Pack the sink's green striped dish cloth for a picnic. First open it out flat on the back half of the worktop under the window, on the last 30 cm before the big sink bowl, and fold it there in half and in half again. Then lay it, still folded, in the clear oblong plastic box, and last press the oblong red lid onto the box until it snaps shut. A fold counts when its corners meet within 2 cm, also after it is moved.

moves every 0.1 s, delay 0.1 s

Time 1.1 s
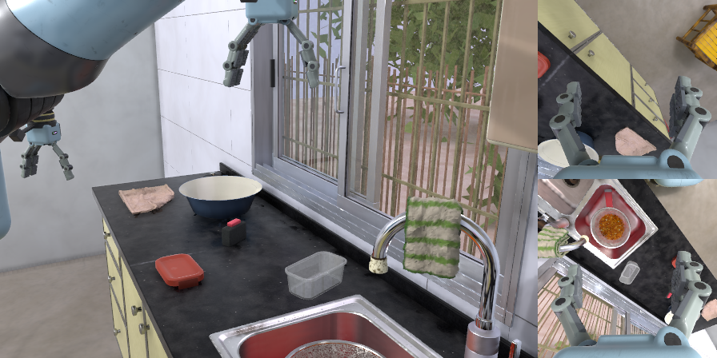C516 R498517440501600500404501529104e497467361 L355586563500600500404500529104e332555491

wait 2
R503500502501500500500
R509501506504501499500
R515502510506502499500
R522503513508502499500
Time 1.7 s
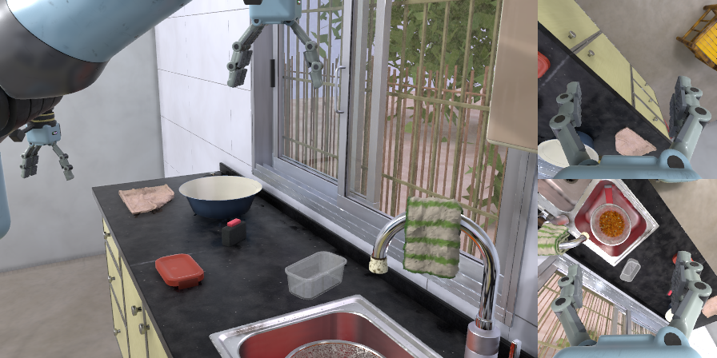C516 R500517442502600503405501530104e497468361 L354586564500600500404500529104e332555491

R528504517510503498500
R533505520512504497500
R538507522514506497500
R543511524515507497500
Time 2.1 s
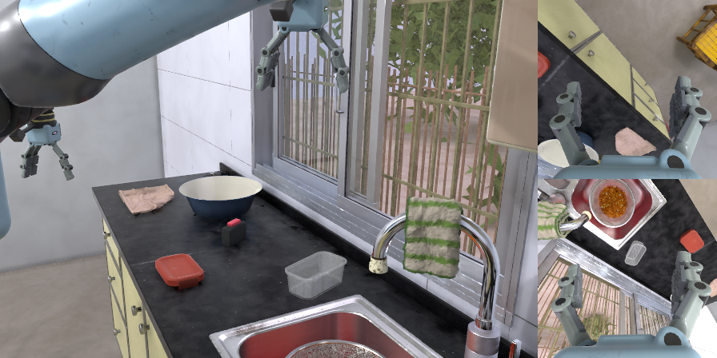C516 R512518449504598518406498534104e502477361 L354586564500600500404500529104e332555491

R548515525515508497500
R552520526515509497500
R553525527515511497500e512557516
R553532528514512497500e508560520
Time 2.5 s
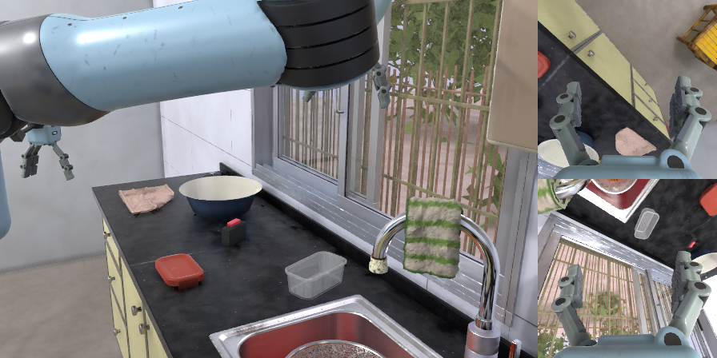C516 R532525459510592537410492544104e508496364 L355586563500600500404500529104e332555491

R552539528512513497500
R548547528510513498500
R542556528508513498500
R534563529506513498500
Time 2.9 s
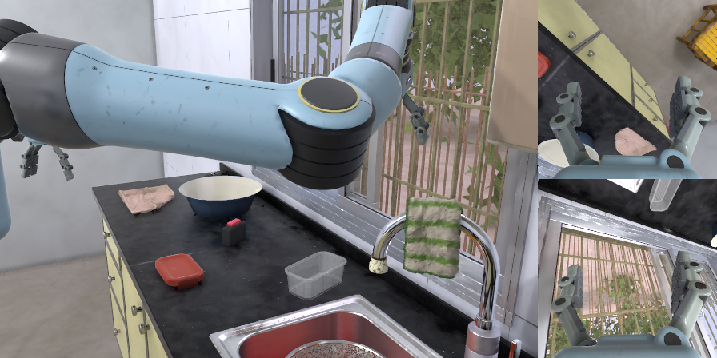C516 R552541471519585549419485556104e510521375 L355586564500600501404500529104e332555491

R524569530503512499500
R514573531501511500500
R503576533499509500500
R491576534497507499500
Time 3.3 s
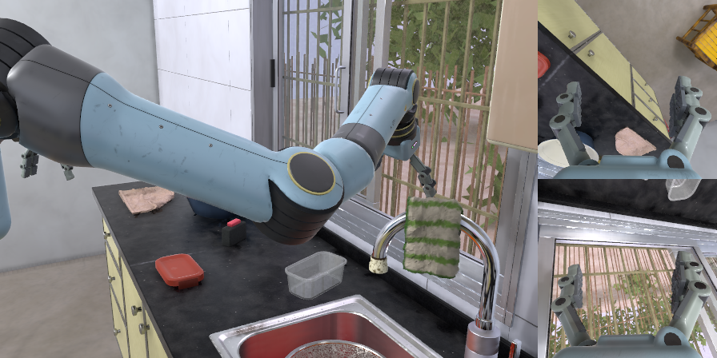C516 R562569483526583550429482568104e505543390 L355586564500600501404500529104e332555491

R480574536496505499500
R473569537495503498500
R467563537495502497500
R463556537495501496500
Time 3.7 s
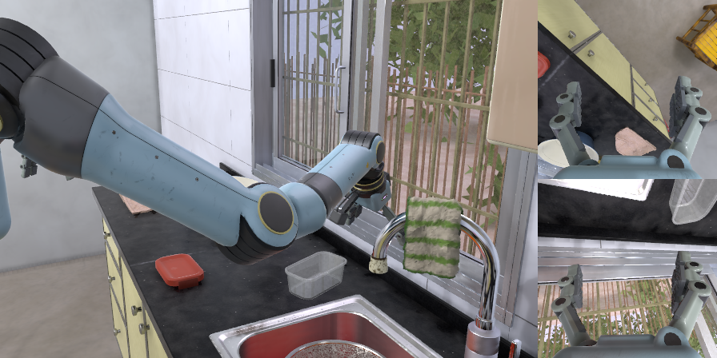C516 R554598498529585543433486573104e492559408 L355586564500600501404500529104e332555491

R462549535496499495500
R462541534498498494500
R464534531499498494500
R466526529500498494500 L500499499
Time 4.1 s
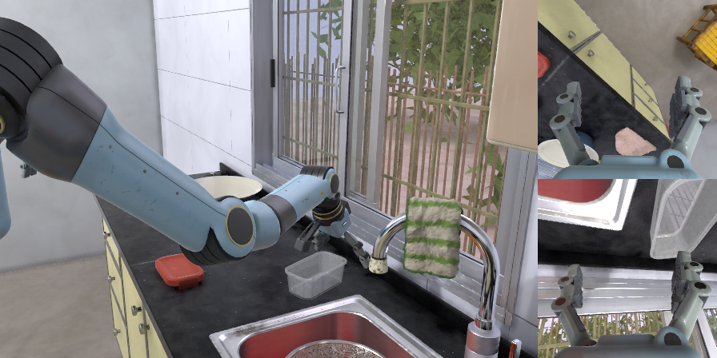C516 R540617512535585539432494573104e478567422 L355586564500600500404500529104e332555491

R470519525500497494500
R475515520500497495500
R481510514500498497500
R488505509501498498500
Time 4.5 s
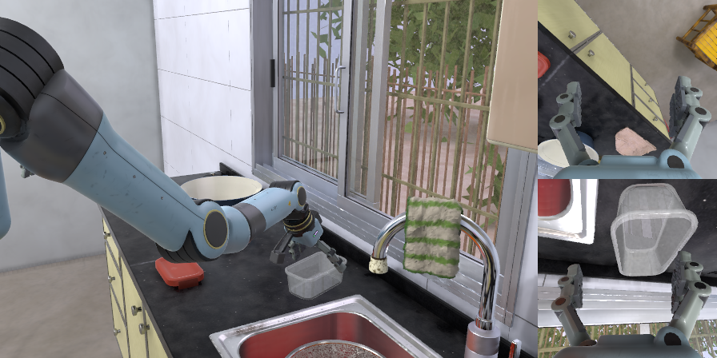C516 R529625522540582540429500570104e467570429 L355586564500600500404500529104e332555491

R494502503
hold
hold
hold
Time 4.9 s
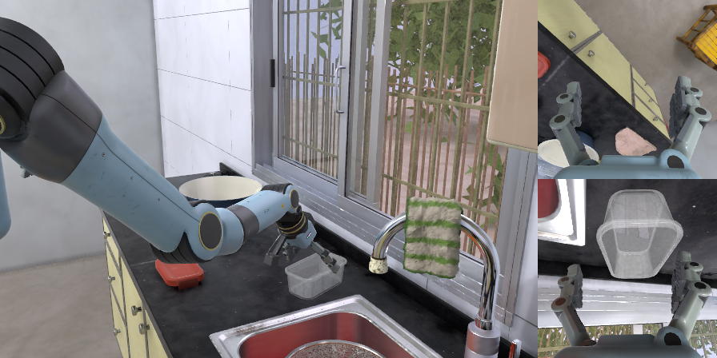C516 R526626524540582541428500569104e465571430 L355586563500600500404500529104e332555491

R499504504500501500500
R498508507500502500500
R497511509500503500500
R498512508
R499514506500501500500
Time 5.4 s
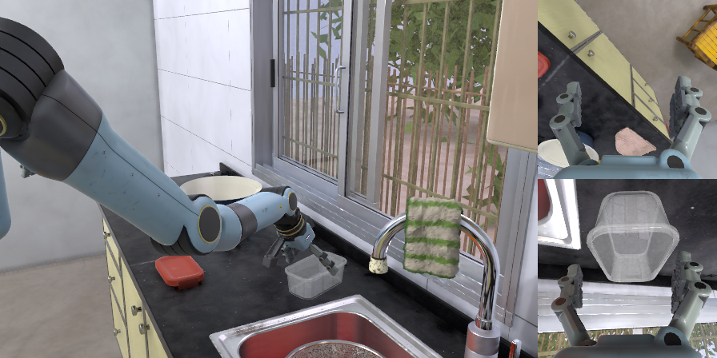C516 R526629526541582540430500571104e464569434 L355586564500600500404500529104e332555491

R501514503
R502513502
R501511501
R500506501
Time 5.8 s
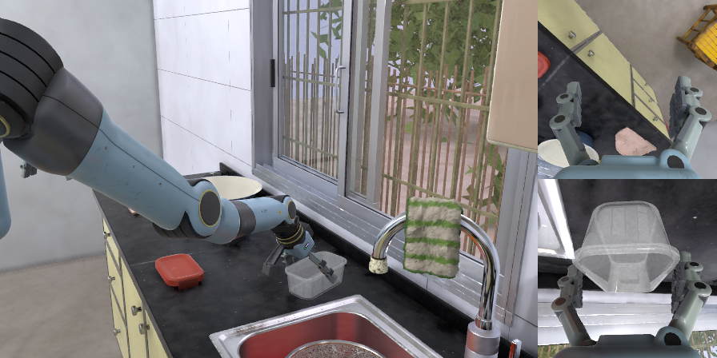C516 R527635528541582540430500572104e464564440 L355586563500600500404500529104e332555491

R500502500
hold
R500499499500501500476
hold
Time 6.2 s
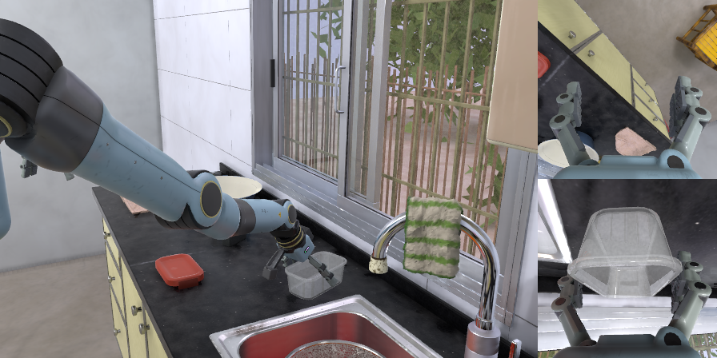C516 R527637528541582540430500572104e464562442 L355586563500600500404500529104e332555491

hold
hold
hold
hold
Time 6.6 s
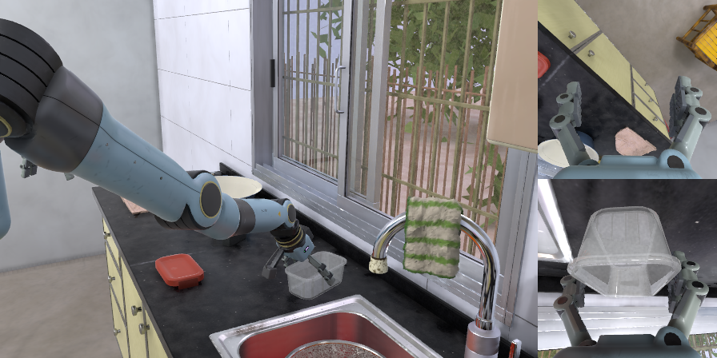C516 R527637528542582540431500572095e464562442 L355586563500600500404500529104e332555491

hold
hold
R499493499
R496487497500499500500
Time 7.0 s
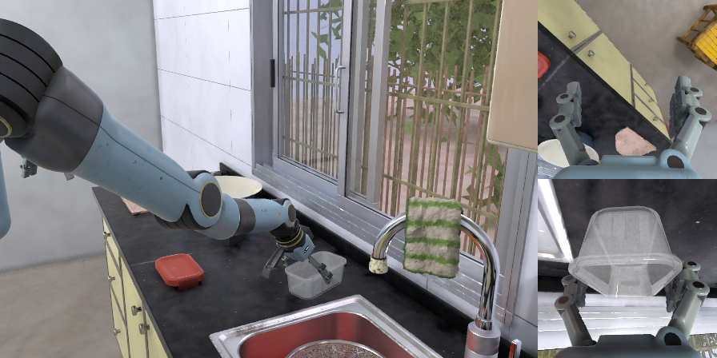C516 R527637528542582539431500572089e464562442 L355586563500600500404500529104e332555491

R488485493500495500500
R478488489500491500500
R468494485500486500500
R462498483501483501500
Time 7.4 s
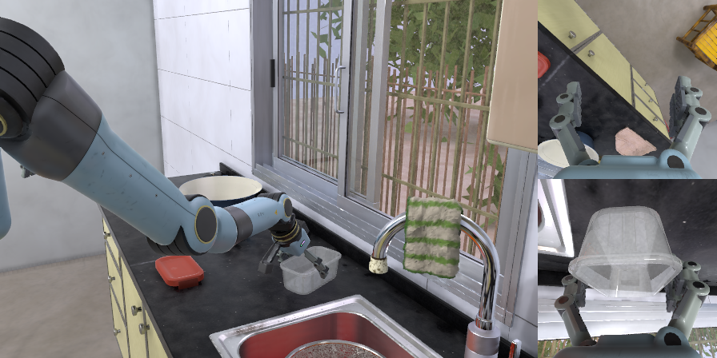C516 R522632526539582542427500568089e462571432 L355586564500600500404500529104e332555491

R458500481501481501500
R458499481501481501500
R458500482500481501500
R458500482500482501500
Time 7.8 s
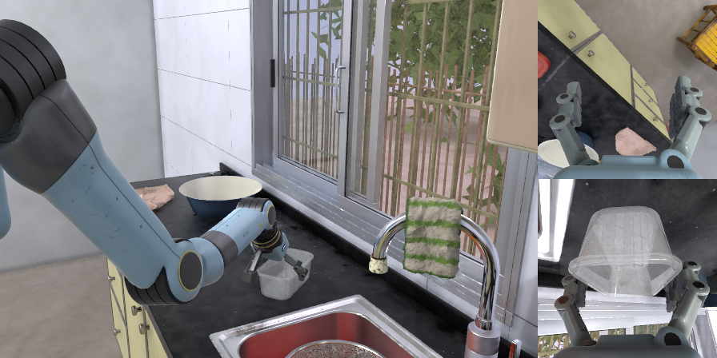C516 R506631518528582551412500548089e458583416 L355586563500600500404500529104e332555491

R458500482500482500500
R457500481500481500500
R457500481500481501500
R457500481501481501500
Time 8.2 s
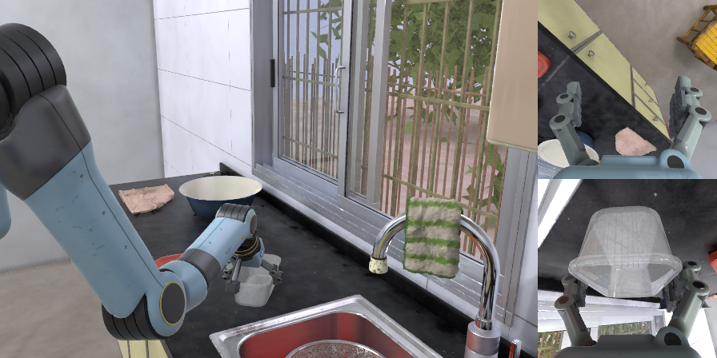C516 R489631511515582555403501524089e453588404 L355586563500600500404500529104e332555491

R458500481501481501500
R459500481500482501500
R463500484500484501500
R470502487500487501500
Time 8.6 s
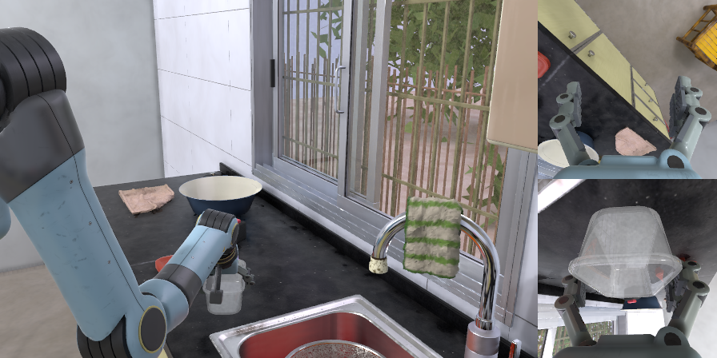C516 R472631503500582557400501498089e448591394 L355586563500600500404500529104e332555491

R481506491500491501500
R490509495
R496512498
R498512499500499500510
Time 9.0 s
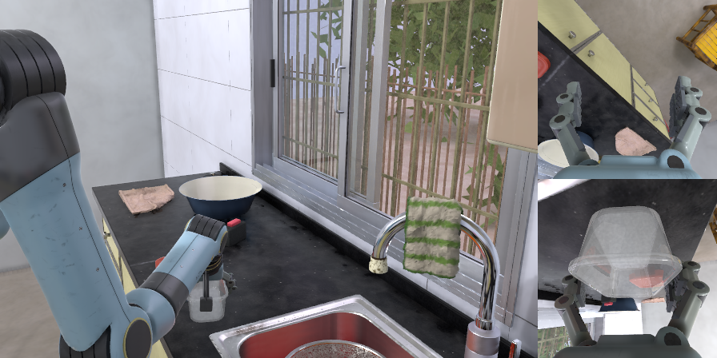C516 R463634499492582557401500485089e445592390 L355586563500600500404500529104e332555491

hold
R500502500
hold
hold
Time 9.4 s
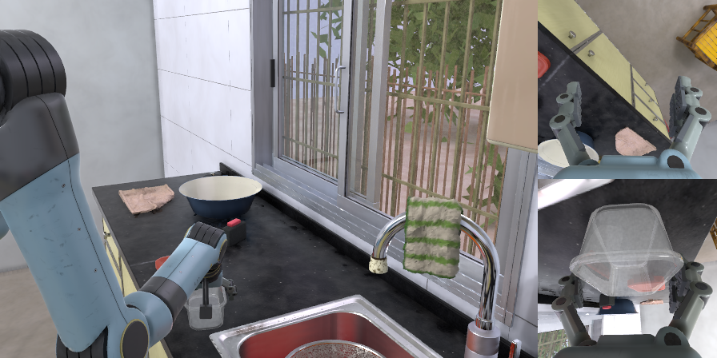C516 R463637499491582557401500484099e444593390 L355586563500600500404500529104e332555491

hold
R500498499 L500497500
R500492500e500493500 L500492500e500492500
R500484500e500484500 L500483500e500484500
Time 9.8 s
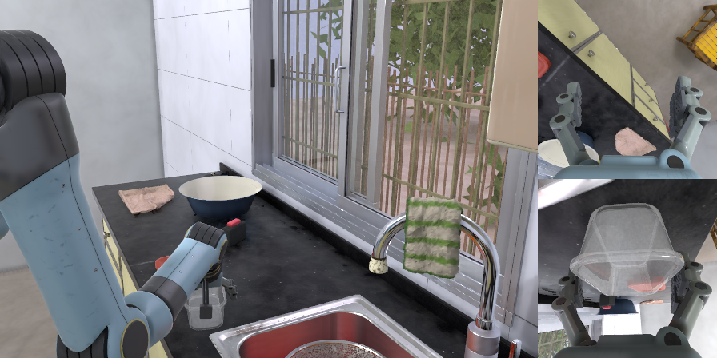C516 R463637499491582557401500484103e444593390 L355586563500600500404500529104e332555491

R500475500e500478500 L500475499e500477500
R500473499e500477499 L499473499e500476500
R500474499e500477500 L500474499e500476500
R500476500e500477500 L500476500e500476500
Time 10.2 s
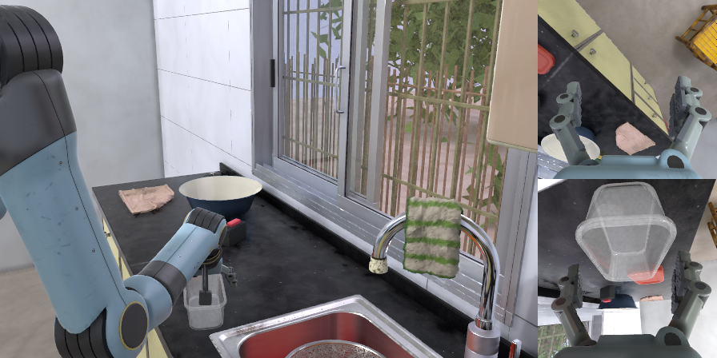C516 R463629499491582557401500484104e444585390 L355579563500600500404500529104e332547491

R500477500e500477500 L500477500e500477500
R500478500e500478500 L499478500e500478500
R500478500e500479500 L499478499e500478500
R500479500e499479500 L500479499e500479500
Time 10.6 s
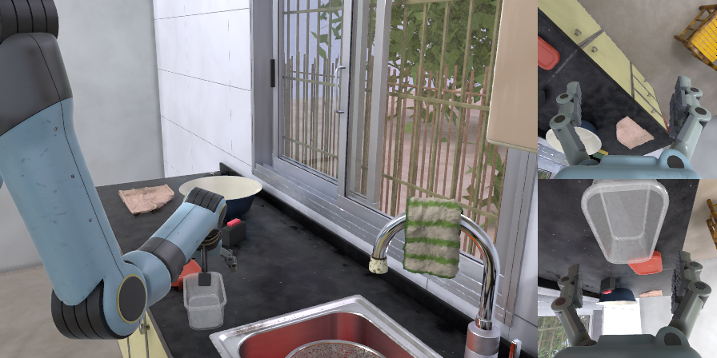C516 R463618499491582557401500484104e444576390 L354568563500600500404500529104e332537491

R500483500e499479500 L500483500e500480499
R499491499e498484500 L500491500e500486498
hold
hold
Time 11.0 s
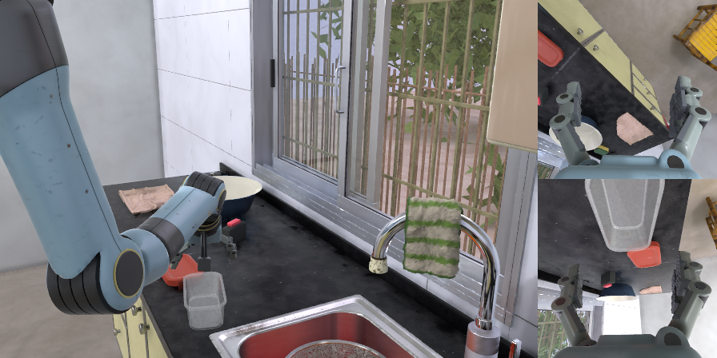C516 R463612499491582557401500484104e444568390 L354561564500600501404500529104e332529491

R500499500
hold
R501499500500501500496
R504498494498504499500
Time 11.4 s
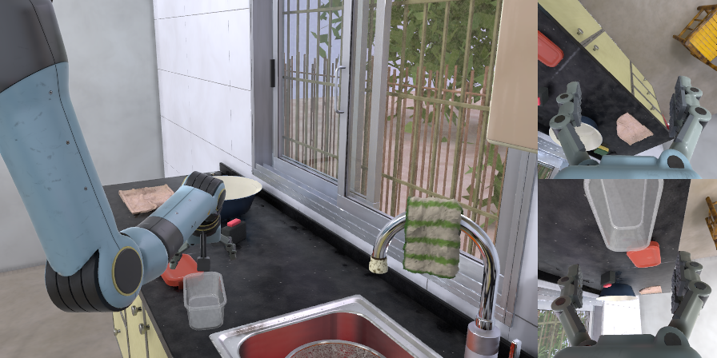C516 R463612499491582557401500484104e444568390 L354561563500600500404500529104e332529491

R508497486495510497492
R513496476490517495500
R518494467487524493500
R523493461487528491500
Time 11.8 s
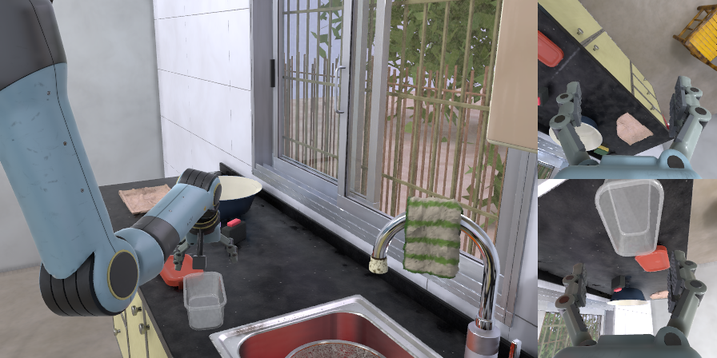C516 R466611494501586551400503497096e442568388 L355561564500600500404500529104e332529491

R525492459488529488500
R526491457491529485500
R527489456493529483500
R529489455496529481500
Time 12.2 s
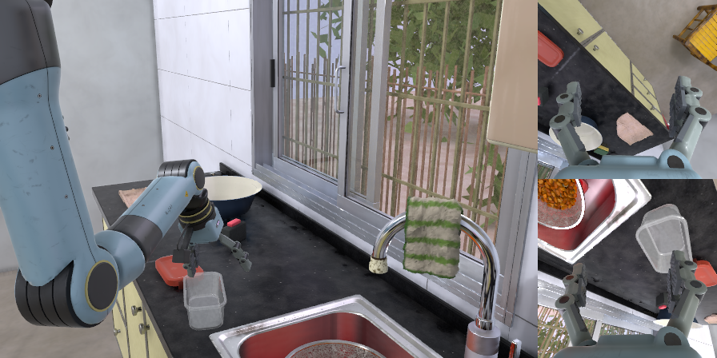C516 R474608480526590534406516530095e436569383 L354561563500600500404500529104e332529491

R531488455499527478500
R534487454503524476500
R536486453507521474500
R539485453510517473500
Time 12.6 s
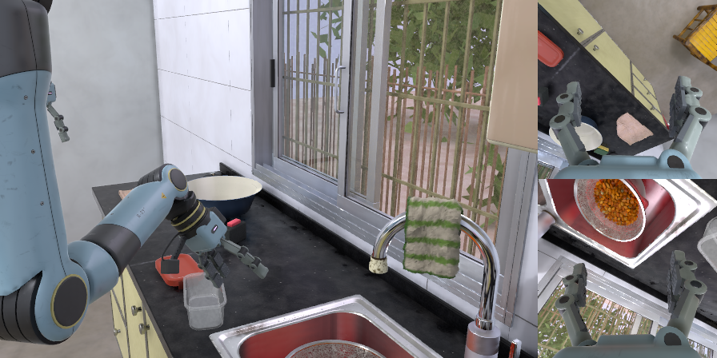C516 R488603460562577514435540565096e430569375 L354561564500600500404500529104e332529491

R540485454513513473500
R541485456516507475500
R542484458519502477500
R543483459520497480500
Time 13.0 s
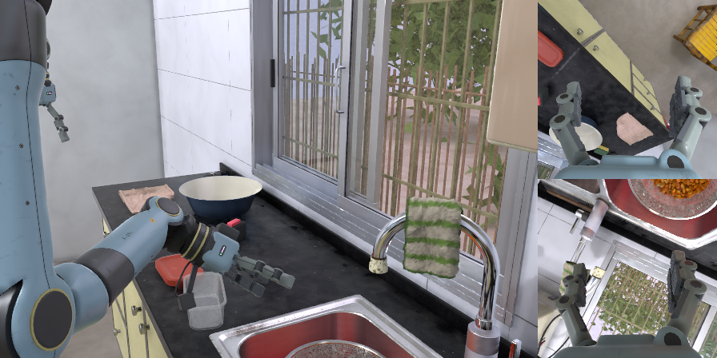C516 R503597442587549511465544583096e434565358 L354561564500600500404500529104e332529491

R544482461521492483500
R544482463521488486500
R544482465522484490500
R542481468520482495500
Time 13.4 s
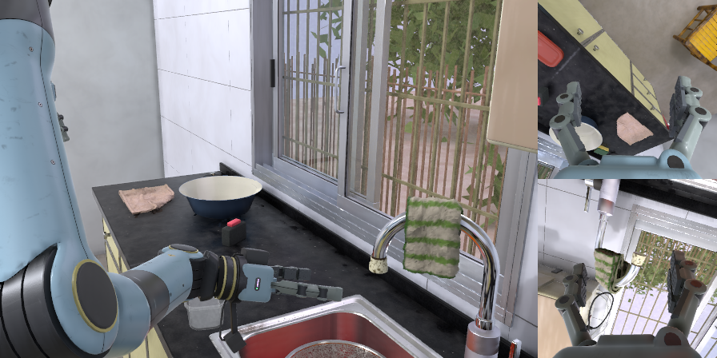C516 R520591427593521531464526590096e455548336 L354561563500600500404500529104e332529491

R539482472518481499500 L500499500
R532485478514484501500
R523489485510489502500
R513493491506494502500
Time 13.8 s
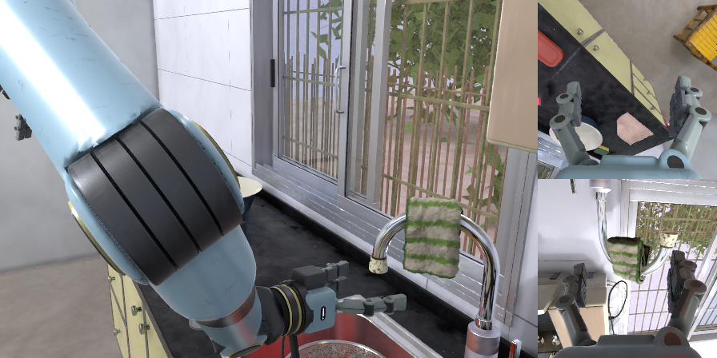C516 R535585416581508557442505581096e480521330 L355561563500600500404500529104e332529491

hold
hold
hold
hold
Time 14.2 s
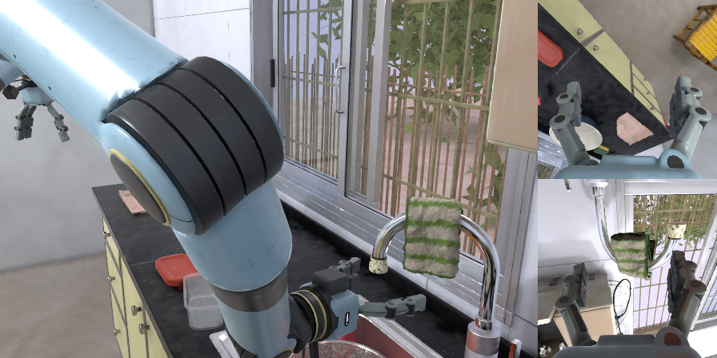C516 R538584413578507563437499578096e485515331 L354561563500600500404500529104e332529491

R506499502500499499500
R513499505501497499500
R521498508501496498500
R524498509501495499500
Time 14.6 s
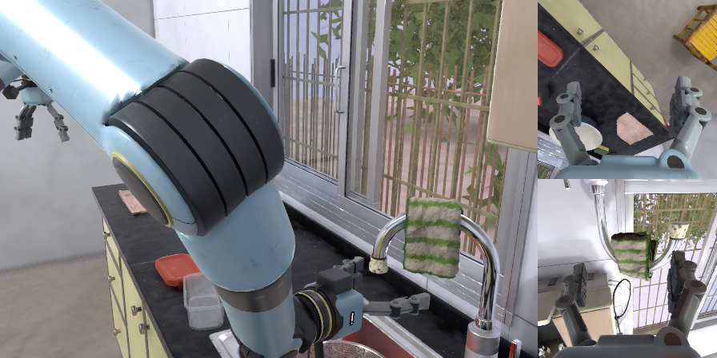C516 R541583414577506564436500577095e485516332 L354561563500600500404500529104e332529491

R522498509501495499500
R517499506501496499500
R509500503
hold
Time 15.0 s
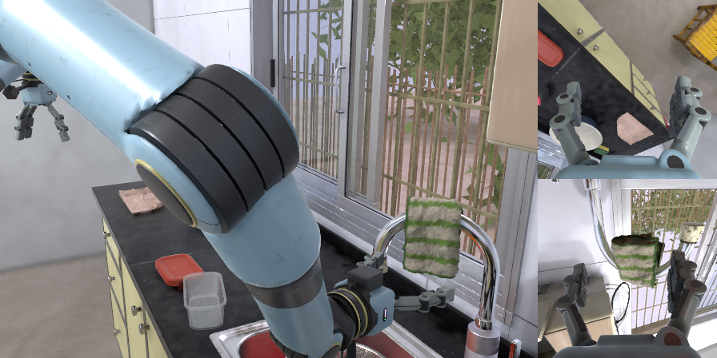C516 R550583418573504569431500573096e487517335 L355561563500600500404500529104e332529491

hold
hold
hold
R503498506500500500497
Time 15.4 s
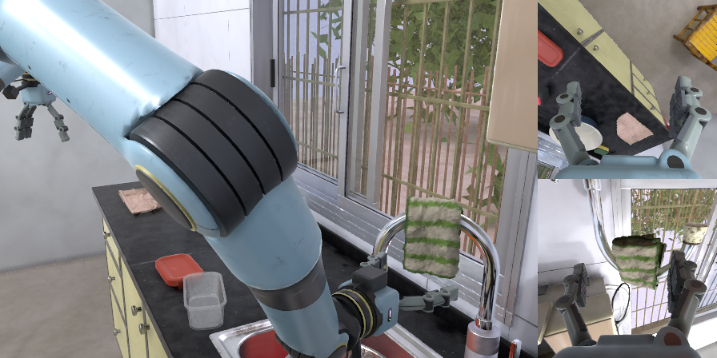C516 R550583418572503569431500573095e487517336 L355561563500600500404500529104e332529491

R506496513500500500496
R510496519
R513497520
R514499519
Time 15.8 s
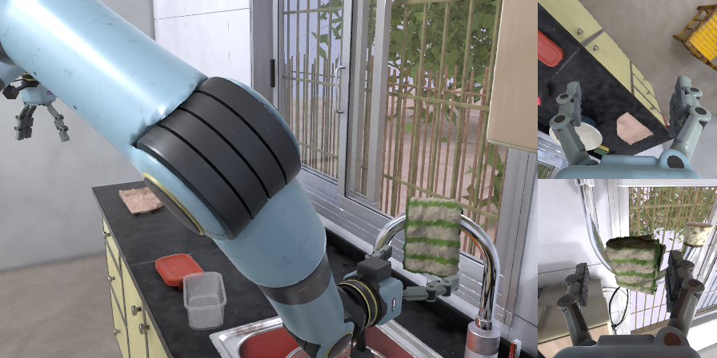C516 R553582424572503569431500572092e488519338 L355561563500600500404500529104e332529491

R515499517
R514500514
R512501511
R507501507
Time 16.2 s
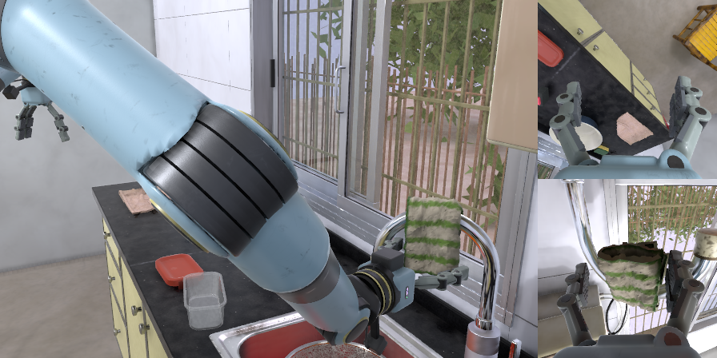C516 R560582431572503569431500572092e488524342 L355561563500600500404500529104e332529491

hold
hold
R499499499500500500460
R500499500500500500460
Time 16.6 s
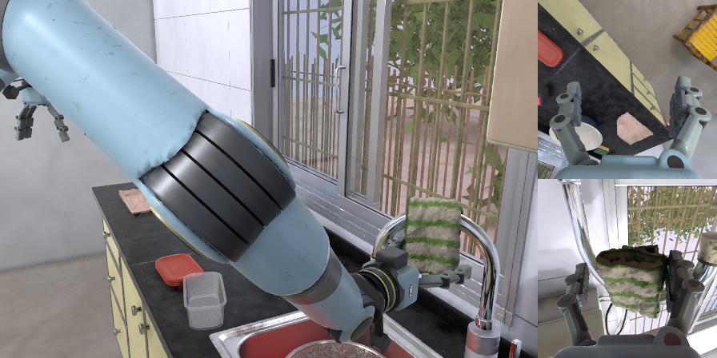C516 R561582432572503569431500572092e487526343 L355561563500600500404500529104e332529491

R500499500500500500460
R500500500500500500460
R499500500500500500460
R499500500500500500490
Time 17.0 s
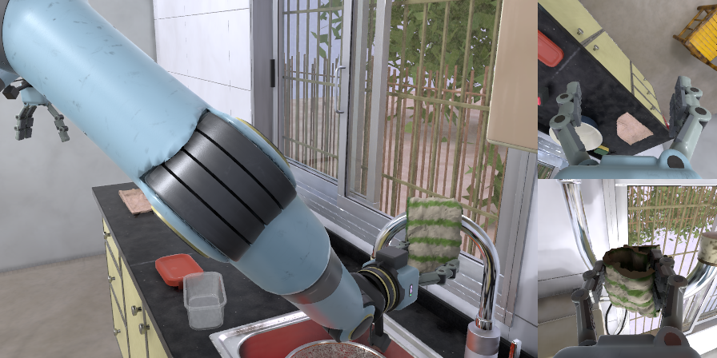C516 R561582432572503569431500572047e488526343 L355561563500600500404500529104e332529491

R500499500500500500490
R500499499500500500490
R500499499500500500490
R500500500500500500490
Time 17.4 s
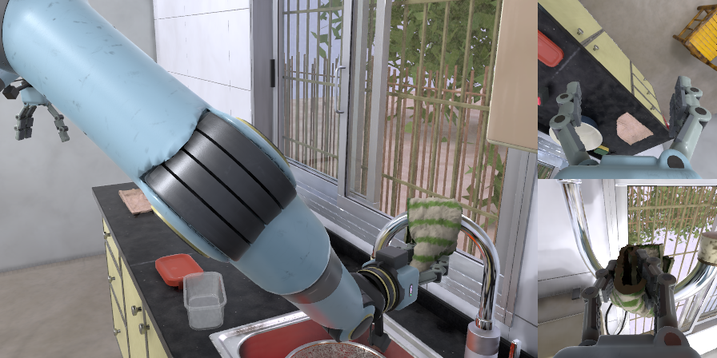C516 R561582432572503569431500572019e488526343 L355561563500600500404500529104e332529491

R500500500500500500490
R499500500500500500490
R499499500500500500490
R500499500500500500490
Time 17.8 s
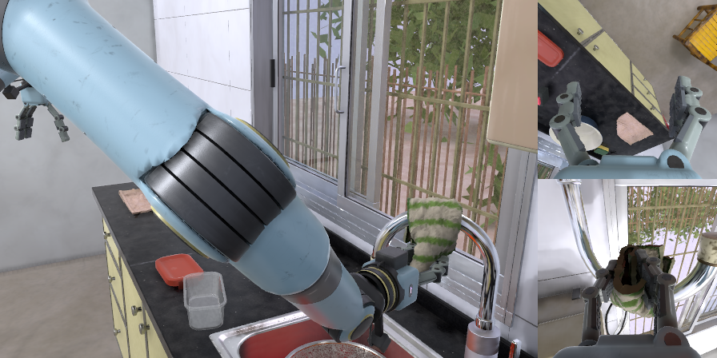C516 R561582432572503569431500572021e488526343 L355561563500600500404500529104e332529491

hold
R500500499500500500492
R500500499500500500494
hold
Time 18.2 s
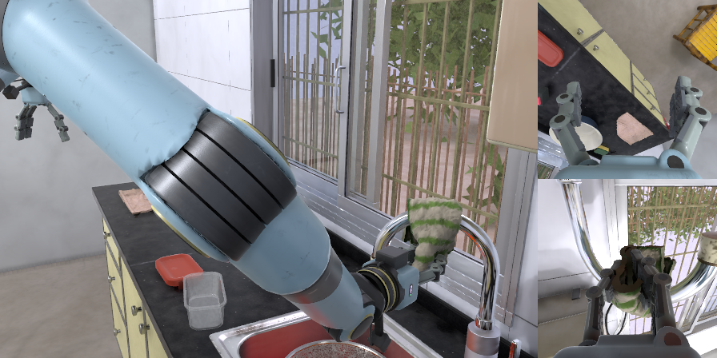C516 R561582432572503569431500572006e488526343 L355561563500600500404500529104e332529491

R499499500
hold
hold
R500500500500500500490
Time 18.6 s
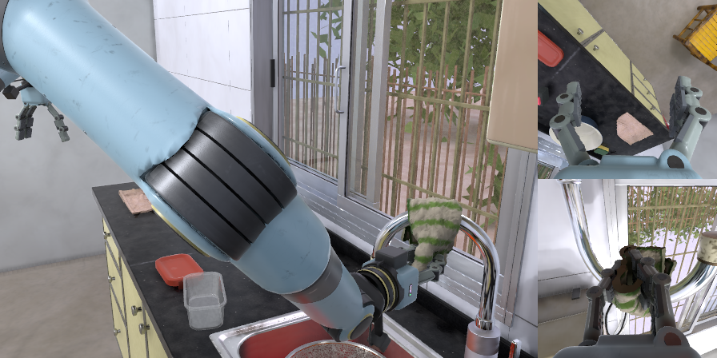C516 R561582432572503569431500572005e488525343 L355561563500600500404500529104e332529491

hold
hold
hold
hold
R496493496501500499500
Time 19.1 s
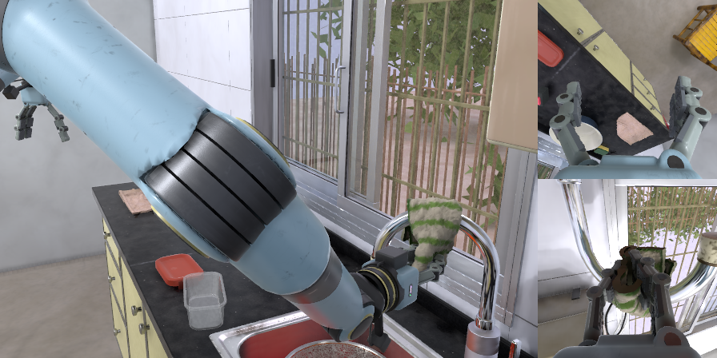C516 R561582432572503569431500573004e488526343 L355561563500600500404500529104e332529491

R491485492502500498500
R486477489503500497500
R481473490504500496500
R474473499
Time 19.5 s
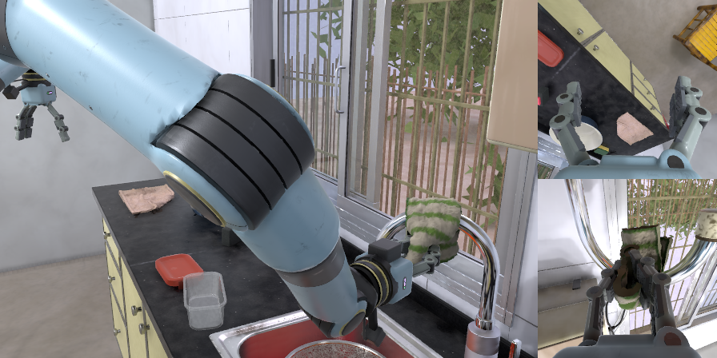C516 R557576428573500569431500573004e491519341 L355561563500600500404500529104e332529491

R469476511502500498500
R467482525500500500500
R468488536499500501500
R472493545497500503500
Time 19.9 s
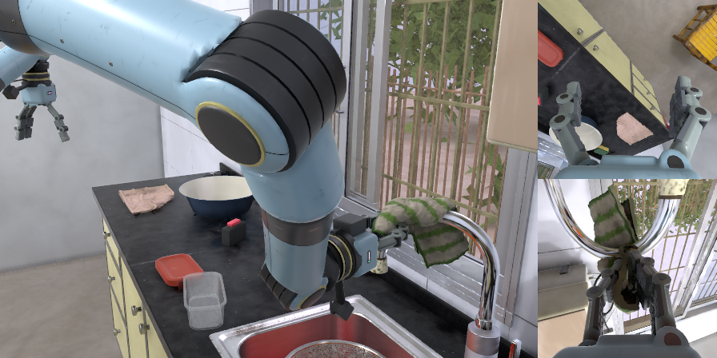C516 R544568434573498569431500573004e496508343 L355561564500600500404500529104e332529491

R475497550496500505500
R475499553495499506500
R475499555494498507500
R475497556493495507500
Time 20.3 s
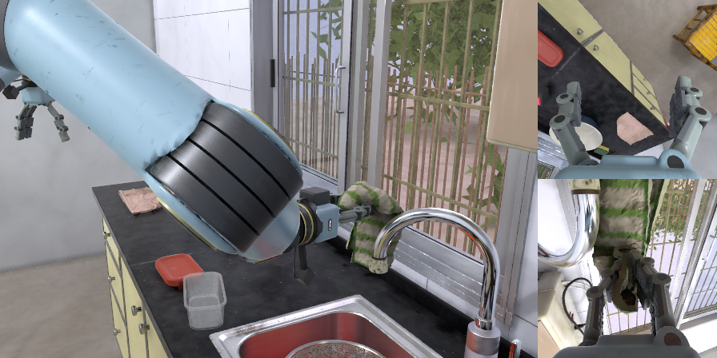C516 R534566454573506568432500573004e489524343 L355561563500600501404500529104e332529491

R475495556493492507500
R475493555492489508500
R475491555491488509500
R475490555490486509500
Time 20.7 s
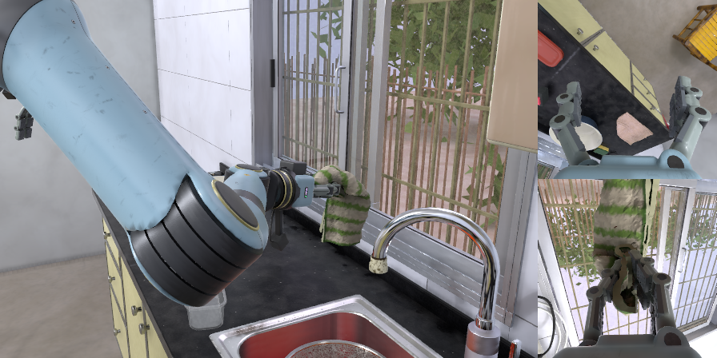C516 R524563476565520573425501566004e481541353 L354561563500600501404500529104e332529491

R475489555490485508500
R477487553491483507500
R478485551491482506500
R479484547491481505500
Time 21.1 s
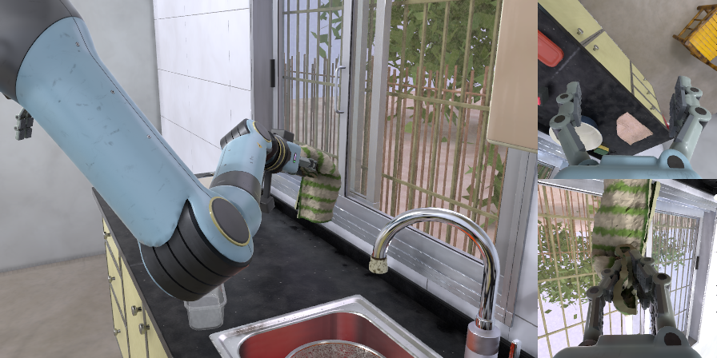C516 R515558497547536581413501550004e478550371 L354561564500600501404500529104e332529491

R480484544492480504500
R482484540492480504500
R483483537492480504500
R484482536493480503500
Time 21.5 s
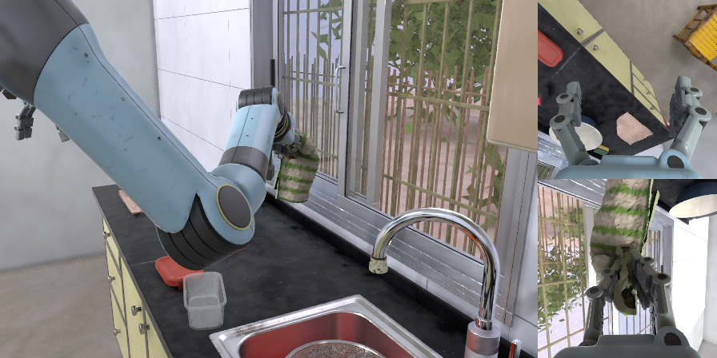C516 R508552515524548585403502526004e478552390 L355561563500600501404500529104e332529491

R484482535493480502500
R485481533494480502500
R485478532494480501500
R486477530495480501500
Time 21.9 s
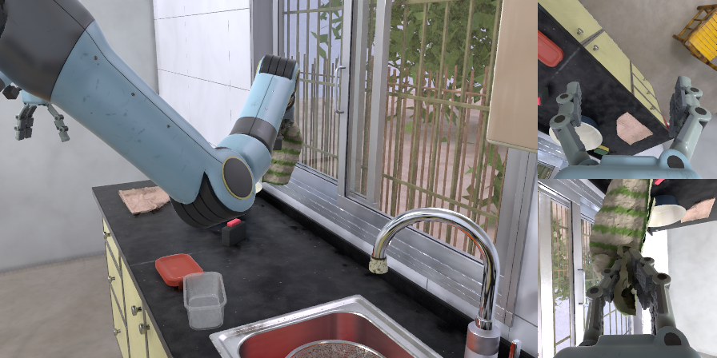C516 R502544529499556583400501499004e478547410 L355561564500600501404500529104e332529491

R487475528496480500500
R488475526496480500500
R488475525496481499500
R489478521497484499500
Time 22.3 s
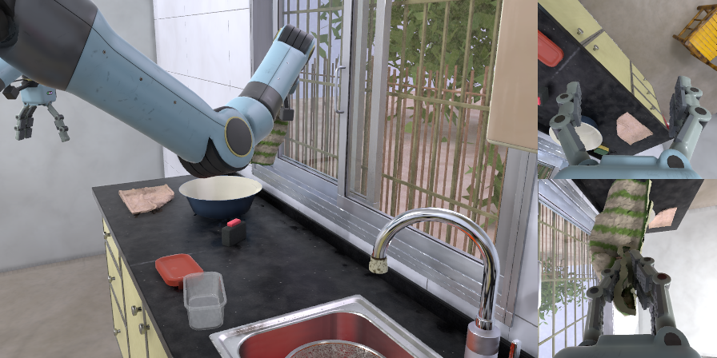C516 R497535540477562575404500471004e478536430 L355561564500600501404500529104e332529491

R492483515498488499500
R496490507499493500500
hold
hold
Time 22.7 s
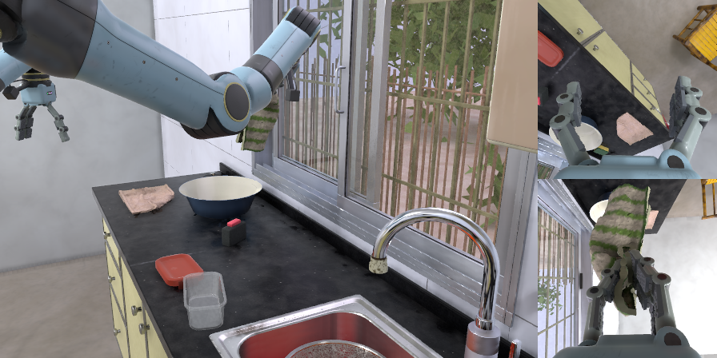C516 R495529546467564569409500458004e476524442 L354561564500600500404500529104e332529491

R500500499
hold
R499501500 L500501500
R500505499e500505500 L500505499e500505500
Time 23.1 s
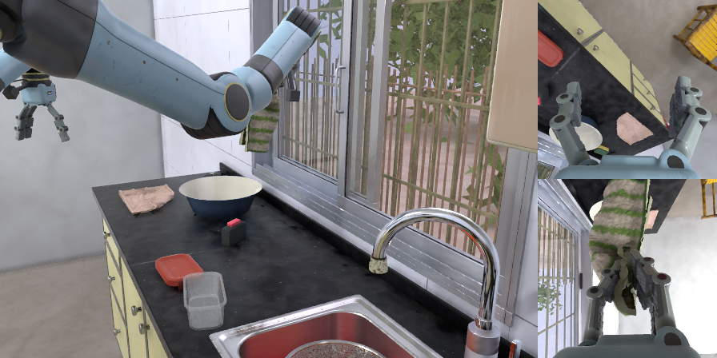C516 R495529546468564570409500458004e476524442 L355561564500600500404500529104e332529491

R500510499e500510500 L500509499e500511500
R500514499e500515500 L500514499e500516500
R499517500e500518501 L500518500e500519500
R499521500e500521500 L499522500e500522500
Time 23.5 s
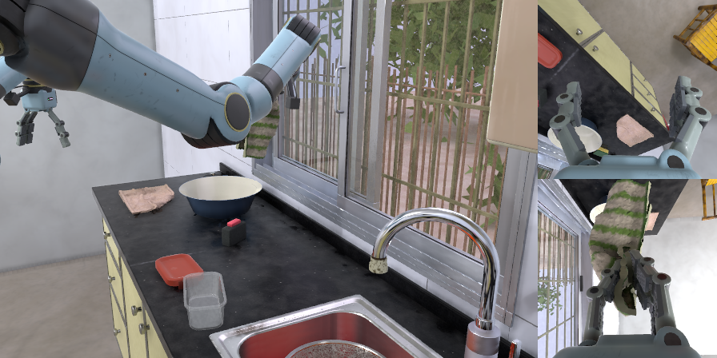C516 R495534546468564570409500458004e476528442 L355566563500600500404500529104e332533491

R499525499e500524500 L499526499e500524499
R500527499e500524499 L500527499e500524499
R500525499e500523499 L500525499e500523499
R500520499e500521501 L500520500e500521500
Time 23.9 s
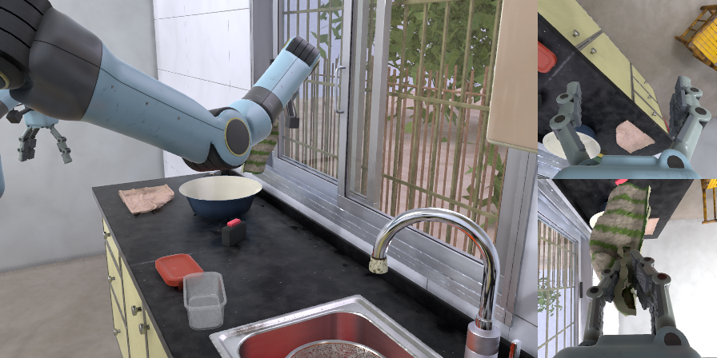C516 R495545546468564570409499458004e476537442 L355576563500600500404500529104e332542490

R500518499e500521501 L500518500e500521501
R500520500e500521501 L500520499e500522501
R500522500e500522501 L500522499e500523500
R500523500e500523500 L500523500e500523500
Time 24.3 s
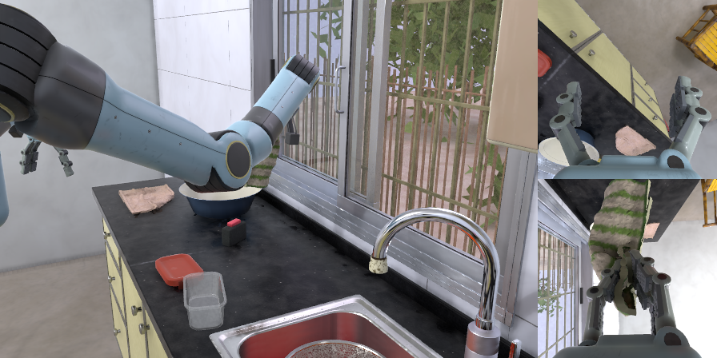C516 R495552546468564570409500458004e476546442 L355584563500600500404500529104e332551491

R499521499e500523500 L499522500e500523501
R499520499e500522501 L499520499e500523501
R500521499e500522501 L499521499e500523500
R500522499e501522501 L500521499e500523500
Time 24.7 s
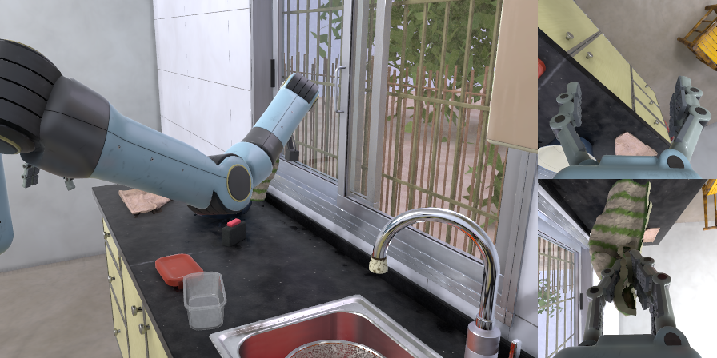C516 R495562546468564570409500458004e476555442 L354594563500600500404500529104e332561491

R500521499e501522501 L500521500e500522501
R500520500e501522501 L500520500e501522501
R500521500e501522501 L500522500e500523501
R499521499e501523501 L500521499e500523501
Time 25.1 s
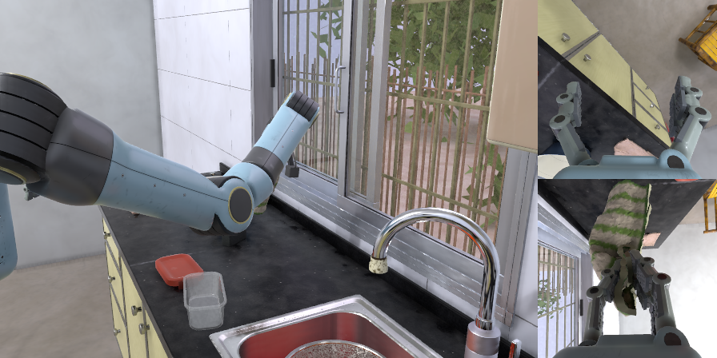C516 R495571546468564570409500458004e477564442 L354603564500600500404500529104e332570491

R499522499e501523500 L500522499e500523501
R500520499e501522501 L500521499e500522501
R500521500e501522501 L500524499499500500500e500523501
R500520500e501523501 L500525499e500523501
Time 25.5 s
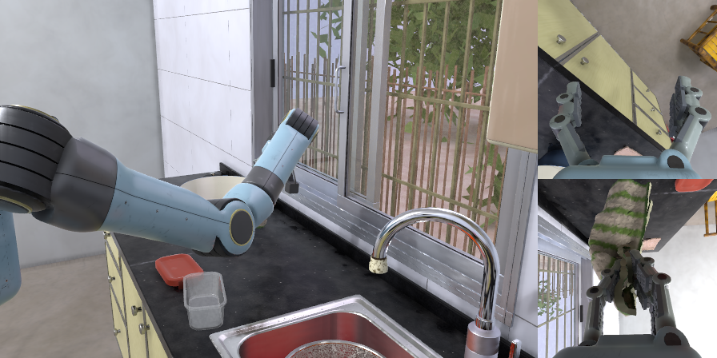C516 R495580546468564570409500458004e477574442 L355612563500600500404500529104e332579491

R500521499e501523501 L499526499e500524501
R500520499e501522501 L499524499499500501500e500523501
R500520499e501522501 L499525499e501523501
R500520500e501522501 L500526499499500500500e501524501
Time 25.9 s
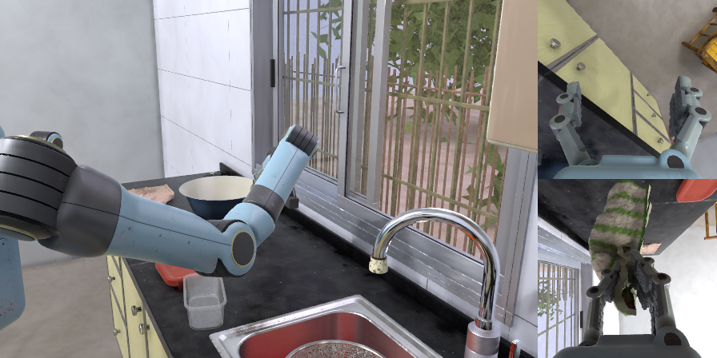C516 R495589546468564570409500458004e477583442 L354622563499600499404500529104e332589491

R500520500e501523501 L500528499499500500500e500525500
R499520499e501523501 L499527499e500525501
R499519499e502523501 L500526499499500500500e500524501
R500516499e502522502 L500522499499500500500e501523502
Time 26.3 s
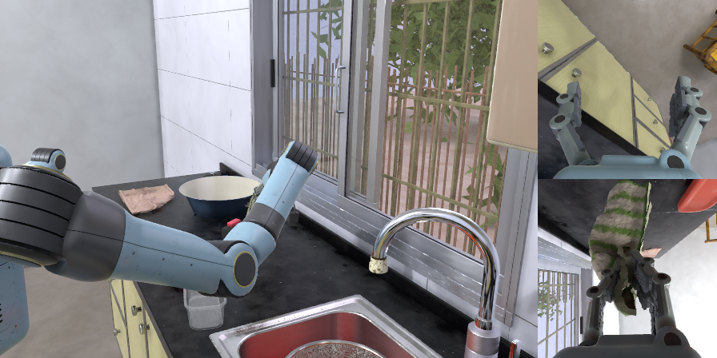C516 R495597546468564570409500458004e478593442 L354634563499600497404500529104e332599491

R500512500e502518503 L500517499e501520502
R500507500e501511502 L499511499e501513501
Re500504501 L500504500500500500500e500505501
R499499499
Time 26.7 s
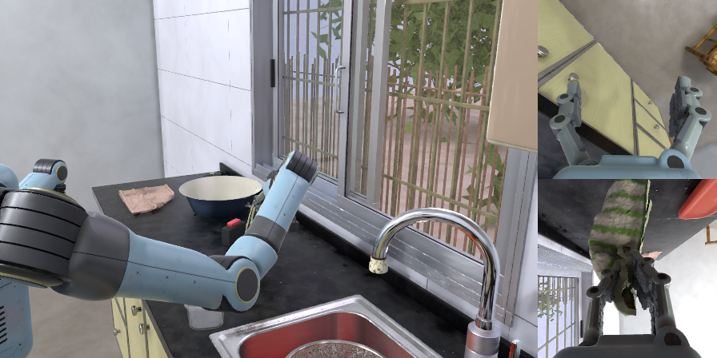C516 R495602546468564570409500458004e479600443 L354640563499600496404500529104e332607492

hold
hold
L499501499
hold
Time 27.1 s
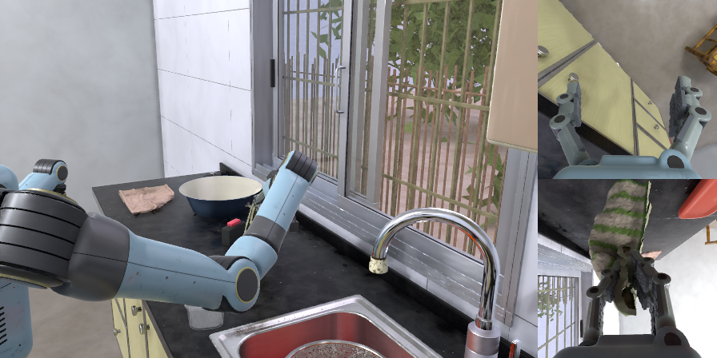C516 R495602546468564570409500458004e479600443 L354640563499600496404500529104e332607492

R500500499
R499503500500499499500
R496511501499499499500
R494520500497499498500
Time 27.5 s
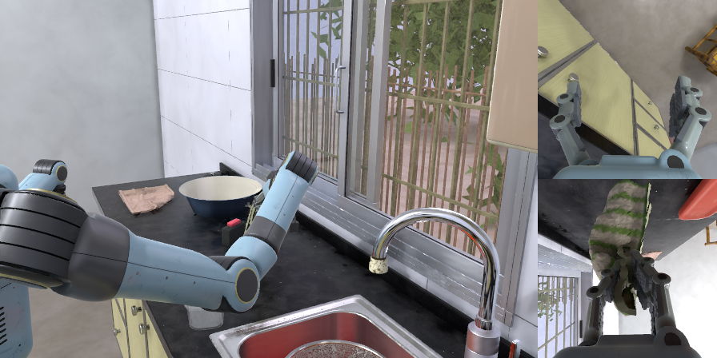C516 R495603546468564569409500458004e479600443 L354640563499600496404500529104e332607492

R494530497495499497500
R498533491492499496500
R503531483489500495500
R508527477487500494500
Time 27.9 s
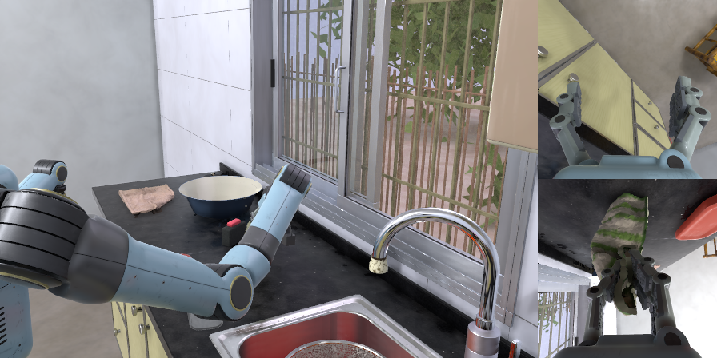C516 R493614544470571564410500457004e476604443 L354640563499600496404500529104e332607492

R511525474486500494500
R512524473485499494500
R512523472485499493500
R511522472485499493500
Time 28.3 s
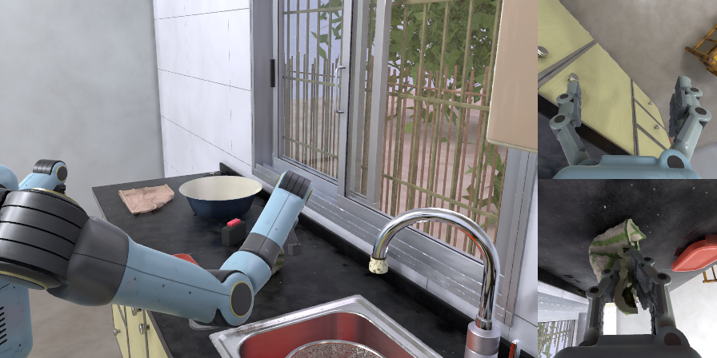C516 R498625534477585548409500458004e476606441 L354640563499600496404500529104e332607492

R511519474486499493500
R511517475487499494500
R511516476487500494500
R510515477488500495500
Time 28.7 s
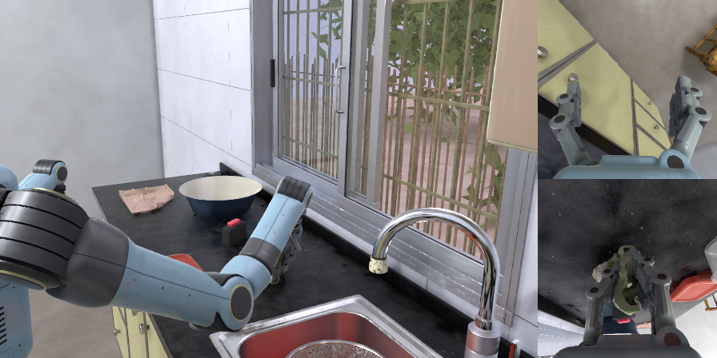C516 R503633523485594531410500457004e476607439 L354640563499600496404500529104e332607492

R508513480490499495500
R506509485493499496500
R503504492496500498500
hold
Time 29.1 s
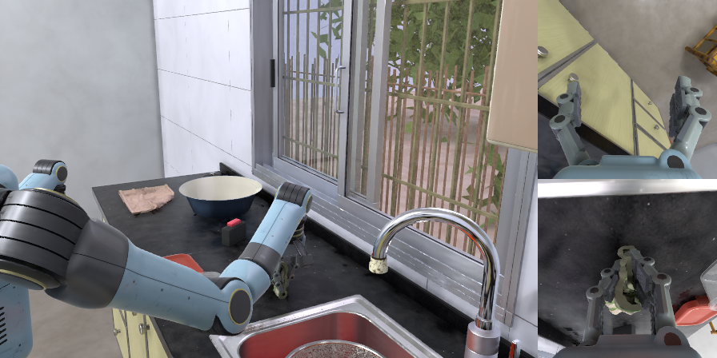C516 R506638516491598519410500457004e476608439 L354640563499600496404500529104e332607492

hold
hold
hold
R500500500500499500515
hold
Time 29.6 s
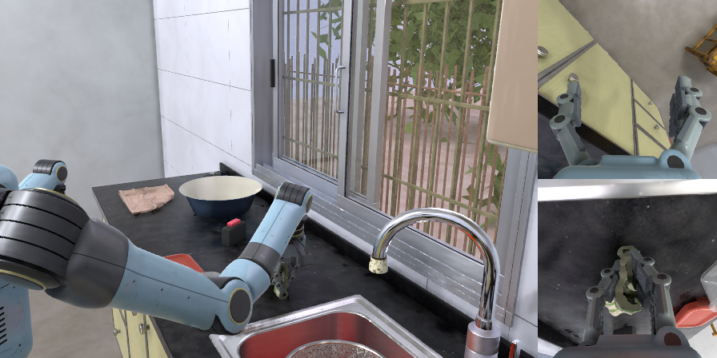C516 R506638516491598519409500458004e476608439 L354640563499600496404500529104e332607492

R500499500500500500500
hold
R500499499500500500525
hold
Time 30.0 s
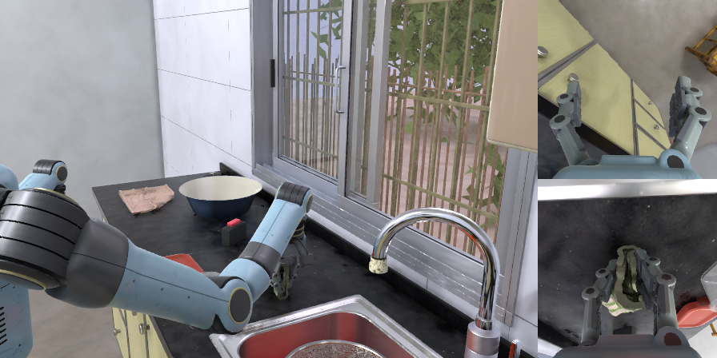C516 R506638516491598519410500457019e476608439 L354640563499600496404500529104e332607492

hold
R499500500
hold
hold
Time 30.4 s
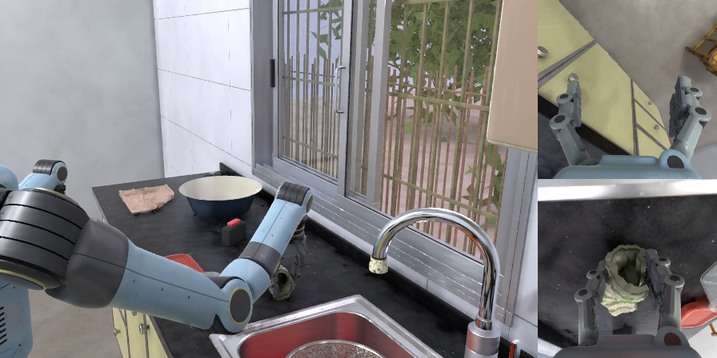C516 R506638516491598518410500457044e476608439 L354640563499600496404500529104e332607492

R500496500500500500503
R500488499
R500481500500505501500
R499478502499515502496
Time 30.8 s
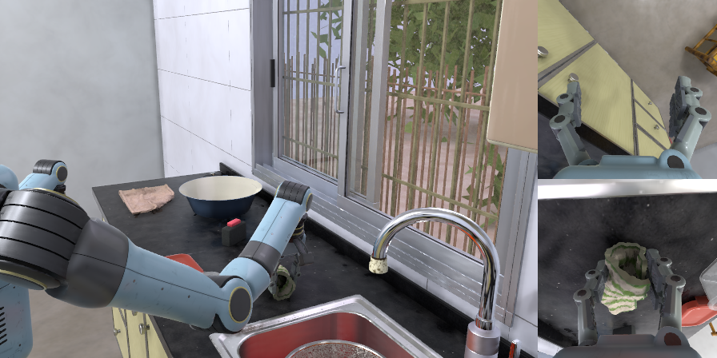C516 R506636516491598518410500457047e476607439 L354640563499600496404500529104e332607492

R499483505498528504490
R499492507497538505500
R499499507497545506489
R498500508497547507500
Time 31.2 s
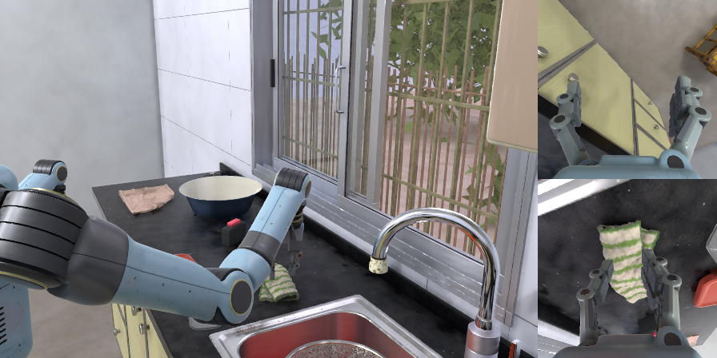C516 R506630518493598519401494490037e476605442 L354640563499600496404500529104e332607492

R498496508498548507500
R499491508498548507500
R499487508498548507500
R498485508499548508500
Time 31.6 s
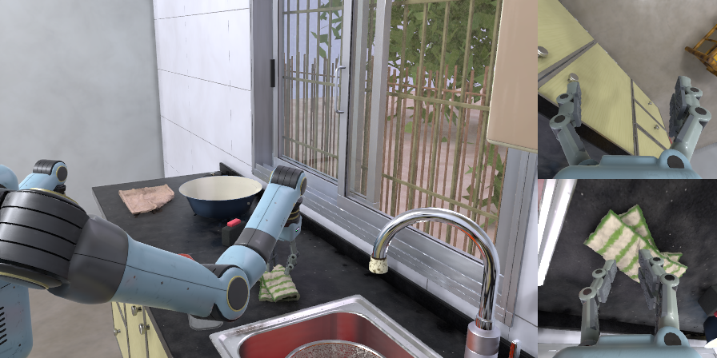C516 R505628521496598521417485554029e474604444 L354640563499600496404500529104e332607492

R497488508499548508500
R494493507499548508500
R491499507500547508500
R488503507501547508500
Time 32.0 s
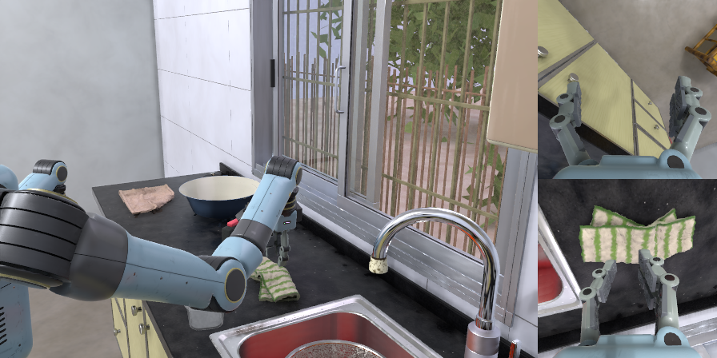C516 R504624524498597522463478590029e473602447 L354640563499600496404500529104e332607492

R486506506501548509500
R486507506501548509500
R486507506501548509500
R487507506501547509500
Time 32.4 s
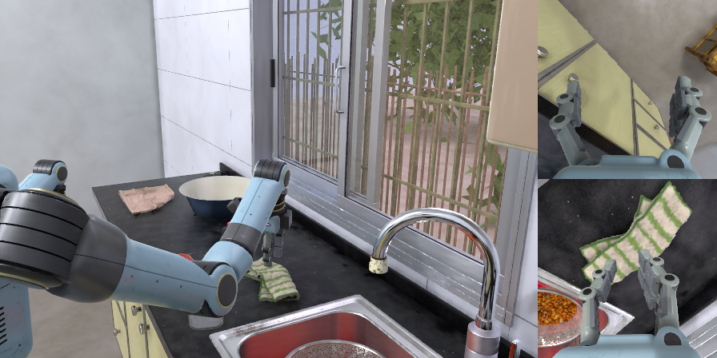C516 R499626527501597525538477589029e468605448 L354640563499600496404500529104e332607492

R487507505501543508500
R490505504501535506500
R493503503501524504500
R497501502501512502500
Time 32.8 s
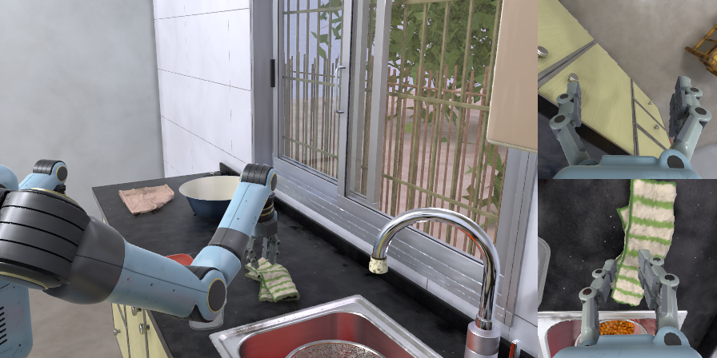C516 R494629530504597525584483552029e464608449 L354640563499600496404500529104e332607492

R499500500500504501500
hold
hold
hold
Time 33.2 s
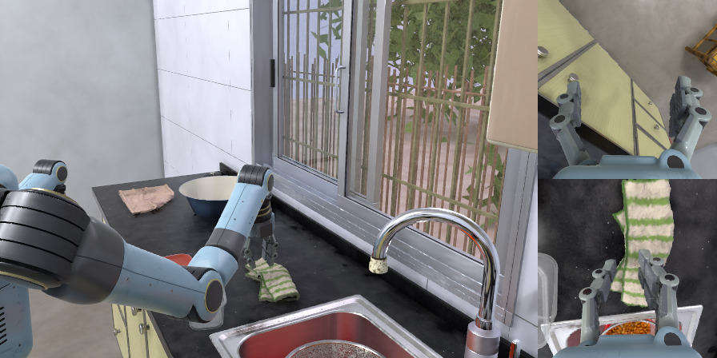C516 R493629530505597525589484542029e463608449 L354640563499600496404500529104e332607492

hold
R500498499
hold
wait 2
R500505505500500500503
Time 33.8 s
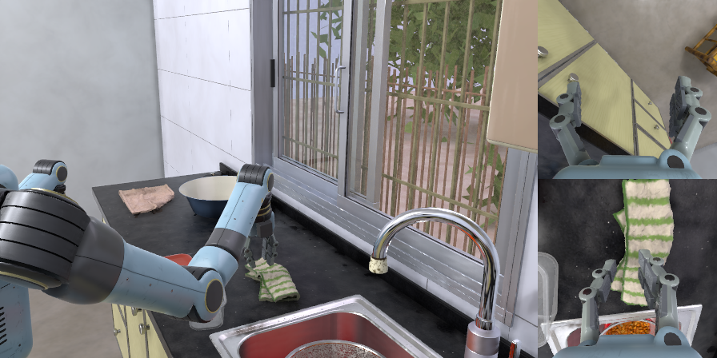C516 R493629530505597525589484542029e463608449 L354640563499600496404500529104e332607492

R500510509500500500504
R500513512500500499500
R500511511501500499500
R500507507
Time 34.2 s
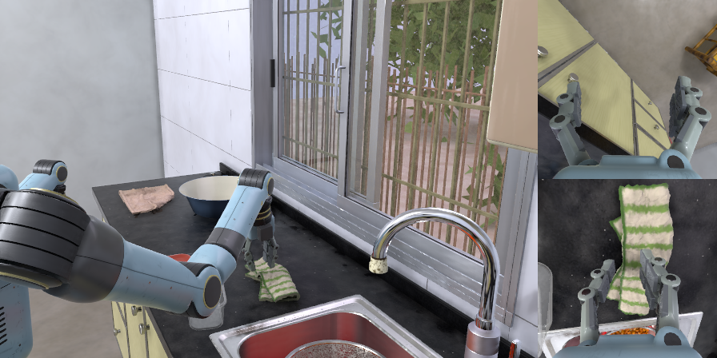C516 R493633534505597525589484542034e462607450 L354640563499600496404500529104e332607492

R500502502
hold
hold
R500500499
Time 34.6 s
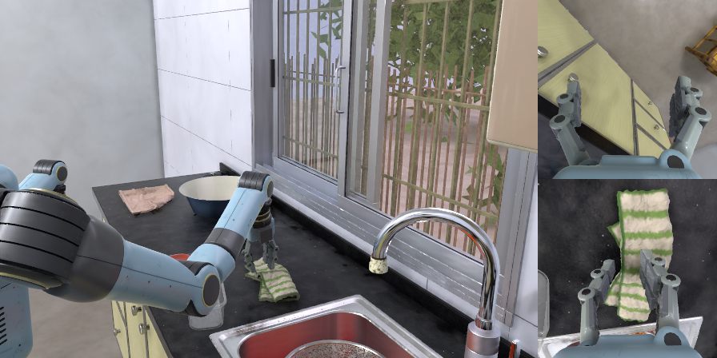C516 R493634535506596526589484542033e461606451 L354640563499600496404500529104e332607492

R500502499
R500504500
R500505500
R500505499
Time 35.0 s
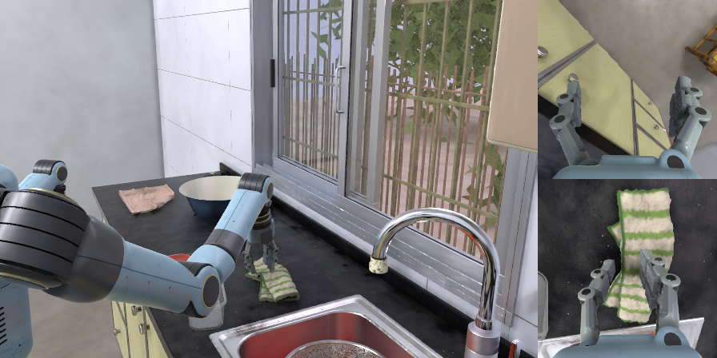C516 R493635535506596526589484542033e461607451 L354640563499600496404500529104e332607492

R500505499
R500505499
R500505500
R499506500
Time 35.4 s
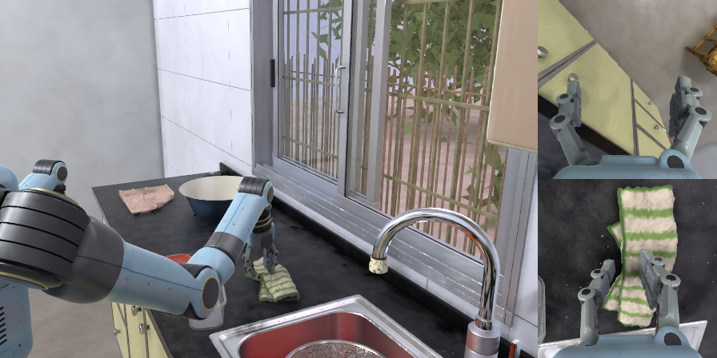C516 R493638535506596526589484542033e461608450 L354640563499600496404500529104e332607492

R499505500
R500505499
R500505499
R500506499
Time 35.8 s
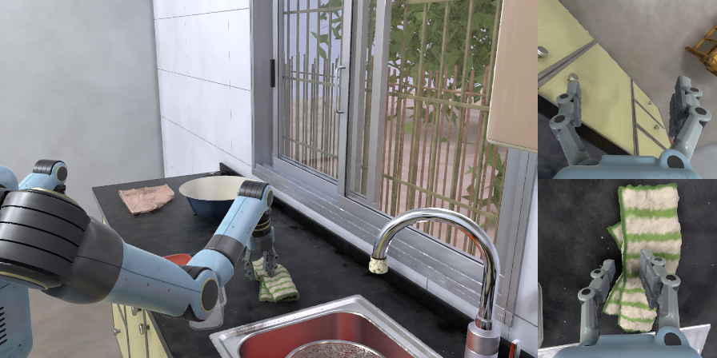C516 R493640535506596526589484542033e461608450 L354640563499600496404500529104e332607492

R500505500
R500505500
R500506499
R500499499
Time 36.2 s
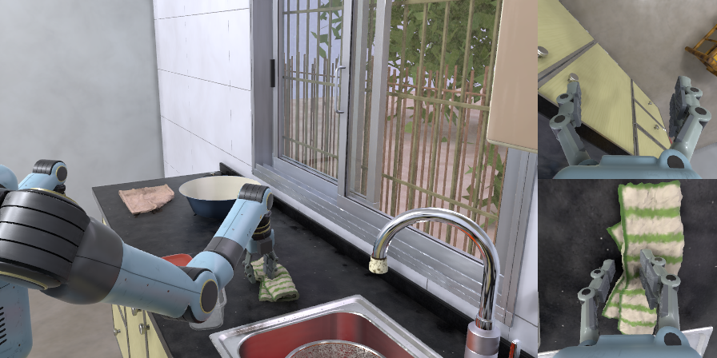C516 R493642535506596526589483542033e460609450 L354640563499600496404500529104e332607492

hold
hold
hold
hold
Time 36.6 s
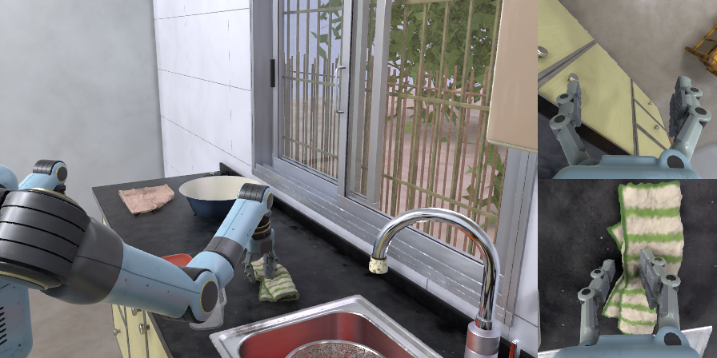C516 R493641535506596526589483542033e460609450 L354640563499600496404500529104e332607492

hold
R500500500500500500466
hold
hold
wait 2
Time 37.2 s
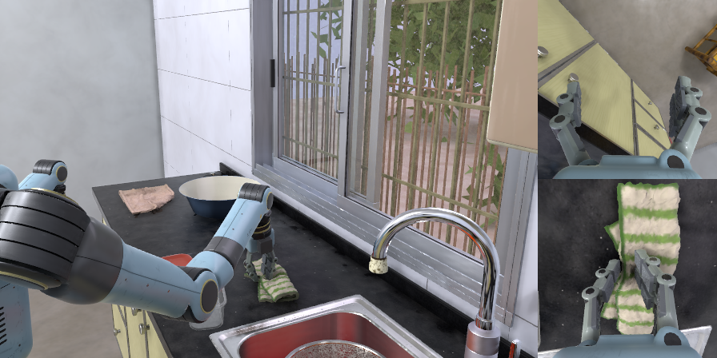C516 R494641535506596526589483542013e460609450 L354640563499600496404500529104e332607492

R499501499
hold
hold
hold
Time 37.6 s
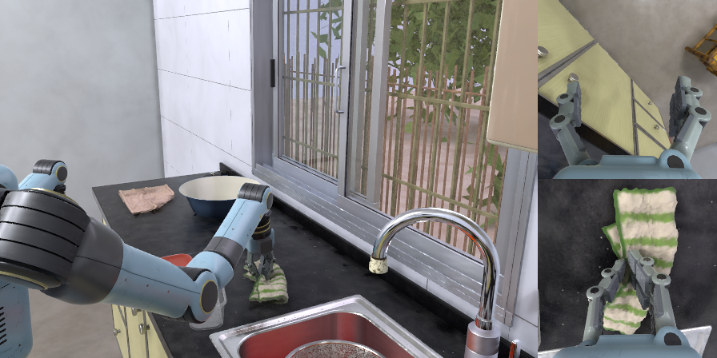C516 R493641535506596526589483542003e460609450 L354640563499600496404500529104e332607492

hold
R503493501500500499500
R508485503501500498500
R518477507502500496500
R528475510503501495500
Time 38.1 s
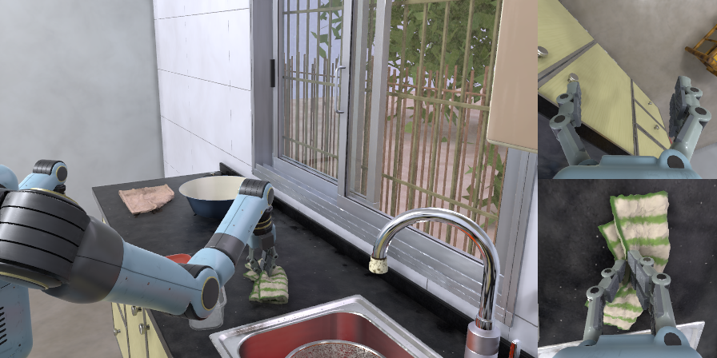C516 R496638536508596527589481542003e461608450 L354640563499600496404500529104e332607492

R537482513503501494500
R541495515503500494500
R541508515502500495500
R538514513502500496500
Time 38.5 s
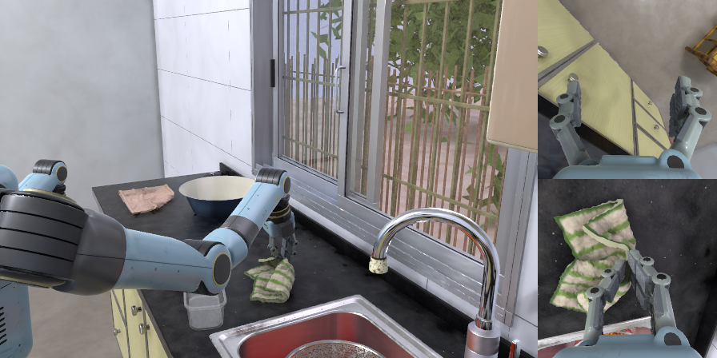C516 R511633541515594529587473541003e466598454 L354640563499600496404500529104e332607492

R529515509
R520513506
R509507503
R503502501
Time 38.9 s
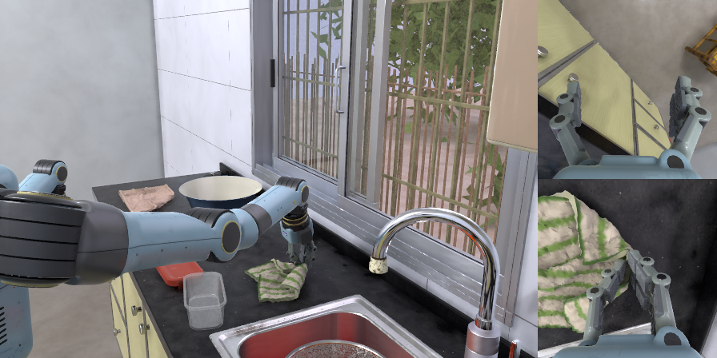C516 R522638545517594530587471541003e471584459 L354640563499600496404500529104e332607492

R500500500
hold
hold
R499500500500500500510
R499500500501500500509
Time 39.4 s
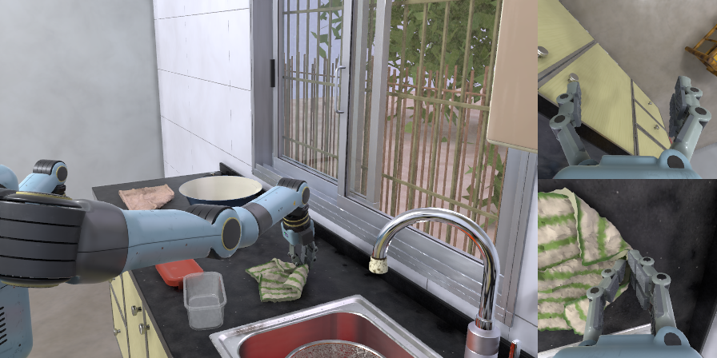C516 R522639545517594531587471541003e471583459 L354640563499600496404500529104e332607492

R500499500
R500499499500500500500
R500499500500500500516
hold
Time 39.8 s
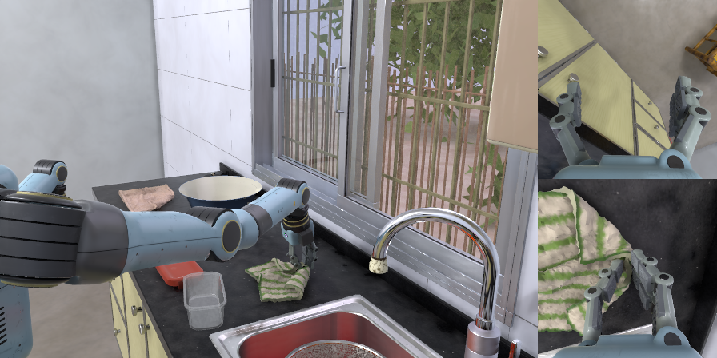C516 R522639545517593531587470540012e471584459 L354640563499600496404500529104e332607492

hold
hold
R500499499500500500503
R501494500
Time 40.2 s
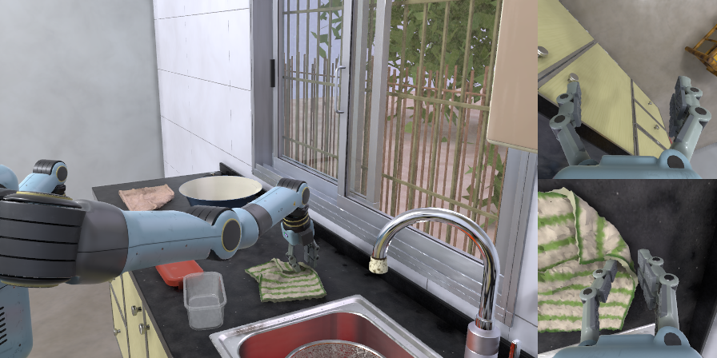C516 R522639546517593531587470540028e471583459 L354640563499600496404500529104e332607492

R502488500500500500504
R497480502500496502500
R489476502501490504503
R478474503502483506500
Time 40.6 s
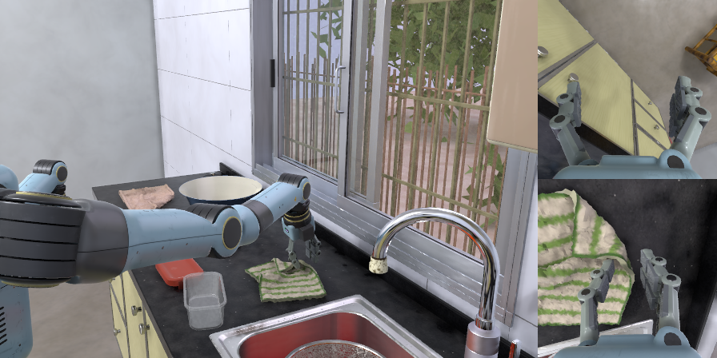C516 R522635546516594531586471542035e471582459 L354640563499600496404500529104e332607492

R469479502502478508500
R469484502502479509500
R476488501501483507500
R486493500501490504500
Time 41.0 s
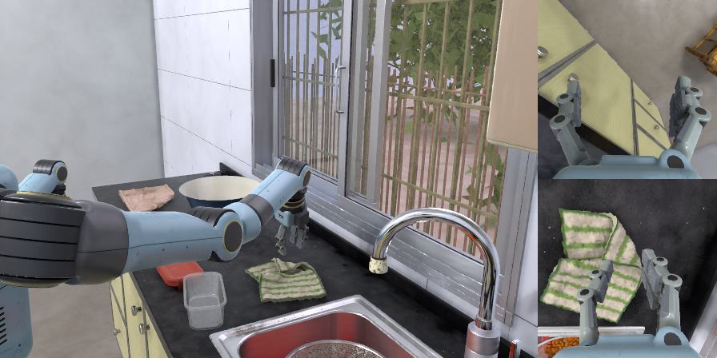C516 R511626547499593536575477563038e472584459 L354640563499600496404500529104e332607492

R494497500500495502500
R498500499
hold
hold
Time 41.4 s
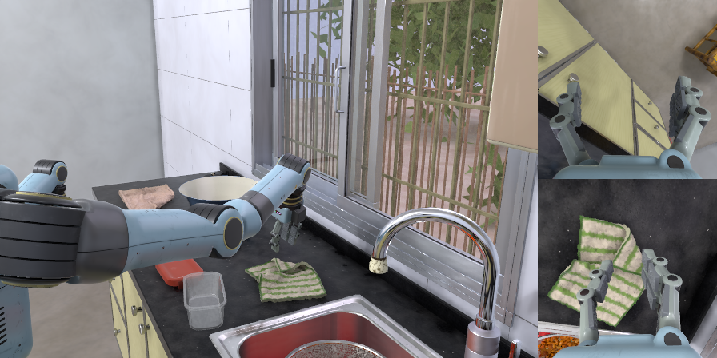C516 R508624547492593535569480570038e472582459 L354640563499600496404500529104e332607492

R494503500501500499495
R487509500501500498481
R476518501500499496500
R469522502500498495476
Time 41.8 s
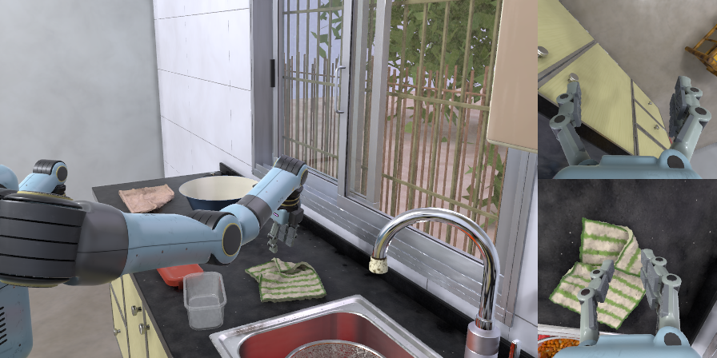C516 R505626547493593536569478569031e470587458 L354640563499600496404500529104e332607492

R465525502501497495500
R466524501501497495490
R473519501501498495500
R481513501
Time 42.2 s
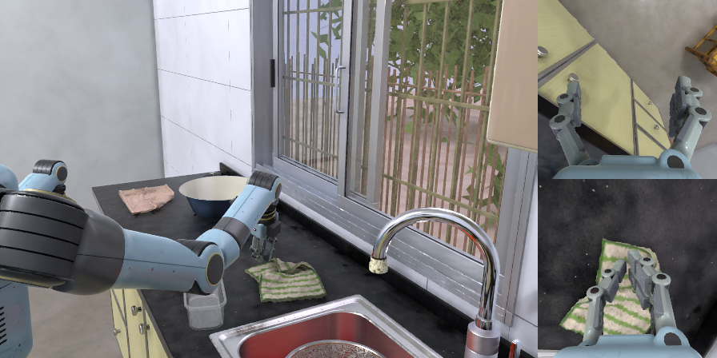C516 R492636548499593537564473571000e462600456 L354640563499600496404500529104e332607492

R490506501500499498500
hold
hold
R501499499
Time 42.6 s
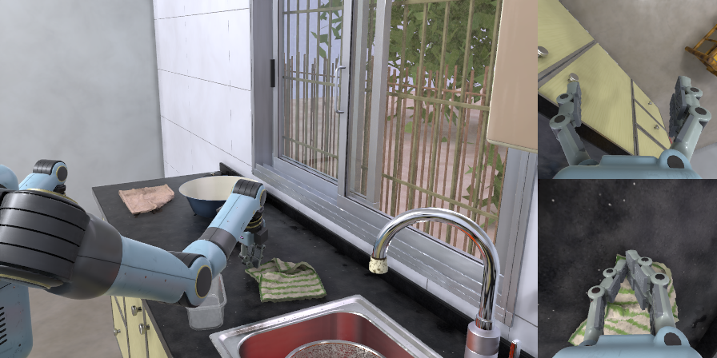C516 R487639548502593537563470572000e457604455 L354640563499600496404500529104e332607492

hold
hold
R500501500
R500503500
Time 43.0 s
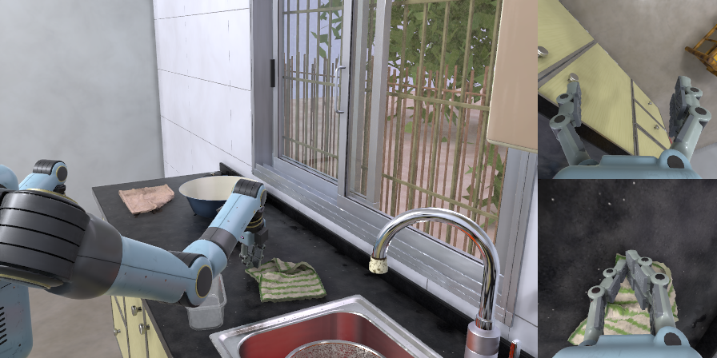C516 R487639548501593537563471572000e457604455 L354640563499600496404500529104e332607492

R499505499
R499505499
R500505499
R500505500
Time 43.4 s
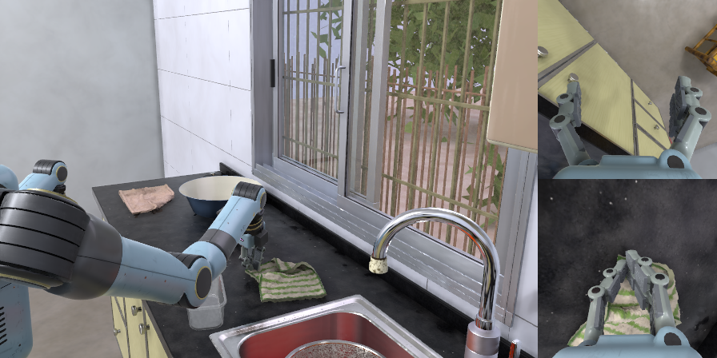C516 R487641548501593537563471572000e457605455 L354640563499600496404500529104e332607492

R500506499
R500505499
R500506499
R500499500
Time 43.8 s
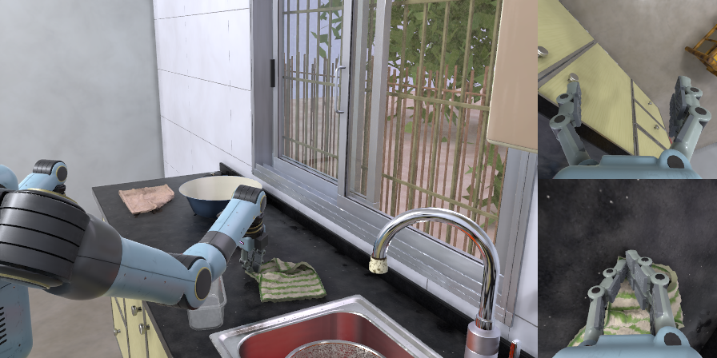C516 R487643548502593537562470572000e457605454 L354640563499600496404500529104e332607492

hold
R500500500
hold
hold
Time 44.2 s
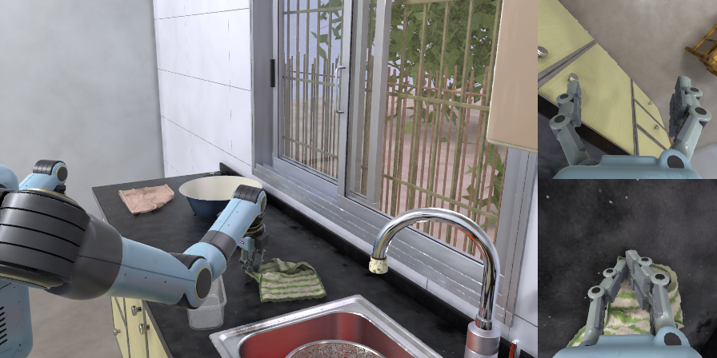C516 R487643548501593537562471572000e457605455 L354641563499600496404500529104e332607492

hold
R498500507500503500500
R496500515500506500500
R494500523500508500500
R494500525500509500500
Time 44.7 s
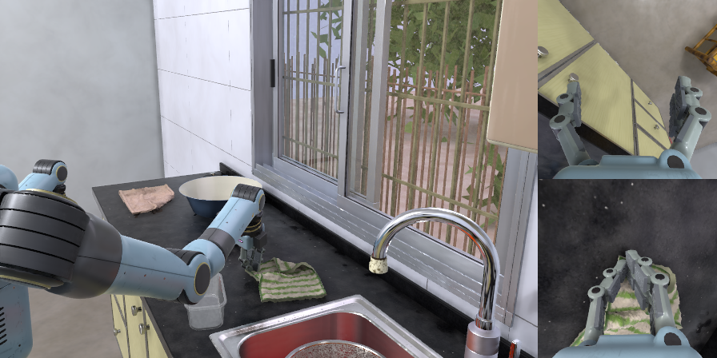C516 R487643551503593537565471570000e456602457 L354640563499600496404500529104e332607492

R494500523500509500500
R495500520500508500500
R497500512
hold
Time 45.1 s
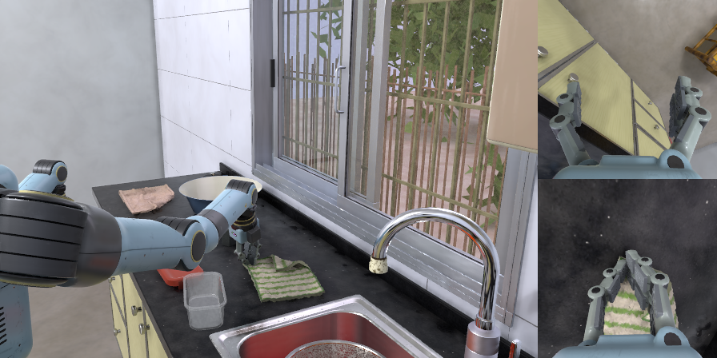C516 R485643560506593536573471562000e454589465 L354640563499600496404500529104e332607492

hold
hold
R500493500
R500485500501500500510
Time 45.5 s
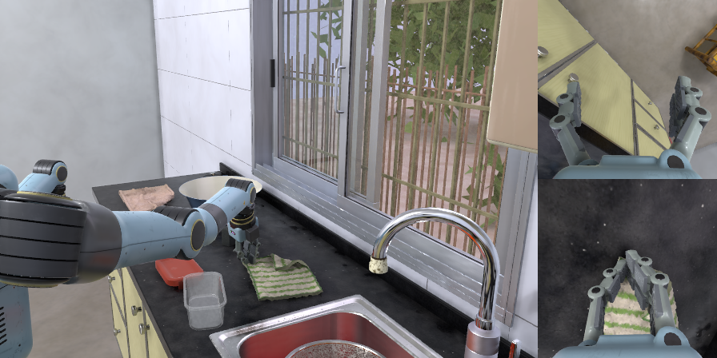C516 R484643562507593536574471560000e454586466 L354640563499600496404500529104e332607492

R503474499502499500506
R509468496502498502518
R522469490505495506500
R533477483508492509531
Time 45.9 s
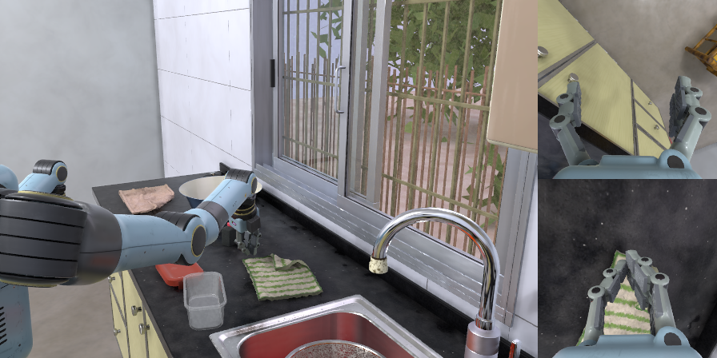C516 R486634561506592538574470561000e455588465 L354640563499600496404500529104e332607492

R538484480510491510500
R535486482509492509519
R527489487507494507500
R518493491505495505500
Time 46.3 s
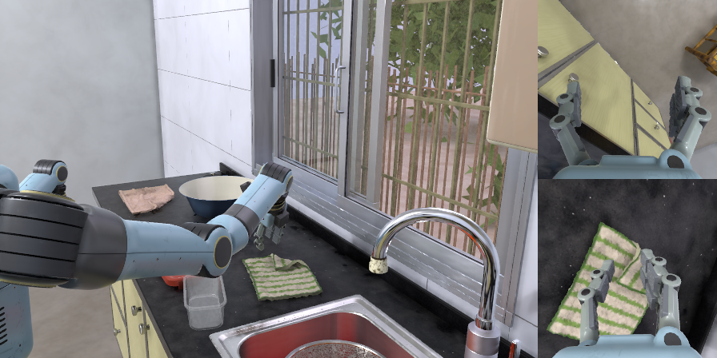C516 R498627555492588547570472565035e468591458 L354640563499600496404500529104e332607492

R509496495
hold
hold
hold
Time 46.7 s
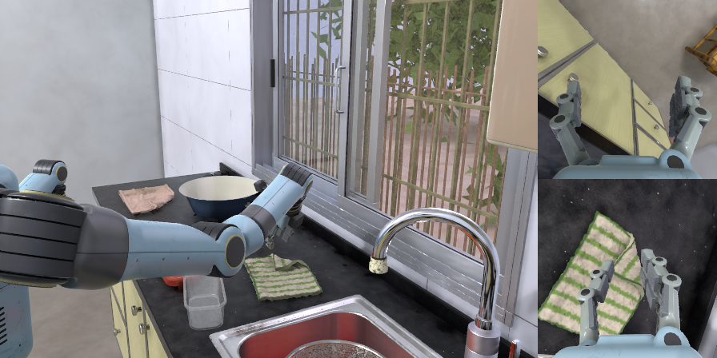C516 R504624552484585551568472568036e473590455 L354640563499600496404500529104e332607492

hold
R500506499498504500500
R500513500495507499497
R499521500492511498500
R499524500491514498500
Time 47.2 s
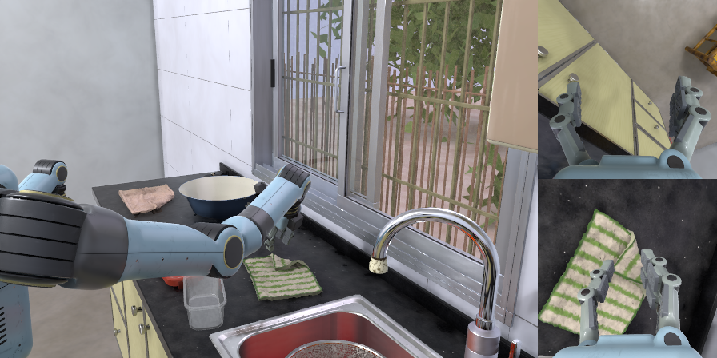C516 R504626552486586550570473566036e472590456 L354640563499600496404500529104e332607492

R499523499492514498500
R499517500494510498500
R500508500497506498500
R500502500499502499500
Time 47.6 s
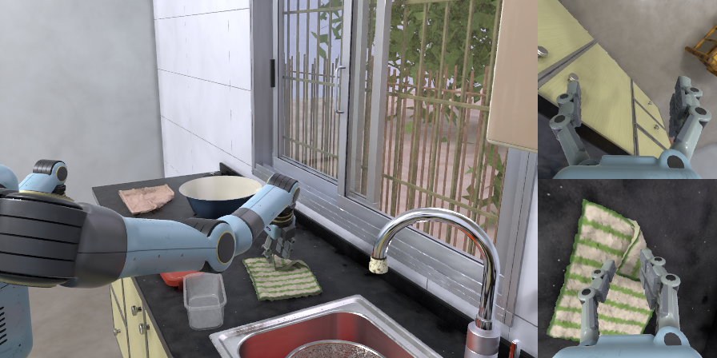C516 R504636552497591541581479554033e468589459 L354640563499600496404500529104e332607492

R500500499
hold
hold
R500501499
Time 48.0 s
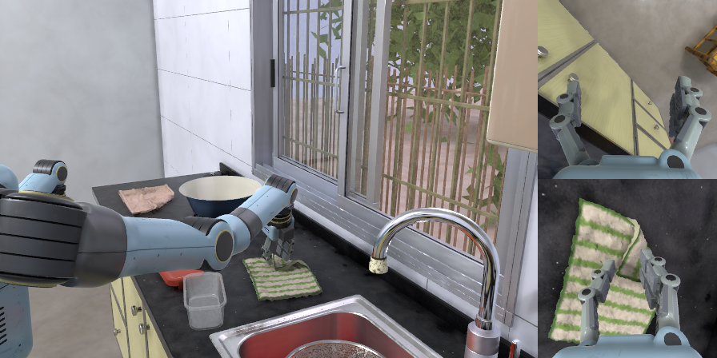C516 R504637552498592540582478553033e467589459 L354640563499600496404500529104e332607492

R500504499
R500505500
R500505500
R499505500
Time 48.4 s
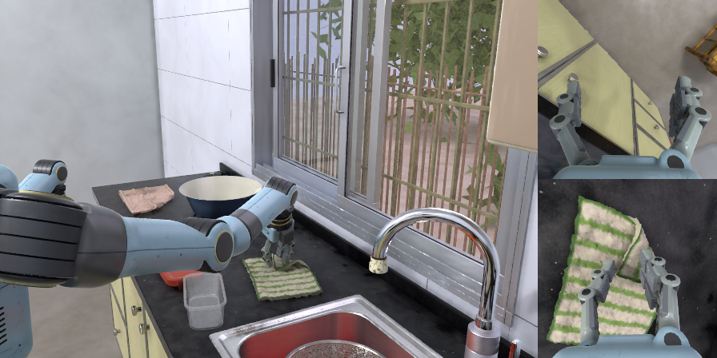C516 R504638552498592540582478553033e467589459 L354640563499600496404500529104e332607492

R499506499
R500505499
R500505499
R500505500
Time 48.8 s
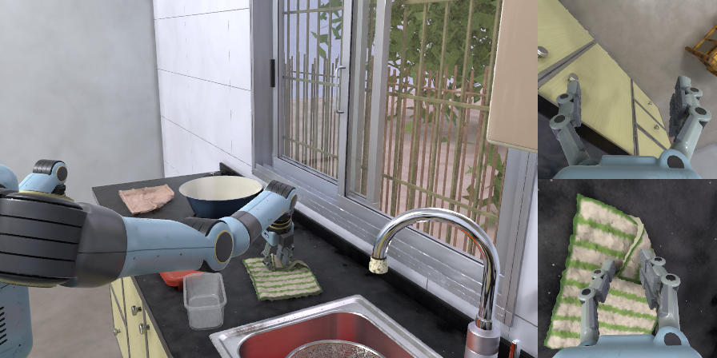C516 R504640552498592540582478553033e467589459 L354640563499600496404500529104e332607492

R500505500500500500497
R500499499500500500496
R500499499
hold
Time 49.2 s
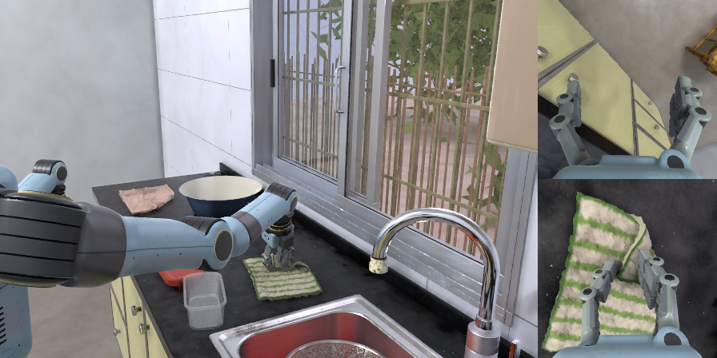C516 R504641552498592540582478553029e467589459 L354640563499600496404500529104e332607492

hold
hold
hold
R500500500500500500490
R500500500500500500490
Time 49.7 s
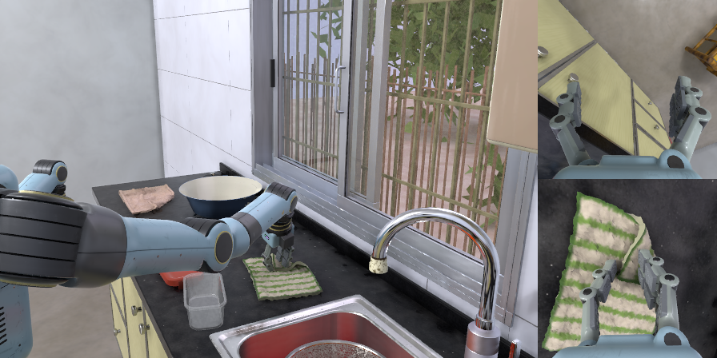C516 R504641552498592540582478553029e467589459 L354640563499600496404500529104e332607492

R500500500500500500490
R499500499500500500490
R499500499500500500491
R500500499500500500495
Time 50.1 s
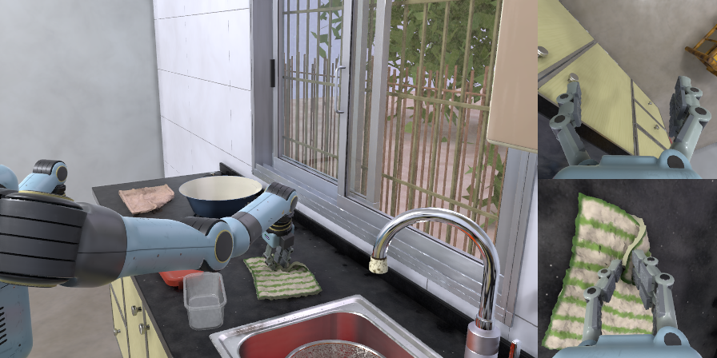C516 R504641552498592540582478553009e467589459 L354640563499600496404500529104e332607492

R500499500500500500495
hold
hold
hold
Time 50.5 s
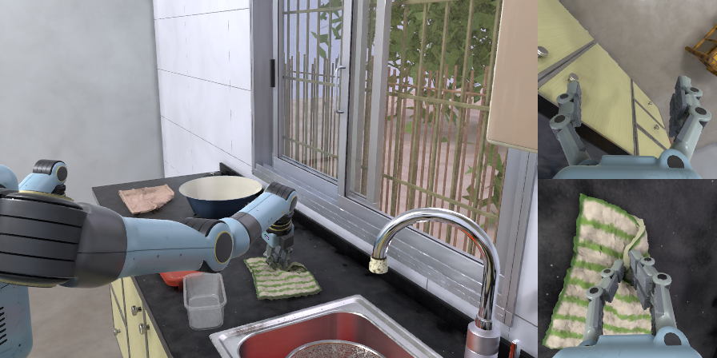C516 R504641552498592540582478553005e467589459 L354640563499600496404500529104e332607492

hold
hold
R502493503
R504486507501500500500
R508479515505502497500
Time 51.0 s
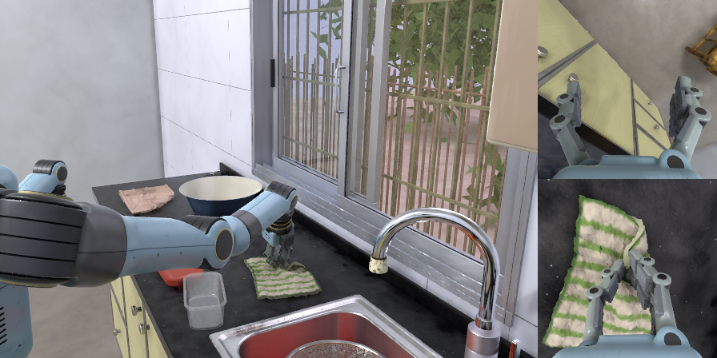C516 R504640553498592540582478553005e467588459 L354640563499600496404500529104e332607492

R511480522510503495500
R513491525513504492500
R512504524515504491500
R509511519513504492500
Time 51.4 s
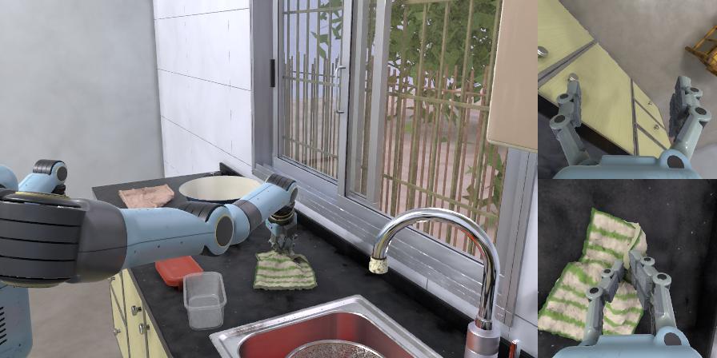C516 R509635561507585552582465546005e467582462 L354640563499600496404500529104e332607492

R507510514511503494500
R504505508507502496500
hold
hold
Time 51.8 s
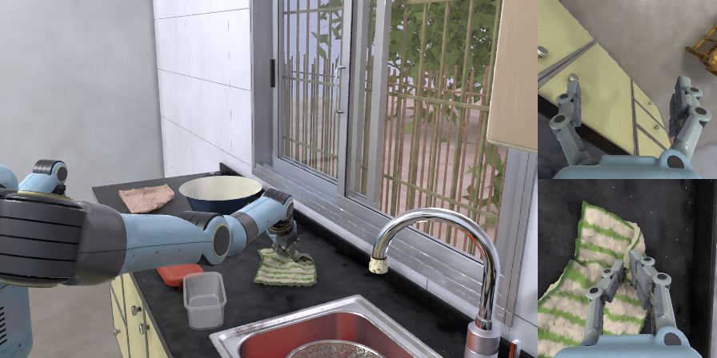C516 R511638566515577562580454538005e466587461 L354640563499600496404500529104e332607492

hold
R500499500500500500510
R500499500500500500509
hold
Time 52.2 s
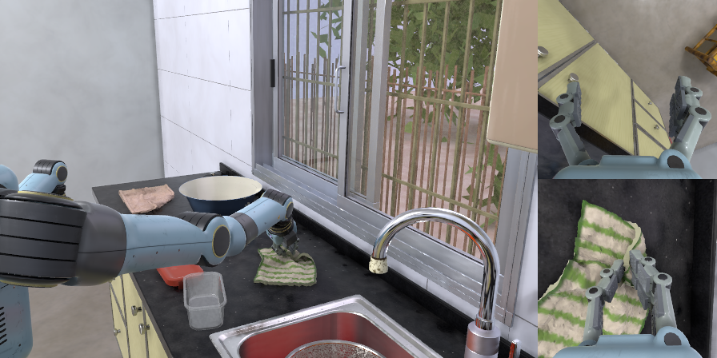C516 R511638567515577562580454538010e466587461 L354640563499600496404500529104e332607492

hold
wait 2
R500500499500500500514
hold
hold
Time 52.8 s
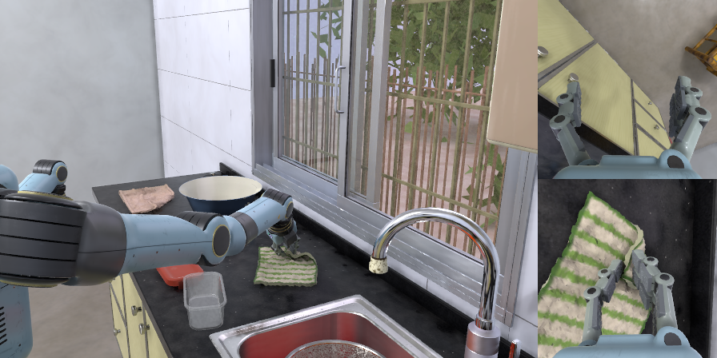C516 R511638567515577562580454538014e466587461 L354640563499600496404500529104e332607492

hold
hold
hold
R501499502502500499500
R503499505504501497500
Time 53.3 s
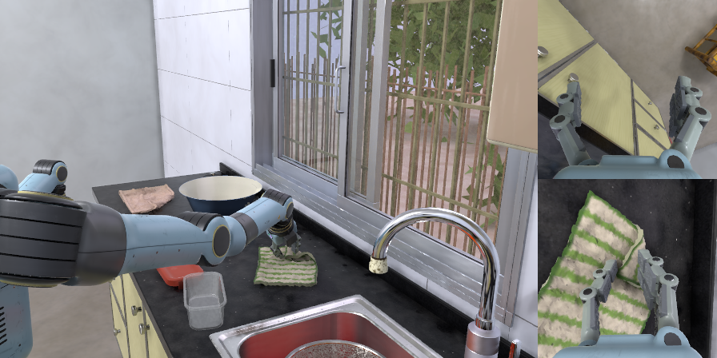C516 R511638566515577562580454538028e466587461 L354640563499600496404500529104e332607492

R506498508507502495500
R509497511510503493500
R511492513512504493500
R510486513511503494500
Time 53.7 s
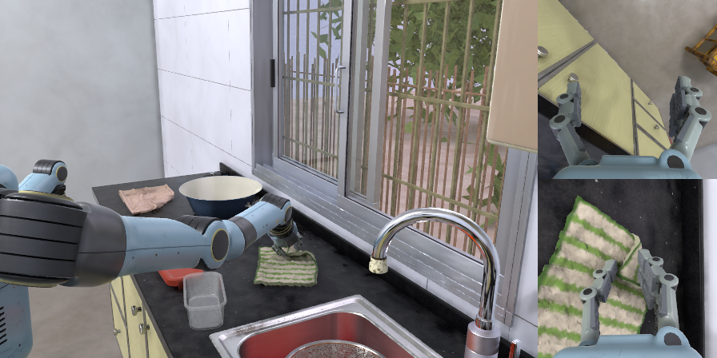C516 R514637570521570568578446532028e465589460 L354640563499600496404500529104e332607492

R507478509507502496500
R503475501500500500500
R498474493493498504500
R495473488489497507503
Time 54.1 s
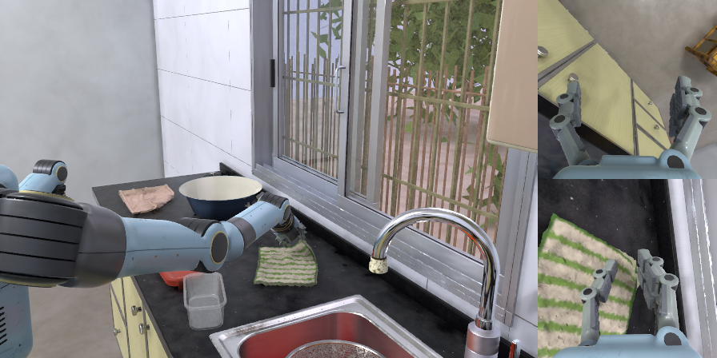C516 R516630573526563573576440524028e465589460 L354640563499600496404500529104e332607492

R494476487488496507500
R495481489489497506500
R496488492492498505500
hold
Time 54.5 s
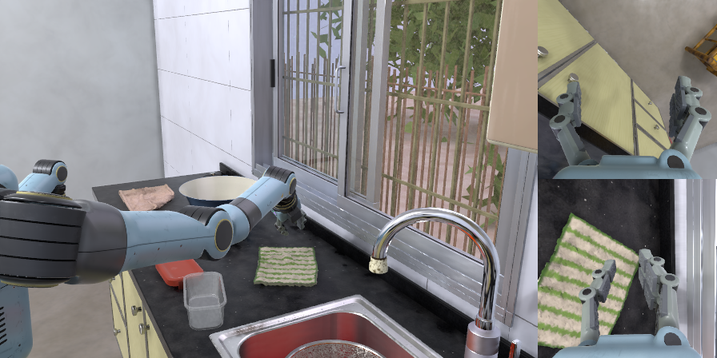C516 R515621568517575564579451536031e467583462 L354640563499600496404500529104e332607492

hold
hold
hold
R496502492497495499495
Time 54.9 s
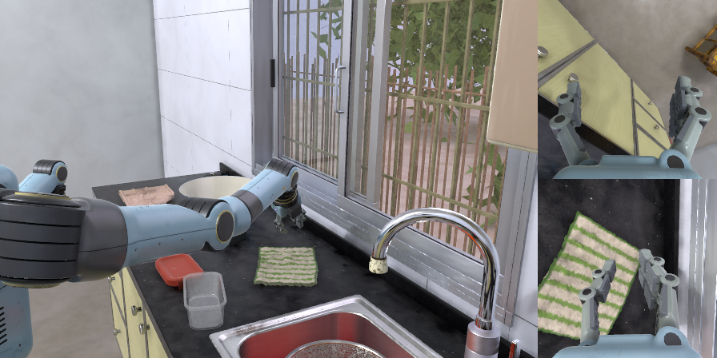C516 R514620568515577561580454538031e468580462 L354640563499600496404500529104e332607492

R492506484493489497485
R487512472487481495500
R482515463482475494489
R478519455478470493500
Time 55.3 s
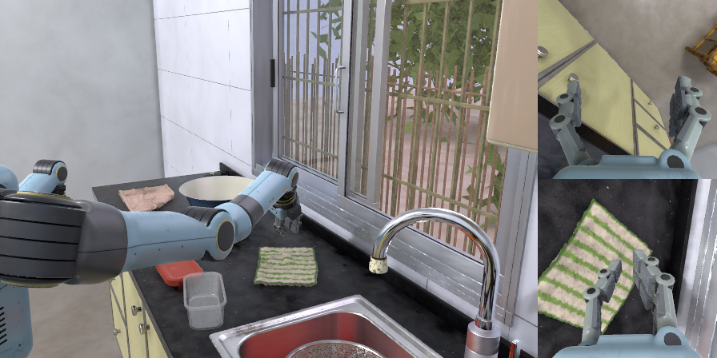C516 R512621564512581558575455548016e468585460 L354640563499600496404500529104e332607492

R476522452476467493490
R478526455476465494500
R481528462477465496500
R487525473481471499500
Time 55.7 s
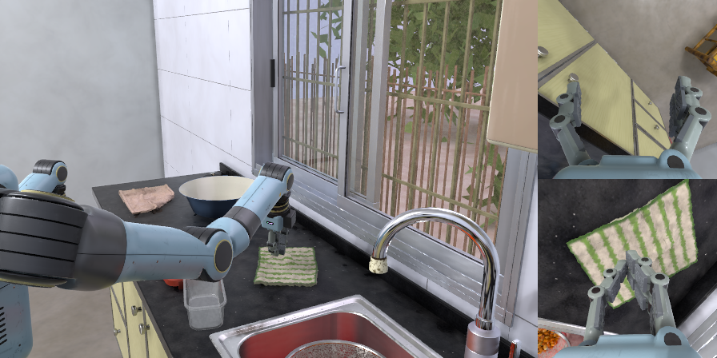C516 R503631544501595530537472589000e467593457 L354640563499600496404500529104e332607492

R492520483486478500500
R496510492492488500500
hold
R499499499
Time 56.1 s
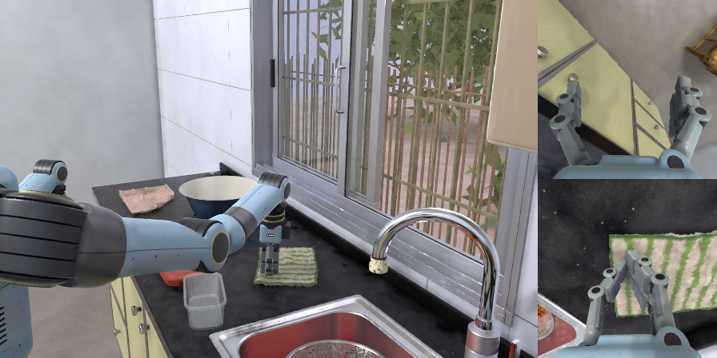C516 R499640536497600509506491599000e465589460 L354640563499600496404500529104e332607492

hold
hold
hold
R500501500
R500504500
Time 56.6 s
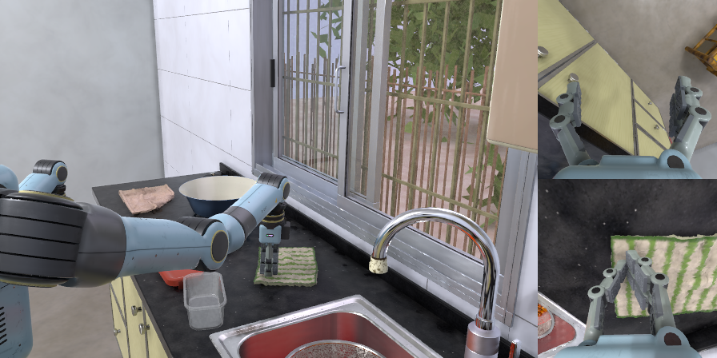C516 R499640536497600508506492599000e465589460 L354640563499600496404500529104e332607492

R500505500
R500505500
R500504500
R500505499
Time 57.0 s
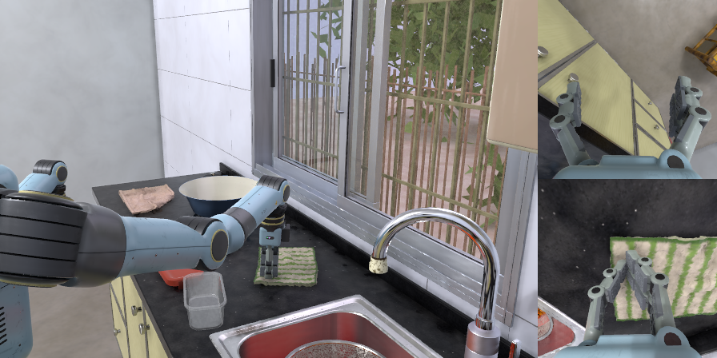C516 R499642536497600508506492599000e465589460 L354640563499600496404500529104e332607492

R500505499
R500505499
R500505500
R500499500
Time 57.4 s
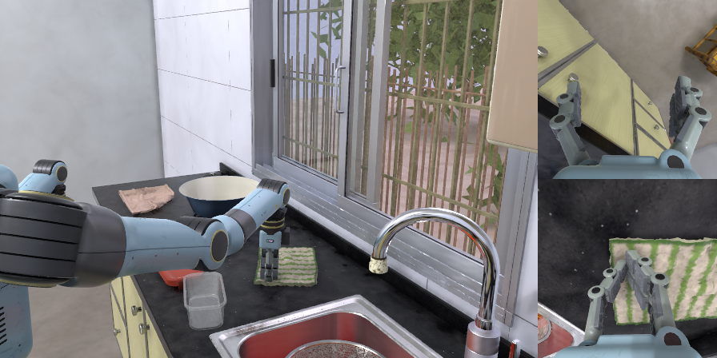C516 R499644536497600509506492599000e465589460 L354640563499600496404500529104e332607492

hold
R500500499
hold
hold
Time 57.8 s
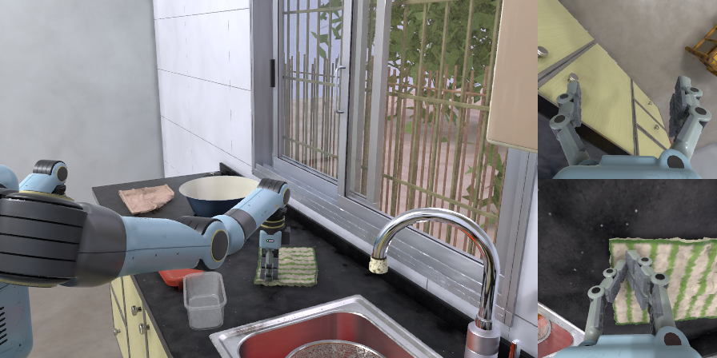C516 R499644537497600508506492599000e465589460 L354641563499600496404500529104e332607492

R500500500
R500500498500499500500
R502500492500497501500
R504500486500495501500
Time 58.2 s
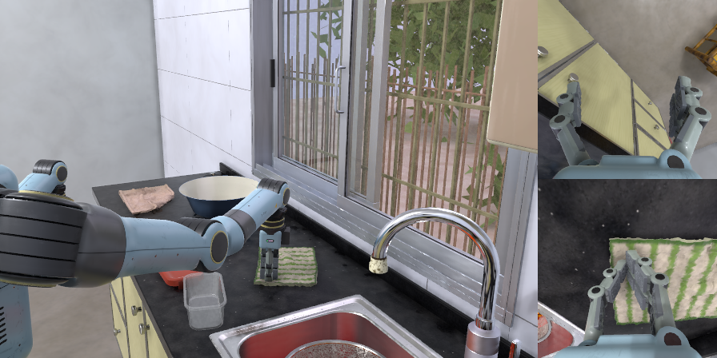C516 R499644536497600508505492600000e465589460 L354640563499600496404500529104e332607492

R506500482500494500500
R506500480500493500500
R506500478500492500500
R507500478500492501500
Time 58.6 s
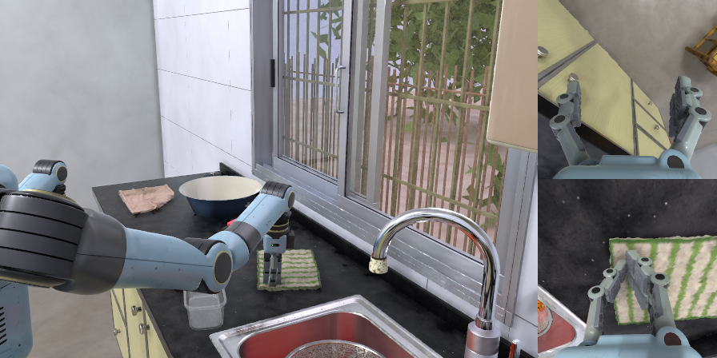C516 R501643529496600508496491600000e467597455 L354640563499600496404500529104e332607492

R507500479500492501500
R507500479500493500500
R505500481500493500500
R504500484500495500500
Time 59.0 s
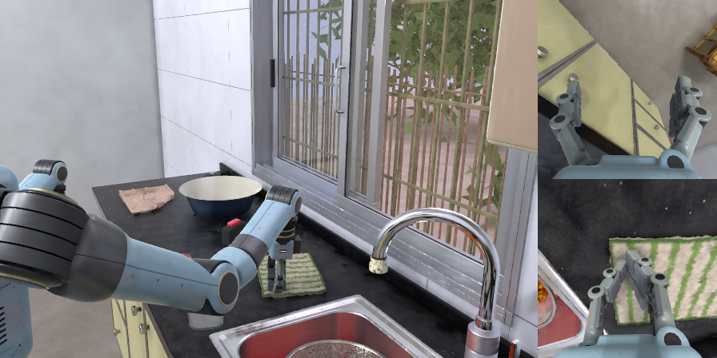C516 R503644521495600508486491599000e470604448 L354640563499600496404500529104e332607492

R502500491499497501500
hold
hold
hold
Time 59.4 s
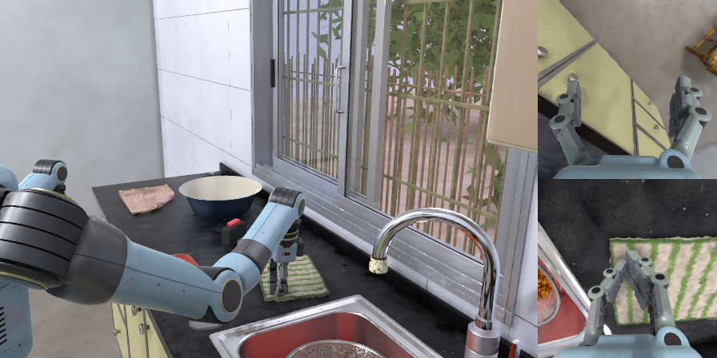C516 R505644517495600507481492598000e471606444 L354640563499600496404500529104e332607492

R500493500
R500486500
R501476501
R503470503500500500516
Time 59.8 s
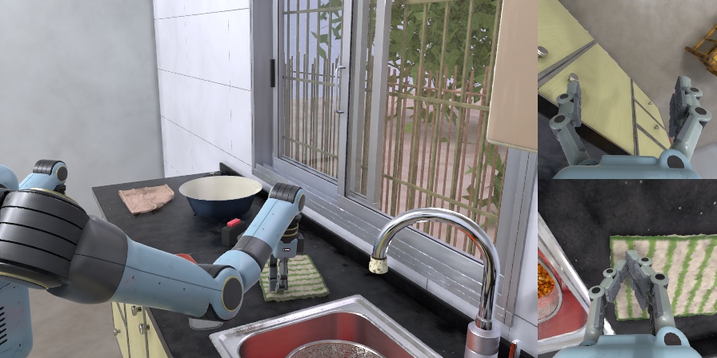C516 R505640517495600507482492598000e472605445 L354640563499600496404500529104e332607492

R508464509500499501500
R512463515500498501527
R514465517500497501500
R513470515500498501512
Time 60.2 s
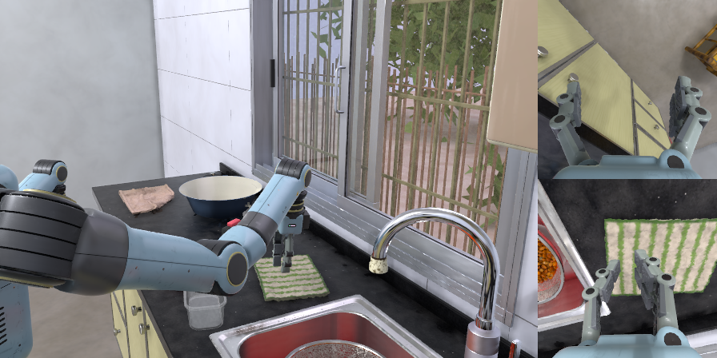C516 R508626522493600507480492598026e474596450 L354640563499600496404500529104e332607492

R510477512500498501500
R507484508
R503492504
hold
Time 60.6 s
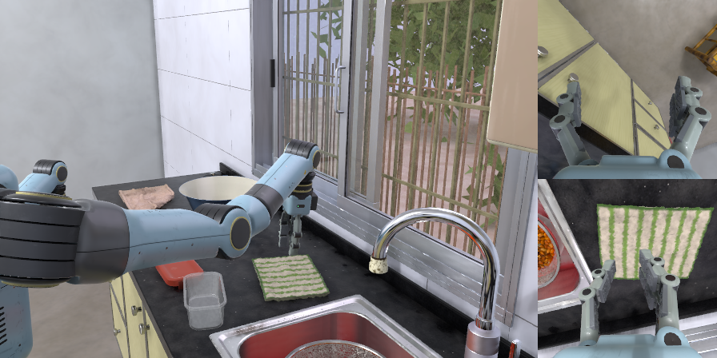C516 R512618526492599506478492597032e475581457 L354640563499600496404500529104e332607492

hold
R501506497500501500500
R502513493500502500500
R504523488500503500500
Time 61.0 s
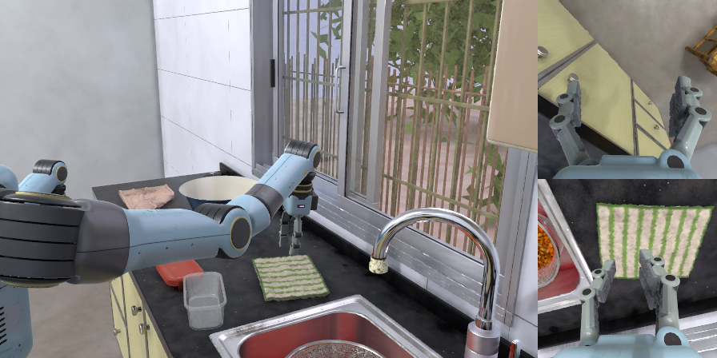C516 R512619525492599507479492597032e475581457 L354640563499600496404500529104e332607492

R505531485501503500500
R506535483500504500500
R505534483500504500500
R504527486500504500500
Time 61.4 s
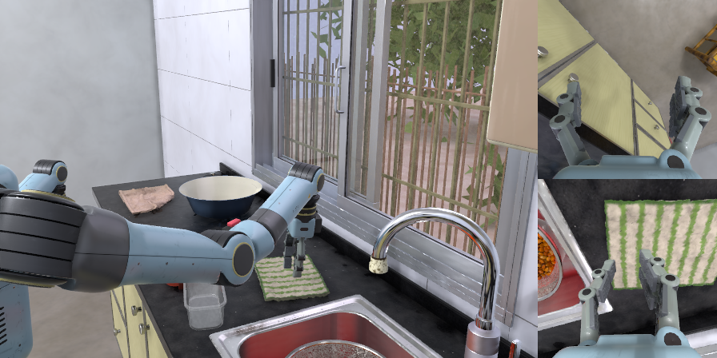C516 R515632520492599507483492598032e477592451 L354640563499600496404500529104e332607492

R503519489
R502509495
R500503498
hold
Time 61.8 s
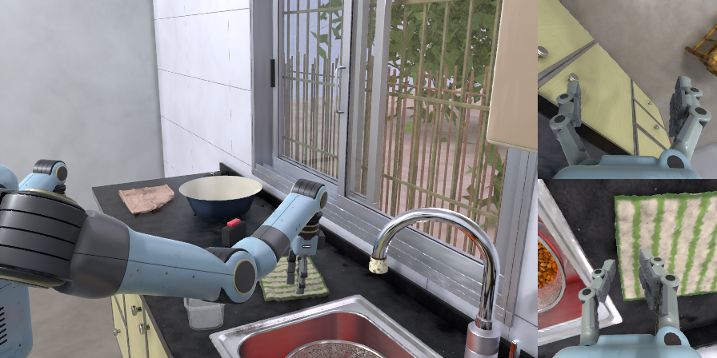C516 R516639516493599508486491599032e478598446 L354640563499600496404500529104e332607492

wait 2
R500501500
R500504500
R500506500
R500506499
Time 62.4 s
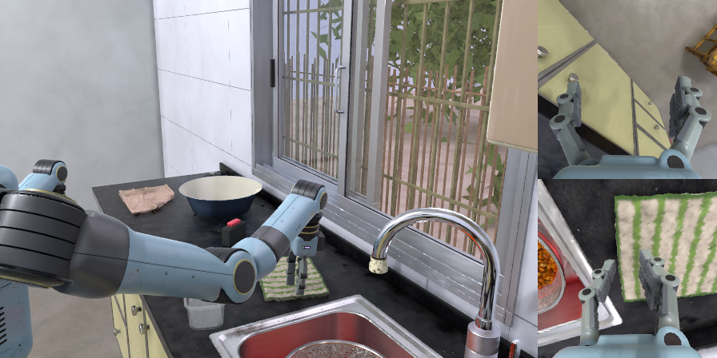C516 R516639516492599507486492599032e478598446 L354640563499600496404500529104e332607492

R500505499
R500505499
R500505499
R500505500
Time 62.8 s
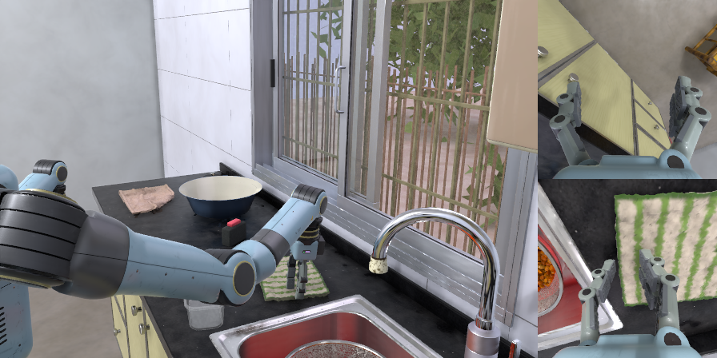C516 R516642516492599507486491599032e477599446 L354640563499600496404500529104e332607492

R500505500
R500505500
R500506499
R500507499
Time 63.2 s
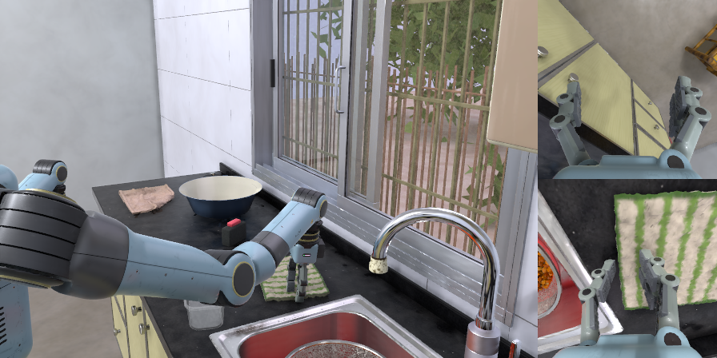C516 R516644516493599508486491599032e477599446 L354640563499600496404500529104e332607492

R500500500
hold
hold
hold
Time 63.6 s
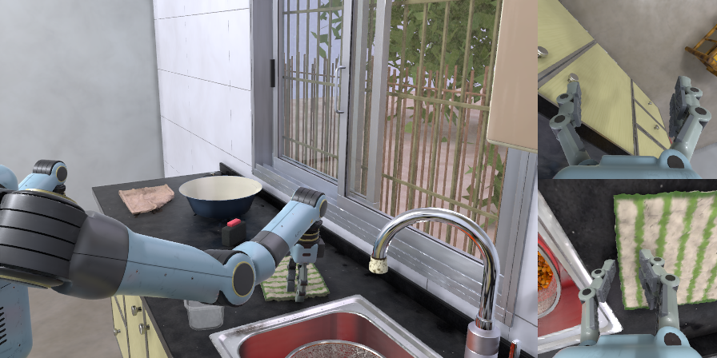C516 R516644516493599508486491599032e477599446 L354641563499600496404500529104e332607492

hold
hold
R500500499500500500468
hold
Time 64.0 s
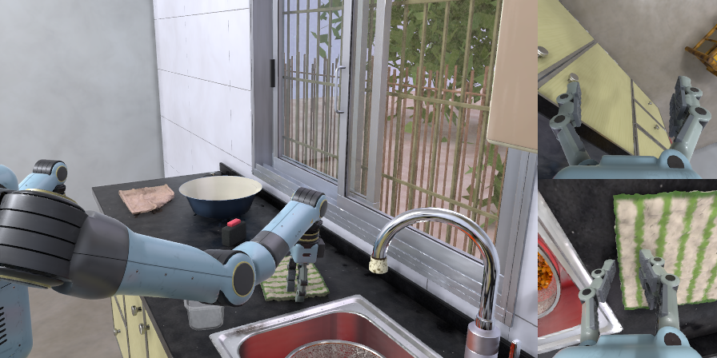C516 R516644516493599508486491599032e477599446 L354640563499600496404500529104e332607492

hold
hold
hold
hold
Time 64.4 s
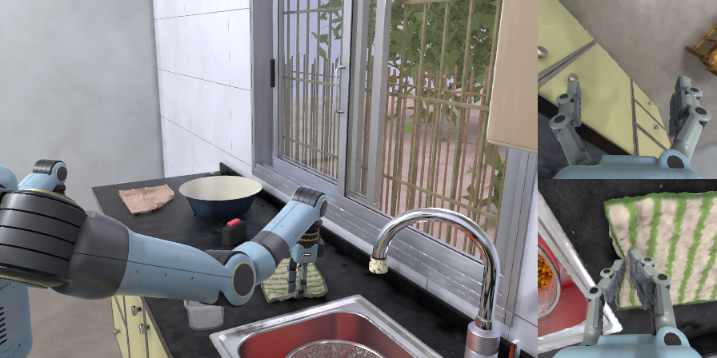C516 R516643516493599508486491599005e477599446 L354640563499600496404500529104e332607492

hold
hold
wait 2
R499495503
R498488509500501501500
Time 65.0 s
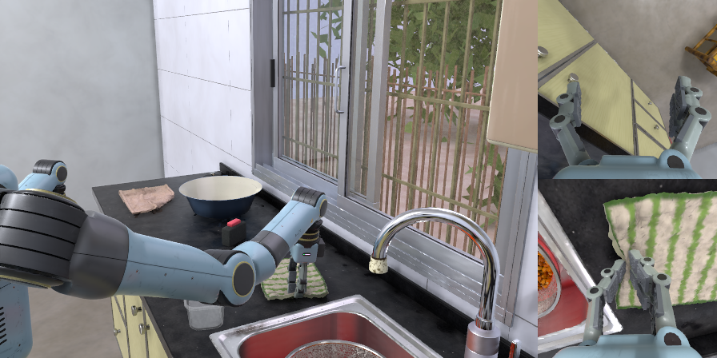C516 R516643516493599508486491599004e477599446 L354640563499600496404500529104e332607492

R497477518
R496470526
R495467534502500498500
R493472539505500496500
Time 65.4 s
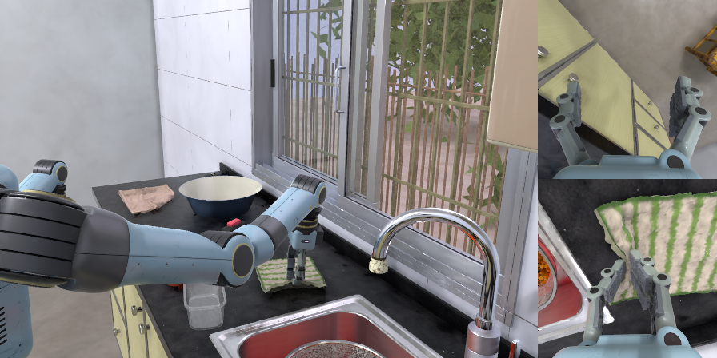C516 R515637521492599508487491599004e476590452 L354640563499600496404500529104e332607492

R493484543510501494500
R493498546514502492500
R494511544516502491500
R495517540516502491500
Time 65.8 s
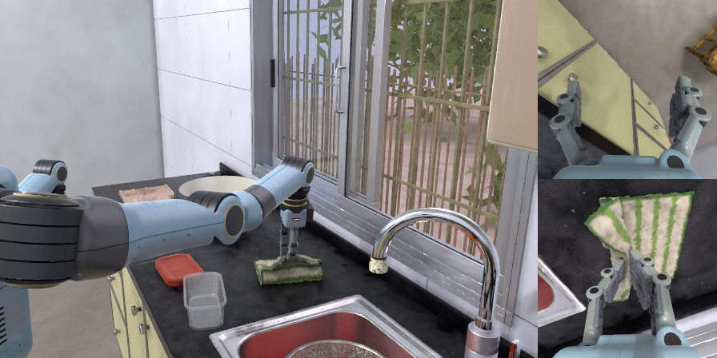C516 R512629540498598518487482597004e472576461 L354640563499600496404500529104e332607492

R496517531514502493500
R497513522510501495500
R499507511506501497500
hold
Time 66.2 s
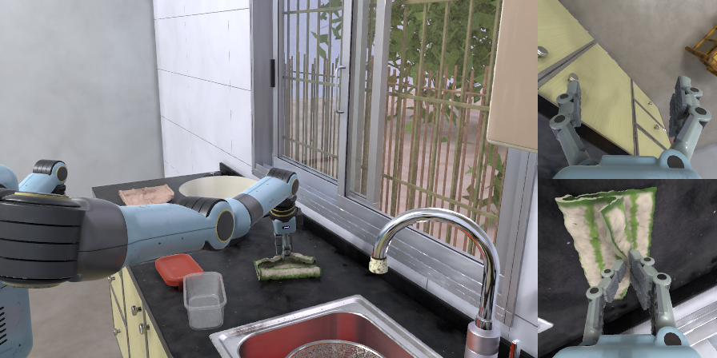C516 R510635553508593535486466593004e467580462 L354640563499600496404500529104e332607492

hold
hold
hold
R500500500501500500500
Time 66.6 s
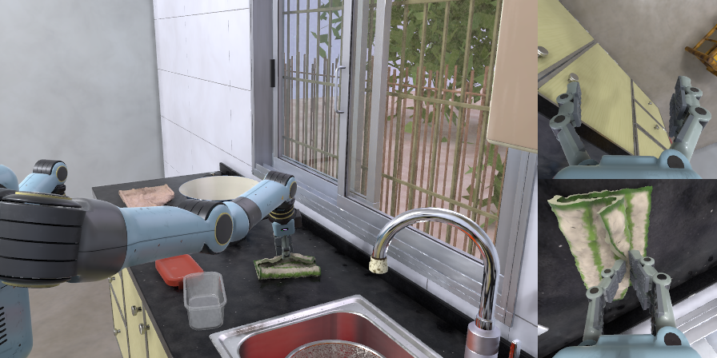C516 R510635554510592537486464592004e467581462 L354640563499600496404500529104e332607492

R499504502502500499500
R499507504503500499500
R499505504
hold
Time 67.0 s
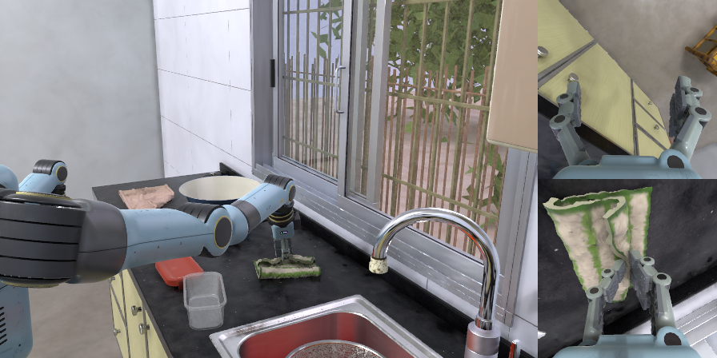C516 R510637555510592539486463592004e467583462 L354640563499600496404500529104e332607492

hold
hold
hold
R500500500500500499510
R500500500500500499507
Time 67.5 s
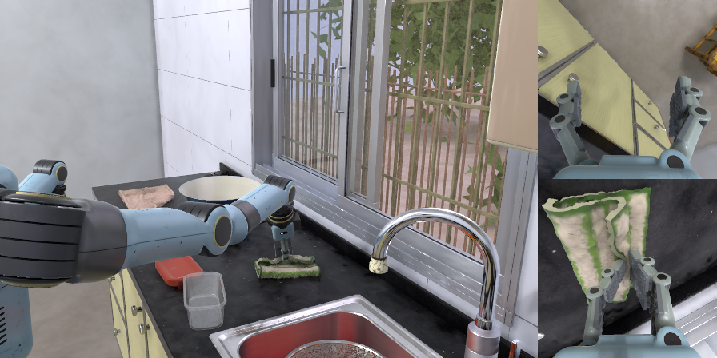C516 R510637555510591539486462591004e466582462 L354640563499600496404500529104e332607492

hold
hold
hold
hold
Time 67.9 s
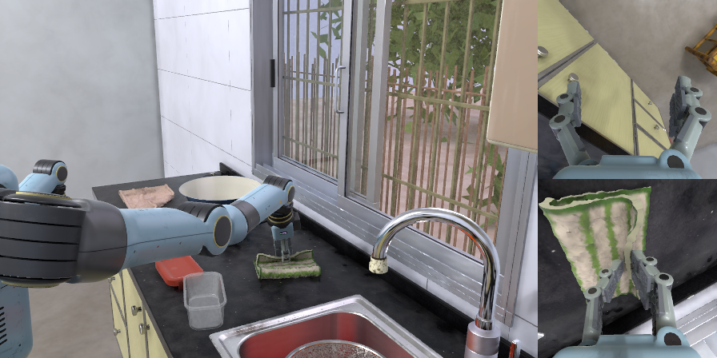C516 R510637555511591539486462591011e466582462 L354640563499600496404500529104e332607492

R499499499500500500516
hold
hold
hold
R500497501
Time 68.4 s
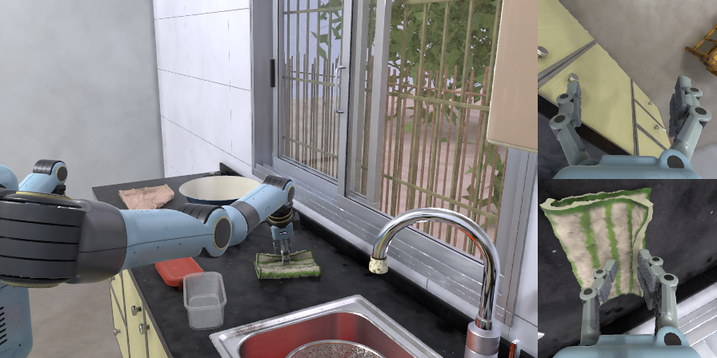C516 R510637555511591539486462591027e466583462 L354640563499600496404500529104e332607492

R500490503501500500500
R498483504501504501503
R496478502501513503500
R493478498500523507505
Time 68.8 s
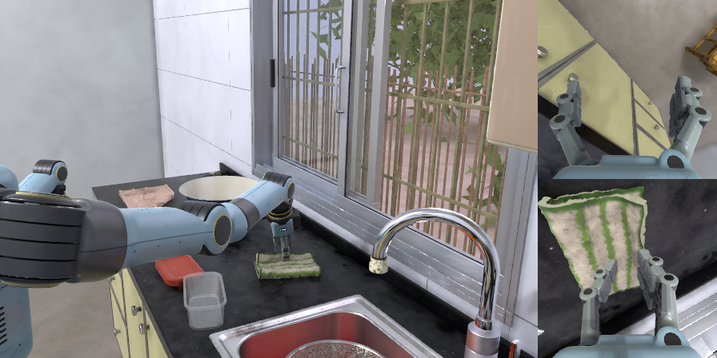C516 R510634556511591540488461591027e466582462 L354640563499600496404500529104e332607492

R492482492499532510500
R490485487498538512500
R489488486497541513500
R487492488498542513500
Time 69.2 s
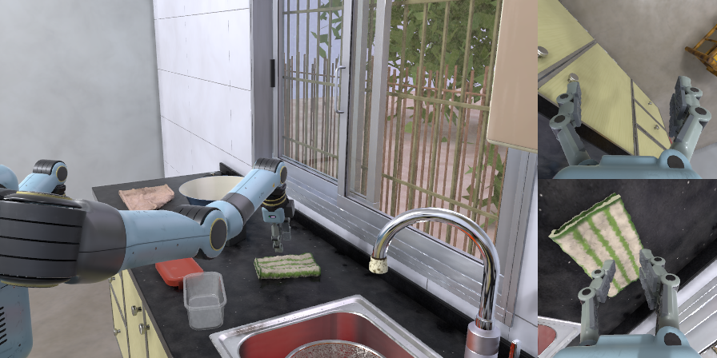C516 R506627553514593534530463588032e464585463 L354640563499600496404500529104e332607492

R484499493499542511500
R481507497499542509500
R479511501499542508500
R479512502499538507500
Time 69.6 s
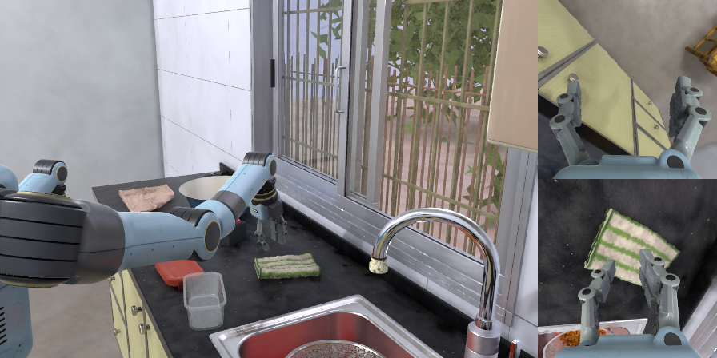C516 R500626550516596525579473555032e460585464 L354640563499600496404500529104e332607492

R483511502499531505500
R489507501500521504500
R495502500500510502500
hold
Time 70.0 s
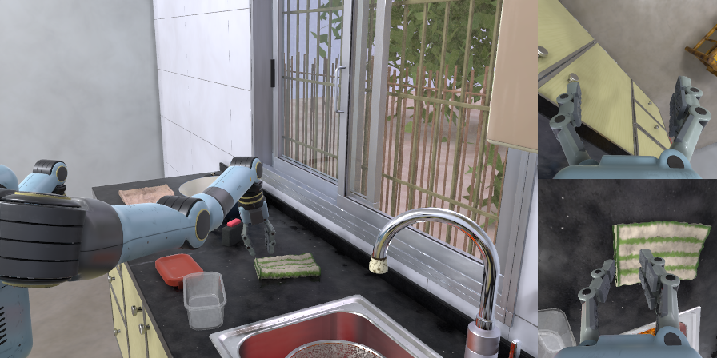C516 R493631552516597517597481516032e456581467 L354640563499600496404500529104e332607492

hold
R500506498501500499500
R500513495501500497500
R499518493500500496500
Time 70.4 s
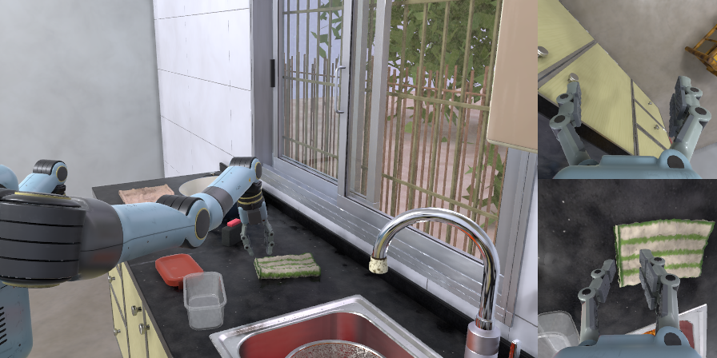C516 R493631551516597517597481513032e456582467 L354640563499600496404500529104e332607492

R499516494500500496500
R499510496
hold
hold
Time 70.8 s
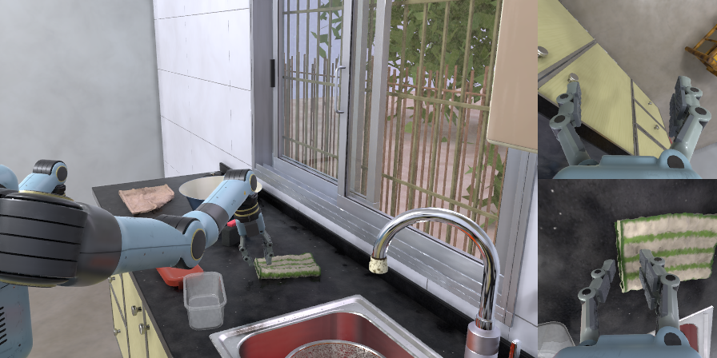C516 R493638549521596517596477513032e454590464 L354640563499600496404500529104e332607492

hold
R500501500
R500503500
R500504499
R500504499
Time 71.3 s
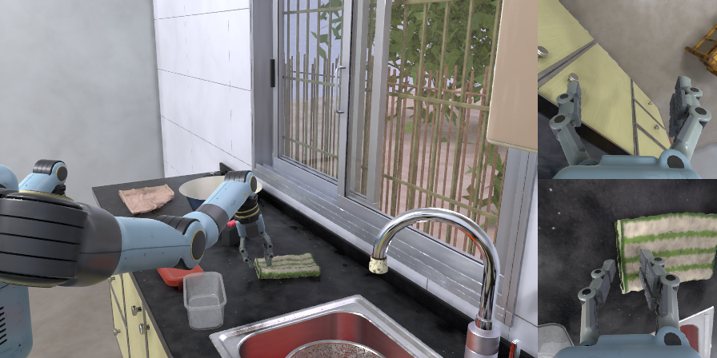C516 R493638549521596517596477513032e454590465 L354640563499600496404500529104e332607492

R500505499
R500505500
R500505500
R500504500
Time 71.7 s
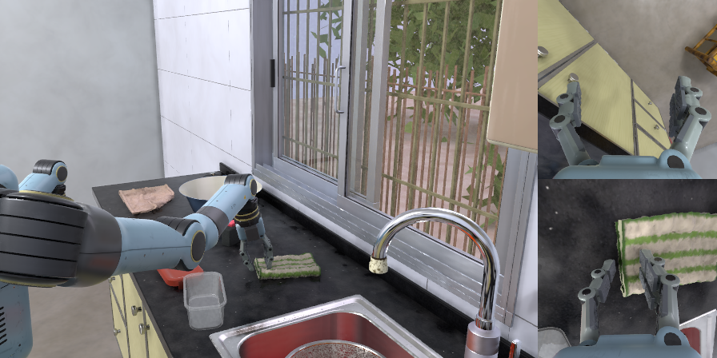C516 R493641549521596517596477513032e454591464 L354640563499600496404500529104e332607492

R500504499
R499505499
R500505499
R500506500
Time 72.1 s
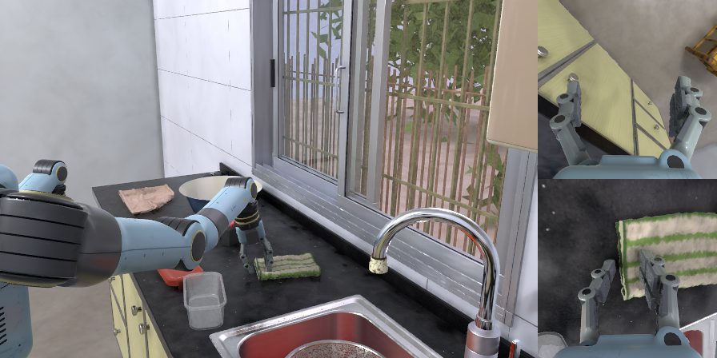C516 R493642549521596517596477513032e454591464 L354640563499600496404500529104e332607492

R500500500
hold
hold
hold
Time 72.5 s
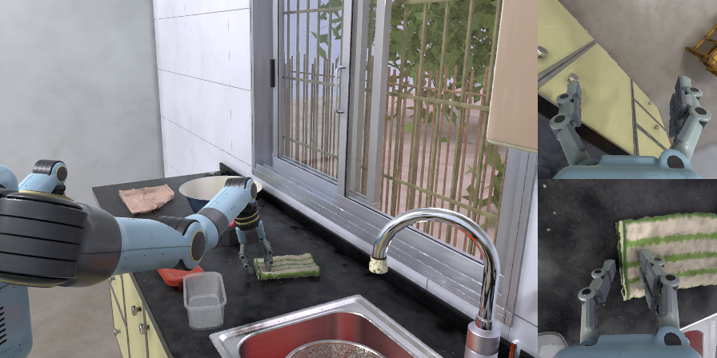C516 R493643549521596517596477513032e454591464 L354641563499600496404500529104e332607492

hold
hold
R500500499500500500467
hold
hold
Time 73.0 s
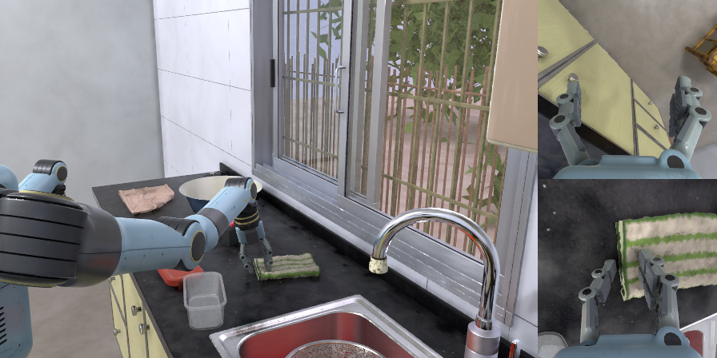C516 R493643549521596517596477513026e454591464 L354640563499600496404500529104e332607492

hold
R500500500
hold
hold
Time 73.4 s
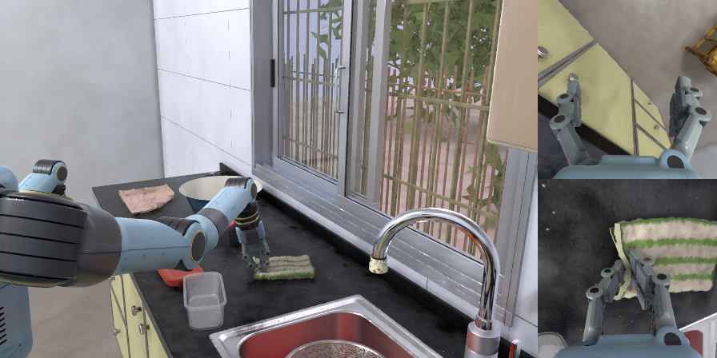C516 R493643549521596517596477513004e454591464 L354640563499600496404500529104e332607492

hold
R503494500501499499500
R508487501
R514479503
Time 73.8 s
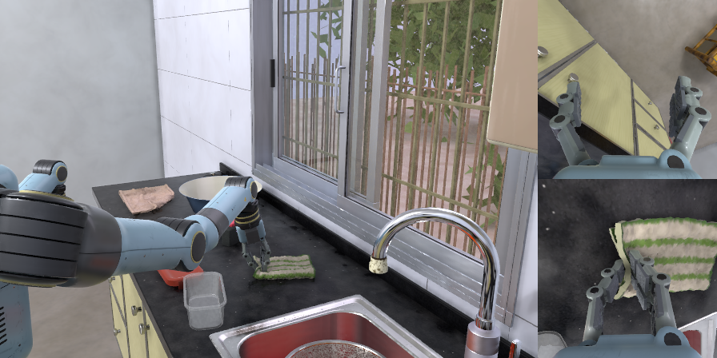C516 R494641549521596518596476514003e454591464 L354640563499600496404500529104e332607492

R519473504500500498500
R524472504501500497500
R528476503502499496500
R532482503505499496500
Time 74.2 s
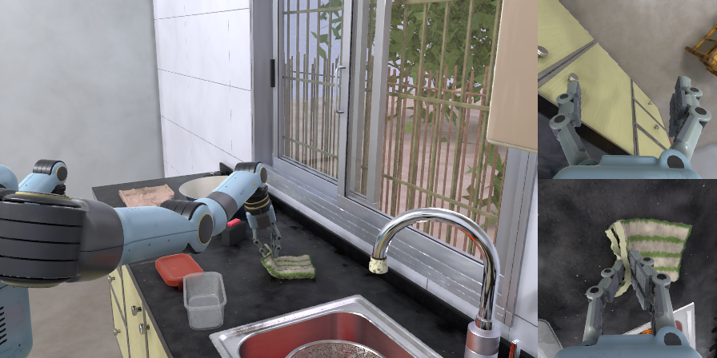C516 R502631551524595519596474514003e458583466 L354640563499600496404500529104e332607492

R532488504507499495500
R528494504507499495500
R520499503505499496500
R511501501
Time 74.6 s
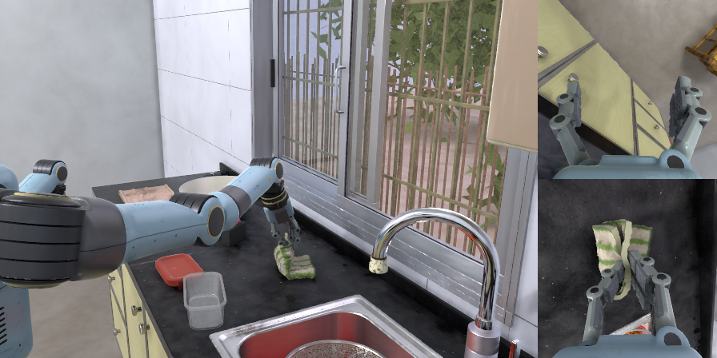C516 R514627552529592526593467513003e463579465 L354640563499600496404500529104e332607492

hold
hold
hold
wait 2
R506496501502500499500
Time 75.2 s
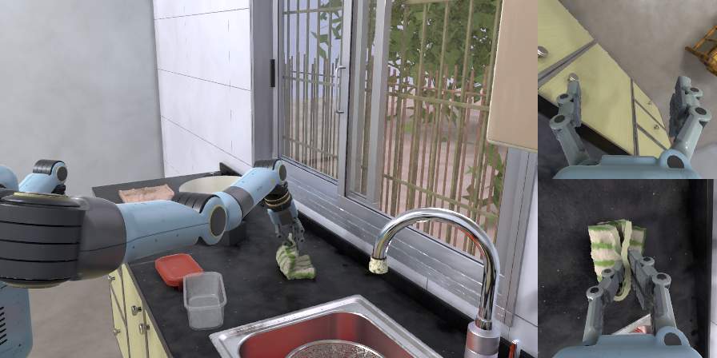C516 R516627552530591528593466513003e464579465 L354640563499600496404500529104e332607492

R512493502504500498500
R518497502506499497500
R519506501506499497500
R517515501506499497500
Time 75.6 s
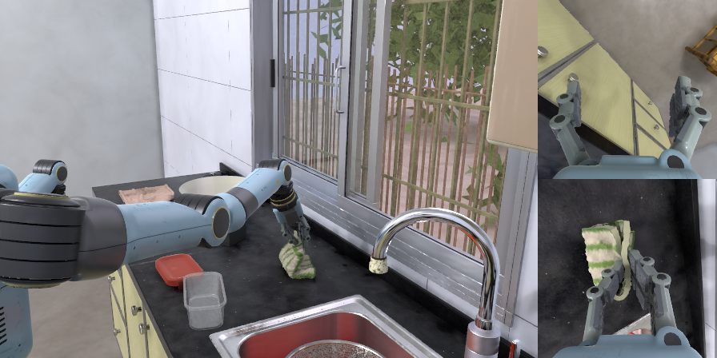C516 R521627553532589533592463511003e465579464 L354640563499600496404500529104e332607492

R512518501506499497500
R507519501505499497500
R505516500
R503510500502500499500
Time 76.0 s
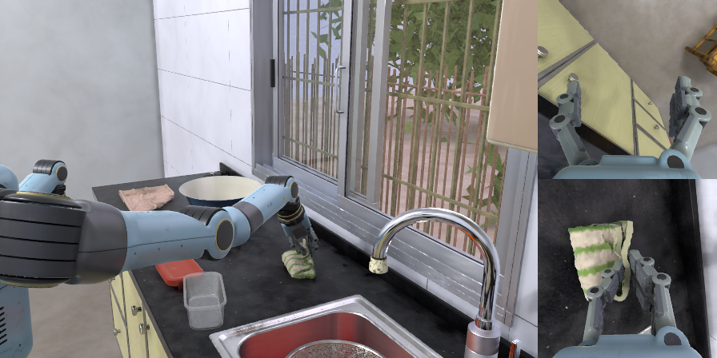C516 R525634554535585540590459510003e467584461 L354640563499600496404500529104e332607492

hold
hold
hold
R499499499500500500510
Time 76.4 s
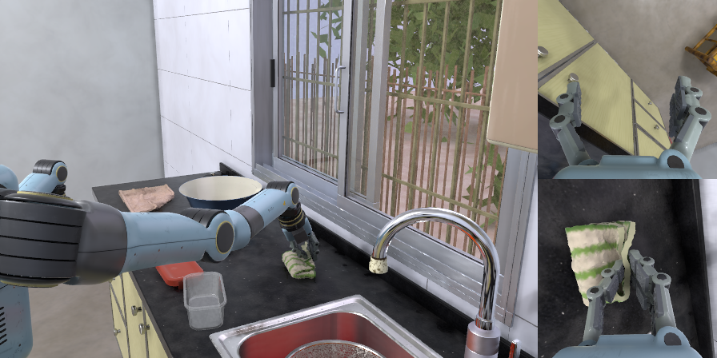C516 R526636554535584540590458509003e467585461 L354640563499600496404500529104e332607492

R499498499500500500524
R500498499
R500496500500500500515
R500489500
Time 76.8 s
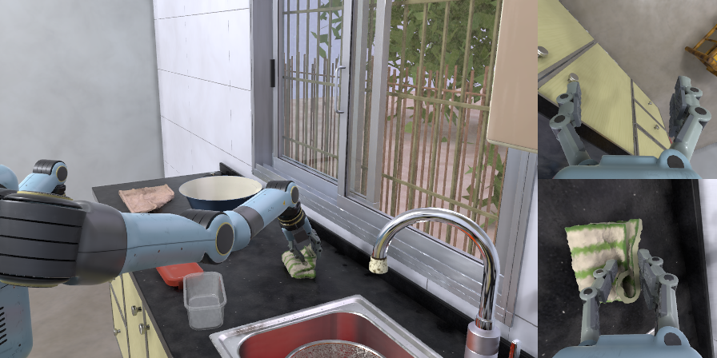C516 R526635553535585540590458509030e467586460 L354640563499600496404500529104e332607492

R500482500499498499510
R498482499495489495500
R496487499490479490514
R494496499485469485500
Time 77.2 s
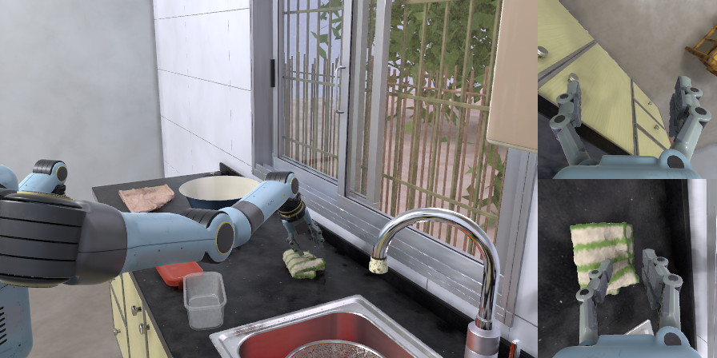C516 R526630553535585540588456516040e468585460 L354640563499600496404500529104e332607492

R494502499483464483514
R494505499482461482500
R494504498482461482500
R493500498481461483500
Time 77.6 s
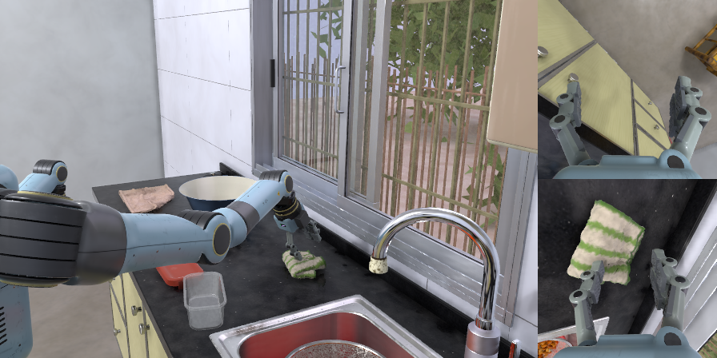C516 R523630553537585537558448562060e466586461 L354640563499600496404500529104e332607492

R493495498480461483500
R494490499480461483500
R494490498481462484500
R495492499484468487500
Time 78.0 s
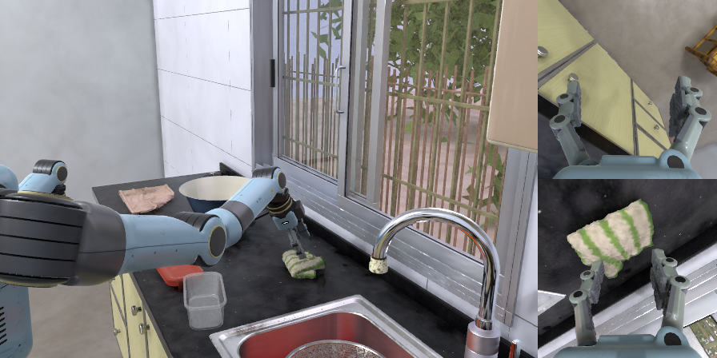C516 R520628553540585533495466594060e464587462 L354640563499600496404500529104e332607492

R496494499488476491500
R497496499493487495500
R499498499
hold
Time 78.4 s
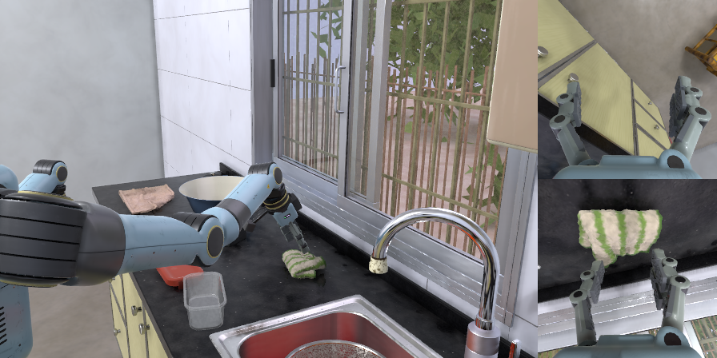C516 R519626552540586532465482592060e463588462 L354640563499600496404500529104e332607492

R500499500500500500500
hold
hold
R506503497502500501494
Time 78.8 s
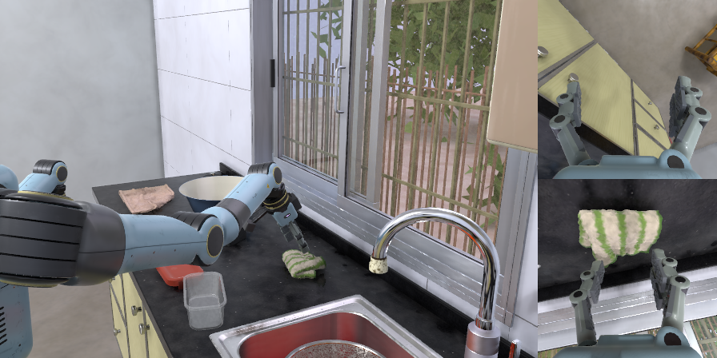C516 R519626552541586532465482592060e463587462 L354640563499600496404500529104e332607492

R514506493503500503483
R523510489504500505500
R526511487505500507478
R524511488505501506500
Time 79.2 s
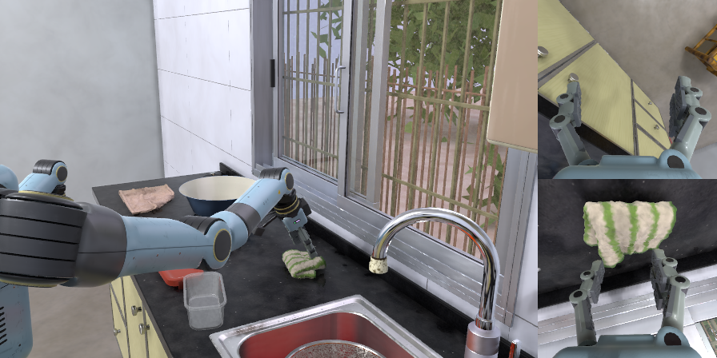C516 R525629550536586536466477591060e466588460 L354640563499600496404500529104e332607492

R518508491504501504500
R509504495503500502500
R503500498
R500499499500500500500
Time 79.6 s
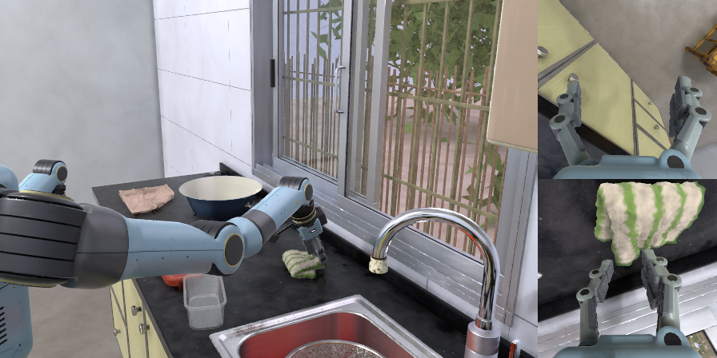C516 R532632547532586540467471590038e472589456 L354640563499600496404500529104e332607492

R499499500
hold
hold
hold
R500504500
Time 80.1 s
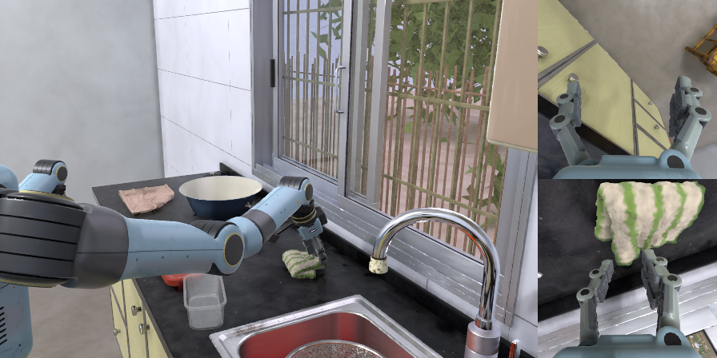C516 R532632547532586539467471590038e472589456 L354640563499600496404500529104e332607492

R500509500
R500513500
R500513501
R500512501
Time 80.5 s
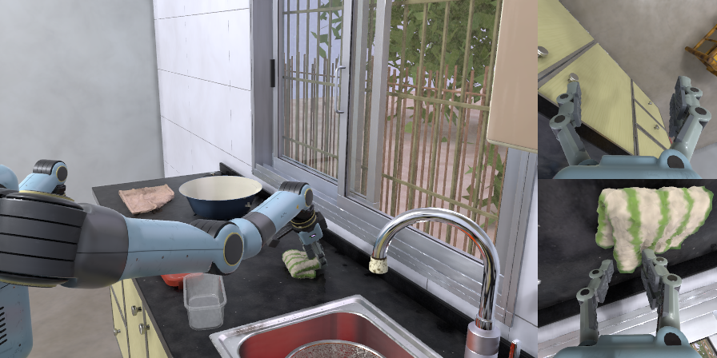C516 R532636547532586539467471590038e472589456 L354640563499600496404500529104e332607492

R500510500
R500506500
hold
hold
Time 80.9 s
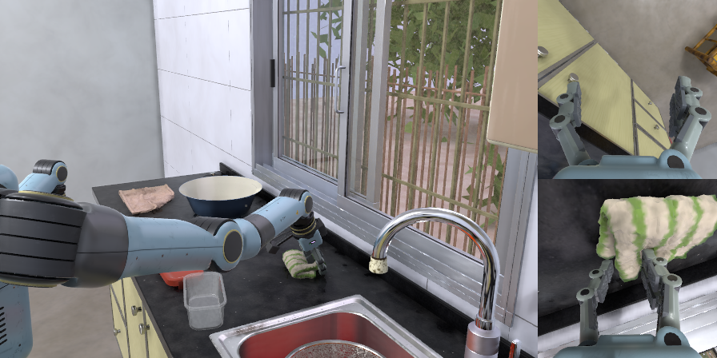C516 R532640547532586539467471590038e472588457 L354640563499600496404500529104e332607492

R500500499500500500462
hold
hold
hold
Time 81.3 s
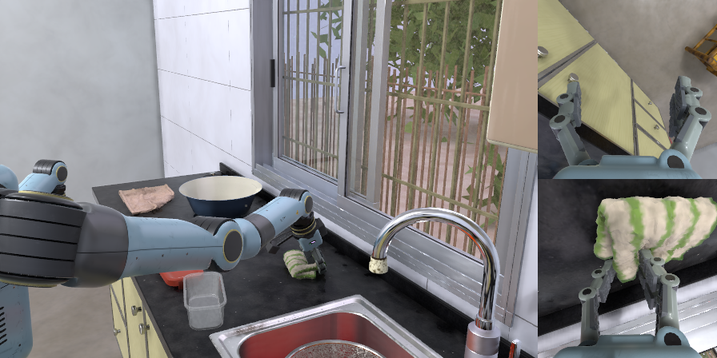C516 R532640547532586540467471590025e472588457 L354640563499600496404500529104e332607492

hold
hold
hold
hold
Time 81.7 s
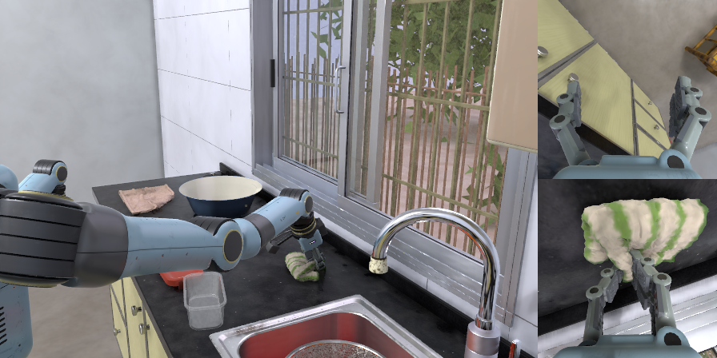C516 R532639547532586540467471590005e472588457 L354640563499600496404500529104e332607492

hold
hold
R497494498500501500500
R495488497500502500500
R493483496500503500500
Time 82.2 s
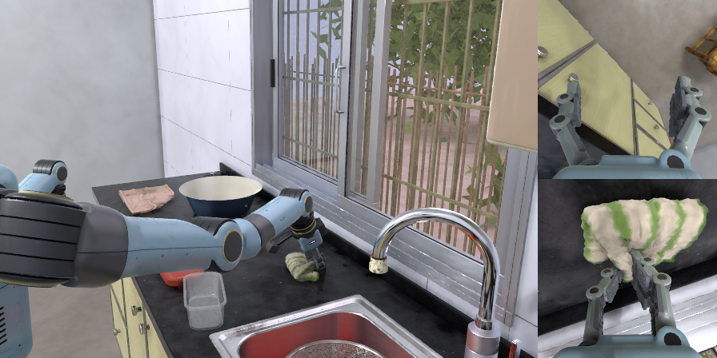C516 R532639547532586539468471590005e471589456 L354640563499600496404500529104e332607492

R492481495500503500500
R489482494500504500500
R486486492500506500500
R484492491500508500500
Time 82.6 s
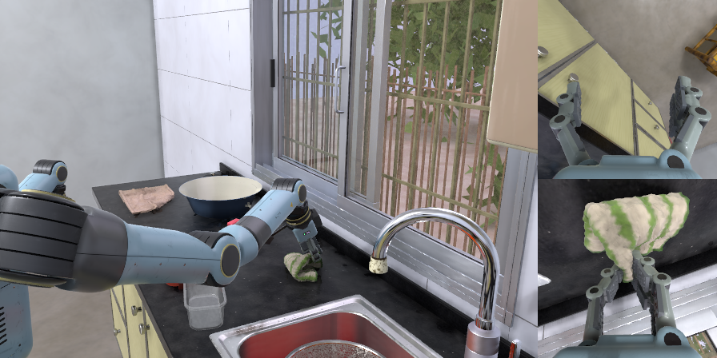C516 R529633545534586538471471591005e470594454 L354640563499600496404500529104e332607492

R485499489500509500500
R491509490500508500500
R498516492499507500500
R503518495499505500500
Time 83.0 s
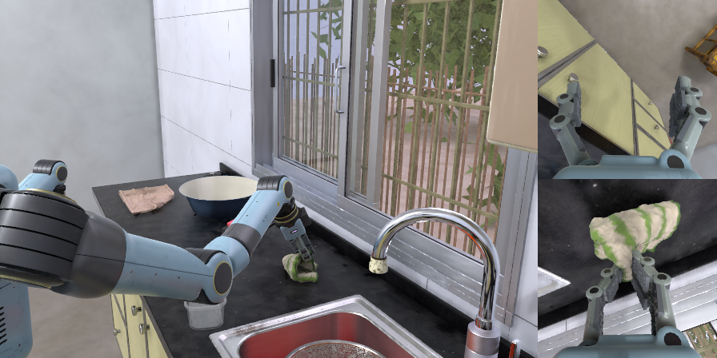C516 R522631541538586534482470594005e467602452 L354640563499600496404500529104e332607492

R505515498500503500500
R504508499
hold
hold
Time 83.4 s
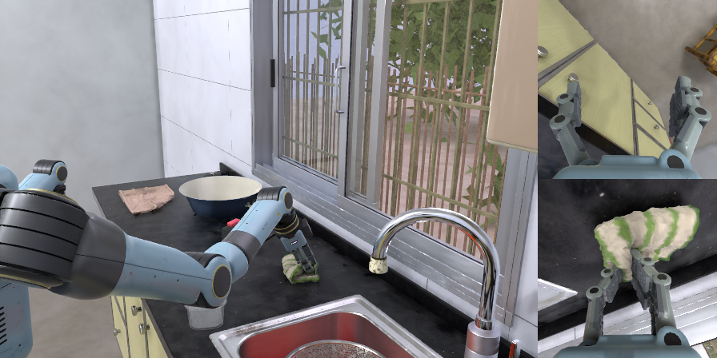C516 R524638540540586532486471595005e466603451 L354640563499600496404500529104e332607492

hold
R497495499
R495490498500501500500
R492486496500502501500
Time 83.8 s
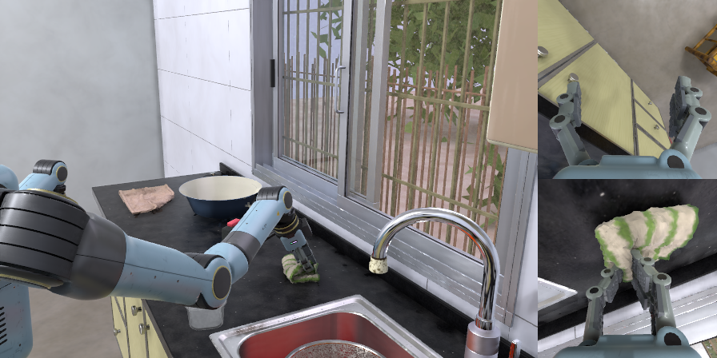C516 R524636540540586532486471595005e466603451 L354640563499600496404500529104e332607492

R491487495500503501500
R493497495
R496507495500502500500
R502513496
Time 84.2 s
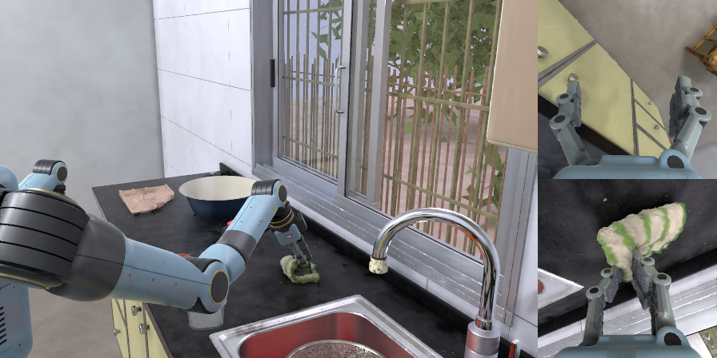C516 R521634538540586531489471595005e465605450 L354640563499600496404500529104e332607492

R506511498
hold
R502501500
R500499500
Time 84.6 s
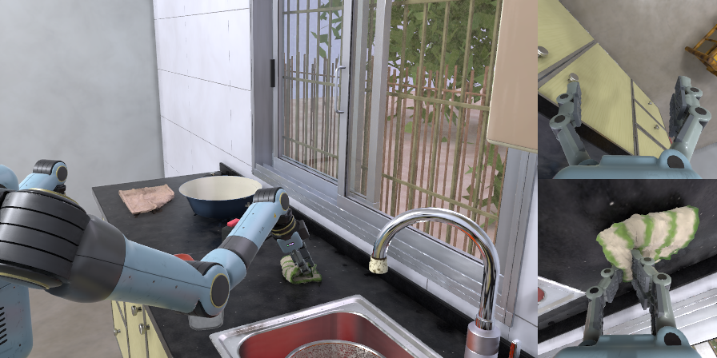C516 R522637537540586531490471595005e466606449 L354640563499600496404500529104e332607492

R500499500500501500500
hold
hold
R499495503
R498492507
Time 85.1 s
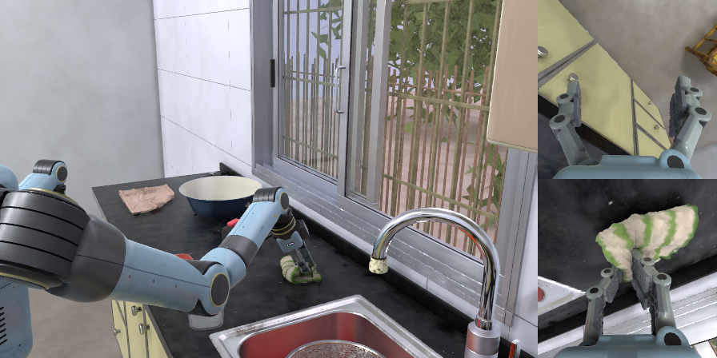C516 R522637537540586531490471595005e465605449 L354640563499600496404500529104e332607492

R499496510
R501505508500500500500
R502506505
hold
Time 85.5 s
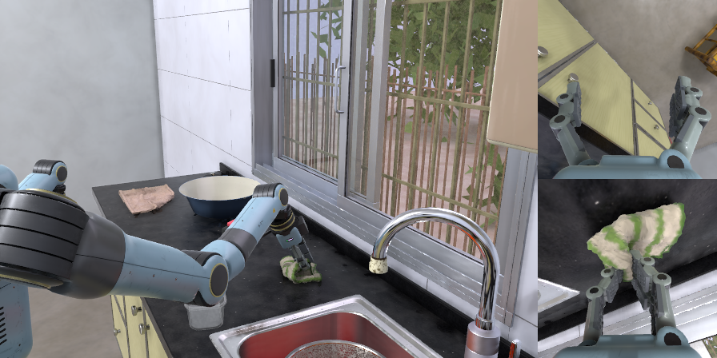C516 R522636541540586530490471595005e465602453 L354640563499600496404500529104e332607492

hold
hold
R500500499500500500515
hold
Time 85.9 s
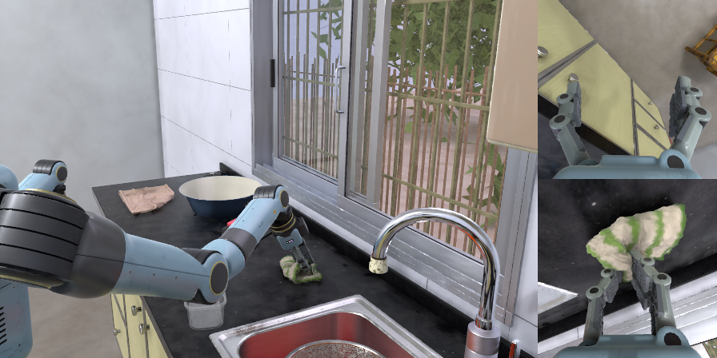C516 R522637541540586531490471595005e465602453 L354640563499600496404500529104e332607492

hold
hold
R500499500500500500520
hold
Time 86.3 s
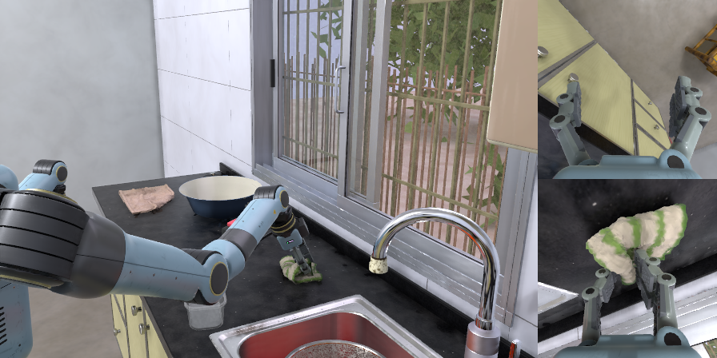C516 R522637541540586531490471595020e465602453 L354640563499600496404500529104e332607492

hold
hold
hold
R500495500
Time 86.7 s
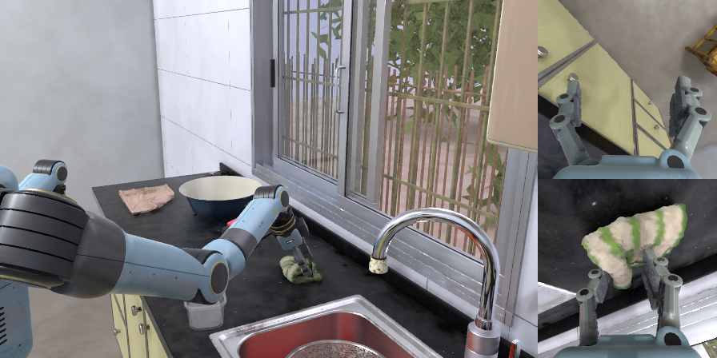C516 R522637541540586531490471595040e465601453 L354640563499600496404500529104e332607492

R500490500500500500503
R499483501
R499480501500500500510
R497478504497499500500
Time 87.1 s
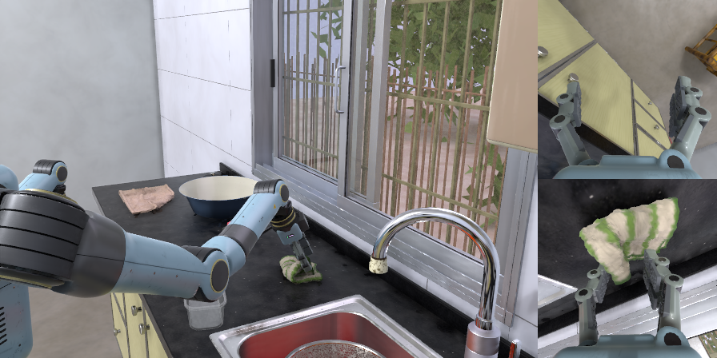C516 R522633542540586531490471595045e465601453 L354640563499600496404500529104e332607492

R494479506493498501511
R491482508490497501500
R490487507490497501500
R493493504493498501500
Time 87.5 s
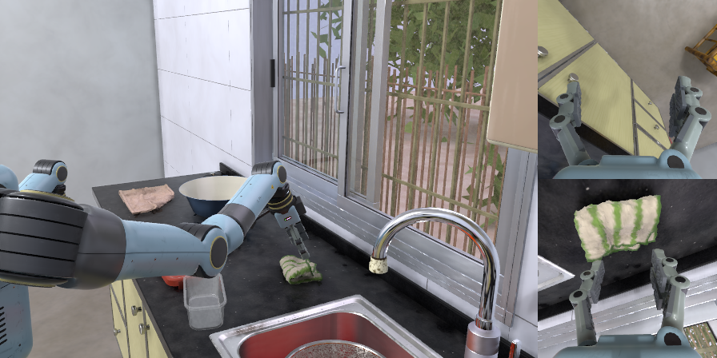C516 R520625544539589523487480597060e464592459 L354640563499600496404500529104e332607492

R497496501
R499499500499500500500
hold
hold
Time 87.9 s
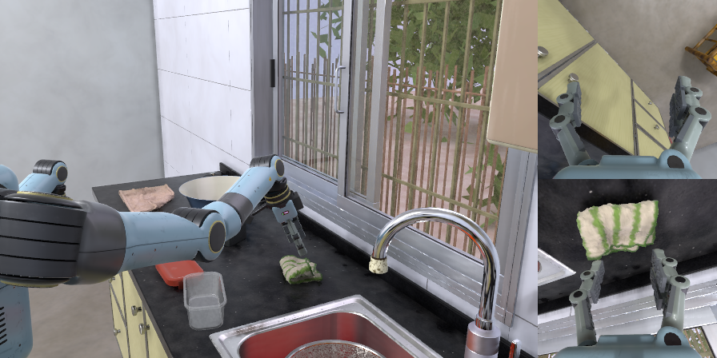C516 R519624545538591519487485598060e463585463 L354640563499600496404500529104e332607492

R499501492500500500497
R499503484499501500491
R499506475498502500500
R499507472498503500500
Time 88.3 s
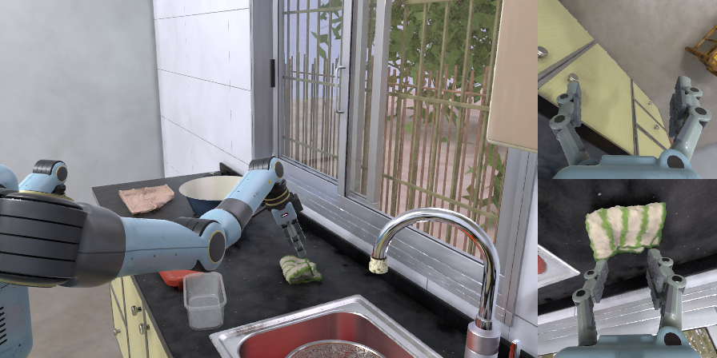C516 R518625542538591518487486598051e463590461 L354641563499600496404500529104e332607492

R501511476
R503513485499501500496
R504516493499501500500
R505516498
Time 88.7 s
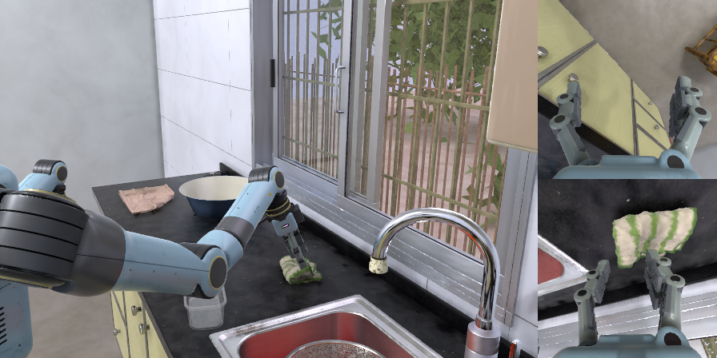C516 R519629533539591516489487599047e464600455 L354640563499600496404500529104e332607492

R505516499
R505514500
hold
R501502500
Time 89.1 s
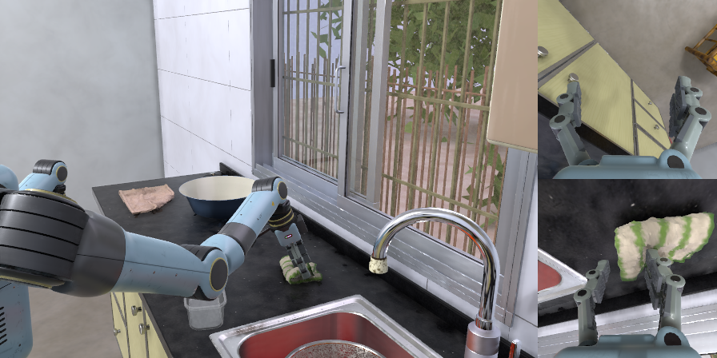C516 R521636533539591515490488599047e465600454 L354640563499600496404500529104e332607492

hold
R500500499500500500460
R500500499500500500460
R499500499500500500460
R499499500500500500461
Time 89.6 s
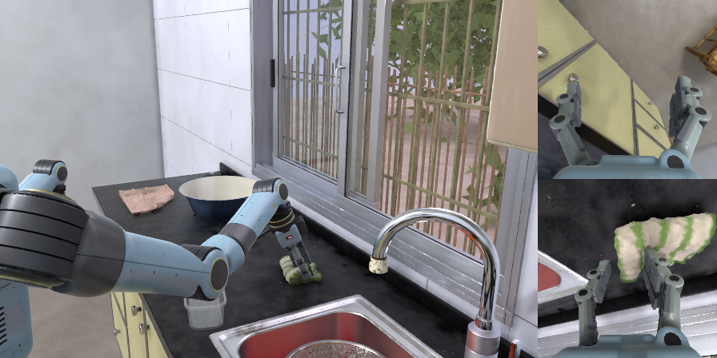C516 R521636533539591515490488599039e465600454 L354640563499600496404500529104e332607492

hold
R500499500
hold
hold
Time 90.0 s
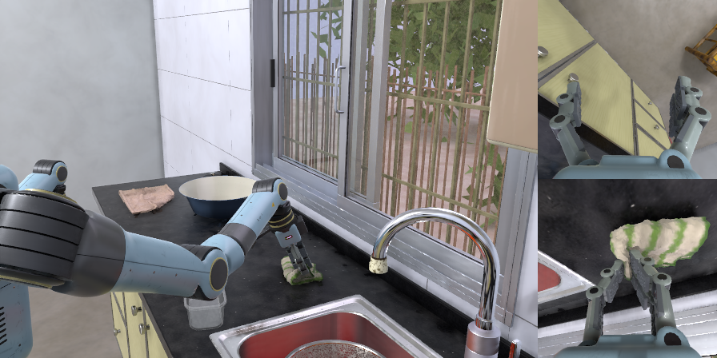C516 R521636533539591515490488599005e465600454 L354640563499600496404500529104e332607492

hold
hold
R501494502500496500500
R502490506500493500500
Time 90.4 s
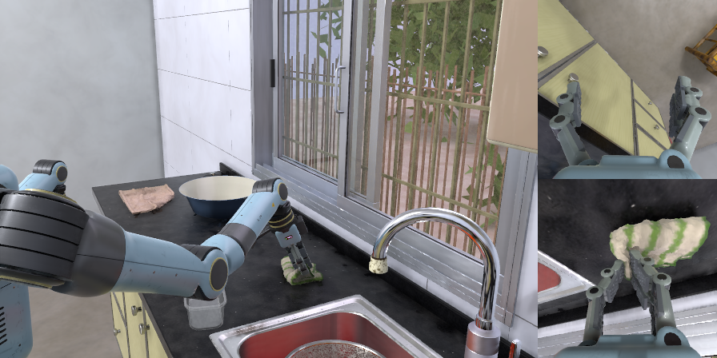C516 R521636533539591515490488599004e465600454 L354640563499600496404500529104e332607492

R504488509501489500500
R505492511501487500500
R507499510501486500500
R507507508500488500500
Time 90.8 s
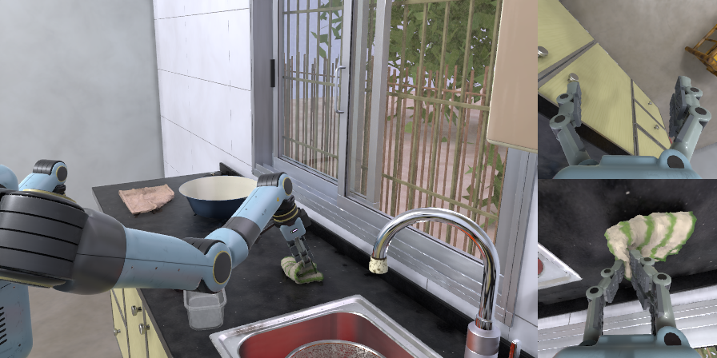C516 R523633537536591521474488596004e466597455 L354640563499600496404500529104e332607492

R507511503500492500500
R507511498500495500500
R505507497
R502503498
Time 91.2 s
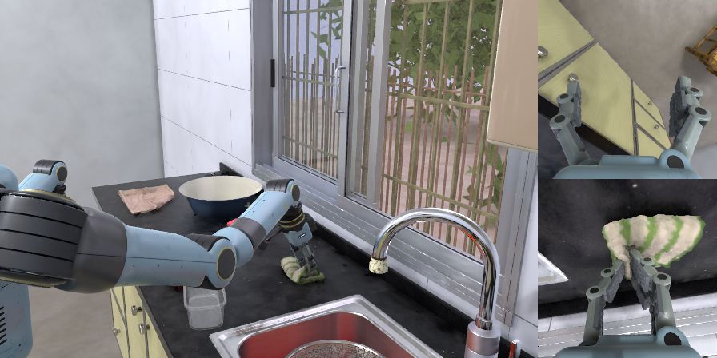C516 R526637538534591524465488593004e468595455 L354640563499600496404500529104e332607492

hold
hold
hold
R497495498504500501500
R494490497507500503500
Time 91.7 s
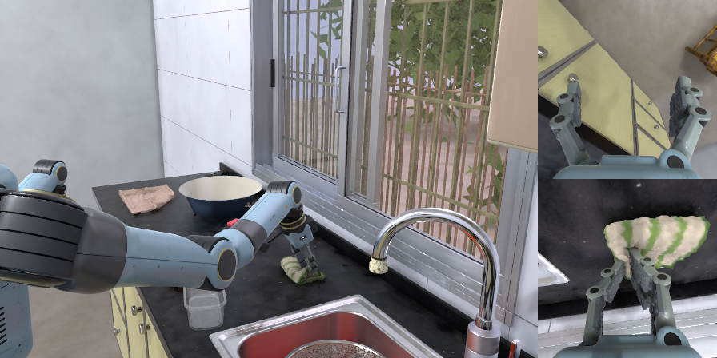C516 R526637538534591525465488593004e469596454 L354640563499600496404500529104e332607492

R492486496510500504500
R492484497511500505500
R495485498514500505500
R499488501515500506500
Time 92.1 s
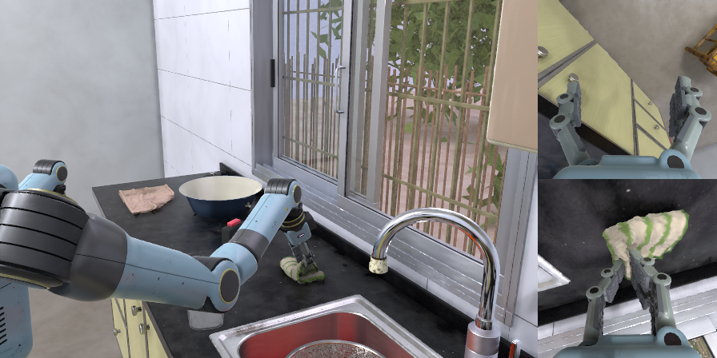C516 R522632536529588537466473590004e470603448 L354640563499600496404500529104e332607492

R505497504515500506500
R509505507514500506500
R510510506512500505500
R509509505510500504500
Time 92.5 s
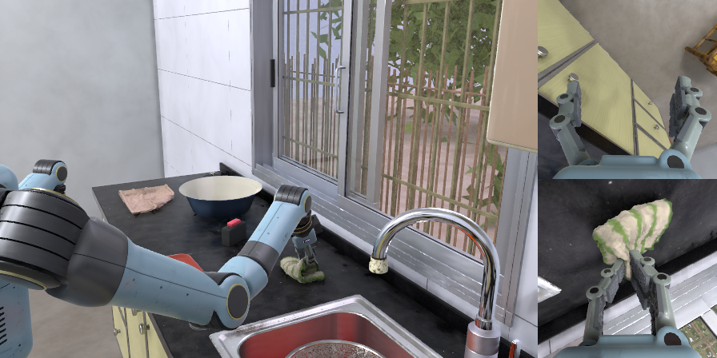C516 R524631538522581554468454583004e475607441 L354640563499600496404500529104e332607492

R505505503506500502500
hold
hold
R500499499501500500500
hold
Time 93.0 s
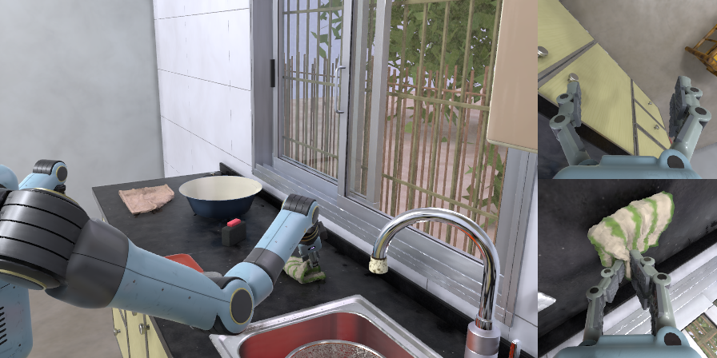C516 R526633540520578559469448579004e476608438 L354640563499600496404500529104e332607492

hold
R500501501
R500503502
R500504503
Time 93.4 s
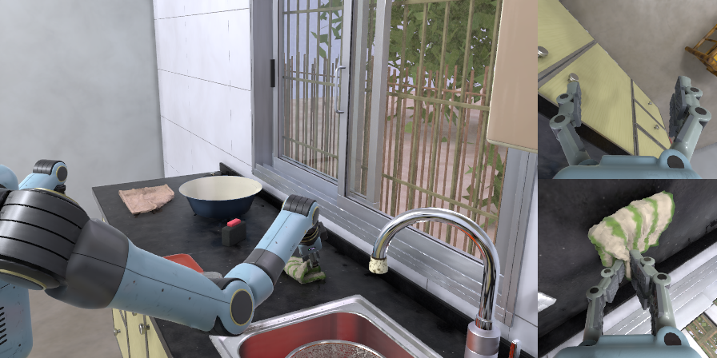C516 R526633539520578560469447579004e476608438 L354640563499600496404500529104e332607492

R501503503500500500513
hold
R500501500
hold
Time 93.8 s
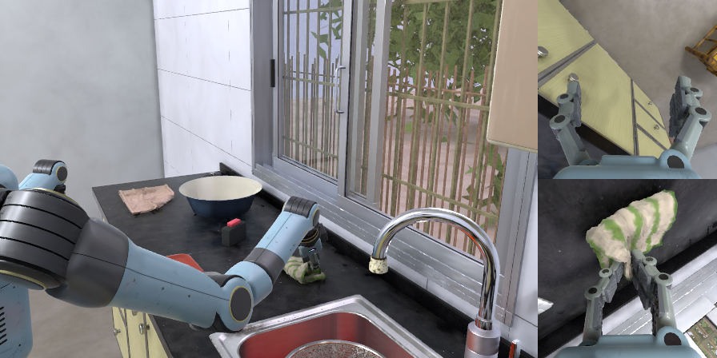C516 R527635541520578559469447579014e476607439 L354640563499600496404500529104e332607492

R499500500500500500518
R499499500
hold
R500499499
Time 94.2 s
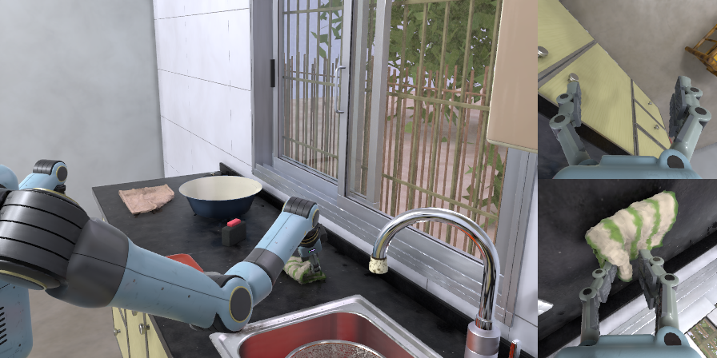C516 R526635541520578559469447579035e476607439 L354640563499600496404500529104e332607492

R500498499500501500508
R500492499
R499484498500500500512
R497480499496498499500
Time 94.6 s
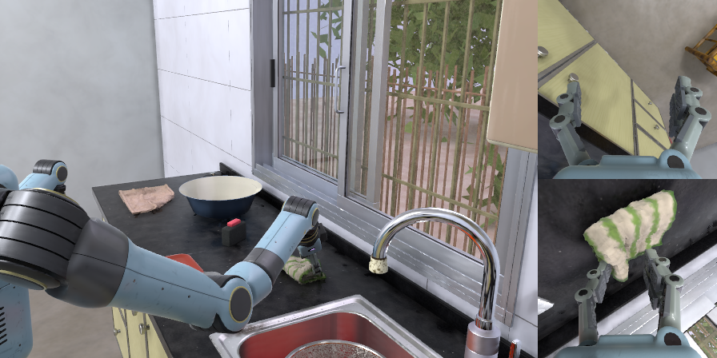C516 R526634541520578559470447580044e476607439 L354640563499600496404500529104e332607492

R493482501491497498510
R490489504486496496500
R488496505483496495507
R488498505481495495500
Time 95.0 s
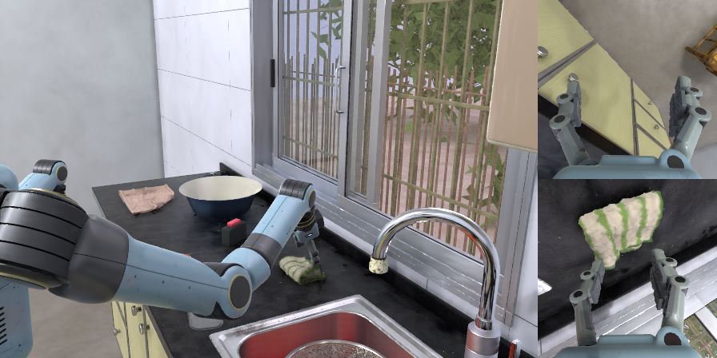C516 R524628541521583551466457584060e475603445 L354640563499600496404500529104e332607492

R488498505482495496504
R489498504485496496500
R491499502488497497500
hold
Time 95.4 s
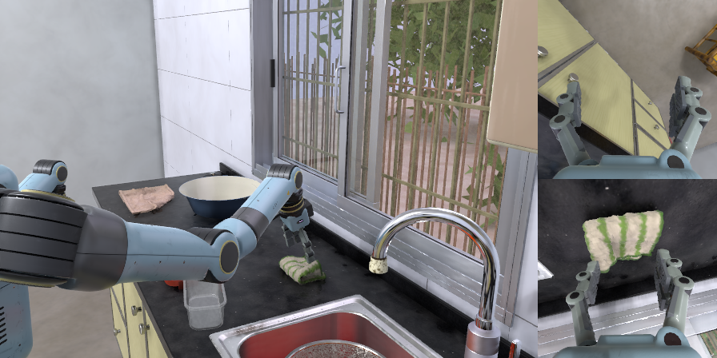C516 R520628543524592531459481589069e469591456 L354640563499600496404500529104e332607492

hold
R500500499500500500500
hold
R499500500500500500479
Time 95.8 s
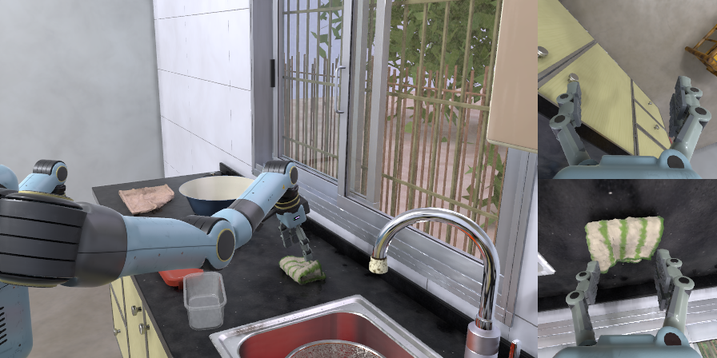C516 R519627543525593526457486589069e468588459 L354640563499600496404500529104e332607492

R498507501
R498515502499500499460
R498520503498500499467
R498518504
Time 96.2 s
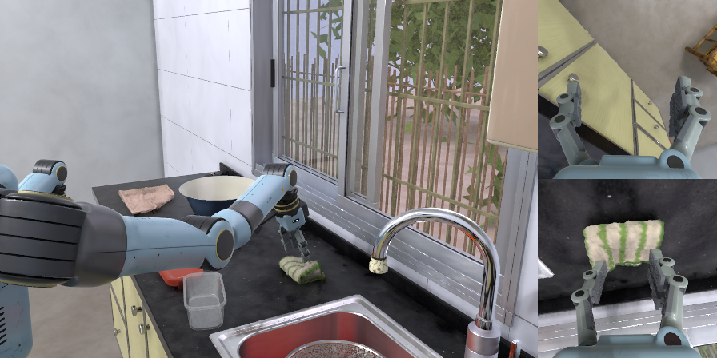C516 R518631544525593525457487590048e467588459 L354640563499600496404500529104e332607492

R498511502
hold
hold
hold
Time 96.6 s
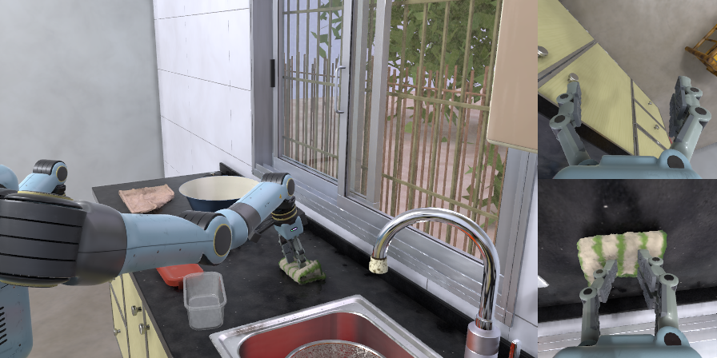C516 R518636545525594524457488590027e466586461 L354640563499600496404500529104e332607492

R500500499
R500503499
R500505500
R500506500
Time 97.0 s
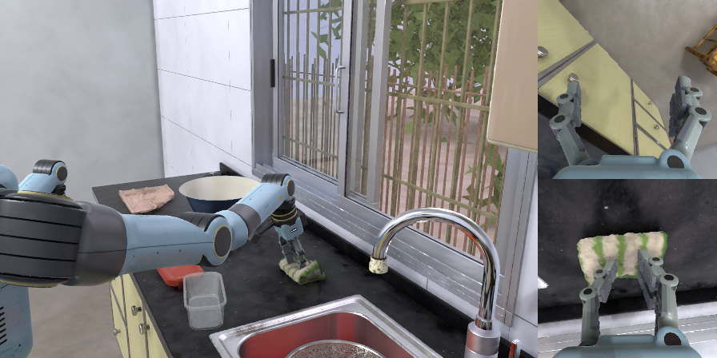C516 R518637545525594524457488590027e466587460 L354640563499600496404500529104e332607492

R500505500
R500505499
R500505499
R500506499
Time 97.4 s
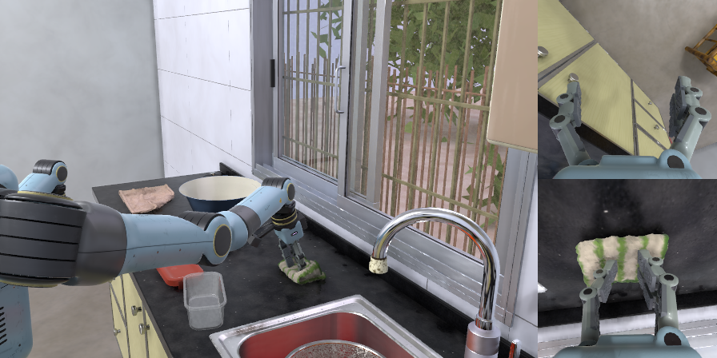C516 R518639545525594524457488590027e466586461 L354640563499600496404500529104e332607492

R500507499
R500507500
R500499500
hold
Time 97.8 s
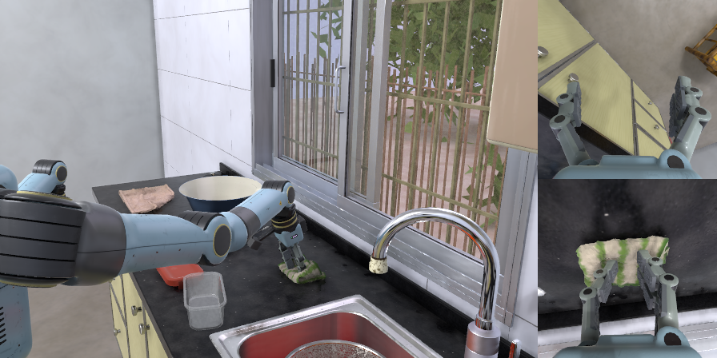C516 R518640545526594525457488590027e466586461 L354640563499600496404500529104e332607492

hold
hold
hold
hold
R496501492497506503500
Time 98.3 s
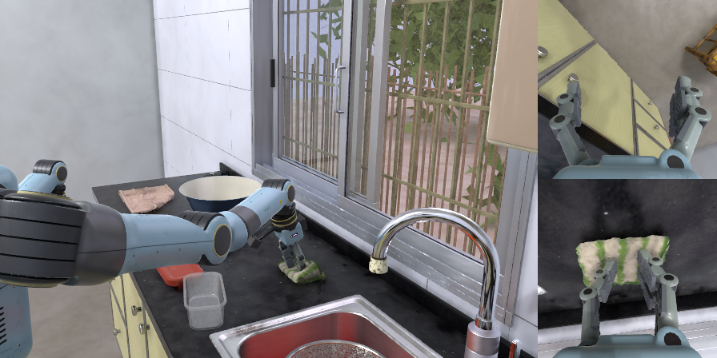C516 R518640545525594524457488590027e466586461 L354640563499600496404500529104e332607492

R492501485495513506500
R490501481495520508500
R490501481497526509500
R491501483498533511500
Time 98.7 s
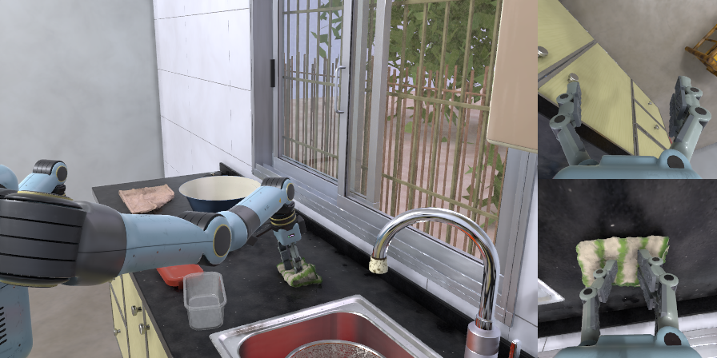C516 R516640541522596517472490596027e466587460 L354640563499600496404500529104e332607492

R493501486499537512500
R495500489501539514500
R497501492503539515500
R499500496505537513500
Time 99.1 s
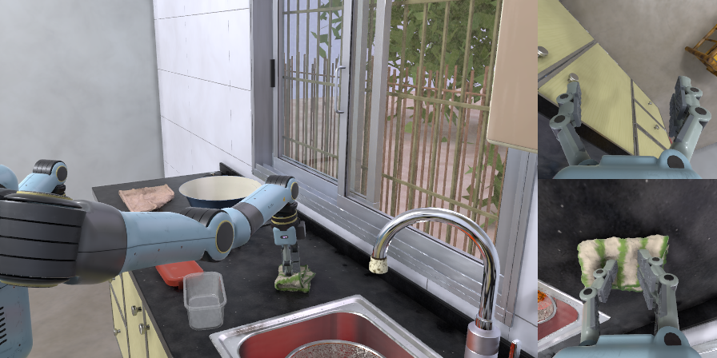C516 R513640536513599509515489598027e468584461 L354640563499600496404500529104e332607492

R500500498505535509500
R500500499504531505500
R500500499502526503500
R499500499501518501500
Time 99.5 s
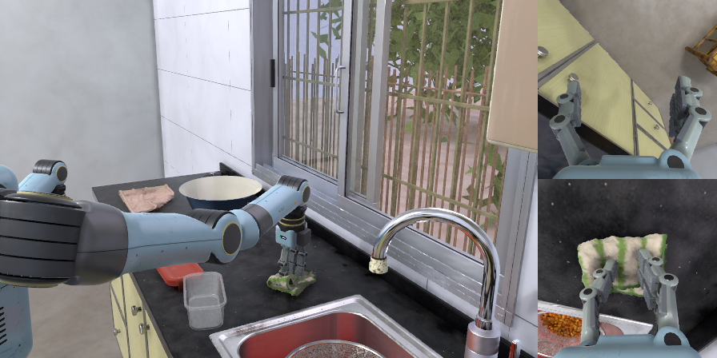C516 R513640534501599513567489574027e471585458 L354640563499600496404500529104e332607492

R500500500501511500500
R500500500500505499500
hold
hold
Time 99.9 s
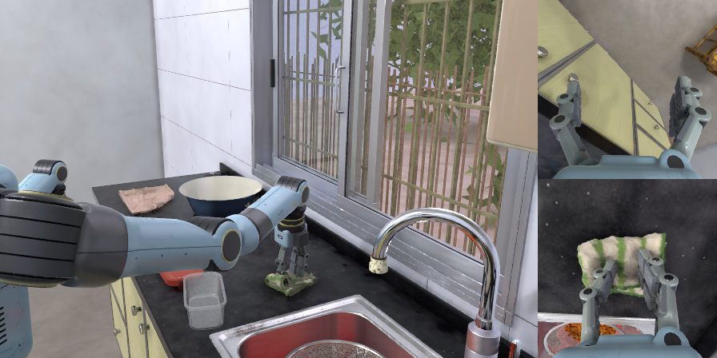C516 R513640534503599514580489560027e471588457 L354640563499600496404500529104e332607492

hold
R500493500
R500484500501498500503
R502477499503492499500
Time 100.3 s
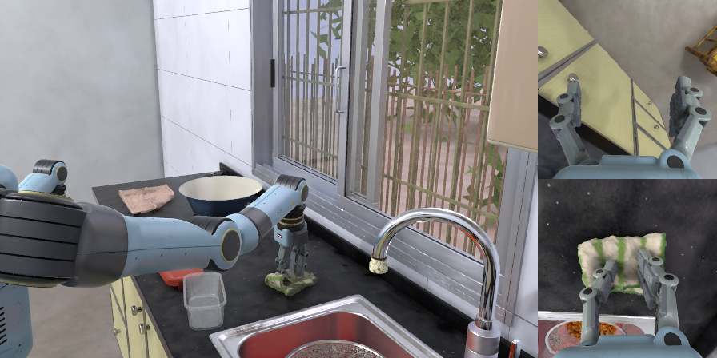C516 R513640534503599514579489560027e471588457 L354640563499600496404500529104e332607492

R506477497505483498504
R510485495508471497500
R513493493510462496505
R514499492512457496500
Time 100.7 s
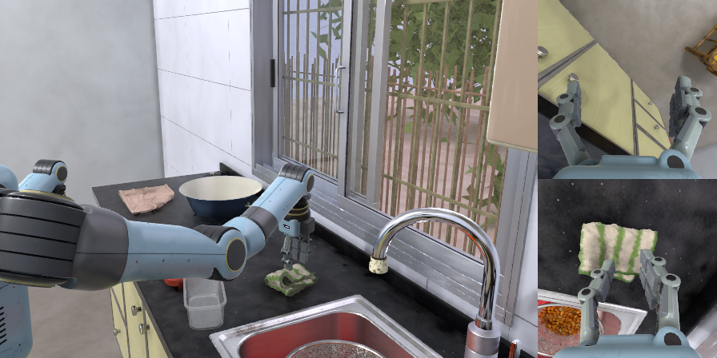C516 R515631533501597522558481579036e473591454 L354640563499600496404500529104e332607492

R514499492513455496504
R513498492513455495500
R513498492512455495504
R513498491512455495500
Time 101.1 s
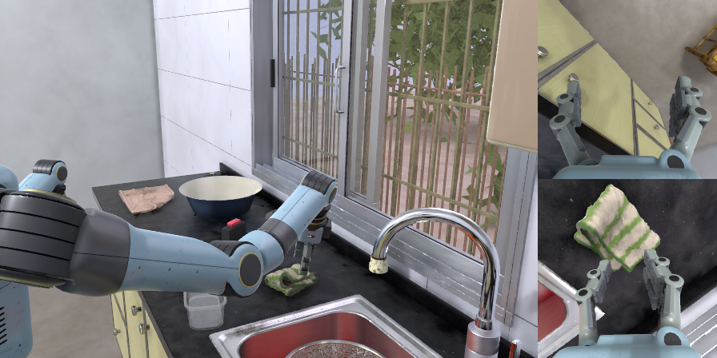C516 R521631530490593536499464593045e480595446 L354640563499600496404500529104e332607492

R512498491512457495500
R510497492511464496500
R507498494508473497500
R504498496504485498500
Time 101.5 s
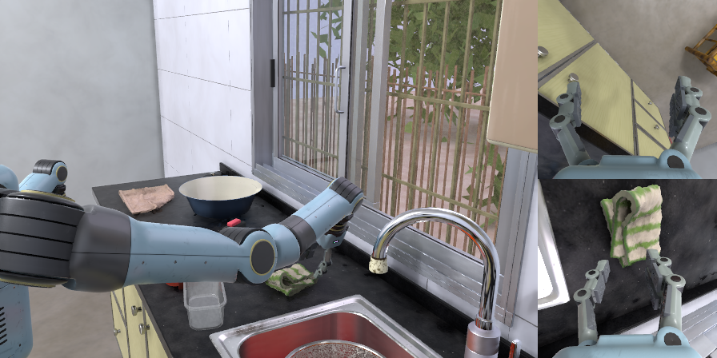C516 R525630526475588539449453572047e486588444 L354640563499600496404500529104e332607492

R501499498501494499503
hold
R499500500
hold
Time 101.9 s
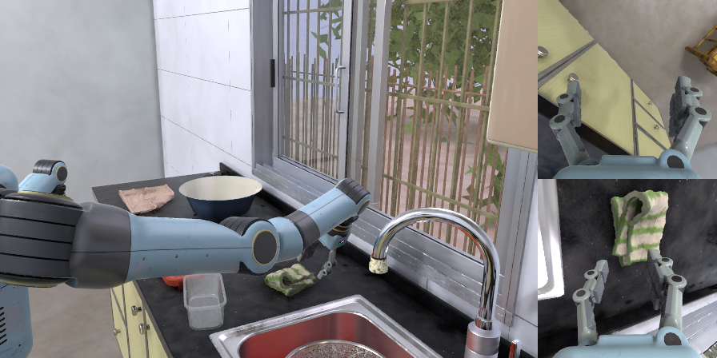C516 R526630526473588539442453566050e487583445 L354640563499600496404500529104e332607492

hold
hold
R499504500499501498492
R499509500497502496481
R498514500496503495500
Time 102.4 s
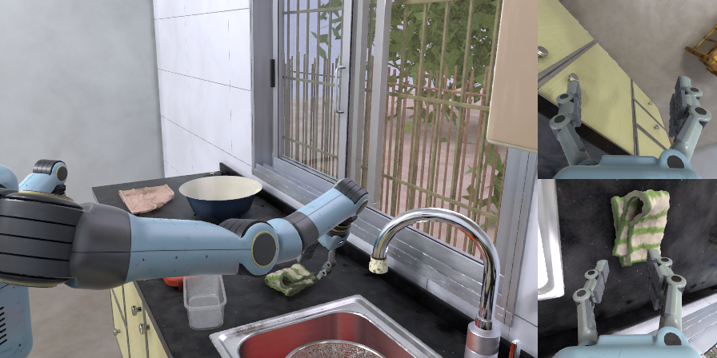C516 R526631526475589538442455567045e487584445 L354640563499600496404500529104e332607492

R498515499495504494484
R498515499495504494500
R498512500496503495500
R499506500498501497500
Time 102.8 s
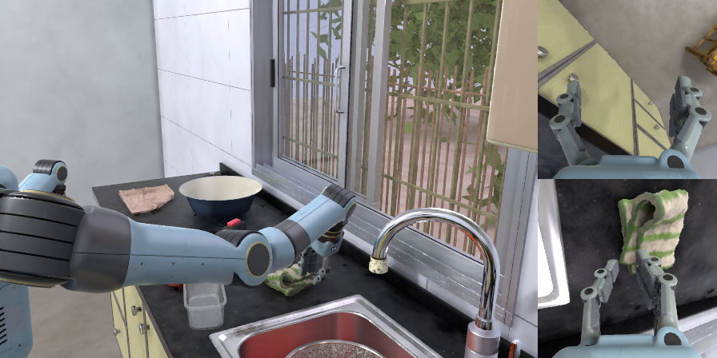C516 R525637526483593533442464573024e484589445 L354640563499600496404500529104e332607492

R499502499
hold
hold
R500500500
R500502500
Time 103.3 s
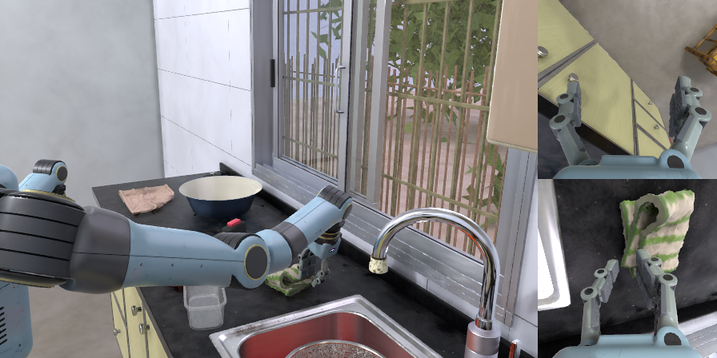C516 R525639526485594532442466574024e483591446 L354640563499600496404500529104e332607492

R499503500
R499504500
R499505500
R500505500
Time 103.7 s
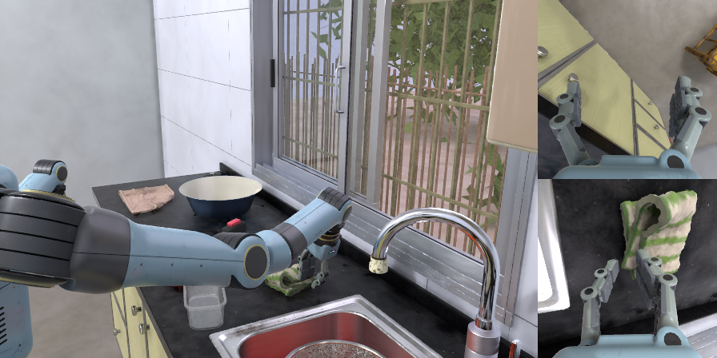C516 R525640526485594532442466574024e483591446 L354640563499600496404500529104e332607492

R499505500
R499504500
R499505500
R499505500
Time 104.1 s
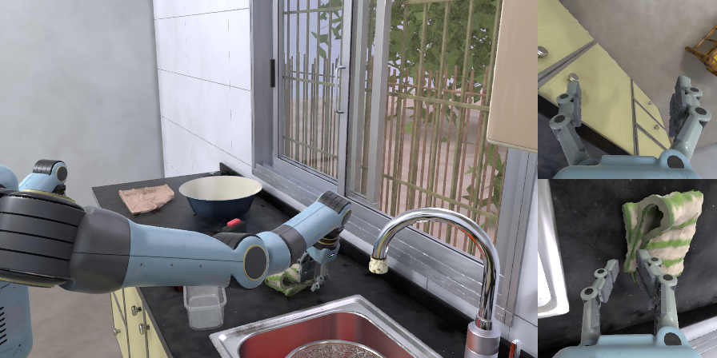C516 R525642526485594532442465574024e483591446 L354640563499600496404500529104e332607492

R499506501
R500500500
hold
hold
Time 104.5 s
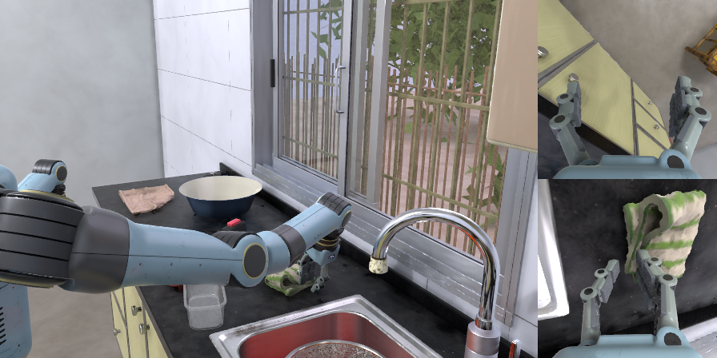C516 R525643526485594532442465574024e483590446 L354640563499600496404500529104e332607492

hold
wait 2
R500500500500500500476
hold
hold
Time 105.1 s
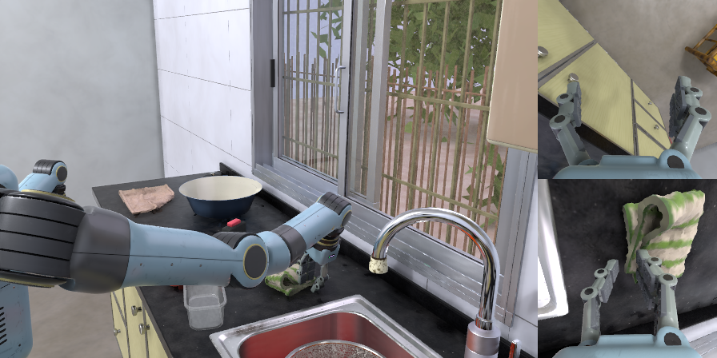C516 R525642526485594532442465574023e483591446 L354640563499600496404500529104e332607492

hold
R500501499
hold
hold
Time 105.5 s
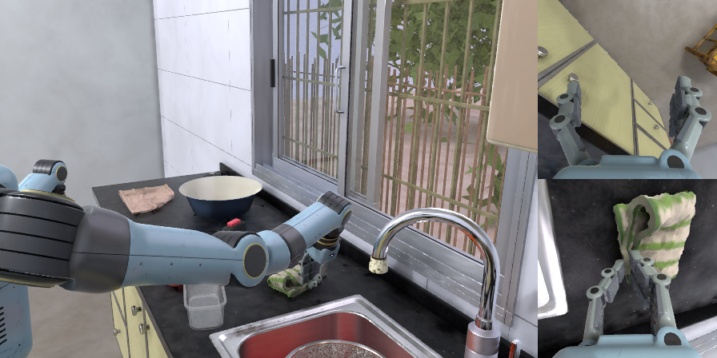C516 R525642527485593532442465574003e483590446 L354640563499600496404500529104e332607492

hold
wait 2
R501496500
R502492501500500499500
R503491503501499498500
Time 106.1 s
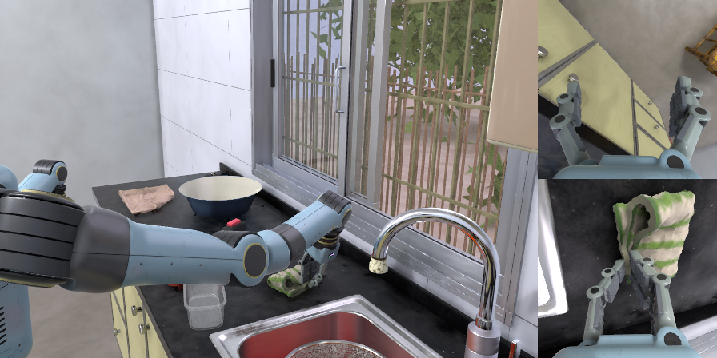C516 R525641527485593532442465574003e483590446 L354640563499600496404500529104e332607492

R503492505502497497500
R505495508504494496500
R506497511505493495500
R506499511505493495500
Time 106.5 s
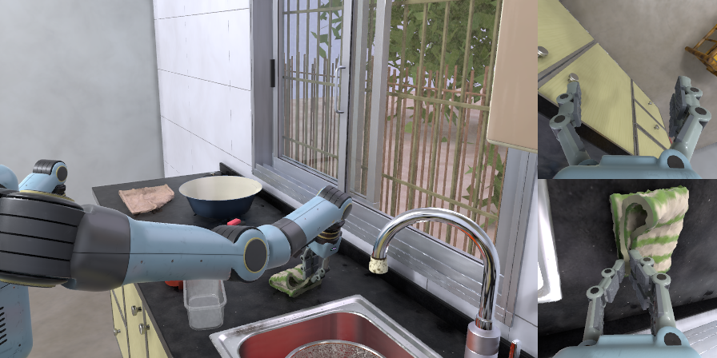C516 R527639529488593535437466569003e483588447 L354640563499600496404500529104e332607492

R505500509504494495500
R503500505
hold
hold
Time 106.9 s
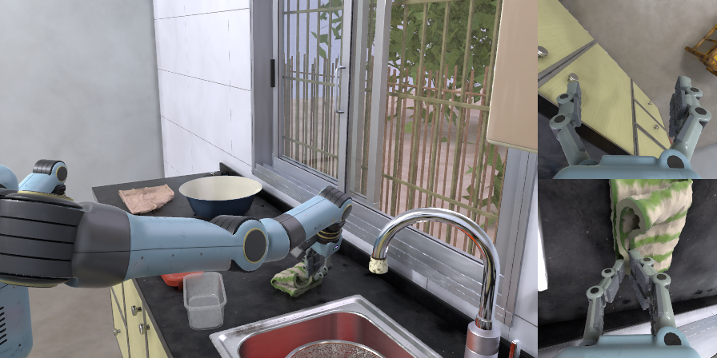C516 R528639532490592538431466564003e483584450 L354640563499600496404500529104e332607492

hold
R501500501501500499500
R501500503
R501501504502500498500
R502501504502500498511
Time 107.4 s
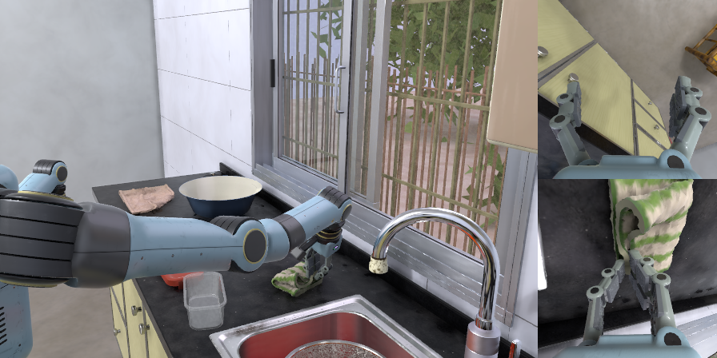C516 R529639533491592538430467564003e482584450 L354640563499600496404500529104e332607492

R501502502
hold
hold
R500498499500501500503
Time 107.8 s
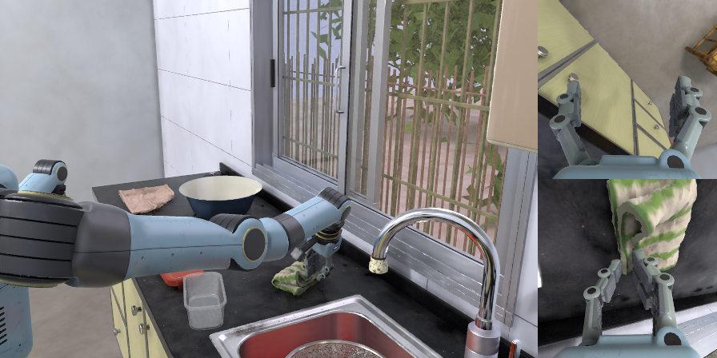C516 R529640534492591540430467563014e482584450 L354640563499600496404500529104e332607492

R501493499
R501487498500500500518
R499482499499499498500
R496483500497499495540
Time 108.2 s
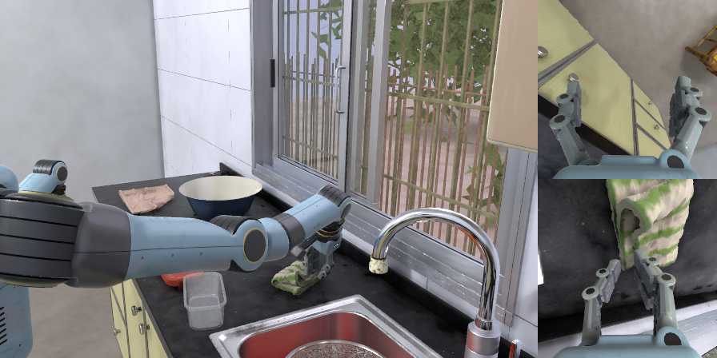C516 R529637534493591540430467563023e482585450 L354640563499600496404500529104e332607492

R491488503495498491540
R486495505492497489540
R486498506492497489540
R489498505494498491531
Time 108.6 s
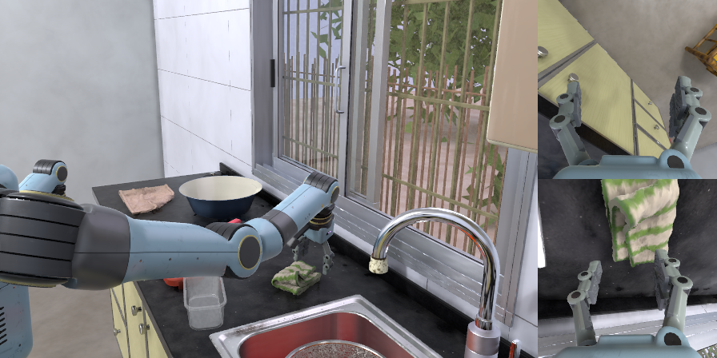C516 R526632535502594534426479564073e479588451 L354640563499600496404500529104e332607492

R494499502497499495500
hold
hold
hold
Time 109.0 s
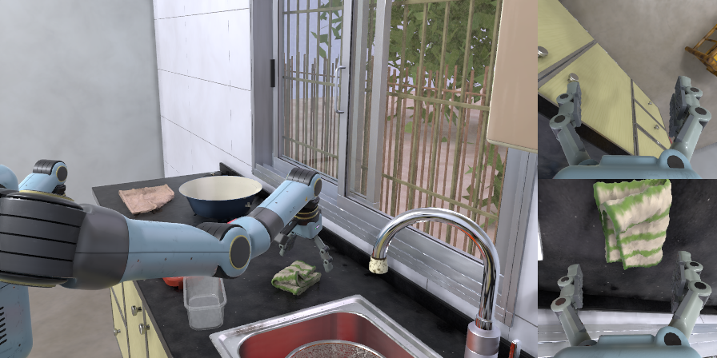C516 R523632536509595528423489563104e475589453 L354640563499600496404500529104e332607492

R502502501502498501463
R505504503504496503460
R506505504506496504460
R506504504506496503460
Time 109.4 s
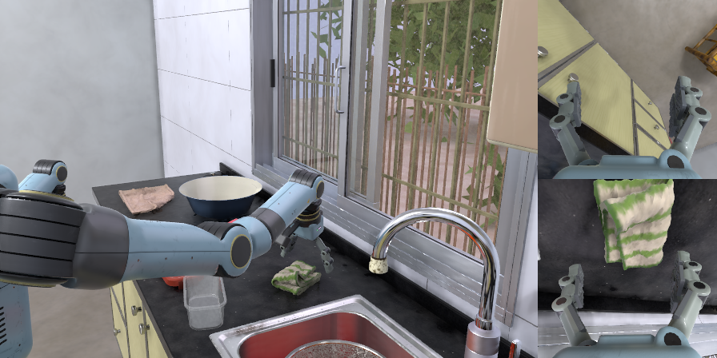C516 R524633537508595530422487562102e476588453 L354640563499600496404500529104e332607492

R503502502504497502460
R501500500502499500460
R500499500500500500471
hold
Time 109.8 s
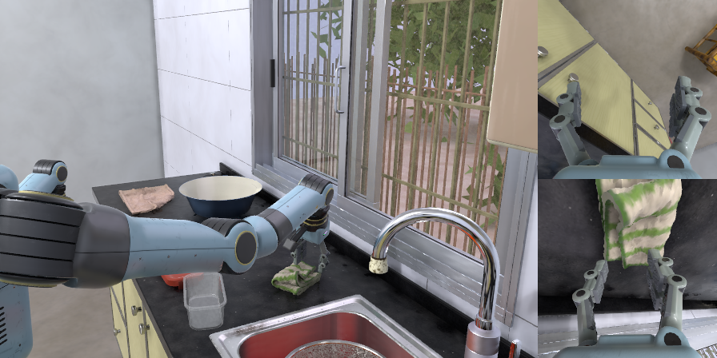C516 R526634538503593536420480557044e478587452 L354640563499600496404500529104e332607492

R500498500500500500500
hold
hold
R500500500
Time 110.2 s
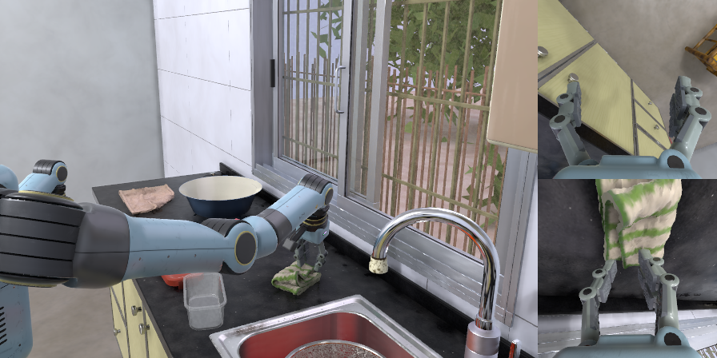C516 R526634538503593536420480557029e478587452 L354640563499600496404500529104e332607492

R500502499
R500503499
R500504499
R500504499
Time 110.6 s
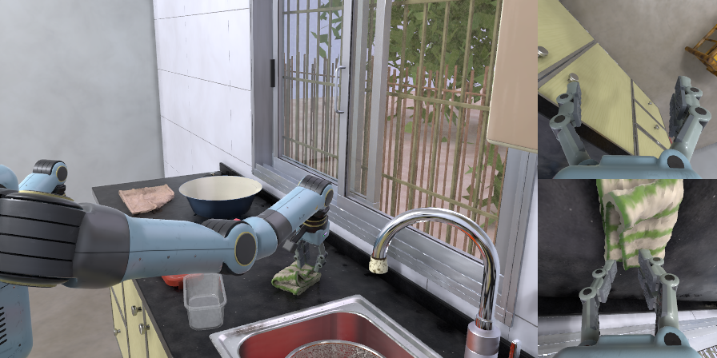C516 R526635538503593536420480557029e478587452 L354640563499600496404500529104e332607492

R499504499
R499504499
R499504500
R500504499
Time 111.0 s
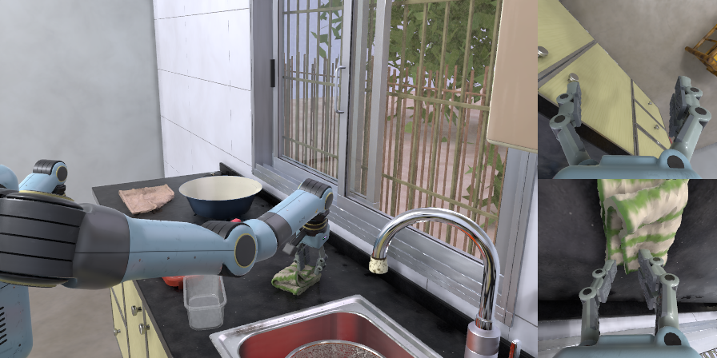C516 R526637538503593536420480557029e478588452 L354640563499600496404500529104e332607492

R500504499
R500504499
R499505499
R499505499
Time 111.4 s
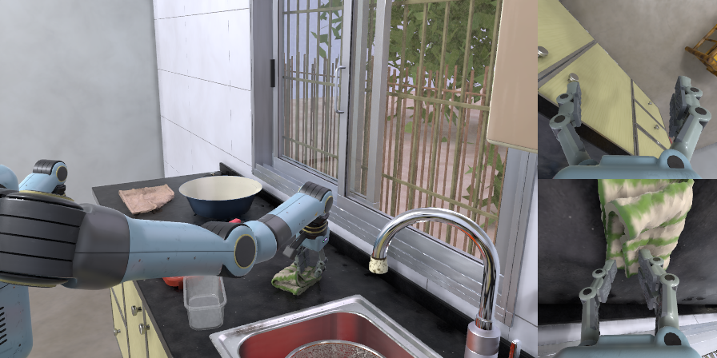C516 R526639538503593536420480557029e478588452 L354640563499600496404500529104e332607492

R500505499
R500505499
R500499500
hold
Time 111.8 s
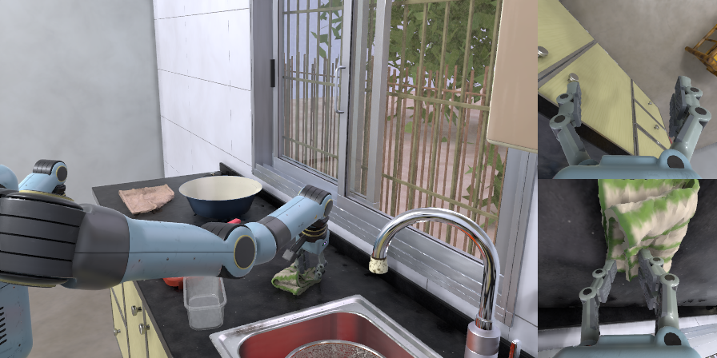C516 R525641538503593536420480557029e478589452 L354640563499600496404500529104e332607492

R500499499
hold
hold
hold
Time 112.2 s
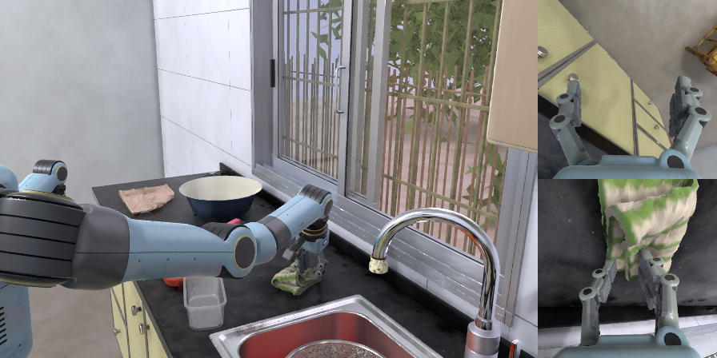C516 R525640538503593536420480557029e478589452 L354640563499600496404500529104e332607492

R500500500500500500470
hold
hold
hold
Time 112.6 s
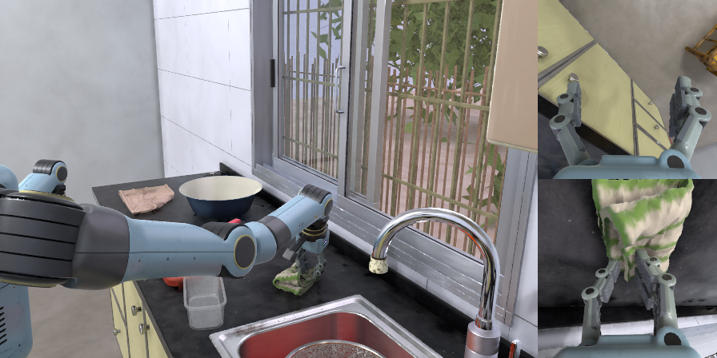C516 R526640538503593536420480557015e478588452 L354640563499600496404500529104e332607492

R500500499
hold
hold
hold
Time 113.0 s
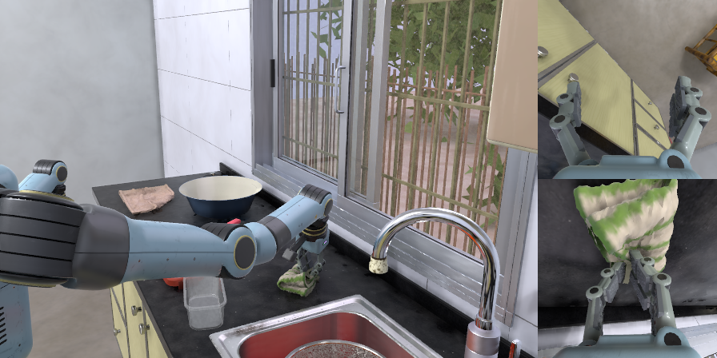C516 R525640537503593536420480557005e478589452 L354640563499600496404500529104e332607492

R500497500
R500493500
R500490500
R500491500
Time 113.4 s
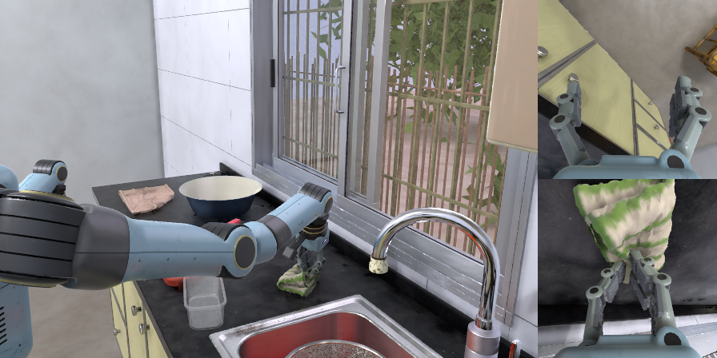C516 R525639538503593536420480557005e478589452 L354640563499600496404500529104e332607492

R500494500
hold
hold
hold
R499498499500500500510
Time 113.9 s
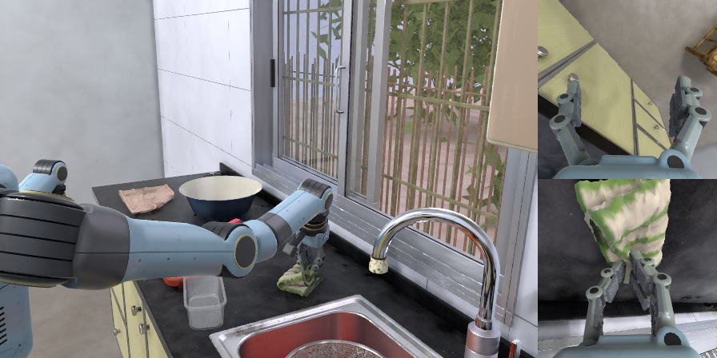C516 R526637538503593536420480557005e478588452 L354640563499600496404500529104e332607492

R499498499500500500509
hold
R500499500
R500499500500500500495
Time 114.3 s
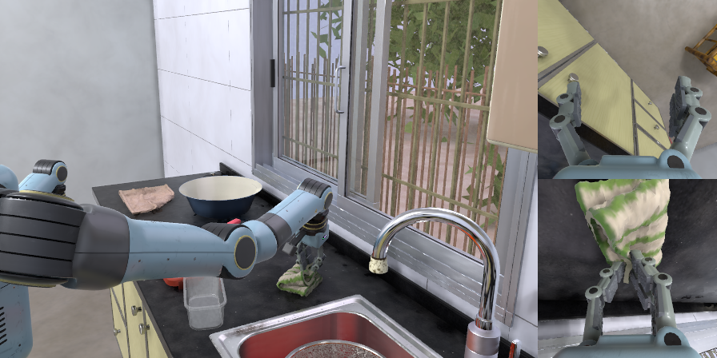C516 R525636537503593536420480557010e478589452 L354640563499600496404500529104e332607492

R500499500500500500493
hold
hold
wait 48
R500500497
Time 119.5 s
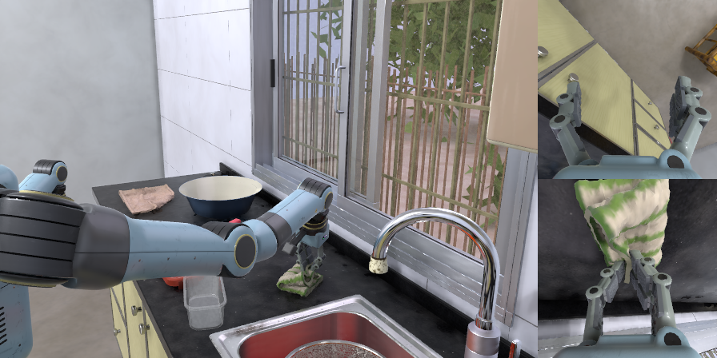C516 R525636538503593536420480557006e478588452 L354640563499600496404500529104e332607492

R500501495
R500502493
R500501493501500500518
R500500495
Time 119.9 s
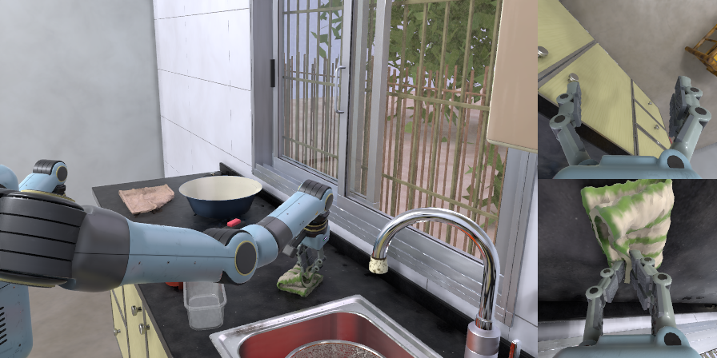C516 R525637536503593536420481557006e478591450 L354640563499600496404500529104e332607492

R502499497500500500522
R504497498
R504494497500499500523
R501489497499496500500
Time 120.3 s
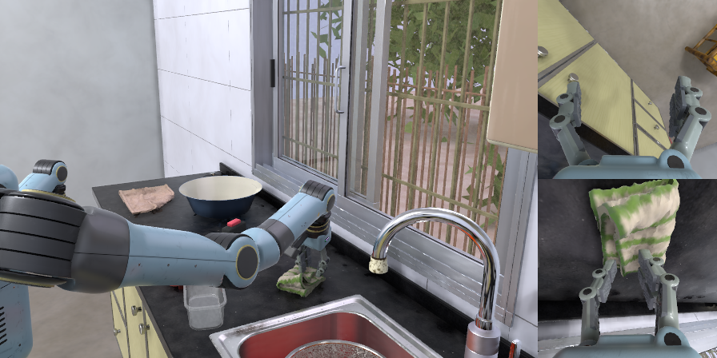C516 R526637534503593536420480557031e479592449 L354640563499600496404500529104e332607492

R498484497497493499534
R496481497496491499500
R495483497496491499500
R497488498
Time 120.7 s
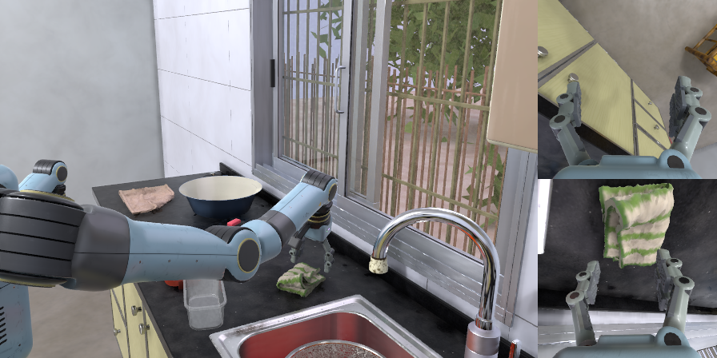C516 R526630533501594533415483549069e479589450 L354640563499600496404500529104e332607492

R498495499499498500500
hold
R500500500
hold
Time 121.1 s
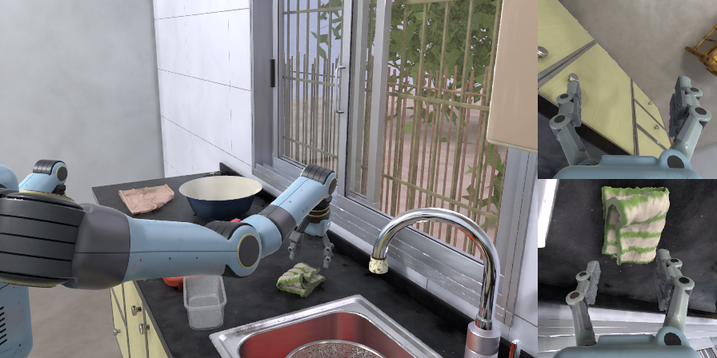C516 R525629533500595531413484547069e480588451 L354640563499600496404500529104e332607492

hold
R504505498503501502486
R508511497505501505468
R512516495506501507500
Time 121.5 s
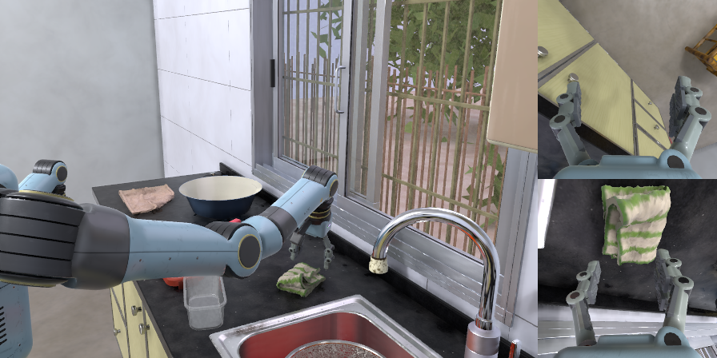C516 R526629533499595532413483547068e480588450 L354640563499600496404500529104e332607492

R513516496507501507465
R512515496507502507500
R511513496507502506500
R507508497504501504500
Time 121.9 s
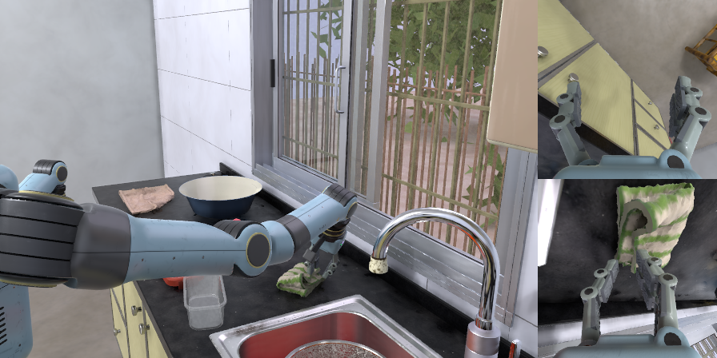C516 R531637531489590542417469546024e484586448 L354640563499600496404500529104e332607492

hold
hold
hold
hold
R499501500
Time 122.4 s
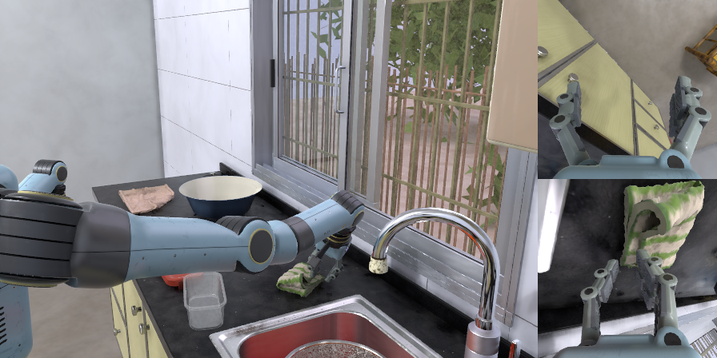C516 R532638531487589544418466546024e486584447 L354640563499600496404500529104e332607492

R499503500
R499504500
R500504500
R500504500
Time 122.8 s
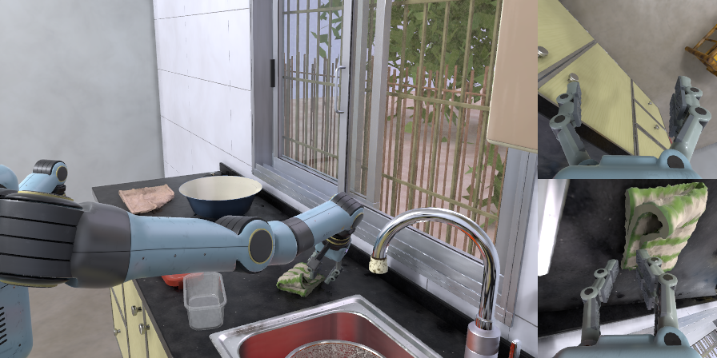C516 R532640531488589544418466546024e485584447 L354640563499600496404500529104e332607492

R500504499
R500505499
R500505499
R499505500
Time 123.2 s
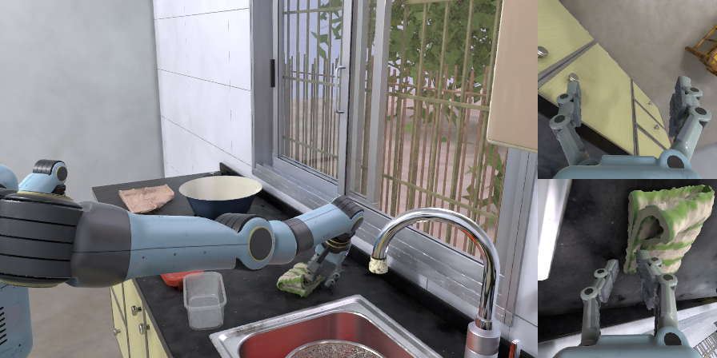C516 R532642531487589544418466546024e485583448 L354640563499600496404500529104e332607492

R500499500
hold
hold
hold
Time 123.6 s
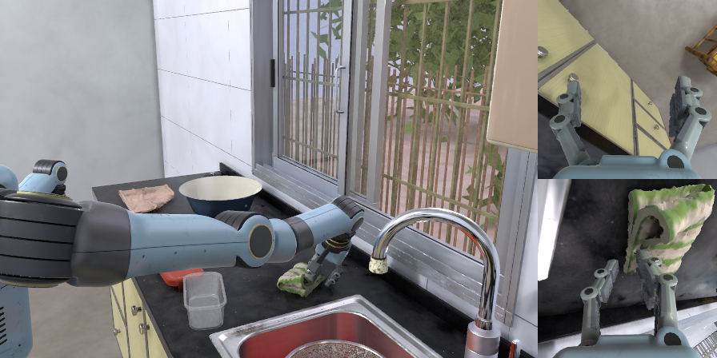C516 R533641531487589544418466546024e485582448 L354640563499600496404500529104e332607492

hold
hold
R499500499500500500476
hold
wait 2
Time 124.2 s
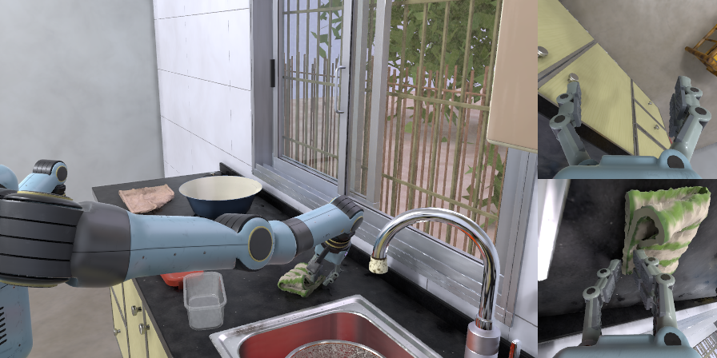C516 R532641531487589544418466546010e485583448 L354640563499600496404500529104e332607492

hold
hold
hold
hold
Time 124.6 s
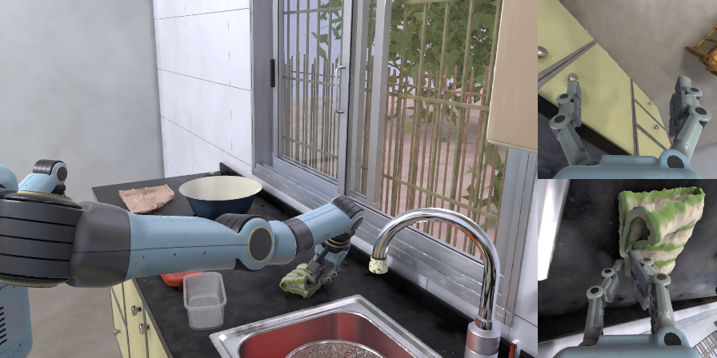C516 R532641531487589544418466545003e485583448 L354640563499600496404500529104e332607492

R501497501501500499500
R502492503501500498500
R503492506503500496500
R503494510504499495500
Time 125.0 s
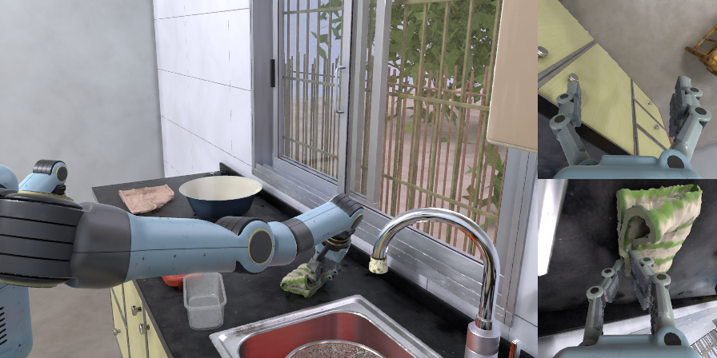C516 R533639532489589545417467545003e485584447 L354640563499600496404500529104e332607492

R503498512505498494500
R504498512505498494500
R503500507503499496500
hold
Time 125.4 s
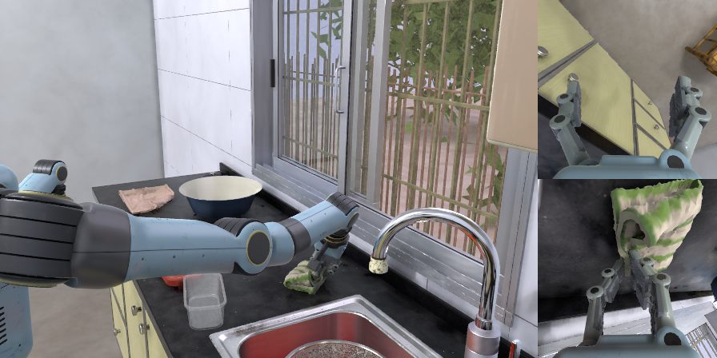C516 R534638536495586550414471541003e484585448 L354640563499600496404500529104e332607492

hold
hold
R499494500
R499490500
R499490504501500499500
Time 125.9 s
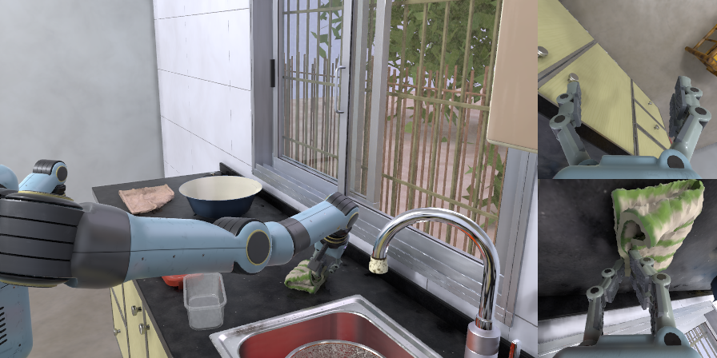C516 R534638537495586551414471541003e484585448 L354640563499600496404500529104e332607492

R499494509502501498500
R498497512503501497500
R499498512503501497500
R499499508
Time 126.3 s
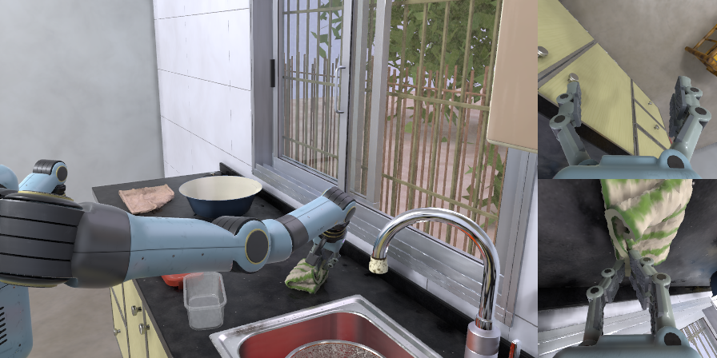C516 R534635540497585552414472542003e483585449 L354640563499600496404500529104e332607492

hold
hold
hold
R501502501501501499500
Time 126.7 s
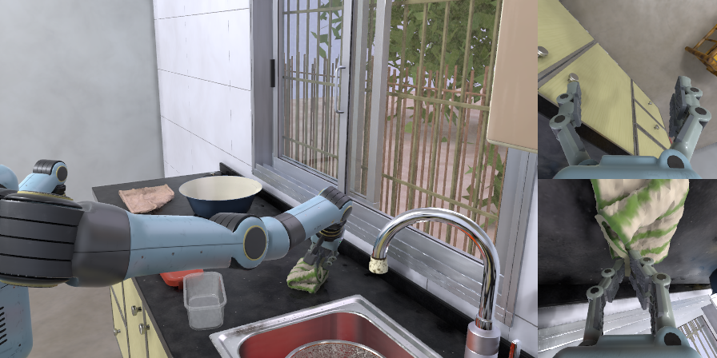C516 R533635542499584554413472542003e483583450 L354640563499600496404500529104e332607492

R502504502501501498513
R501503502501501498500
hold
hold
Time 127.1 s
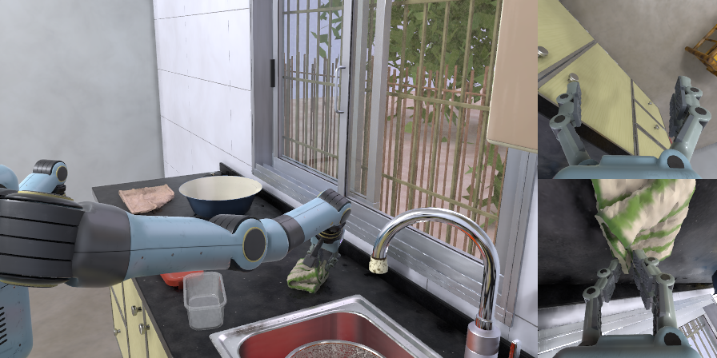C516 R534636543501584555413474542016e482584450 L354640563499600496404500529104e332607492

R500498500500500500503
R500493498
R501486496500500500506
R502480493500502501500
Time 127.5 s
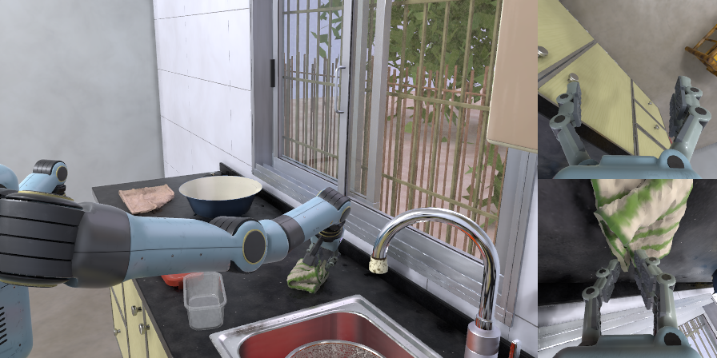C516 R534635543501584555413474542019e482585450 L354640563499600496404500529104e332607492

R501478491499505503508
R496484491495516509500
R492494490491526515509
R489499491489532519500
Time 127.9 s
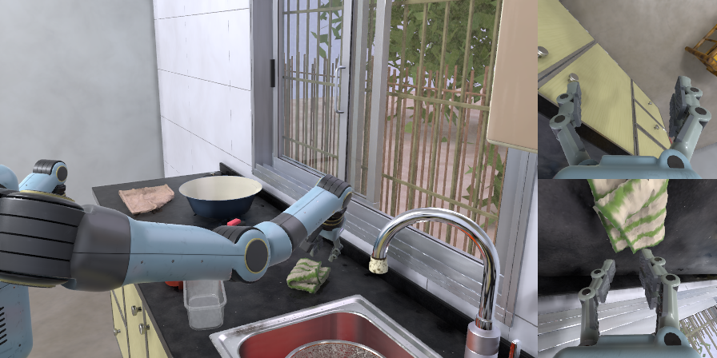C516 R534628539502586551423469556035e483588447 L354640563499600496404500529104e332607492

R489500490489534519509
R489499490489534519500
R489499490489534519509
R488499490489534519500
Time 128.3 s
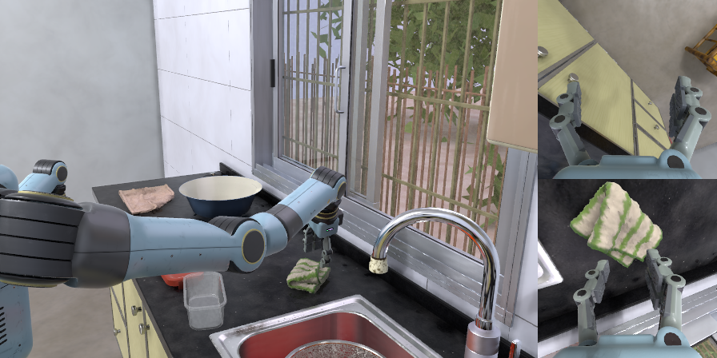C516 R529628535498593538467464587050e482585450 L354640563499600496404500529104e332607492

R489499491489532518506
R491499492491527515500
R493498494494520512500
R496499496497511506500
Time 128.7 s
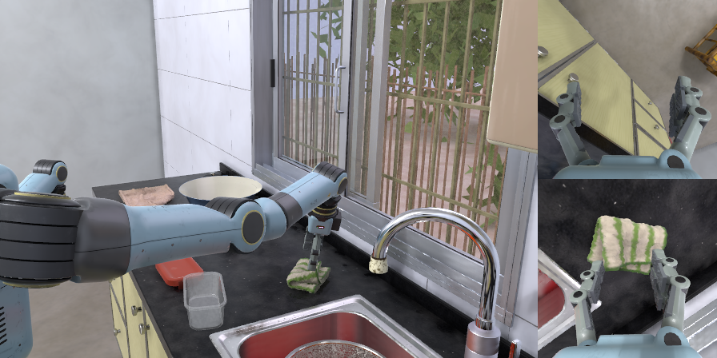C516 R525628532489595528514474595060e482577453 L354640563499600496404500529104e332607492

R498499498499504502500
R499500499
hold
hold
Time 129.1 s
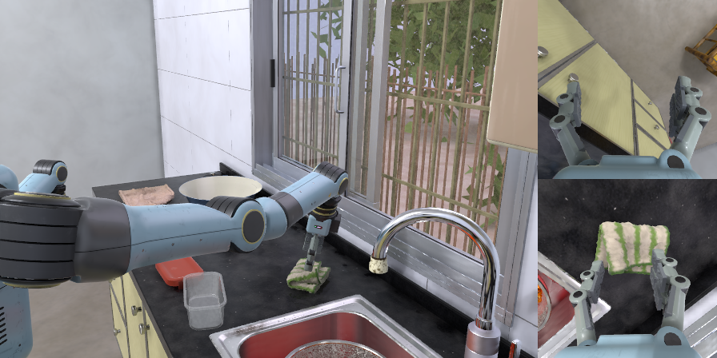C516 R525628531487595527521476595060e482577453 L354640563499600496404500529104e332607492

R501506496500496500490
R501512493501493500486
R501517492501493500500
R501517494501495499500
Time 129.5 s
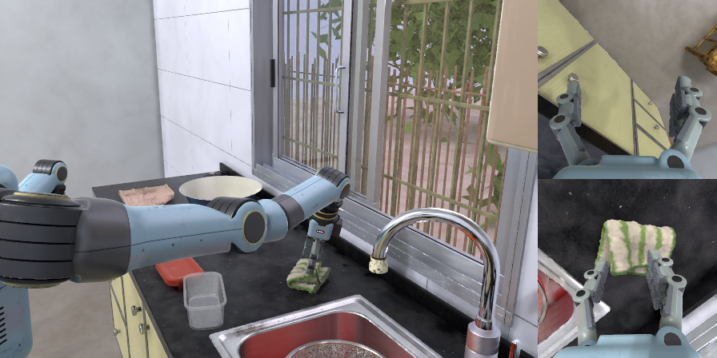C516 R525630530486595527517475595051e482577453 L354640563499600496404500529104e332607492

R500515497
R500514499
R500508500
R500502500501500499500
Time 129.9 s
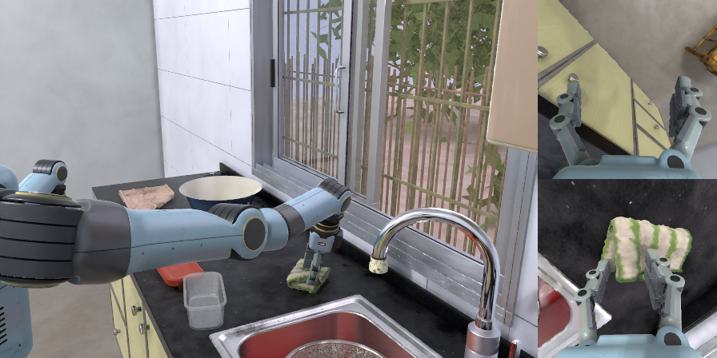C516 R525638528486595527512475596046e482580452 L354640563499600496404500529104e332607492

hold
R500500499500500500460
R500500500500500500460
R500499500500500500460
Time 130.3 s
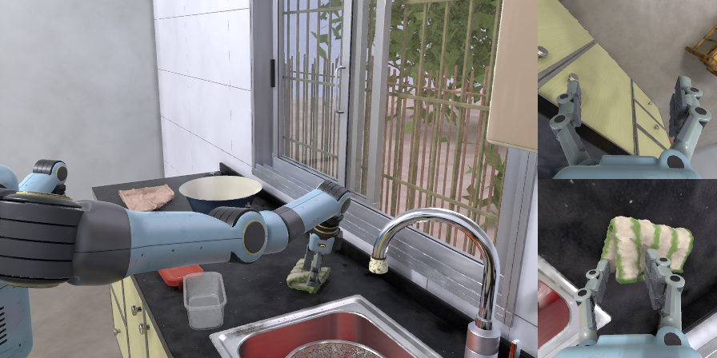C516 R526638529486595528512474596043e482581451 L354640563499600496404500529104e332607492

R499499499500500500461
R500499499
hold
hold
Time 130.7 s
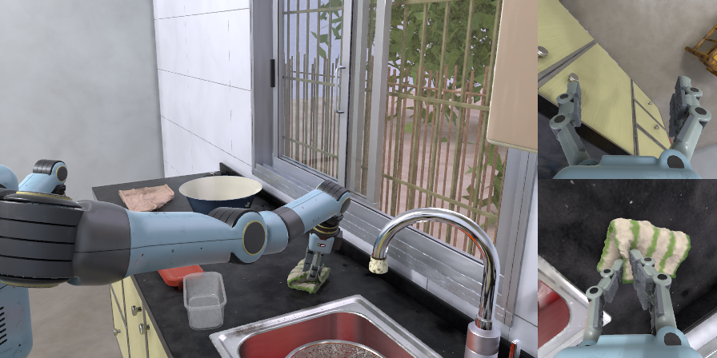C516 R525638528486595528512474596005e482581451 L354640563499600496404500529104e332607492

hold
hold
hold
R500496498500502500500
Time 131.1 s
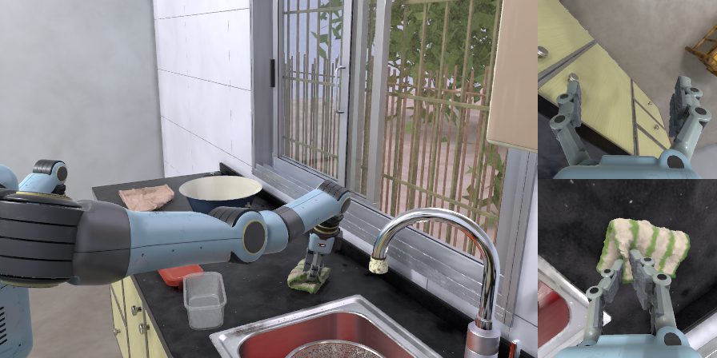C516 R525638528486595528512474596004e482581451 L354640563499600496404500529104e332607492

R500494496500505500500
R500495493500508500500
R500497491500510500500
R500499491500510500500
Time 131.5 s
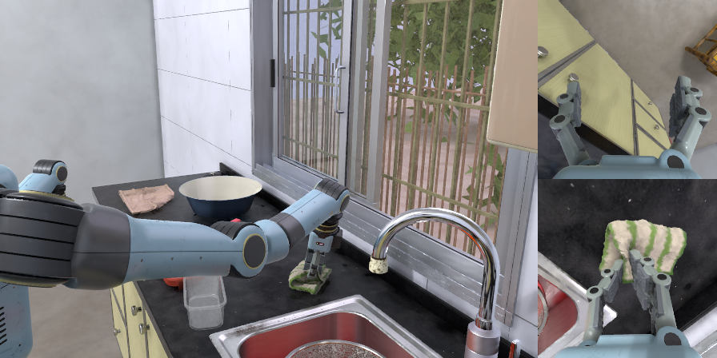C516 R525636527489595529520474595004e482587449 L354640563499600496404500529104e332607492

R499500493500508500500
R499500496
hold
hold
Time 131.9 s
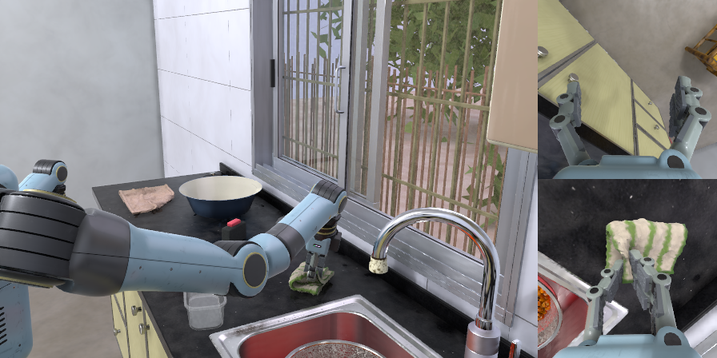C516 R525636524491595530528474592004e483594444 L354640563499600496404500529104e332607492

R500499500500501500500
hold
hold
R498500498500500500510
R497499496500500500521
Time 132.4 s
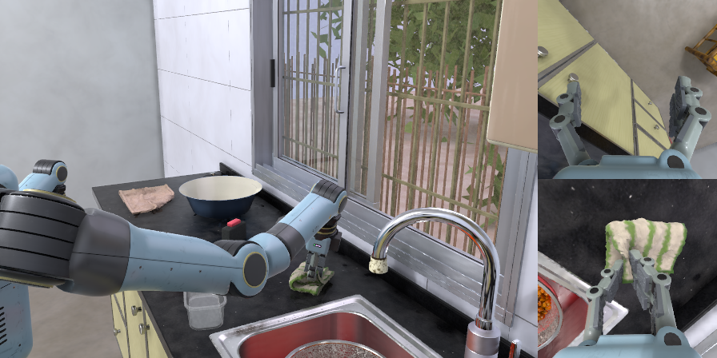C516 R525636524491595530528474592004e483594444 L354640563499600496404500529104e332607492

R497497495
R498494495
R499489495498500501500
R500486495496500502500
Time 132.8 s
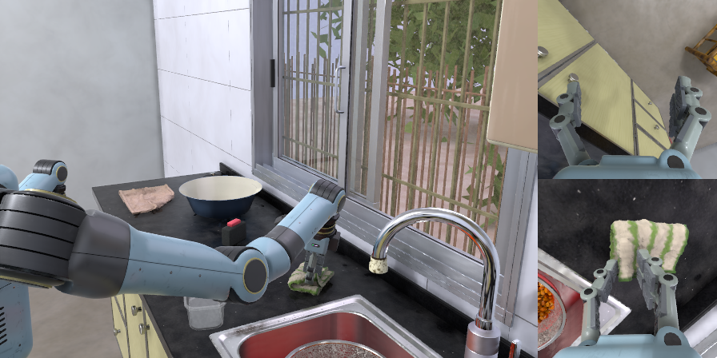C516 R524635523491595530528474592026e483596442 L354640563499600496404500529104e332607492

R500487495495500502500
R499494494495500501500
R499504494496499501500
R500511496497500501500
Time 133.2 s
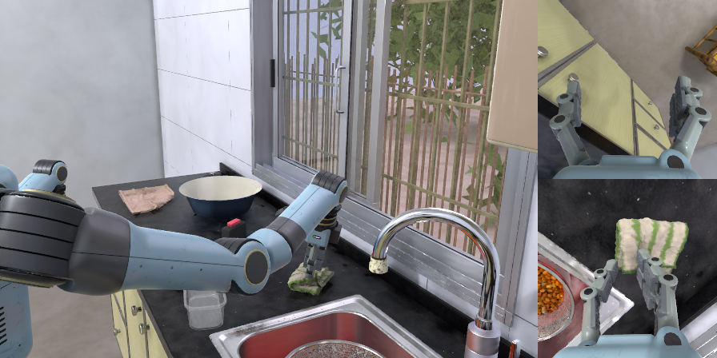C516 R524631521489597524529480594026e483592444 L354640563499600496404500529104e332607492

R499515496
R498515495499500500500
R499513495
R500509498
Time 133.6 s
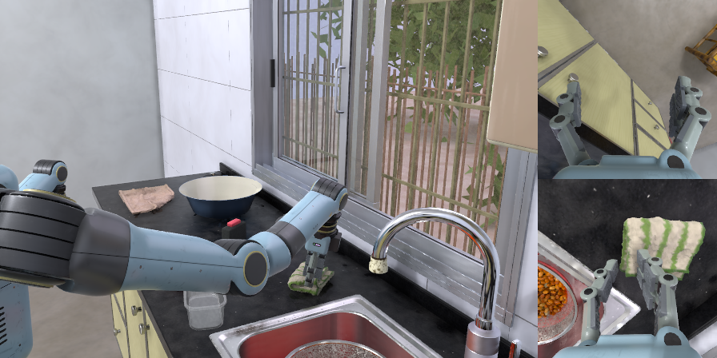C516 R524637519488597521529483594026e483594444 L354640563499600496404500529104e332607492

R499505499
R499501500
R500492500
R500484502
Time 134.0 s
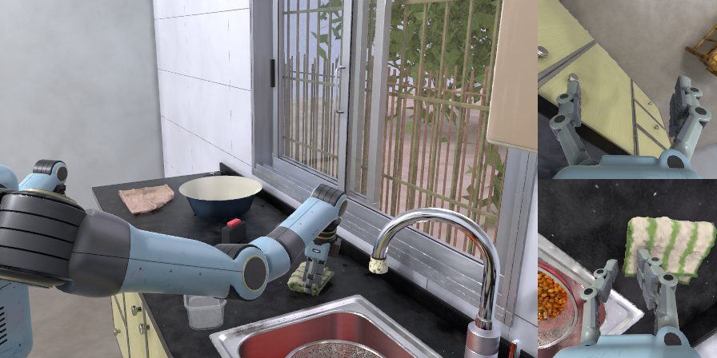C516 R523639518488597521529483594026e483595443 L354640563499600496404500529104e332607492

R500477507
R500477512
R501482514
R502490511
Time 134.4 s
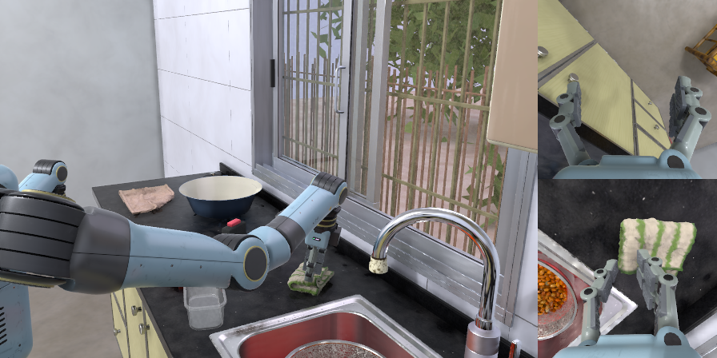C516 R524632521488597521529483594026e483590447 L354640563499600496404500529104e332607492

hold
hold
R500500500
hold
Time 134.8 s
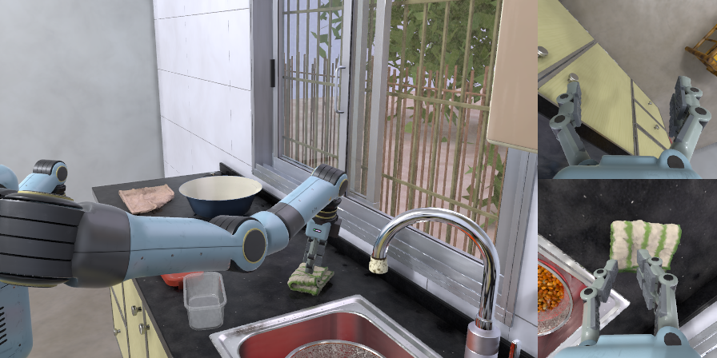C516 R524629524488597521529483594026e482585450 L354640563499600496404500529104e332607492

hold
R500502504497503494510
R500506508494506487524
R500509512492509481500
R501510513491511479523
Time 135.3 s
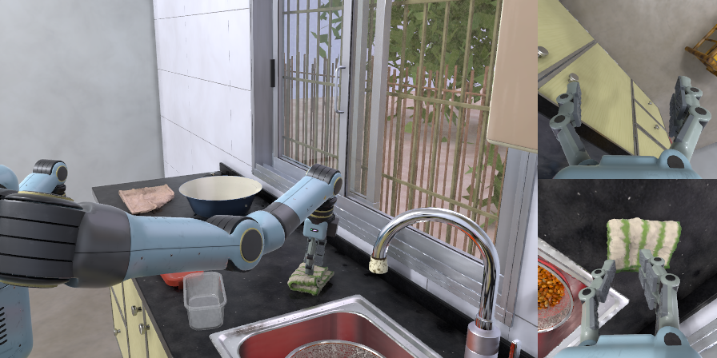C516 R525630526497598517532484594037e480585452 L354640563499600496404500529104e332607492

R501509512491510480500
R500507511492508483500
R499504506495505489500
hold
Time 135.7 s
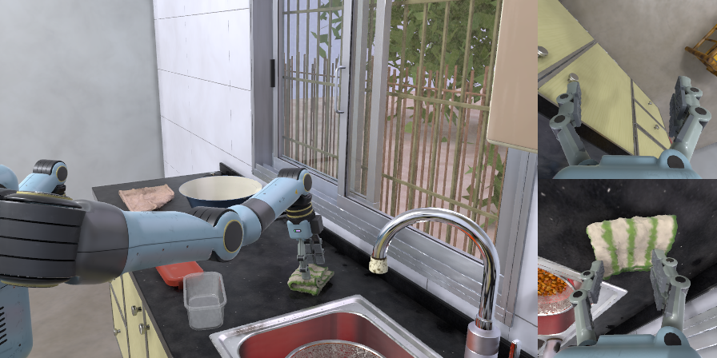C516 R525634531524597504541486590060e471582459 L354640563499600496404500529104e332607492

hold
hold
R500500500
R500502500
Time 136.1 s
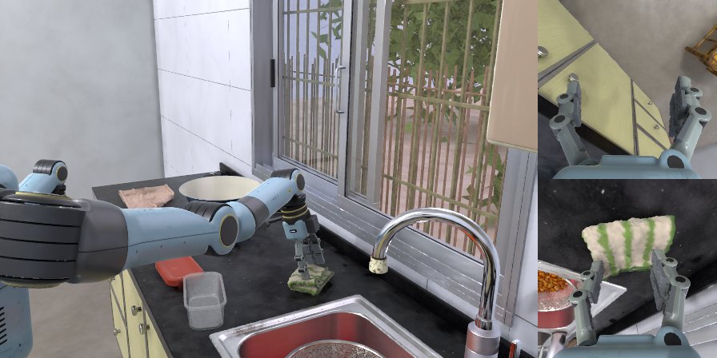C516 R525635531528596502542486590060e469582461 L354640563499600496404500529104e332607492

R500504499
R500505499
R500505500
R500505500
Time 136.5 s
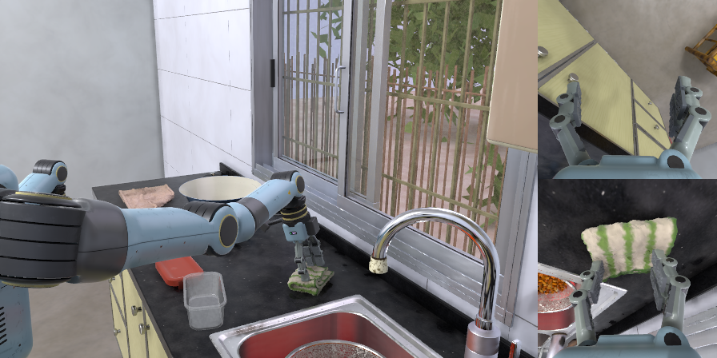C516 R525636531528596502542486590060e469582461 L354640563499600496404500529104e332607492

R499505499
R499506499
R500505500
R500505500
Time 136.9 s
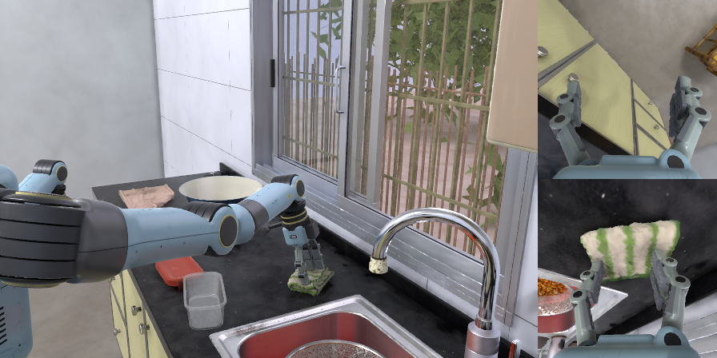C516 R525639531528596502542486590060e469582461 L354640563499600496404500529104e332607492

R500505499
R500506499
R500507499
R500500500
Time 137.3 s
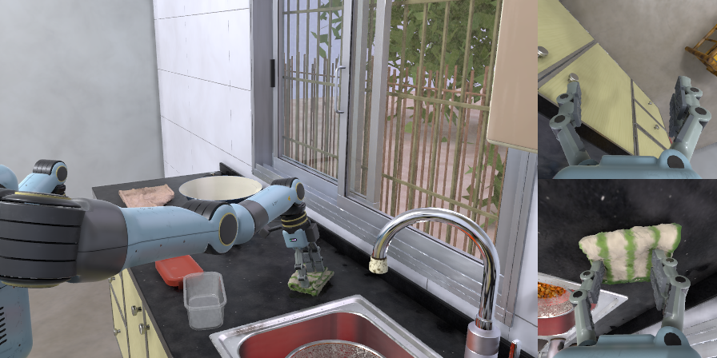C516 R525640531528596502542486590060e469581461 L354640563499600496404500529104e332607492

hold
hold
hold
hold
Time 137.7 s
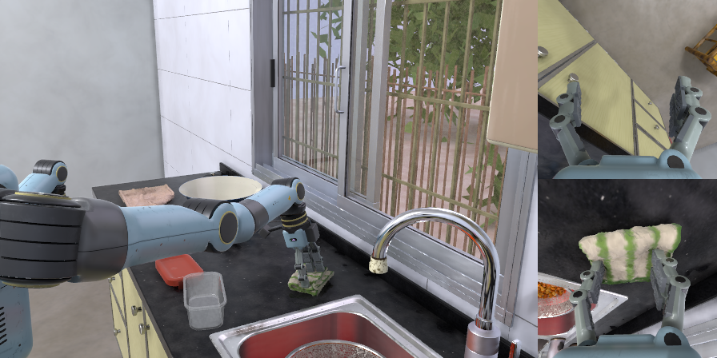C516 R525640531528596502542486590060e469580461 L354640563499600496404500529104e332607492

hold
R499501499
R495501496498499501500
R491503492496498502500
R488503490495496504500
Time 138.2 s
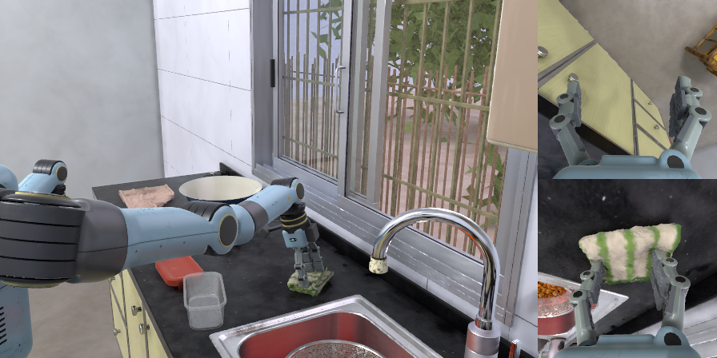C516 R525640531528596502542486590060e469582461 L354640563499600496404500529104e332607492

R488503489495496504490
R492502492496497503490
R496503496498499502490
R498502499499500501490
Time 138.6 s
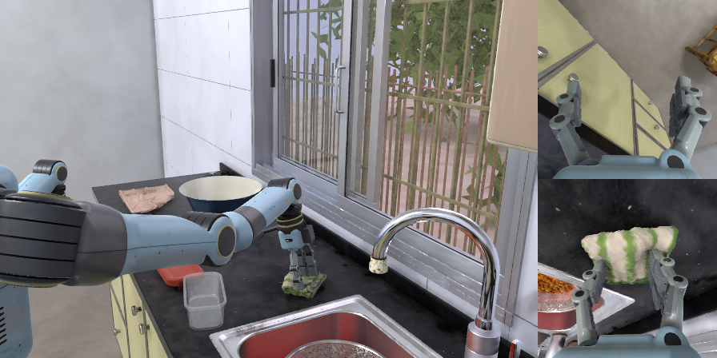C516 R521641527524597497538494592050e468586459 L354640563499600496404500529104e332607492

R499502499499500500490
R499502499499500500490
R499503498499500501490
R499503498500500501490
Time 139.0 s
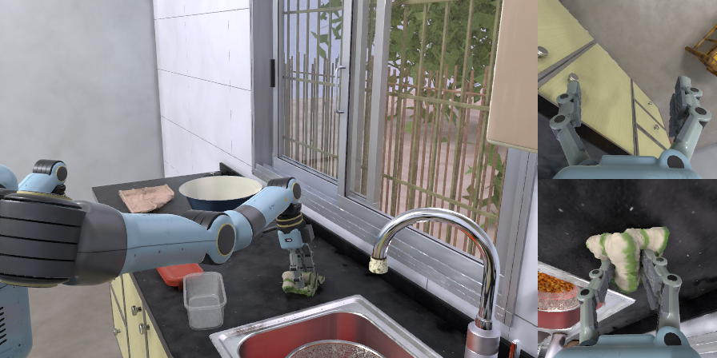C516 R520641527523597496538494592034e468586460 L354640563499600496404500529104e332607492

R500502498500500500490
R500503499499500500490
R500503499499500500490
R499503499499500500490
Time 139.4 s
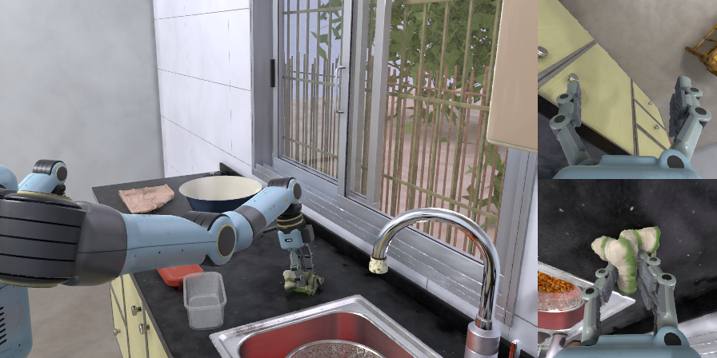C516 R520641527523597497538494592019e468586460 L354640563499600496404500529104e332607492

R499503498499499500491
R499503498499499501492
R499502498499500501492
R499498497500500500492
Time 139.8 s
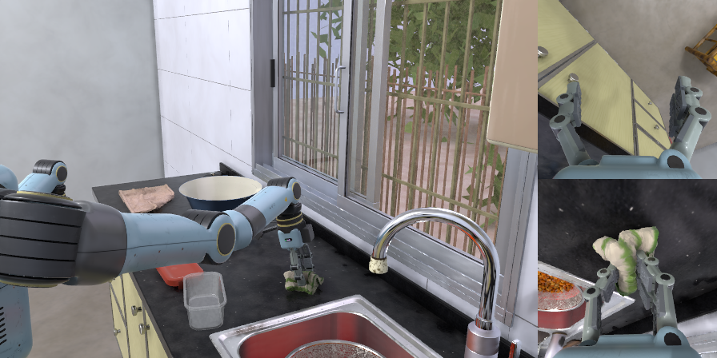C516 R520640527523597496537495593015e468585460 L354640563499600496404500529104e332607492

R497492496
R492487492499500500500
R488483488
R484487485
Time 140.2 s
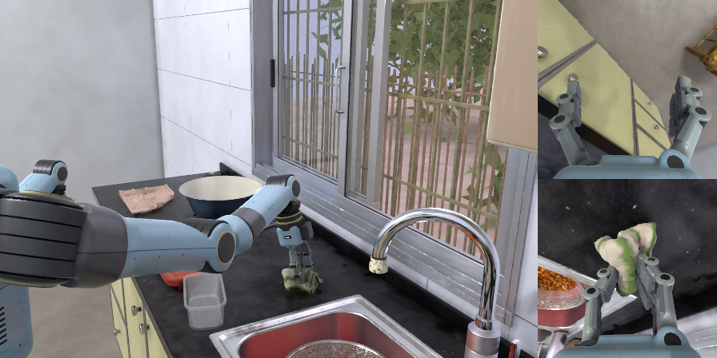C516 R520638527523597497537494593015e468590458 L354640563499600496404500529104e332607492

R484492484
R488497489
hold
hold
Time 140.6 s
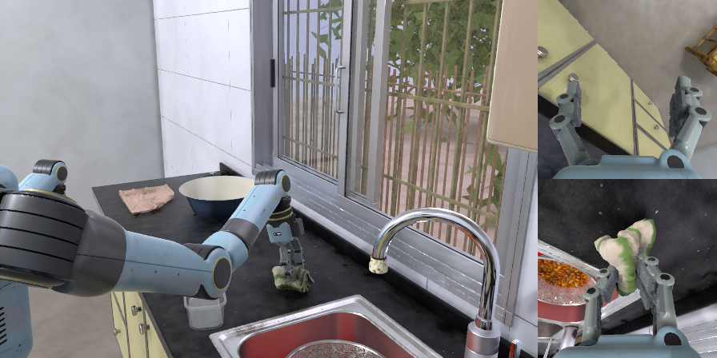C516 R514634521524597496538494593015e466600453 L354640563499600496404500529104e332607492

hold
hold
hold
R500495500e500496500 L500496500e500496500
R500489499e500489500 L500489500e500489500
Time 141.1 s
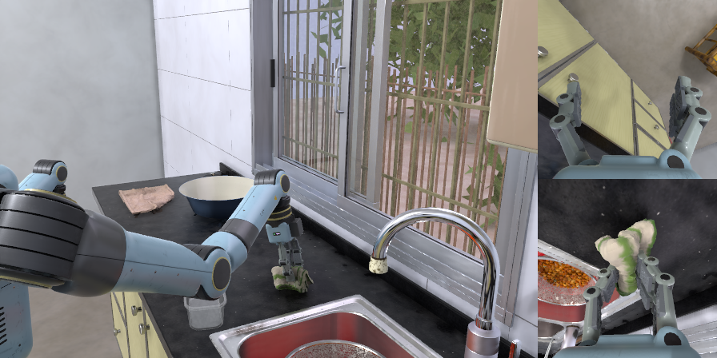C516 R513634520523597496538495592015e466600453 L354640563499600496404500529104e332607492

R500481499e500480499 L500481500e500481499
R500476499e499475499 L500476499e500476499
R499472500e500473500 L500472499e500474500
R499474500e499475500 L500474500e500475500
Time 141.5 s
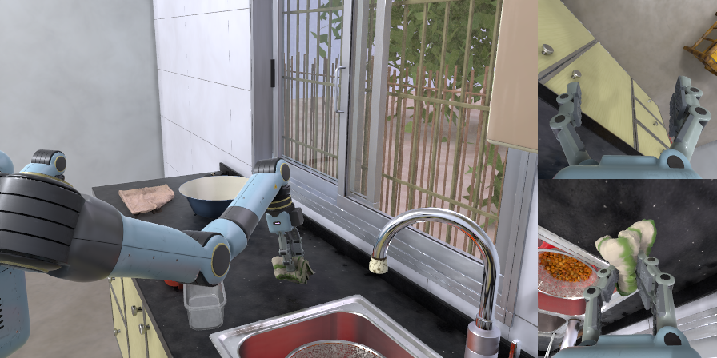C516 R513626520523597496538495592015e466593453 L354632563499600496404500529104e332601492

R500478500e499477499 L500478500e500477499
R500480499e500478499 L499480499e499479499
R500480499e499478499 L500481499e499479498
R500480499e499478499 L500481500e499478498
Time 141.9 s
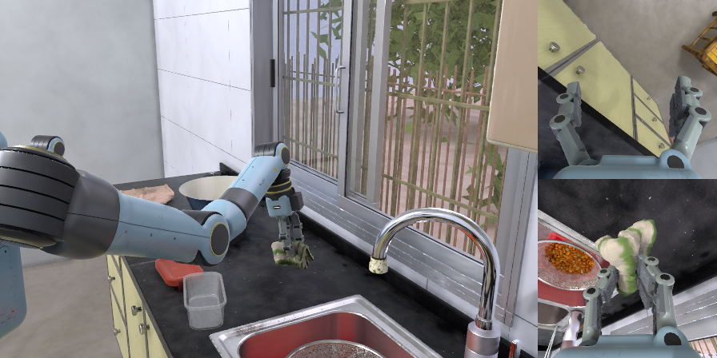C516 R513617520523597496538495592015e466583453 L354623563499600496404500529104e332591492

R500482500e499478499 L500482500e500478499
R500481500e499478499 L499480500e499478499
R499480500e499478499 L499480499e499479498
R499479499e500478499 L500480499e500478499
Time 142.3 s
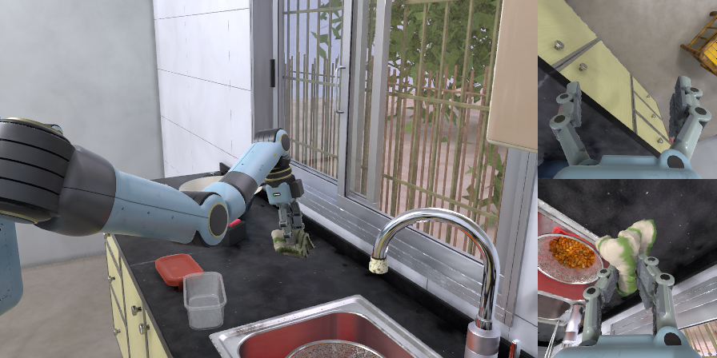C516 R513609520523597496538495592015e465574453 L354615563499600496404500529104e332582492

R500480499e500478499 L500481499e500479499
R500480499e500478499 L500480500e500479499
R500480500e500478499 L500480500e500479499
R500481500e500478499 L500480499e500479499
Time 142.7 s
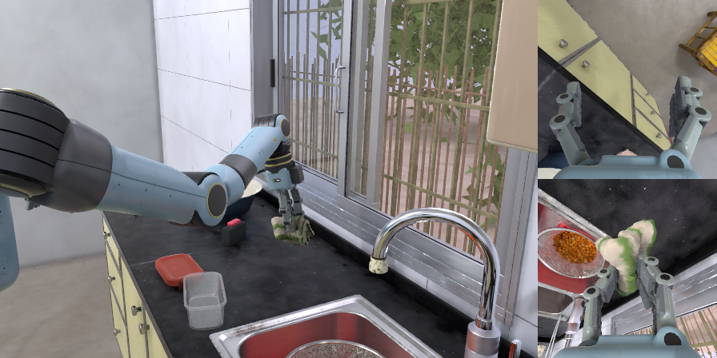C516 R513601520523597496538495592015e465565453 L354608563499600496404500529104e332573492

R500483499e500479499 L500483499e500479499
R500488499e499481498 L500488499e499481498
hold
hold
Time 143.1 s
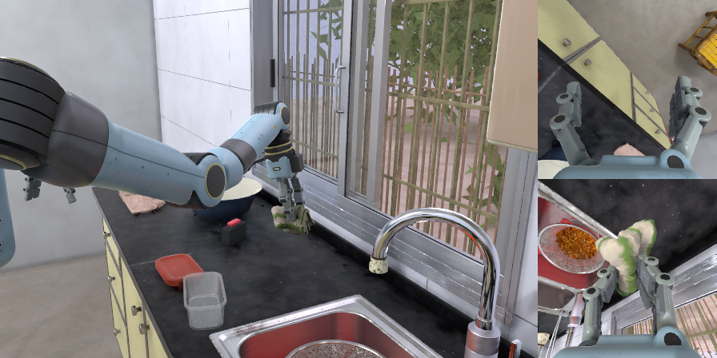C516 R513595520523597496538495592015e465557453 L354601563499600496404500529104e332565491

hold
R500498500
hold
hold
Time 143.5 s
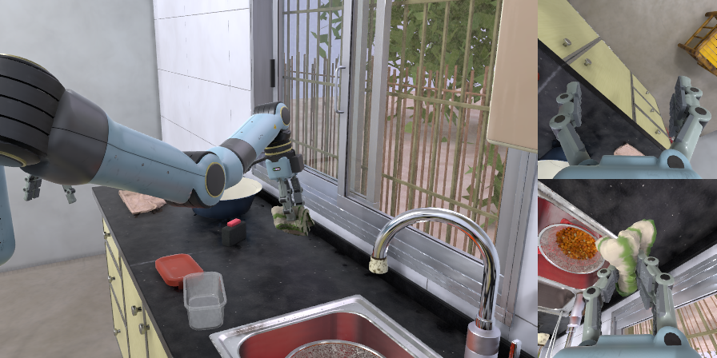C516 R513596520523597496538495592015e465556453 L354602563499600496404500529104e332564491

R496500498500498500500
R490503496500496501500
R481508491500493501500
R473511487501490501500
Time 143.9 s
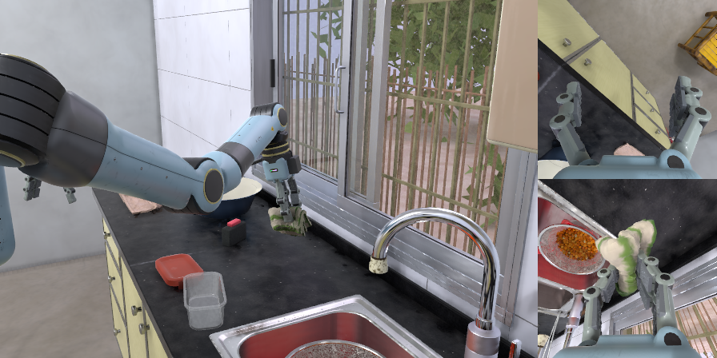C516 R510596519523597497535495594015e464559452 L354602563499600496404500529104e332564491

R465515484501487501500
R459518483501485502500
R456519481501483502500
R455520480501483502500
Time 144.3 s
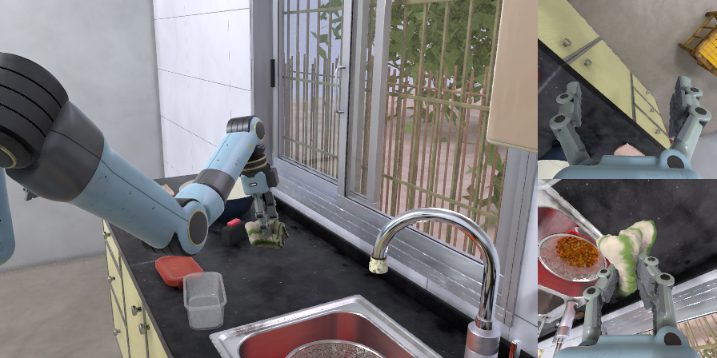C516 R496603513522597503518493598015e458574443 L354602563499600496404500529104e332564491

R457519481501484502500
R460518483501485502500
R465516485501487501500
R469515487500489501500
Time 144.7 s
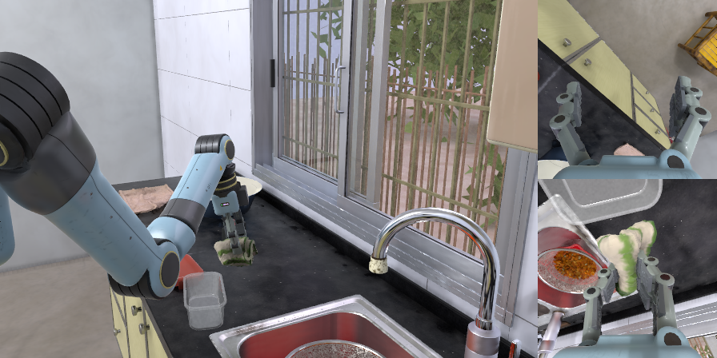C516 R479610506519598510497491600015e447587432 L354602563499600496404500529104e332564491

R472514488500491501500
R473514489500492501500
R476512490501493500500
R480509492501495500500
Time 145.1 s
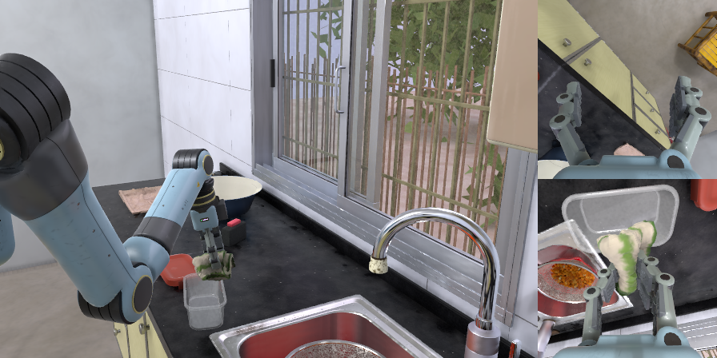C516 R468616501517598512486490599015e437593425 L354602563499600496404500529104e332564491

R488506494500496500500
R495503497
hold
hold
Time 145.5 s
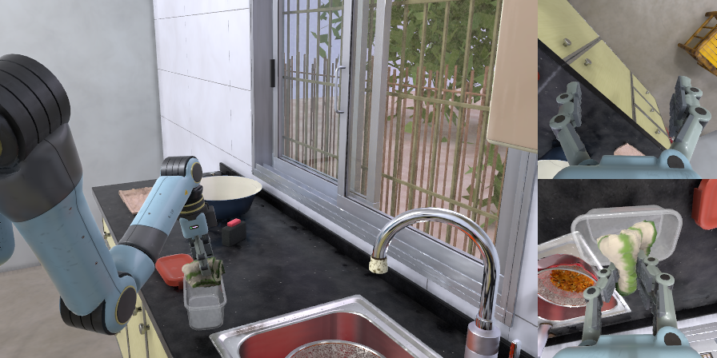C516 R464619499517598513483490598015e432595422 L354602563499600496404500529104e332564491

hold
R500505500
R500511500
R499515500
R499515500500500500500
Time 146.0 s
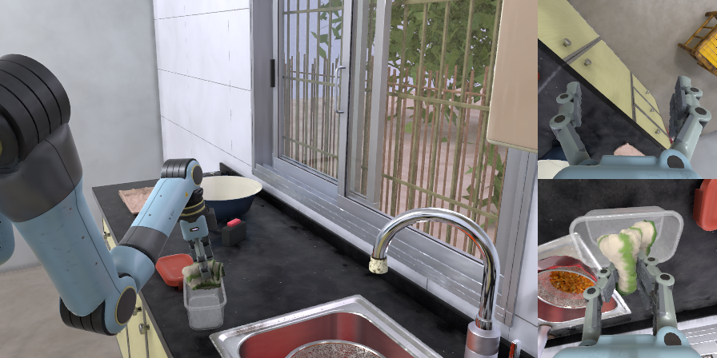C516 R464621499517598513483490598015e432596422 L354602563499600496404500529104e332564491

R499515500499500500500
R500515500
R500514500500500500500
R499513500500500500500
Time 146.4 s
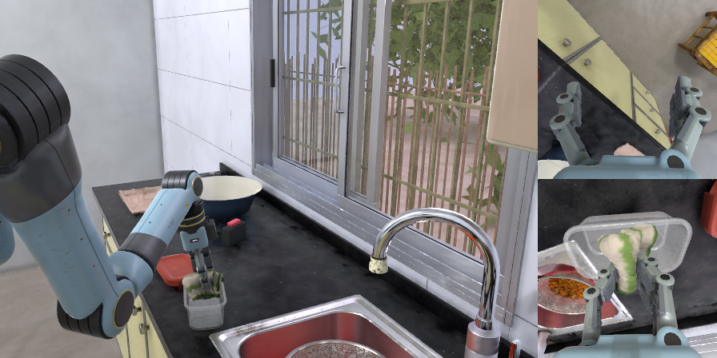C516 R464627500517598512484491598015e431596420 L354602563499600496404500529104e332564491

R499508500
hold
R500500500500500500500
R500499499
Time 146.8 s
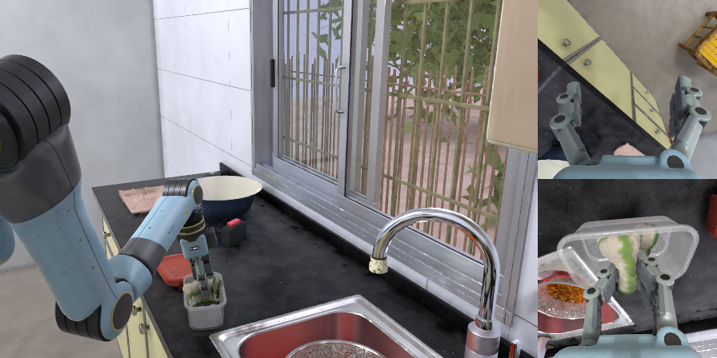C516 R463631500517598511485491598015e431596420 L354602563499600496404500529104e332564491

hold
hold
R500502500
R500504500
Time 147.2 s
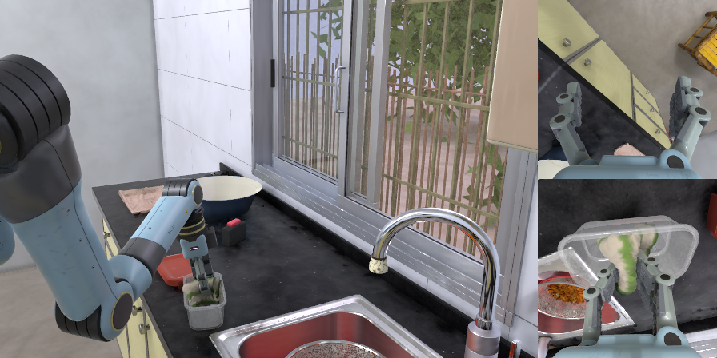C516 R464631500517598511486491599015e431597420 L354602563499600496404500529104e332564491

R500505500
R500505499
R500506499
R500506499
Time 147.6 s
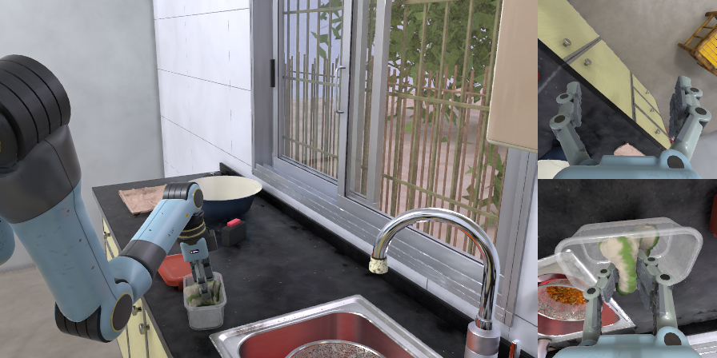C516 R464633500517598511486491599015e431597419 L354602563499600496404500529104e332564491

R500506500
R500505500
R500505500
R500505499
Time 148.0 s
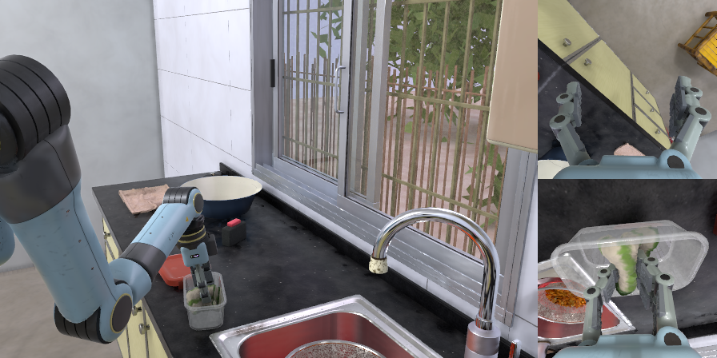C516 R464635500517598511486491599015e431597419 L354602563499600496404500529104e332564491

R500506499
R500506499
R500505500
R500505500
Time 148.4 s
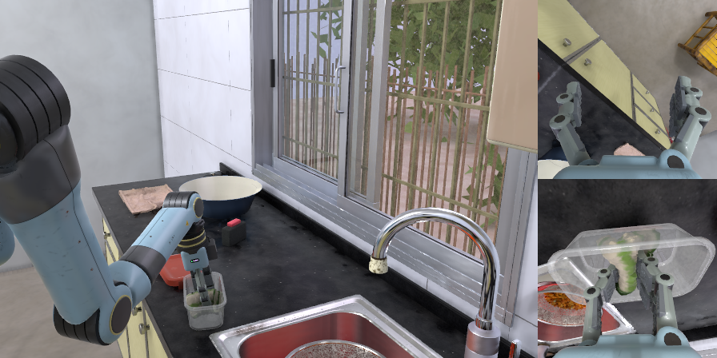C516 R464638500517598511486491599015e431597418 L354602563499600496404500529104e332564491

R500505500
R500506499
hold
R500498500
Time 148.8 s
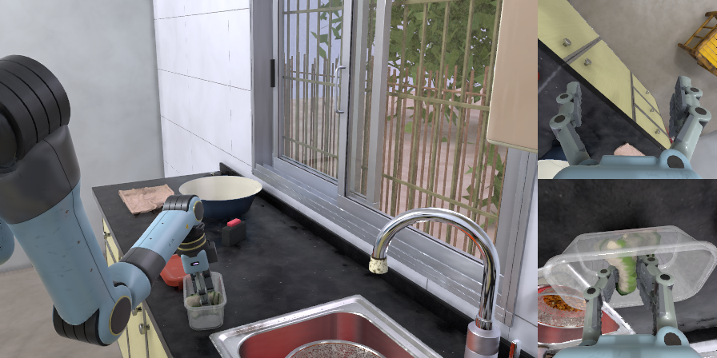C516 R464640500517598512486491599015e431597418 L354602563499600496404500529104e332564491

R500498500
hold
hold
hold
hold
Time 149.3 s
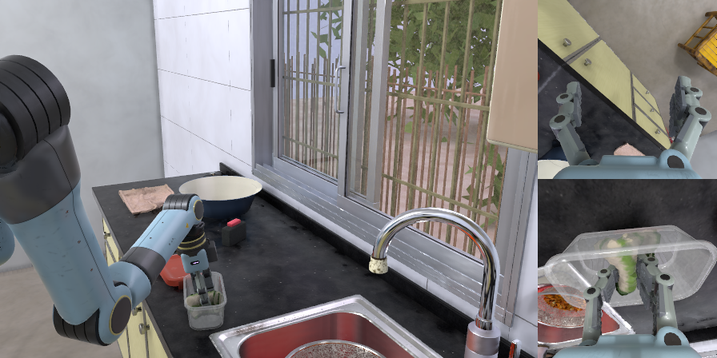C516 R464639500517598511486491599015e431597418 L354602563499600496404500529104e332564491

R500500499499499500517
hold
hold
hold
R500500500500500499518
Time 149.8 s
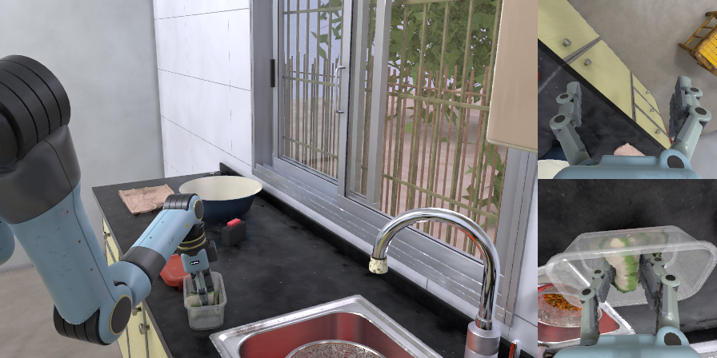C516 R464639500517598511485492599032e431597418 L354602563499600496404500529104e332564491

hold
hold
hold
R500500500500500500508
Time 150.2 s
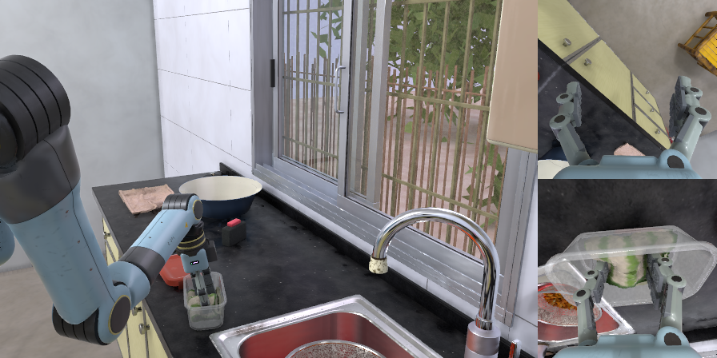C516 R464639500518598511485492599050e430597418 L354602563499600496404500529104e332564491

hold
hold
hold
R500496500
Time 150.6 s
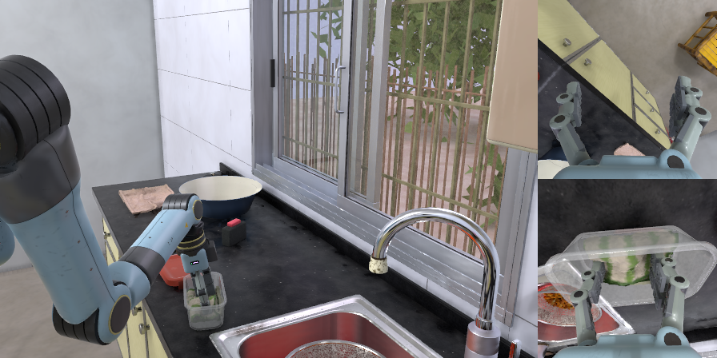C516 R464639500518598511485492599058e430597418 L354602563499600496404500529104e332564491

R500487500
R500477500
R500469500
R500468500502503502507
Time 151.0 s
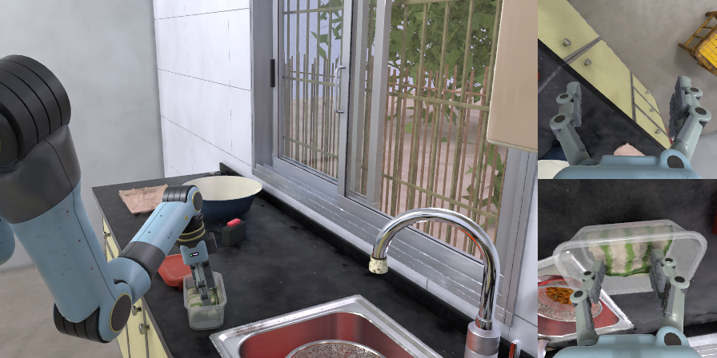C516 R464633500518598511485492599058e430597419 L354602563499600496404500529104e332564491

R500472500503509504500
R500483500507520507523
R500498500511532511500
R500509499514540514531
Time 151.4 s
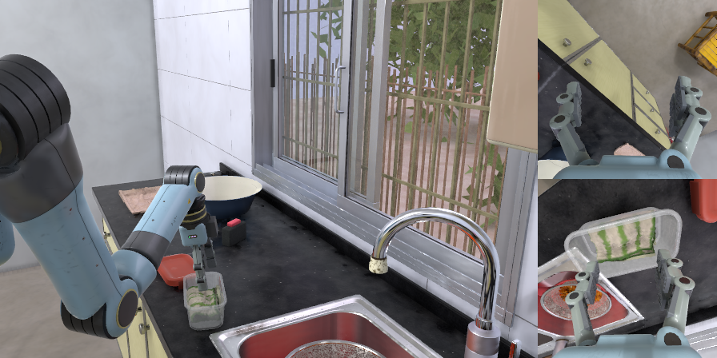C516 R463624500513598516505484599076e432596420 L354602563499600496404500529104e332564491

R500511499514543516500
R499505499514543518508
R500494500512543520500
R500485500511542522500
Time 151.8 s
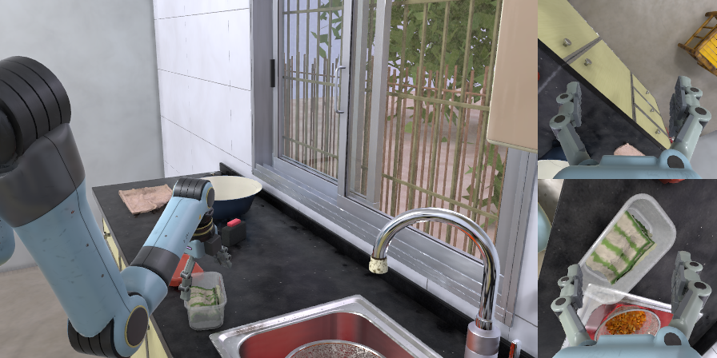C516 R463626500503595531563474573104e438599411 L354602563499600496404500529104e332564491

R500480500510541523500
R500481499508537521500
R500484500507530518500
R500489500505519512500
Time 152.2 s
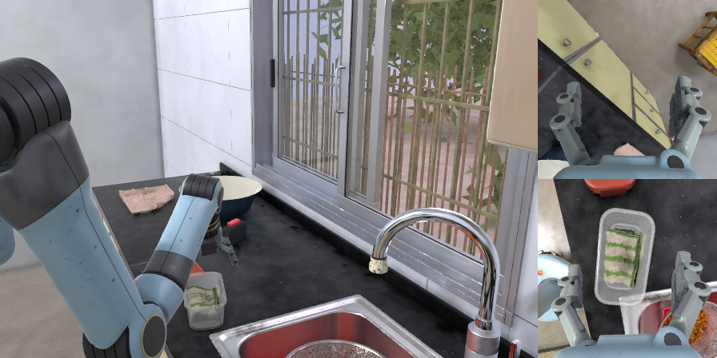C516 R463620500495590543594490532103e446599404 L354602563499600496404500529104e332564491

R500495500502509506500
hold
hold
hold
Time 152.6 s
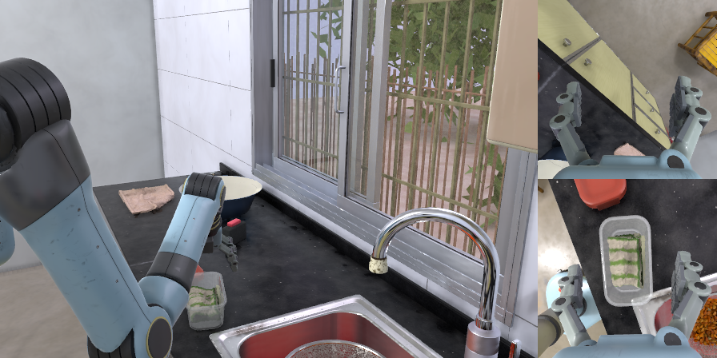C516 R463617500493588548599501514103e449599401 L354602563499600496404500529104e332564491

R496501507501498500500
R492502516501497500500
R485504529500494500500
R480506538500493500500
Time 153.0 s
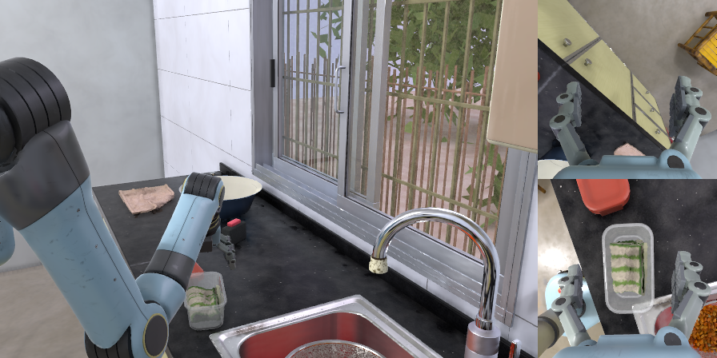C516 R461618504491587548598501517103e447599404 L354602563499600496404500529104e332564491

R476507546501491500500
R475508548501491500500
R475509550502490500500
R475510550502490500500
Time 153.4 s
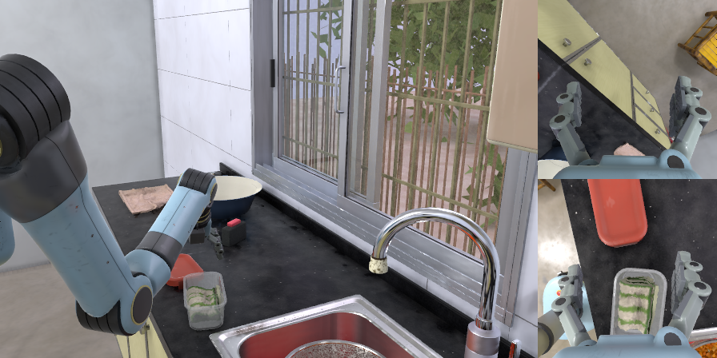C516 R452621523485587547596501529103e438595421 L354602563499600496404500529104e332564491

R477510547502491500500
R479509542502492500500
R484507532502494500500
R489504522502496500500
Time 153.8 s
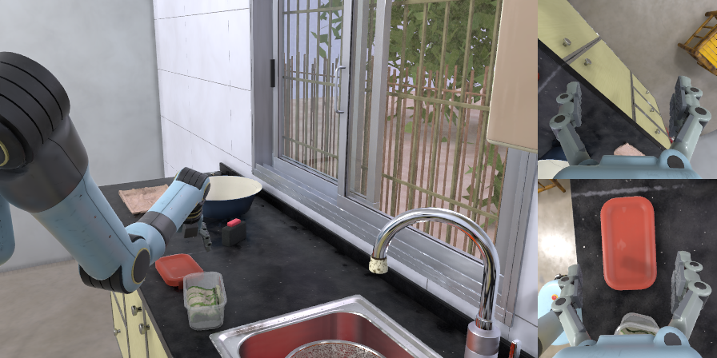C516 R443625542479586546591500541104e434586437 L354602563499600496404500529104e332564491

R495502511
hold
hold
hold
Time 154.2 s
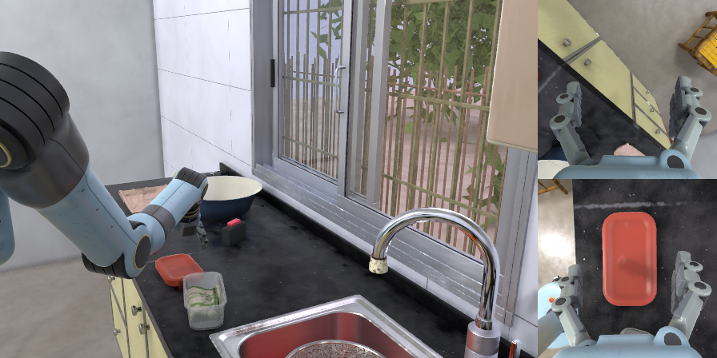C516 R441626546478586547590500544104e434582442 L354602563499600496404500529104e332564491

hold
R498505502
R497511505500501500500
R495517509
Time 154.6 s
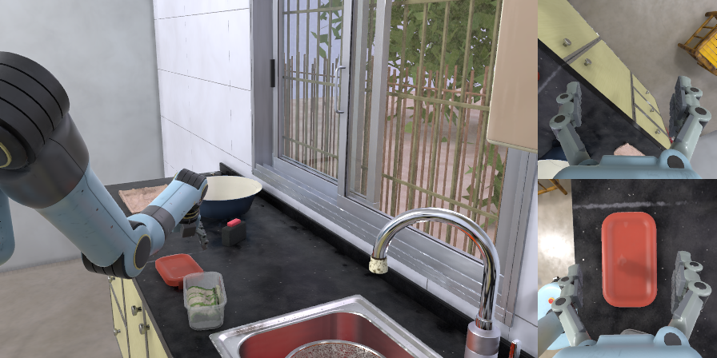C516 R441628546478586547590500543103e434582442 L354602563499600496404500529104e332564491

R495520511500502500500
R495518510
R496514507
R498507504
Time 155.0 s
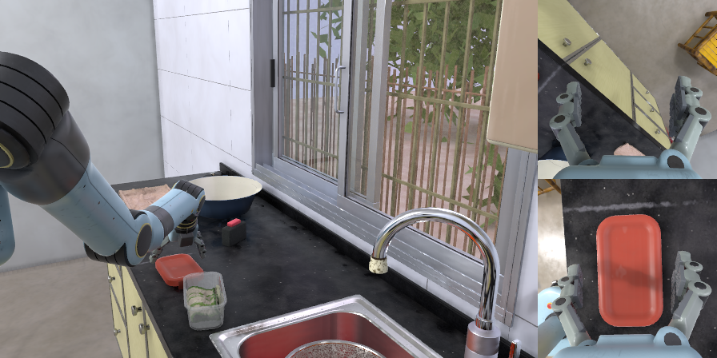C516 R439635551478586547591500541104e434579446 L354602563499600496404500529104e332564491

hold
hold
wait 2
R500501500
R500503500
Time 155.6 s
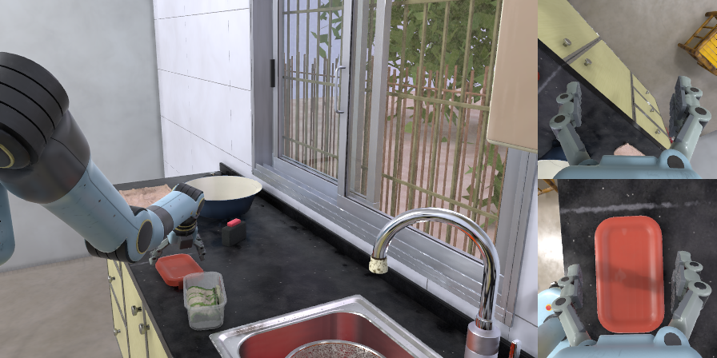C516 R439637552479586547591500541103e434578447 L354602563499600496404500529104e332564491

R500504500
R500504499
R500504499
R500505499
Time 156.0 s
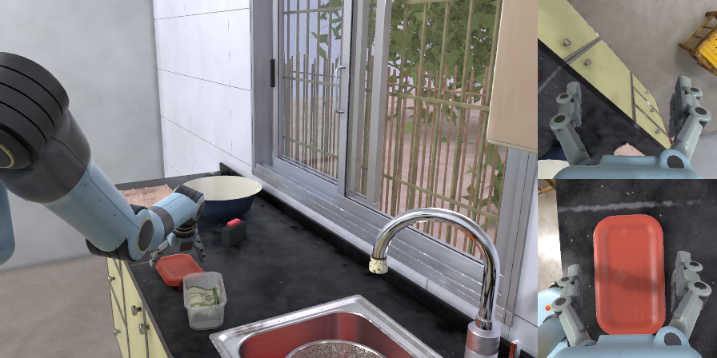C516 R438638552479586547591500541104e434577448 L354602563499600496404500529104e332564491

R500505500
R500504500
R500504499
R500504499
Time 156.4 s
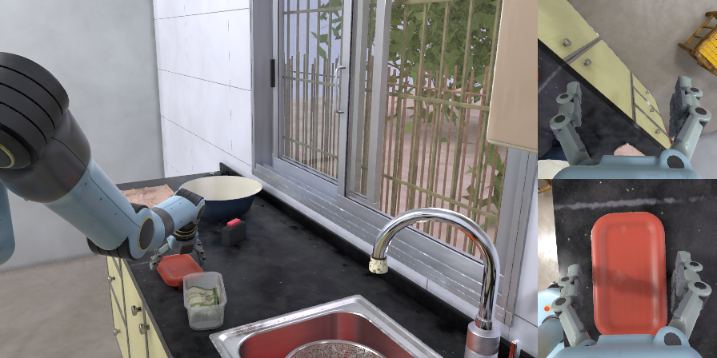C516 R439640552478586547591500542104e434577448 L354602563499600496404500529104e332564491

R500505499
R500504500
R499505499
R500503499
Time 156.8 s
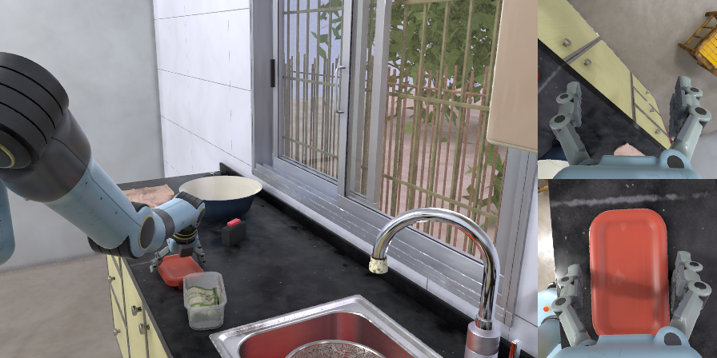C516 R439643552478586547591500541103e435576448 L354602563499600496404500529104e332564491

R500502499
R500499500
hold
hold
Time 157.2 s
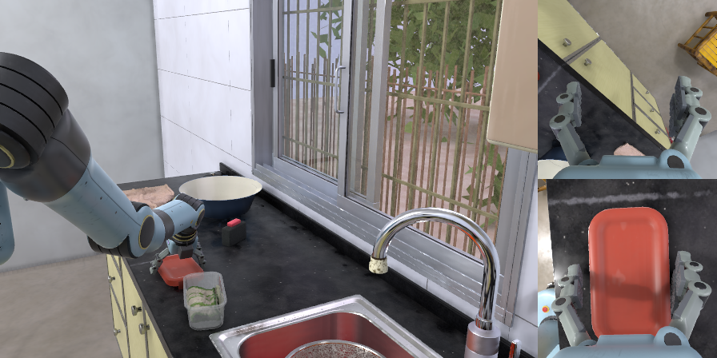C516 R439643552479586547591500541103e434576448 L354602563499600496404500529104e332564491

hold
hold
hold
R500500499500500500476
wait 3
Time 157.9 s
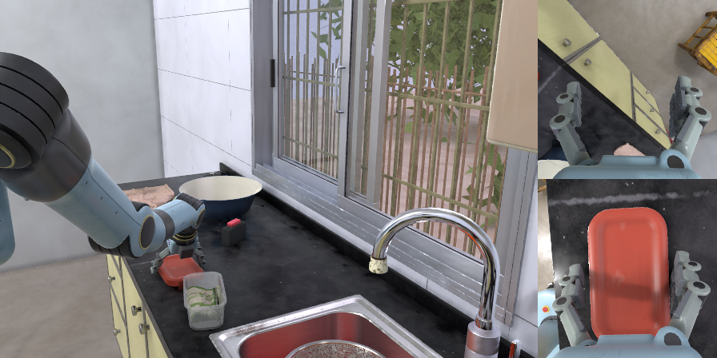C516 R439643552479586547591500541098e435576448 L354602563499600496404500529104e332564491

hold
hold
hold
hold
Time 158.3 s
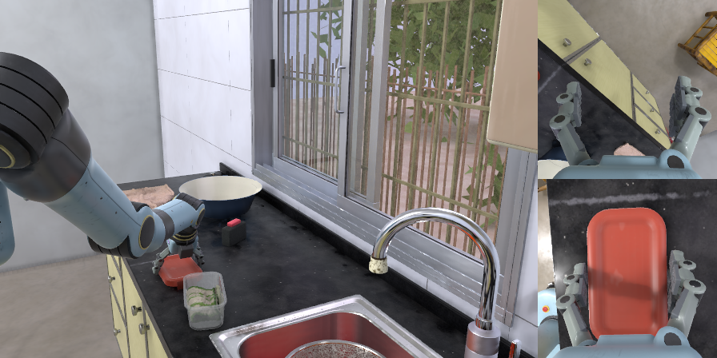C516 R439643552479586547591500542093e434576448 L354602563499600496404500529104e332564491

hold
R500500500
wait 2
R500492500
R500483500
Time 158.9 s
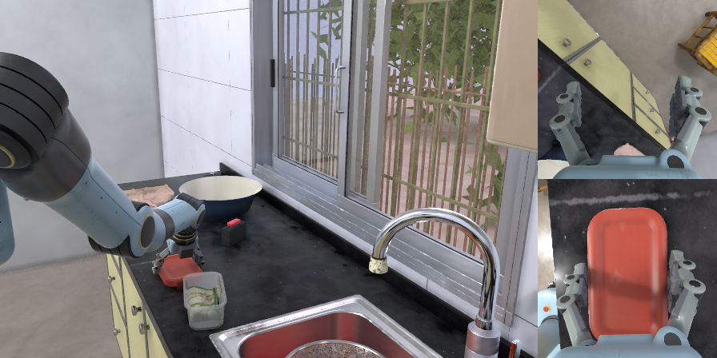C516 R438643551478586547591500542093e435576449 L354602563499600496404500529104e332564491

R500472501
R500467499
R502465496500501500500
R505468489
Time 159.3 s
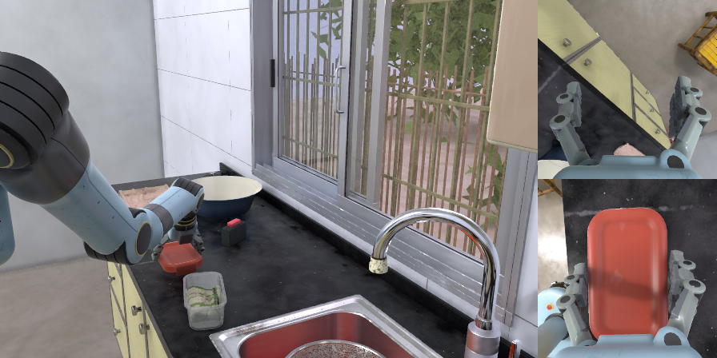C516 R439632551479586547591500541093e433578447 L354602563499600496404500529104e332564491

R511475477500503500500
R517483466501504500500
R520492457501505501500
R522497454501506501500
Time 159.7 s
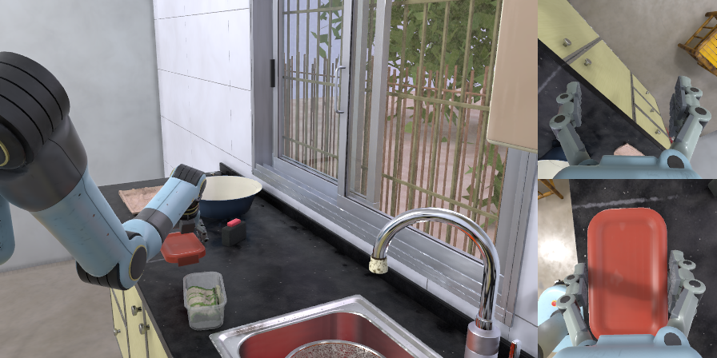C516 R443622541481585549593499537093e433586438 L354602563499600496404500529104e332564491

R521501454501507501500
R521502456501507501500
R520502457501508501500
R520502458501508500500
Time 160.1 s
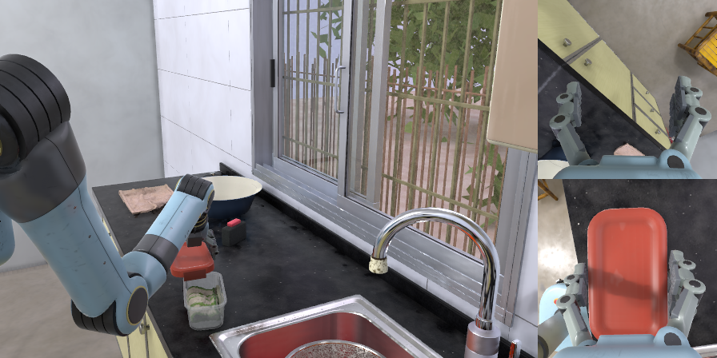C516 R452622522485584553596500528093e436595421 L354602563499600496404500529104e332564491

R519504461501507500500
R517505466501506500500
R514505473501505500500
R510505479
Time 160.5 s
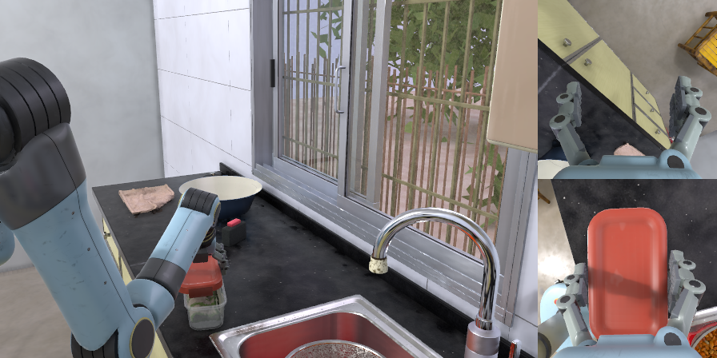C516 R459624507490583555598500518093e442600404 L354602563499600496404500529104e332564491

R505503488500501500500
hold
hold
hold
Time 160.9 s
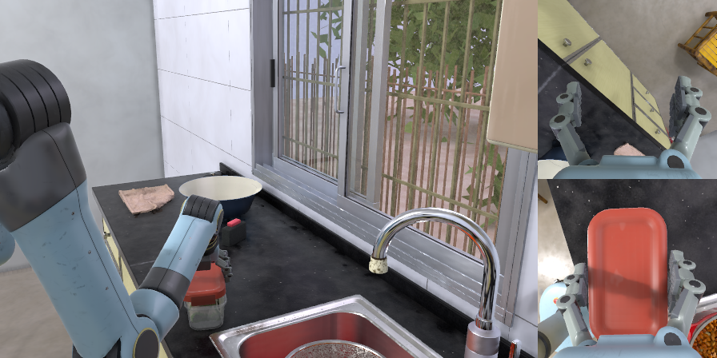C516 R460625503491582556599500517093e445600397 L354602563499600496404500529104e332564491

R500499499
R501499499500500501500
R502499499501499502500
R504499499502498503500
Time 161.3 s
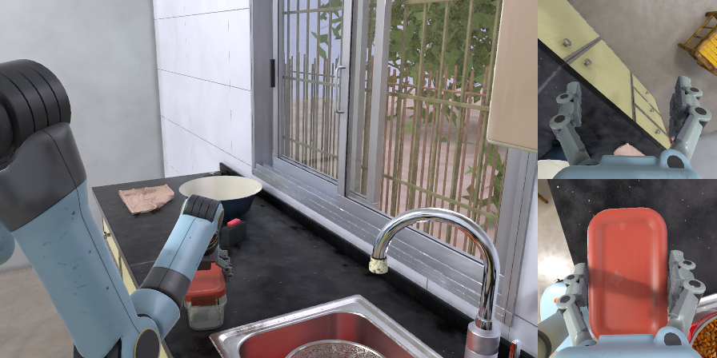C516 R461625503490582556599500517093e445600397 L354602563499600496404500529104e332564491

R505499498503498504500
R505499498504499505500
R503499498503500505500
R502500498502500504500
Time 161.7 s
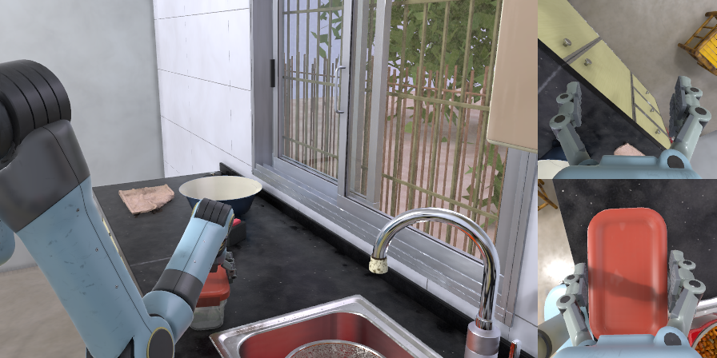C516 R462625503485580558598505519093e451599395 L354602563499600496404500529104e332564491

R501501499
R500503499501500501500
R499504499
R499505499
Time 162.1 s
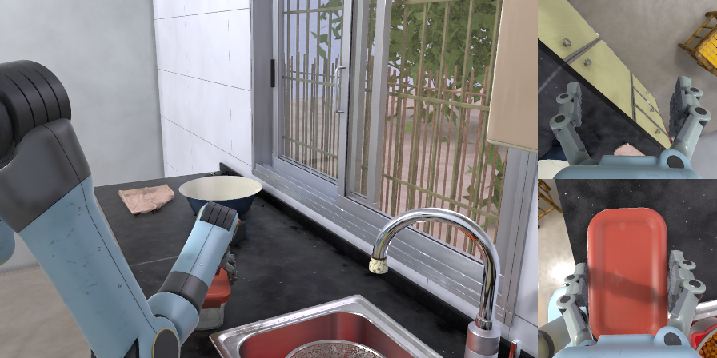C516 R463625502482578560598508520093e453599393 L354602563499600496404500529104e332564491

R500504500
R500504500
R500504500
R500505499
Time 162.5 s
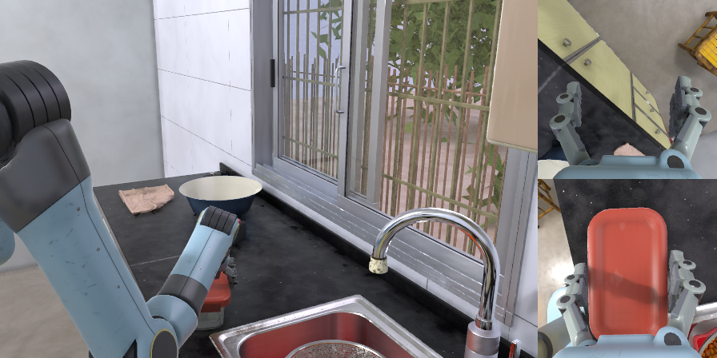C516 R463627502482578560598508520093e452599392 L354602563499600496404500529104e332564491

R500505499
R500499500
hold
hold
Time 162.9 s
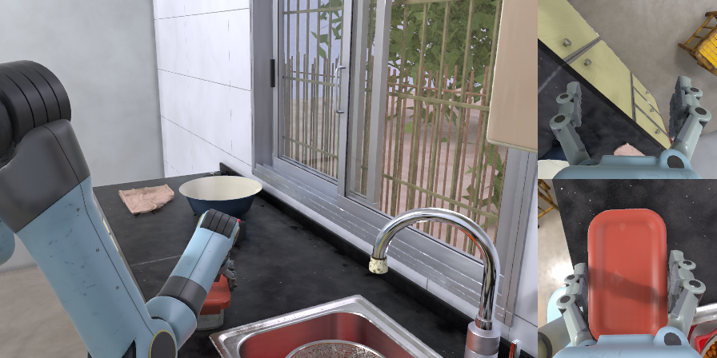C516 R463628502482578560598508520093e452599392 L354602563499600496404500529104e332564491

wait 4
R499498500
R499496500
R498497501
R497499502
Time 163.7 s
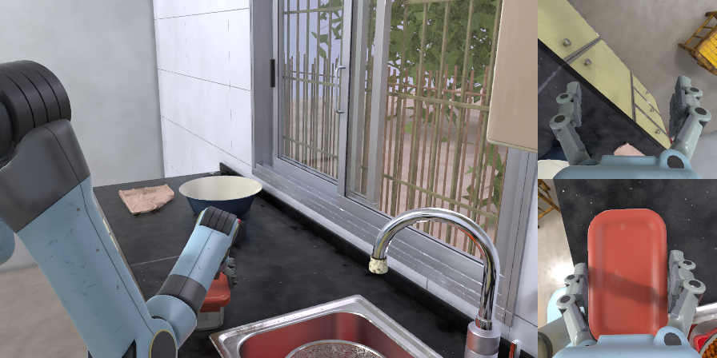C516 R462627503482578560598508520093e452599393 L354602563499600496404500529104e332564491

R495500503
R495499504
R495499504
R497501502499500498500
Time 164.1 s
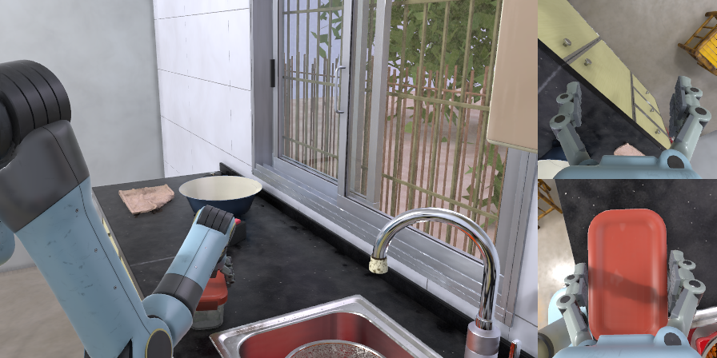C516 R461627504482578560598508520093e450599394 L354602563499600496404500529104e332564491

R499503500498500497500
R500503500498500496500
R499503500498500496500
R499503500498500496500
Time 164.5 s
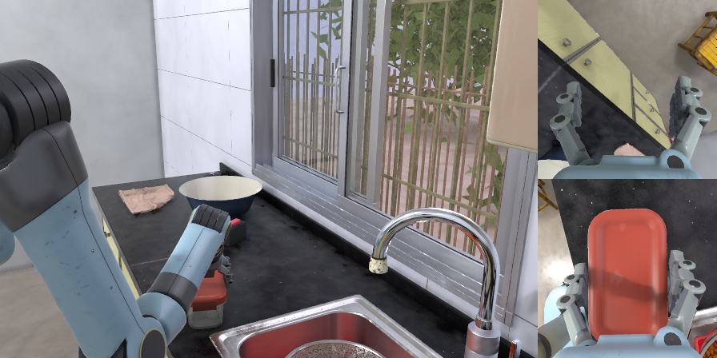C516 R460628504485580558598504519093e448600396 L354602563499600496404500529104e332564491

R499503500498500496500
R499503500498500497500
R499503499498500498500
R500500500500500500500
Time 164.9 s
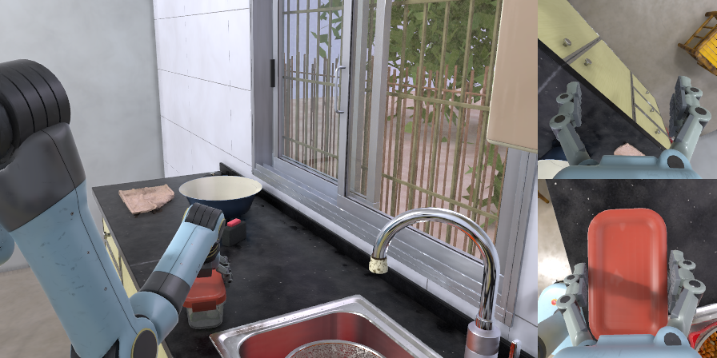C516 R460629505489582557598500519093e445601397 L354602563499600496404500529104e332564491

hold
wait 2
R500500499
hold
hold
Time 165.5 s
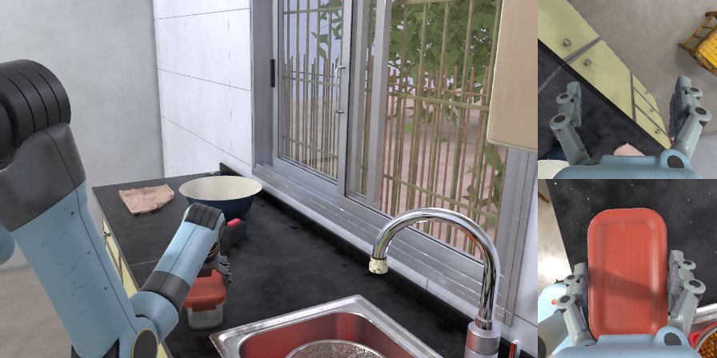C516 R460629505489582557598500519093e445601397 L354602563499600496404500529104e332564491

R501499499500500501500
R501498499
R501497500
R502498501
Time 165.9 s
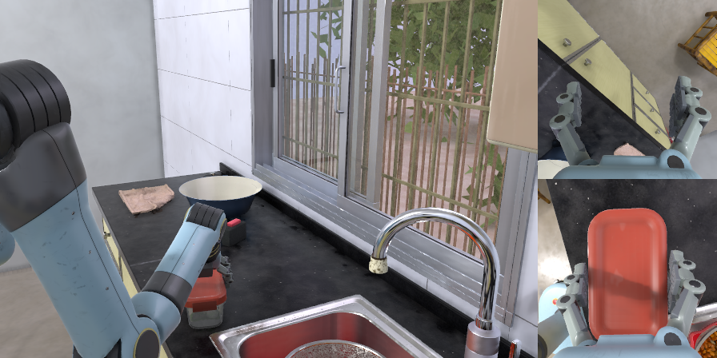C516 R460629504488582557598501519093e445600397 L354602563499600496404500529104e332564491

R503499501
R502502500
R500503499
R499503499
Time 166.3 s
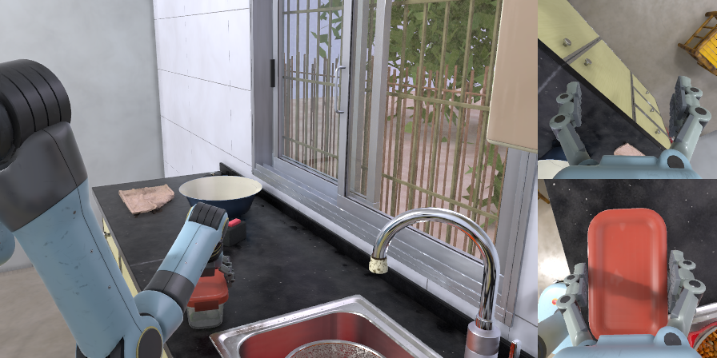C516 R461629505488582557598501519093e446600397 L354602563499600496404500529104e332564491

R500504499
R500500500
hold
hold
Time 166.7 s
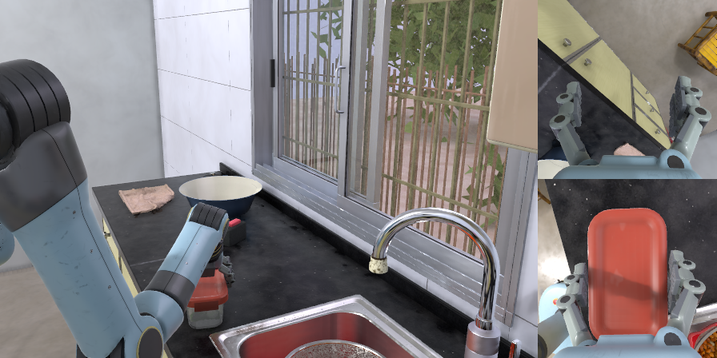C516 R461629505488582557598501519093e446600397 L354602563499600496404500529104e332564491

R499500499
hold
hold
hold
R501498499500500501500
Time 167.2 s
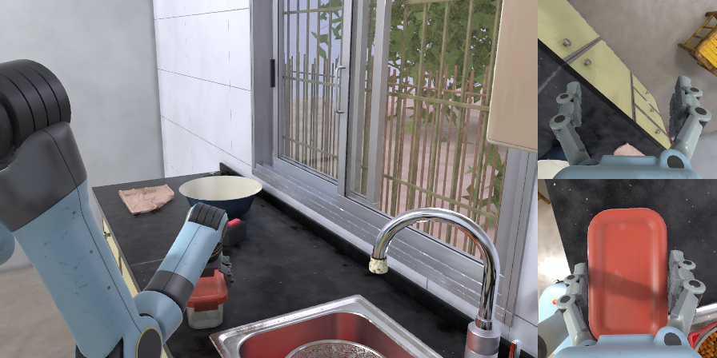C516 R461629505488582557598501519093e446600397 L354602563499600496404500529104e332564491

R502496499500500503500
R502496499501500505500
R501499499501500506500
R500501499501500505500
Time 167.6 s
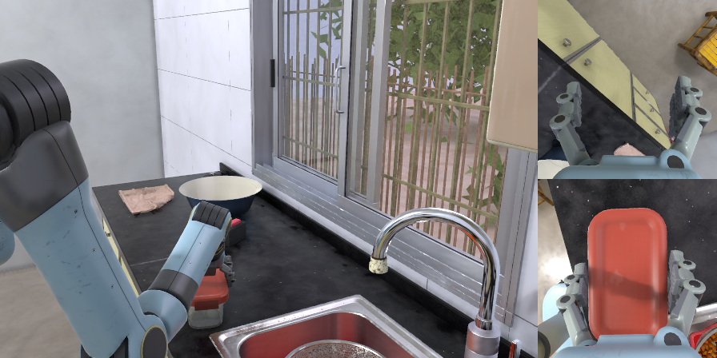C516 R462628504485581557598505519093e449600397 L354602563499600496404500529104e332564491

R500501500501500503500
R498501500
R496500501
R495500501
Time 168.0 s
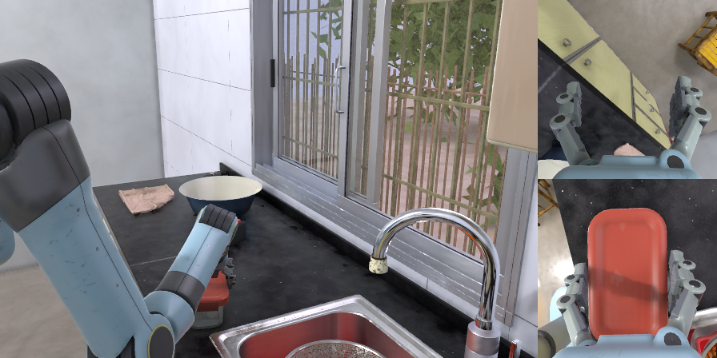C516 R461629504481579558598509519093e450599396 L354602563499600496404500529104e332564491

R496500502
R498501501500500499500
R499501500500500498500
R499501499500500497500
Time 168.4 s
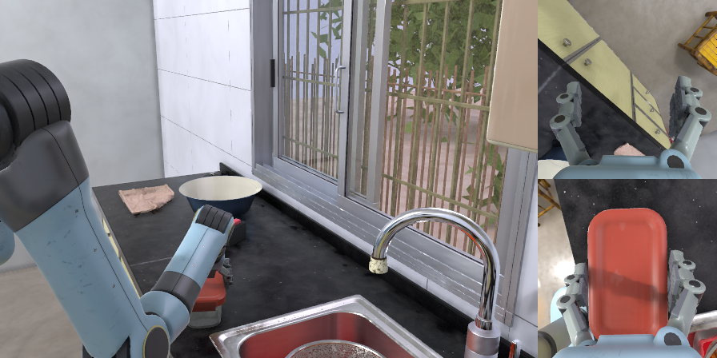C516 R460629505482580558598509519093e449600397 L354602563499600496404500529104e332564491

R499501500499500497500
R500502500499500497500
R500502500499500497500
R500502499499500497500
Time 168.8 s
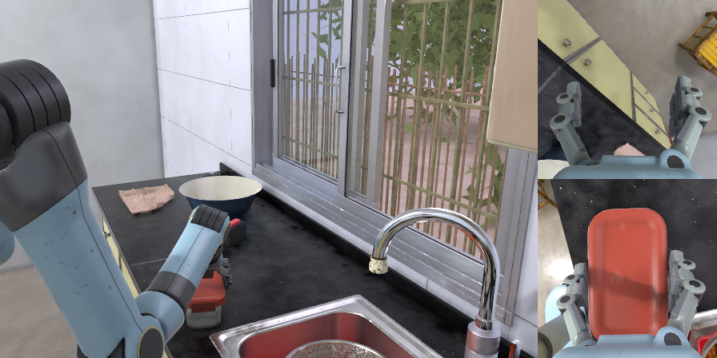C516 R460630505485581557598505519093e447600397 L354602563499600496404500529104e332564491

R499501499500500497500
R500501500500500498500
R500502500
R500502500500500499500
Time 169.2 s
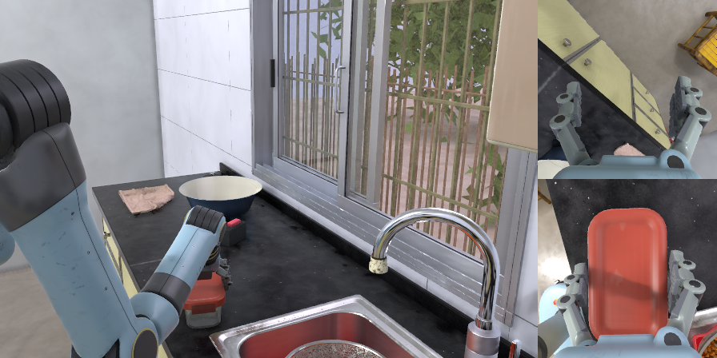C516 R460630505488582557598501519093e445601397 L354602563499600496404500529104e332564491

R500503499
hold
hold
hold
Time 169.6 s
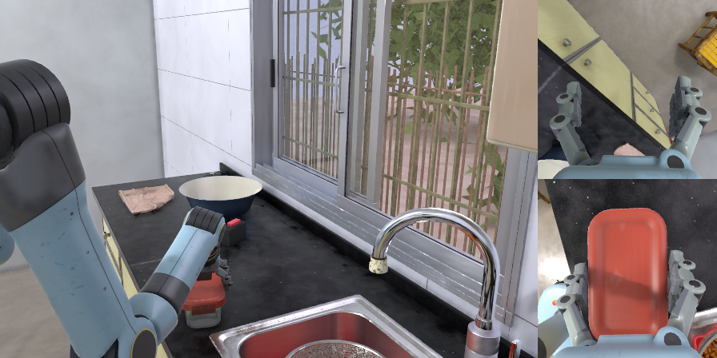C516 R460631505488582557598501519093e444601398 L354602563499600496404500529104e332564491

R500503499
R500506499
R500508499
R500510499
R500512499
R500514499
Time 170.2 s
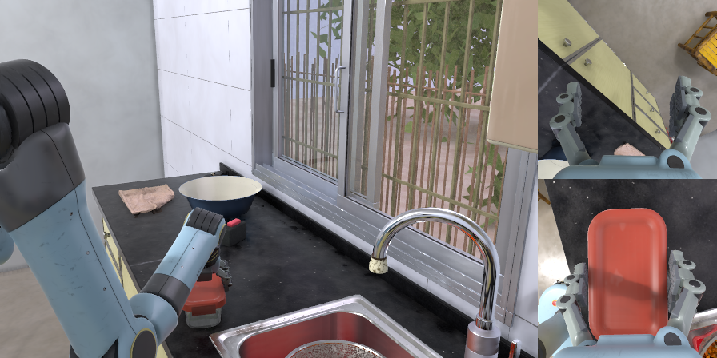C516 R460631505488581557598501519093e444601397 L354601562499600496404500529104e332564491

R500517499
R500519499
R500522499
R500524498
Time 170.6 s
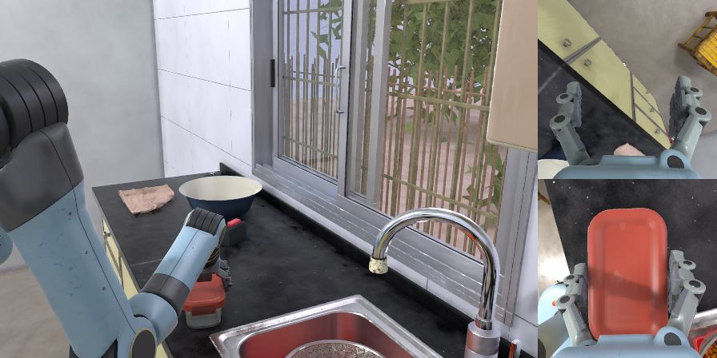C516 R460631505488581557598501519094e444601398 L354601562499600497404500529104e332564491

R500525498498500501490
R501500499499499501490
R501498499499499501490
R500498502501500501490
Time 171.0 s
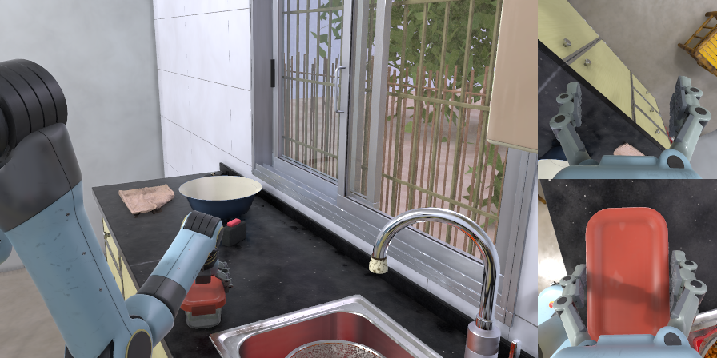C516 R460633505490581557598499518096e443601397 L354601562499600497404500529104e332564491

R498500500500500501490 L499499499
R499499499500500500490
R500499500500500500490
hold
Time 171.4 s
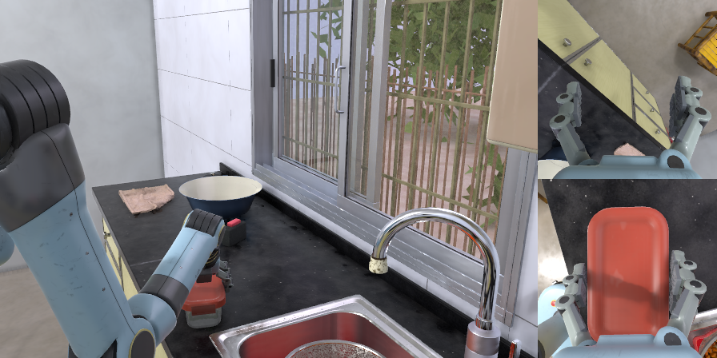C516 R460632505489582557598500519095e444601398 L354602563499600496404500529104e332564491

R500498499
R500495498
R500492499
R500489500
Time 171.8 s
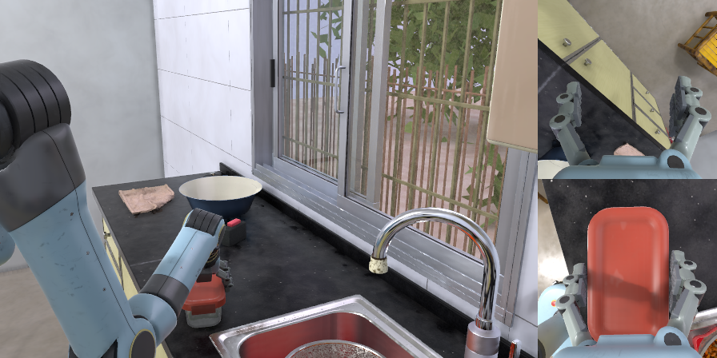C516 R460632505489582557598500518095e444601397 L354602563499600496404500529104e332564491

R500488500
R500490500
R500494500
R500496500
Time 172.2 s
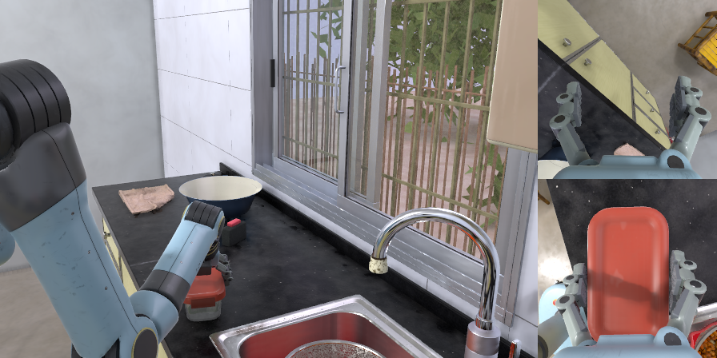C516 R460628505489582557598500518095e445601398 L354602563499600496404500529104e332564491

hold
hold
R501500500
R508499503499501500500
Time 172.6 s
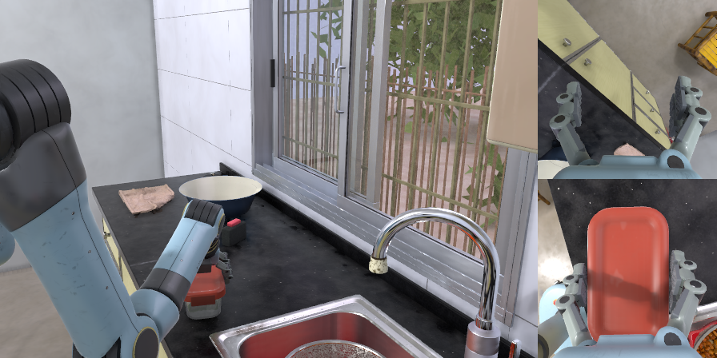C516 R460627505489582557598500518095e445600398 L354602563499600496404500529104e332564491

R517498506499503500500
R530497511500506500500
R540497516501508500500
R547497519500509500500
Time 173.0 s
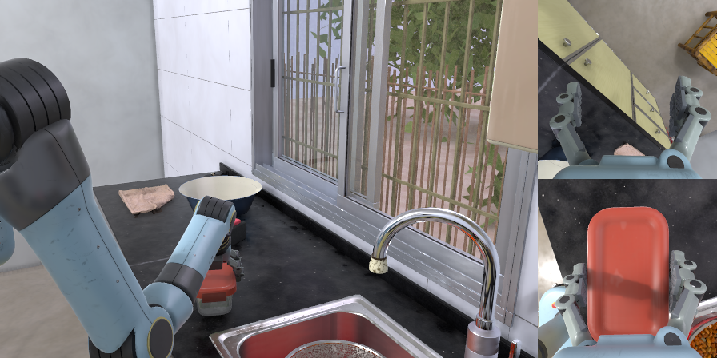C516 R468626508492582557599501513095e450599401 L354602563499600496404500529104e332564491

R550496519500510499500
R551496519500511499500
R550497519500511499500
R549498519500511499500
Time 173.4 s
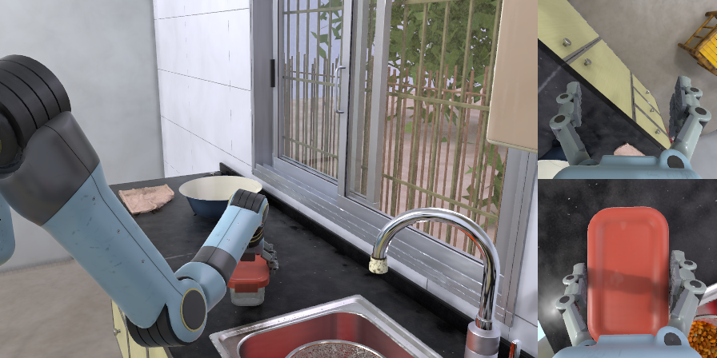C516 R489625517499582557600501499095e460593409 L354602563499600496404500529104e332564491

R547500518500512499500
R546501517500513499500
R545501517500514499500
R545501517500514499500
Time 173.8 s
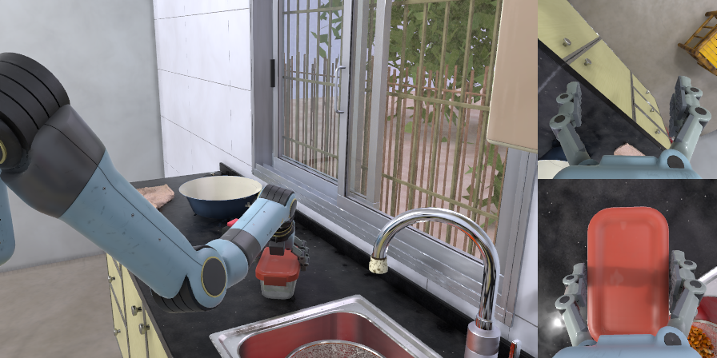C516 R508626524508582556599502483095e467585419 L354602563499600496404500529104e332564491

R544501517500513498500
R538502515500512499500
R529504511500510499500
R516509506500507499500
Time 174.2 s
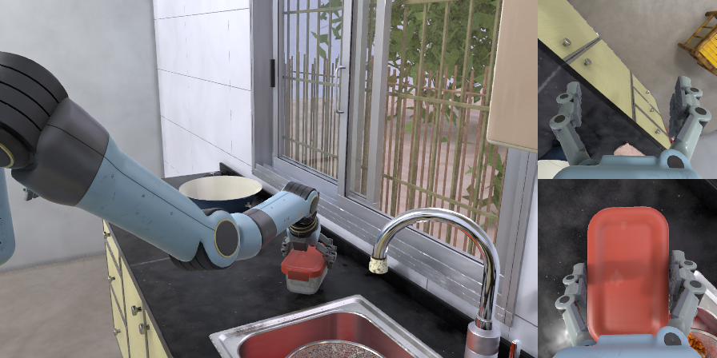C516 R525627531518582554594502466095e471575431 L354602563499600496404500529104e332564491

R506512502500505499500
R500509500
hold
hold
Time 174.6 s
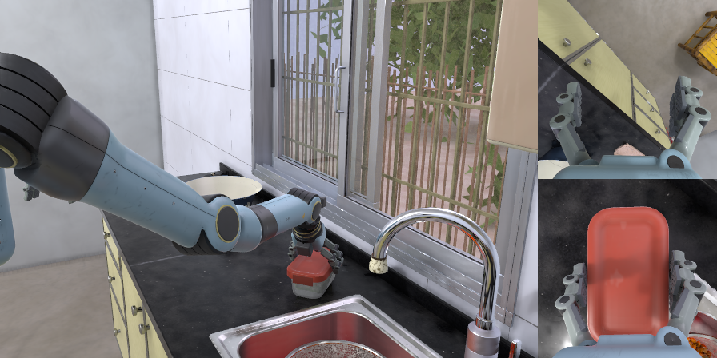C516 R528631532522582553592501460095e472570436 L354602563499600496404500529104e332564491

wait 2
R499501499
R499502499
R499504499
R500504500
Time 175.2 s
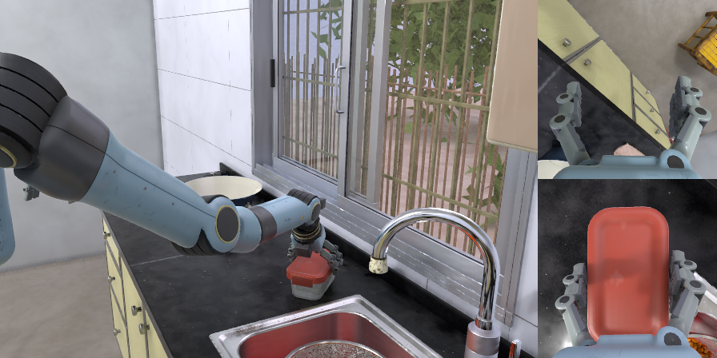C516 R528631532522582553592501461095e471571436 L354602563499600496404500529104e332564491

R500499499
hold
hold
hold
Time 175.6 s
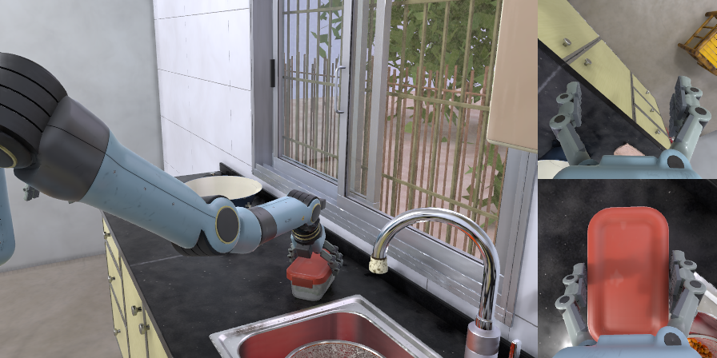C516 R528632532522582553592501461095e471571436 L354602563499600496404500529104e332564491

hold
hold
R500499500500500500510
hold
hold
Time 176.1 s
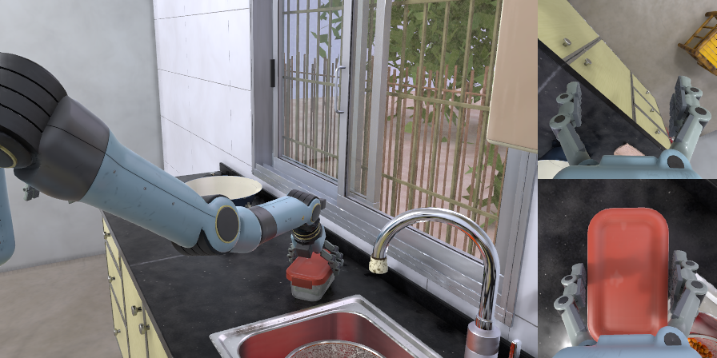C516 R528631532522582553592501461102e471571436 L354602563499600496404500529104e332564491

hold
hold
R500494500
R500486500500499500500
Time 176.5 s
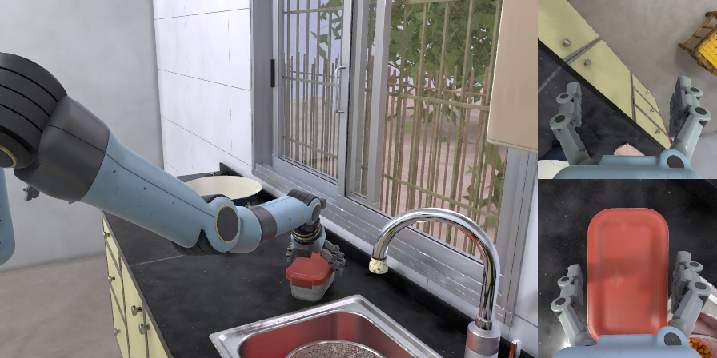C516 R528631532522582553592501461104e471571436 L354602563499600496404500529104e332564491

R500477500500498500500
R499472500500497500500
R498468497500496500500
R497467493500495500500
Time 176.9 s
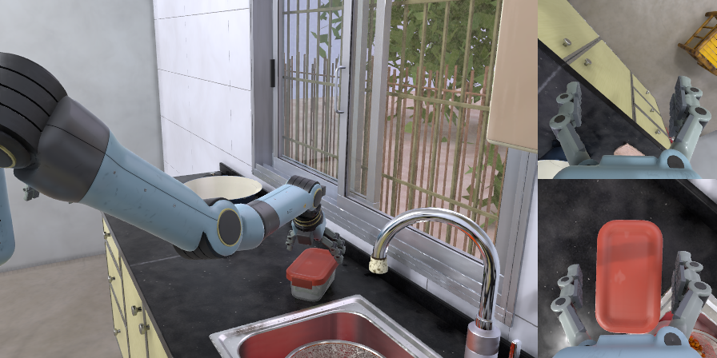C516 R528622532520582554593501463104e472571435 L354602563499600496404500529104e332564491

R494465486500493500500
R490463480500491501500
R487460474500490501500
R486459472501489501500
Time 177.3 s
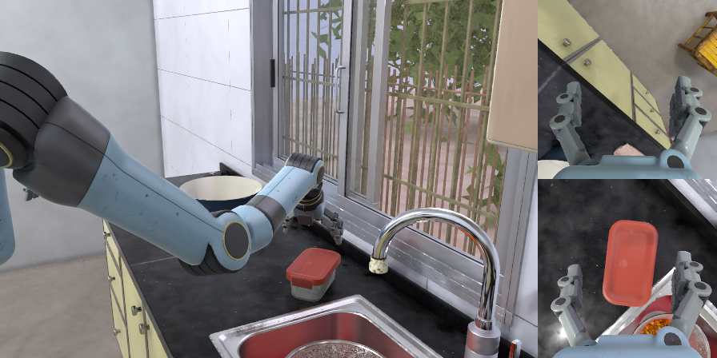C516 R524607526515582555596501473104e476574427 L354602563499600496404500529104e332564491

R486462473500489500500
R488465476500490501500
R490473481500492501500
R493481486500494501500
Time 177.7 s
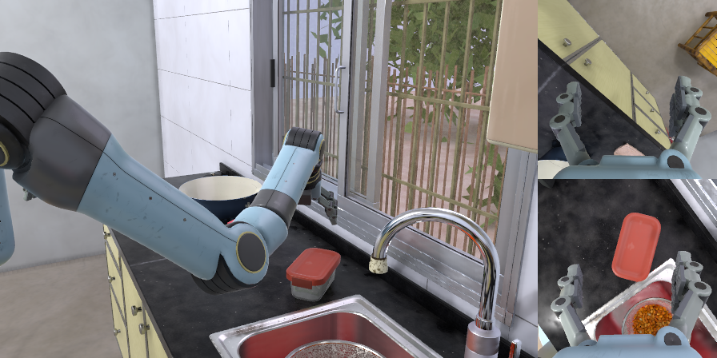C516 R518593515508582557599500486104e482575416 L354602563499600496404500529104e332564491

R496489492500496501500
hold
hold
hold
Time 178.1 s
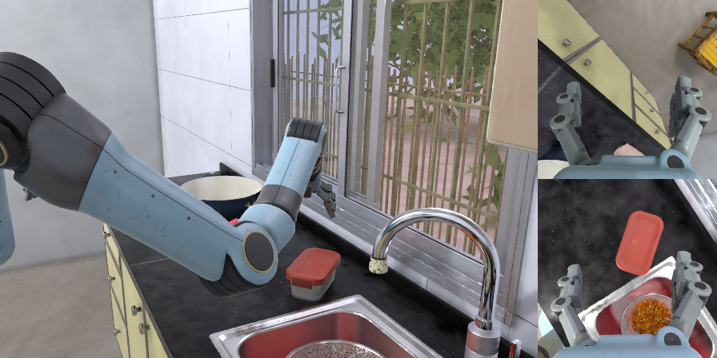C516 R517589512505582558600501491104e486574412 L354602563499600496404500529104e332564491

hold
hold
hold
hold
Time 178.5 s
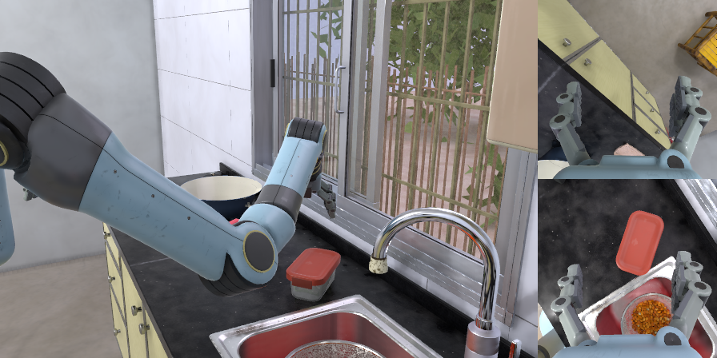C516 R517589512504582557600501491104e486574412 L354602563499600496404500529104e332564491

hold
hold
hold
hold
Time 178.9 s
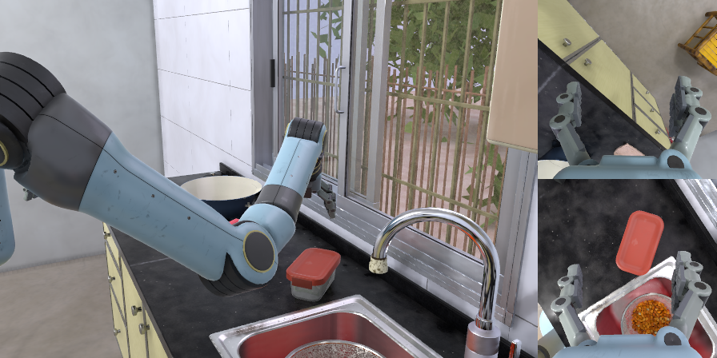C516 R517589512504582557600501491104e486574412 L354602563499600496404500529104e332564491

done
